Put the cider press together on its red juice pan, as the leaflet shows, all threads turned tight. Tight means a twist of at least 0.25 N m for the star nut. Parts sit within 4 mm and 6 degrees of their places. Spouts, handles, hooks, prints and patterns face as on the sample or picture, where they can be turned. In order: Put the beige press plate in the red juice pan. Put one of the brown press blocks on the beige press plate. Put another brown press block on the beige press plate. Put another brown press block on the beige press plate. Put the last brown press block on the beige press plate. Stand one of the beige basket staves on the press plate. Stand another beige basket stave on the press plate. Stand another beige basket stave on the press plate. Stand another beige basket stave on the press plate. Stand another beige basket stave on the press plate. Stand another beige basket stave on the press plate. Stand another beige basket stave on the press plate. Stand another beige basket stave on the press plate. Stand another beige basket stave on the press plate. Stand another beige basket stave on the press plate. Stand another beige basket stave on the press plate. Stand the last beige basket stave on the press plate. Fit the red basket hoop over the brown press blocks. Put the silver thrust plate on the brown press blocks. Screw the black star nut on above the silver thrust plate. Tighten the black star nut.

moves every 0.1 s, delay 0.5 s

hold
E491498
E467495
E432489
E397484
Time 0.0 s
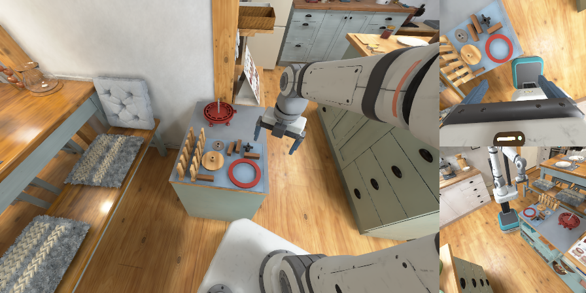C552 R544603334500600500587500451110e547509248 E529552

E372479
E361477
E367478
E389482
E425488
hold
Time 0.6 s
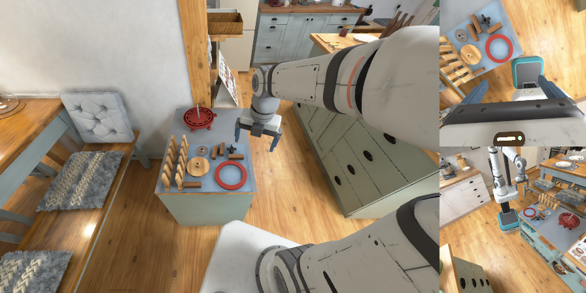C550 R515604341500600500597500476110e541509260 E514550

hold
hold
hold
hold
hold
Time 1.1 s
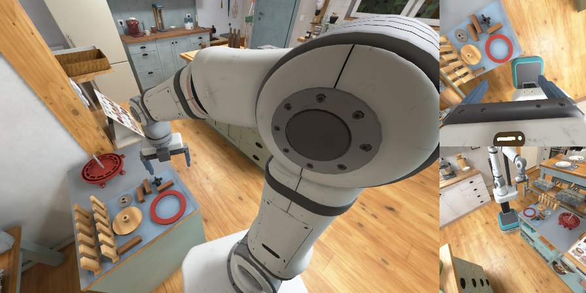C545 R451606330500600500594500533110e517511277 E480544

R513500504501500500500
R527500509502500501500
R543499515503500501500
R552499518504500501500
R556500520504500501500
R558499520504500501500
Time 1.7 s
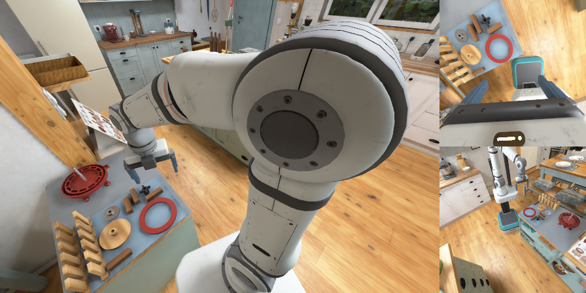C544 R447606329500600500593500537110e516512277 E478544

R558499521504500501500
R558499521504499501500
R558500521504499501500
R558500521505500501500
R558500521505500501500
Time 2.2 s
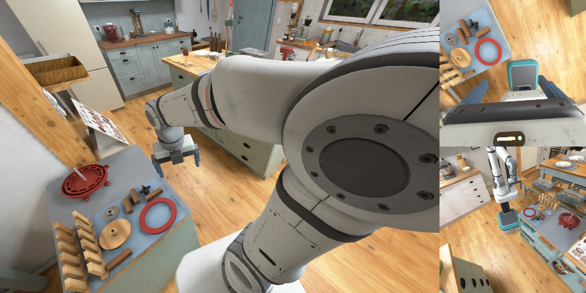C544 R470606336497600505593501537110e526512266 E478544

R558500520504500501500
R552500518504500500500
R545500516503500500500
R534500512503500500500
R524500509
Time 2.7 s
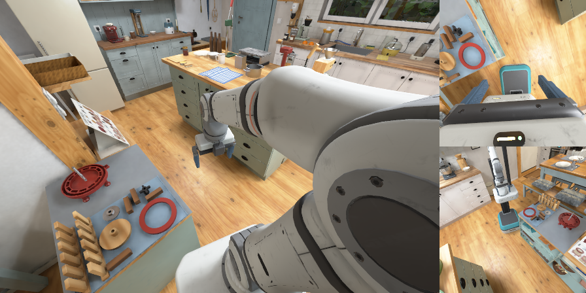C544 R499606346494599513593501537110e524513256 E478544

R512499505
hold
hold
hold
B499500497
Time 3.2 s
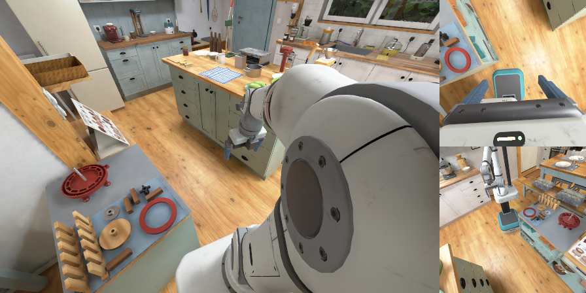C544 R521606354492598518593501538110e519513259 E478544

B498500489
B495500475
R501500500 B493500457
B490501439
B488501424
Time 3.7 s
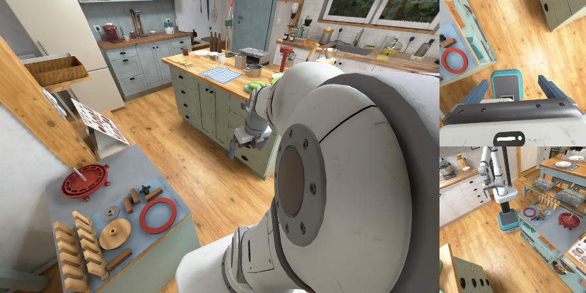C544 R523606355492598518593500538110e519513259 E478544

R501500500 B485501411
B484501400
R501500500500501500500 B484502390
B483503386
B483503384
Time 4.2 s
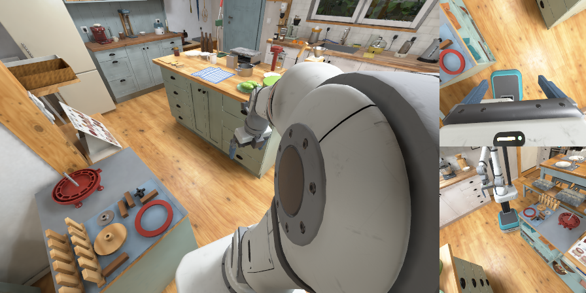C544 R523606355493598518593500538110e519513259 E478544

B485502387
B486504392
B485506401
B489504416
B492503431
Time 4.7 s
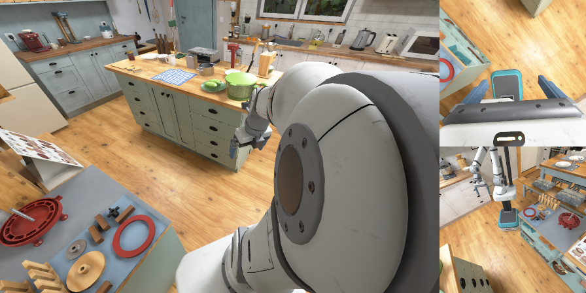C544 R523606355493598518593500537110e519513259 E478544

B493506449
R497499497 B496506465
R499500500500499500500 B501505480
B504506490
B508506495
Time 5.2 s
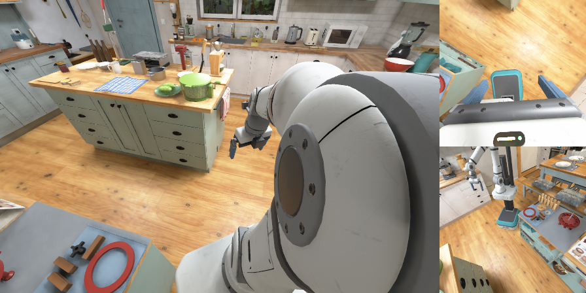C544 R523606354493598518593500537110e518513258 E478544

R499500500 B513506496
B519506498
B524506500
B529505500
B534505499
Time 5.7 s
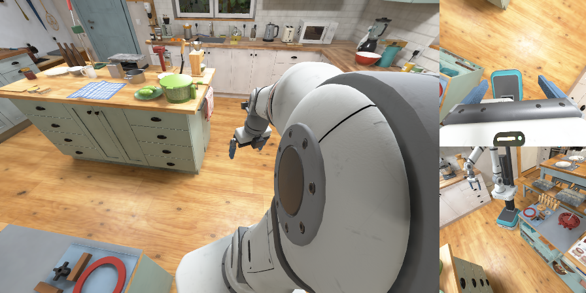C544 R523606355492598518593500538110e519512260 E478544

B538504497
B541503496
B545503497
B549503500
B552502502
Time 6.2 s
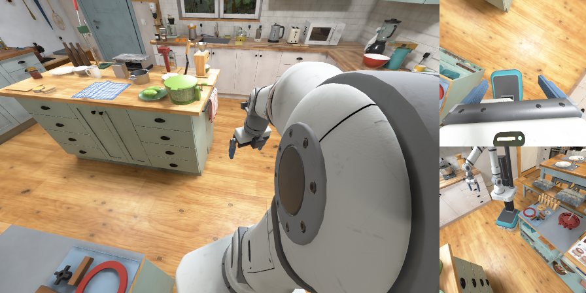C544 R522606355492598518593500538110e518513261 E478544

B554502504
B557501506
R500500500 B559501508
B561501510
B563501513
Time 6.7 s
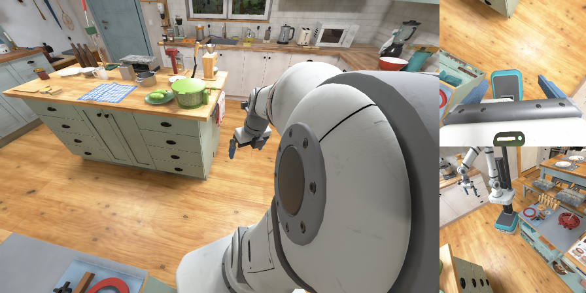C544 R523606355492598518593500538110e518513262 E478544

B564501514
B564501515
B565501517
B565501518
B565501518
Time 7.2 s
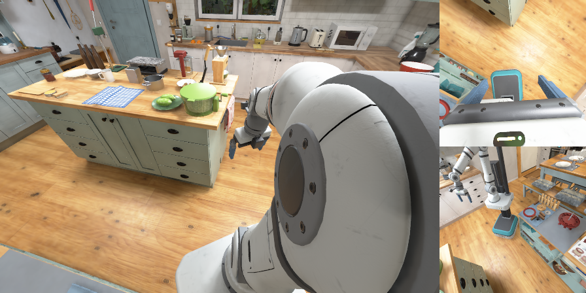C544 R523606355492598518593500538110e518513262 E478544

B564501517
B563501517
B562501516
B561501516
B559501516
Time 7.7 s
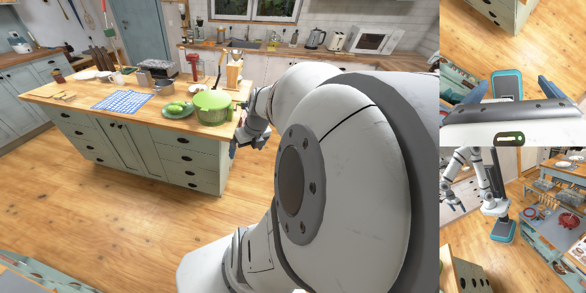C544 R523606355493598518593500538110e518513262 E478544

B556501515
B553501514
B551502512
B548501511
B544501510
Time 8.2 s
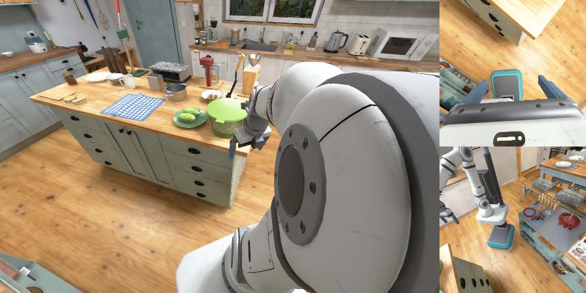C544 R523606355493598518593500538110e518513262 E478544

B540501508
B536502507
B533502505
B528501503
B524502501
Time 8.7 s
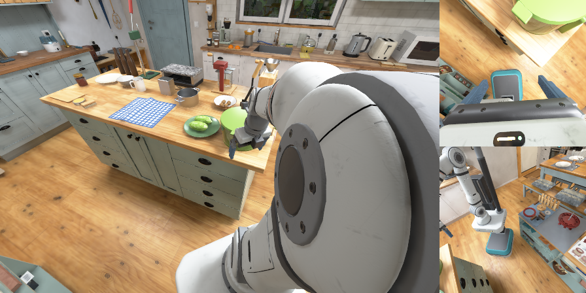C544 R523606355493598518593500538110e518513261 E478544

B519502500
B515502500
B510502499
hold
B502502500
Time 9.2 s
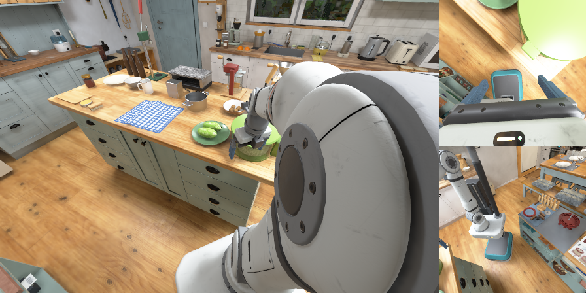C544 R523606355493598518593500538110e519513260 E478544

B502502504
B503502510
B505502518
B506502527
R499500500 B508502534
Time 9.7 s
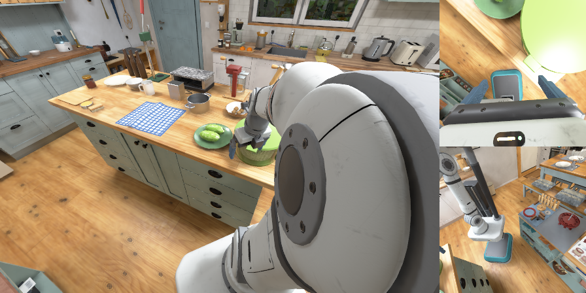C544 R523606355493598518593500538110e519512259 E478544

B509502540
B511502545
B512502550
B513502555
B515502560
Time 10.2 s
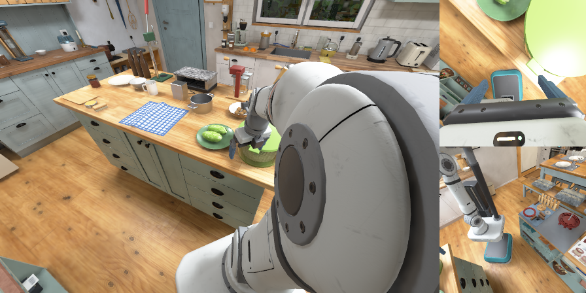C544 R523606355492598518593500538110e519513259 E478544

R499500500 B516502565
B518502570
B518502574
B519502580
B520503586
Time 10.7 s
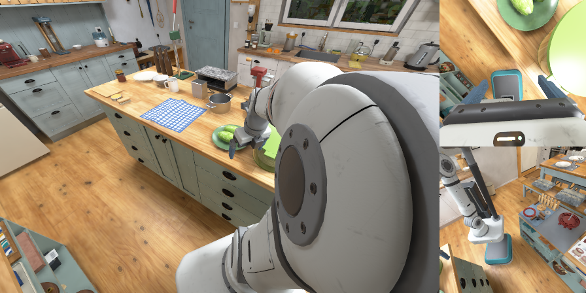C544 R523606355492598518593500538110e519513260 E478544

B521503589
B522503596
B524505600
B524503599
B523502603
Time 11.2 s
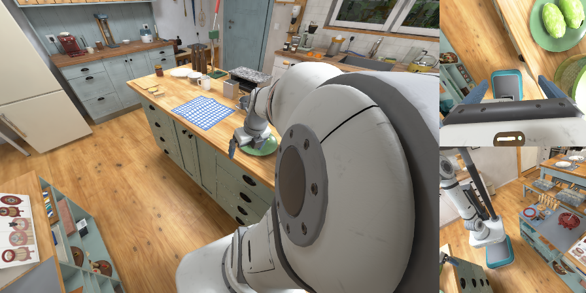C544 R522606355492598518593500538110e519513260 E478544

R502499499 B526506603
B525504602
B522501603
B526506605
B526505601
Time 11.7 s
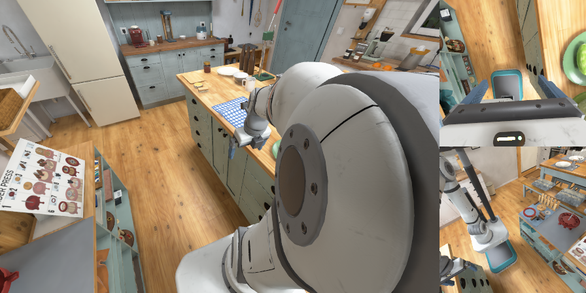C544 R522606355492598518593500538110e517513260 E478544

B523501600
B527506605
B528507599
B526500591
B527503601
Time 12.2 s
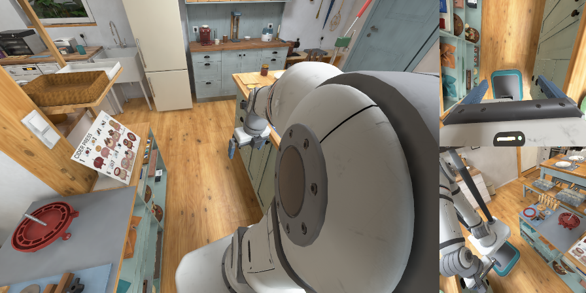C544 R523606354493598518593500538110e522512259 E478544

B529506601
B525500595
B525502602
B527506599
B522500592
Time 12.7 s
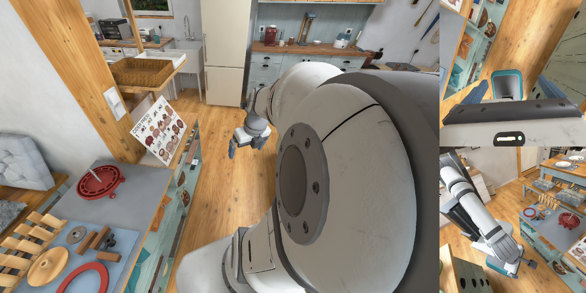C544 R521606355492598518593501538110e514513261 E478544

B522502597
B524506592
B521501584
B520500585
B521504582
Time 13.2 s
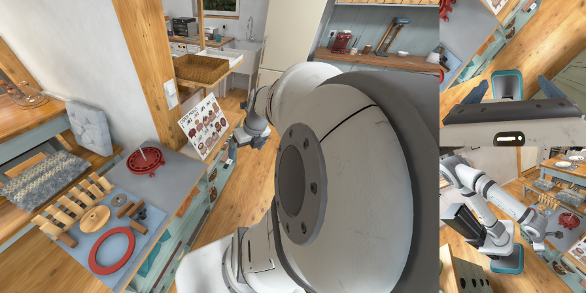C544 R523606354493598518593499537110e522512259 E478544

R492501502 B517502578
B515500577
B517505568
B516504562
R502500500 B514501558
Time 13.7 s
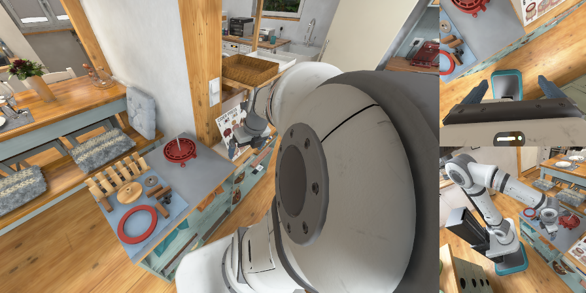C544 R522606355492598518593501538110e517513260 E478544

B514504554
B511503548
B509502544
B508504538
B507504533
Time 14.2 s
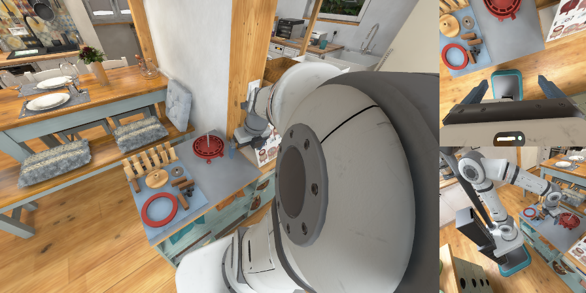C544 R522606355493598518593500537110e518513260 E478544

B505503527
R503500499 B503504521
B501504516
R501500500
hold
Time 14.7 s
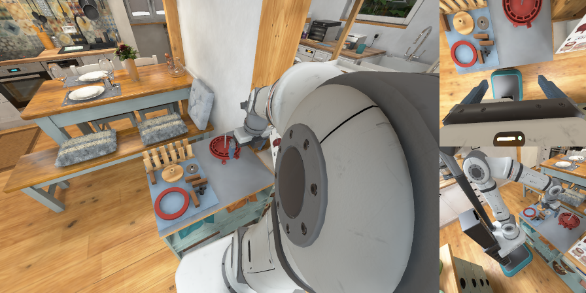C544 R523606355493598518593500538110e520513259 E478544

hold
hold
hold
hold
hold
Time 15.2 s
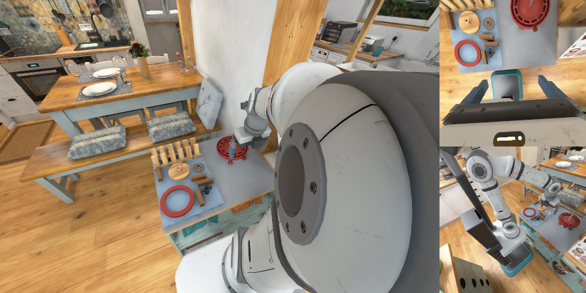C544 R523606355492598518593500538110e519513260 E478544

B501500500
B506500500
B513500500
B514500500
hold
hold
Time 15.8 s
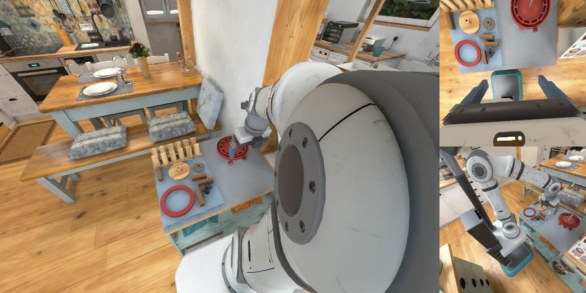C544 R523606355492598518593500538110e519512259 E478544

hold
hold
hold
hold
hold
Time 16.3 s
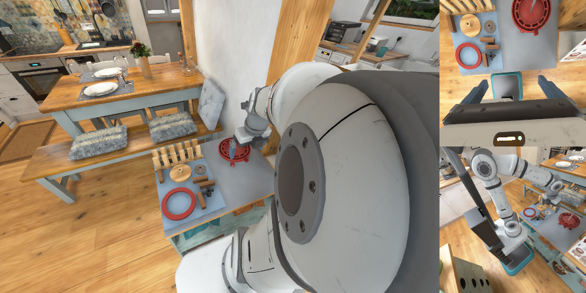C544 R523606355493598518593500538110e519512259 E478544

hold
R500501500 B500500500
R500505500e500505500
R500511500e500512500
R500515500e500516500
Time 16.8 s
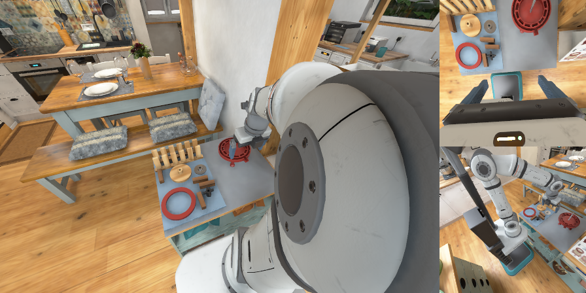C544 R523606355492598518593500538110e519512259 E478544

R500511500e500512499
hold
hold
hold
hold
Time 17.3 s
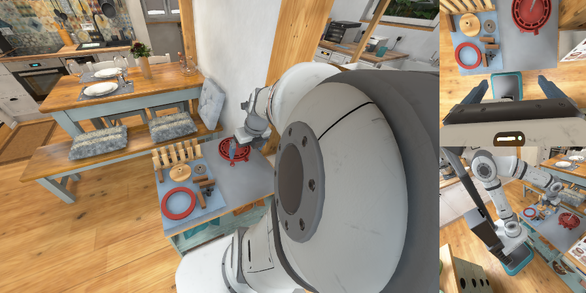C544 R523606355492598518593500538110e519513259 E478544

R493491503499496499500
R485484506497492499460
R475488511496487498460
R468499515495484497460
R464508517494481496500
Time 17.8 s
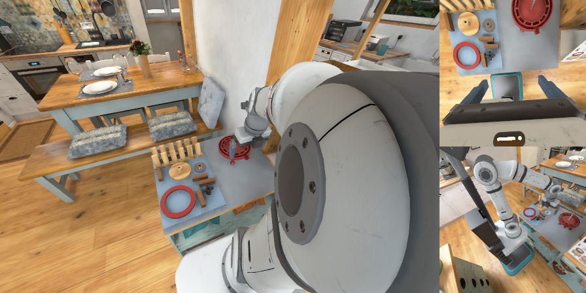C544 R523606355492598518593500538110e519512259 E478544

R463513517494480496460
R464516516495480496460
R464517516495481496461
R464518516495481496500
R464519517496480495500
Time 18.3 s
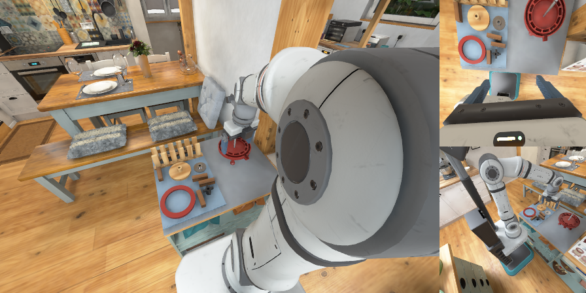C544 R510603360494599509582499557093e521512269 E478544

R465519517497480495500
R465518516497481495500
R465518517497481494500
R465518518497481494500
R465518518498480494500
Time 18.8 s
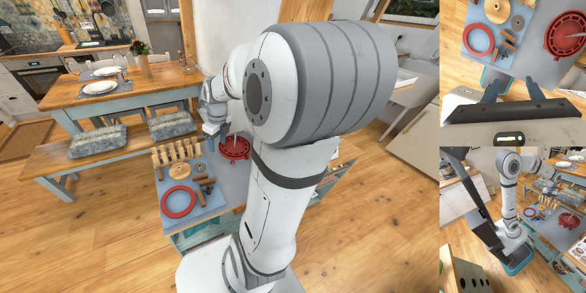C544 R493612368501600499558500581048e515513289 E478544

R465518518499480494500
R465518518499480494500
R465519518499481493500
R465520519500481493500
R465523519501481493500
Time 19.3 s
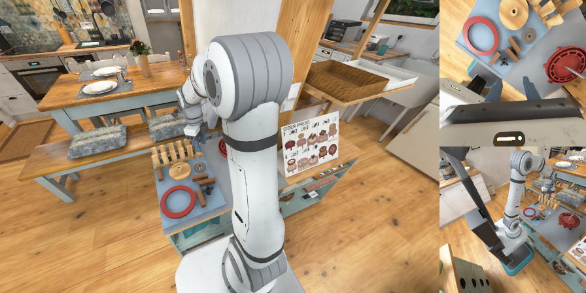C544 R475621377512599496528500596045e504518307 E478544

R465529519501481494500
R466536518501481494500
R469544516501483495500
R474549514502485495500
R481554511502489497500
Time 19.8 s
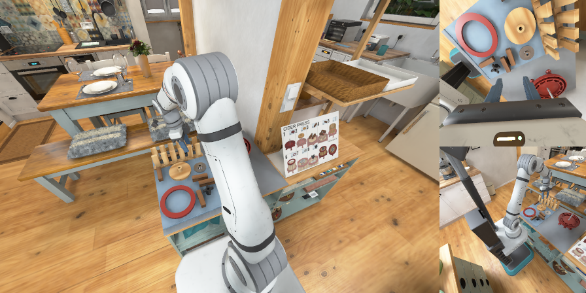C544 R457630387525597501494500600045e488528320 E478544

R485555508502492498500
R491552505501495499500
R495545503
R499534501500499500500
R500523500
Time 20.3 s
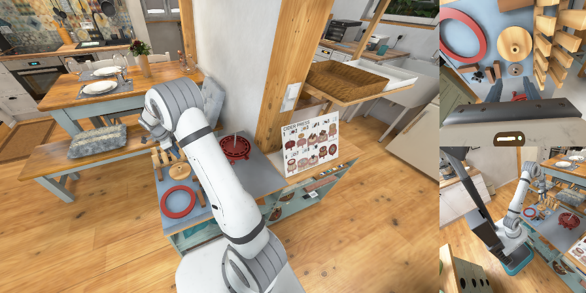C544 R443652395533594511467500594045e472544330 E478544

R500513499
R500507499
R500503499
R500502500
R500500500
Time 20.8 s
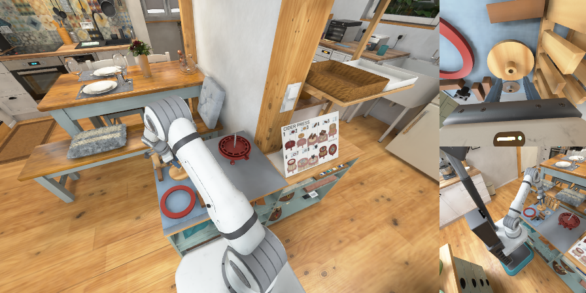C544 R440673396533593513463500593045e465556336 E478544

hold
hold
hold
R501506499
R501513498501500501500
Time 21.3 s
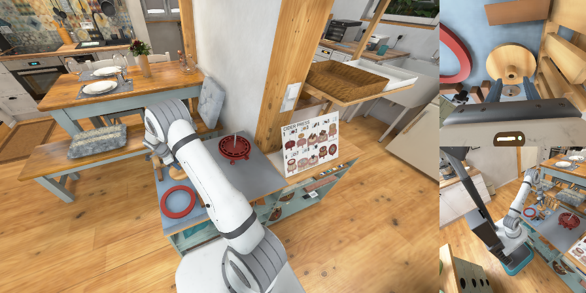C544 R440675396533593513463500593045e465557337 E478544

R502517498
R501515499
R500511500
R500508500
hold
hold
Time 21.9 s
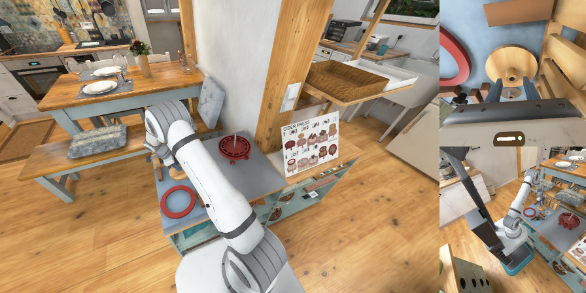C544 R441679396532594514463499593045e464559338 E478544

hold
R500500500500500500470
hold
hold
hold
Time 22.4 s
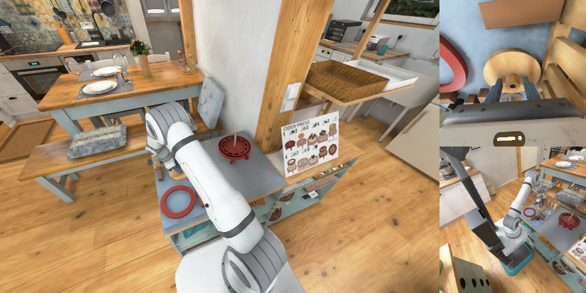C544 R441683396532594514463499593045e463561339 E478544

hold
hold
hold
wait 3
R500493500
R500481500
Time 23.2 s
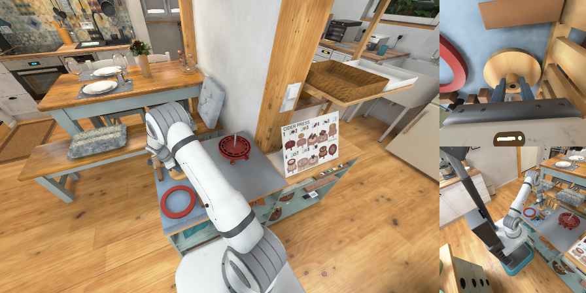C544 R441683396532594514463499593029e463561339 E478544

R500466500
R501455500
R503449502
R508446505
R515447508
R523449511
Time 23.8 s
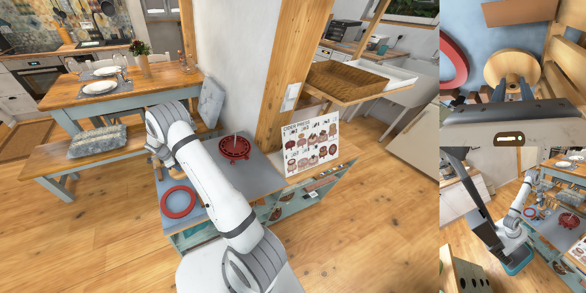C544 R441676396532594514463499593028e465557337 E478544

R532456515
R539463518
R544472521
R547479523
R549484524
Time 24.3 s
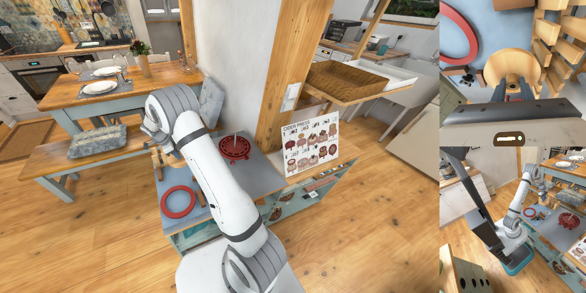C544 R446651398532594514463499593028e474543331 E478544

R550487524
R551488524
R551488524
R551487524
R550487523
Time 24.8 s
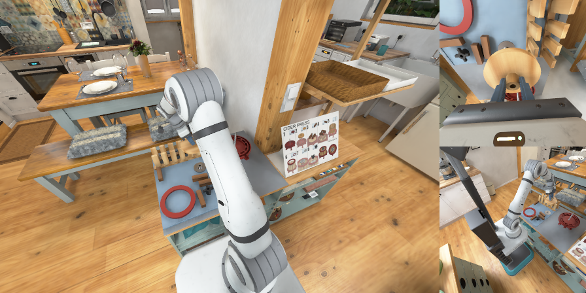C544 R468637409532594514463499593028e488536331 E478544

R550489523500500499500
R550490524
R551493524
R550497524
R544506520
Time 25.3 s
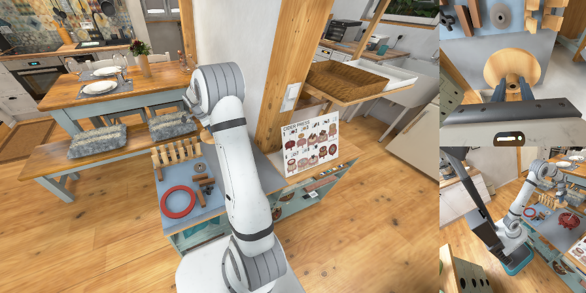C544 R494631420532594514463499593028e500534334 E478544

R533515516
R519520509
R508519504
R502514500
R500509499
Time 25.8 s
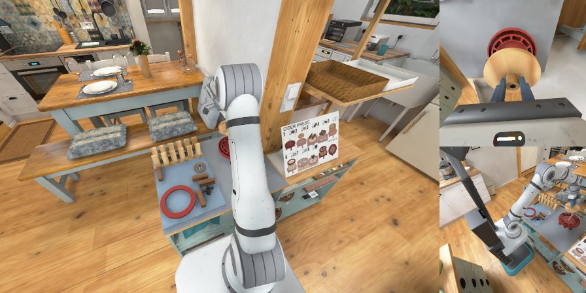C544 R518630432533594514463500593028e510537340 E478544

R500504499
hold
hold
R499503499
R499507499
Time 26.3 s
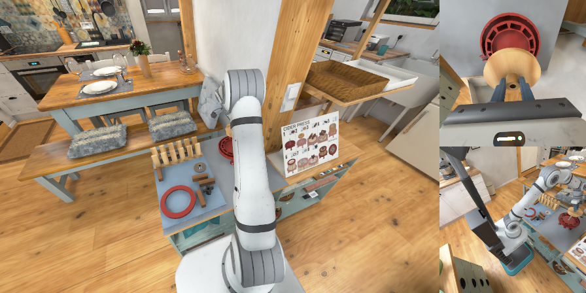C544 R523638434533593514463500593028e512541344 E478544

R499512499
R500515499
R500523500
R500530500
R500535500
R500536500
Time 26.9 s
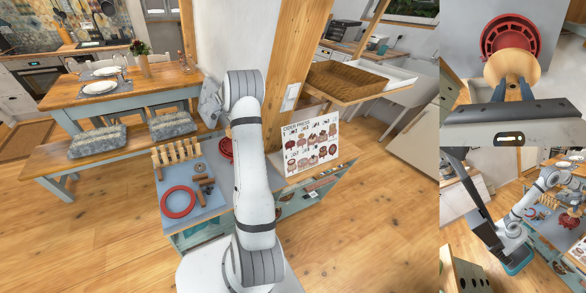C544 R523640434533593514463499593028e512542345 E478544

R500534500
R500531500
R500526500
R500520500
R500515500
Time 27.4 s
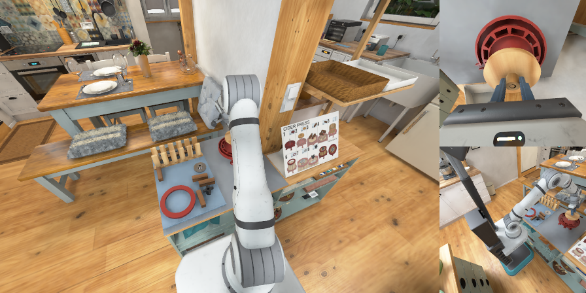C544 R523654434533593514463500593028e511548351 E478544

R500513500
R500508500
R500507500
hold
hold
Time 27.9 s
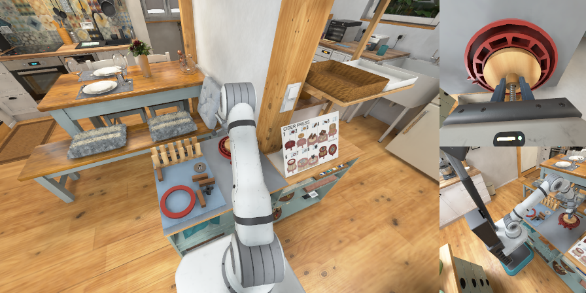C544 R523668434533593514463499593028e511554356 E478544

R500502500500500501515
hold
hold
hold
hold
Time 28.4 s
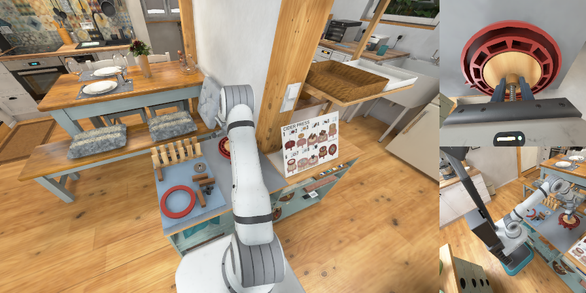C544 R523670435534593514463499593028e510555356 E478544

hold
R501493500
R501481500
R501464500
R501451500
R498446497
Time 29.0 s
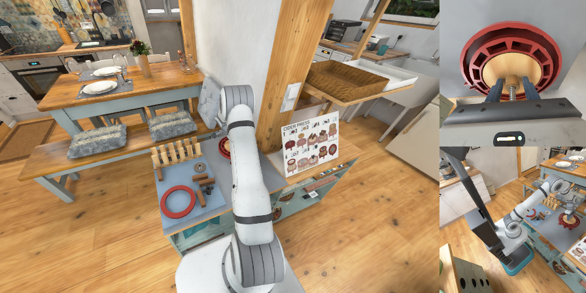C544 R523671434533593514463499593044e511556356 E478544

R495447491
R488459479499500502540
R479477464498500504540
R472495454497500506540
R470506450497500506540
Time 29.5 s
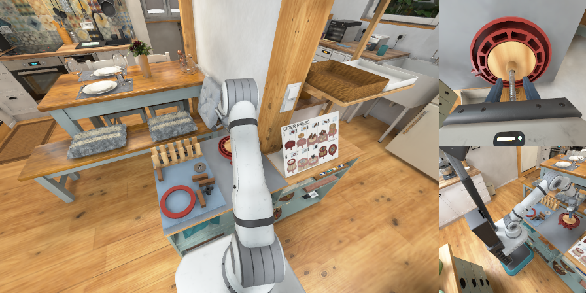C544 R523653434533593514463499593044e511547350 E478544

R471512450497500506540
R471514450497500506537
R471515450497499506500
R471515450497500506500
R471515450497500506500
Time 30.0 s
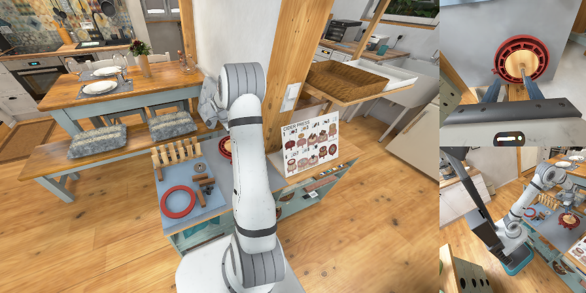C544 R513643417526596512463499593063e509533336 E478544

R471515451497500506500
R471515451497500506500
R471515451497500506500
R471515451498500506500
R472516451497499506500
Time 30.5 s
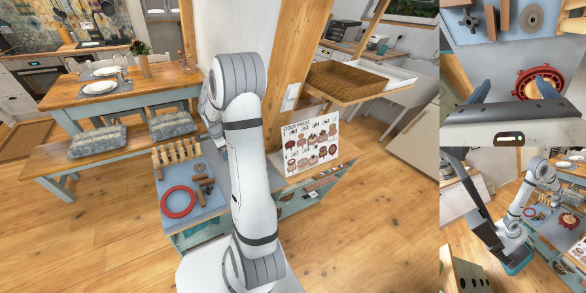C544 R498651392517598508462499593100e505527325 E478544

R472519452497499506500
R473523454497500506500
R477527461498500505500
R483529471498500504500
R490528482
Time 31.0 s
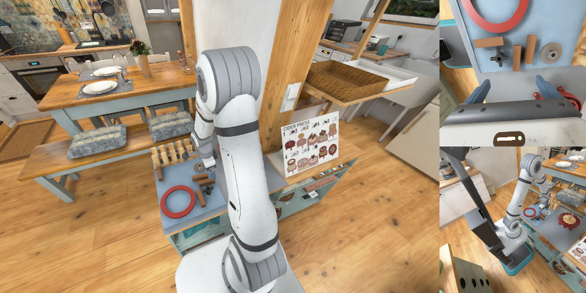C544 R483659368507600504462499592100e500524318 E478544

R495523492
R498516498500500501500
R500510500
R500505500
hold
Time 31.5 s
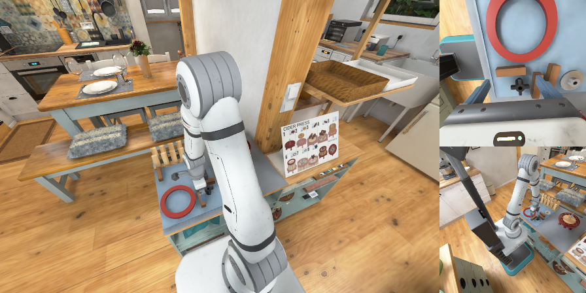C544 R473672350500600501462499592100e491527320 E478544

R500500500
hold
hold
R500509500
R500517501
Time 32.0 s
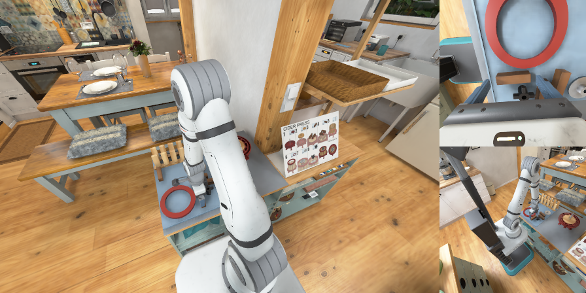C544 R473677350499600501462499592100e489531324 E478544

R500519501
R500514501
hold
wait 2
R501500499500500500474
hold
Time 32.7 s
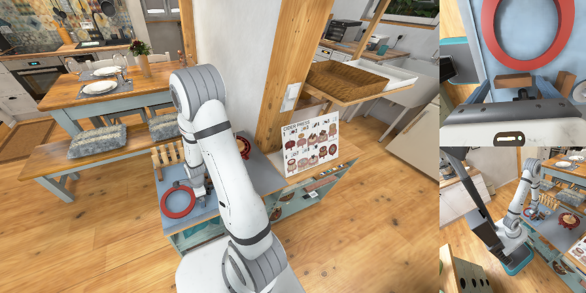C544 R473683350499600500462499592100e486535329 E478544

hold
hold
hold
hold
R500493500
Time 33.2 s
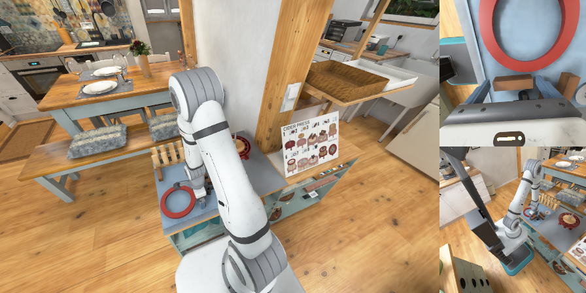C544 R473684350499600501462499592098e485536329 E478544

R500480500
R501466503
R504456508
R510456519500499500500
R517463533500497500500
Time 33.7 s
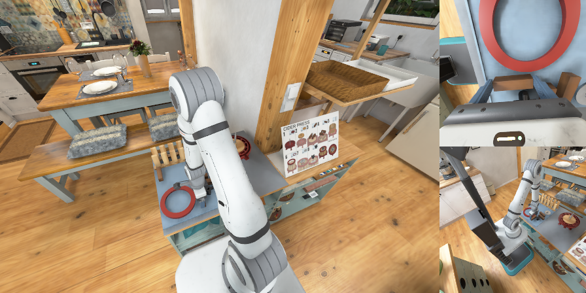C544 R473683350499600501462499592087e486535329 E478544

R523473544499496500500
R526480550499496499500
R527484551500496499500
R527487551501496499500
R527489552501496500500
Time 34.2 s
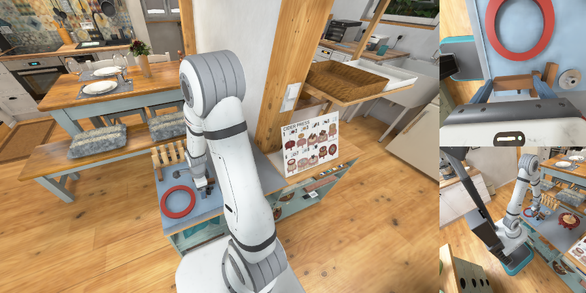C544 R477664357499600501460499592087e497524318 E478544

R527489552501496500500
R527489552500496500500
R528489552500496500500
R528489552500496500500
R527490552501496500500
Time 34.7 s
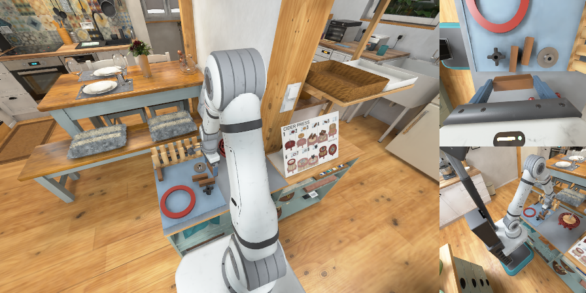C544 R490656382499600500454500589087e506526325 E478544

R527492551501496499500
R527497551501496499500
R525505546501497500500
R519515537501498500500
R512520524500498500500
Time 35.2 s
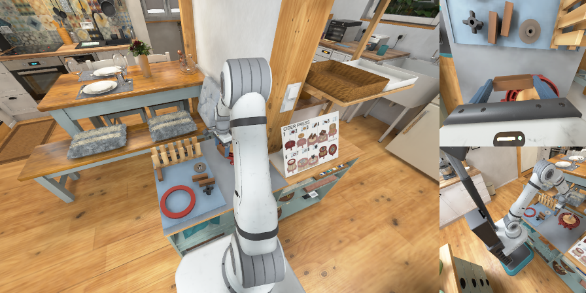C544 R504650408499600500447500585087e512534337 E478544

R505520511
R502516502
R500510499
R500505500
R499502500
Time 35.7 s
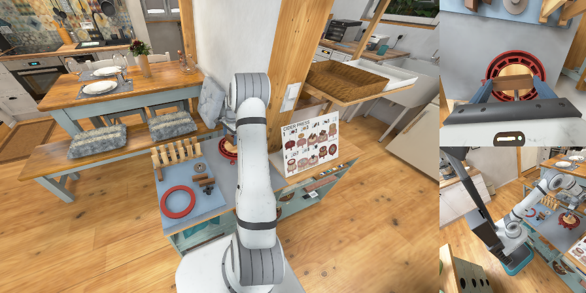C544 R515654428500600500443500582087e517546350 E478544

hold
hold
hold
R501503499
R501507499
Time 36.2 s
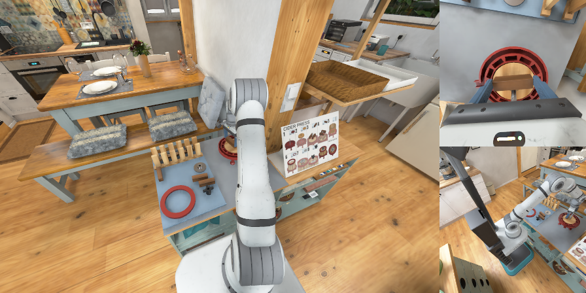C544 R515659429500600500443500582087e517549352 E478544

R501512499
R500513500
R500513500
R500511500
R500507499
hold
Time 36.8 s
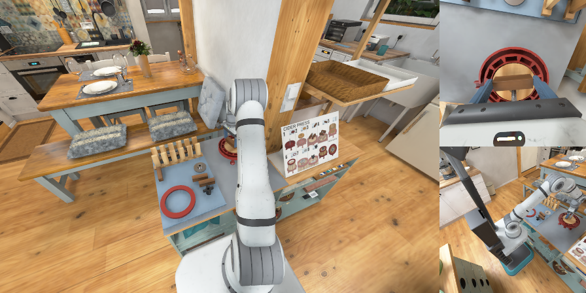C544 R515661429499600500443500582087e517550353 E478544

hold
R500500500500500500511
hold
hold
R500500500
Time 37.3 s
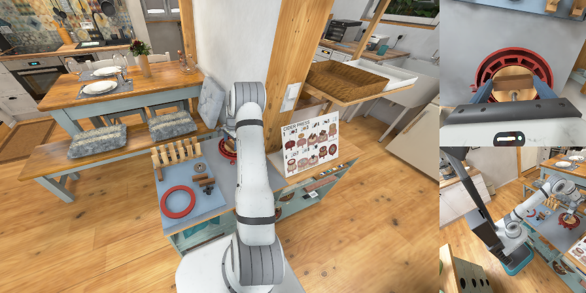C544 R515666429499600500443500582087e517552355 E478544

R500493500
R499482499
R495473489500502500460
R487474473500505500460
R479483459500508500460
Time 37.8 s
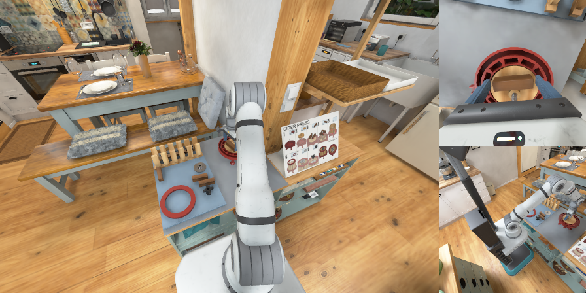C544 R515666429499600500443500582098e517552355 E478544

R475494452500509500460
R474504450500509500460
R475509449500509500460
R475511449500509500500
R475513450499509500500
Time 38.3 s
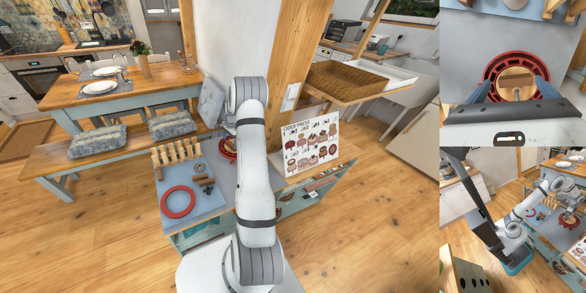C544 R512657422499600500446499584090e515542346 E478544

R475516452499509500500
R476521454500508501500
R480524460500507501500
R485528470500506500500
R491527482
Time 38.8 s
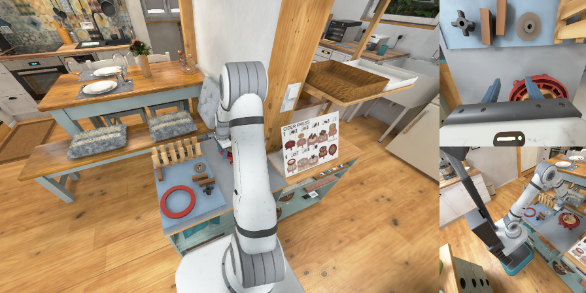C544 R499660397500600501460499592045e509533335 E478544

R495522492499501500500
R499515497
R500509500
R500505500
hold
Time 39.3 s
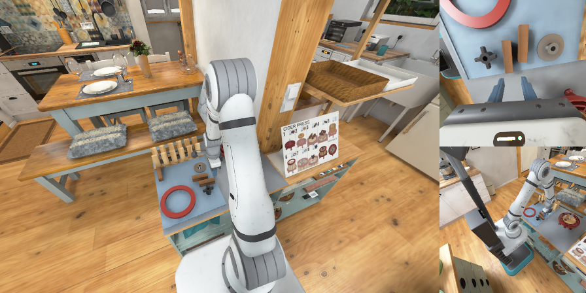C544 R489672378500600501472499596036e501534334 E478544

hold
hold
R501509500
R501518501
R501521500
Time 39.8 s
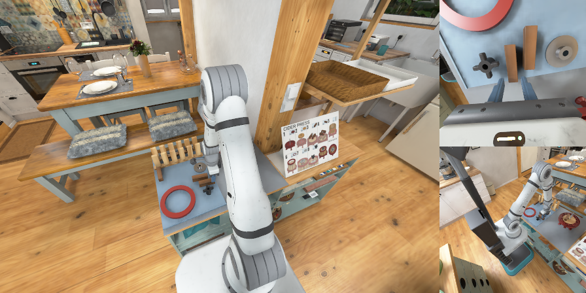C544 R488678377500600500472500596036e500537337 E478544

R500514500
R501507499
hold
hold
R500500500501500500474
hold
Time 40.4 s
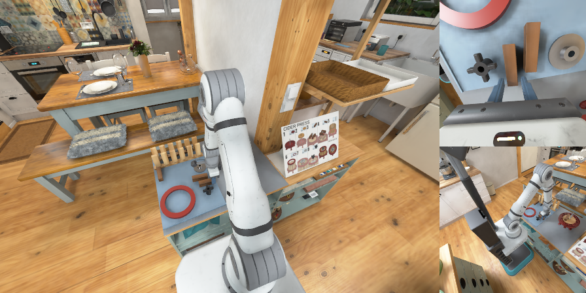C544 R489684377500600500472500596036e499541342 E478544

hold
hold
hold
hold
R500497500
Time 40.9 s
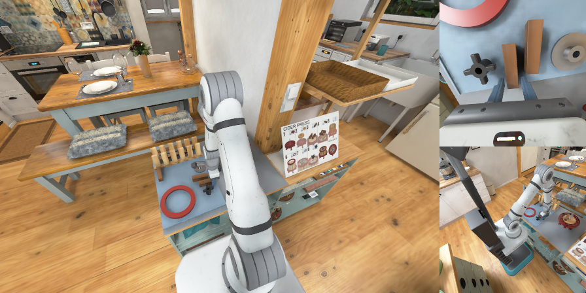C544 R489685377499600501472499596036e499541342 E478544

R500486500500501500500
R502473502500502500500
R509460511500507500500
R517455521500513500500
R522458528500518500500
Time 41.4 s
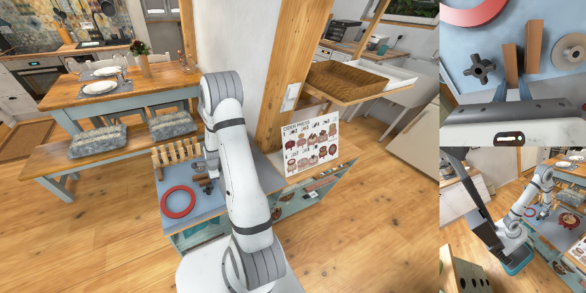C544 R489685377500600501472499596023e499541342 E478544

R524464530500520500500
R525470531499520500500
R526473532500520500500
R526475532500521500500
R526475532500521500500
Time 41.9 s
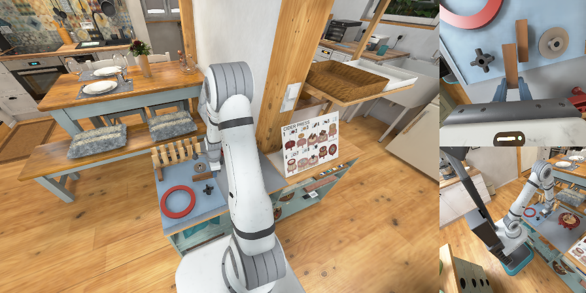C544 R493669383499600501484499599023e506532333 E478544

R526476532500521500500
R526476532500520499500
R525476532500520499500
R525477532500520500500
R526478531500521500500
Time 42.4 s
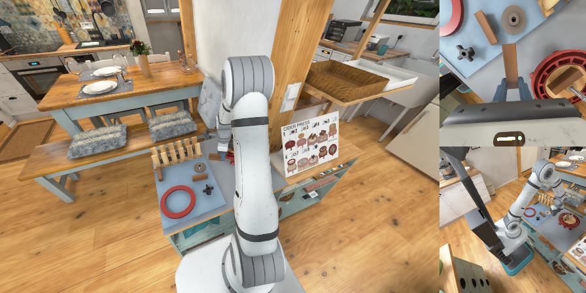C544 R506655398499600501520499598023e514531333 E478544

R526478531500521500500
R526481531500521500500
R525485531500520500500
R523497529500518499500
R519507525501516499500
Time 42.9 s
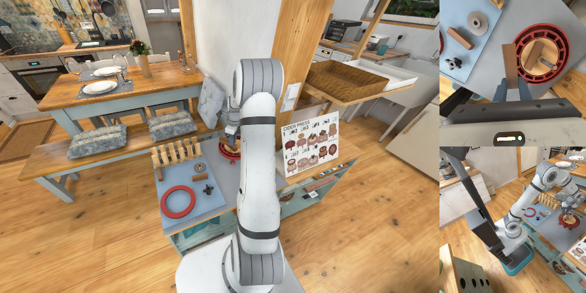C544 R519643414500600500553500585023e520534337 E478544

R512517515501510500500
R505520506
R501522500
R500522499
R500522499
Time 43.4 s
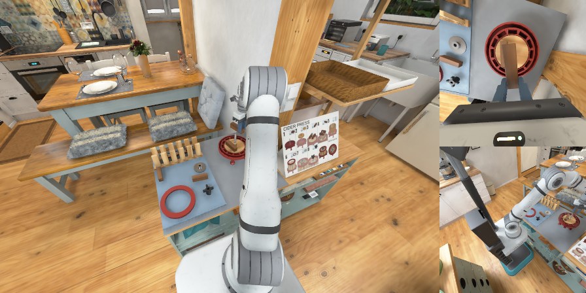C544 R531636429500600500578500562023e525542345 E478544

R500521500
R499521500
R500522500
R500520499
R500518499
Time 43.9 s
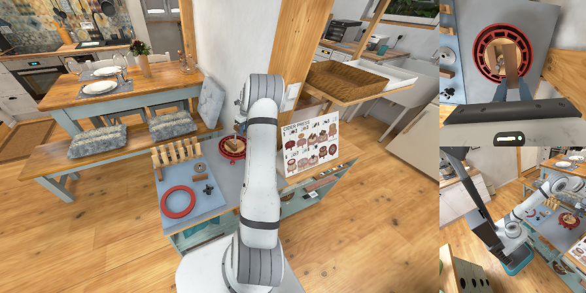C544 R533647431500600501582500557023e526546349 E478544

R500513500
R500507500
R500503500
hold
R500500500
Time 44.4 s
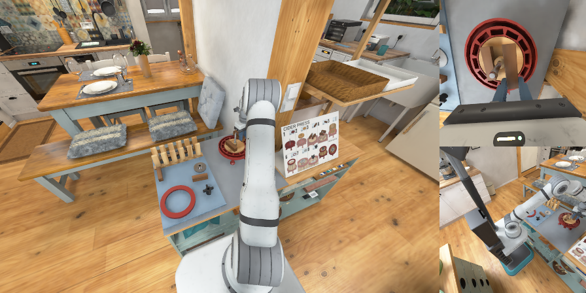C544 R533657431500600501582500557023e526550353 E478544

hold
hold
hold
R500503499
R500508498500501500500
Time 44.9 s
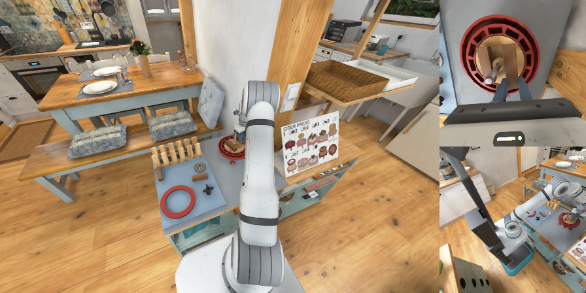C544 R533661431500600501582499557023e526551354 E478544

R500512498
R500514500
R500514500
R500513500
R500508500
R500503500
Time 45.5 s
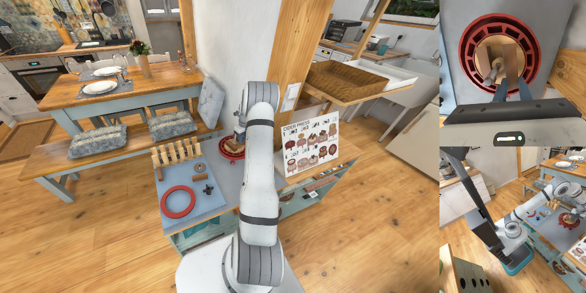C544 R533663431500600501582500557023e526552355 E478544

hold
hold
R500501500500500500511
hold
hold
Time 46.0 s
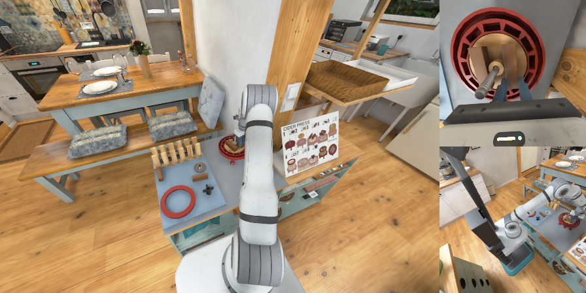C544 R533668431500600501582499557023e526555356 E478544

R500499500
R500492500
R499481499
R492473493500501500540
R479472483500504500540
R466479474500506500540
R458488468500507500540
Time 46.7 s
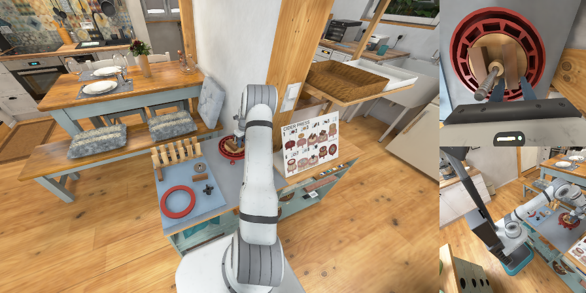C544 R533668431500600501582499557034e526555356 E478544

R456498466499507500540
R456503466499507500540
R457505466500507500537
R457505465500508500500
R456506465500508501500
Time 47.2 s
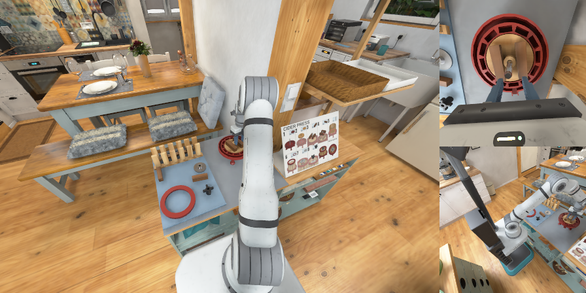C544 R524657424500600501585499552050e520543347 E478544

R456507466499507501500
R457507466500507501500
R457508466500507500500
R457512466500507500500
R459516468499507500500
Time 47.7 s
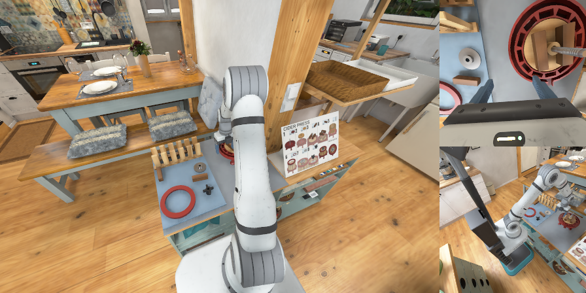C544 R502659407501600501592499540095e509536339 E478544

R466521473499506501500
R475525480500504501500
R485525488500502500500
R493521494500501500500
R498514499
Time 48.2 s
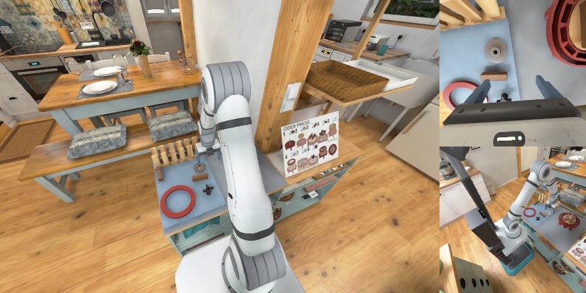C544 R480664390501600501596499529100e497534334 E478544

R500509500
R500504500
hold
hold
hold
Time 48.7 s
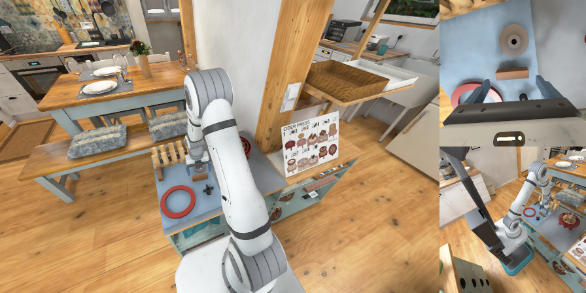C544 R471675383501600500597499523100e491539337 E478544

R500510500
R501518500
R501520500
R500514500
R500507500
hold
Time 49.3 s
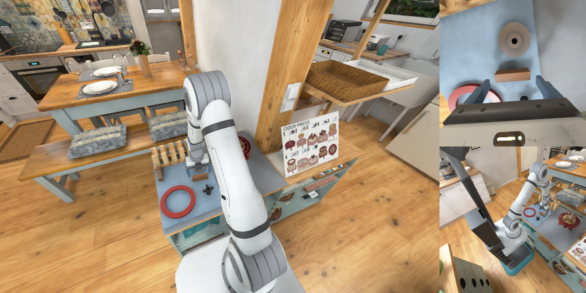C544 R471677383500600501597500523100e490541338 E478544

hold
R500499500500500500474
hold
hold
hold
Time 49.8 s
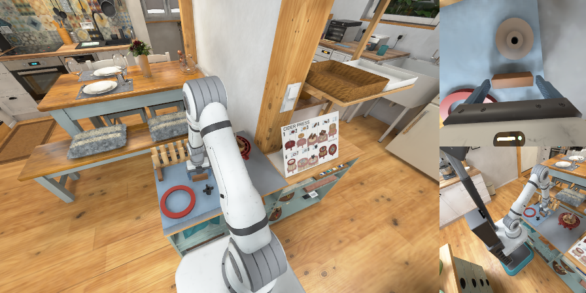C544 R471684383500600500597500523100e489545341 E478544

hold
hold
R500498500
R500488500
R502475502
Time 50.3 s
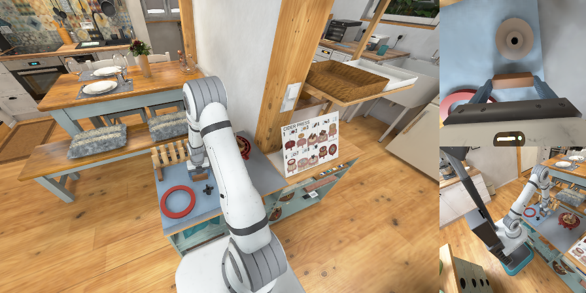C544 R471684383500600500597500523087e489545341 E478544

R508462509500499500500
R515456518500497500500
R522457527500495500500
R526461531500494500500
R528465534500494500500
R530467536500493500500
R531468537500493500500
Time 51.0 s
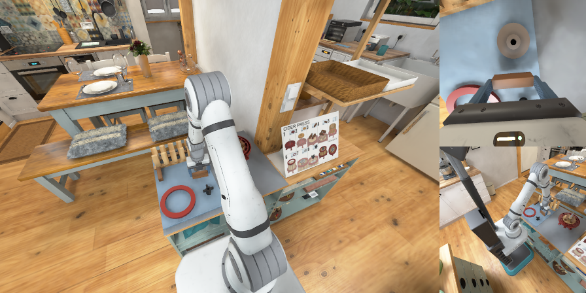C544 R473673385500600501597500524087e494537336 E478544

R531469538500493500500
R531470537500493500500
R531471537500493499500
R531470537500493499500
R531471538500493500500
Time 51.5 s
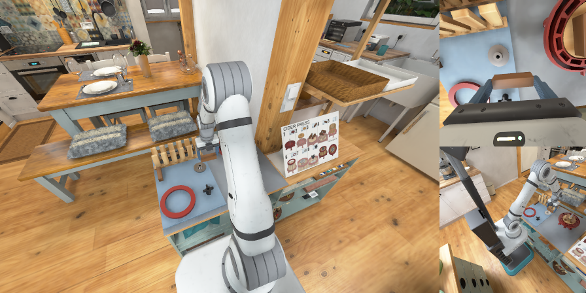C544 R486655401500600500594500535087e505534335 E478544

R532474539501493500500
R533480540501493500500
R532495538500493500500
R529512534500493500500
R519527523
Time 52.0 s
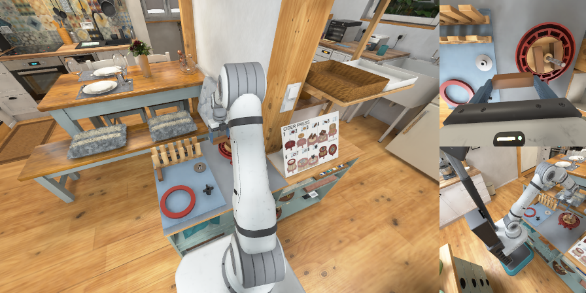C544 R502639420500600500589500546087e512537340 E478544

R509532512501498499500
R502529503
R501525500
R500521500
R500520500
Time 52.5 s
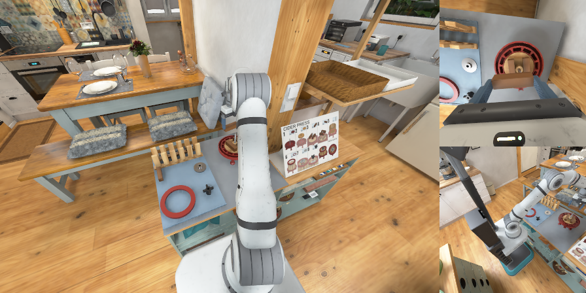C544 R517636438499600500583501556087e519548351 E478544

R500519500
R500516499
R500511499
R500507500
hold
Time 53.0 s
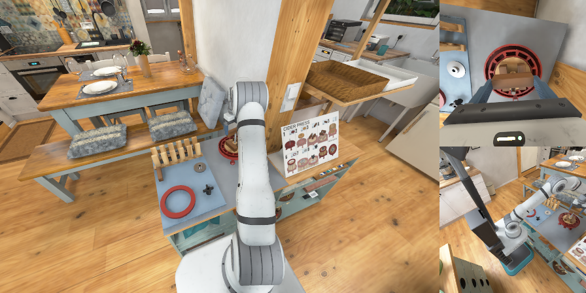C544 R519650440500600501582499557087e519553356 E478544

hold
hold
hold
hold
R500503499
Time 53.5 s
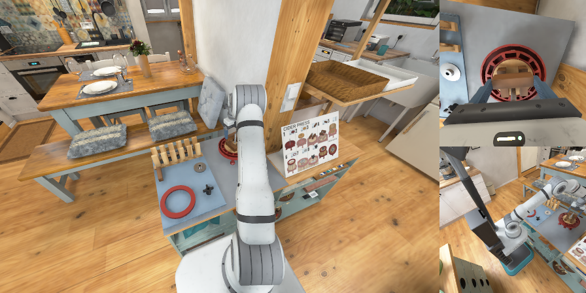C544 R519656440500600500582499557087e519556357 E478544

R500506498500499500500
R499508499
R499507499
hold
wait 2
R501500500500500500511
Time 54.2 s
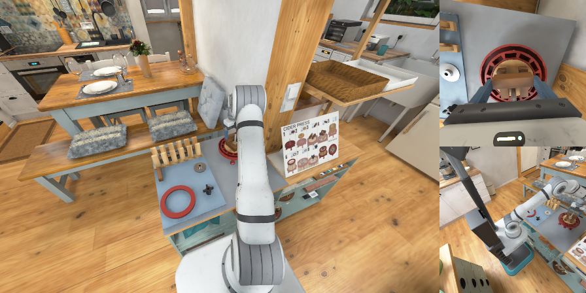C544 R519658439500600501582499558087e519556357 E478544

hold
hold
hold
R500500500
hold
R500498500
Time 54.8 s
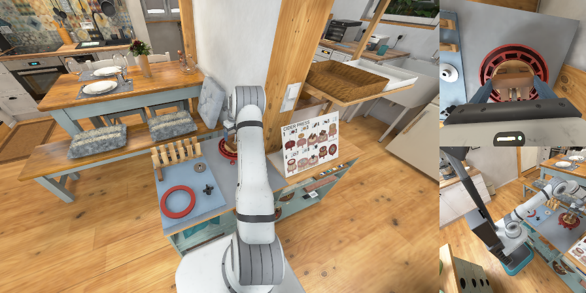C544 R519659439500600501582499558087e519557358 E478544

R500486500
R498473499
R487463493500501500500
R474462486500502500460
R460474478500502500460
R452489472500503500460
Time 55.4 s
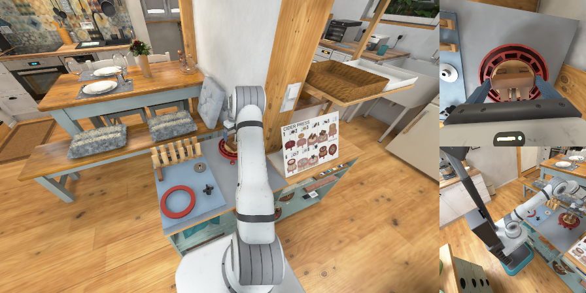C544 R519659439500600501582499558098e519556357 E478544

R448502470499503500460
R448507470500503501460
R448510470500503501460
R448511470500503500500
R448511471499503500500
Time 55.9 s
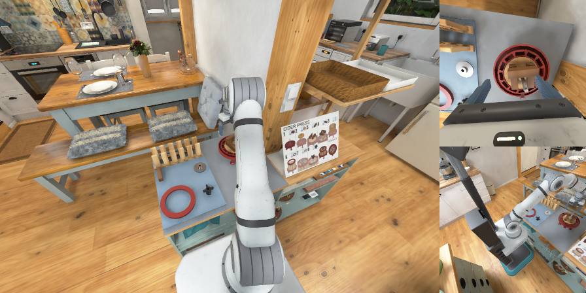C544 R507644433500600501583499556090e512545348 E478544

R449511471500503500500
R449510470500503501500
R448510470500503501500
R448511471500503501500
R448512470499503500500
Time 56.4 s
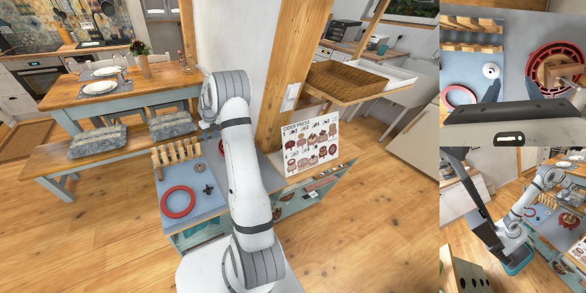C544 R481648418501600501586499551045e500541342 E478544

R448511470500503500500
R448511471500503500500
R449512471500503501500
R450514471500503501500
R451519472500503500500
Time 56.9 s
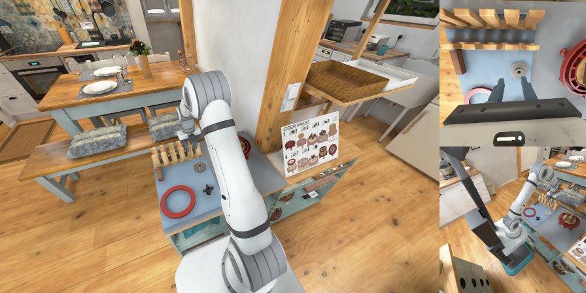C544 R455654404500600501589500546036e487541336 E478544

R454524474500503500500
R463531478
R475532485500501501500
R487528492
R495522497
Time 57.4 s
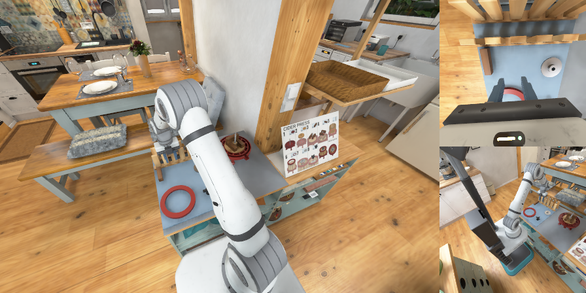C544 R429660389500600501591500541036e472545331 E478544

R499514500
R500508500
R500503500
hold
hold
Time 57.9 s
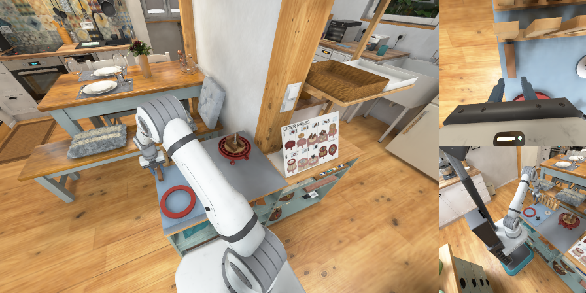C544 R415675381500600501592500539036e462554332 E478544

hold
R501509500
R501518501499500500500
R501520501
R500514500
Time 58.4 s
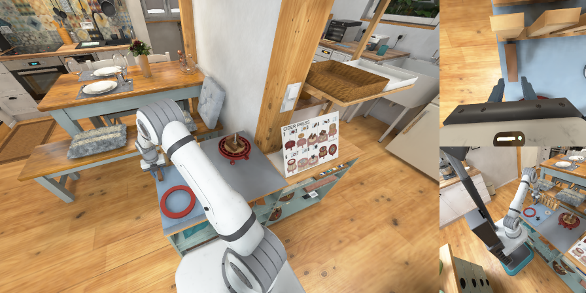C544 R415678381500600501592500539036e462555333 E478544

R500506499
hold
hold
R500500500500501500474
hold
R500500500500500500500
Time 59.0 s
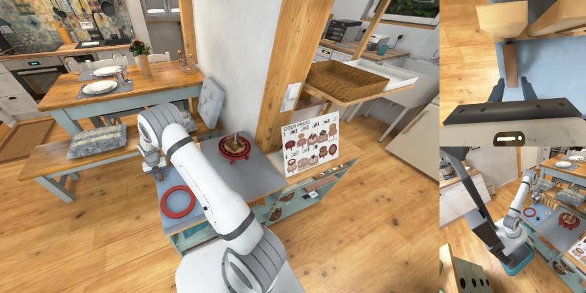C544 R415684382500600500592500539036e460560335 E478544

hold
hold
hold
R500493500
R500480500
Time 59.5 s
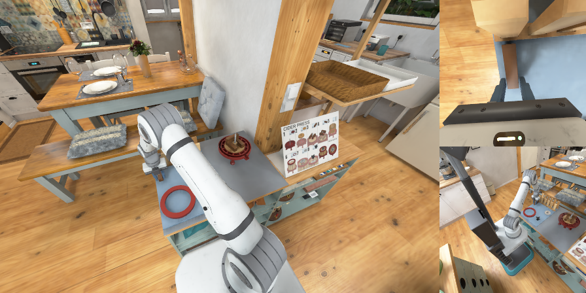C544 R415685382500600500592500539024e460560335 E478544

R500466500
R501457500
R502451501500501500500
R505446503500502500500
R513445506500505500500
R523449509500508500500
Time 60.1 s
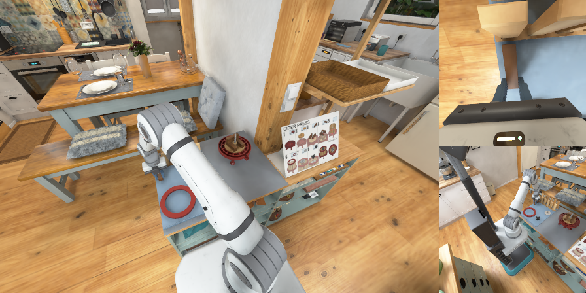C544 R415680381500600500592500539023e462556333 E478544

R533456513500512499500
R541463517500515499500
R547471520500518500500
R551479521500519500500
R553484521500520500500
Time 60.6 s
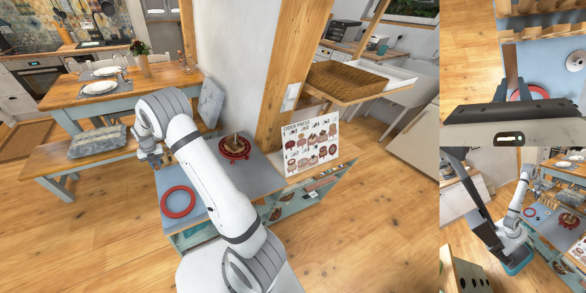C544 R419655383499600500594501534023e472542327 E478544

R553486521500520499500
R554487521500520499500
R553487522500520499500
R553488522500520500500
R553487522500520500500
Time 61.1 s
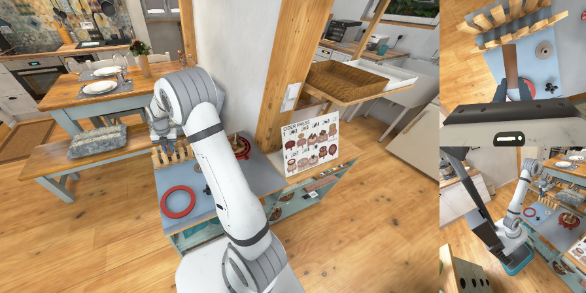C544 R441640392499600500600501507023e486533326 E478544

R554487521500520500500
R554487521500520499500
R554487522500520499500
R553487522500520499500
R553490522500520499500
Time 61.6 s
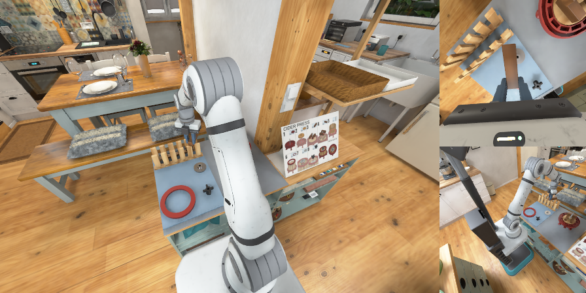C544 R468633402499600500596501472023e499530328 E478544

R554495521500520499500
R552506521500519500500
R548520519501518500500
R538534515501514499500
R526543510500509499500
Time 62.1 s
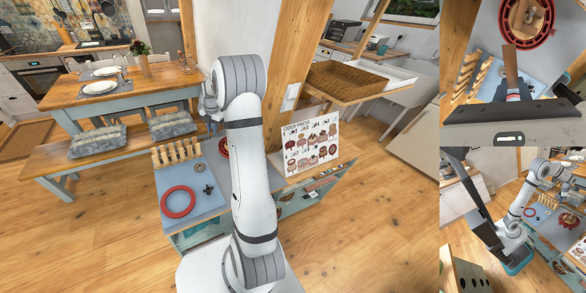C544 R494627413500600500581500441023e510530331 E478544

R514543505500505500500
R506537502
R501528500501501500500
R500524499
R499521500
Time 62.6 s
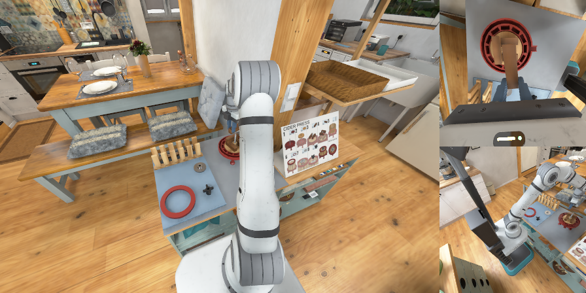C544 R517635422500600500560500420023e519537341 E478544

R500518500
R500514500
R500509500
R500505500
R500502499
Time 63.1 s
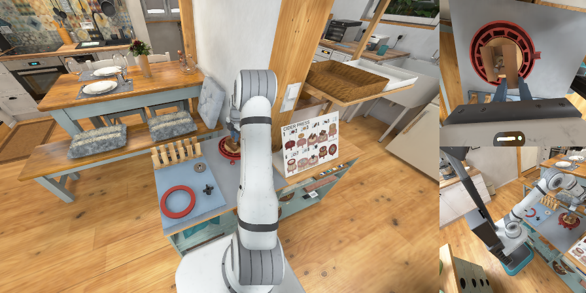C544 R520652423500600500557500418023e520543347 E478544

hold
hold
hold
R500503500
R499506501
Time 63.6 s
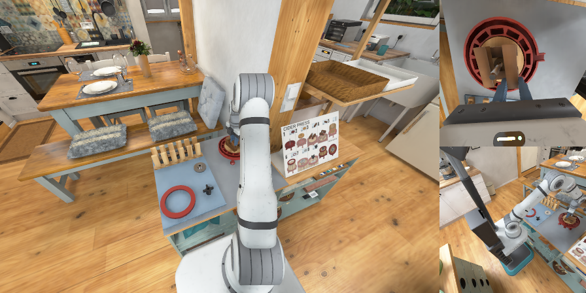C544 R520657423500600500557500418023e519545348 E478544

R499508501
R499506500
R500504499
hold
hold
R501501500499500500511
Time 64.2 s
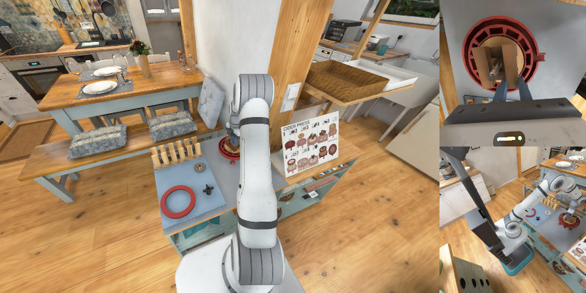C544 R520659423500600500557500418023e519546349 E478544

hold
hold
R500500500
R499493500
R499482500
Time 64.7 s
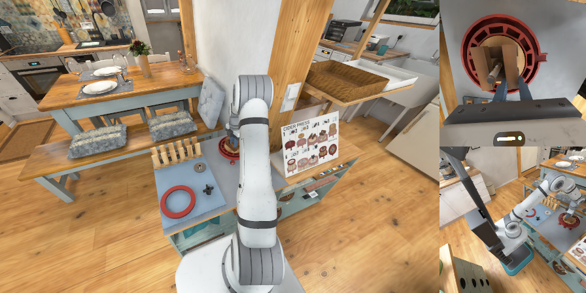C544 R520660423500600500557500418023e519546350 E478544

R491472501501501500491
R476468501501503500500
R460473503500504500500
R451481503499505500500
R447490503499506500500
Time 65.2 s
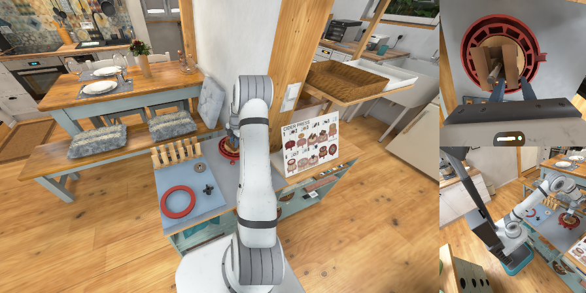C544 R519658423500600499557500418034e519545349 E478544

R446495503500507500500
R445498503500507500500
R445501503500506500500
R446504504500506500500
R448510504501506501500
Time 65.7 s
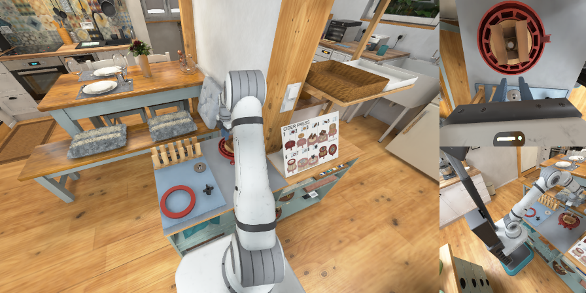C544 R501647425500600500551500414025e510542345 E478544

R456515503501505501500
R468521501500504501500
R481522500
R492519500500501500500
R498513500
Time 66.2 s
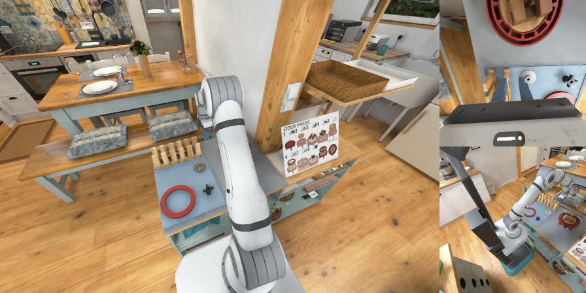C544 R474648427500600500541500409025e497548347 E478544

R500508500
R501505500
hold
hold
R500500500
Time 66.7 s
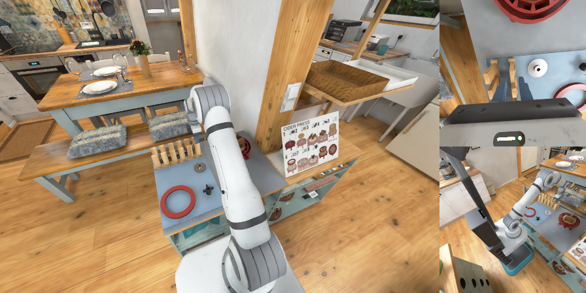C544 R464657427500600500538500407025e492554351 E478544

hold
R500501500
R500507500
R500514500
R500519500
R500518500
R500514499
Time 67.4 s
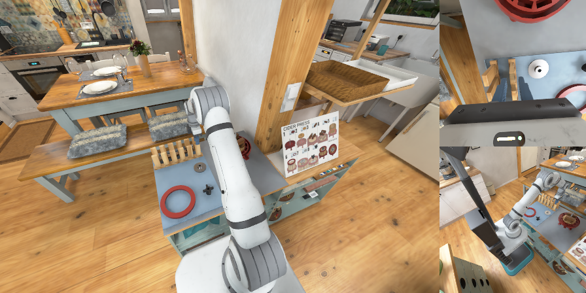C544 R464659427500600500538500407025e491555351 E478544

R500509500
R500504500
hold
hold
R500500499500500500475
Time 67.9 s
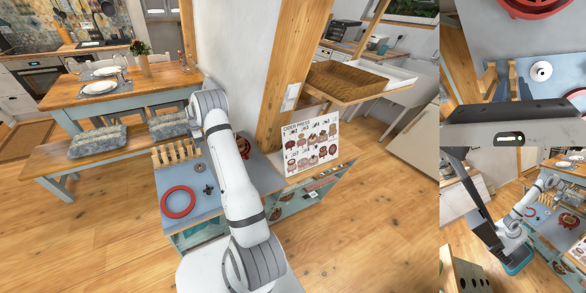C544 R464666427500600500538500407025e491558353 E478544

hold
R500499500
hold
hold
hold
R500493500
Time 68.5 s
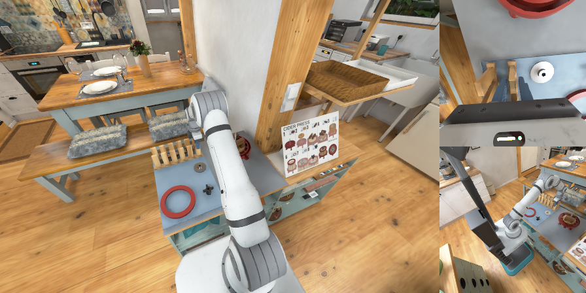C544 R464668427500600500538500407025e490559354 E478544

R500480500
R507466501500497500500
R518456502500491500500
R530455503500486500500
R538458504500482500500
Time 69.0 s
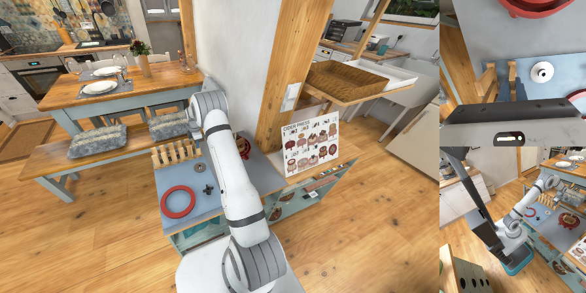C544 R464667427500600500538500407011e490559354 E478544

R542465505500481500500
R543470505500480500500
R543473505500480500500
R543473505500479499500
R543474505500479499500
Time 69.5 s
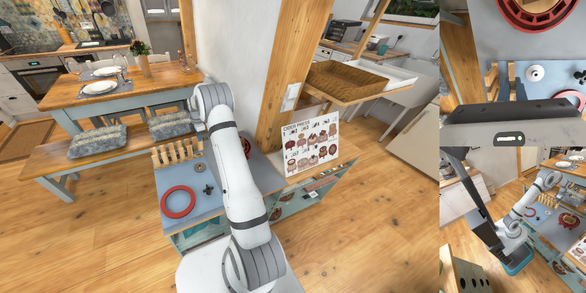C544 R472649428500600500550500413011e498548348 E478544

R543475505500480500500
R543475505500480500500
R544475505500480500500
R543475505500479499500
R543476505500479499500
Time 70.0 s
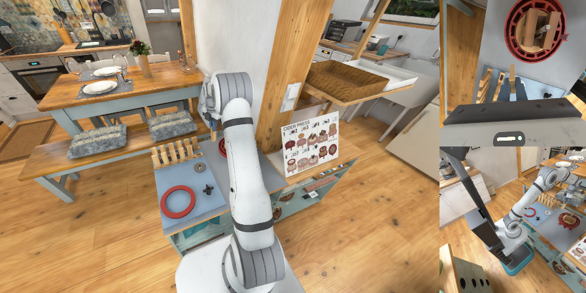C544 R494635430500600500577500436011e509542345 E478544

R543480505500480499500
R543487505500480500500
R542501504500480500500
R540519504500481500500
R533536503500484500500
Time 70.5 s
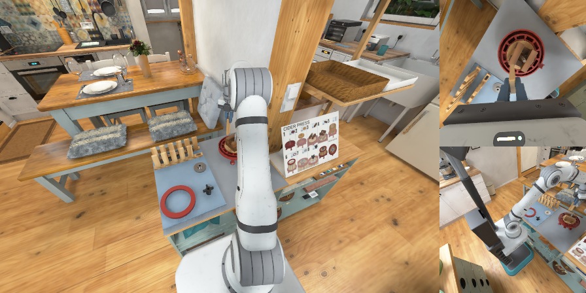C544 R515622433500600501594500467011e518539343 E478544

R523548503500489500500
R513551501500494499500
R506547500500497499500
R502537499
R500526500
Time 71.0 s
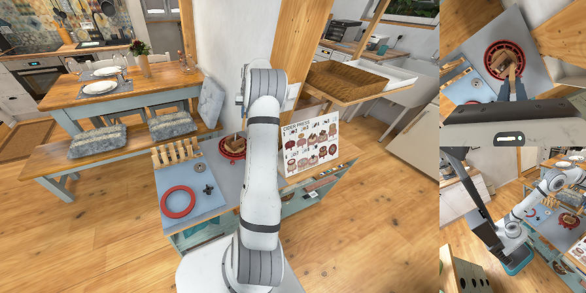C544 R536623435500600501600500500011e528542346 E478544

R500516500
R500510500
R500505500
R500502500
hold
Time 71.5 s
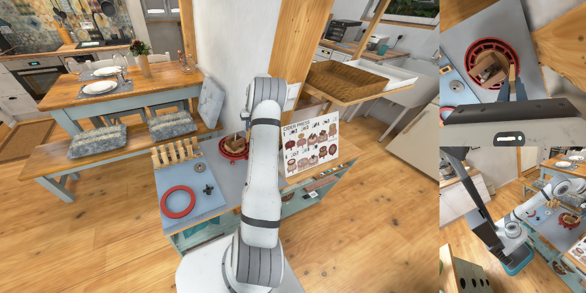C544 R541645435500600500600500508011e530549352 E478544

hold
hold
R499502499
R499505498
R499508498
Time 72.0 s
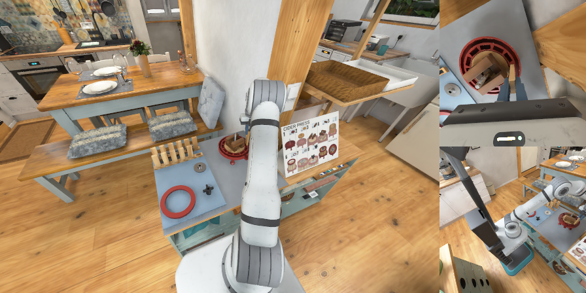C544 R541649435500600500600500508011e530550353 E478544

R500510499
R500510499
R500510500
R500506500
hold
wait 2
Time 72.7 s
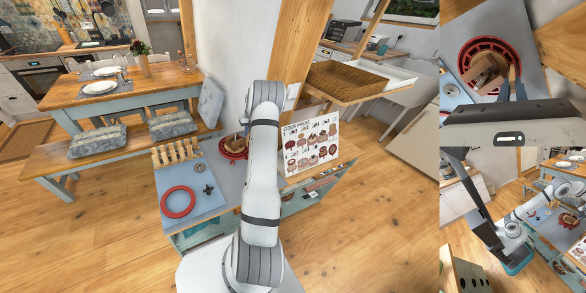C544 R541652435500600501600500508011e530551353 E478544

R500499499500500500512
hold
hold
hold
hold
hold
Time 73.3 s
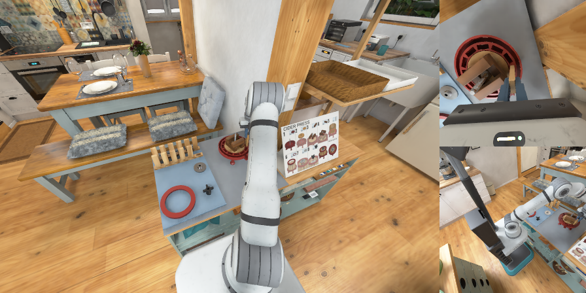C544 R541655435500600500600499508011e530552354 E478544

hold
R500500500
R500493500
R500481500
R496466501501501500500
R489457501500505500500
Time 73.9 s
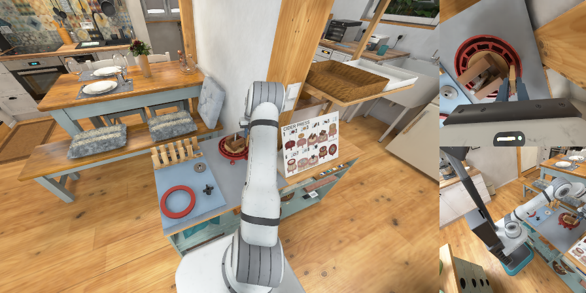C544 R541654435500600501600499508023e530552354 E478544

R477461502500510500503
R465475503500515500500
R457490504500519500500
R454498504500520500500
R454502503500520501500
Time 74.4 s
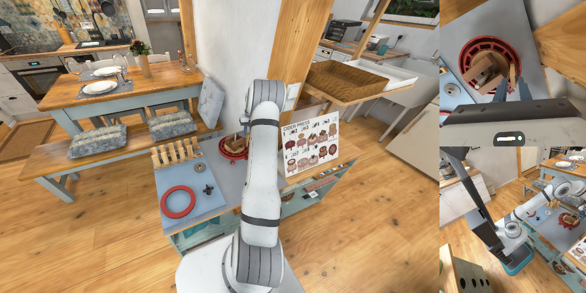C544 R540646435500600501600499507023e528548350 E478544

R454504503500520501500
R454506504500521500500
R454507504500521500500
R454507504500520500500
R454505504500520501500
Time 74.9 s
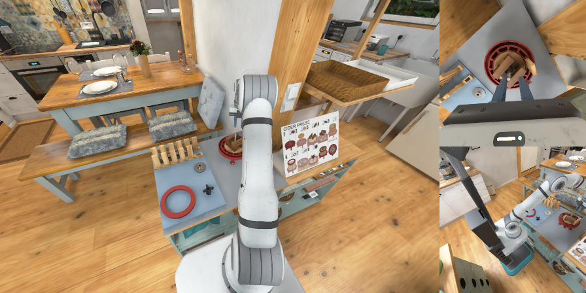C544 R521637437501600501598499479026e519546350 E478544

R454506503500520501500
R454506503500520501500
R454508503500520500500
R454509504500520500500
R454511504500521500500
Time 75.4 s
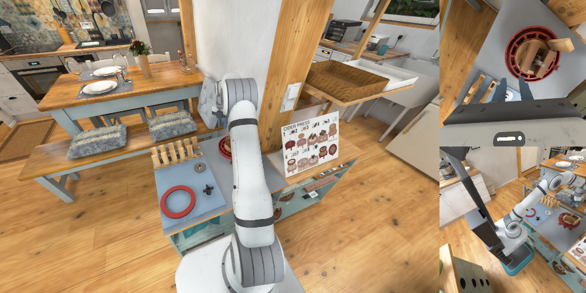C544 R498640439501600500584500446026e508551353 E478544

R454514503500521501500
R458520503500518501500
R466526503500515500500
R478526502501510500500
R489522500501505500500
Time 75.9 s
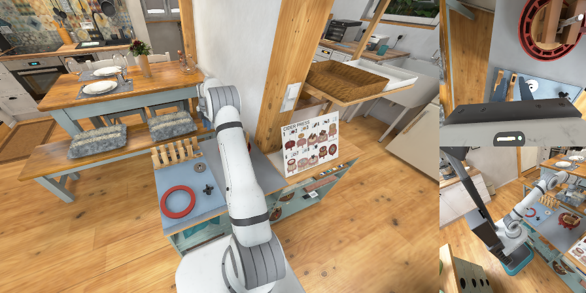C544 R475643441500600500561500421026e496559355 E478544

R497515499
R500510500
R500506501
hold
hold
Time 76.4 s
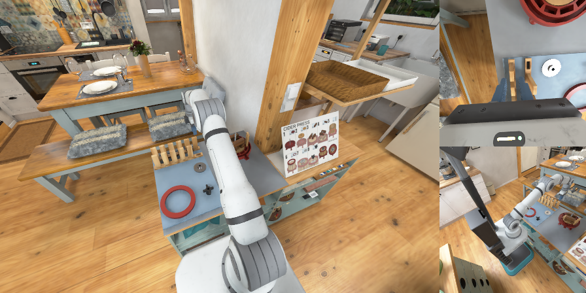C544 R459654442500600500538500408026e488569359 E478544

hold
R501507500
R501515500
R501519499
R500517500
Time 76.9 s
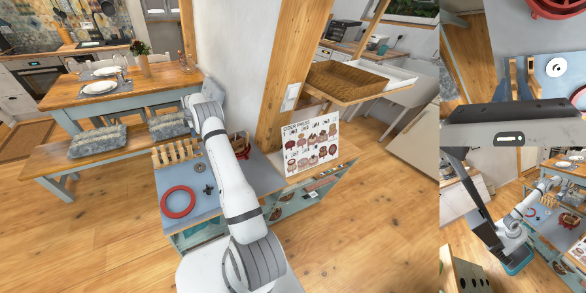C544 R458658442500600500538500407026e488570359 E478544

R500512500
R500510500
hold
hold
hold
R500499500500500500474
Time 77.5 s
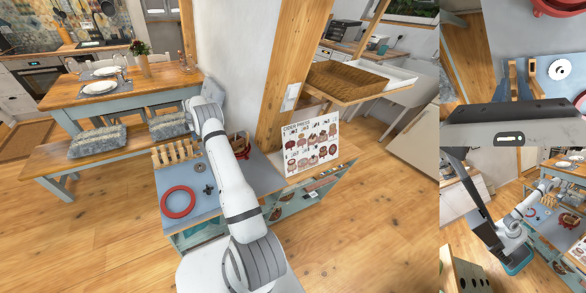C544 R458665442500600500538500407026e487574361 E478544

hold
hold
hold
hold
hold
R501493500
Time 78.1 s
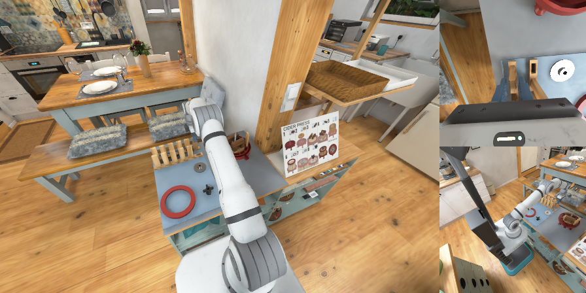C544 R458667442500600500538500407026e487575361 E478544

R501480500
R508466500500504501500
R520458500500510500500
R533458501500516500500
R540465501499519500500
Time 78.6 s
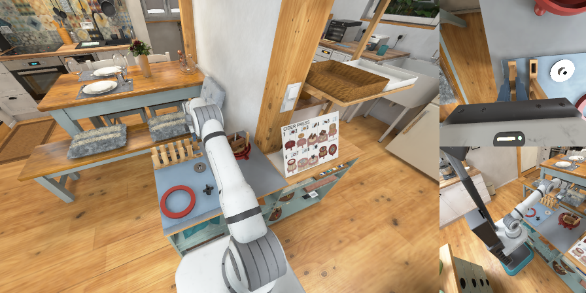C544 R458667442500600500538500407011e487574361 E478544

R542473502499521500500
R543478501499521500500
R542481501500521499500
R543482501500521499500
R543483502500521499500
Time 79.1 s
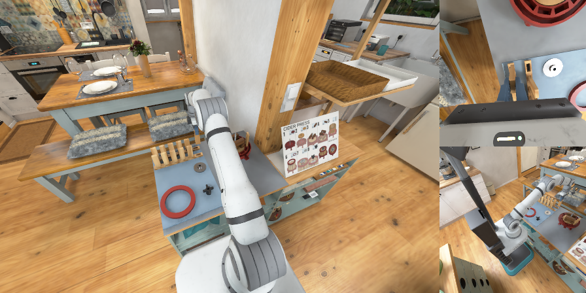C544 R467650443499600501523501403011e494563358 E478544

R543483501500520500500
R543482501500520500500
R542482501500521500500
R542483502500521500500
R543483502500521499500
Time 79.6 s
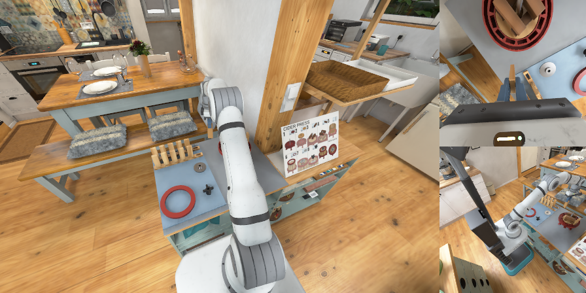C544 R489640443500600500487500401011e505555355 E478544

R543485501500520499500
R542489501500520500500
R542496501500521500500
R543503501500521500500
R538517501500518499500
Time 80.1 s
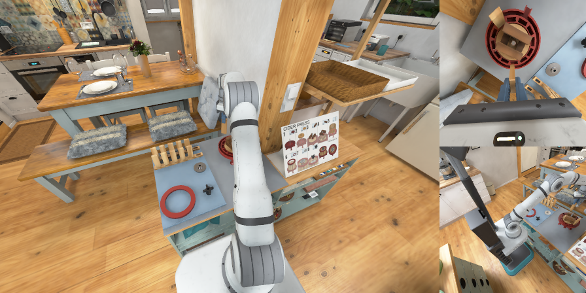C544 R510631444499600500453500412011e516551354 E478544

R529531501500514499500
R518538500500509500500
R509534500500505500500
R503527499
R500521500
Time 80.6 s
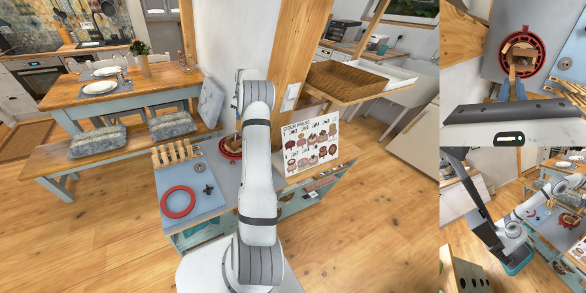C544 R531629444499600500425500434011e526552354 E478544

R499516500
R500510500
R499505500
hold
R500500500
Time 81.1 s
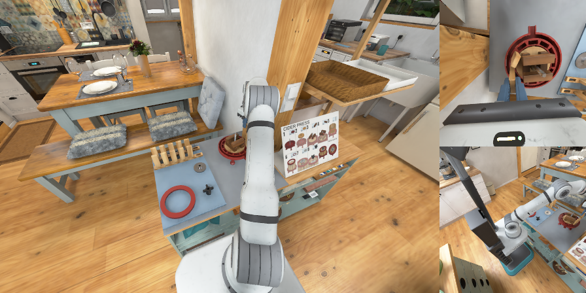C544 R538645444500600500418500443011e528557358 E478544

hold
hold
hold
R500503500
R501506500500499500500
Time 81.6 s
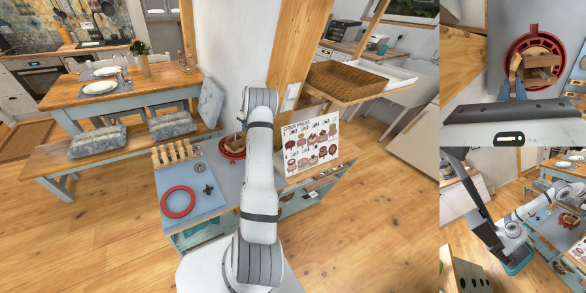C544 R538649444500600500418500443011e528558358 E478544

R501509500
R500510500
R500511500
R500510500
R500506500
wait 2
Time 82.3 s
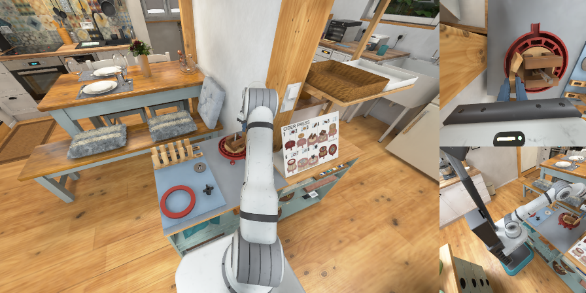C544 R538651445500600500418500442011e528559359 E478544

R500502500500500500512
hold
hold
hold
hold
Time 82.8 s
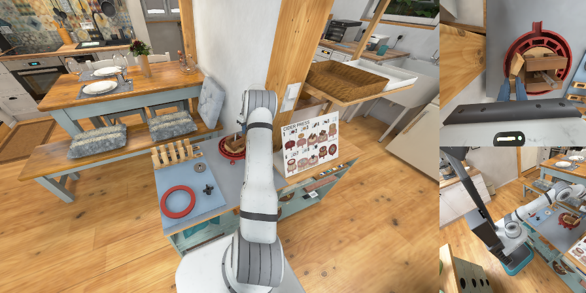C544 R538654445500600500418500442011e528561360 E478544

hold
R500492500
R500479500
R493467498500497500503
R481463495500492500500
R468469492500486500500
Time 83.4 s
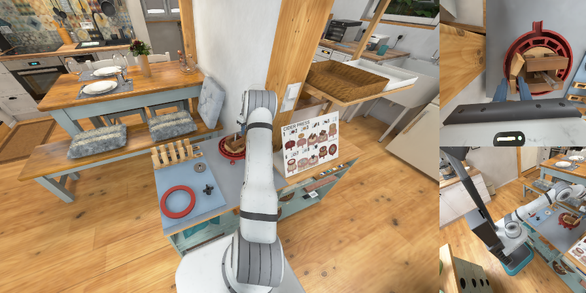C544 R538655445500600500418500442023e528561360 E478544

R460480489500482500500
R457492488500480500500
R455498488500479500500
R455502487500479500500
R454503487500479501500
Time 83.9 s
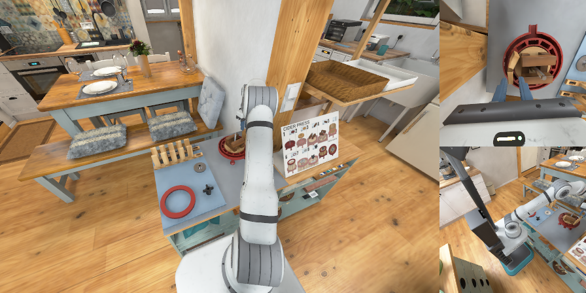C544 R533642444500600500422500437026e525553355 E478544

R455504488500480501500
R455504488500480500500
R455504488500479500500
R454504487499479500500
R454504488499479501500
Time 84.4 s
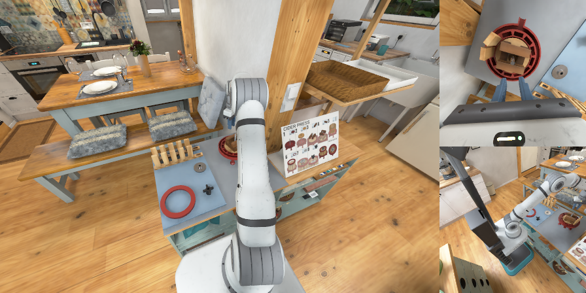C544 R511640438500600501449501414026e514548351 E478544

R455505487500480500500
R455505487500480500500
R455506488500479500500
R455508488500479501500
R455512488500480501500
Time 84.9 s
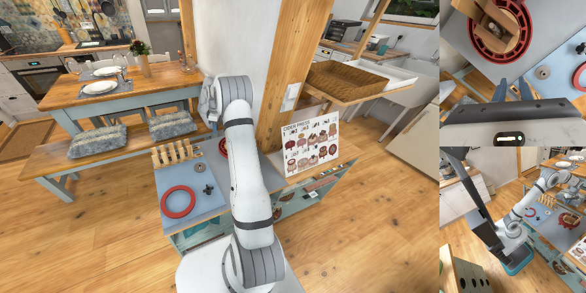C544 R489642432500600500483500402026e503546348 E478544

R458517488500481501500
R464523490500484500500
R476526493500489500500
R488523496500494500500
R497517499
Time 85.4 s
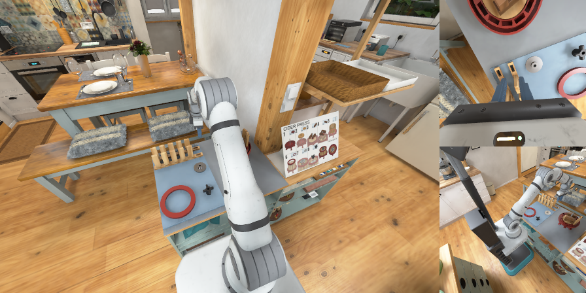C544 R466645426500600500518500402026e492548346 E478544

R500511500
R500505500
R500502500
hold
hold
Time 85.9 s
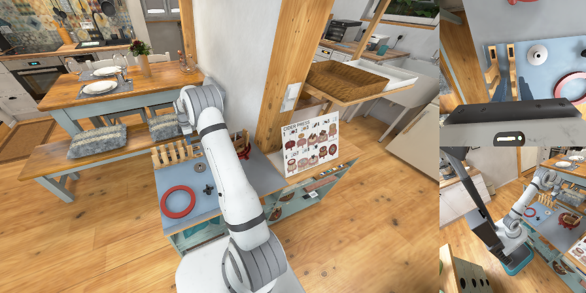C544 R453656422500600500538500408026e486554348 E478544

R500507500
R500515500
R500520500
R500518500
R500513500
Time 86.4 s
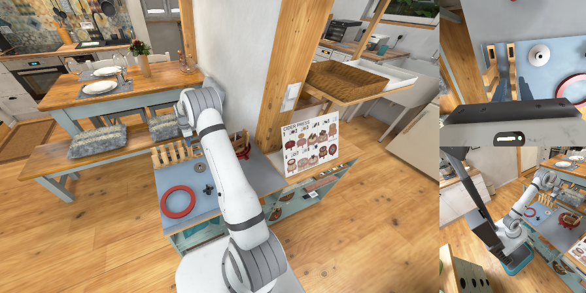C544 R453658422500600500538500408026e486554349 E478544

R500509500
R500504500
hold
hold
R500500500500500501474
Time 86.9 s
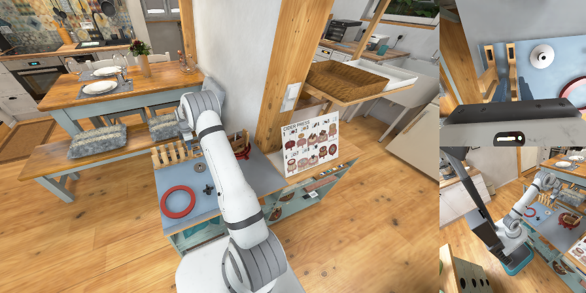C544 R453666422500600500538500408026e484558351 E478544

hold
hold
hold
hold
hold
R501497500
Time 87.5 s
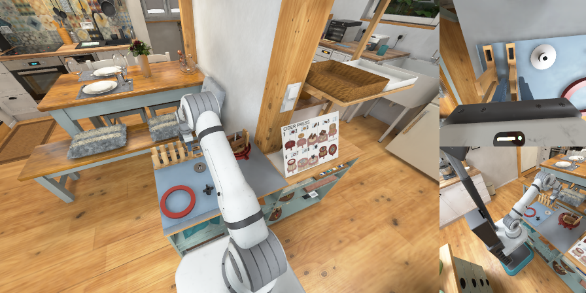C544 R453668422499600500538500408026e485559351 E478544

R501486500
R503473500
R513461501500497500500
R526456501500494499500
R539458502500491500500
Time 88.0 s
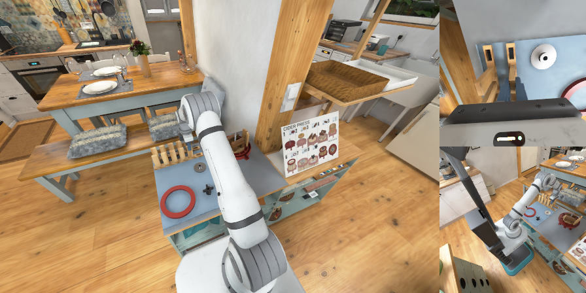C544 R453668422499600500538500408011e485559351 E478544

R546464502500489500500
R552470502500487500500
R553473502500487499500
R554474502500487499500
R554475502500487499500
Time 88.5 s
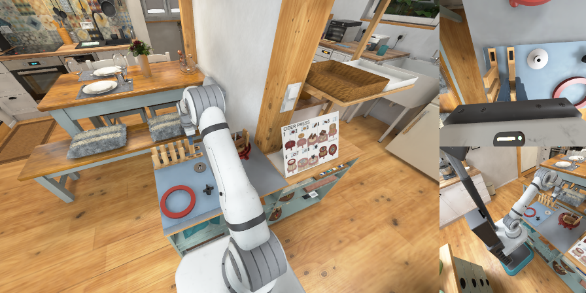C544 R459652423499600501543501410011e491548346 E478544

R555476503500486500500
R554476502499486500500
R554476503499487499500
R554476503500487499500
R555478503500487499500
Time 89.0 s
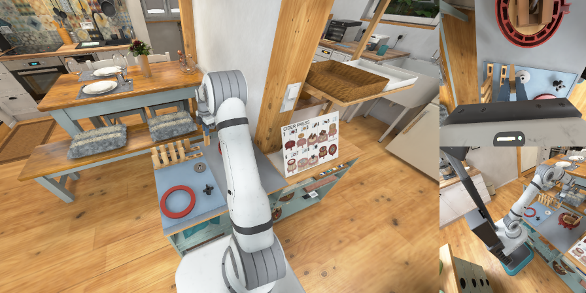C544 R485637424500600501562501421011e505539341 E478544

R556481502500486500500
R556493503500486500500
R554507502500487500500
R542526502500490499500
R528539501501493499500
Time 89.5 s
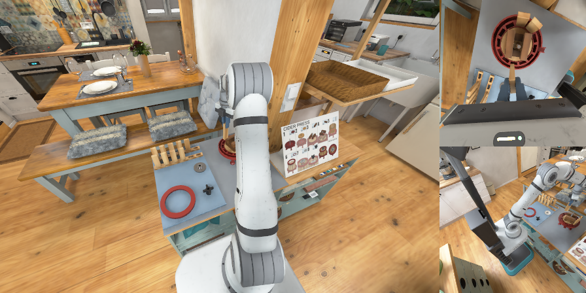C544 R512626425500600500578500438011e518535338 E478544

R513541500
R506535499500499500500
R501527499
R500524500
R499520500
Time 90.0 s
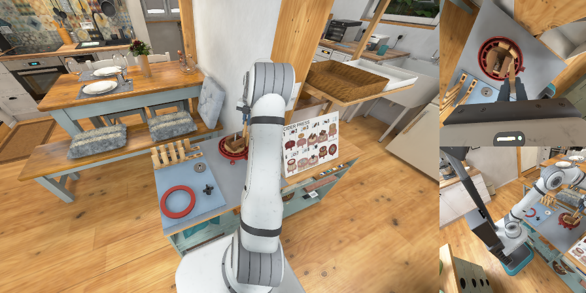C544 R537628426500600500590500456011e527537341 E478544

R500517500
R500512499
R500507500
R500503500
hold
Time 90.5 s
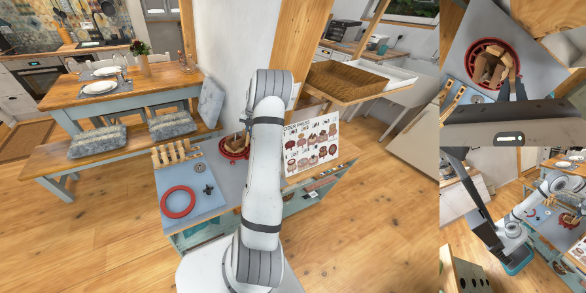C544 R540644426500600500590500457011e529542345 E478544

hold
hold
R499502499500499500500
R499506498499499501500
R499509498
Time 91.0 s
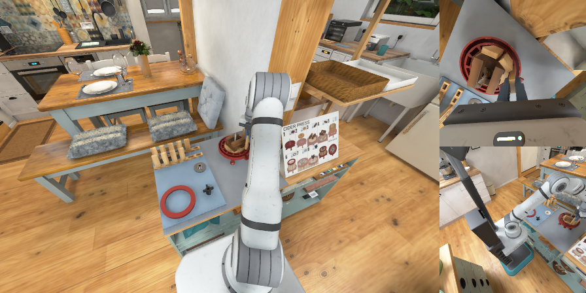C544 R540649426500600500590500457011e529543347 E478544

R500510500
R500510500
R499510500
R500506500
hold
hold
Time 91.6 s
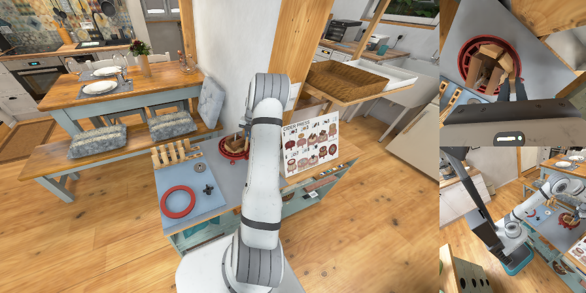C544 R539652425499600500591501458011e529545348 E478544

R500500500500500500512
hold
hold
hold
hold
hold
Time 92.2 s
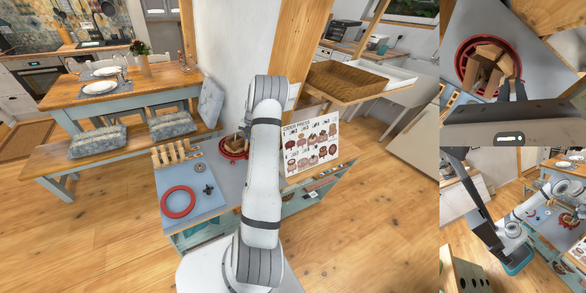C544 R539655426499600500591501458011e529546349 E478544

R500492500
R500479500
R496465500500501500500
R487457501500503500500
R472461503500507500503
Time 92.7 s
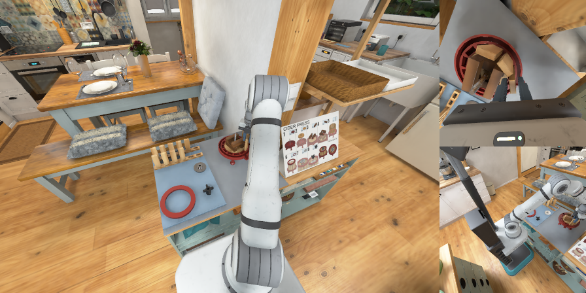C544 R539655426499600500591501458023e529546349 E478544

R456475506500510500500
R445490507500512500500
R440501507499513500500
R440504507500514500500
R440506507500514500500
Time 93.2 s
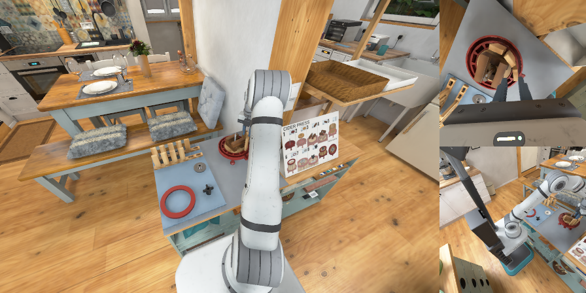C544 R534639426499600500589501454023e526540344 E478544

R441507508500514500500
R441508507500514500500
R441508507501514500500
R441507507501514500500
R441507507500513501500
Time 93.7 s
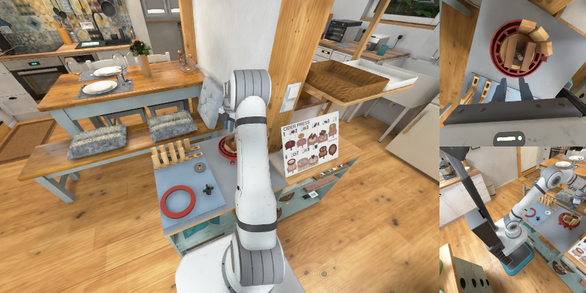C544 R506638430500600500576500435026e513542346 E478544

R441508508500513501500
R442511507500513500500
R443515507501514500500
R449521506501512500500
R460526505501509500500
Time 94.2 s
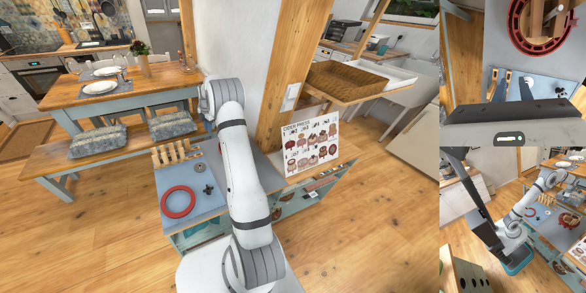C544 R476642434500600500559500419026e498550350 E478544

R474526503500506501500
R488523501500503501500
R497516500
R500511499
R500505500
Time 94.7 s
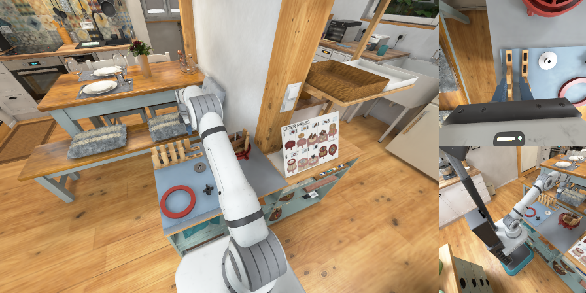C544 R450650437500600500540500409026e484565355 E478544

hold
R501500500
hold
hold
R500507500
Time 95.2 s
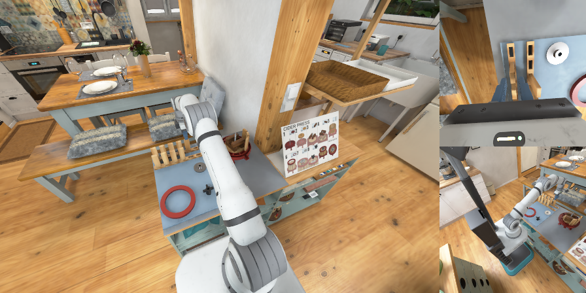C544 R446658437500600500538500407026e482570357 E478544

R500515501
R500520501
R500517501
R500512500
R500509499
R500505499
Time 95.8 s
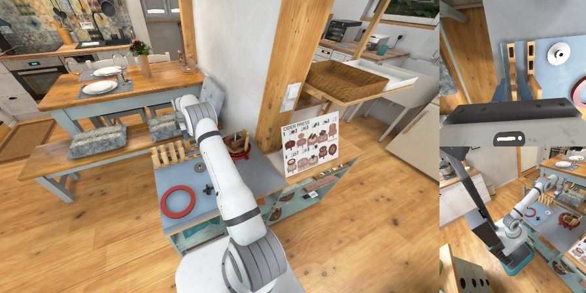C544 R447661437500600500538500408026e482572358 E478544

hold
hold
R500499500500500500474
hold
hold
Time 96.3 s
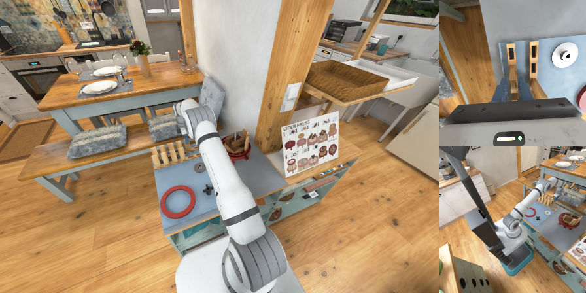C544 R447667437500600500538500408026e481575358 E478544

hold
hold
R500500500
R500498500
R501487500
R503474501500501500500
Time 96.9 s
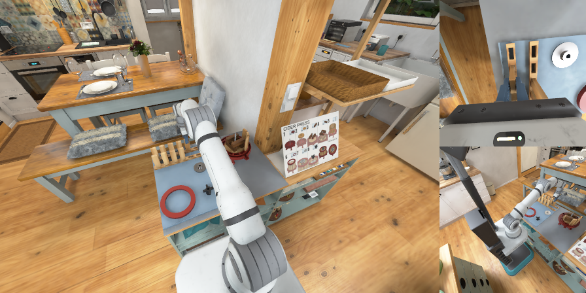C544 R447667438500600500538500408012e481575359 E478544

R514462502500504500500
R527459504500508500500
R540462507500511500500
R548469508500513500500
R552476508500515499500
R554479508500516499500
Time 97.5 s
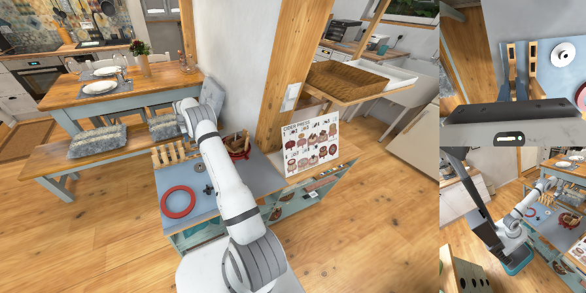C544 R447661438500600500537500407011e483570357 E478544

R554480508500515500500
R555481509500515500500
R556481509500516500500
R555482509500516499500
R555482509500515500500
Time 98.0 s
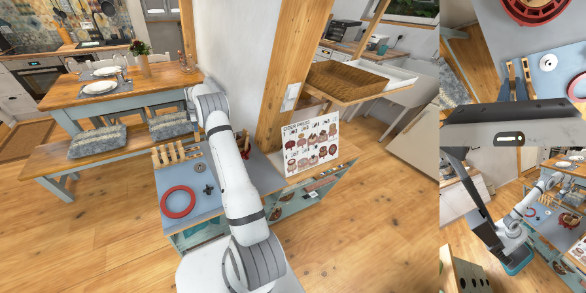C544 R469645441500600500517500401011e496559356 E478544

R555482509500515500500
R556484509500516500500
R556487509500516499500
R553495509500515499500
R548502507500513500500
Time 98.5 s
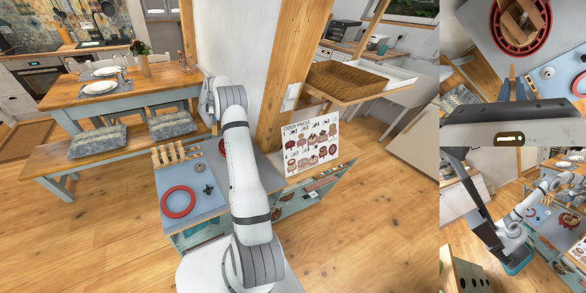C544 R496636445500600501490500401011e509555356 E478544

R533513505500509500500
R518521503500505500500
R505524501
R502523500500501500500
R500521499
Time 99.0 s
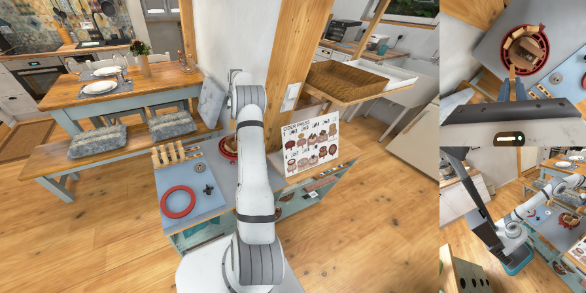C544 R523630450500600500464500407011e522558358 E478544

R500520499
R499519500
R500517500
R500512499
R500507499
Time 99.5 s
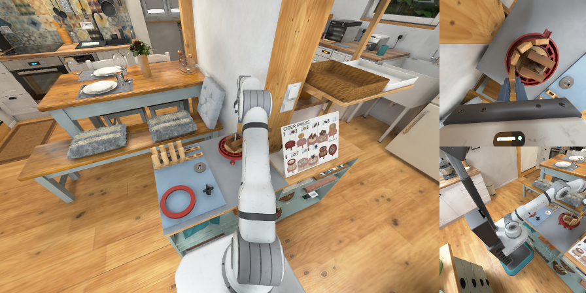C544 R530640451500600500457500410011e525561361 E478544

hold
hold
hold
hold
hold
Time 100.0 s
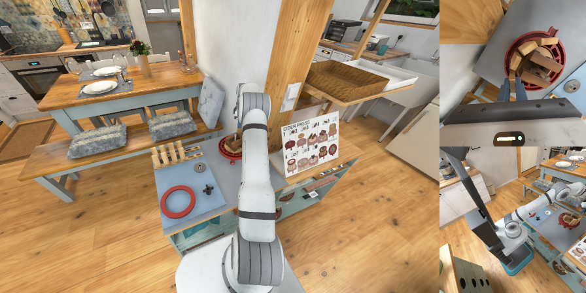C544 R530648450500600500457500409011e525564362 E478544

R500503501
R500507501
R500510501
R500510500
R500511500
R500510500
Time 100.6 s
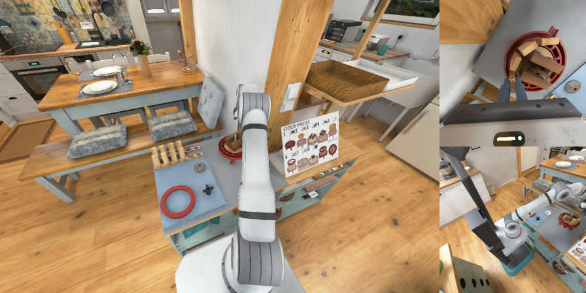C544 R530649451500600500458500409011e525564362 E478544

R500506500
R500502500
hold
hold
R500502500500500500512
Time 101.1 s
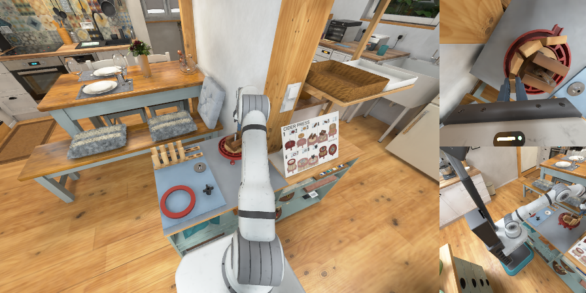C544 R530654451500600500457500409011e525566363 E478544

hold
hold
hold
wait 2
R500492500
R500480500
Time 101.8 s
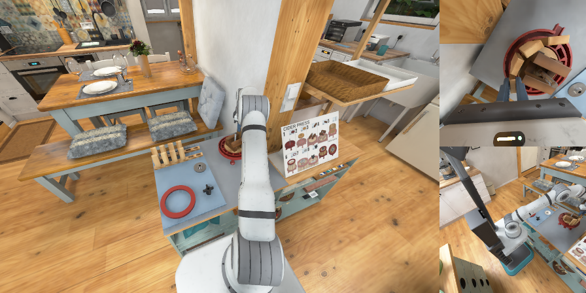C544 R530655451500600500458500409022e525567363 E478544

R493467497500498500500
R481462492500495500500
R466467487500491500503
R454480482500487500500
R447493480500485500500
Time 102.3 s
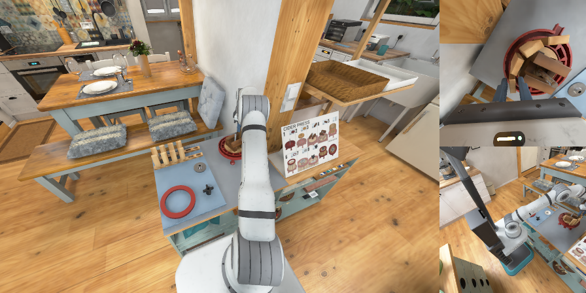C544 R530652451500600500458500409023e525565363 E478544

R444500479500485500500
R444502479500486500500
R445504478500486500500
R445505478499485500500
R445505479500485500500
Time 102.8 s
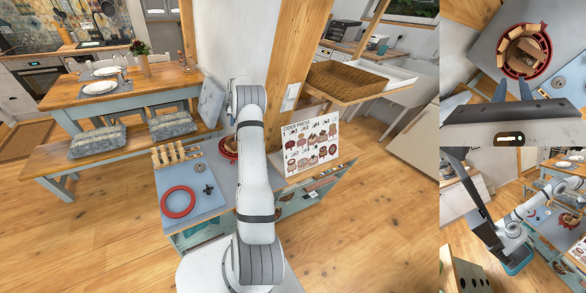C544 R513639445500600501473501404026e516554356 E478544

R445505479500485500500
R445505479500485501500
R445505479499485501500
R445506479499485500500
R445509479500486500500
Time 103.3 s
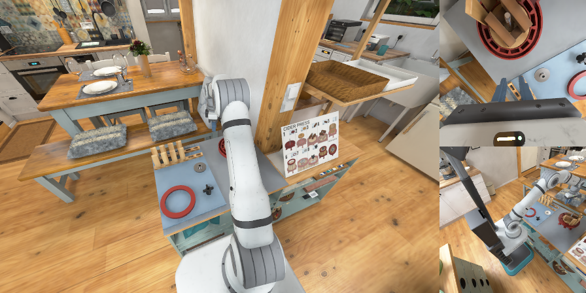C544 R485641434500600500498500400026e503548350 E478544

R446513479500486500500
R453519481500488501500
R463524486500490501500
R477525491500493501500
R489522496
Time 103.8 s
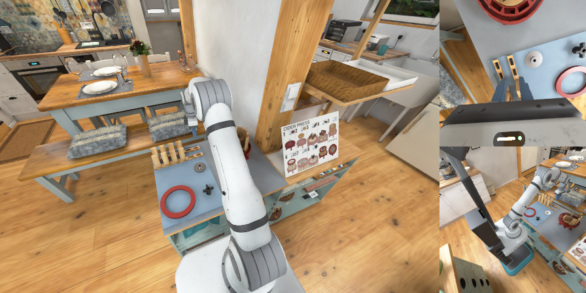C544 R458644424500600500524500403026e490548345 E478544

R497516498
R500510500
R500506500
hold
hold
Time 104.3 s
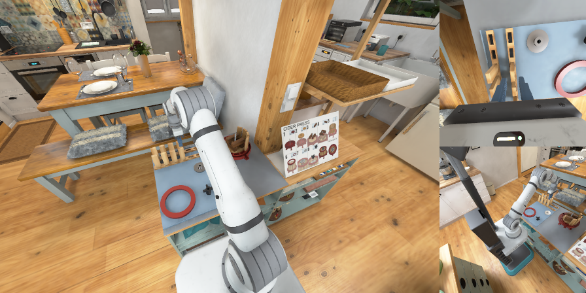C544 R441655418500600500538500408026e480554345 E478544

hold
hold
hold
R501507500
R501514500500500499500
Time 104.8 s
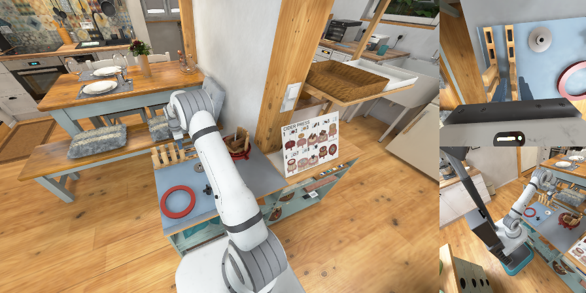C544 R441658418499600500538500408026e480555346 E478544

R501519500
R500518500
R500514499
R500509500
R500504500
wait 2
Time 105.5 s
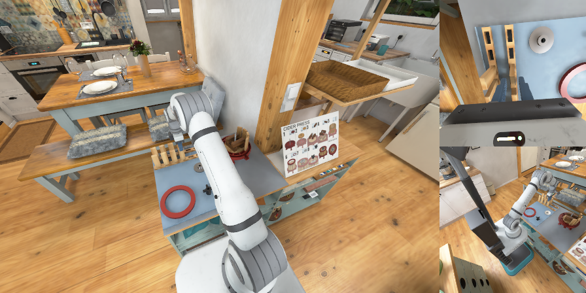C544 R441664418500600500538500408026e479558348 E478544

R500500499500500500474
hold
hold
hold
hold
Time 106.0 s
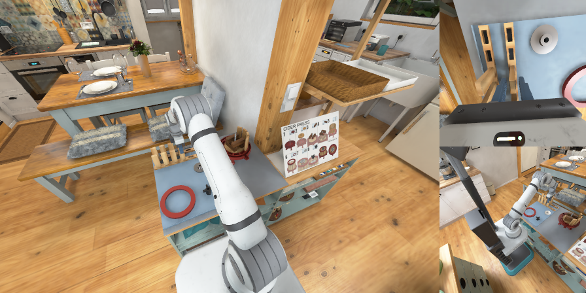C544 R441667418500600500538500408026e478560349 E478544

hold
R500493500
R501480500
R508467500
R522459501500499500500
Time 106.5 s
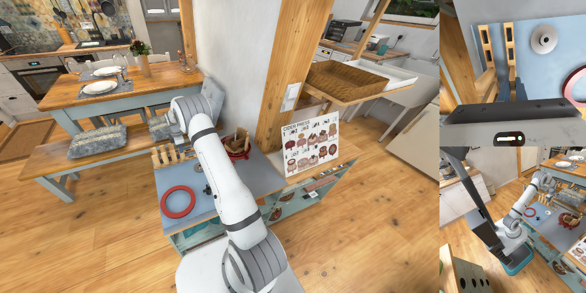C544 R441667418500600500538500408011e478559349 E478544

R536460501500497500500
R547465501500497500500
R553473500500496500500
R556478500499496500500
R556481500499496500500
R556482501500497499500
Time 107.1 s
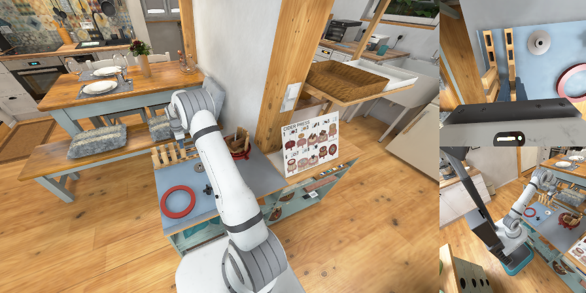C544 R447654418500600500539500408011e485550344 E478544

R557483501500496499500
R557482501500496500500
R557482500500496500500
R557482500500496500500
R557484501500496499500
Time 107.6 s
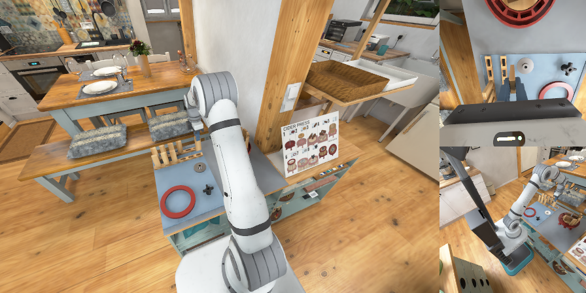C544 R473642418499600500545500411011e499539340 E478544

R558485501500496499500
R558490501500496499500
R558497500500497500500
R551511501499497500500
R539526500
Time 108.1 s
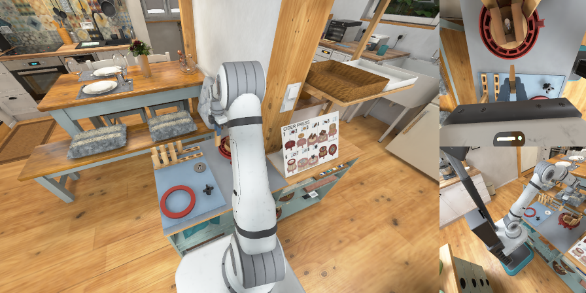C544 R502633418499600500551501414011e513533336 E478544

R523533500500498499500
R510532499
R503525500
R500520500
R500515500
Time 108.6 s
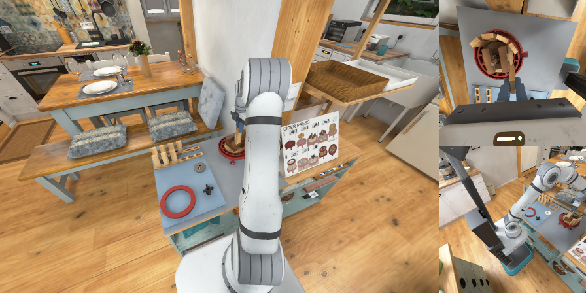C544 R529633418500600500556500417011e524534337 E478544

R500510499
R500505500
hold
R500500500
hold
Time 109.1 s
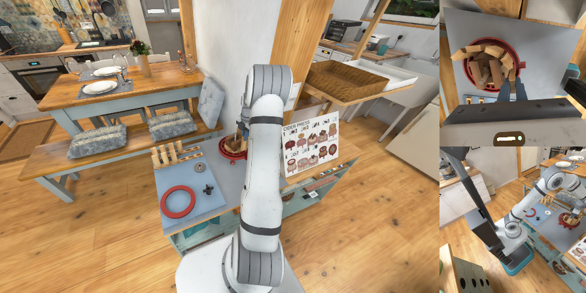C544 R533647418500600500557500418011e526538341 E478544

hold
R500503500
R499506500
R499510500
R499510501
R500511500
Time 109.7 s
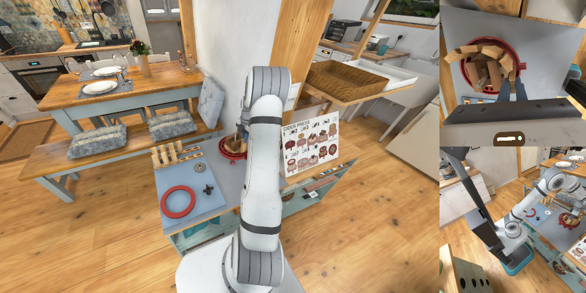C544 R533649418500600500557500418011e526538342 E478544

R500511500
hold
R500502500
hold
hold
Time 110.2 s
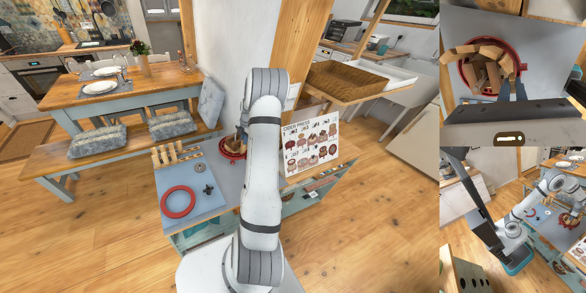C544 R533653419500600500557500418011e526540344 E478544

R500502500500500501512
hold
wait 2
R500492500
R500481500
R497467501
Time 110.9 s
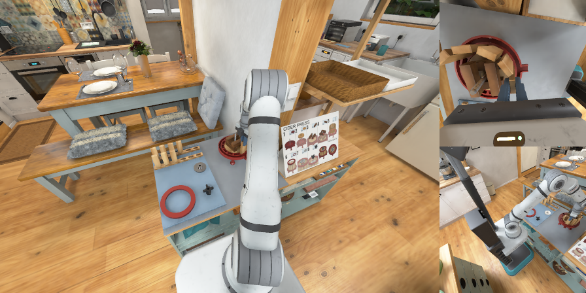C544 R533655419500600500557500418017e526541345 E478544

R490457501500501500500
R476460504500502500503
R460473505500502500500
R448488507500503500500
R443498508500504500500
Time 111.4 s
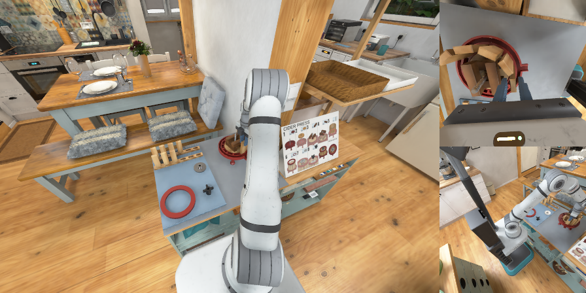C544 R533651418500600500557500418023e526538342 E478544

R442502508500504500500
R443505508500503500500
R443506508500503500500
R444507507500504500500
R443506508500504501500
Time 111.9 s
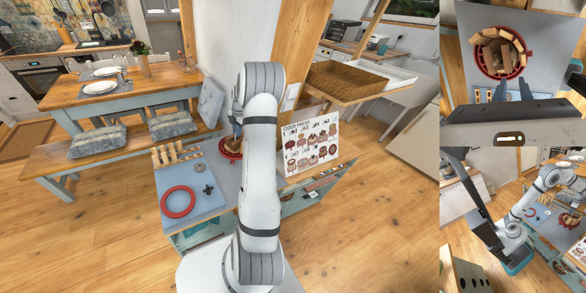C544 R516637421500600500554500416026e517536339 E478544

R443506508500504501500
R443506508500503501500
R443507507500503500500
R444507508500503500500
R444508508500504500500
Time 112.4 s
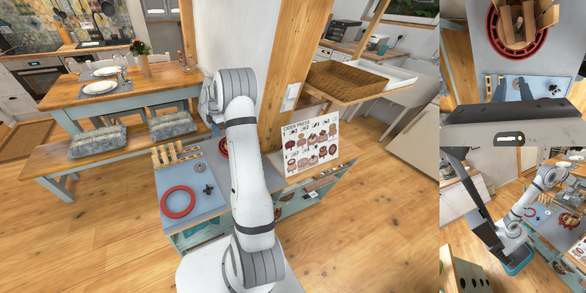C544 R488639425501600500548500412026e503542344 E478544

R445511508501504501500
R446515507501503501500
R453520506500503500500
R464525504500502500500
R479526503
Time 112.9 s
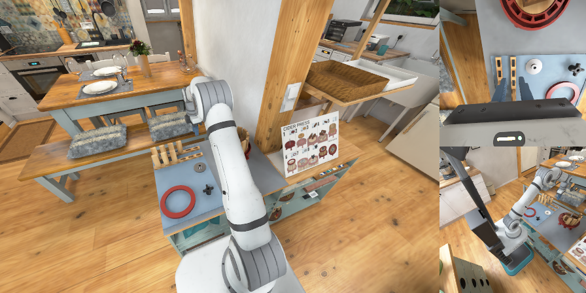C544 R459642429500600500543500410026e489553349 E478544

R491521501
R498515500
R500510500
R500505500
hold
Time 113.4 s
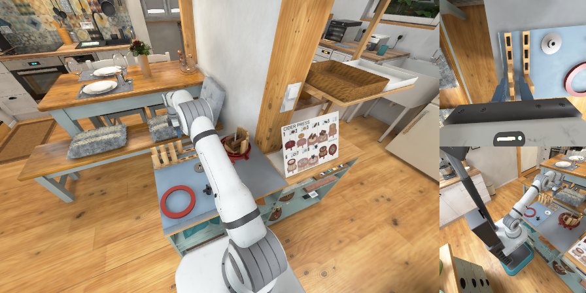C544 R436652432500600500539500408026e477569353 E478544

R500500500
hold
R500499500500501500500
R500499500
hold
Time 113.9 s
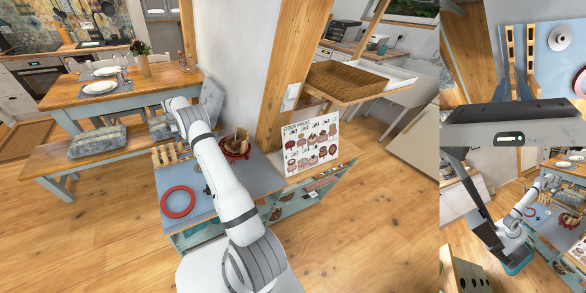C544 R435658433500600500539500408026e476571354 E478544

R500501499
R500508500
R500515500
R501519500
R501518500
R500514500
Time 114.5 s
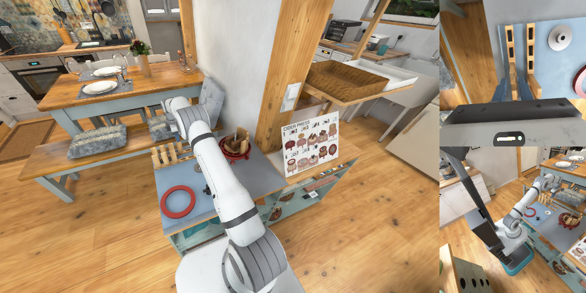C544 R435658433500600500538500407026e476571354 E478544

R500510500
R500504500
hold
hold
R500500500500499500474
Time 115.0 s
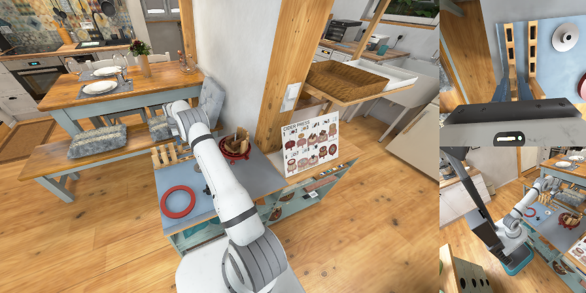C544 R435666433500600500538500407026e475575356 E478544

hold
hold
hold
hold
hold
R500493499
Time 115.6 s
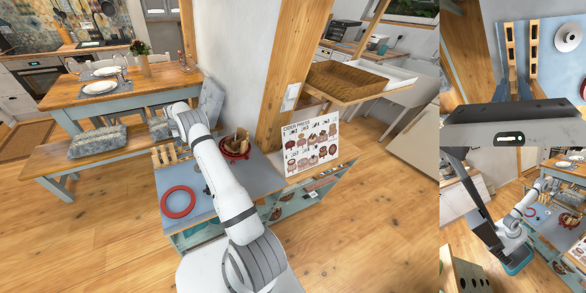C544 R435667433500600500539500408022e475576356 E478544

R500481500
R507469502500501500500
R519462505500502500500
R534464508500504500500
R544470510500505500500
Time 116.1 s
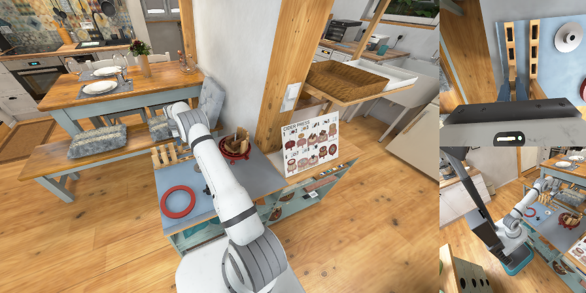C544 R435667433500600500539500408011e475575356 E478544

R550478511500505500500
R553484512500505500500
R554487513500506500500
R554489513500506500500
R554489512500505499500
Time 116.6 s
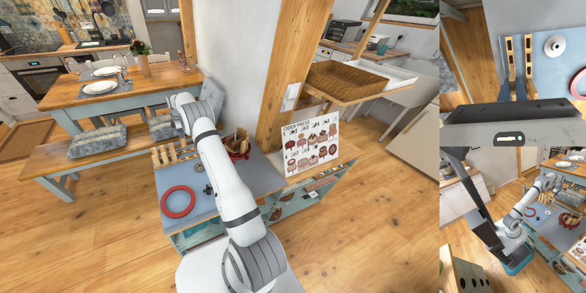C544 R446651436500600501534501406011e483565354 E478544

R554489512500505499500
R554489512500506500500
R554489513500506500500
R554489513500506500500
R554491513500505499500
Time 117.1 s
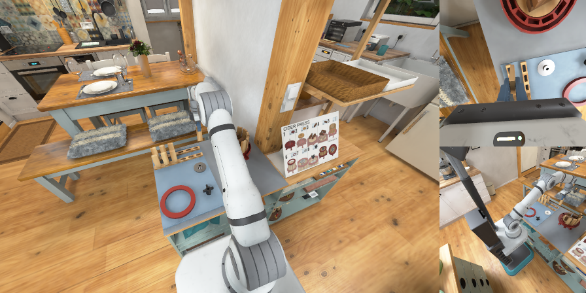C544 R473644441499600501526501403011e497559356 E478544

R554495513500505500500
R553499512500505500500
R546507510500505500500
R534517508500504499500
R520521505
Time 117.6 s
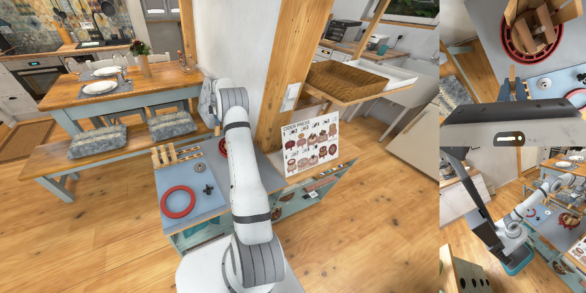C544 R500639448500600500516500401011e510558358 E478544

R509520502
R502513500
R500509499
R499505500
hold
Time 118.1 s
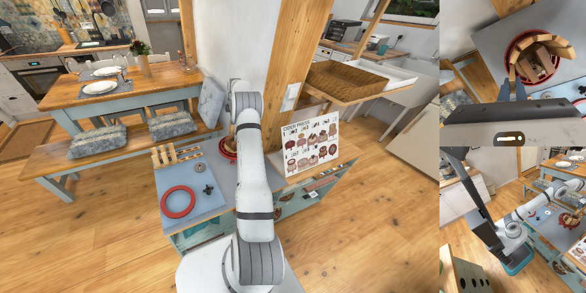C544 R520644452500600500509500400011e519564362 E478544

hold
hold
hold
R500503499500501500500
R500507499
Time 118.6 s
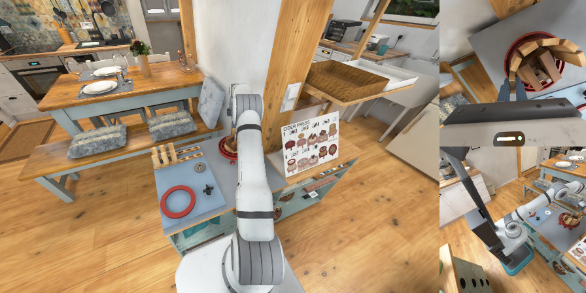C544 R521649452500600500509500400011e520566363 E478544

R500510500
R500510500
R500510500
R500510500
hold
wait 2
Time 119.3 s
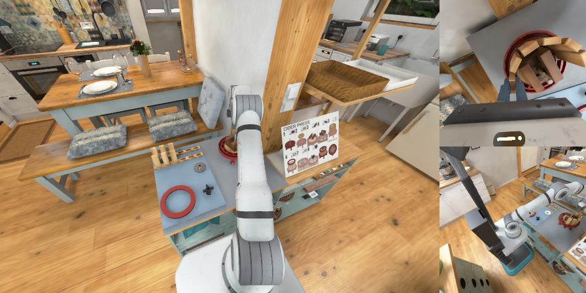C544 R521651452500600500508500400011e520567364 E478544

R500501499500500500512
hold
hold
hold
hold
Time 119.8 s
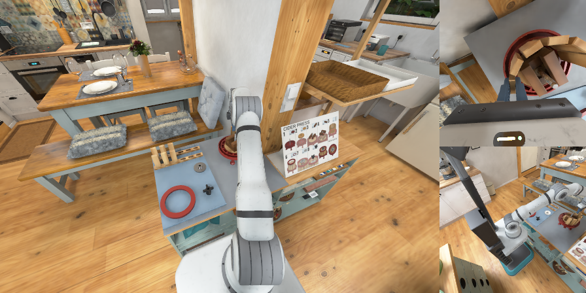C544 R521654453500600500508500400011e520568364 E478544

hold
R500493500
R500481500
R495469498
R485462494500499500500
R471466488500497500503
R458478482500496500500
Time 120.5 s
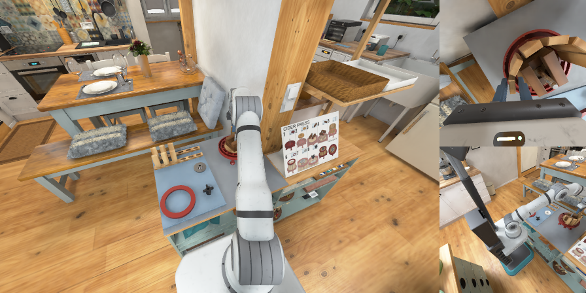C544 R521655452500600500508500400023e520567364 E478544

R451491478500495500500
R448498477500495500500
R449501477500495500500
R449503477499495501500
R449504477499495501500
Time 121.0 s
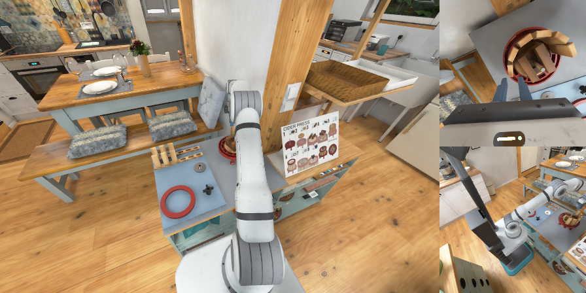C544 R513640449500600501511501401026e515558358 E478544

R448505477500495500500
R448504477500495500500
R448504477500495500500
R449504477500495501500
R449505477500495501500
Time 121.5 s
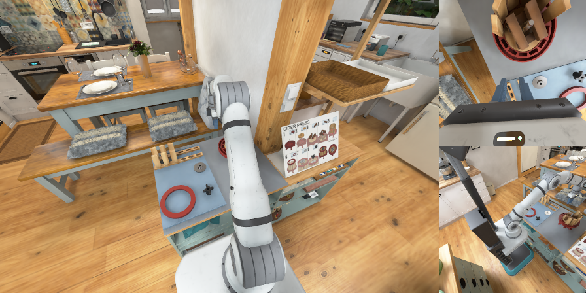C544 R488640438500600500519500402026e503551352 E478544

R449505477500495500500
R449507477500495500500
R449510478500495500500
R452514479500495501500
R459519482500496501500
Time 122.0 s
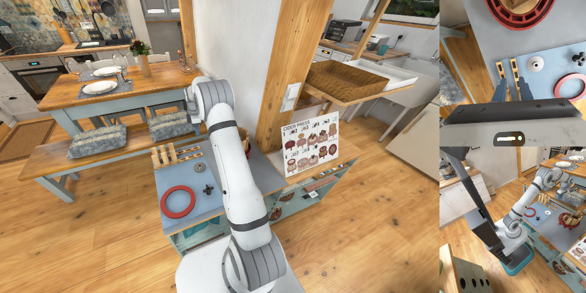C544 R461642427500600501528501404026e491548346 E478544

R469523486500497501500
R481524491
R491521496500499500500
R498515499
R501509500
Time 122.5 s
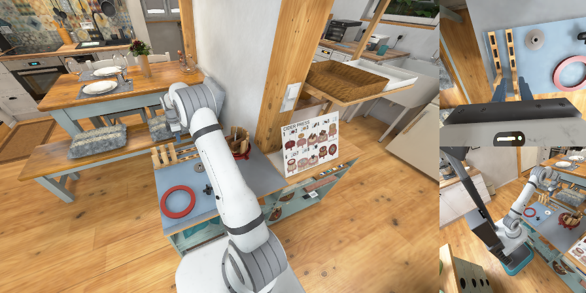C544 R437647416500600501536501407026e478552342 E478544

R501504500
hold
hold
hold
R500508500
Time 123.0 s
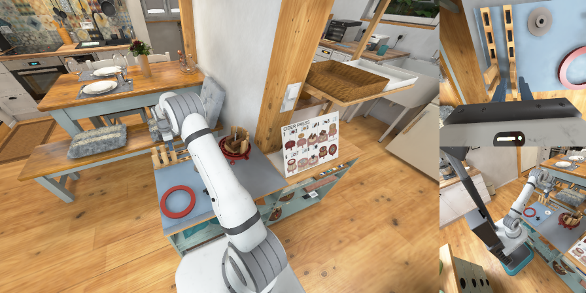C544 R430657413500600501538501407026e474556343 E478544

R500515501499500500500
R500520500
R500517501
R500514499
R500510500
hold
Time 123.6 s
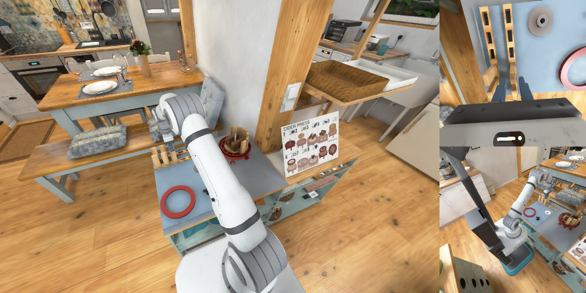C544 R430660413500600501538501407026e473558345 E478544

hold
hold
R500500500500500500474
hold
hold
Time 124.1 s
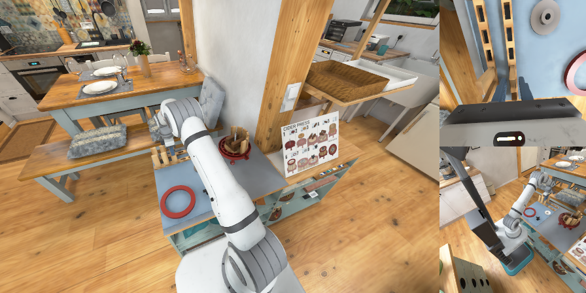C544 R430667413500600500538500407026e472561346 E478544

hold
hold
hold
R501493500
R501480500
R509466500500501500500
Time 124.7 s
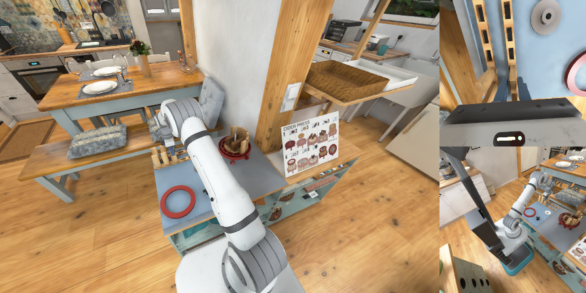C544 R430667413500600500538500407012e472561346 E478544

R522458500500502500500
R538460501500504500500
R548466501500505500500
R554474501500505500500
R556478502500505500500
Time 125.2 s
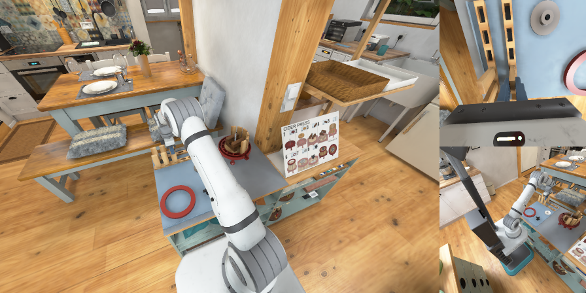C544 R430663413500600500538500407011e474558344 E478544

R558481502500505499500
R558482501500505499500
R558483501500505499500
R558483501500505500500
R558483502499505500500
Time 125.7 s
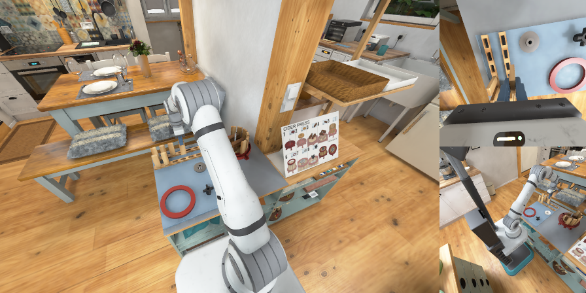C544 R451646414499600500531501405011e489543339 E478544

R558483502499506500500
R558483501500506499500
R558484501500505499500
R558488501500505500500
R559497502500505500500
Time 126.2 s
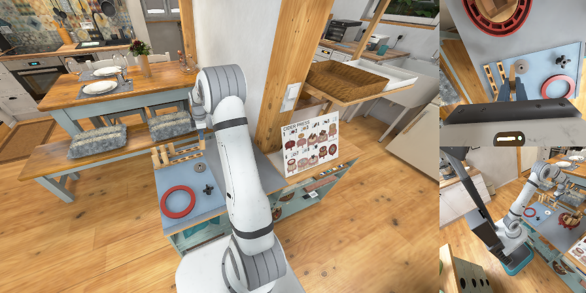C544 R480637414499600501523501403011e504534335 E478544

R553510501500505500500
R541525501500504499500
R526533501
R512532500500501499500
R504525499
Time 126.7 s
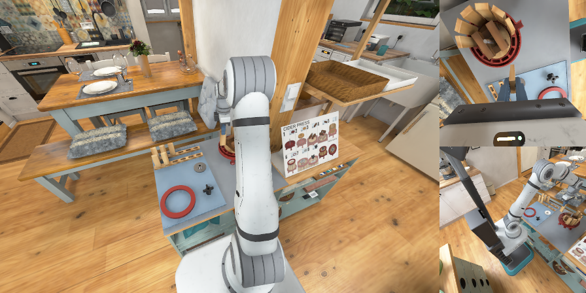C544 R509630415499600500513500401011e517530332 E478544

R500521499
R500516500
R499511500
R499505500
hold
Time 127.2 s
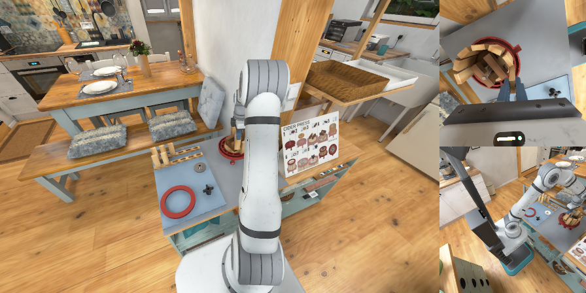C544 R524643415500600500509500400011e521534338 E478544

hold
hold
hold
R500503500
R501507500
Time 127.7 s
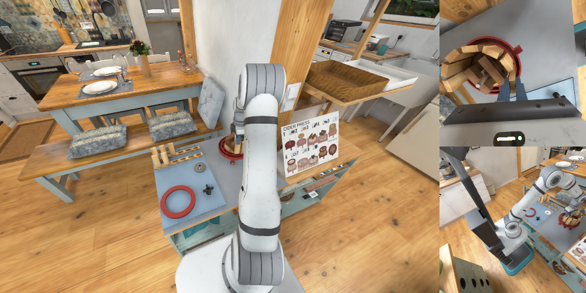C544 R524649415500600500509500400011e522536340 E478544

R501510500
R500511500
R500511500
R500511500
R500507500
hold
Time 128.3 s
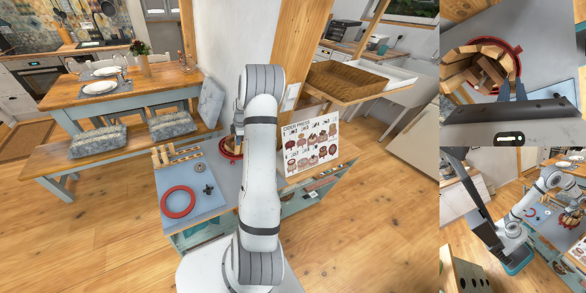C544 R524651415500600500509500400011e522537341 E478544

hold
R500502500500500500512
hold
hold
hold
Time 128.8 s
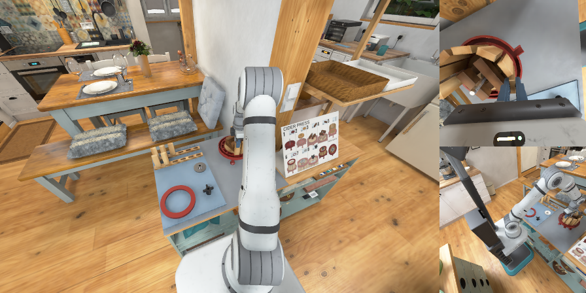C544 R524655415500600500509500400011e522539343 E478544

hold
hold
R500493500
R500481500
R494469501
R482462502500499500500
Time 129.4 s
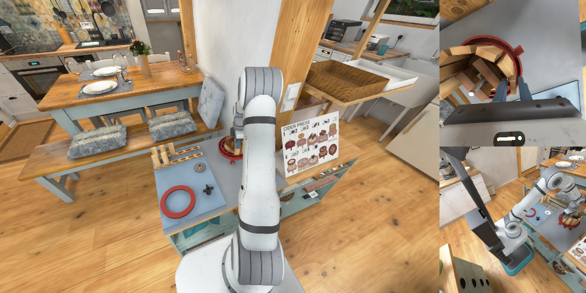C544 R524655415500600500509500400023e522539343 E478544

R467467504500497500503
R454479506500496500500
R446491507500495500500
R443499507499495500500
R443502507500495500500
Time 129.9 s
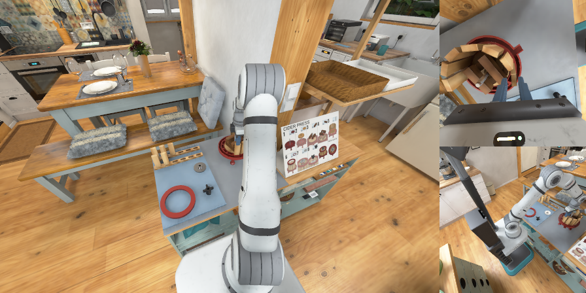C544 R521645416500600500509501400023e520535338 E478544

R443504507500495501500
R443504507500495501500
R444504506500495501500
R444504507500495500500
R444505507500496500500
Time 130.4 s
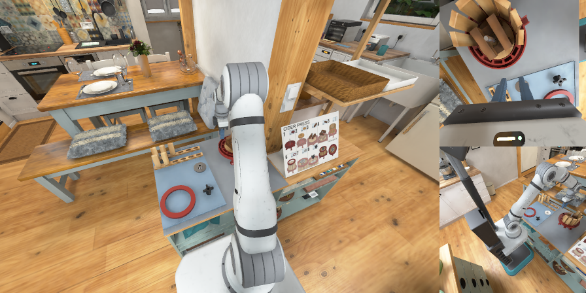C544 R496640419500600500517500401026e509536339 E478544

R443505507500496500500
R443504506500495501500
R443504507501495501500
R444506507501495501500
R445510507500495500500
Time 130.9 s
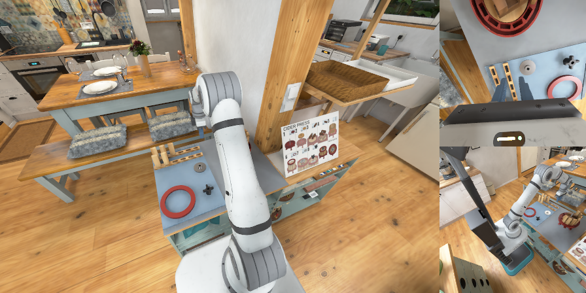C544 R467642423500600500525500403026e495544343 E478544

R446514506500495500500
R453519506500496500500
R465524504
R479524503500498501500
R491521501
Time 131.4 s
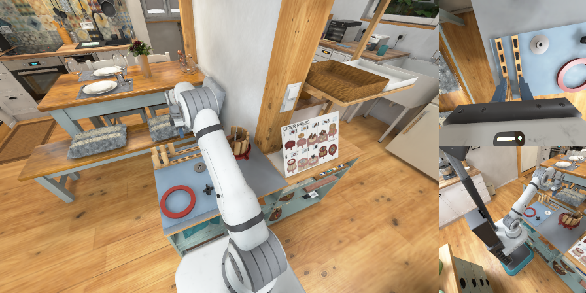C544 R439644426500600500533500406026e480557348 E478544

R497515500
R500509500
R500505500
hold
hold
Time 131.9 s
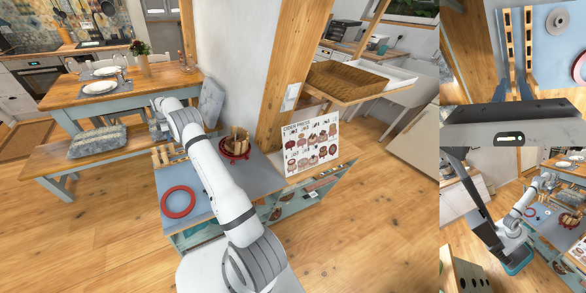C544 R424655428500600499538500407026e471573352 E478544

hold
hold
R501508499501500500500
R501515499
R500520499
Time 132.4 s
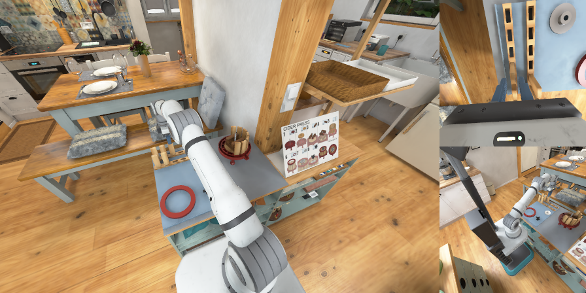C544 R423658428499600500538500407026e470574352 E478544

R500518501
R500514500
R500509500
hold
R500501500
hold
R500500500500500499474
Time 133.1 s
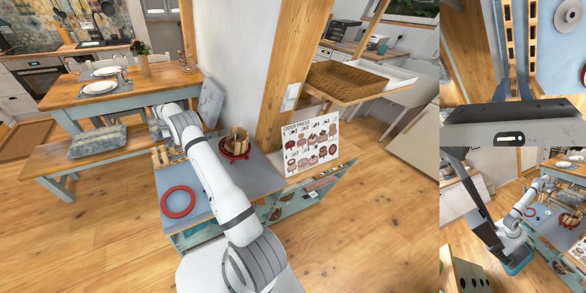C544 R424665428499600501538501407026e470577353 E478544

R500500500
hold
hold
hold
hold
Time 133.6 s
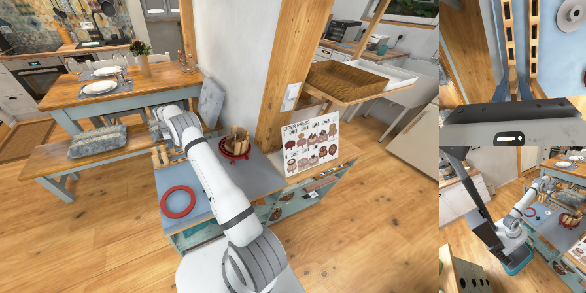C544 R424667428500600501538501407026e469577353 E478544

R500493500
R500481500
R508468502
R521462505500499500500
R536464509500497500500
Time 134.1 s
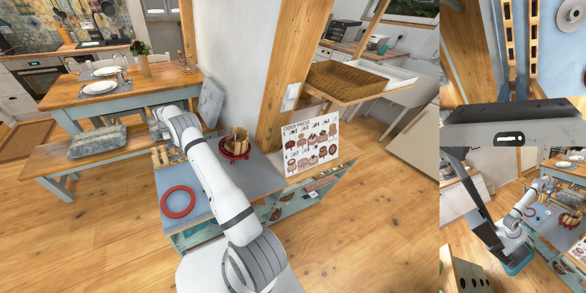C544 R424667428500600500538500407011e469578353 E478544

R546471511500496500500
R551479512500496500500
R554484513499497500500
R555487513499496500500
R555489513500496500500
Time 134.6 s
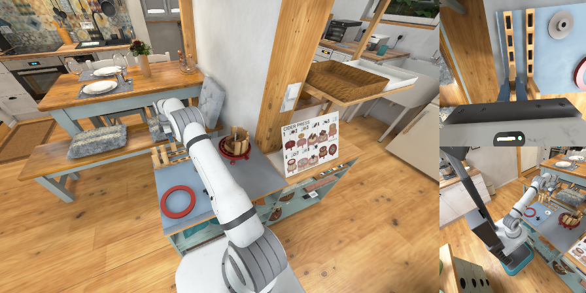C544 R431653430500600501539501408011e474569352 E478544

R555489513500496500500
R555489513500496500500
R555489514500496499500
R555489513500496499500
R555490513500496500500
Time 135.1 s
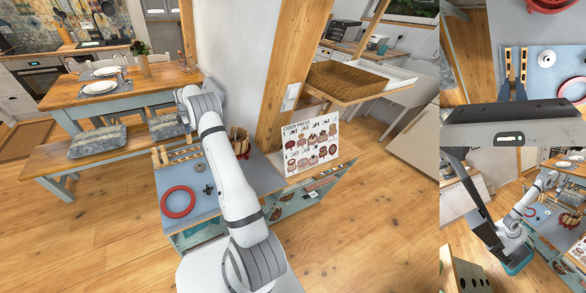C544 R457645436499600500546501411011e489559353 E478544

R555491514500496500500
R555494514500496500500
R554498513500496499500
R548507511500497500500
R536516508500498500500
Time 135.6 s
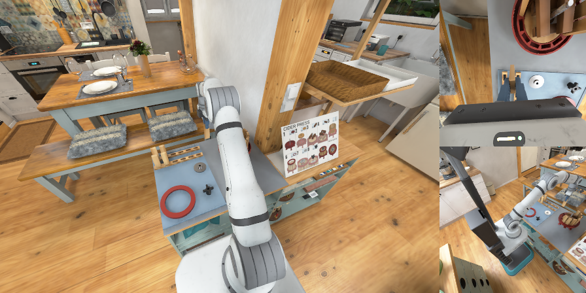C544 R485640442500600500552500414011e503556355 E478544

R522521505
R509519503500499499500
R502515500
R499509500
R500505500
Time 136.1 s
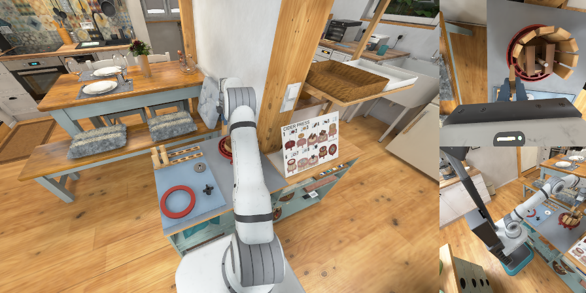C544 R509642448499600500557500418011e514559359 E478544

hold
hold
hold
hold
hold
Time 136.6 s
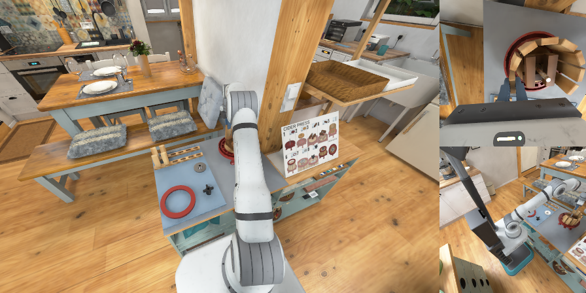C544 R512648449500600500557500418011e515562361 E478544

R500503499
R500507500
R500510500
R500511500
R500511500
R500511500
R500507500
hold
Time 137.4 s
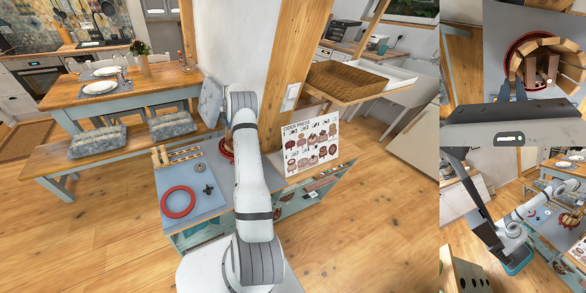C544 R512650449500600500557500418011e515563362 E478544

hold
R500502499500500500512
hold
hold
hold
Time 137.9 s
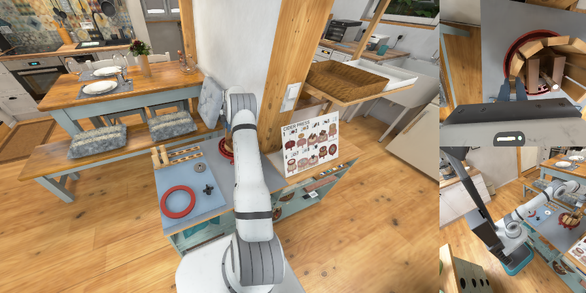C544 R512654449500600500557500418011e515564362 E478544

hold
R500499500
R500493500
R500481500
R494469498
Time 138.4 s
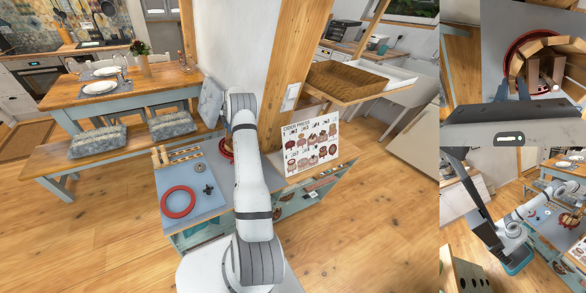C544 R512655449500600500557500418023e515564362 E478544

R484462493500501500500
R469467486500502500503
R457478480500503500500
R450490477500504500500
R448498477500504500500
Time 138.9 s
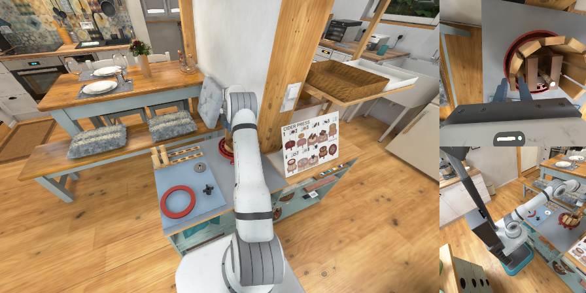C544 R511649449500600500557500418023e515562361 E478544

R448502477500504501500
R448503477500503501500
R448504476499503500500
R447504476500503500500
R447505476500504500500
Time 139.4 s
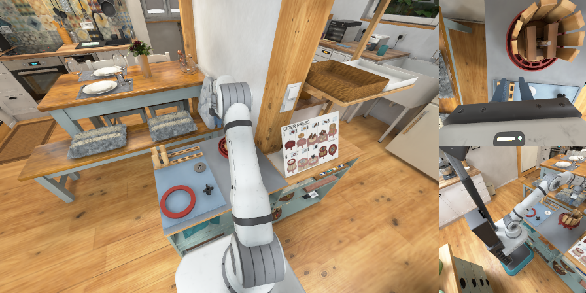C544 R491639440500600501553500415026e505552353 E478544

R448504477500504501500
R448504477500503501500
R448504477500503500500
R447504476500503500500
R448506477500504500500
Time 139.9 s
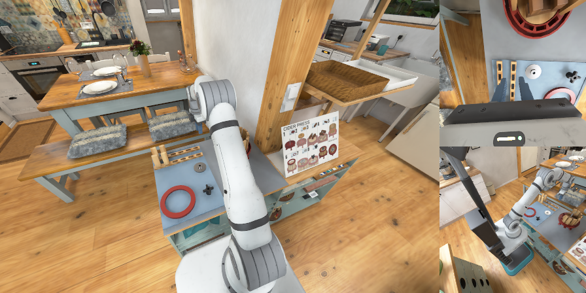C544 R464641428500600501548500412026e493549347 E478544

R449509477500504501500
R450513477500503501500
R456518480500502501500
R467524485499502500500
R481525491
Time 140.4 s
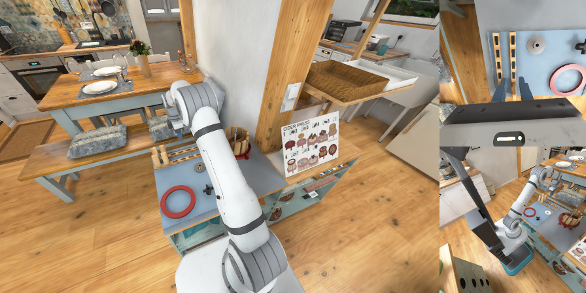C544 R438644417500600501542501409026e480550342 E478544

R491522496500501500500
R498515499
R500509500
R500505500
hold
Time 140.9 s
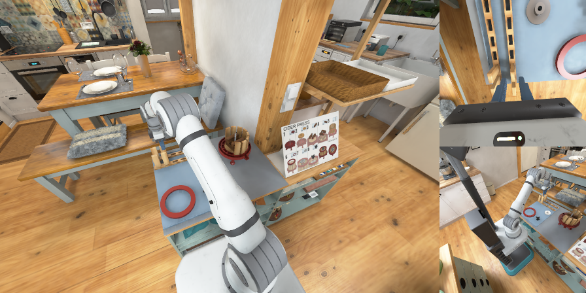C544 R419653408500600500538500408026e469557340 E478544

hold
hold
R500507500
R501515501
R501520501
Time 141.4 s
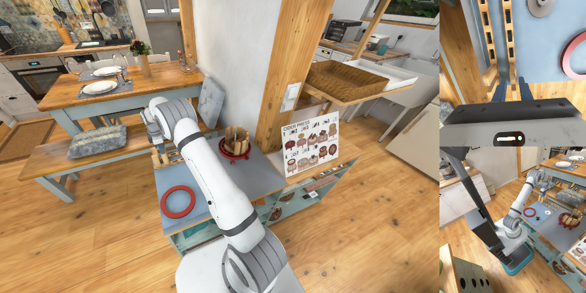C544 R418658408500600500538500408026e468559341 E478544

R500517501
R500513500
R500509499
R500505500
R500501500
hold
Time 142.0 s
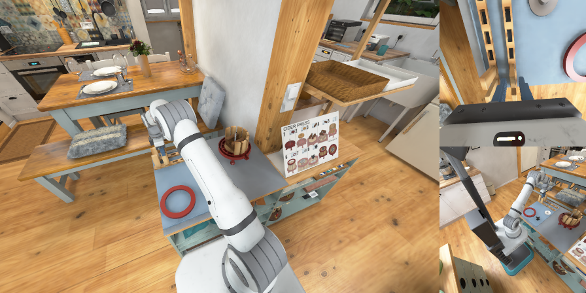C544 R418664408500600500538500408026e467562343 E478544

R500499500500500501474
hold
hold
hold
hold
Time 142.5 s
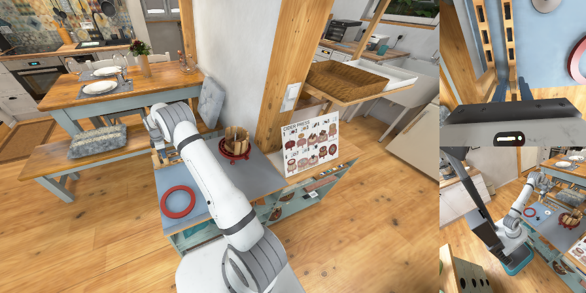C544 R418667408500600500538500408026e466563343 E478544

hold
R500498499
R501487500
R503473500
R516463502500504500500
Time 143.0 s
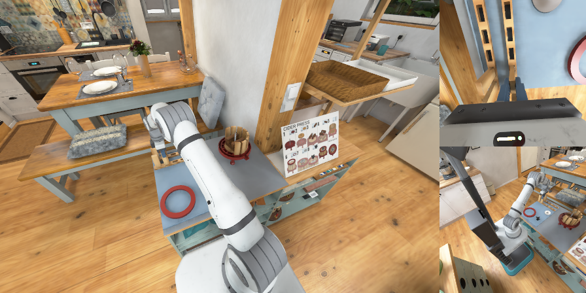C544 R418667408499600500538501408011e467563343 E478544

R532462502500508499500
R547468504500511500500
R553475505500513500500
R557483506499514500500
R558487505499515499500
R559489505500515499500
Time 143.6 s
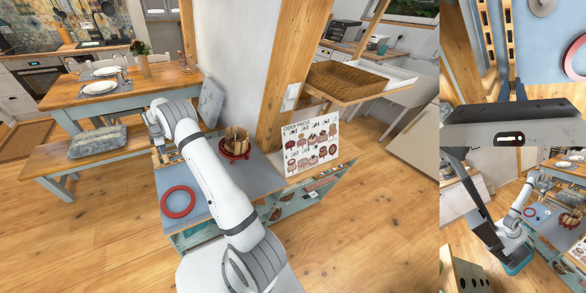C544 R422657409499600500535501406011e472555341 E478544

R559489505500515499500
R559489506500514500500
R559490505500514500500
R559490505500514499500
R559490505500515499500
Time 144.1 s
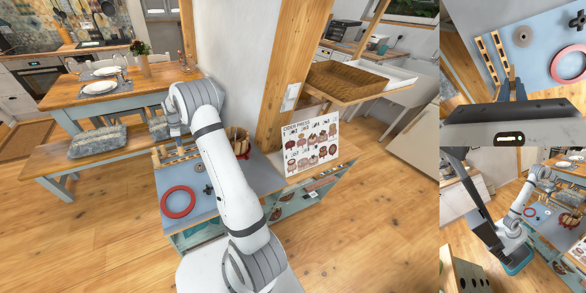C544 R449647411499600500512500401011e488542338 E478544

R559490506500515499500
R559491506500515500500
R559495505500515500500
R557501505500514500500
R547510504500511499500
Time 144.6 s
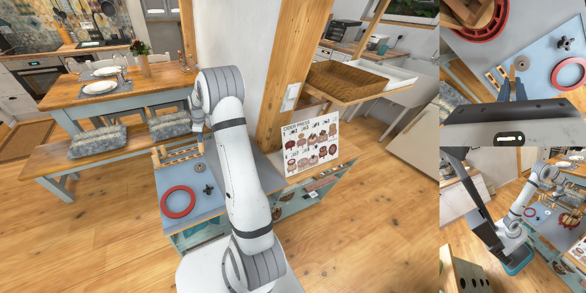C544 R479642413500600500488500401011e502536337 E478544

R535519503500508499500
R519522502500505499500
R507519500
R501513500
R500508499
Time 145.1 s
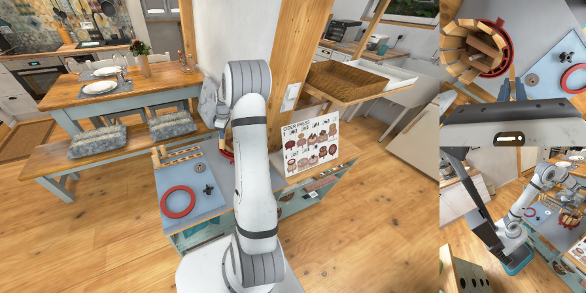C544 R508639416499600500463500407011e515534337 E478544

R500503500
hold
hold
hold
R500503501
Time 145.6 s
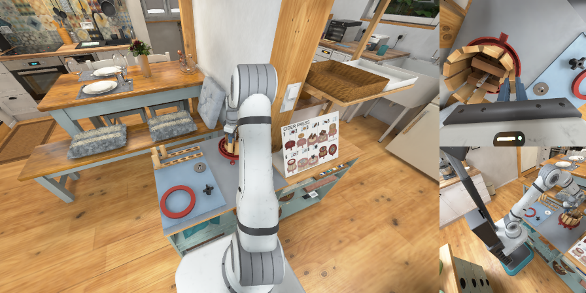C544 R515648417500600500457500409011e517537341 E478544

R500506501
R500509501
R500510500
R500511500
R500510500
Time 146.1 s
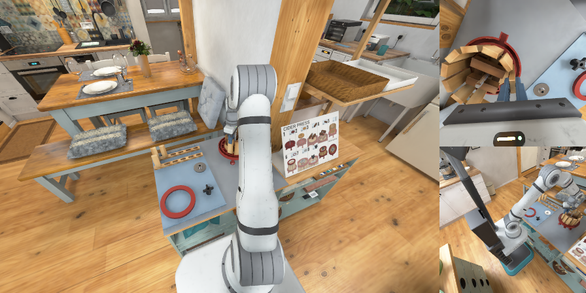C544 R514649417500600500458500409011e517537341 E478544

R500506500
hold
hold
R500502500500500500512
hold
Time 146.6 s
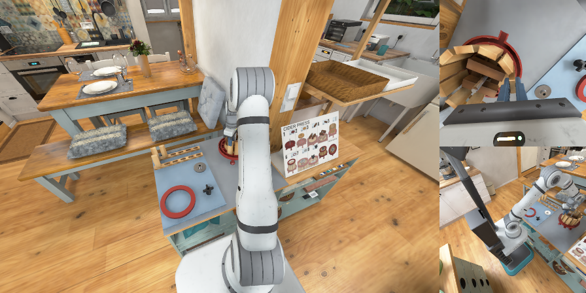C544 R514654417500600500458500409011e517539343 E478544

hold
hold
hold
hold
R500493500
R500481500
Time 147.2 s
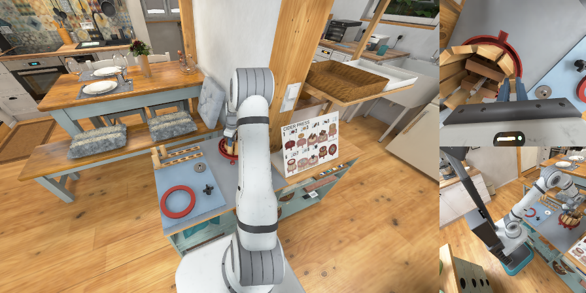C544 R514655417500600500458500409021e517540344 E478544

R493468500500498500500
R482462501500496500500
R466467502500492500503
R453479503500489500500
R445491503500487500500
R443499503499487500500
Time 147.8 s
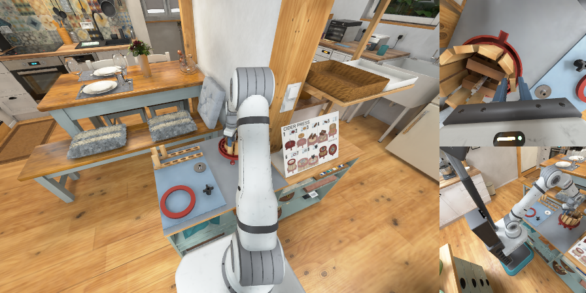C544 R514650417500600500458500409023e517537341 E478544

R442502503500487500500
R442504503500487501500
R442505503500487501500
R443505503500487501500
R443505503500486500500
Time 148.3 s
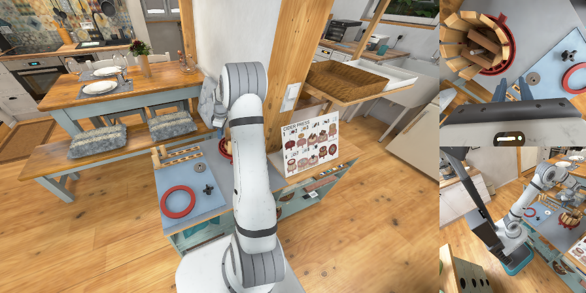C544 R494639418500600501473501404026e507536338 E478544

R443504503500486500500
R443504503500487500500
R443505503500487501500
R442505503500487501500
R443506503500487501500
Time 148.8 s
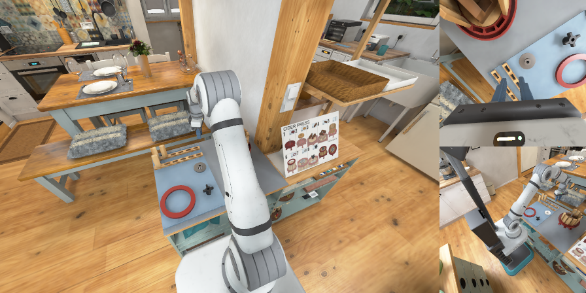C544 R465641420500600500496500400026e493543342 E478544

R443509503501487500500
R445514503501487500500
R452519503500489501500
R464525502500491501500
R478525501
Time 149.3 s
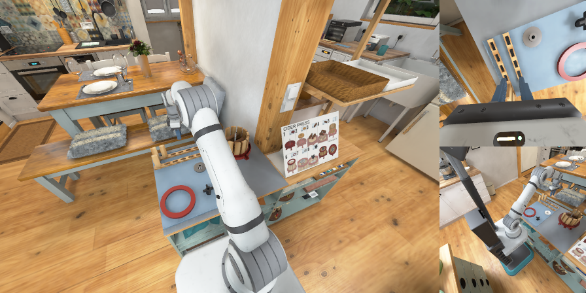C544 R437643422500600500519500402026e478556346 E478544

R490521500500498500500
R497515500500499500500
R500509500
R500505500
hold
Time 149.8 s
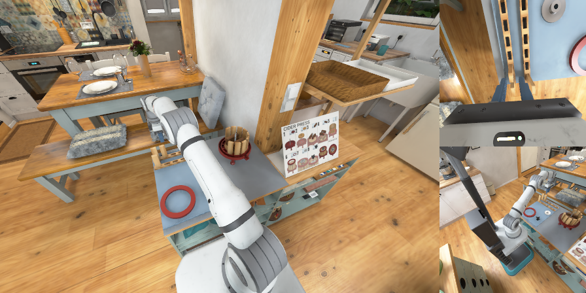C544 R414652423500600500537500407026e465574349 E478544

hold
hold
hold
hold
R501508500
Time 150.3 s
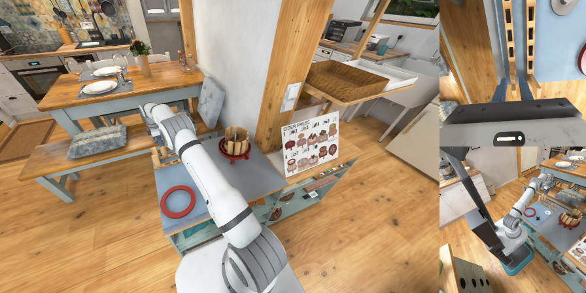C544 R412658423500600500538500408026e464577350 E478544

R501515500
R501520500
R499518500
R500514499
R500510500
R500504500
hold
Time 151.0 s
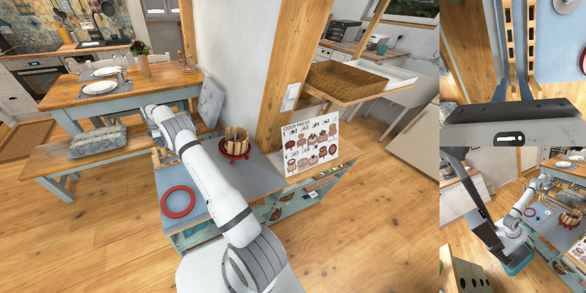C544 R412662423500600500538500408026e464579350 E478544

hold
R500499500500500500474
hold
R500500500
hold
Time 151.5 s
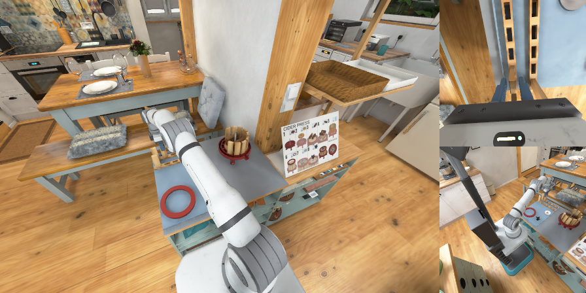C544 R412667423500600500538500408026e463582351 E478544

hold
hold
R500493500
R501480500
R509467502500498501500
R523461504500495501500
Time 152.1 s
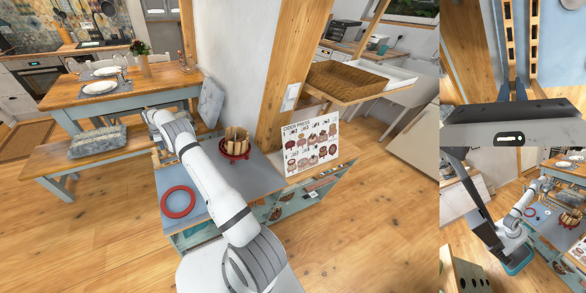C544 R412667423500600500538500408011e463582351 E478544

R539464507500492500500
R549471510500489499500
R554479511500488499500
R556485511500487500500
R558488511500487500500
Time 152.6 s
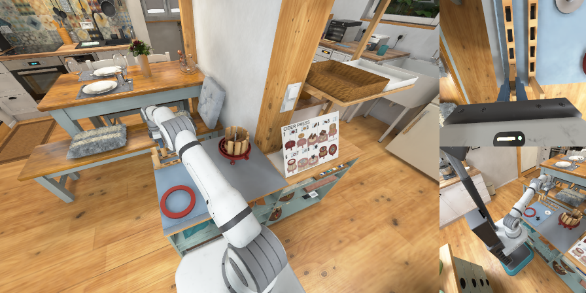C544 R414659424499600500540501408011e467574350 E478544

R558489511500487500500
R558490512500487499500
R557489512500487499500
R557489511500487499500
R557489511500487500500
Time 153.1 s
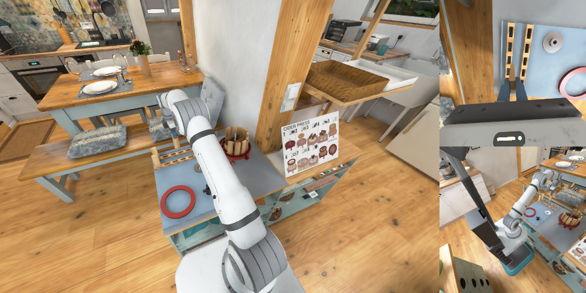C544 R439647428499600501557501418011e481559350 E478544

R558490511500487500500
R558491512500487500500
R558494512500487499500
R557498512500487499500
R551505510500489499500
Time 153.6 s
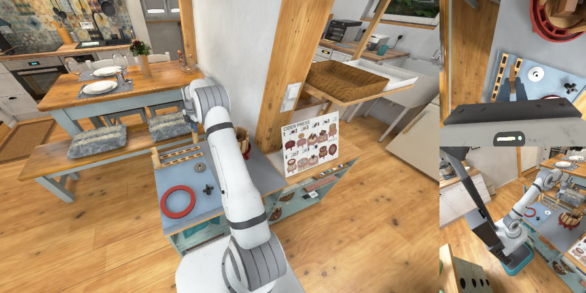C544 R468642434500600501574501433011e496552351 E478544

R540515508500491500500
R525521505500494500500
R512521502
R503515500
R500510499
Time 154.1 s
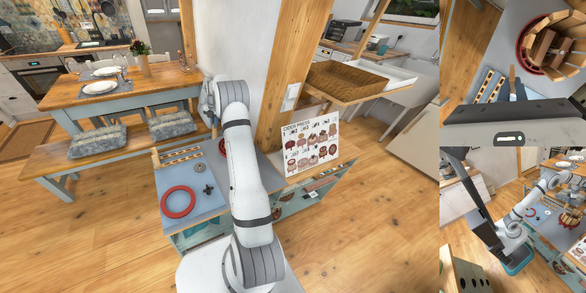C544 R497639440500600501587501451011e509551353 E478544

R499506500
hold
hold
hold
hold
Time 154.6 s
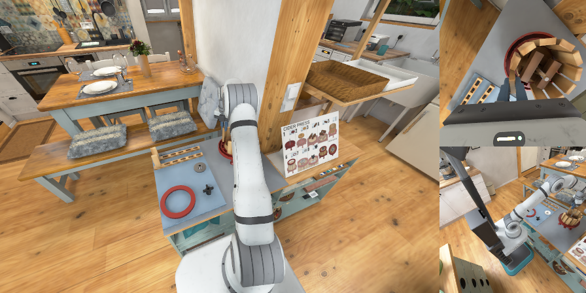C544 R506648442500600501590500457011e513554356 E478544

hold
R500503499
R500506499
R500509500
R500510500
R500511500
R500510500
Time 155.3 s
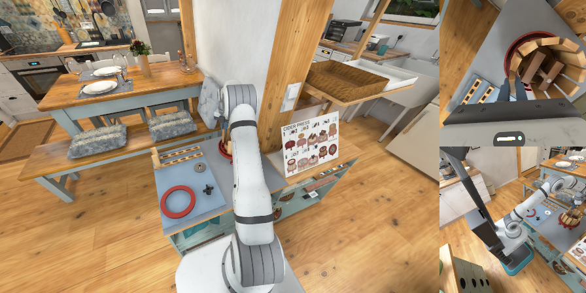C544 R506649442500600501590500457011e512555356 E478544

R500506500
hold
R500502500
hold
hold
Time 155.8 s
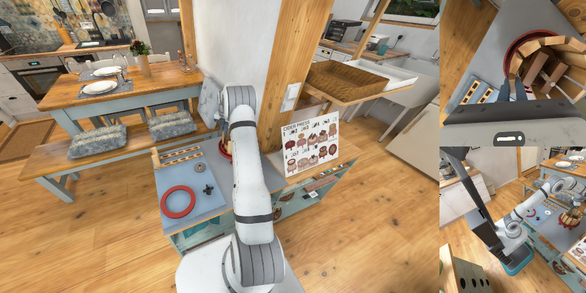C544 R505654442500600501590500457011e512557358 E478544

R500502500500500500512
hold
hold
hold
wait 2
R500492500
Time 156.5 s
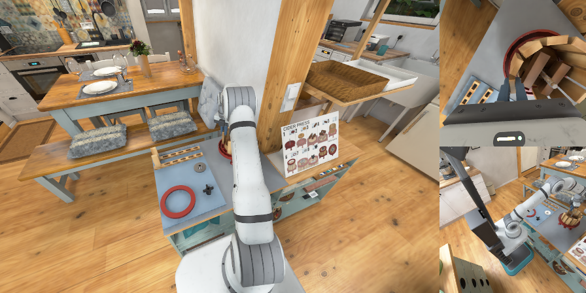C544 R505655442500600501590500457018e512557358 E478544

R500479500
R496465498500501500500
R488456495500502500500
R474460490500505500503
R459474484500509500500
R448490479499511500500
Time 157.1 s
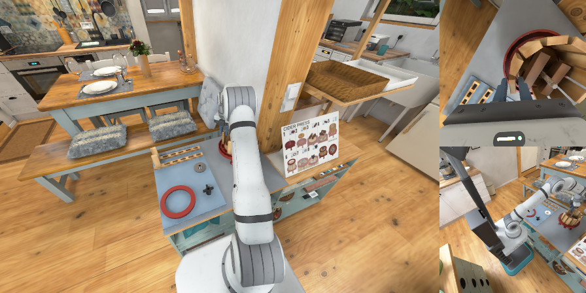C544 R505652442500600501590500457023e512556357 E478544

R444499478499512500500
R444503477500512500500
R444505478500512500500
R444506478500512500500
R444506478500512500500
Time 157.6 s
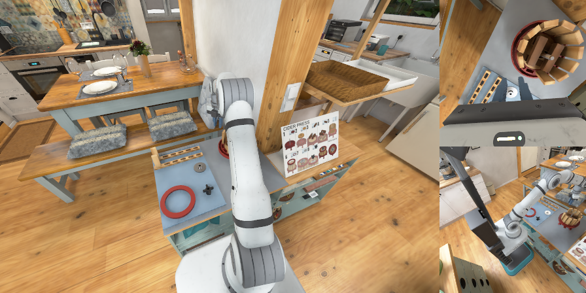C544 R491637436500600501585500448026e506548350 E478544

R445506477500512501500
R444505478500512501500
R444506478500512501500
R444506478500512500500
R445507478500512500500
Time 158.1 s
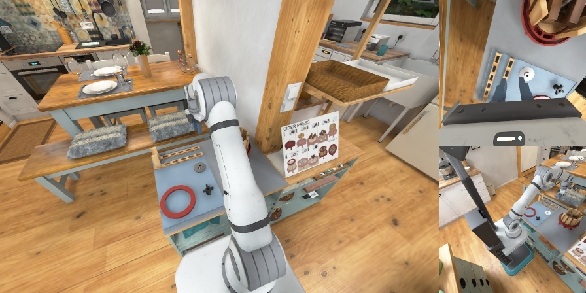C544 R463639425500600500572500431026e492546344 E478544

R445507478500512500500
R445510478500512501500
R445513478500512501500
R452519481500510501500
R462525485500508500500
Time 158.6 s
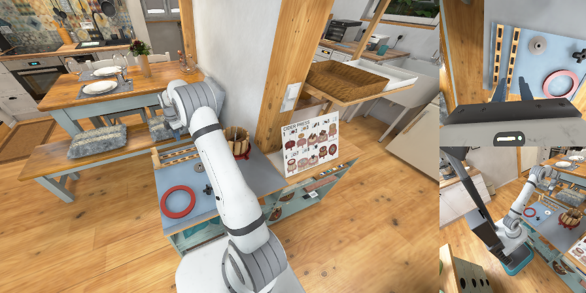C544 R435642414500600500556500417026e479549340 E478544

R476526490500505500500
R488523495
R497517499500501501500
R500511500
R501505500
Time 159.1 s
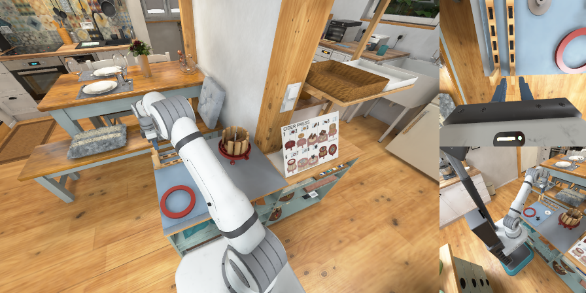C544 R410650404500600500540500408026e465558338 E478544

hold
R500500500
hold
hold
R500508500
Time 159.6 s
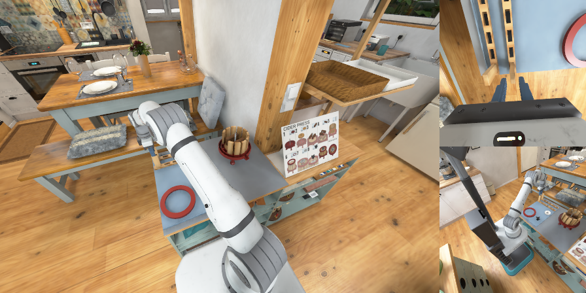C544 R407658403499600500538500407026e462562339 E478544

R500515500
R500520500
R500517500
R500514500
R500510500
R500505500
hold
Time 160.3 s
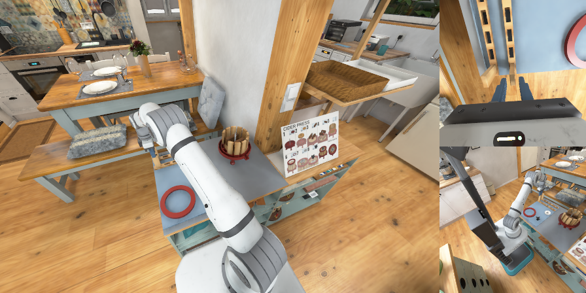C544 R407662403499600500538500407026e461565340 E478544

hold
R500499500500500500474
hold
hold
hold
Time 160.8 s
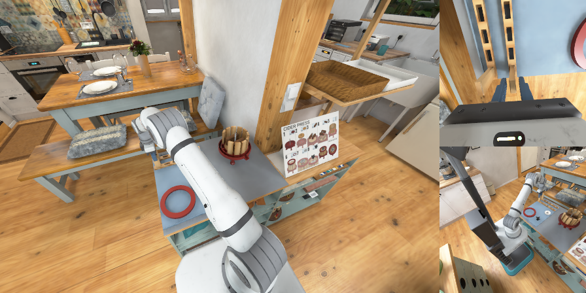C544 R406667403499600500538500407026e461567341 E478544

hold
hold
R500498500
R500486500
R503473501500501500500
R516463503500506500500
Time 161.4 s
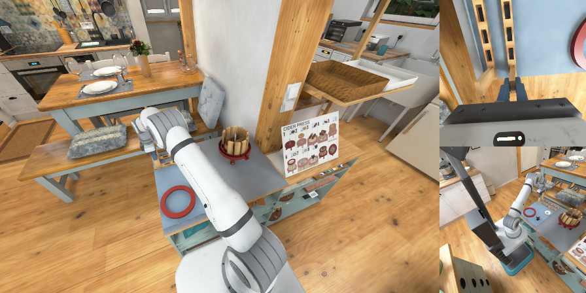C544 R406667403499600500538500407011e461567341 E478544

R532462506500512500500
R546468509500517500500
R552476510500520499500
R554485511499521499500
R553488511500521500500
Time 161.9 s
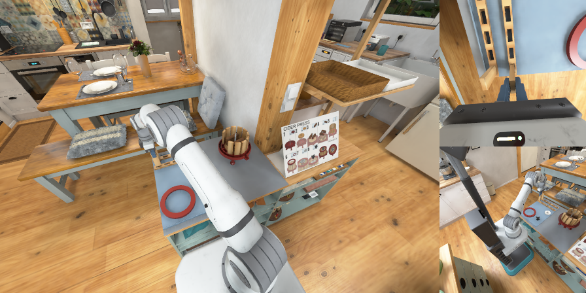C544 R409659404499600500535500406011e463562339 E478544

R554490511500521500500
R554490510500520499500
R554491511500520499500
R554491511500521500500
R554490510500521500500
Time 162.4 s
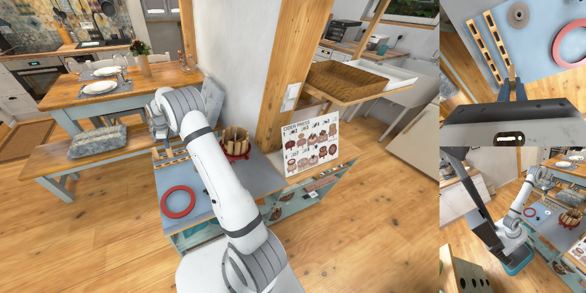C544 R433648409499600500503500400011e478548339 E478544

R554490510500521500500
R553491511500520499500
R553491511500520499500
R553492510500521499500
R554492510500521500500
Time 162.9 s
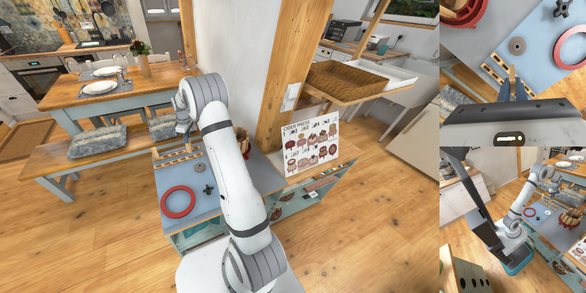C544 R460643414499600500467500405011e492541339 E478544

R554496511500521500500
R552501511500520500500
R544511509500517500500
R534519506500513499500
R520522503500508499500
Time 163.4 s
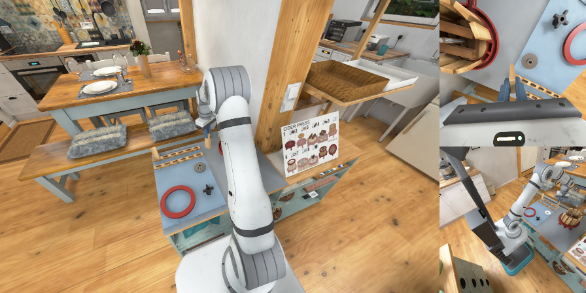C544 R487639419500600500436500423011e505537339 E478544

R508519502
R501513500
R499509500
hold
R500501499
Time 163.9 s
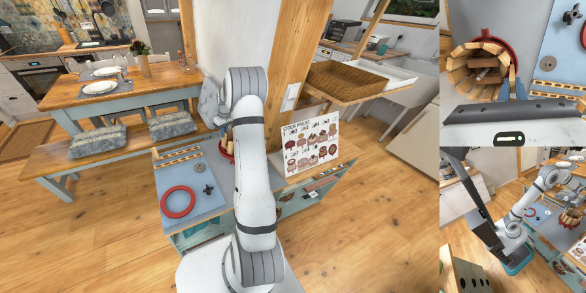C544 R507645423500600500418500443011e513540343 E478544

hold
hold
hold
R500502500
R500506501
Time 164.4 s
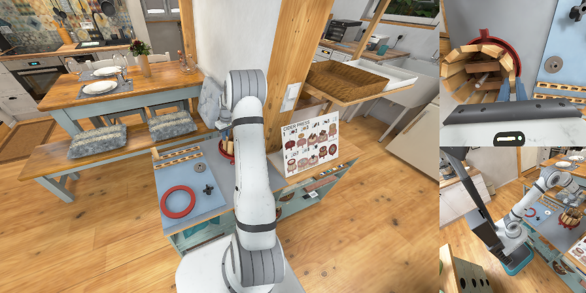C544 R507649423500600500418500443011e513541345 E478544

R500509501
R500510500
R500510499
R500510500
R500506500
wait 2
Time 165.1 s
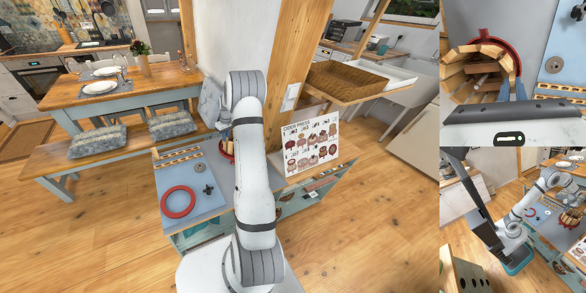C544 R507651423500600500418500443011e513542346 E478544

R500500500500500500512
hold
hold
hold
R500500500
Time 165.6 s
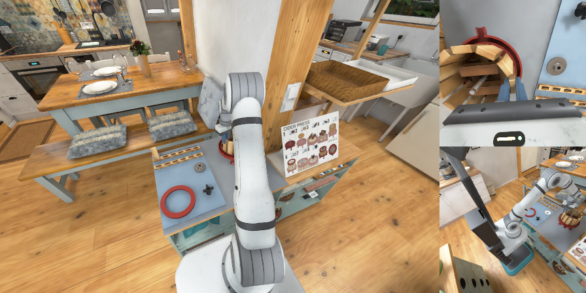C544 R507655423500600500418500443011e513543347 E478544

hold
R500493500
R500481500
R496467500500498500500
R489457499500496500500
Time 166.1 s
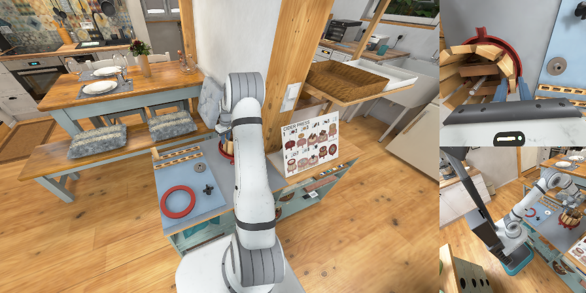C544 R507655423500600500418500443023e513544347 E478544

R476460499500491500503
R461473498500486500500
R450488498499482500500
R445497498499480500500
R445502497500480500500
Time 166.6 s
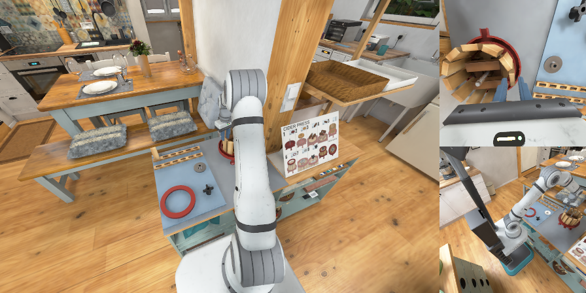C544 R505644423500600500419500441023e513539343 E478544

R445504497500480501500
R445505497500480501500
R446506497500480500500
R446506497500480500500
R445506497500480500500
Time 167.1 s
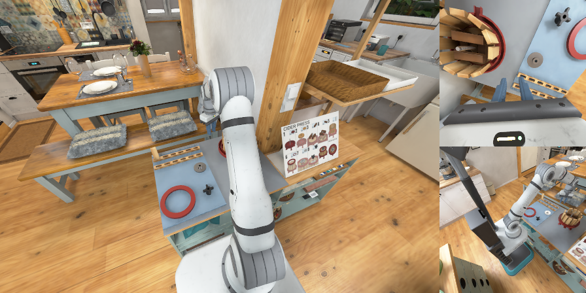C544 R482637422500600500440500420026e502539341 E478544

R446506497500480501500
R446506497500480501500
R446505497500481501500
R445506497500481500500
R445507497500480500500
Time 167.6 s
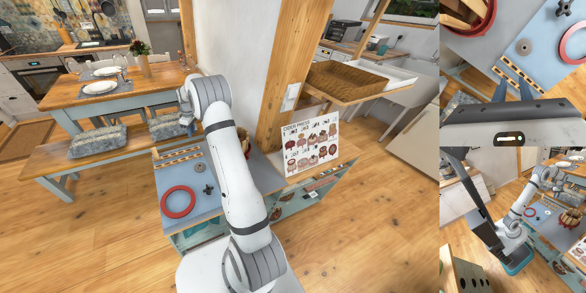C544 R455639421500600500471500404026e489546343 E478544

R445508497500480500500
R446510498500480501500
R447514497500481501500
R454520497501483501500
R464525498501487500500
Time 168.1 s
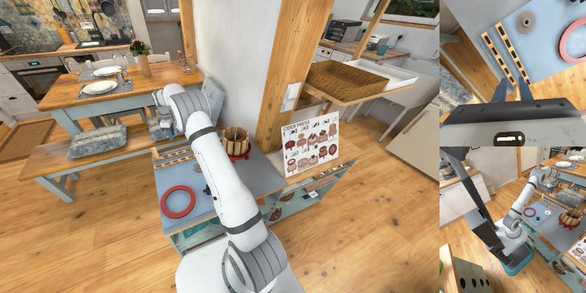C544 R427642420500600500505500400026e474557345 E478544

R478525499500492500500
R490522500
R497516500500499501500
R500509499
R500505500
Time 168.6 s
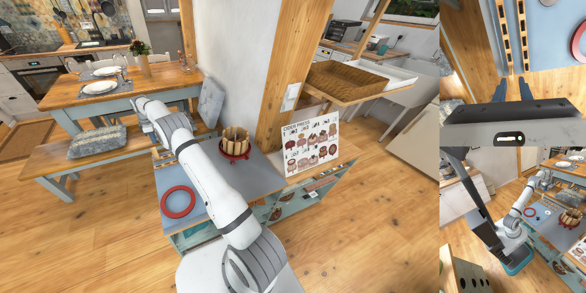C544 R403650418500600500535500406026e460577347 E478544

hold
hold
hold
hold
hold
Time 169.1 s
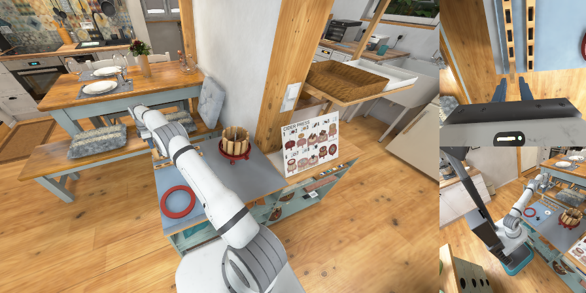C544 R400658418500600500538500408026e458583347 E478544

R500507500
R500515500
R500520500
R500518500
R500514499
R500509500
R500504500
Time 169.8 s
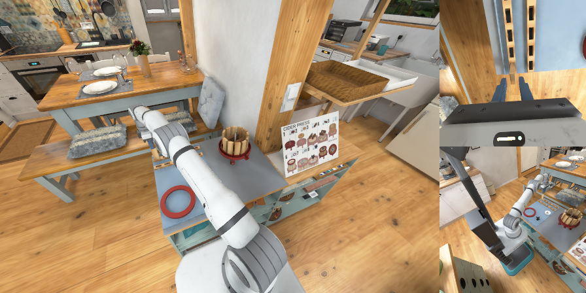C544 R400661418500600500538500407026e458584348 E478544

hold
hold
R500499500500500500474
hold
hold
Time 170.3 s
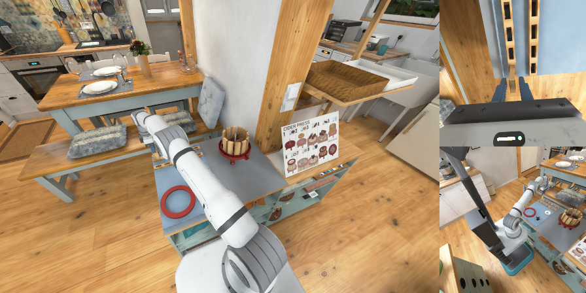C544 R400667419500600500538500407026e458587348 E478544

hold
hold
hold
R500498500
R500487500
R503474500500499500500
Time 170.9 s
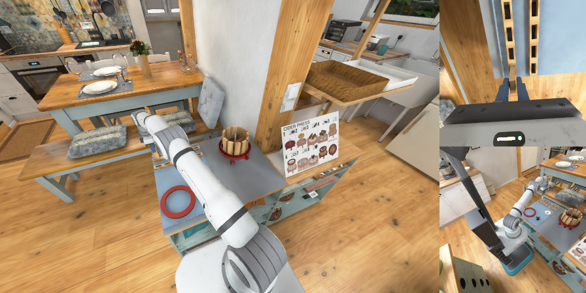C544 R400667419499600500538500407012e458587348 E478544

R515464502500495500500
R530462504500489500500
R544468506500485500500
R552475507500482500500
R556484507500481499500
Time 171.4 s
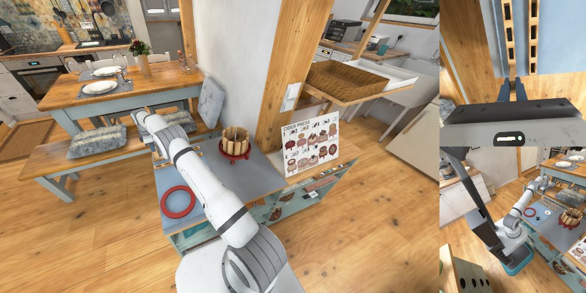C544 R401662419499600500538500408011e458585348 E478544

R557487508500480499500
R557490507499480499500
R557490508499480500500
R557490508500480500500
R557490508500480500500
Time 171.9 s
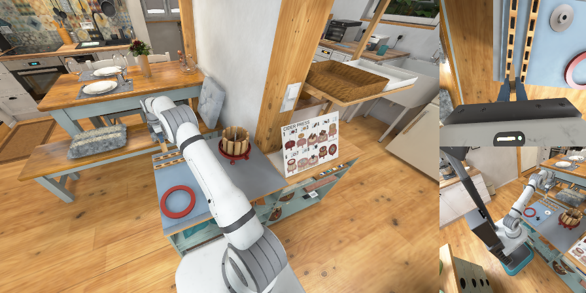C544 R422648421499600501560501420011e471564347 E478544

R557490507500480499500
R557491508500480499500
R557491508500480499500
R557491508500480500500
R557491508500480500500
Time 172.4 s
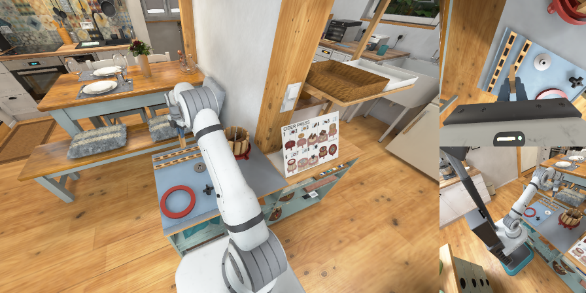C544 R450644425499600500584501446011e486552346 E478544

R557493507500480500500
R557497507500480499500
R554502507500481499500
R544512506500484500500
R532520504500488500500
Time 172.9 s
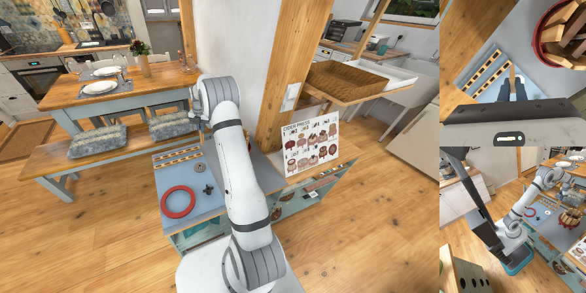C544 R479639429500600500597501477011e500545346 E478544

R517522502
R506518501
R500511500
R500508500
hold
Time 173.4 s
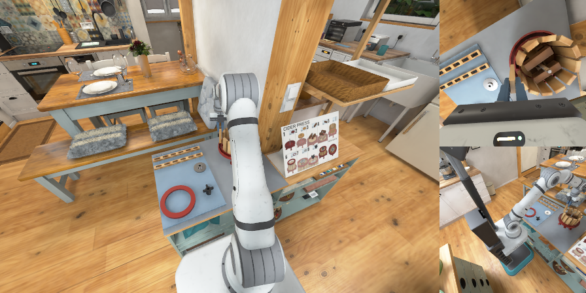C544 R502643432500600500600500507011e511545348 E478544

R500501500
hold
hold
hold
R500503499
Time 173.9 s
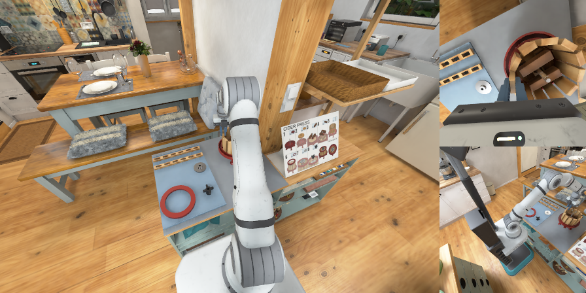C544 R504649432500600500600500508011e512547350 E478544

R499506499500499500500
R499509499
R499510499
R500511499
R500510500
R500507500
hold
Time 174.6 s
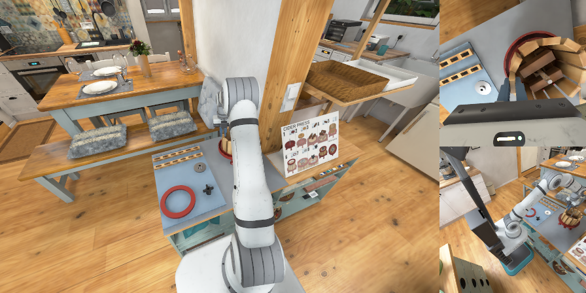C544 R504651432500600500600500509011e511548351 E478544

hold
R500501500500500500512
hold
hold
hold
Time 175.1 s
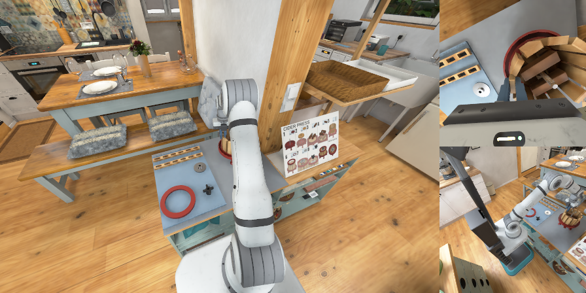C544 R504654432500600501600500509011e511550352 E478544

hold
hold
R500493500
R500480500
R495469494500500500514
R486465484
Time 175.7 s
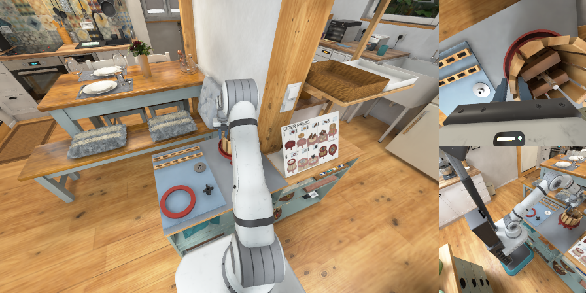C544 R504655432500600501600500509023e511550352 E478544

R475474471
R466488462
R462503457
R461511457
R462514457
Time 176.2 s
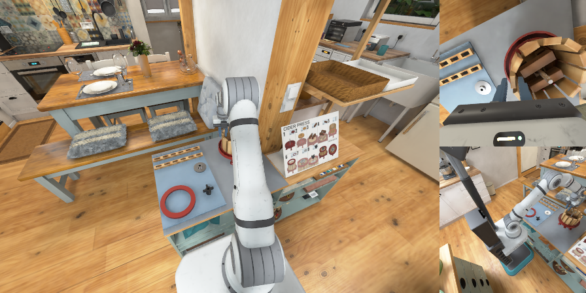C544 R502647431500600501600500509023e511544347 E478544

R462514457
R462514457
R462515457
R462515457
R462515457
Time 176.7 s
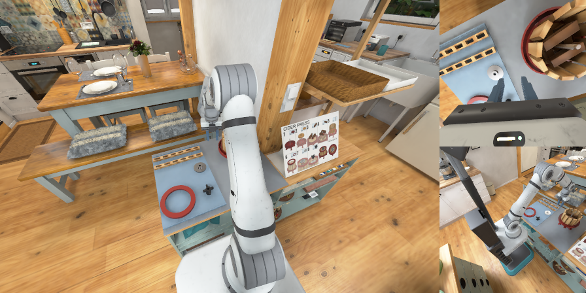C544 R485644412500600501600500509037e503534335 E478544

R462515457
R463515457
R462514457
R462514457
R462516457
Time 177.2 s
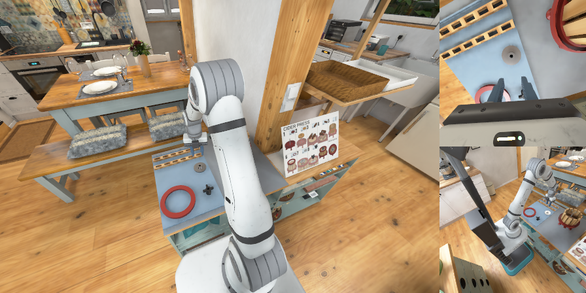C544 R466652390500600501600500509037e493531327 E478544

R463517457
R463519459
R464523460
R469527465
R477530472
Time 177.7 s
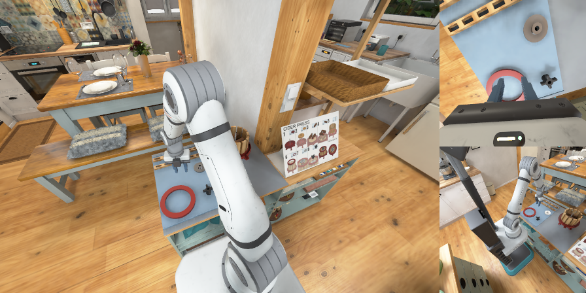C544 R447660369500600501600500509037e482531320 E478544

R486528483
R493523492500500501500
R498516498
R500511500
hold
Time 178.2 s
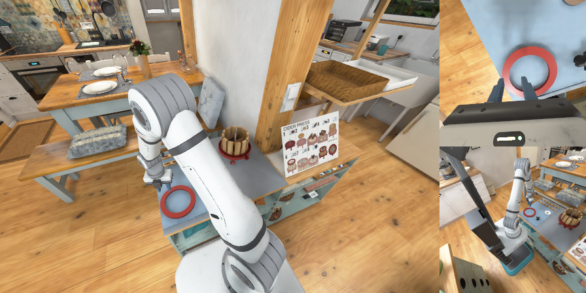C544 R430671350500600501600500509037e468537316 E478544

R500502500
R500500500
hold
hold
R500507500
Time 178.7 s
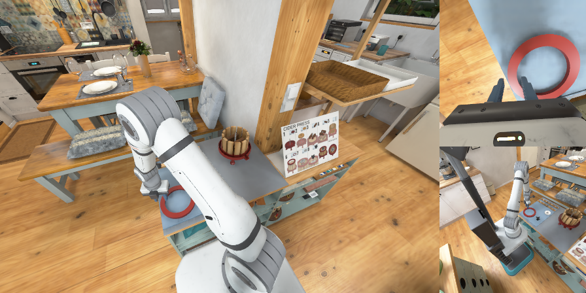C544 R427681347500600501600500509037e463542318 E478544

R500513500
R500517500
R499514500
R500511500
R500508500
hold
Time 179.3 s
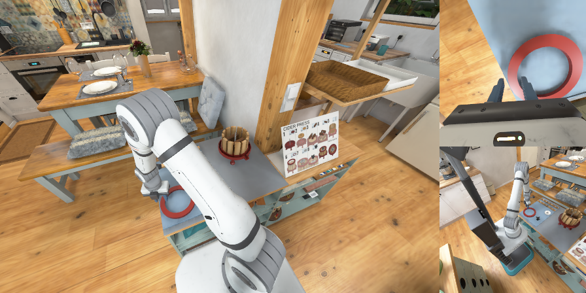C544 R427683347500600500600500509037e462544319 E478544

hold
hold
R500500500500500500473
hold
hold
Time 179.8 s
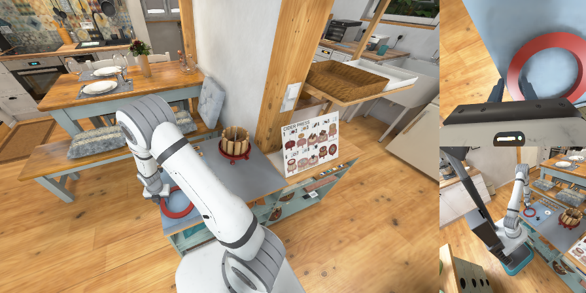C544 R427689347500600500600500509037e459547320 E478544

hold
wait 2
R500492501
R501480501
R506466508
R516457517
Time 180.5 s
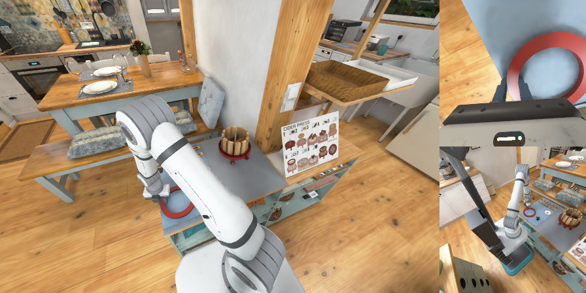C544 R427689347500600501600500509024e459547321 E478544

R525457528
R531462534
R534468538
R535472540
R536474541
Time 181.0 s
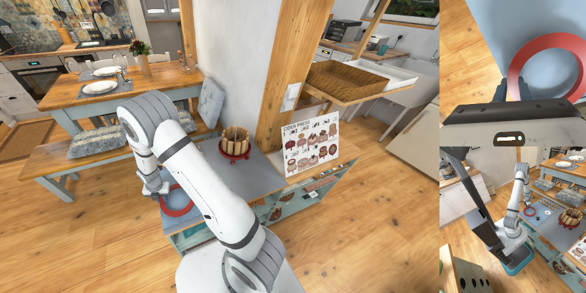C544 R428680349499600501600501509024e466540319 E478544

R537475541
R537475541
R537475541
R536475541
R537475541
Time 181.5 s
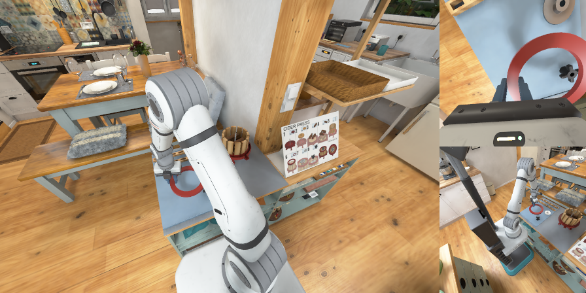C544 R444663366499600500600501509024e482532321 E478544

R537475541
R537475541
R536476541
R536476541
R536475541
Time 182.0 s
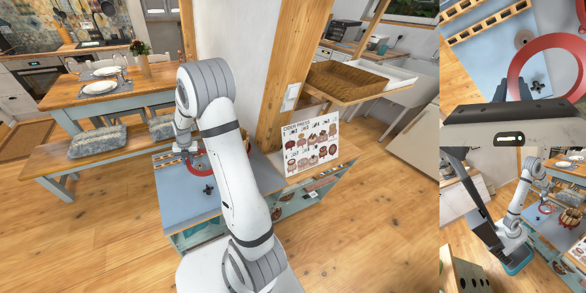C544 R462651386499600500600501509024e495530326 E478544

R537475541
R537478541
R538482542
R536493540
R532509535
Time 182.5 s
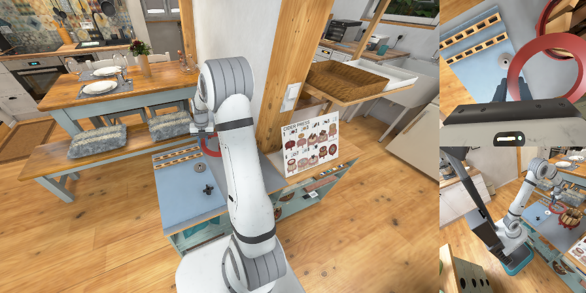C544 R481639407499600500600501509024e504532332 E478544

R523521525
R512526513
R504524504
R501520499
R500514499
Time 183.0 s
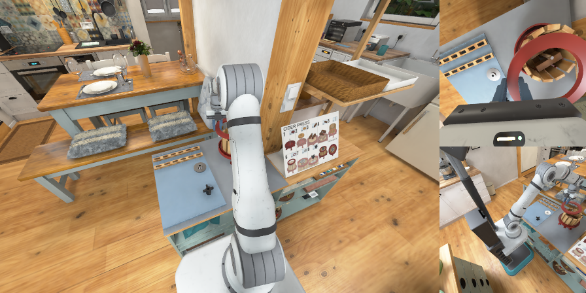C544 R499632427499600500600501509024e511540343 E478544

R500508500
R500504500
R500501499500500498500
hold
R500498499
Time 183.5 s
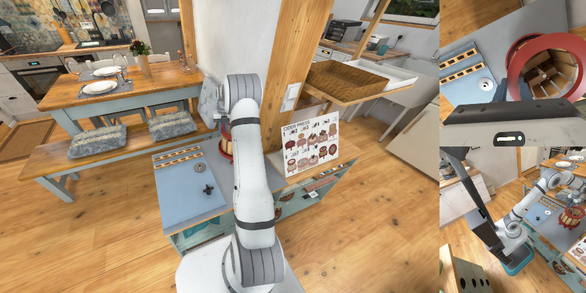C544 R504644432499600500600501509024e512546349 E478544

hold
hold
hold
R500501499
R500504499
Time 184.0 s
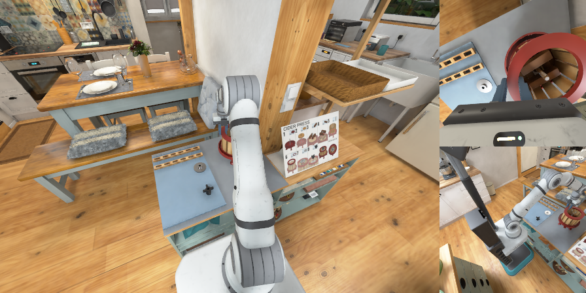C544 R503646432500600501600500509024e512546349 E478544

R500507499
R500507500
R501508500
R501507499
R501504499
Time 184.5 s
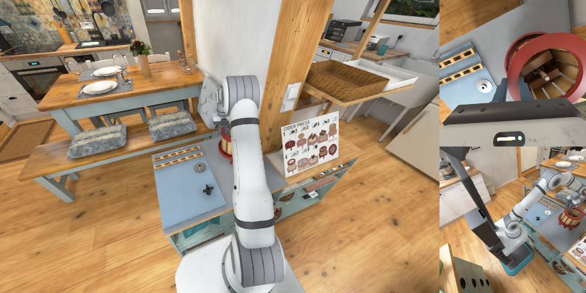C544 R503647432500600500600500509024e512546349 E478544

hold
hold
hold
R500501499500500500511
hold
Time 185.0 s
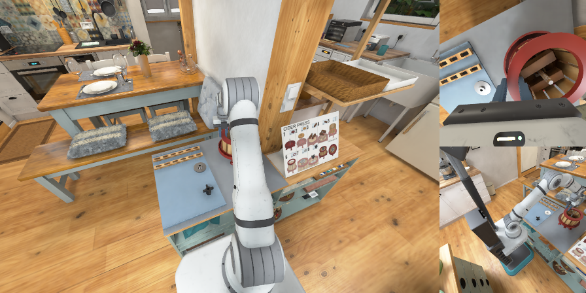C544 R504651432500600501600500509024e511548351 E478544

hold
hold
R500498500
R500487500
R498476499500500500509
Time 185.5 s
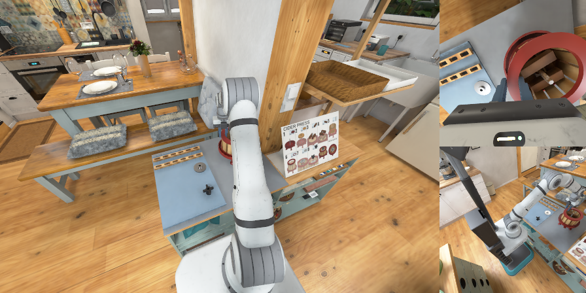C544 R504651432500600501600500509034e511548351 E478544

R486472489
R473480477
R462496469
R460510466
R459521466
R460524466
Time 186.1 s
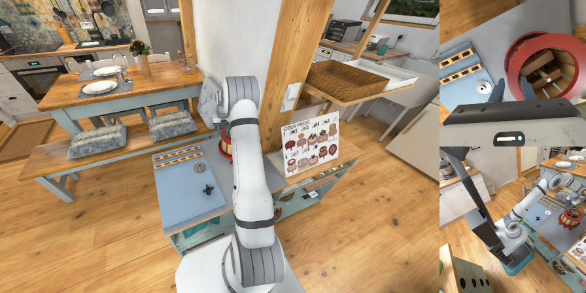C544 R503645432500600501600500509039e511544348 E478544

R463530468500500501500
R467535472
R473543477
R478546482
R486545487
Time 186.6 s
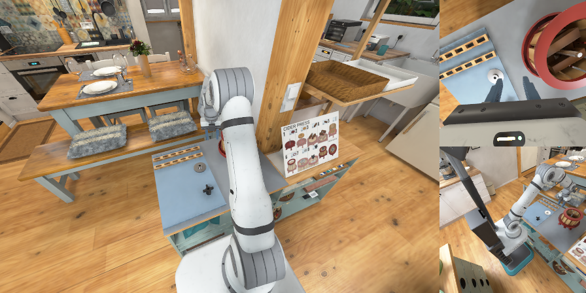C544 R484647416501600501600499509044e502539340 E478544

R493539493
R497530497
R499521499
R500512500
R501507500
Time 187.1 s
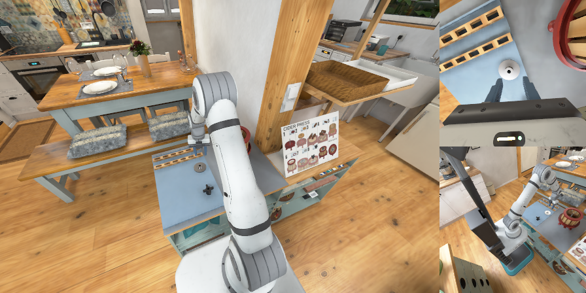C544 R470667404500600501600500509044e493545343 E478544

hold
hold
hold
R500500500
R500502500
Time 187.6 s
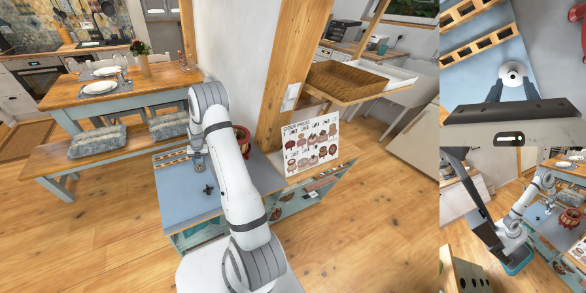C544 R469679403500600501600500509044e490550347 E478544

R500509500
R499517500
R499519500
R500514500
R500506500
R500502500
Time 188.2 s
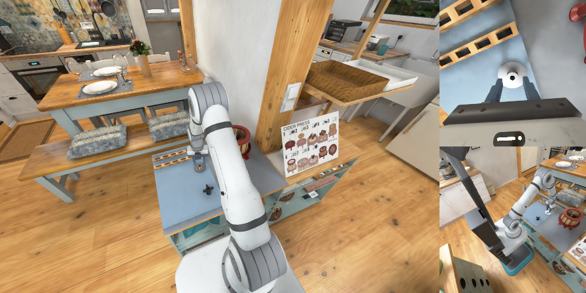C544 R469680403500600501600500509044e490551348 E478544

R500500500
R500500500500500500472
hold
hold
hold
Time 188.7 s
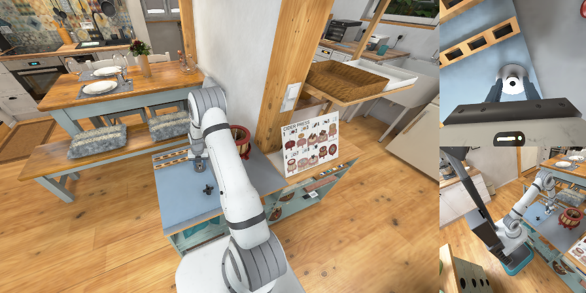C544 R469687403500600501600500509044e489555350 E478544

hold
hold
R500497500
R501487500
R501473500
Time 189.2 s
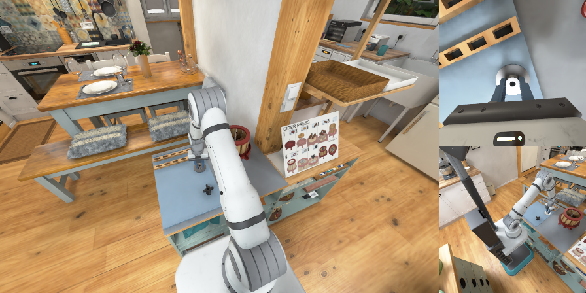C544 R469687403500600501600500509028e489555350 E478544

R503457502
R507447504
R513444508
R519446510
R525451515
R531455518
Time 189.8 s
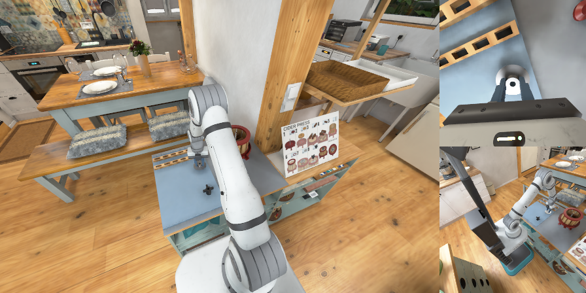C544 R469678404500600501600500509028e491549347 E478544

R537461522
R541467524
R544472525
R545475526
R546476526
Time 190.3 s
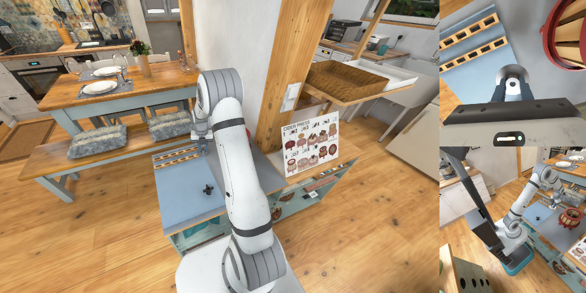C544 R479653409500600500600500509028e500538339 E478544

R546478526
R547483527
R546490526
R539503522
R528515515
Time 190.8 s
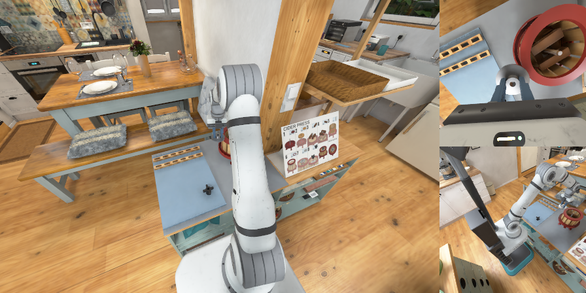C544 R501638422499600500600500509028e511537340 E478544

R514520508
R505518503
R500511500
R500506499
R500502500
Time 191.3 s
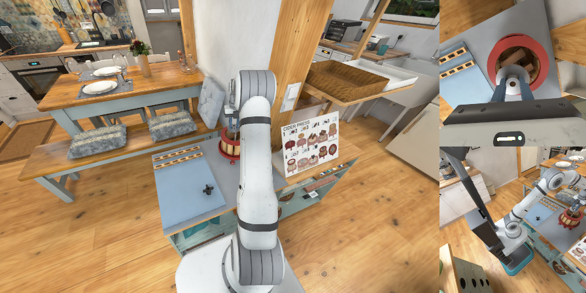C544 R521637433500600500600500509028e520543347 E478544

hold
hold
hold
hold
R499502499
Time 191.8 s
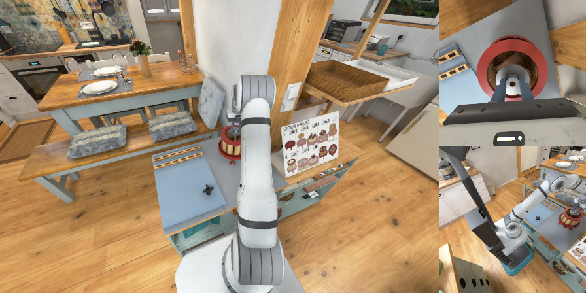C544 R523643434500600501600500509028e521546349 E478544

R499506498
R499509498
R500510499
R500512500
R500514500
R500514500
R500513500
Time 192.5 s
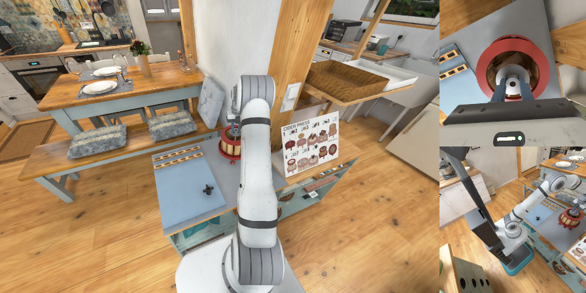C544 R522645433500600501600500509028e521546350 E478544

R500512499
R500511499
R500506499
R500502500
hold
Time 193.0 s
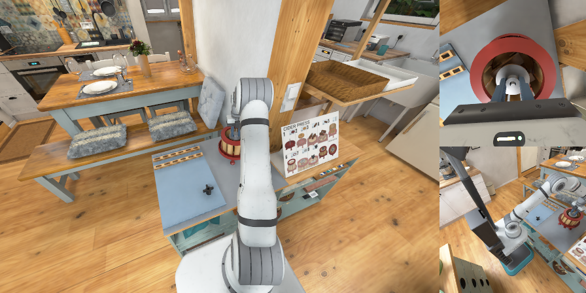C544 R522652434500600501600500509028e521549352 E478544

hold
R500501500500500500515
hold
hold
hold
R500493499
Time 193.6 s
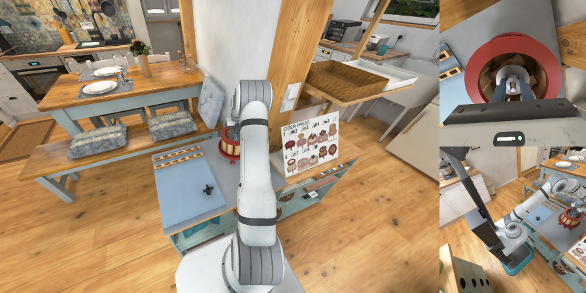C544 R522655434500600501600500509028e521550353 E478544

R500480500
R499464498500499500500
R498452496500498500500
R492456485500493500505
R484474469500487500500
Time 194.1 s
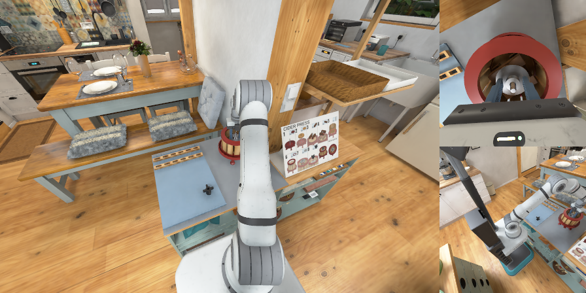C544 R522655434500600501600500509043e521550353 E478544

R476496455500481500500
R474509451500479500500
R475516451500479500500
R475519451499480500500
R475521451499480500500
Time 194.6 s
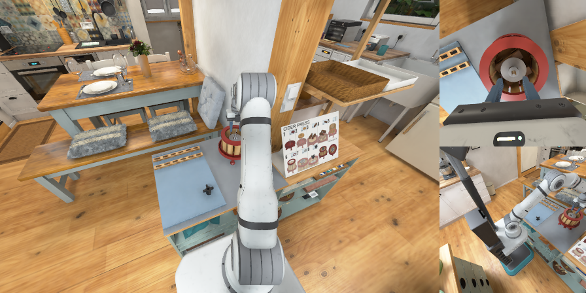C544 R520637430500600501599500515043e519539343 E478544

R474521452500479500500
R475521452500479500500
R475520451500479500500
R475521451499480500500
R474522451499480500500
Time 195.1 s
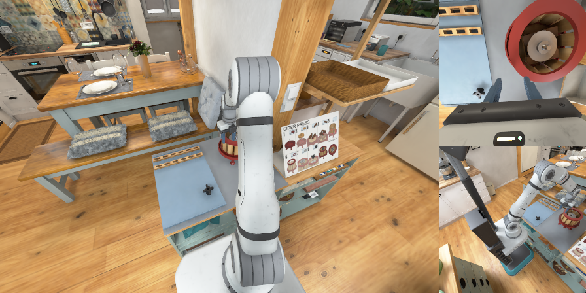C544 R508643406500600501588500548048e514529330 E478544

R475525453499480500500
R476528454500480501500
R480532460500483501500
R484533469500487500500
R490531480499492500500
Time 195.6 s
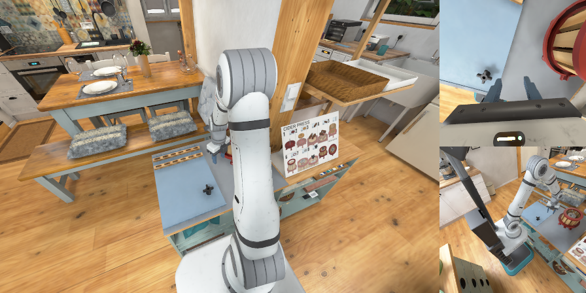C544 R495654382500600501565499576048e507525322 E478544

R495525490499496500500
R499517497
R500511500
R500506500
R500502500
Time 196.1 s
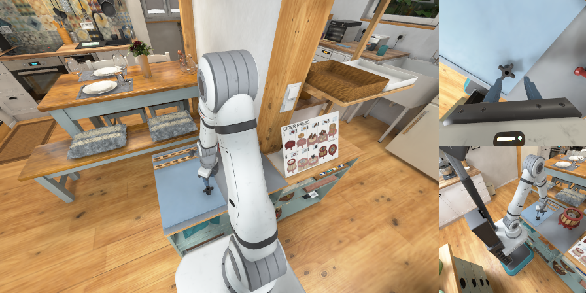C544 R484669362500600501540499591048e498528325 E478544

hold
hold
R499509500
R499519500501500501500
R499521500
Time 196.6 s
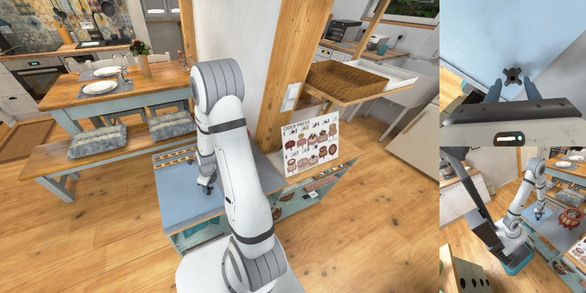C544 R484676361500600500539500592048e496532329 E478544

R500514500
R500507500
hold
R500500500
R501499500500500500472
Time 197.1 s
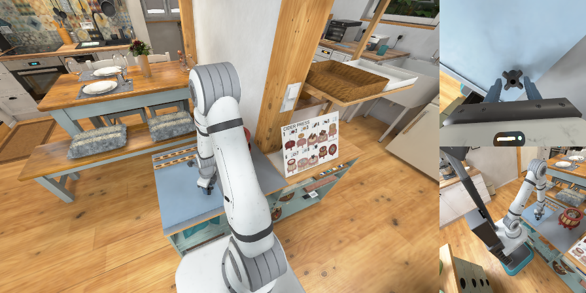C544 R483682361499600501539499592048e495535333 E478544

hold
R500500500
hold
hold
hold
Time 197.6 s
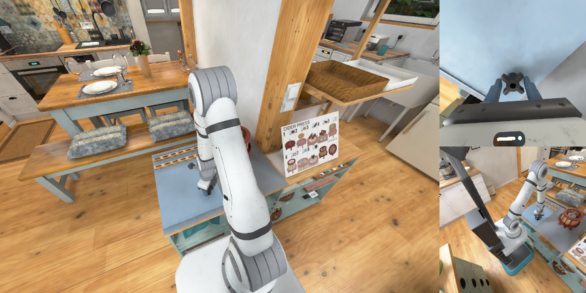C544 R483684361499600501539499592045e494537335 E478544

R500498500
R500487500
R501474502500499500500
R504459508500498500500
R508452516500497500500
R514452526500495500500
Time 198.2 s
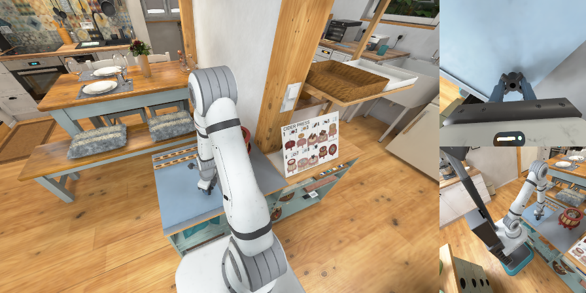C544 R483684361499600501539499592034e494537335 E478544

R518457533500493500500
R521464540500492500500
R522469544500492500500
R524473545500491499500
R524475546500491499500
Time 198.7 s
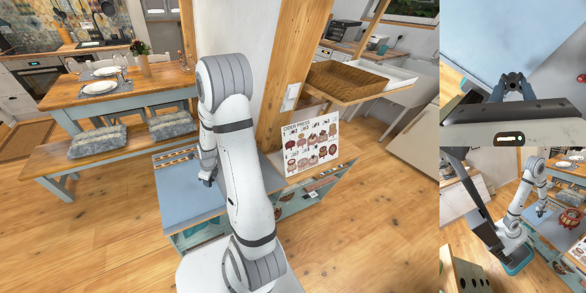C544 R486665367499600501535499594034e502526323 E478544

R525476547500491499500
R525477547501491500500
R525477547501491500500
R524476547501491500500
R524476548500490500500
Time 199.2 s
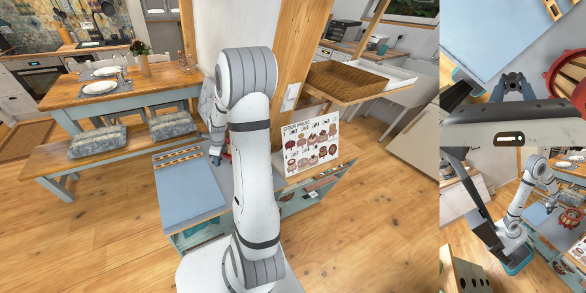C544 R498649388499600500520500598034e510525324 E478544

R525478547500490500500
R525481547500491499500
R524486547501491499500
R521498541501492500500
R517509531501494500500
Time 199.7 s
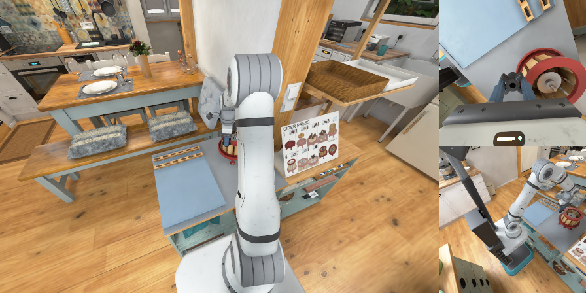C544 R510638411499600500504500600034e516530332 E478544

R510515517500497500500
R503515507
R500512501
R500507499
R500503499
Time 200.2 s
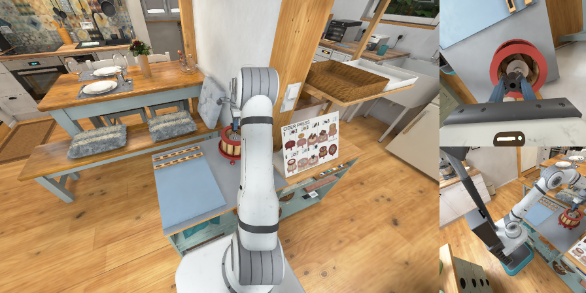C544 R521634432500600500490500599034e520542345 E478544

hold
hold
hold
hold
hold
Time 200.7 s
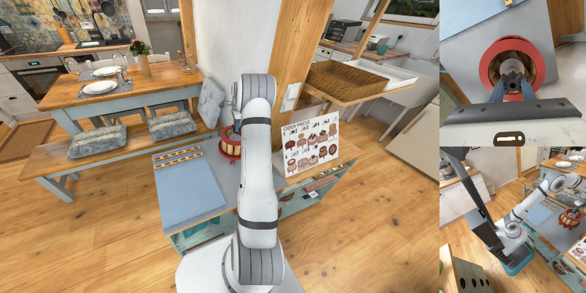C544 R522639434500600500489500599034e521545348 E478544

R500502499
R499505499
R499508499
R500507500
R500505500
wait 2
R499501500500512500500
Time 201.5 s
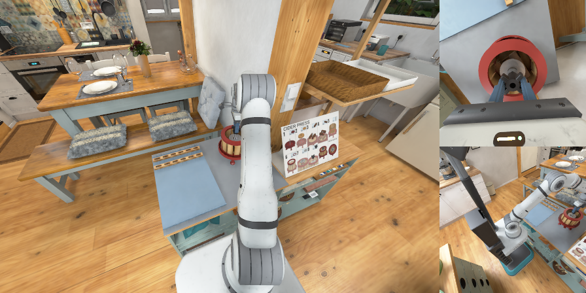C544 R522641434500600500489500599034e521545349 E478544

R499501500500527500500
R499501500500543500500
R499501500500554500500
R499501500500560500500
R499501500500561500500
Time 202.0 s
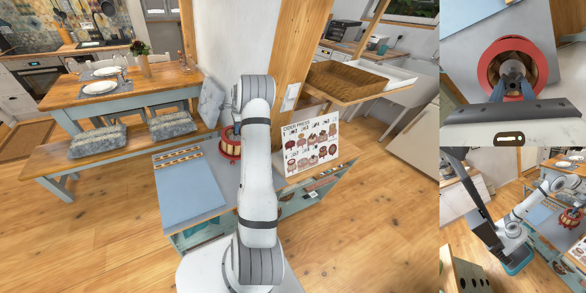C544 R522642434500600500494500600034e521546349 E478544

R499501500500561500500
R499501500500561500500
R499501500500562500500
R499501500500562500500
R499501500500561500500
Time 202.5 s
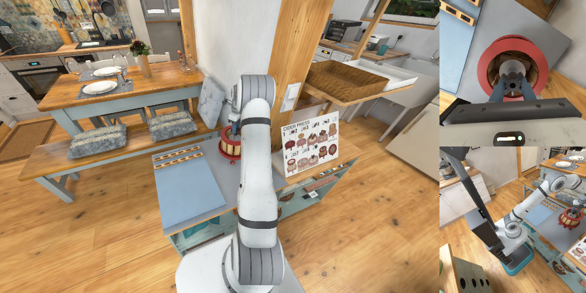C544 R522642434500600500573500569034e521546349 E478544

R499501500500561500500
R499501500500561500500
R499501500500561500500
R499501500500561500500
R499501500500561500500
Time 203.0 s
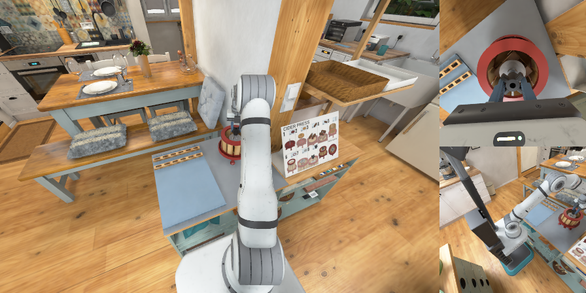C544 R522643434500600500596500472034e521546349 E478544

R499501500500562500500
R499501500500562500500
R499501500500561500500
R499501500500561500500
R499501500500561500500
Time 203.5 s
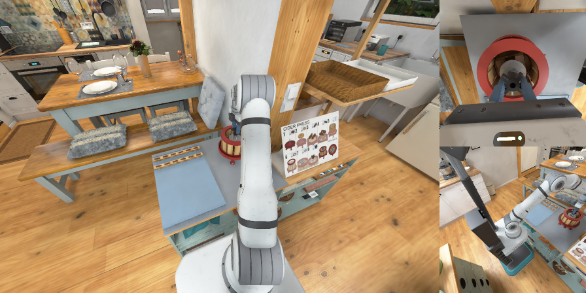C544 R522643434500600501525501403034e521546349 E478544

R499501500500560500500
R499501500500551500500
R499501500500540500500
R499501500500523500500
hold
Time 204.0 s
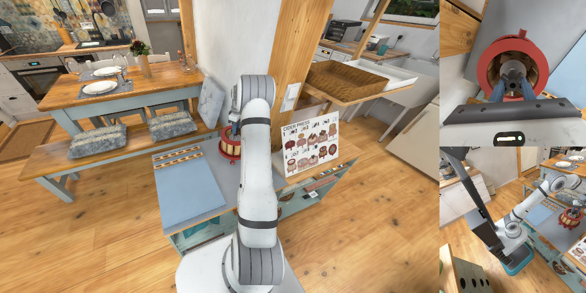C544 R522643434500600501429500430033e521546350 E478544

hold
hold
R499501500500501500531
hold
hold
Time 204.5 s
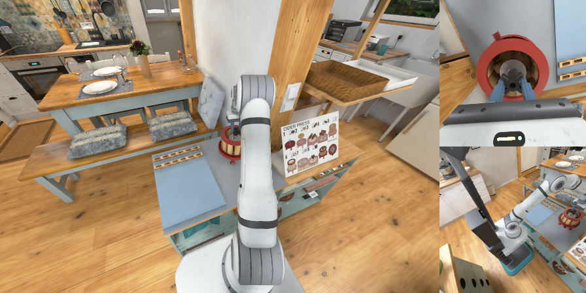C544 R522643434500600500402500479033e521546350 E478544

hold
hold
hold
hold
hold
R500500499500492500500
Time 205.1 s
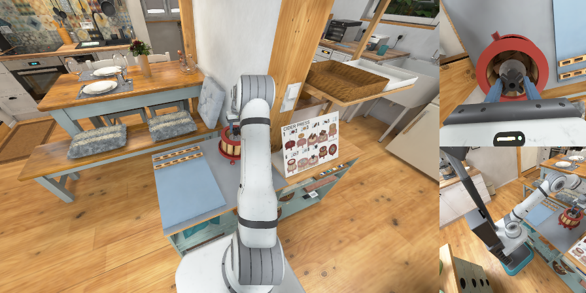C544 R522643434500600500402500480055e521546350 E478544

R500500500500479500500
R500500500500463500500
R500500500500450500500
R500500499500443500500
R500499500500440500500
R500499500500439500500
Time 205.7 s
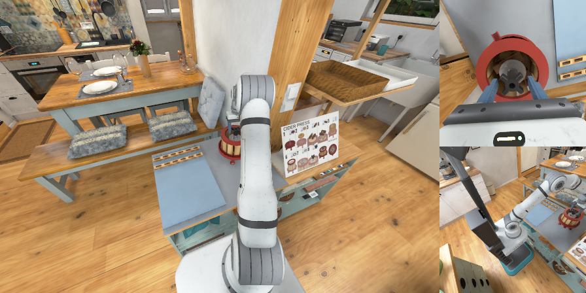C544 R522643434500600500404500474064e521546350 E478544

R500500500500439500500
R500500500500440500500
R500500500500440500500
R500500500500440500500
R500500500500439500500
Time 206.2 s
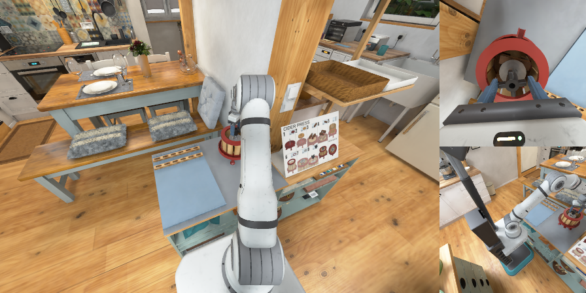C544 R522643434500600501460501408064e520546349 E478544

R501499500500439500500
R501499500500440500500
R500500499500440500500
R500500500500440500500
R500500500500439500500
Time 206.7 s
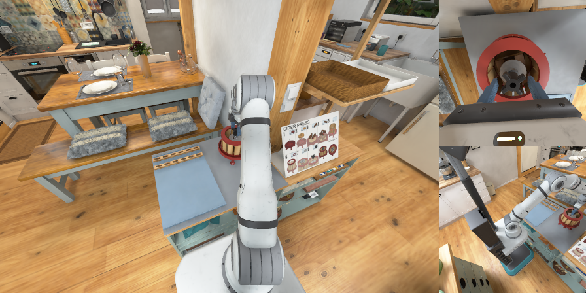C544 R522644434500600501559501419064e521546349 E478544

R500500500500439500500
R500500499500440499500
R500500500500440499500
R500499500500440500500
R500500500500439500500
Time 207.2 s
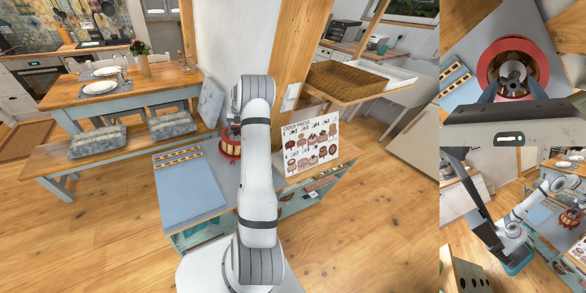C544 R522643434499600501600501510064e521546350 E478544

R500500499500439500500
R500500500500439500500
R500499500500440500500
R500500500500440500500
R500500499500445500500
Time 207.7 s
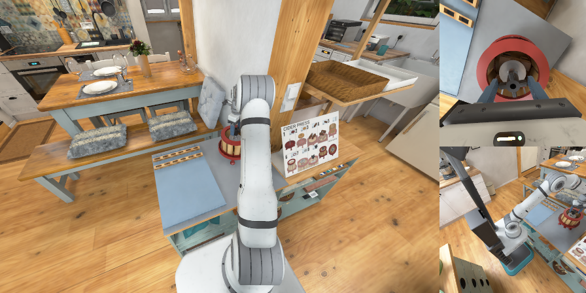C544 R522643434500600500542500591064e521546350 E478544

R500500500500453500500
R500499500501467500500
R500499500
R500500500500496500500
hold
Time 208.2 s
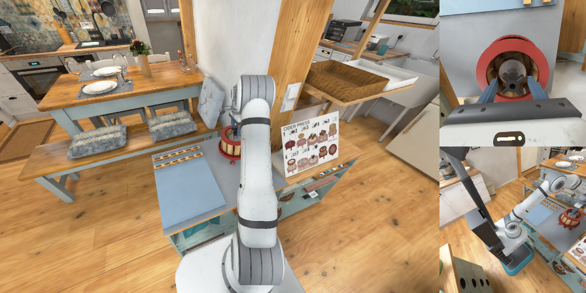C544 R522644434500600500443500582064e521546350 E478544

R500500500500500500480
hold
hold
hold
hold
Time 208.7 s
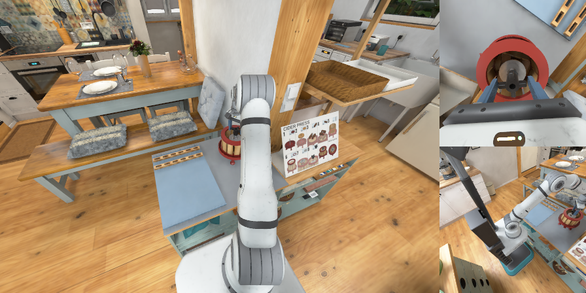C544 R522644434500600501417500555064e521546350 E478544

hold
R500500501500508500500
R500500501500521500500
R500500501500537500500
R500500501500550500500
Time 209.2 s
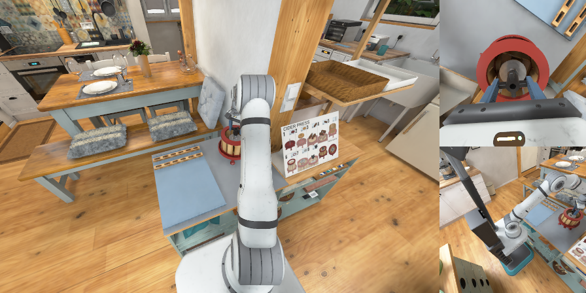C544 R522644434500600501417500555058e521546349 E478544

R500500500500558500500
R500500500500561501500
R500500500500561501500
R500500500500561500500
R500500500500561500500
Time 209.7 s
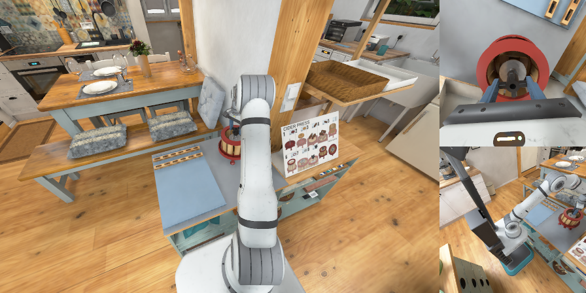C544 R522644434500600501440499580058e521546350 E478544

R500500499500561500500
R500500499500560500500
R500500499500560500500
R500500499500560500500
R500500499500561500500
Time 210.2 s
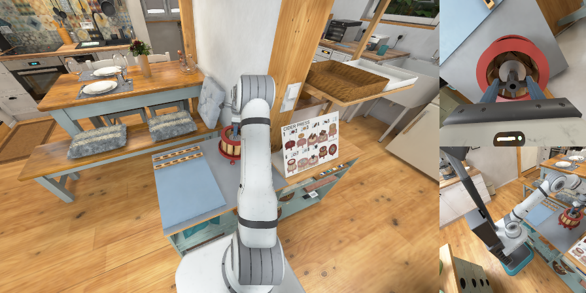C544 R522644434500600501538500592058e521546350 E478544

R499500499500561500500
R499500499500561500500
R499500499500560500500
R499500499500560500500
R499500499500560500500
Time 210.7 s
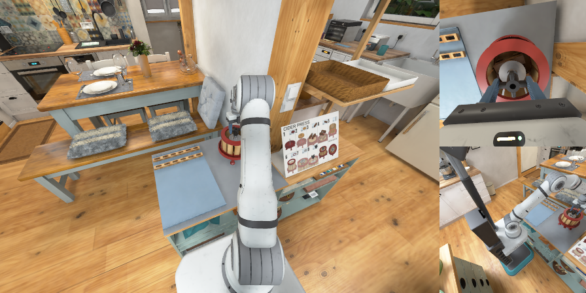C544 R522644434500600500599500514058e521546350 E478544

R498500499500561500500
R498500499500561500500
R498500499500561500500
R498500500500560500500
R498500500500560500500
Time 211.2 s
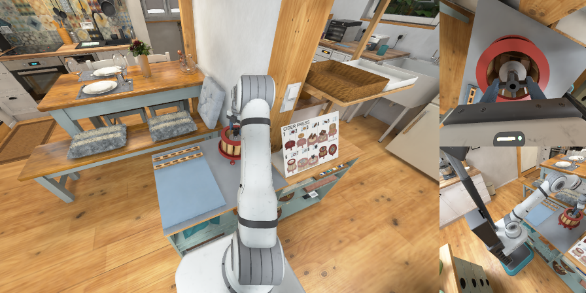C544 R523644434500600500562500422058e521546350 E478544

R498501500500560500500
R498501500500561500500
R498501500500556500500
R498500501500547500500
R499500501500533500500
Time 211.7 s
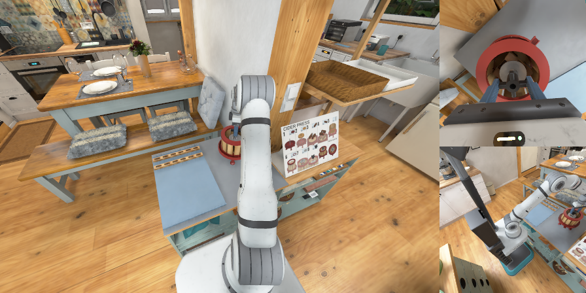C544 R523644434500600500464500407058e521546350 E478544

R499500501500517500500
hold
hold
R499500501500499500510
R499500501500499500507
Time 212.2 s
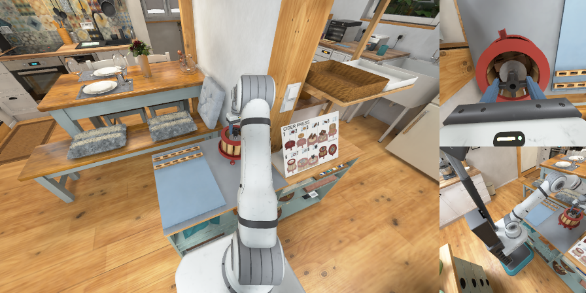C544 R522644434500600500404500472058e521546350 E478544

hold
hold
R500500500500497500500
R500500499500486500500
R500500500500472500500
R500500500500456500500
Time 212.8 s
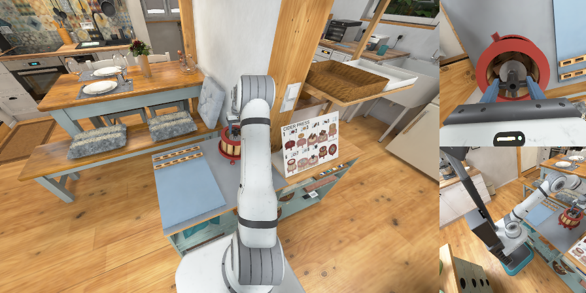C544 R522644434500600501402500481063e521546350 E478544

R500500500500446500500
R500500499500441500500
R500499500500440500500
R500499500500439500500
R500500500500439500500
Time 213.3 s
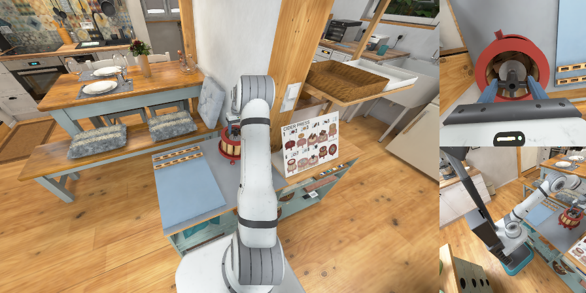C544 R522644434500600500410500457065e521546350 E478544

R500500499500439500500
R500500500500440500500
R500499500500440500500
R500500500500440500500
R500500500500439500500
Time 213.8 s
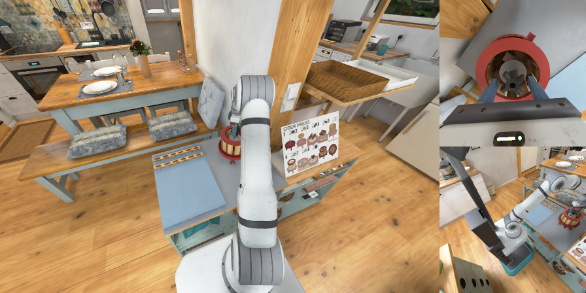C544 R522644434500600500490500401065e521546350 E478544

R500500500500439500500
R500500500500440500500
R500499500500440500500
R501499500500440500500
R501500500500439500500
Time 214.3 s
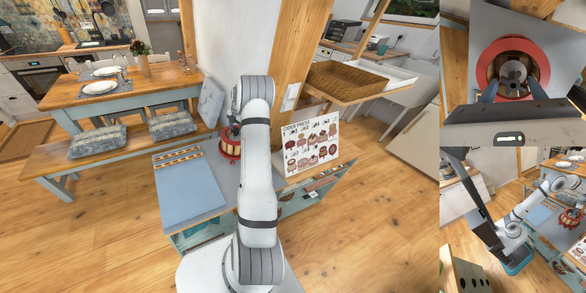C544 R522645434500600501580501440065e521546350 E478544

R500500499500439500500
R500500499500439500500
R500499500500440500500
R500500500501440500500
R500500500501440500500
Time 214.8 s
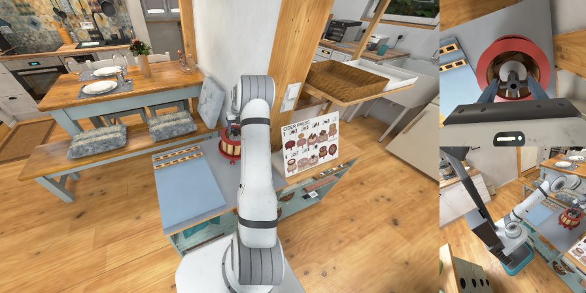C544 R522644434499600501592500539065e521546350 E478544

R500500499500439499500
R500499500500439499500
R500500500500441500500
R500500500500449500500
R500500500500460500500
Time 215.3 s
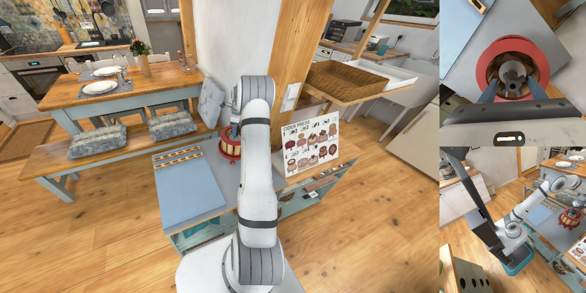C544 R522645434499600501513499599065e521546350 E478544

R500500500500476500500
hold
hold
R500499500500500500460
R500499500500500500460
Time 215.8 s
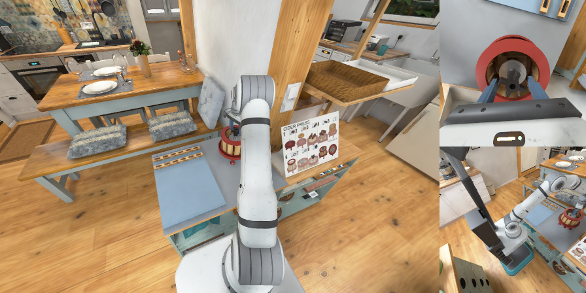C544 R522645434500600500426500567065e520546350 E478544

R500500500500500500460
R500500500500500500462
hold
hold
hold
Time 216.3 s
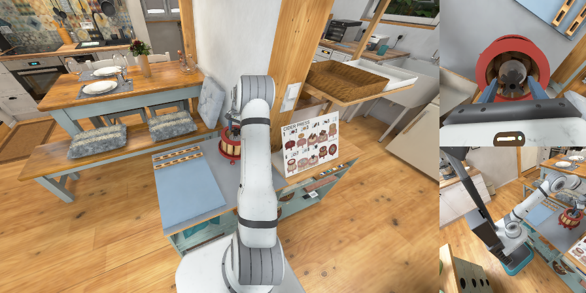C544 R522644434500600500417500555062e521546350 E478544

hold
R499500500500503500500
R499500500500514500500
R499500500500529500500
R499500500500544500500
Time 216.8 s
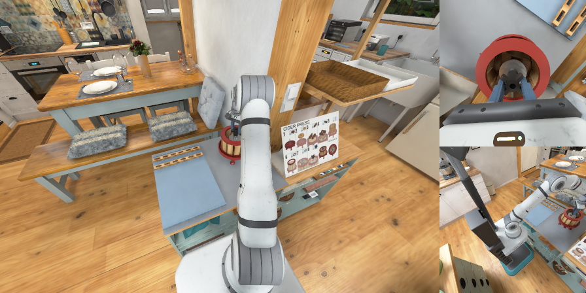C544 R522645434500600500417500555034e521546350 E478544

R499500500500554500500
R499500500500560500500
R499500500500561500500
R499500500500561500500
R499500500500561500500
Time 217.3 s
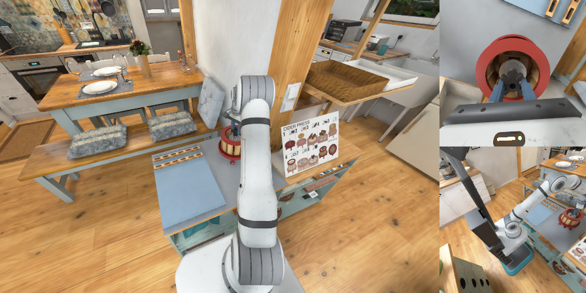C544 R522645434500600500440500580034e521546350 E478544

R499500500500562500500
R499500500500562500500
R499500500500561500500
R499500500500561500500
R499500500500561500500
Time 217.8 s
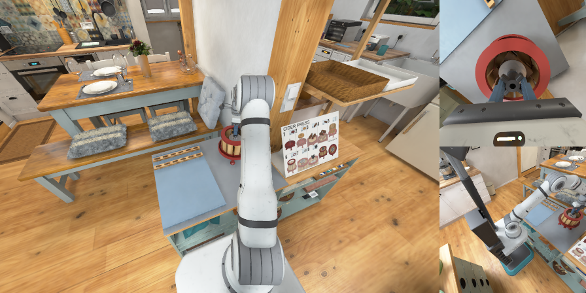C544 R522645434500600500537500593034e521546350 E478544

R499500500500561500500
R499500500500561500500
R499500500500562500500
R499500500500562500500
R499500500500561500500
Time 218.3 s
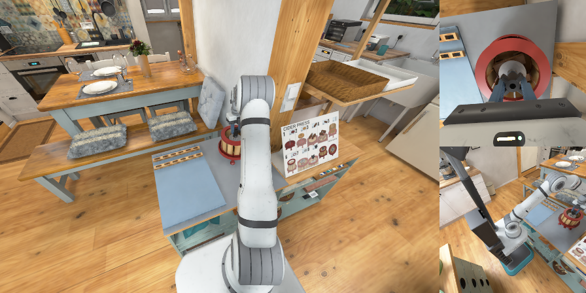C544 R522645434500600500599500515034e521546350 E478544

R499500500500561500500
R499500500500561500500
R499500500500561500500
R499500500500561500500
R499500500500562500500
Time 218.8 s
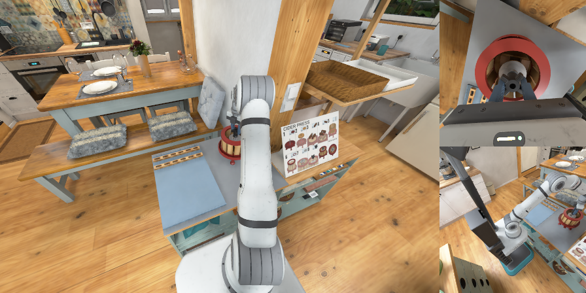C544 R522645434500600501563501422034e521546350 E478544

R499500500500562500500
R499500500500561500500
R499500500500559500500
R499500500500552500500
R499500500500542500500
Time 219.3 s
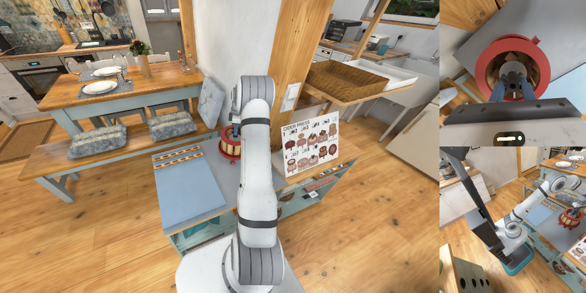C544 R522645434500600501464501407033e521546350 E478544

R499500500500525500500
hold
hold
hold
R499500500500500500531
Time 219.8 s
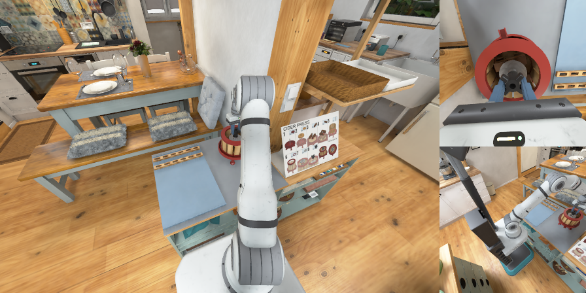C544 R522645434500600501404500471033e521547350 E478544

hold
hold
hold
hold
hold
hold
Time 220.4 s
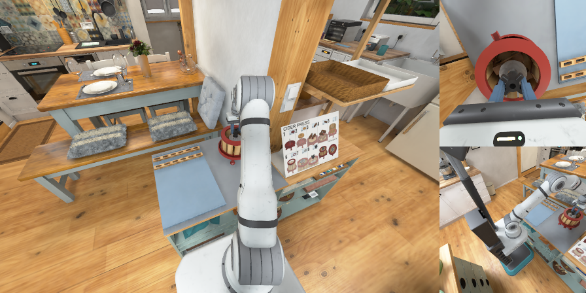C544 R522645434500600501402500480041e521547350 E478544

hold
R500500500500493500500
R500500500500479500500
R500500500500463500500
R500500499500450500500
R500499499500443500500
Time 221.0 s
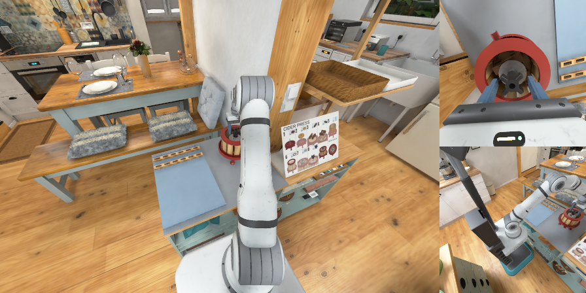C544 R522645434500600500402500480064e521547350 E478544

R500499500500440500500
R500499500500440500500
R500500500500440500500
R500500500500440500500
R500500500500439500500
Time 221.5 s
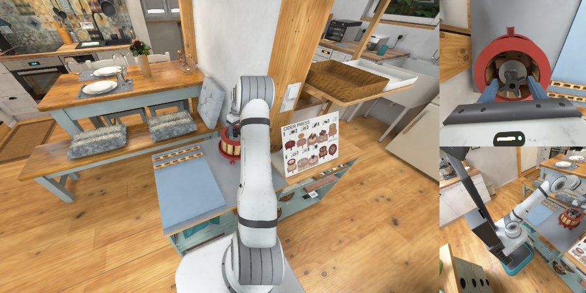C544 R522646434500600501434500425064e521547350 E478544

R500500500500439500500
R500500499500440500500
R501499500500440500500
R501500500500440500500
R500500500500439500500
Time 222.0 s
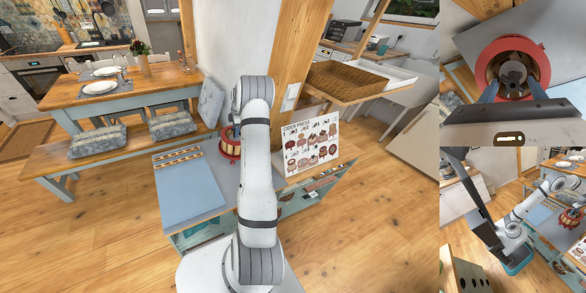C544 R522645434500600501531501405064e521546350 E478544

R500500499500439500500
R500499500500439499500
R500499500500440499500
R500500500500440500500
R500500500500440500500
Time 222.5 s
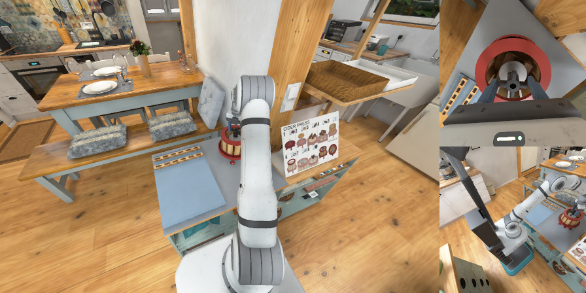C544 R522646434499600501598501479064e521547350 E478544

R500500500500439500500
R500500500500439500500
R500500500500440500500
R500500500500440500500
R500500499501440500500
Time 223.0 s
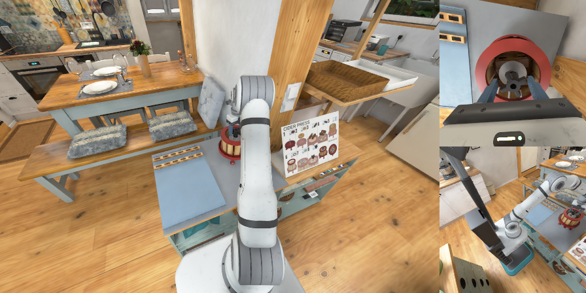C544 R522645434500600501568500573064e521547350 E478544

R500500499500439500500
R501499500500444500500
R500499501500453500500
R500500500501468500500
R500500499500484500500
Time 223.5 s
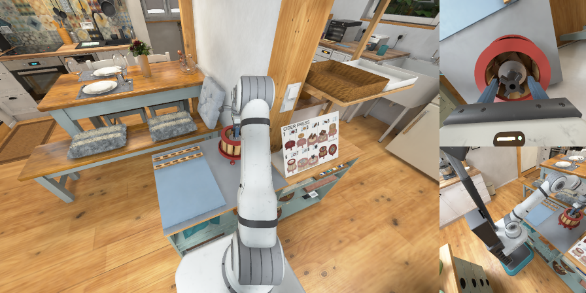C544 R522646434500600501471499596064e521547350 E478544

hold
R500500500500500500500
R500500500501500500480
hold
R500499500500500500500
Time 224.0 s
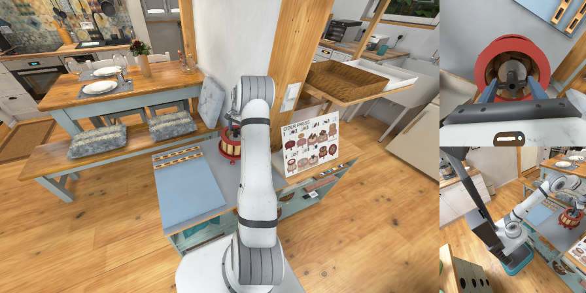C544 R522646434500600501417499555064e521546350 E478544

hold
hold
hold
R500500500500508500500
R500500500500522500500
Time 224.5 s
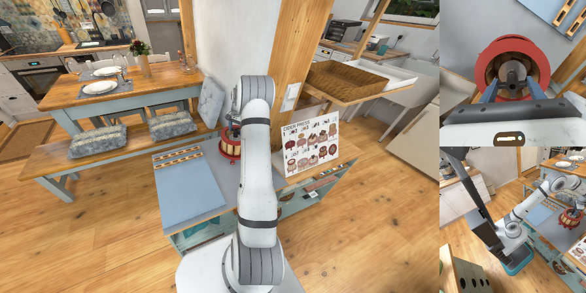C544 R522646434500600501416499555058e521546350 E478544

R500500500500538500500
R500500500500550500500
R500500500500557500500
R500500500500560500500
R500500500500560501500
R500500500500560501500
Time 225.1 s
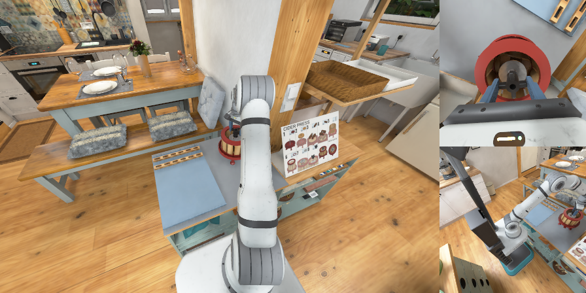C544 R522646434500600501428499570058e521546350 E478544

R500500500500561501500
R500500499500561500500
R500500499500561501500
R500500499500560501500
R500500499500560501500
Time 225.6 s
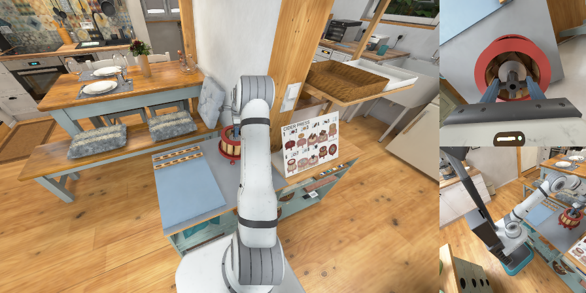C544 R522646434500600501518499598058e521547350 E478544

R499500499500560501500
R499500499500561501500
R499500499500561501500
R499500499500561501500
R499500499500560501500
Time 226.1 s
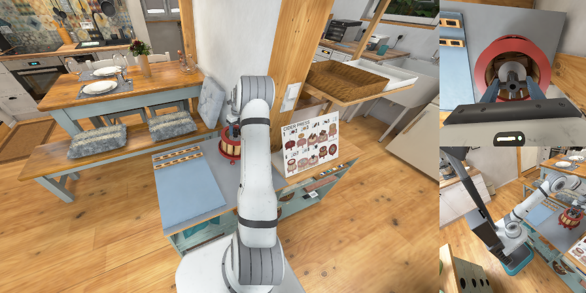C544 R522646434500600501594500534058e521547350 E478544

R499500499500560501500
R498500499500561501500
R498500499500561501500
R498500499501561501500
R498500500501560501500
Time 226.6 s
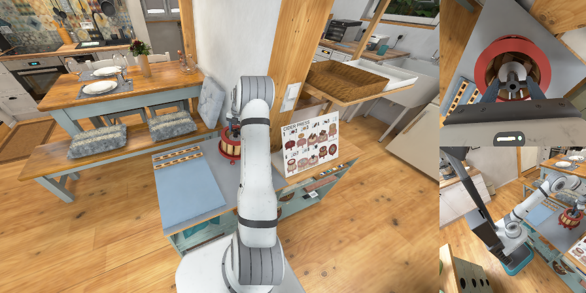C544 R523646434500600501577500436058e521547350 E478544

R498500500501560501500
R498500500501560500500
R498500500501561500500
R498500500501556500500
R499500500501547500500
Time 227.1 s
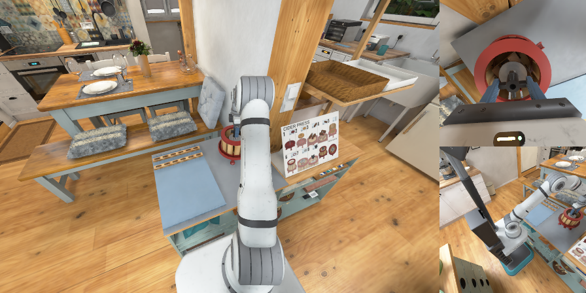C544 R523646434500600500484500401058e521547350 E478544

R499500501501533500500
R499500501501517500500
hold
hold
R499500501501499500510
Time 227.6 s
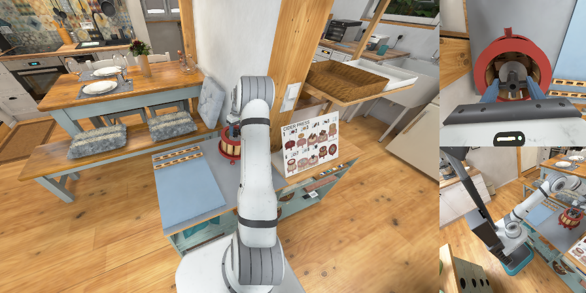C544 R522646433500600500408500460058e521547350 E478544

R499500501501499500507
hold
R500500500500500500500
R500499499500498500500
R500500500500486500500
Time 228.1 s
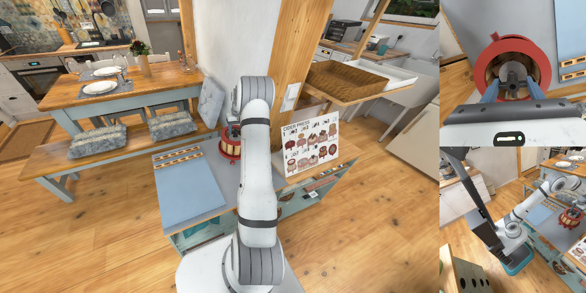C544 R522646434500600500402500481058e521547351 E478544

R500500500500471500500
R500500500500456500500
R500499500500446500500
R500499500500441500500
R500500500500439500500
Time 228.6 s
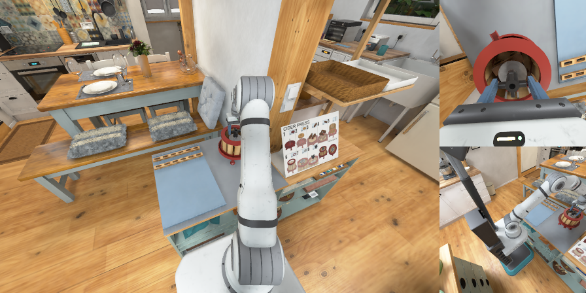C544 R522647434500600501402500479065e521547350 E478544

R500500499500439500500
R500500499500439500500
R500499500500440500500
R500500500500440500500
R500500500500440500500
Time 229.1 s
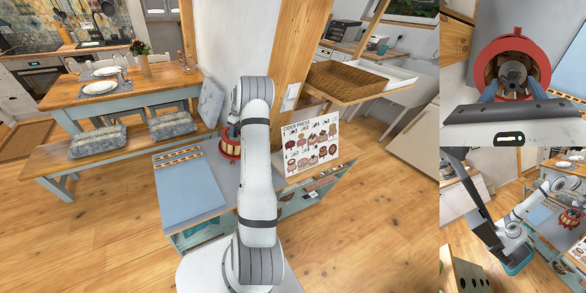C544 R522646434500600500450500413065e521547351 E478544

R500500500500439500500
R500500500500439500500
R500500500500440500500
R500499499500440500500
R501499500500440500500
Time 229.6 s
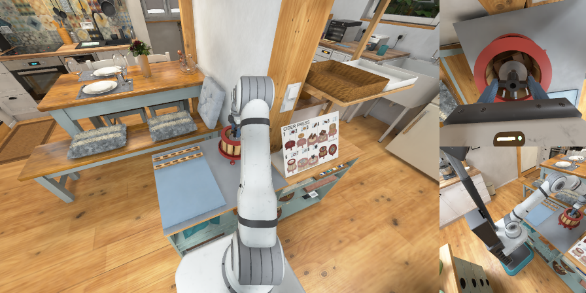C544 R522647434500600500550500413065e521547350 E478544

R501500500500439500500
R500500500500439500500
R500500500500440500500
R500499500500440500500
R500500500500440500500
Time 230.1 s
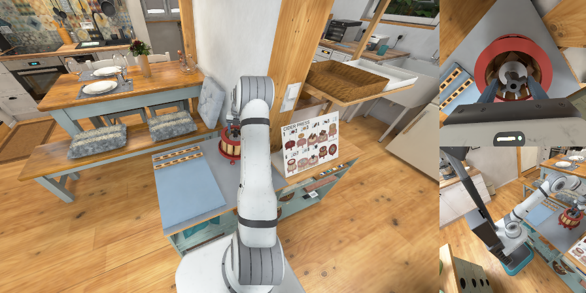C544 R522646434500600500600500499065e521547350 E478544

R500500499501439500500
R500500499501439500500
R500499500500440500500
R500500501500440500500
R500500500500441500500
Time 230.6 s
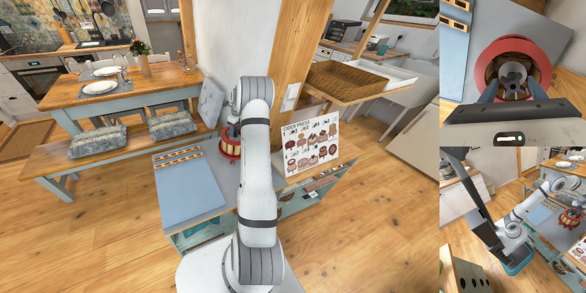C544 R522646434500600500552500586065e521547351 E478544

R500500499500448500500
R500499499500459500500
R500500500500476500500
hold
hold
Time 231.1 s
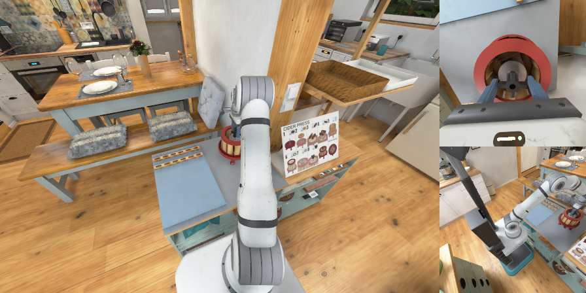C544 R522647434499600501452499588065e521547350 E478544

R500500500501500500460
R500500500501500500460
R500499500500500500460
R500499500500500500460
R500500500500500500468
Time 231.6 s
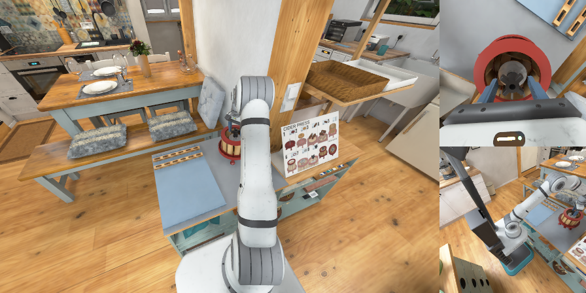C544 R522647434500600500417499555065e521547351 E478544

hold
hold
hold
R499500500500502500500
R499500500500512500500
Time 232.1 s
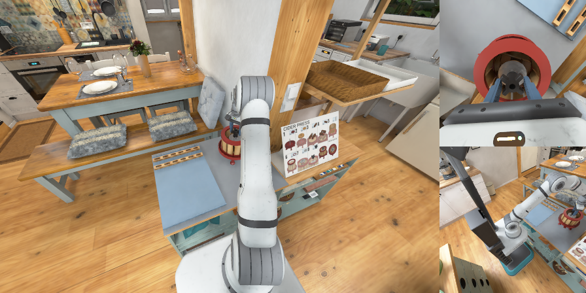C544 R522647434500600501417499555038e521547350 E478544

R499500500500525500500
R499500500500540500500
R499500500500552500500
R499500500500559500500
R499500500500561500500
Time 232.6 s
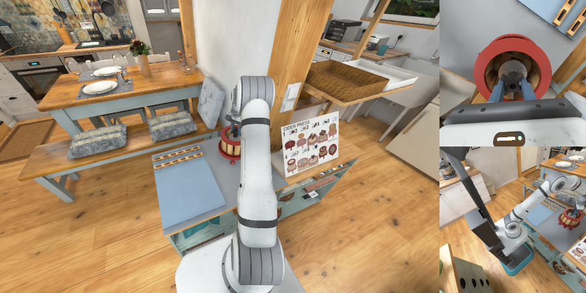C544 R522647434500600501418499557034e521547350 E478544

R499500500500561501500
R499500500500561501500
R499500500500561501500
R499500500500560501500
R499500500500560501500
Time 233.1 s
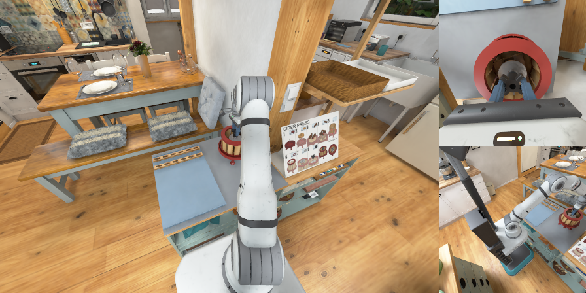C544 R522647434500600501482499598034e521547350 E478544

R499500500500561501500
R499500500500561501500
R499500500500560500500
R499500500500560500500
R499500500500560500500
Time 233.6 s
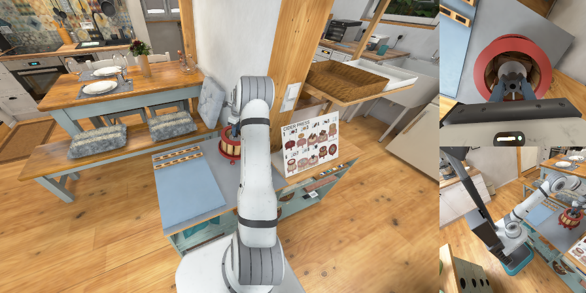C544 R522647434500600501575500566033e521547351 E478544

R499500500500560500500
R499500500500560500500
R499500500500561500500
R499500500501559500500
R499500500501549500500
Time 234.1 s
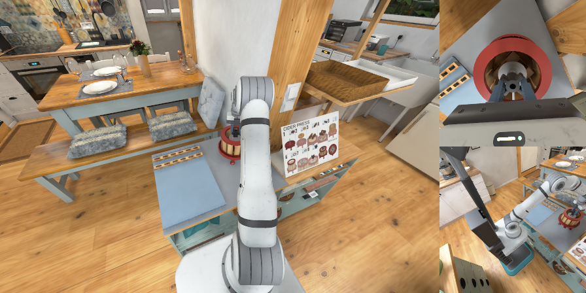C544 R522647434500600500595500468033e521547351 E478544

R499500500500538500500
R499500500500531500500
R499500500500527500500
R499500500500518500500
hold
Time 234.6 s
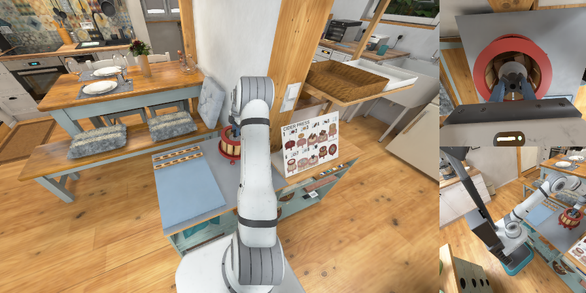C544 R522647434500600500523500403033e521547351 E478544

R499500500501504500500
hold
hold
hold
R499500500500502500514
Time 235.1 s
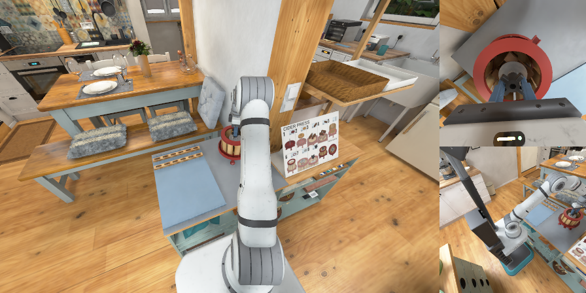C544 R522647434500600500482500402033e521547351 E478544

hold
hold
hold
hold
hold
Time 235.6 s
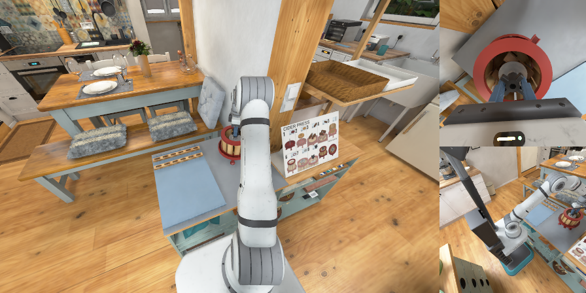C544 R522647434500600500481500402033e521547351 E478544

R500493500
R500481500
R500467499
R501459496
R501455490
R500456481
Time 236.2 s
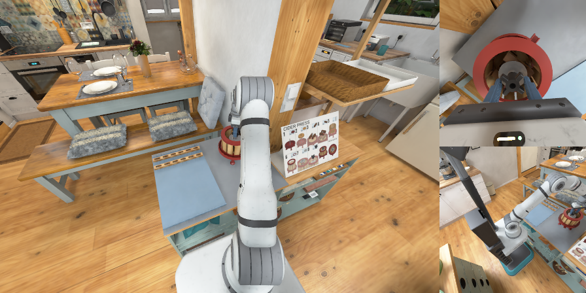C544 R522647434500600500479500402047e521547351 E478544

R500462473
R500472468
R500481471
R500488477
R500492485
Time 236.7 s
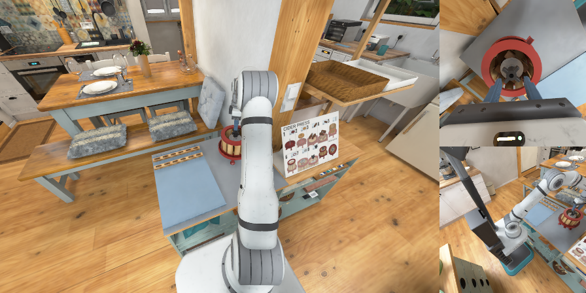C544 R522630431500600501479500402047e521538342 E478544

R500496491
R500497496
hold
hold
hold
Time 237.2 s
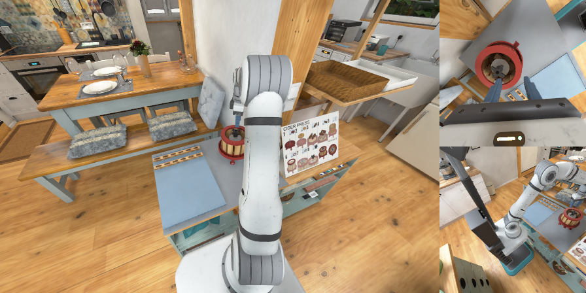C544 R522618418500600501479501402047e521529330 E478544

hold
hold
R500500499
hold
hold
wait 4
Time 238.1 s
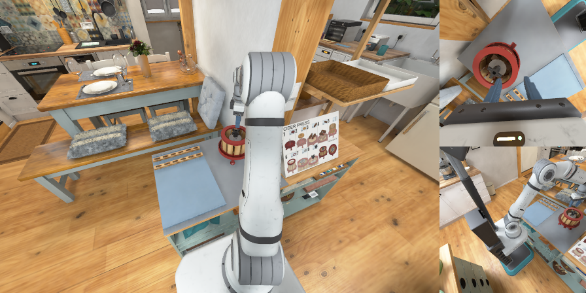C544 R522617416500600500479500402047e521528329 E478544

hold
hold
hold
hold
hold
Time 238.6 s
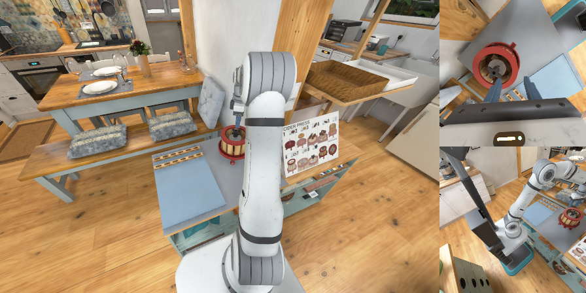C544 R522617416500600500479500402047e521528329 E478544

hold
hold
hold
hold
hold
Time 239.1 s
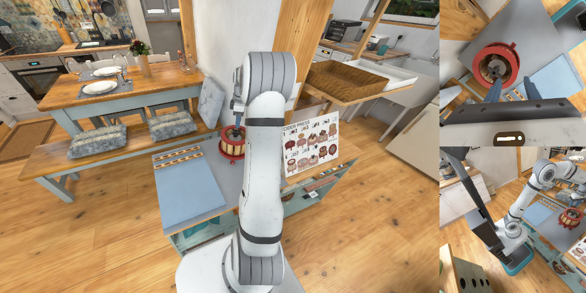C544 R522617416500600500479500402047e521528329 E478544

done
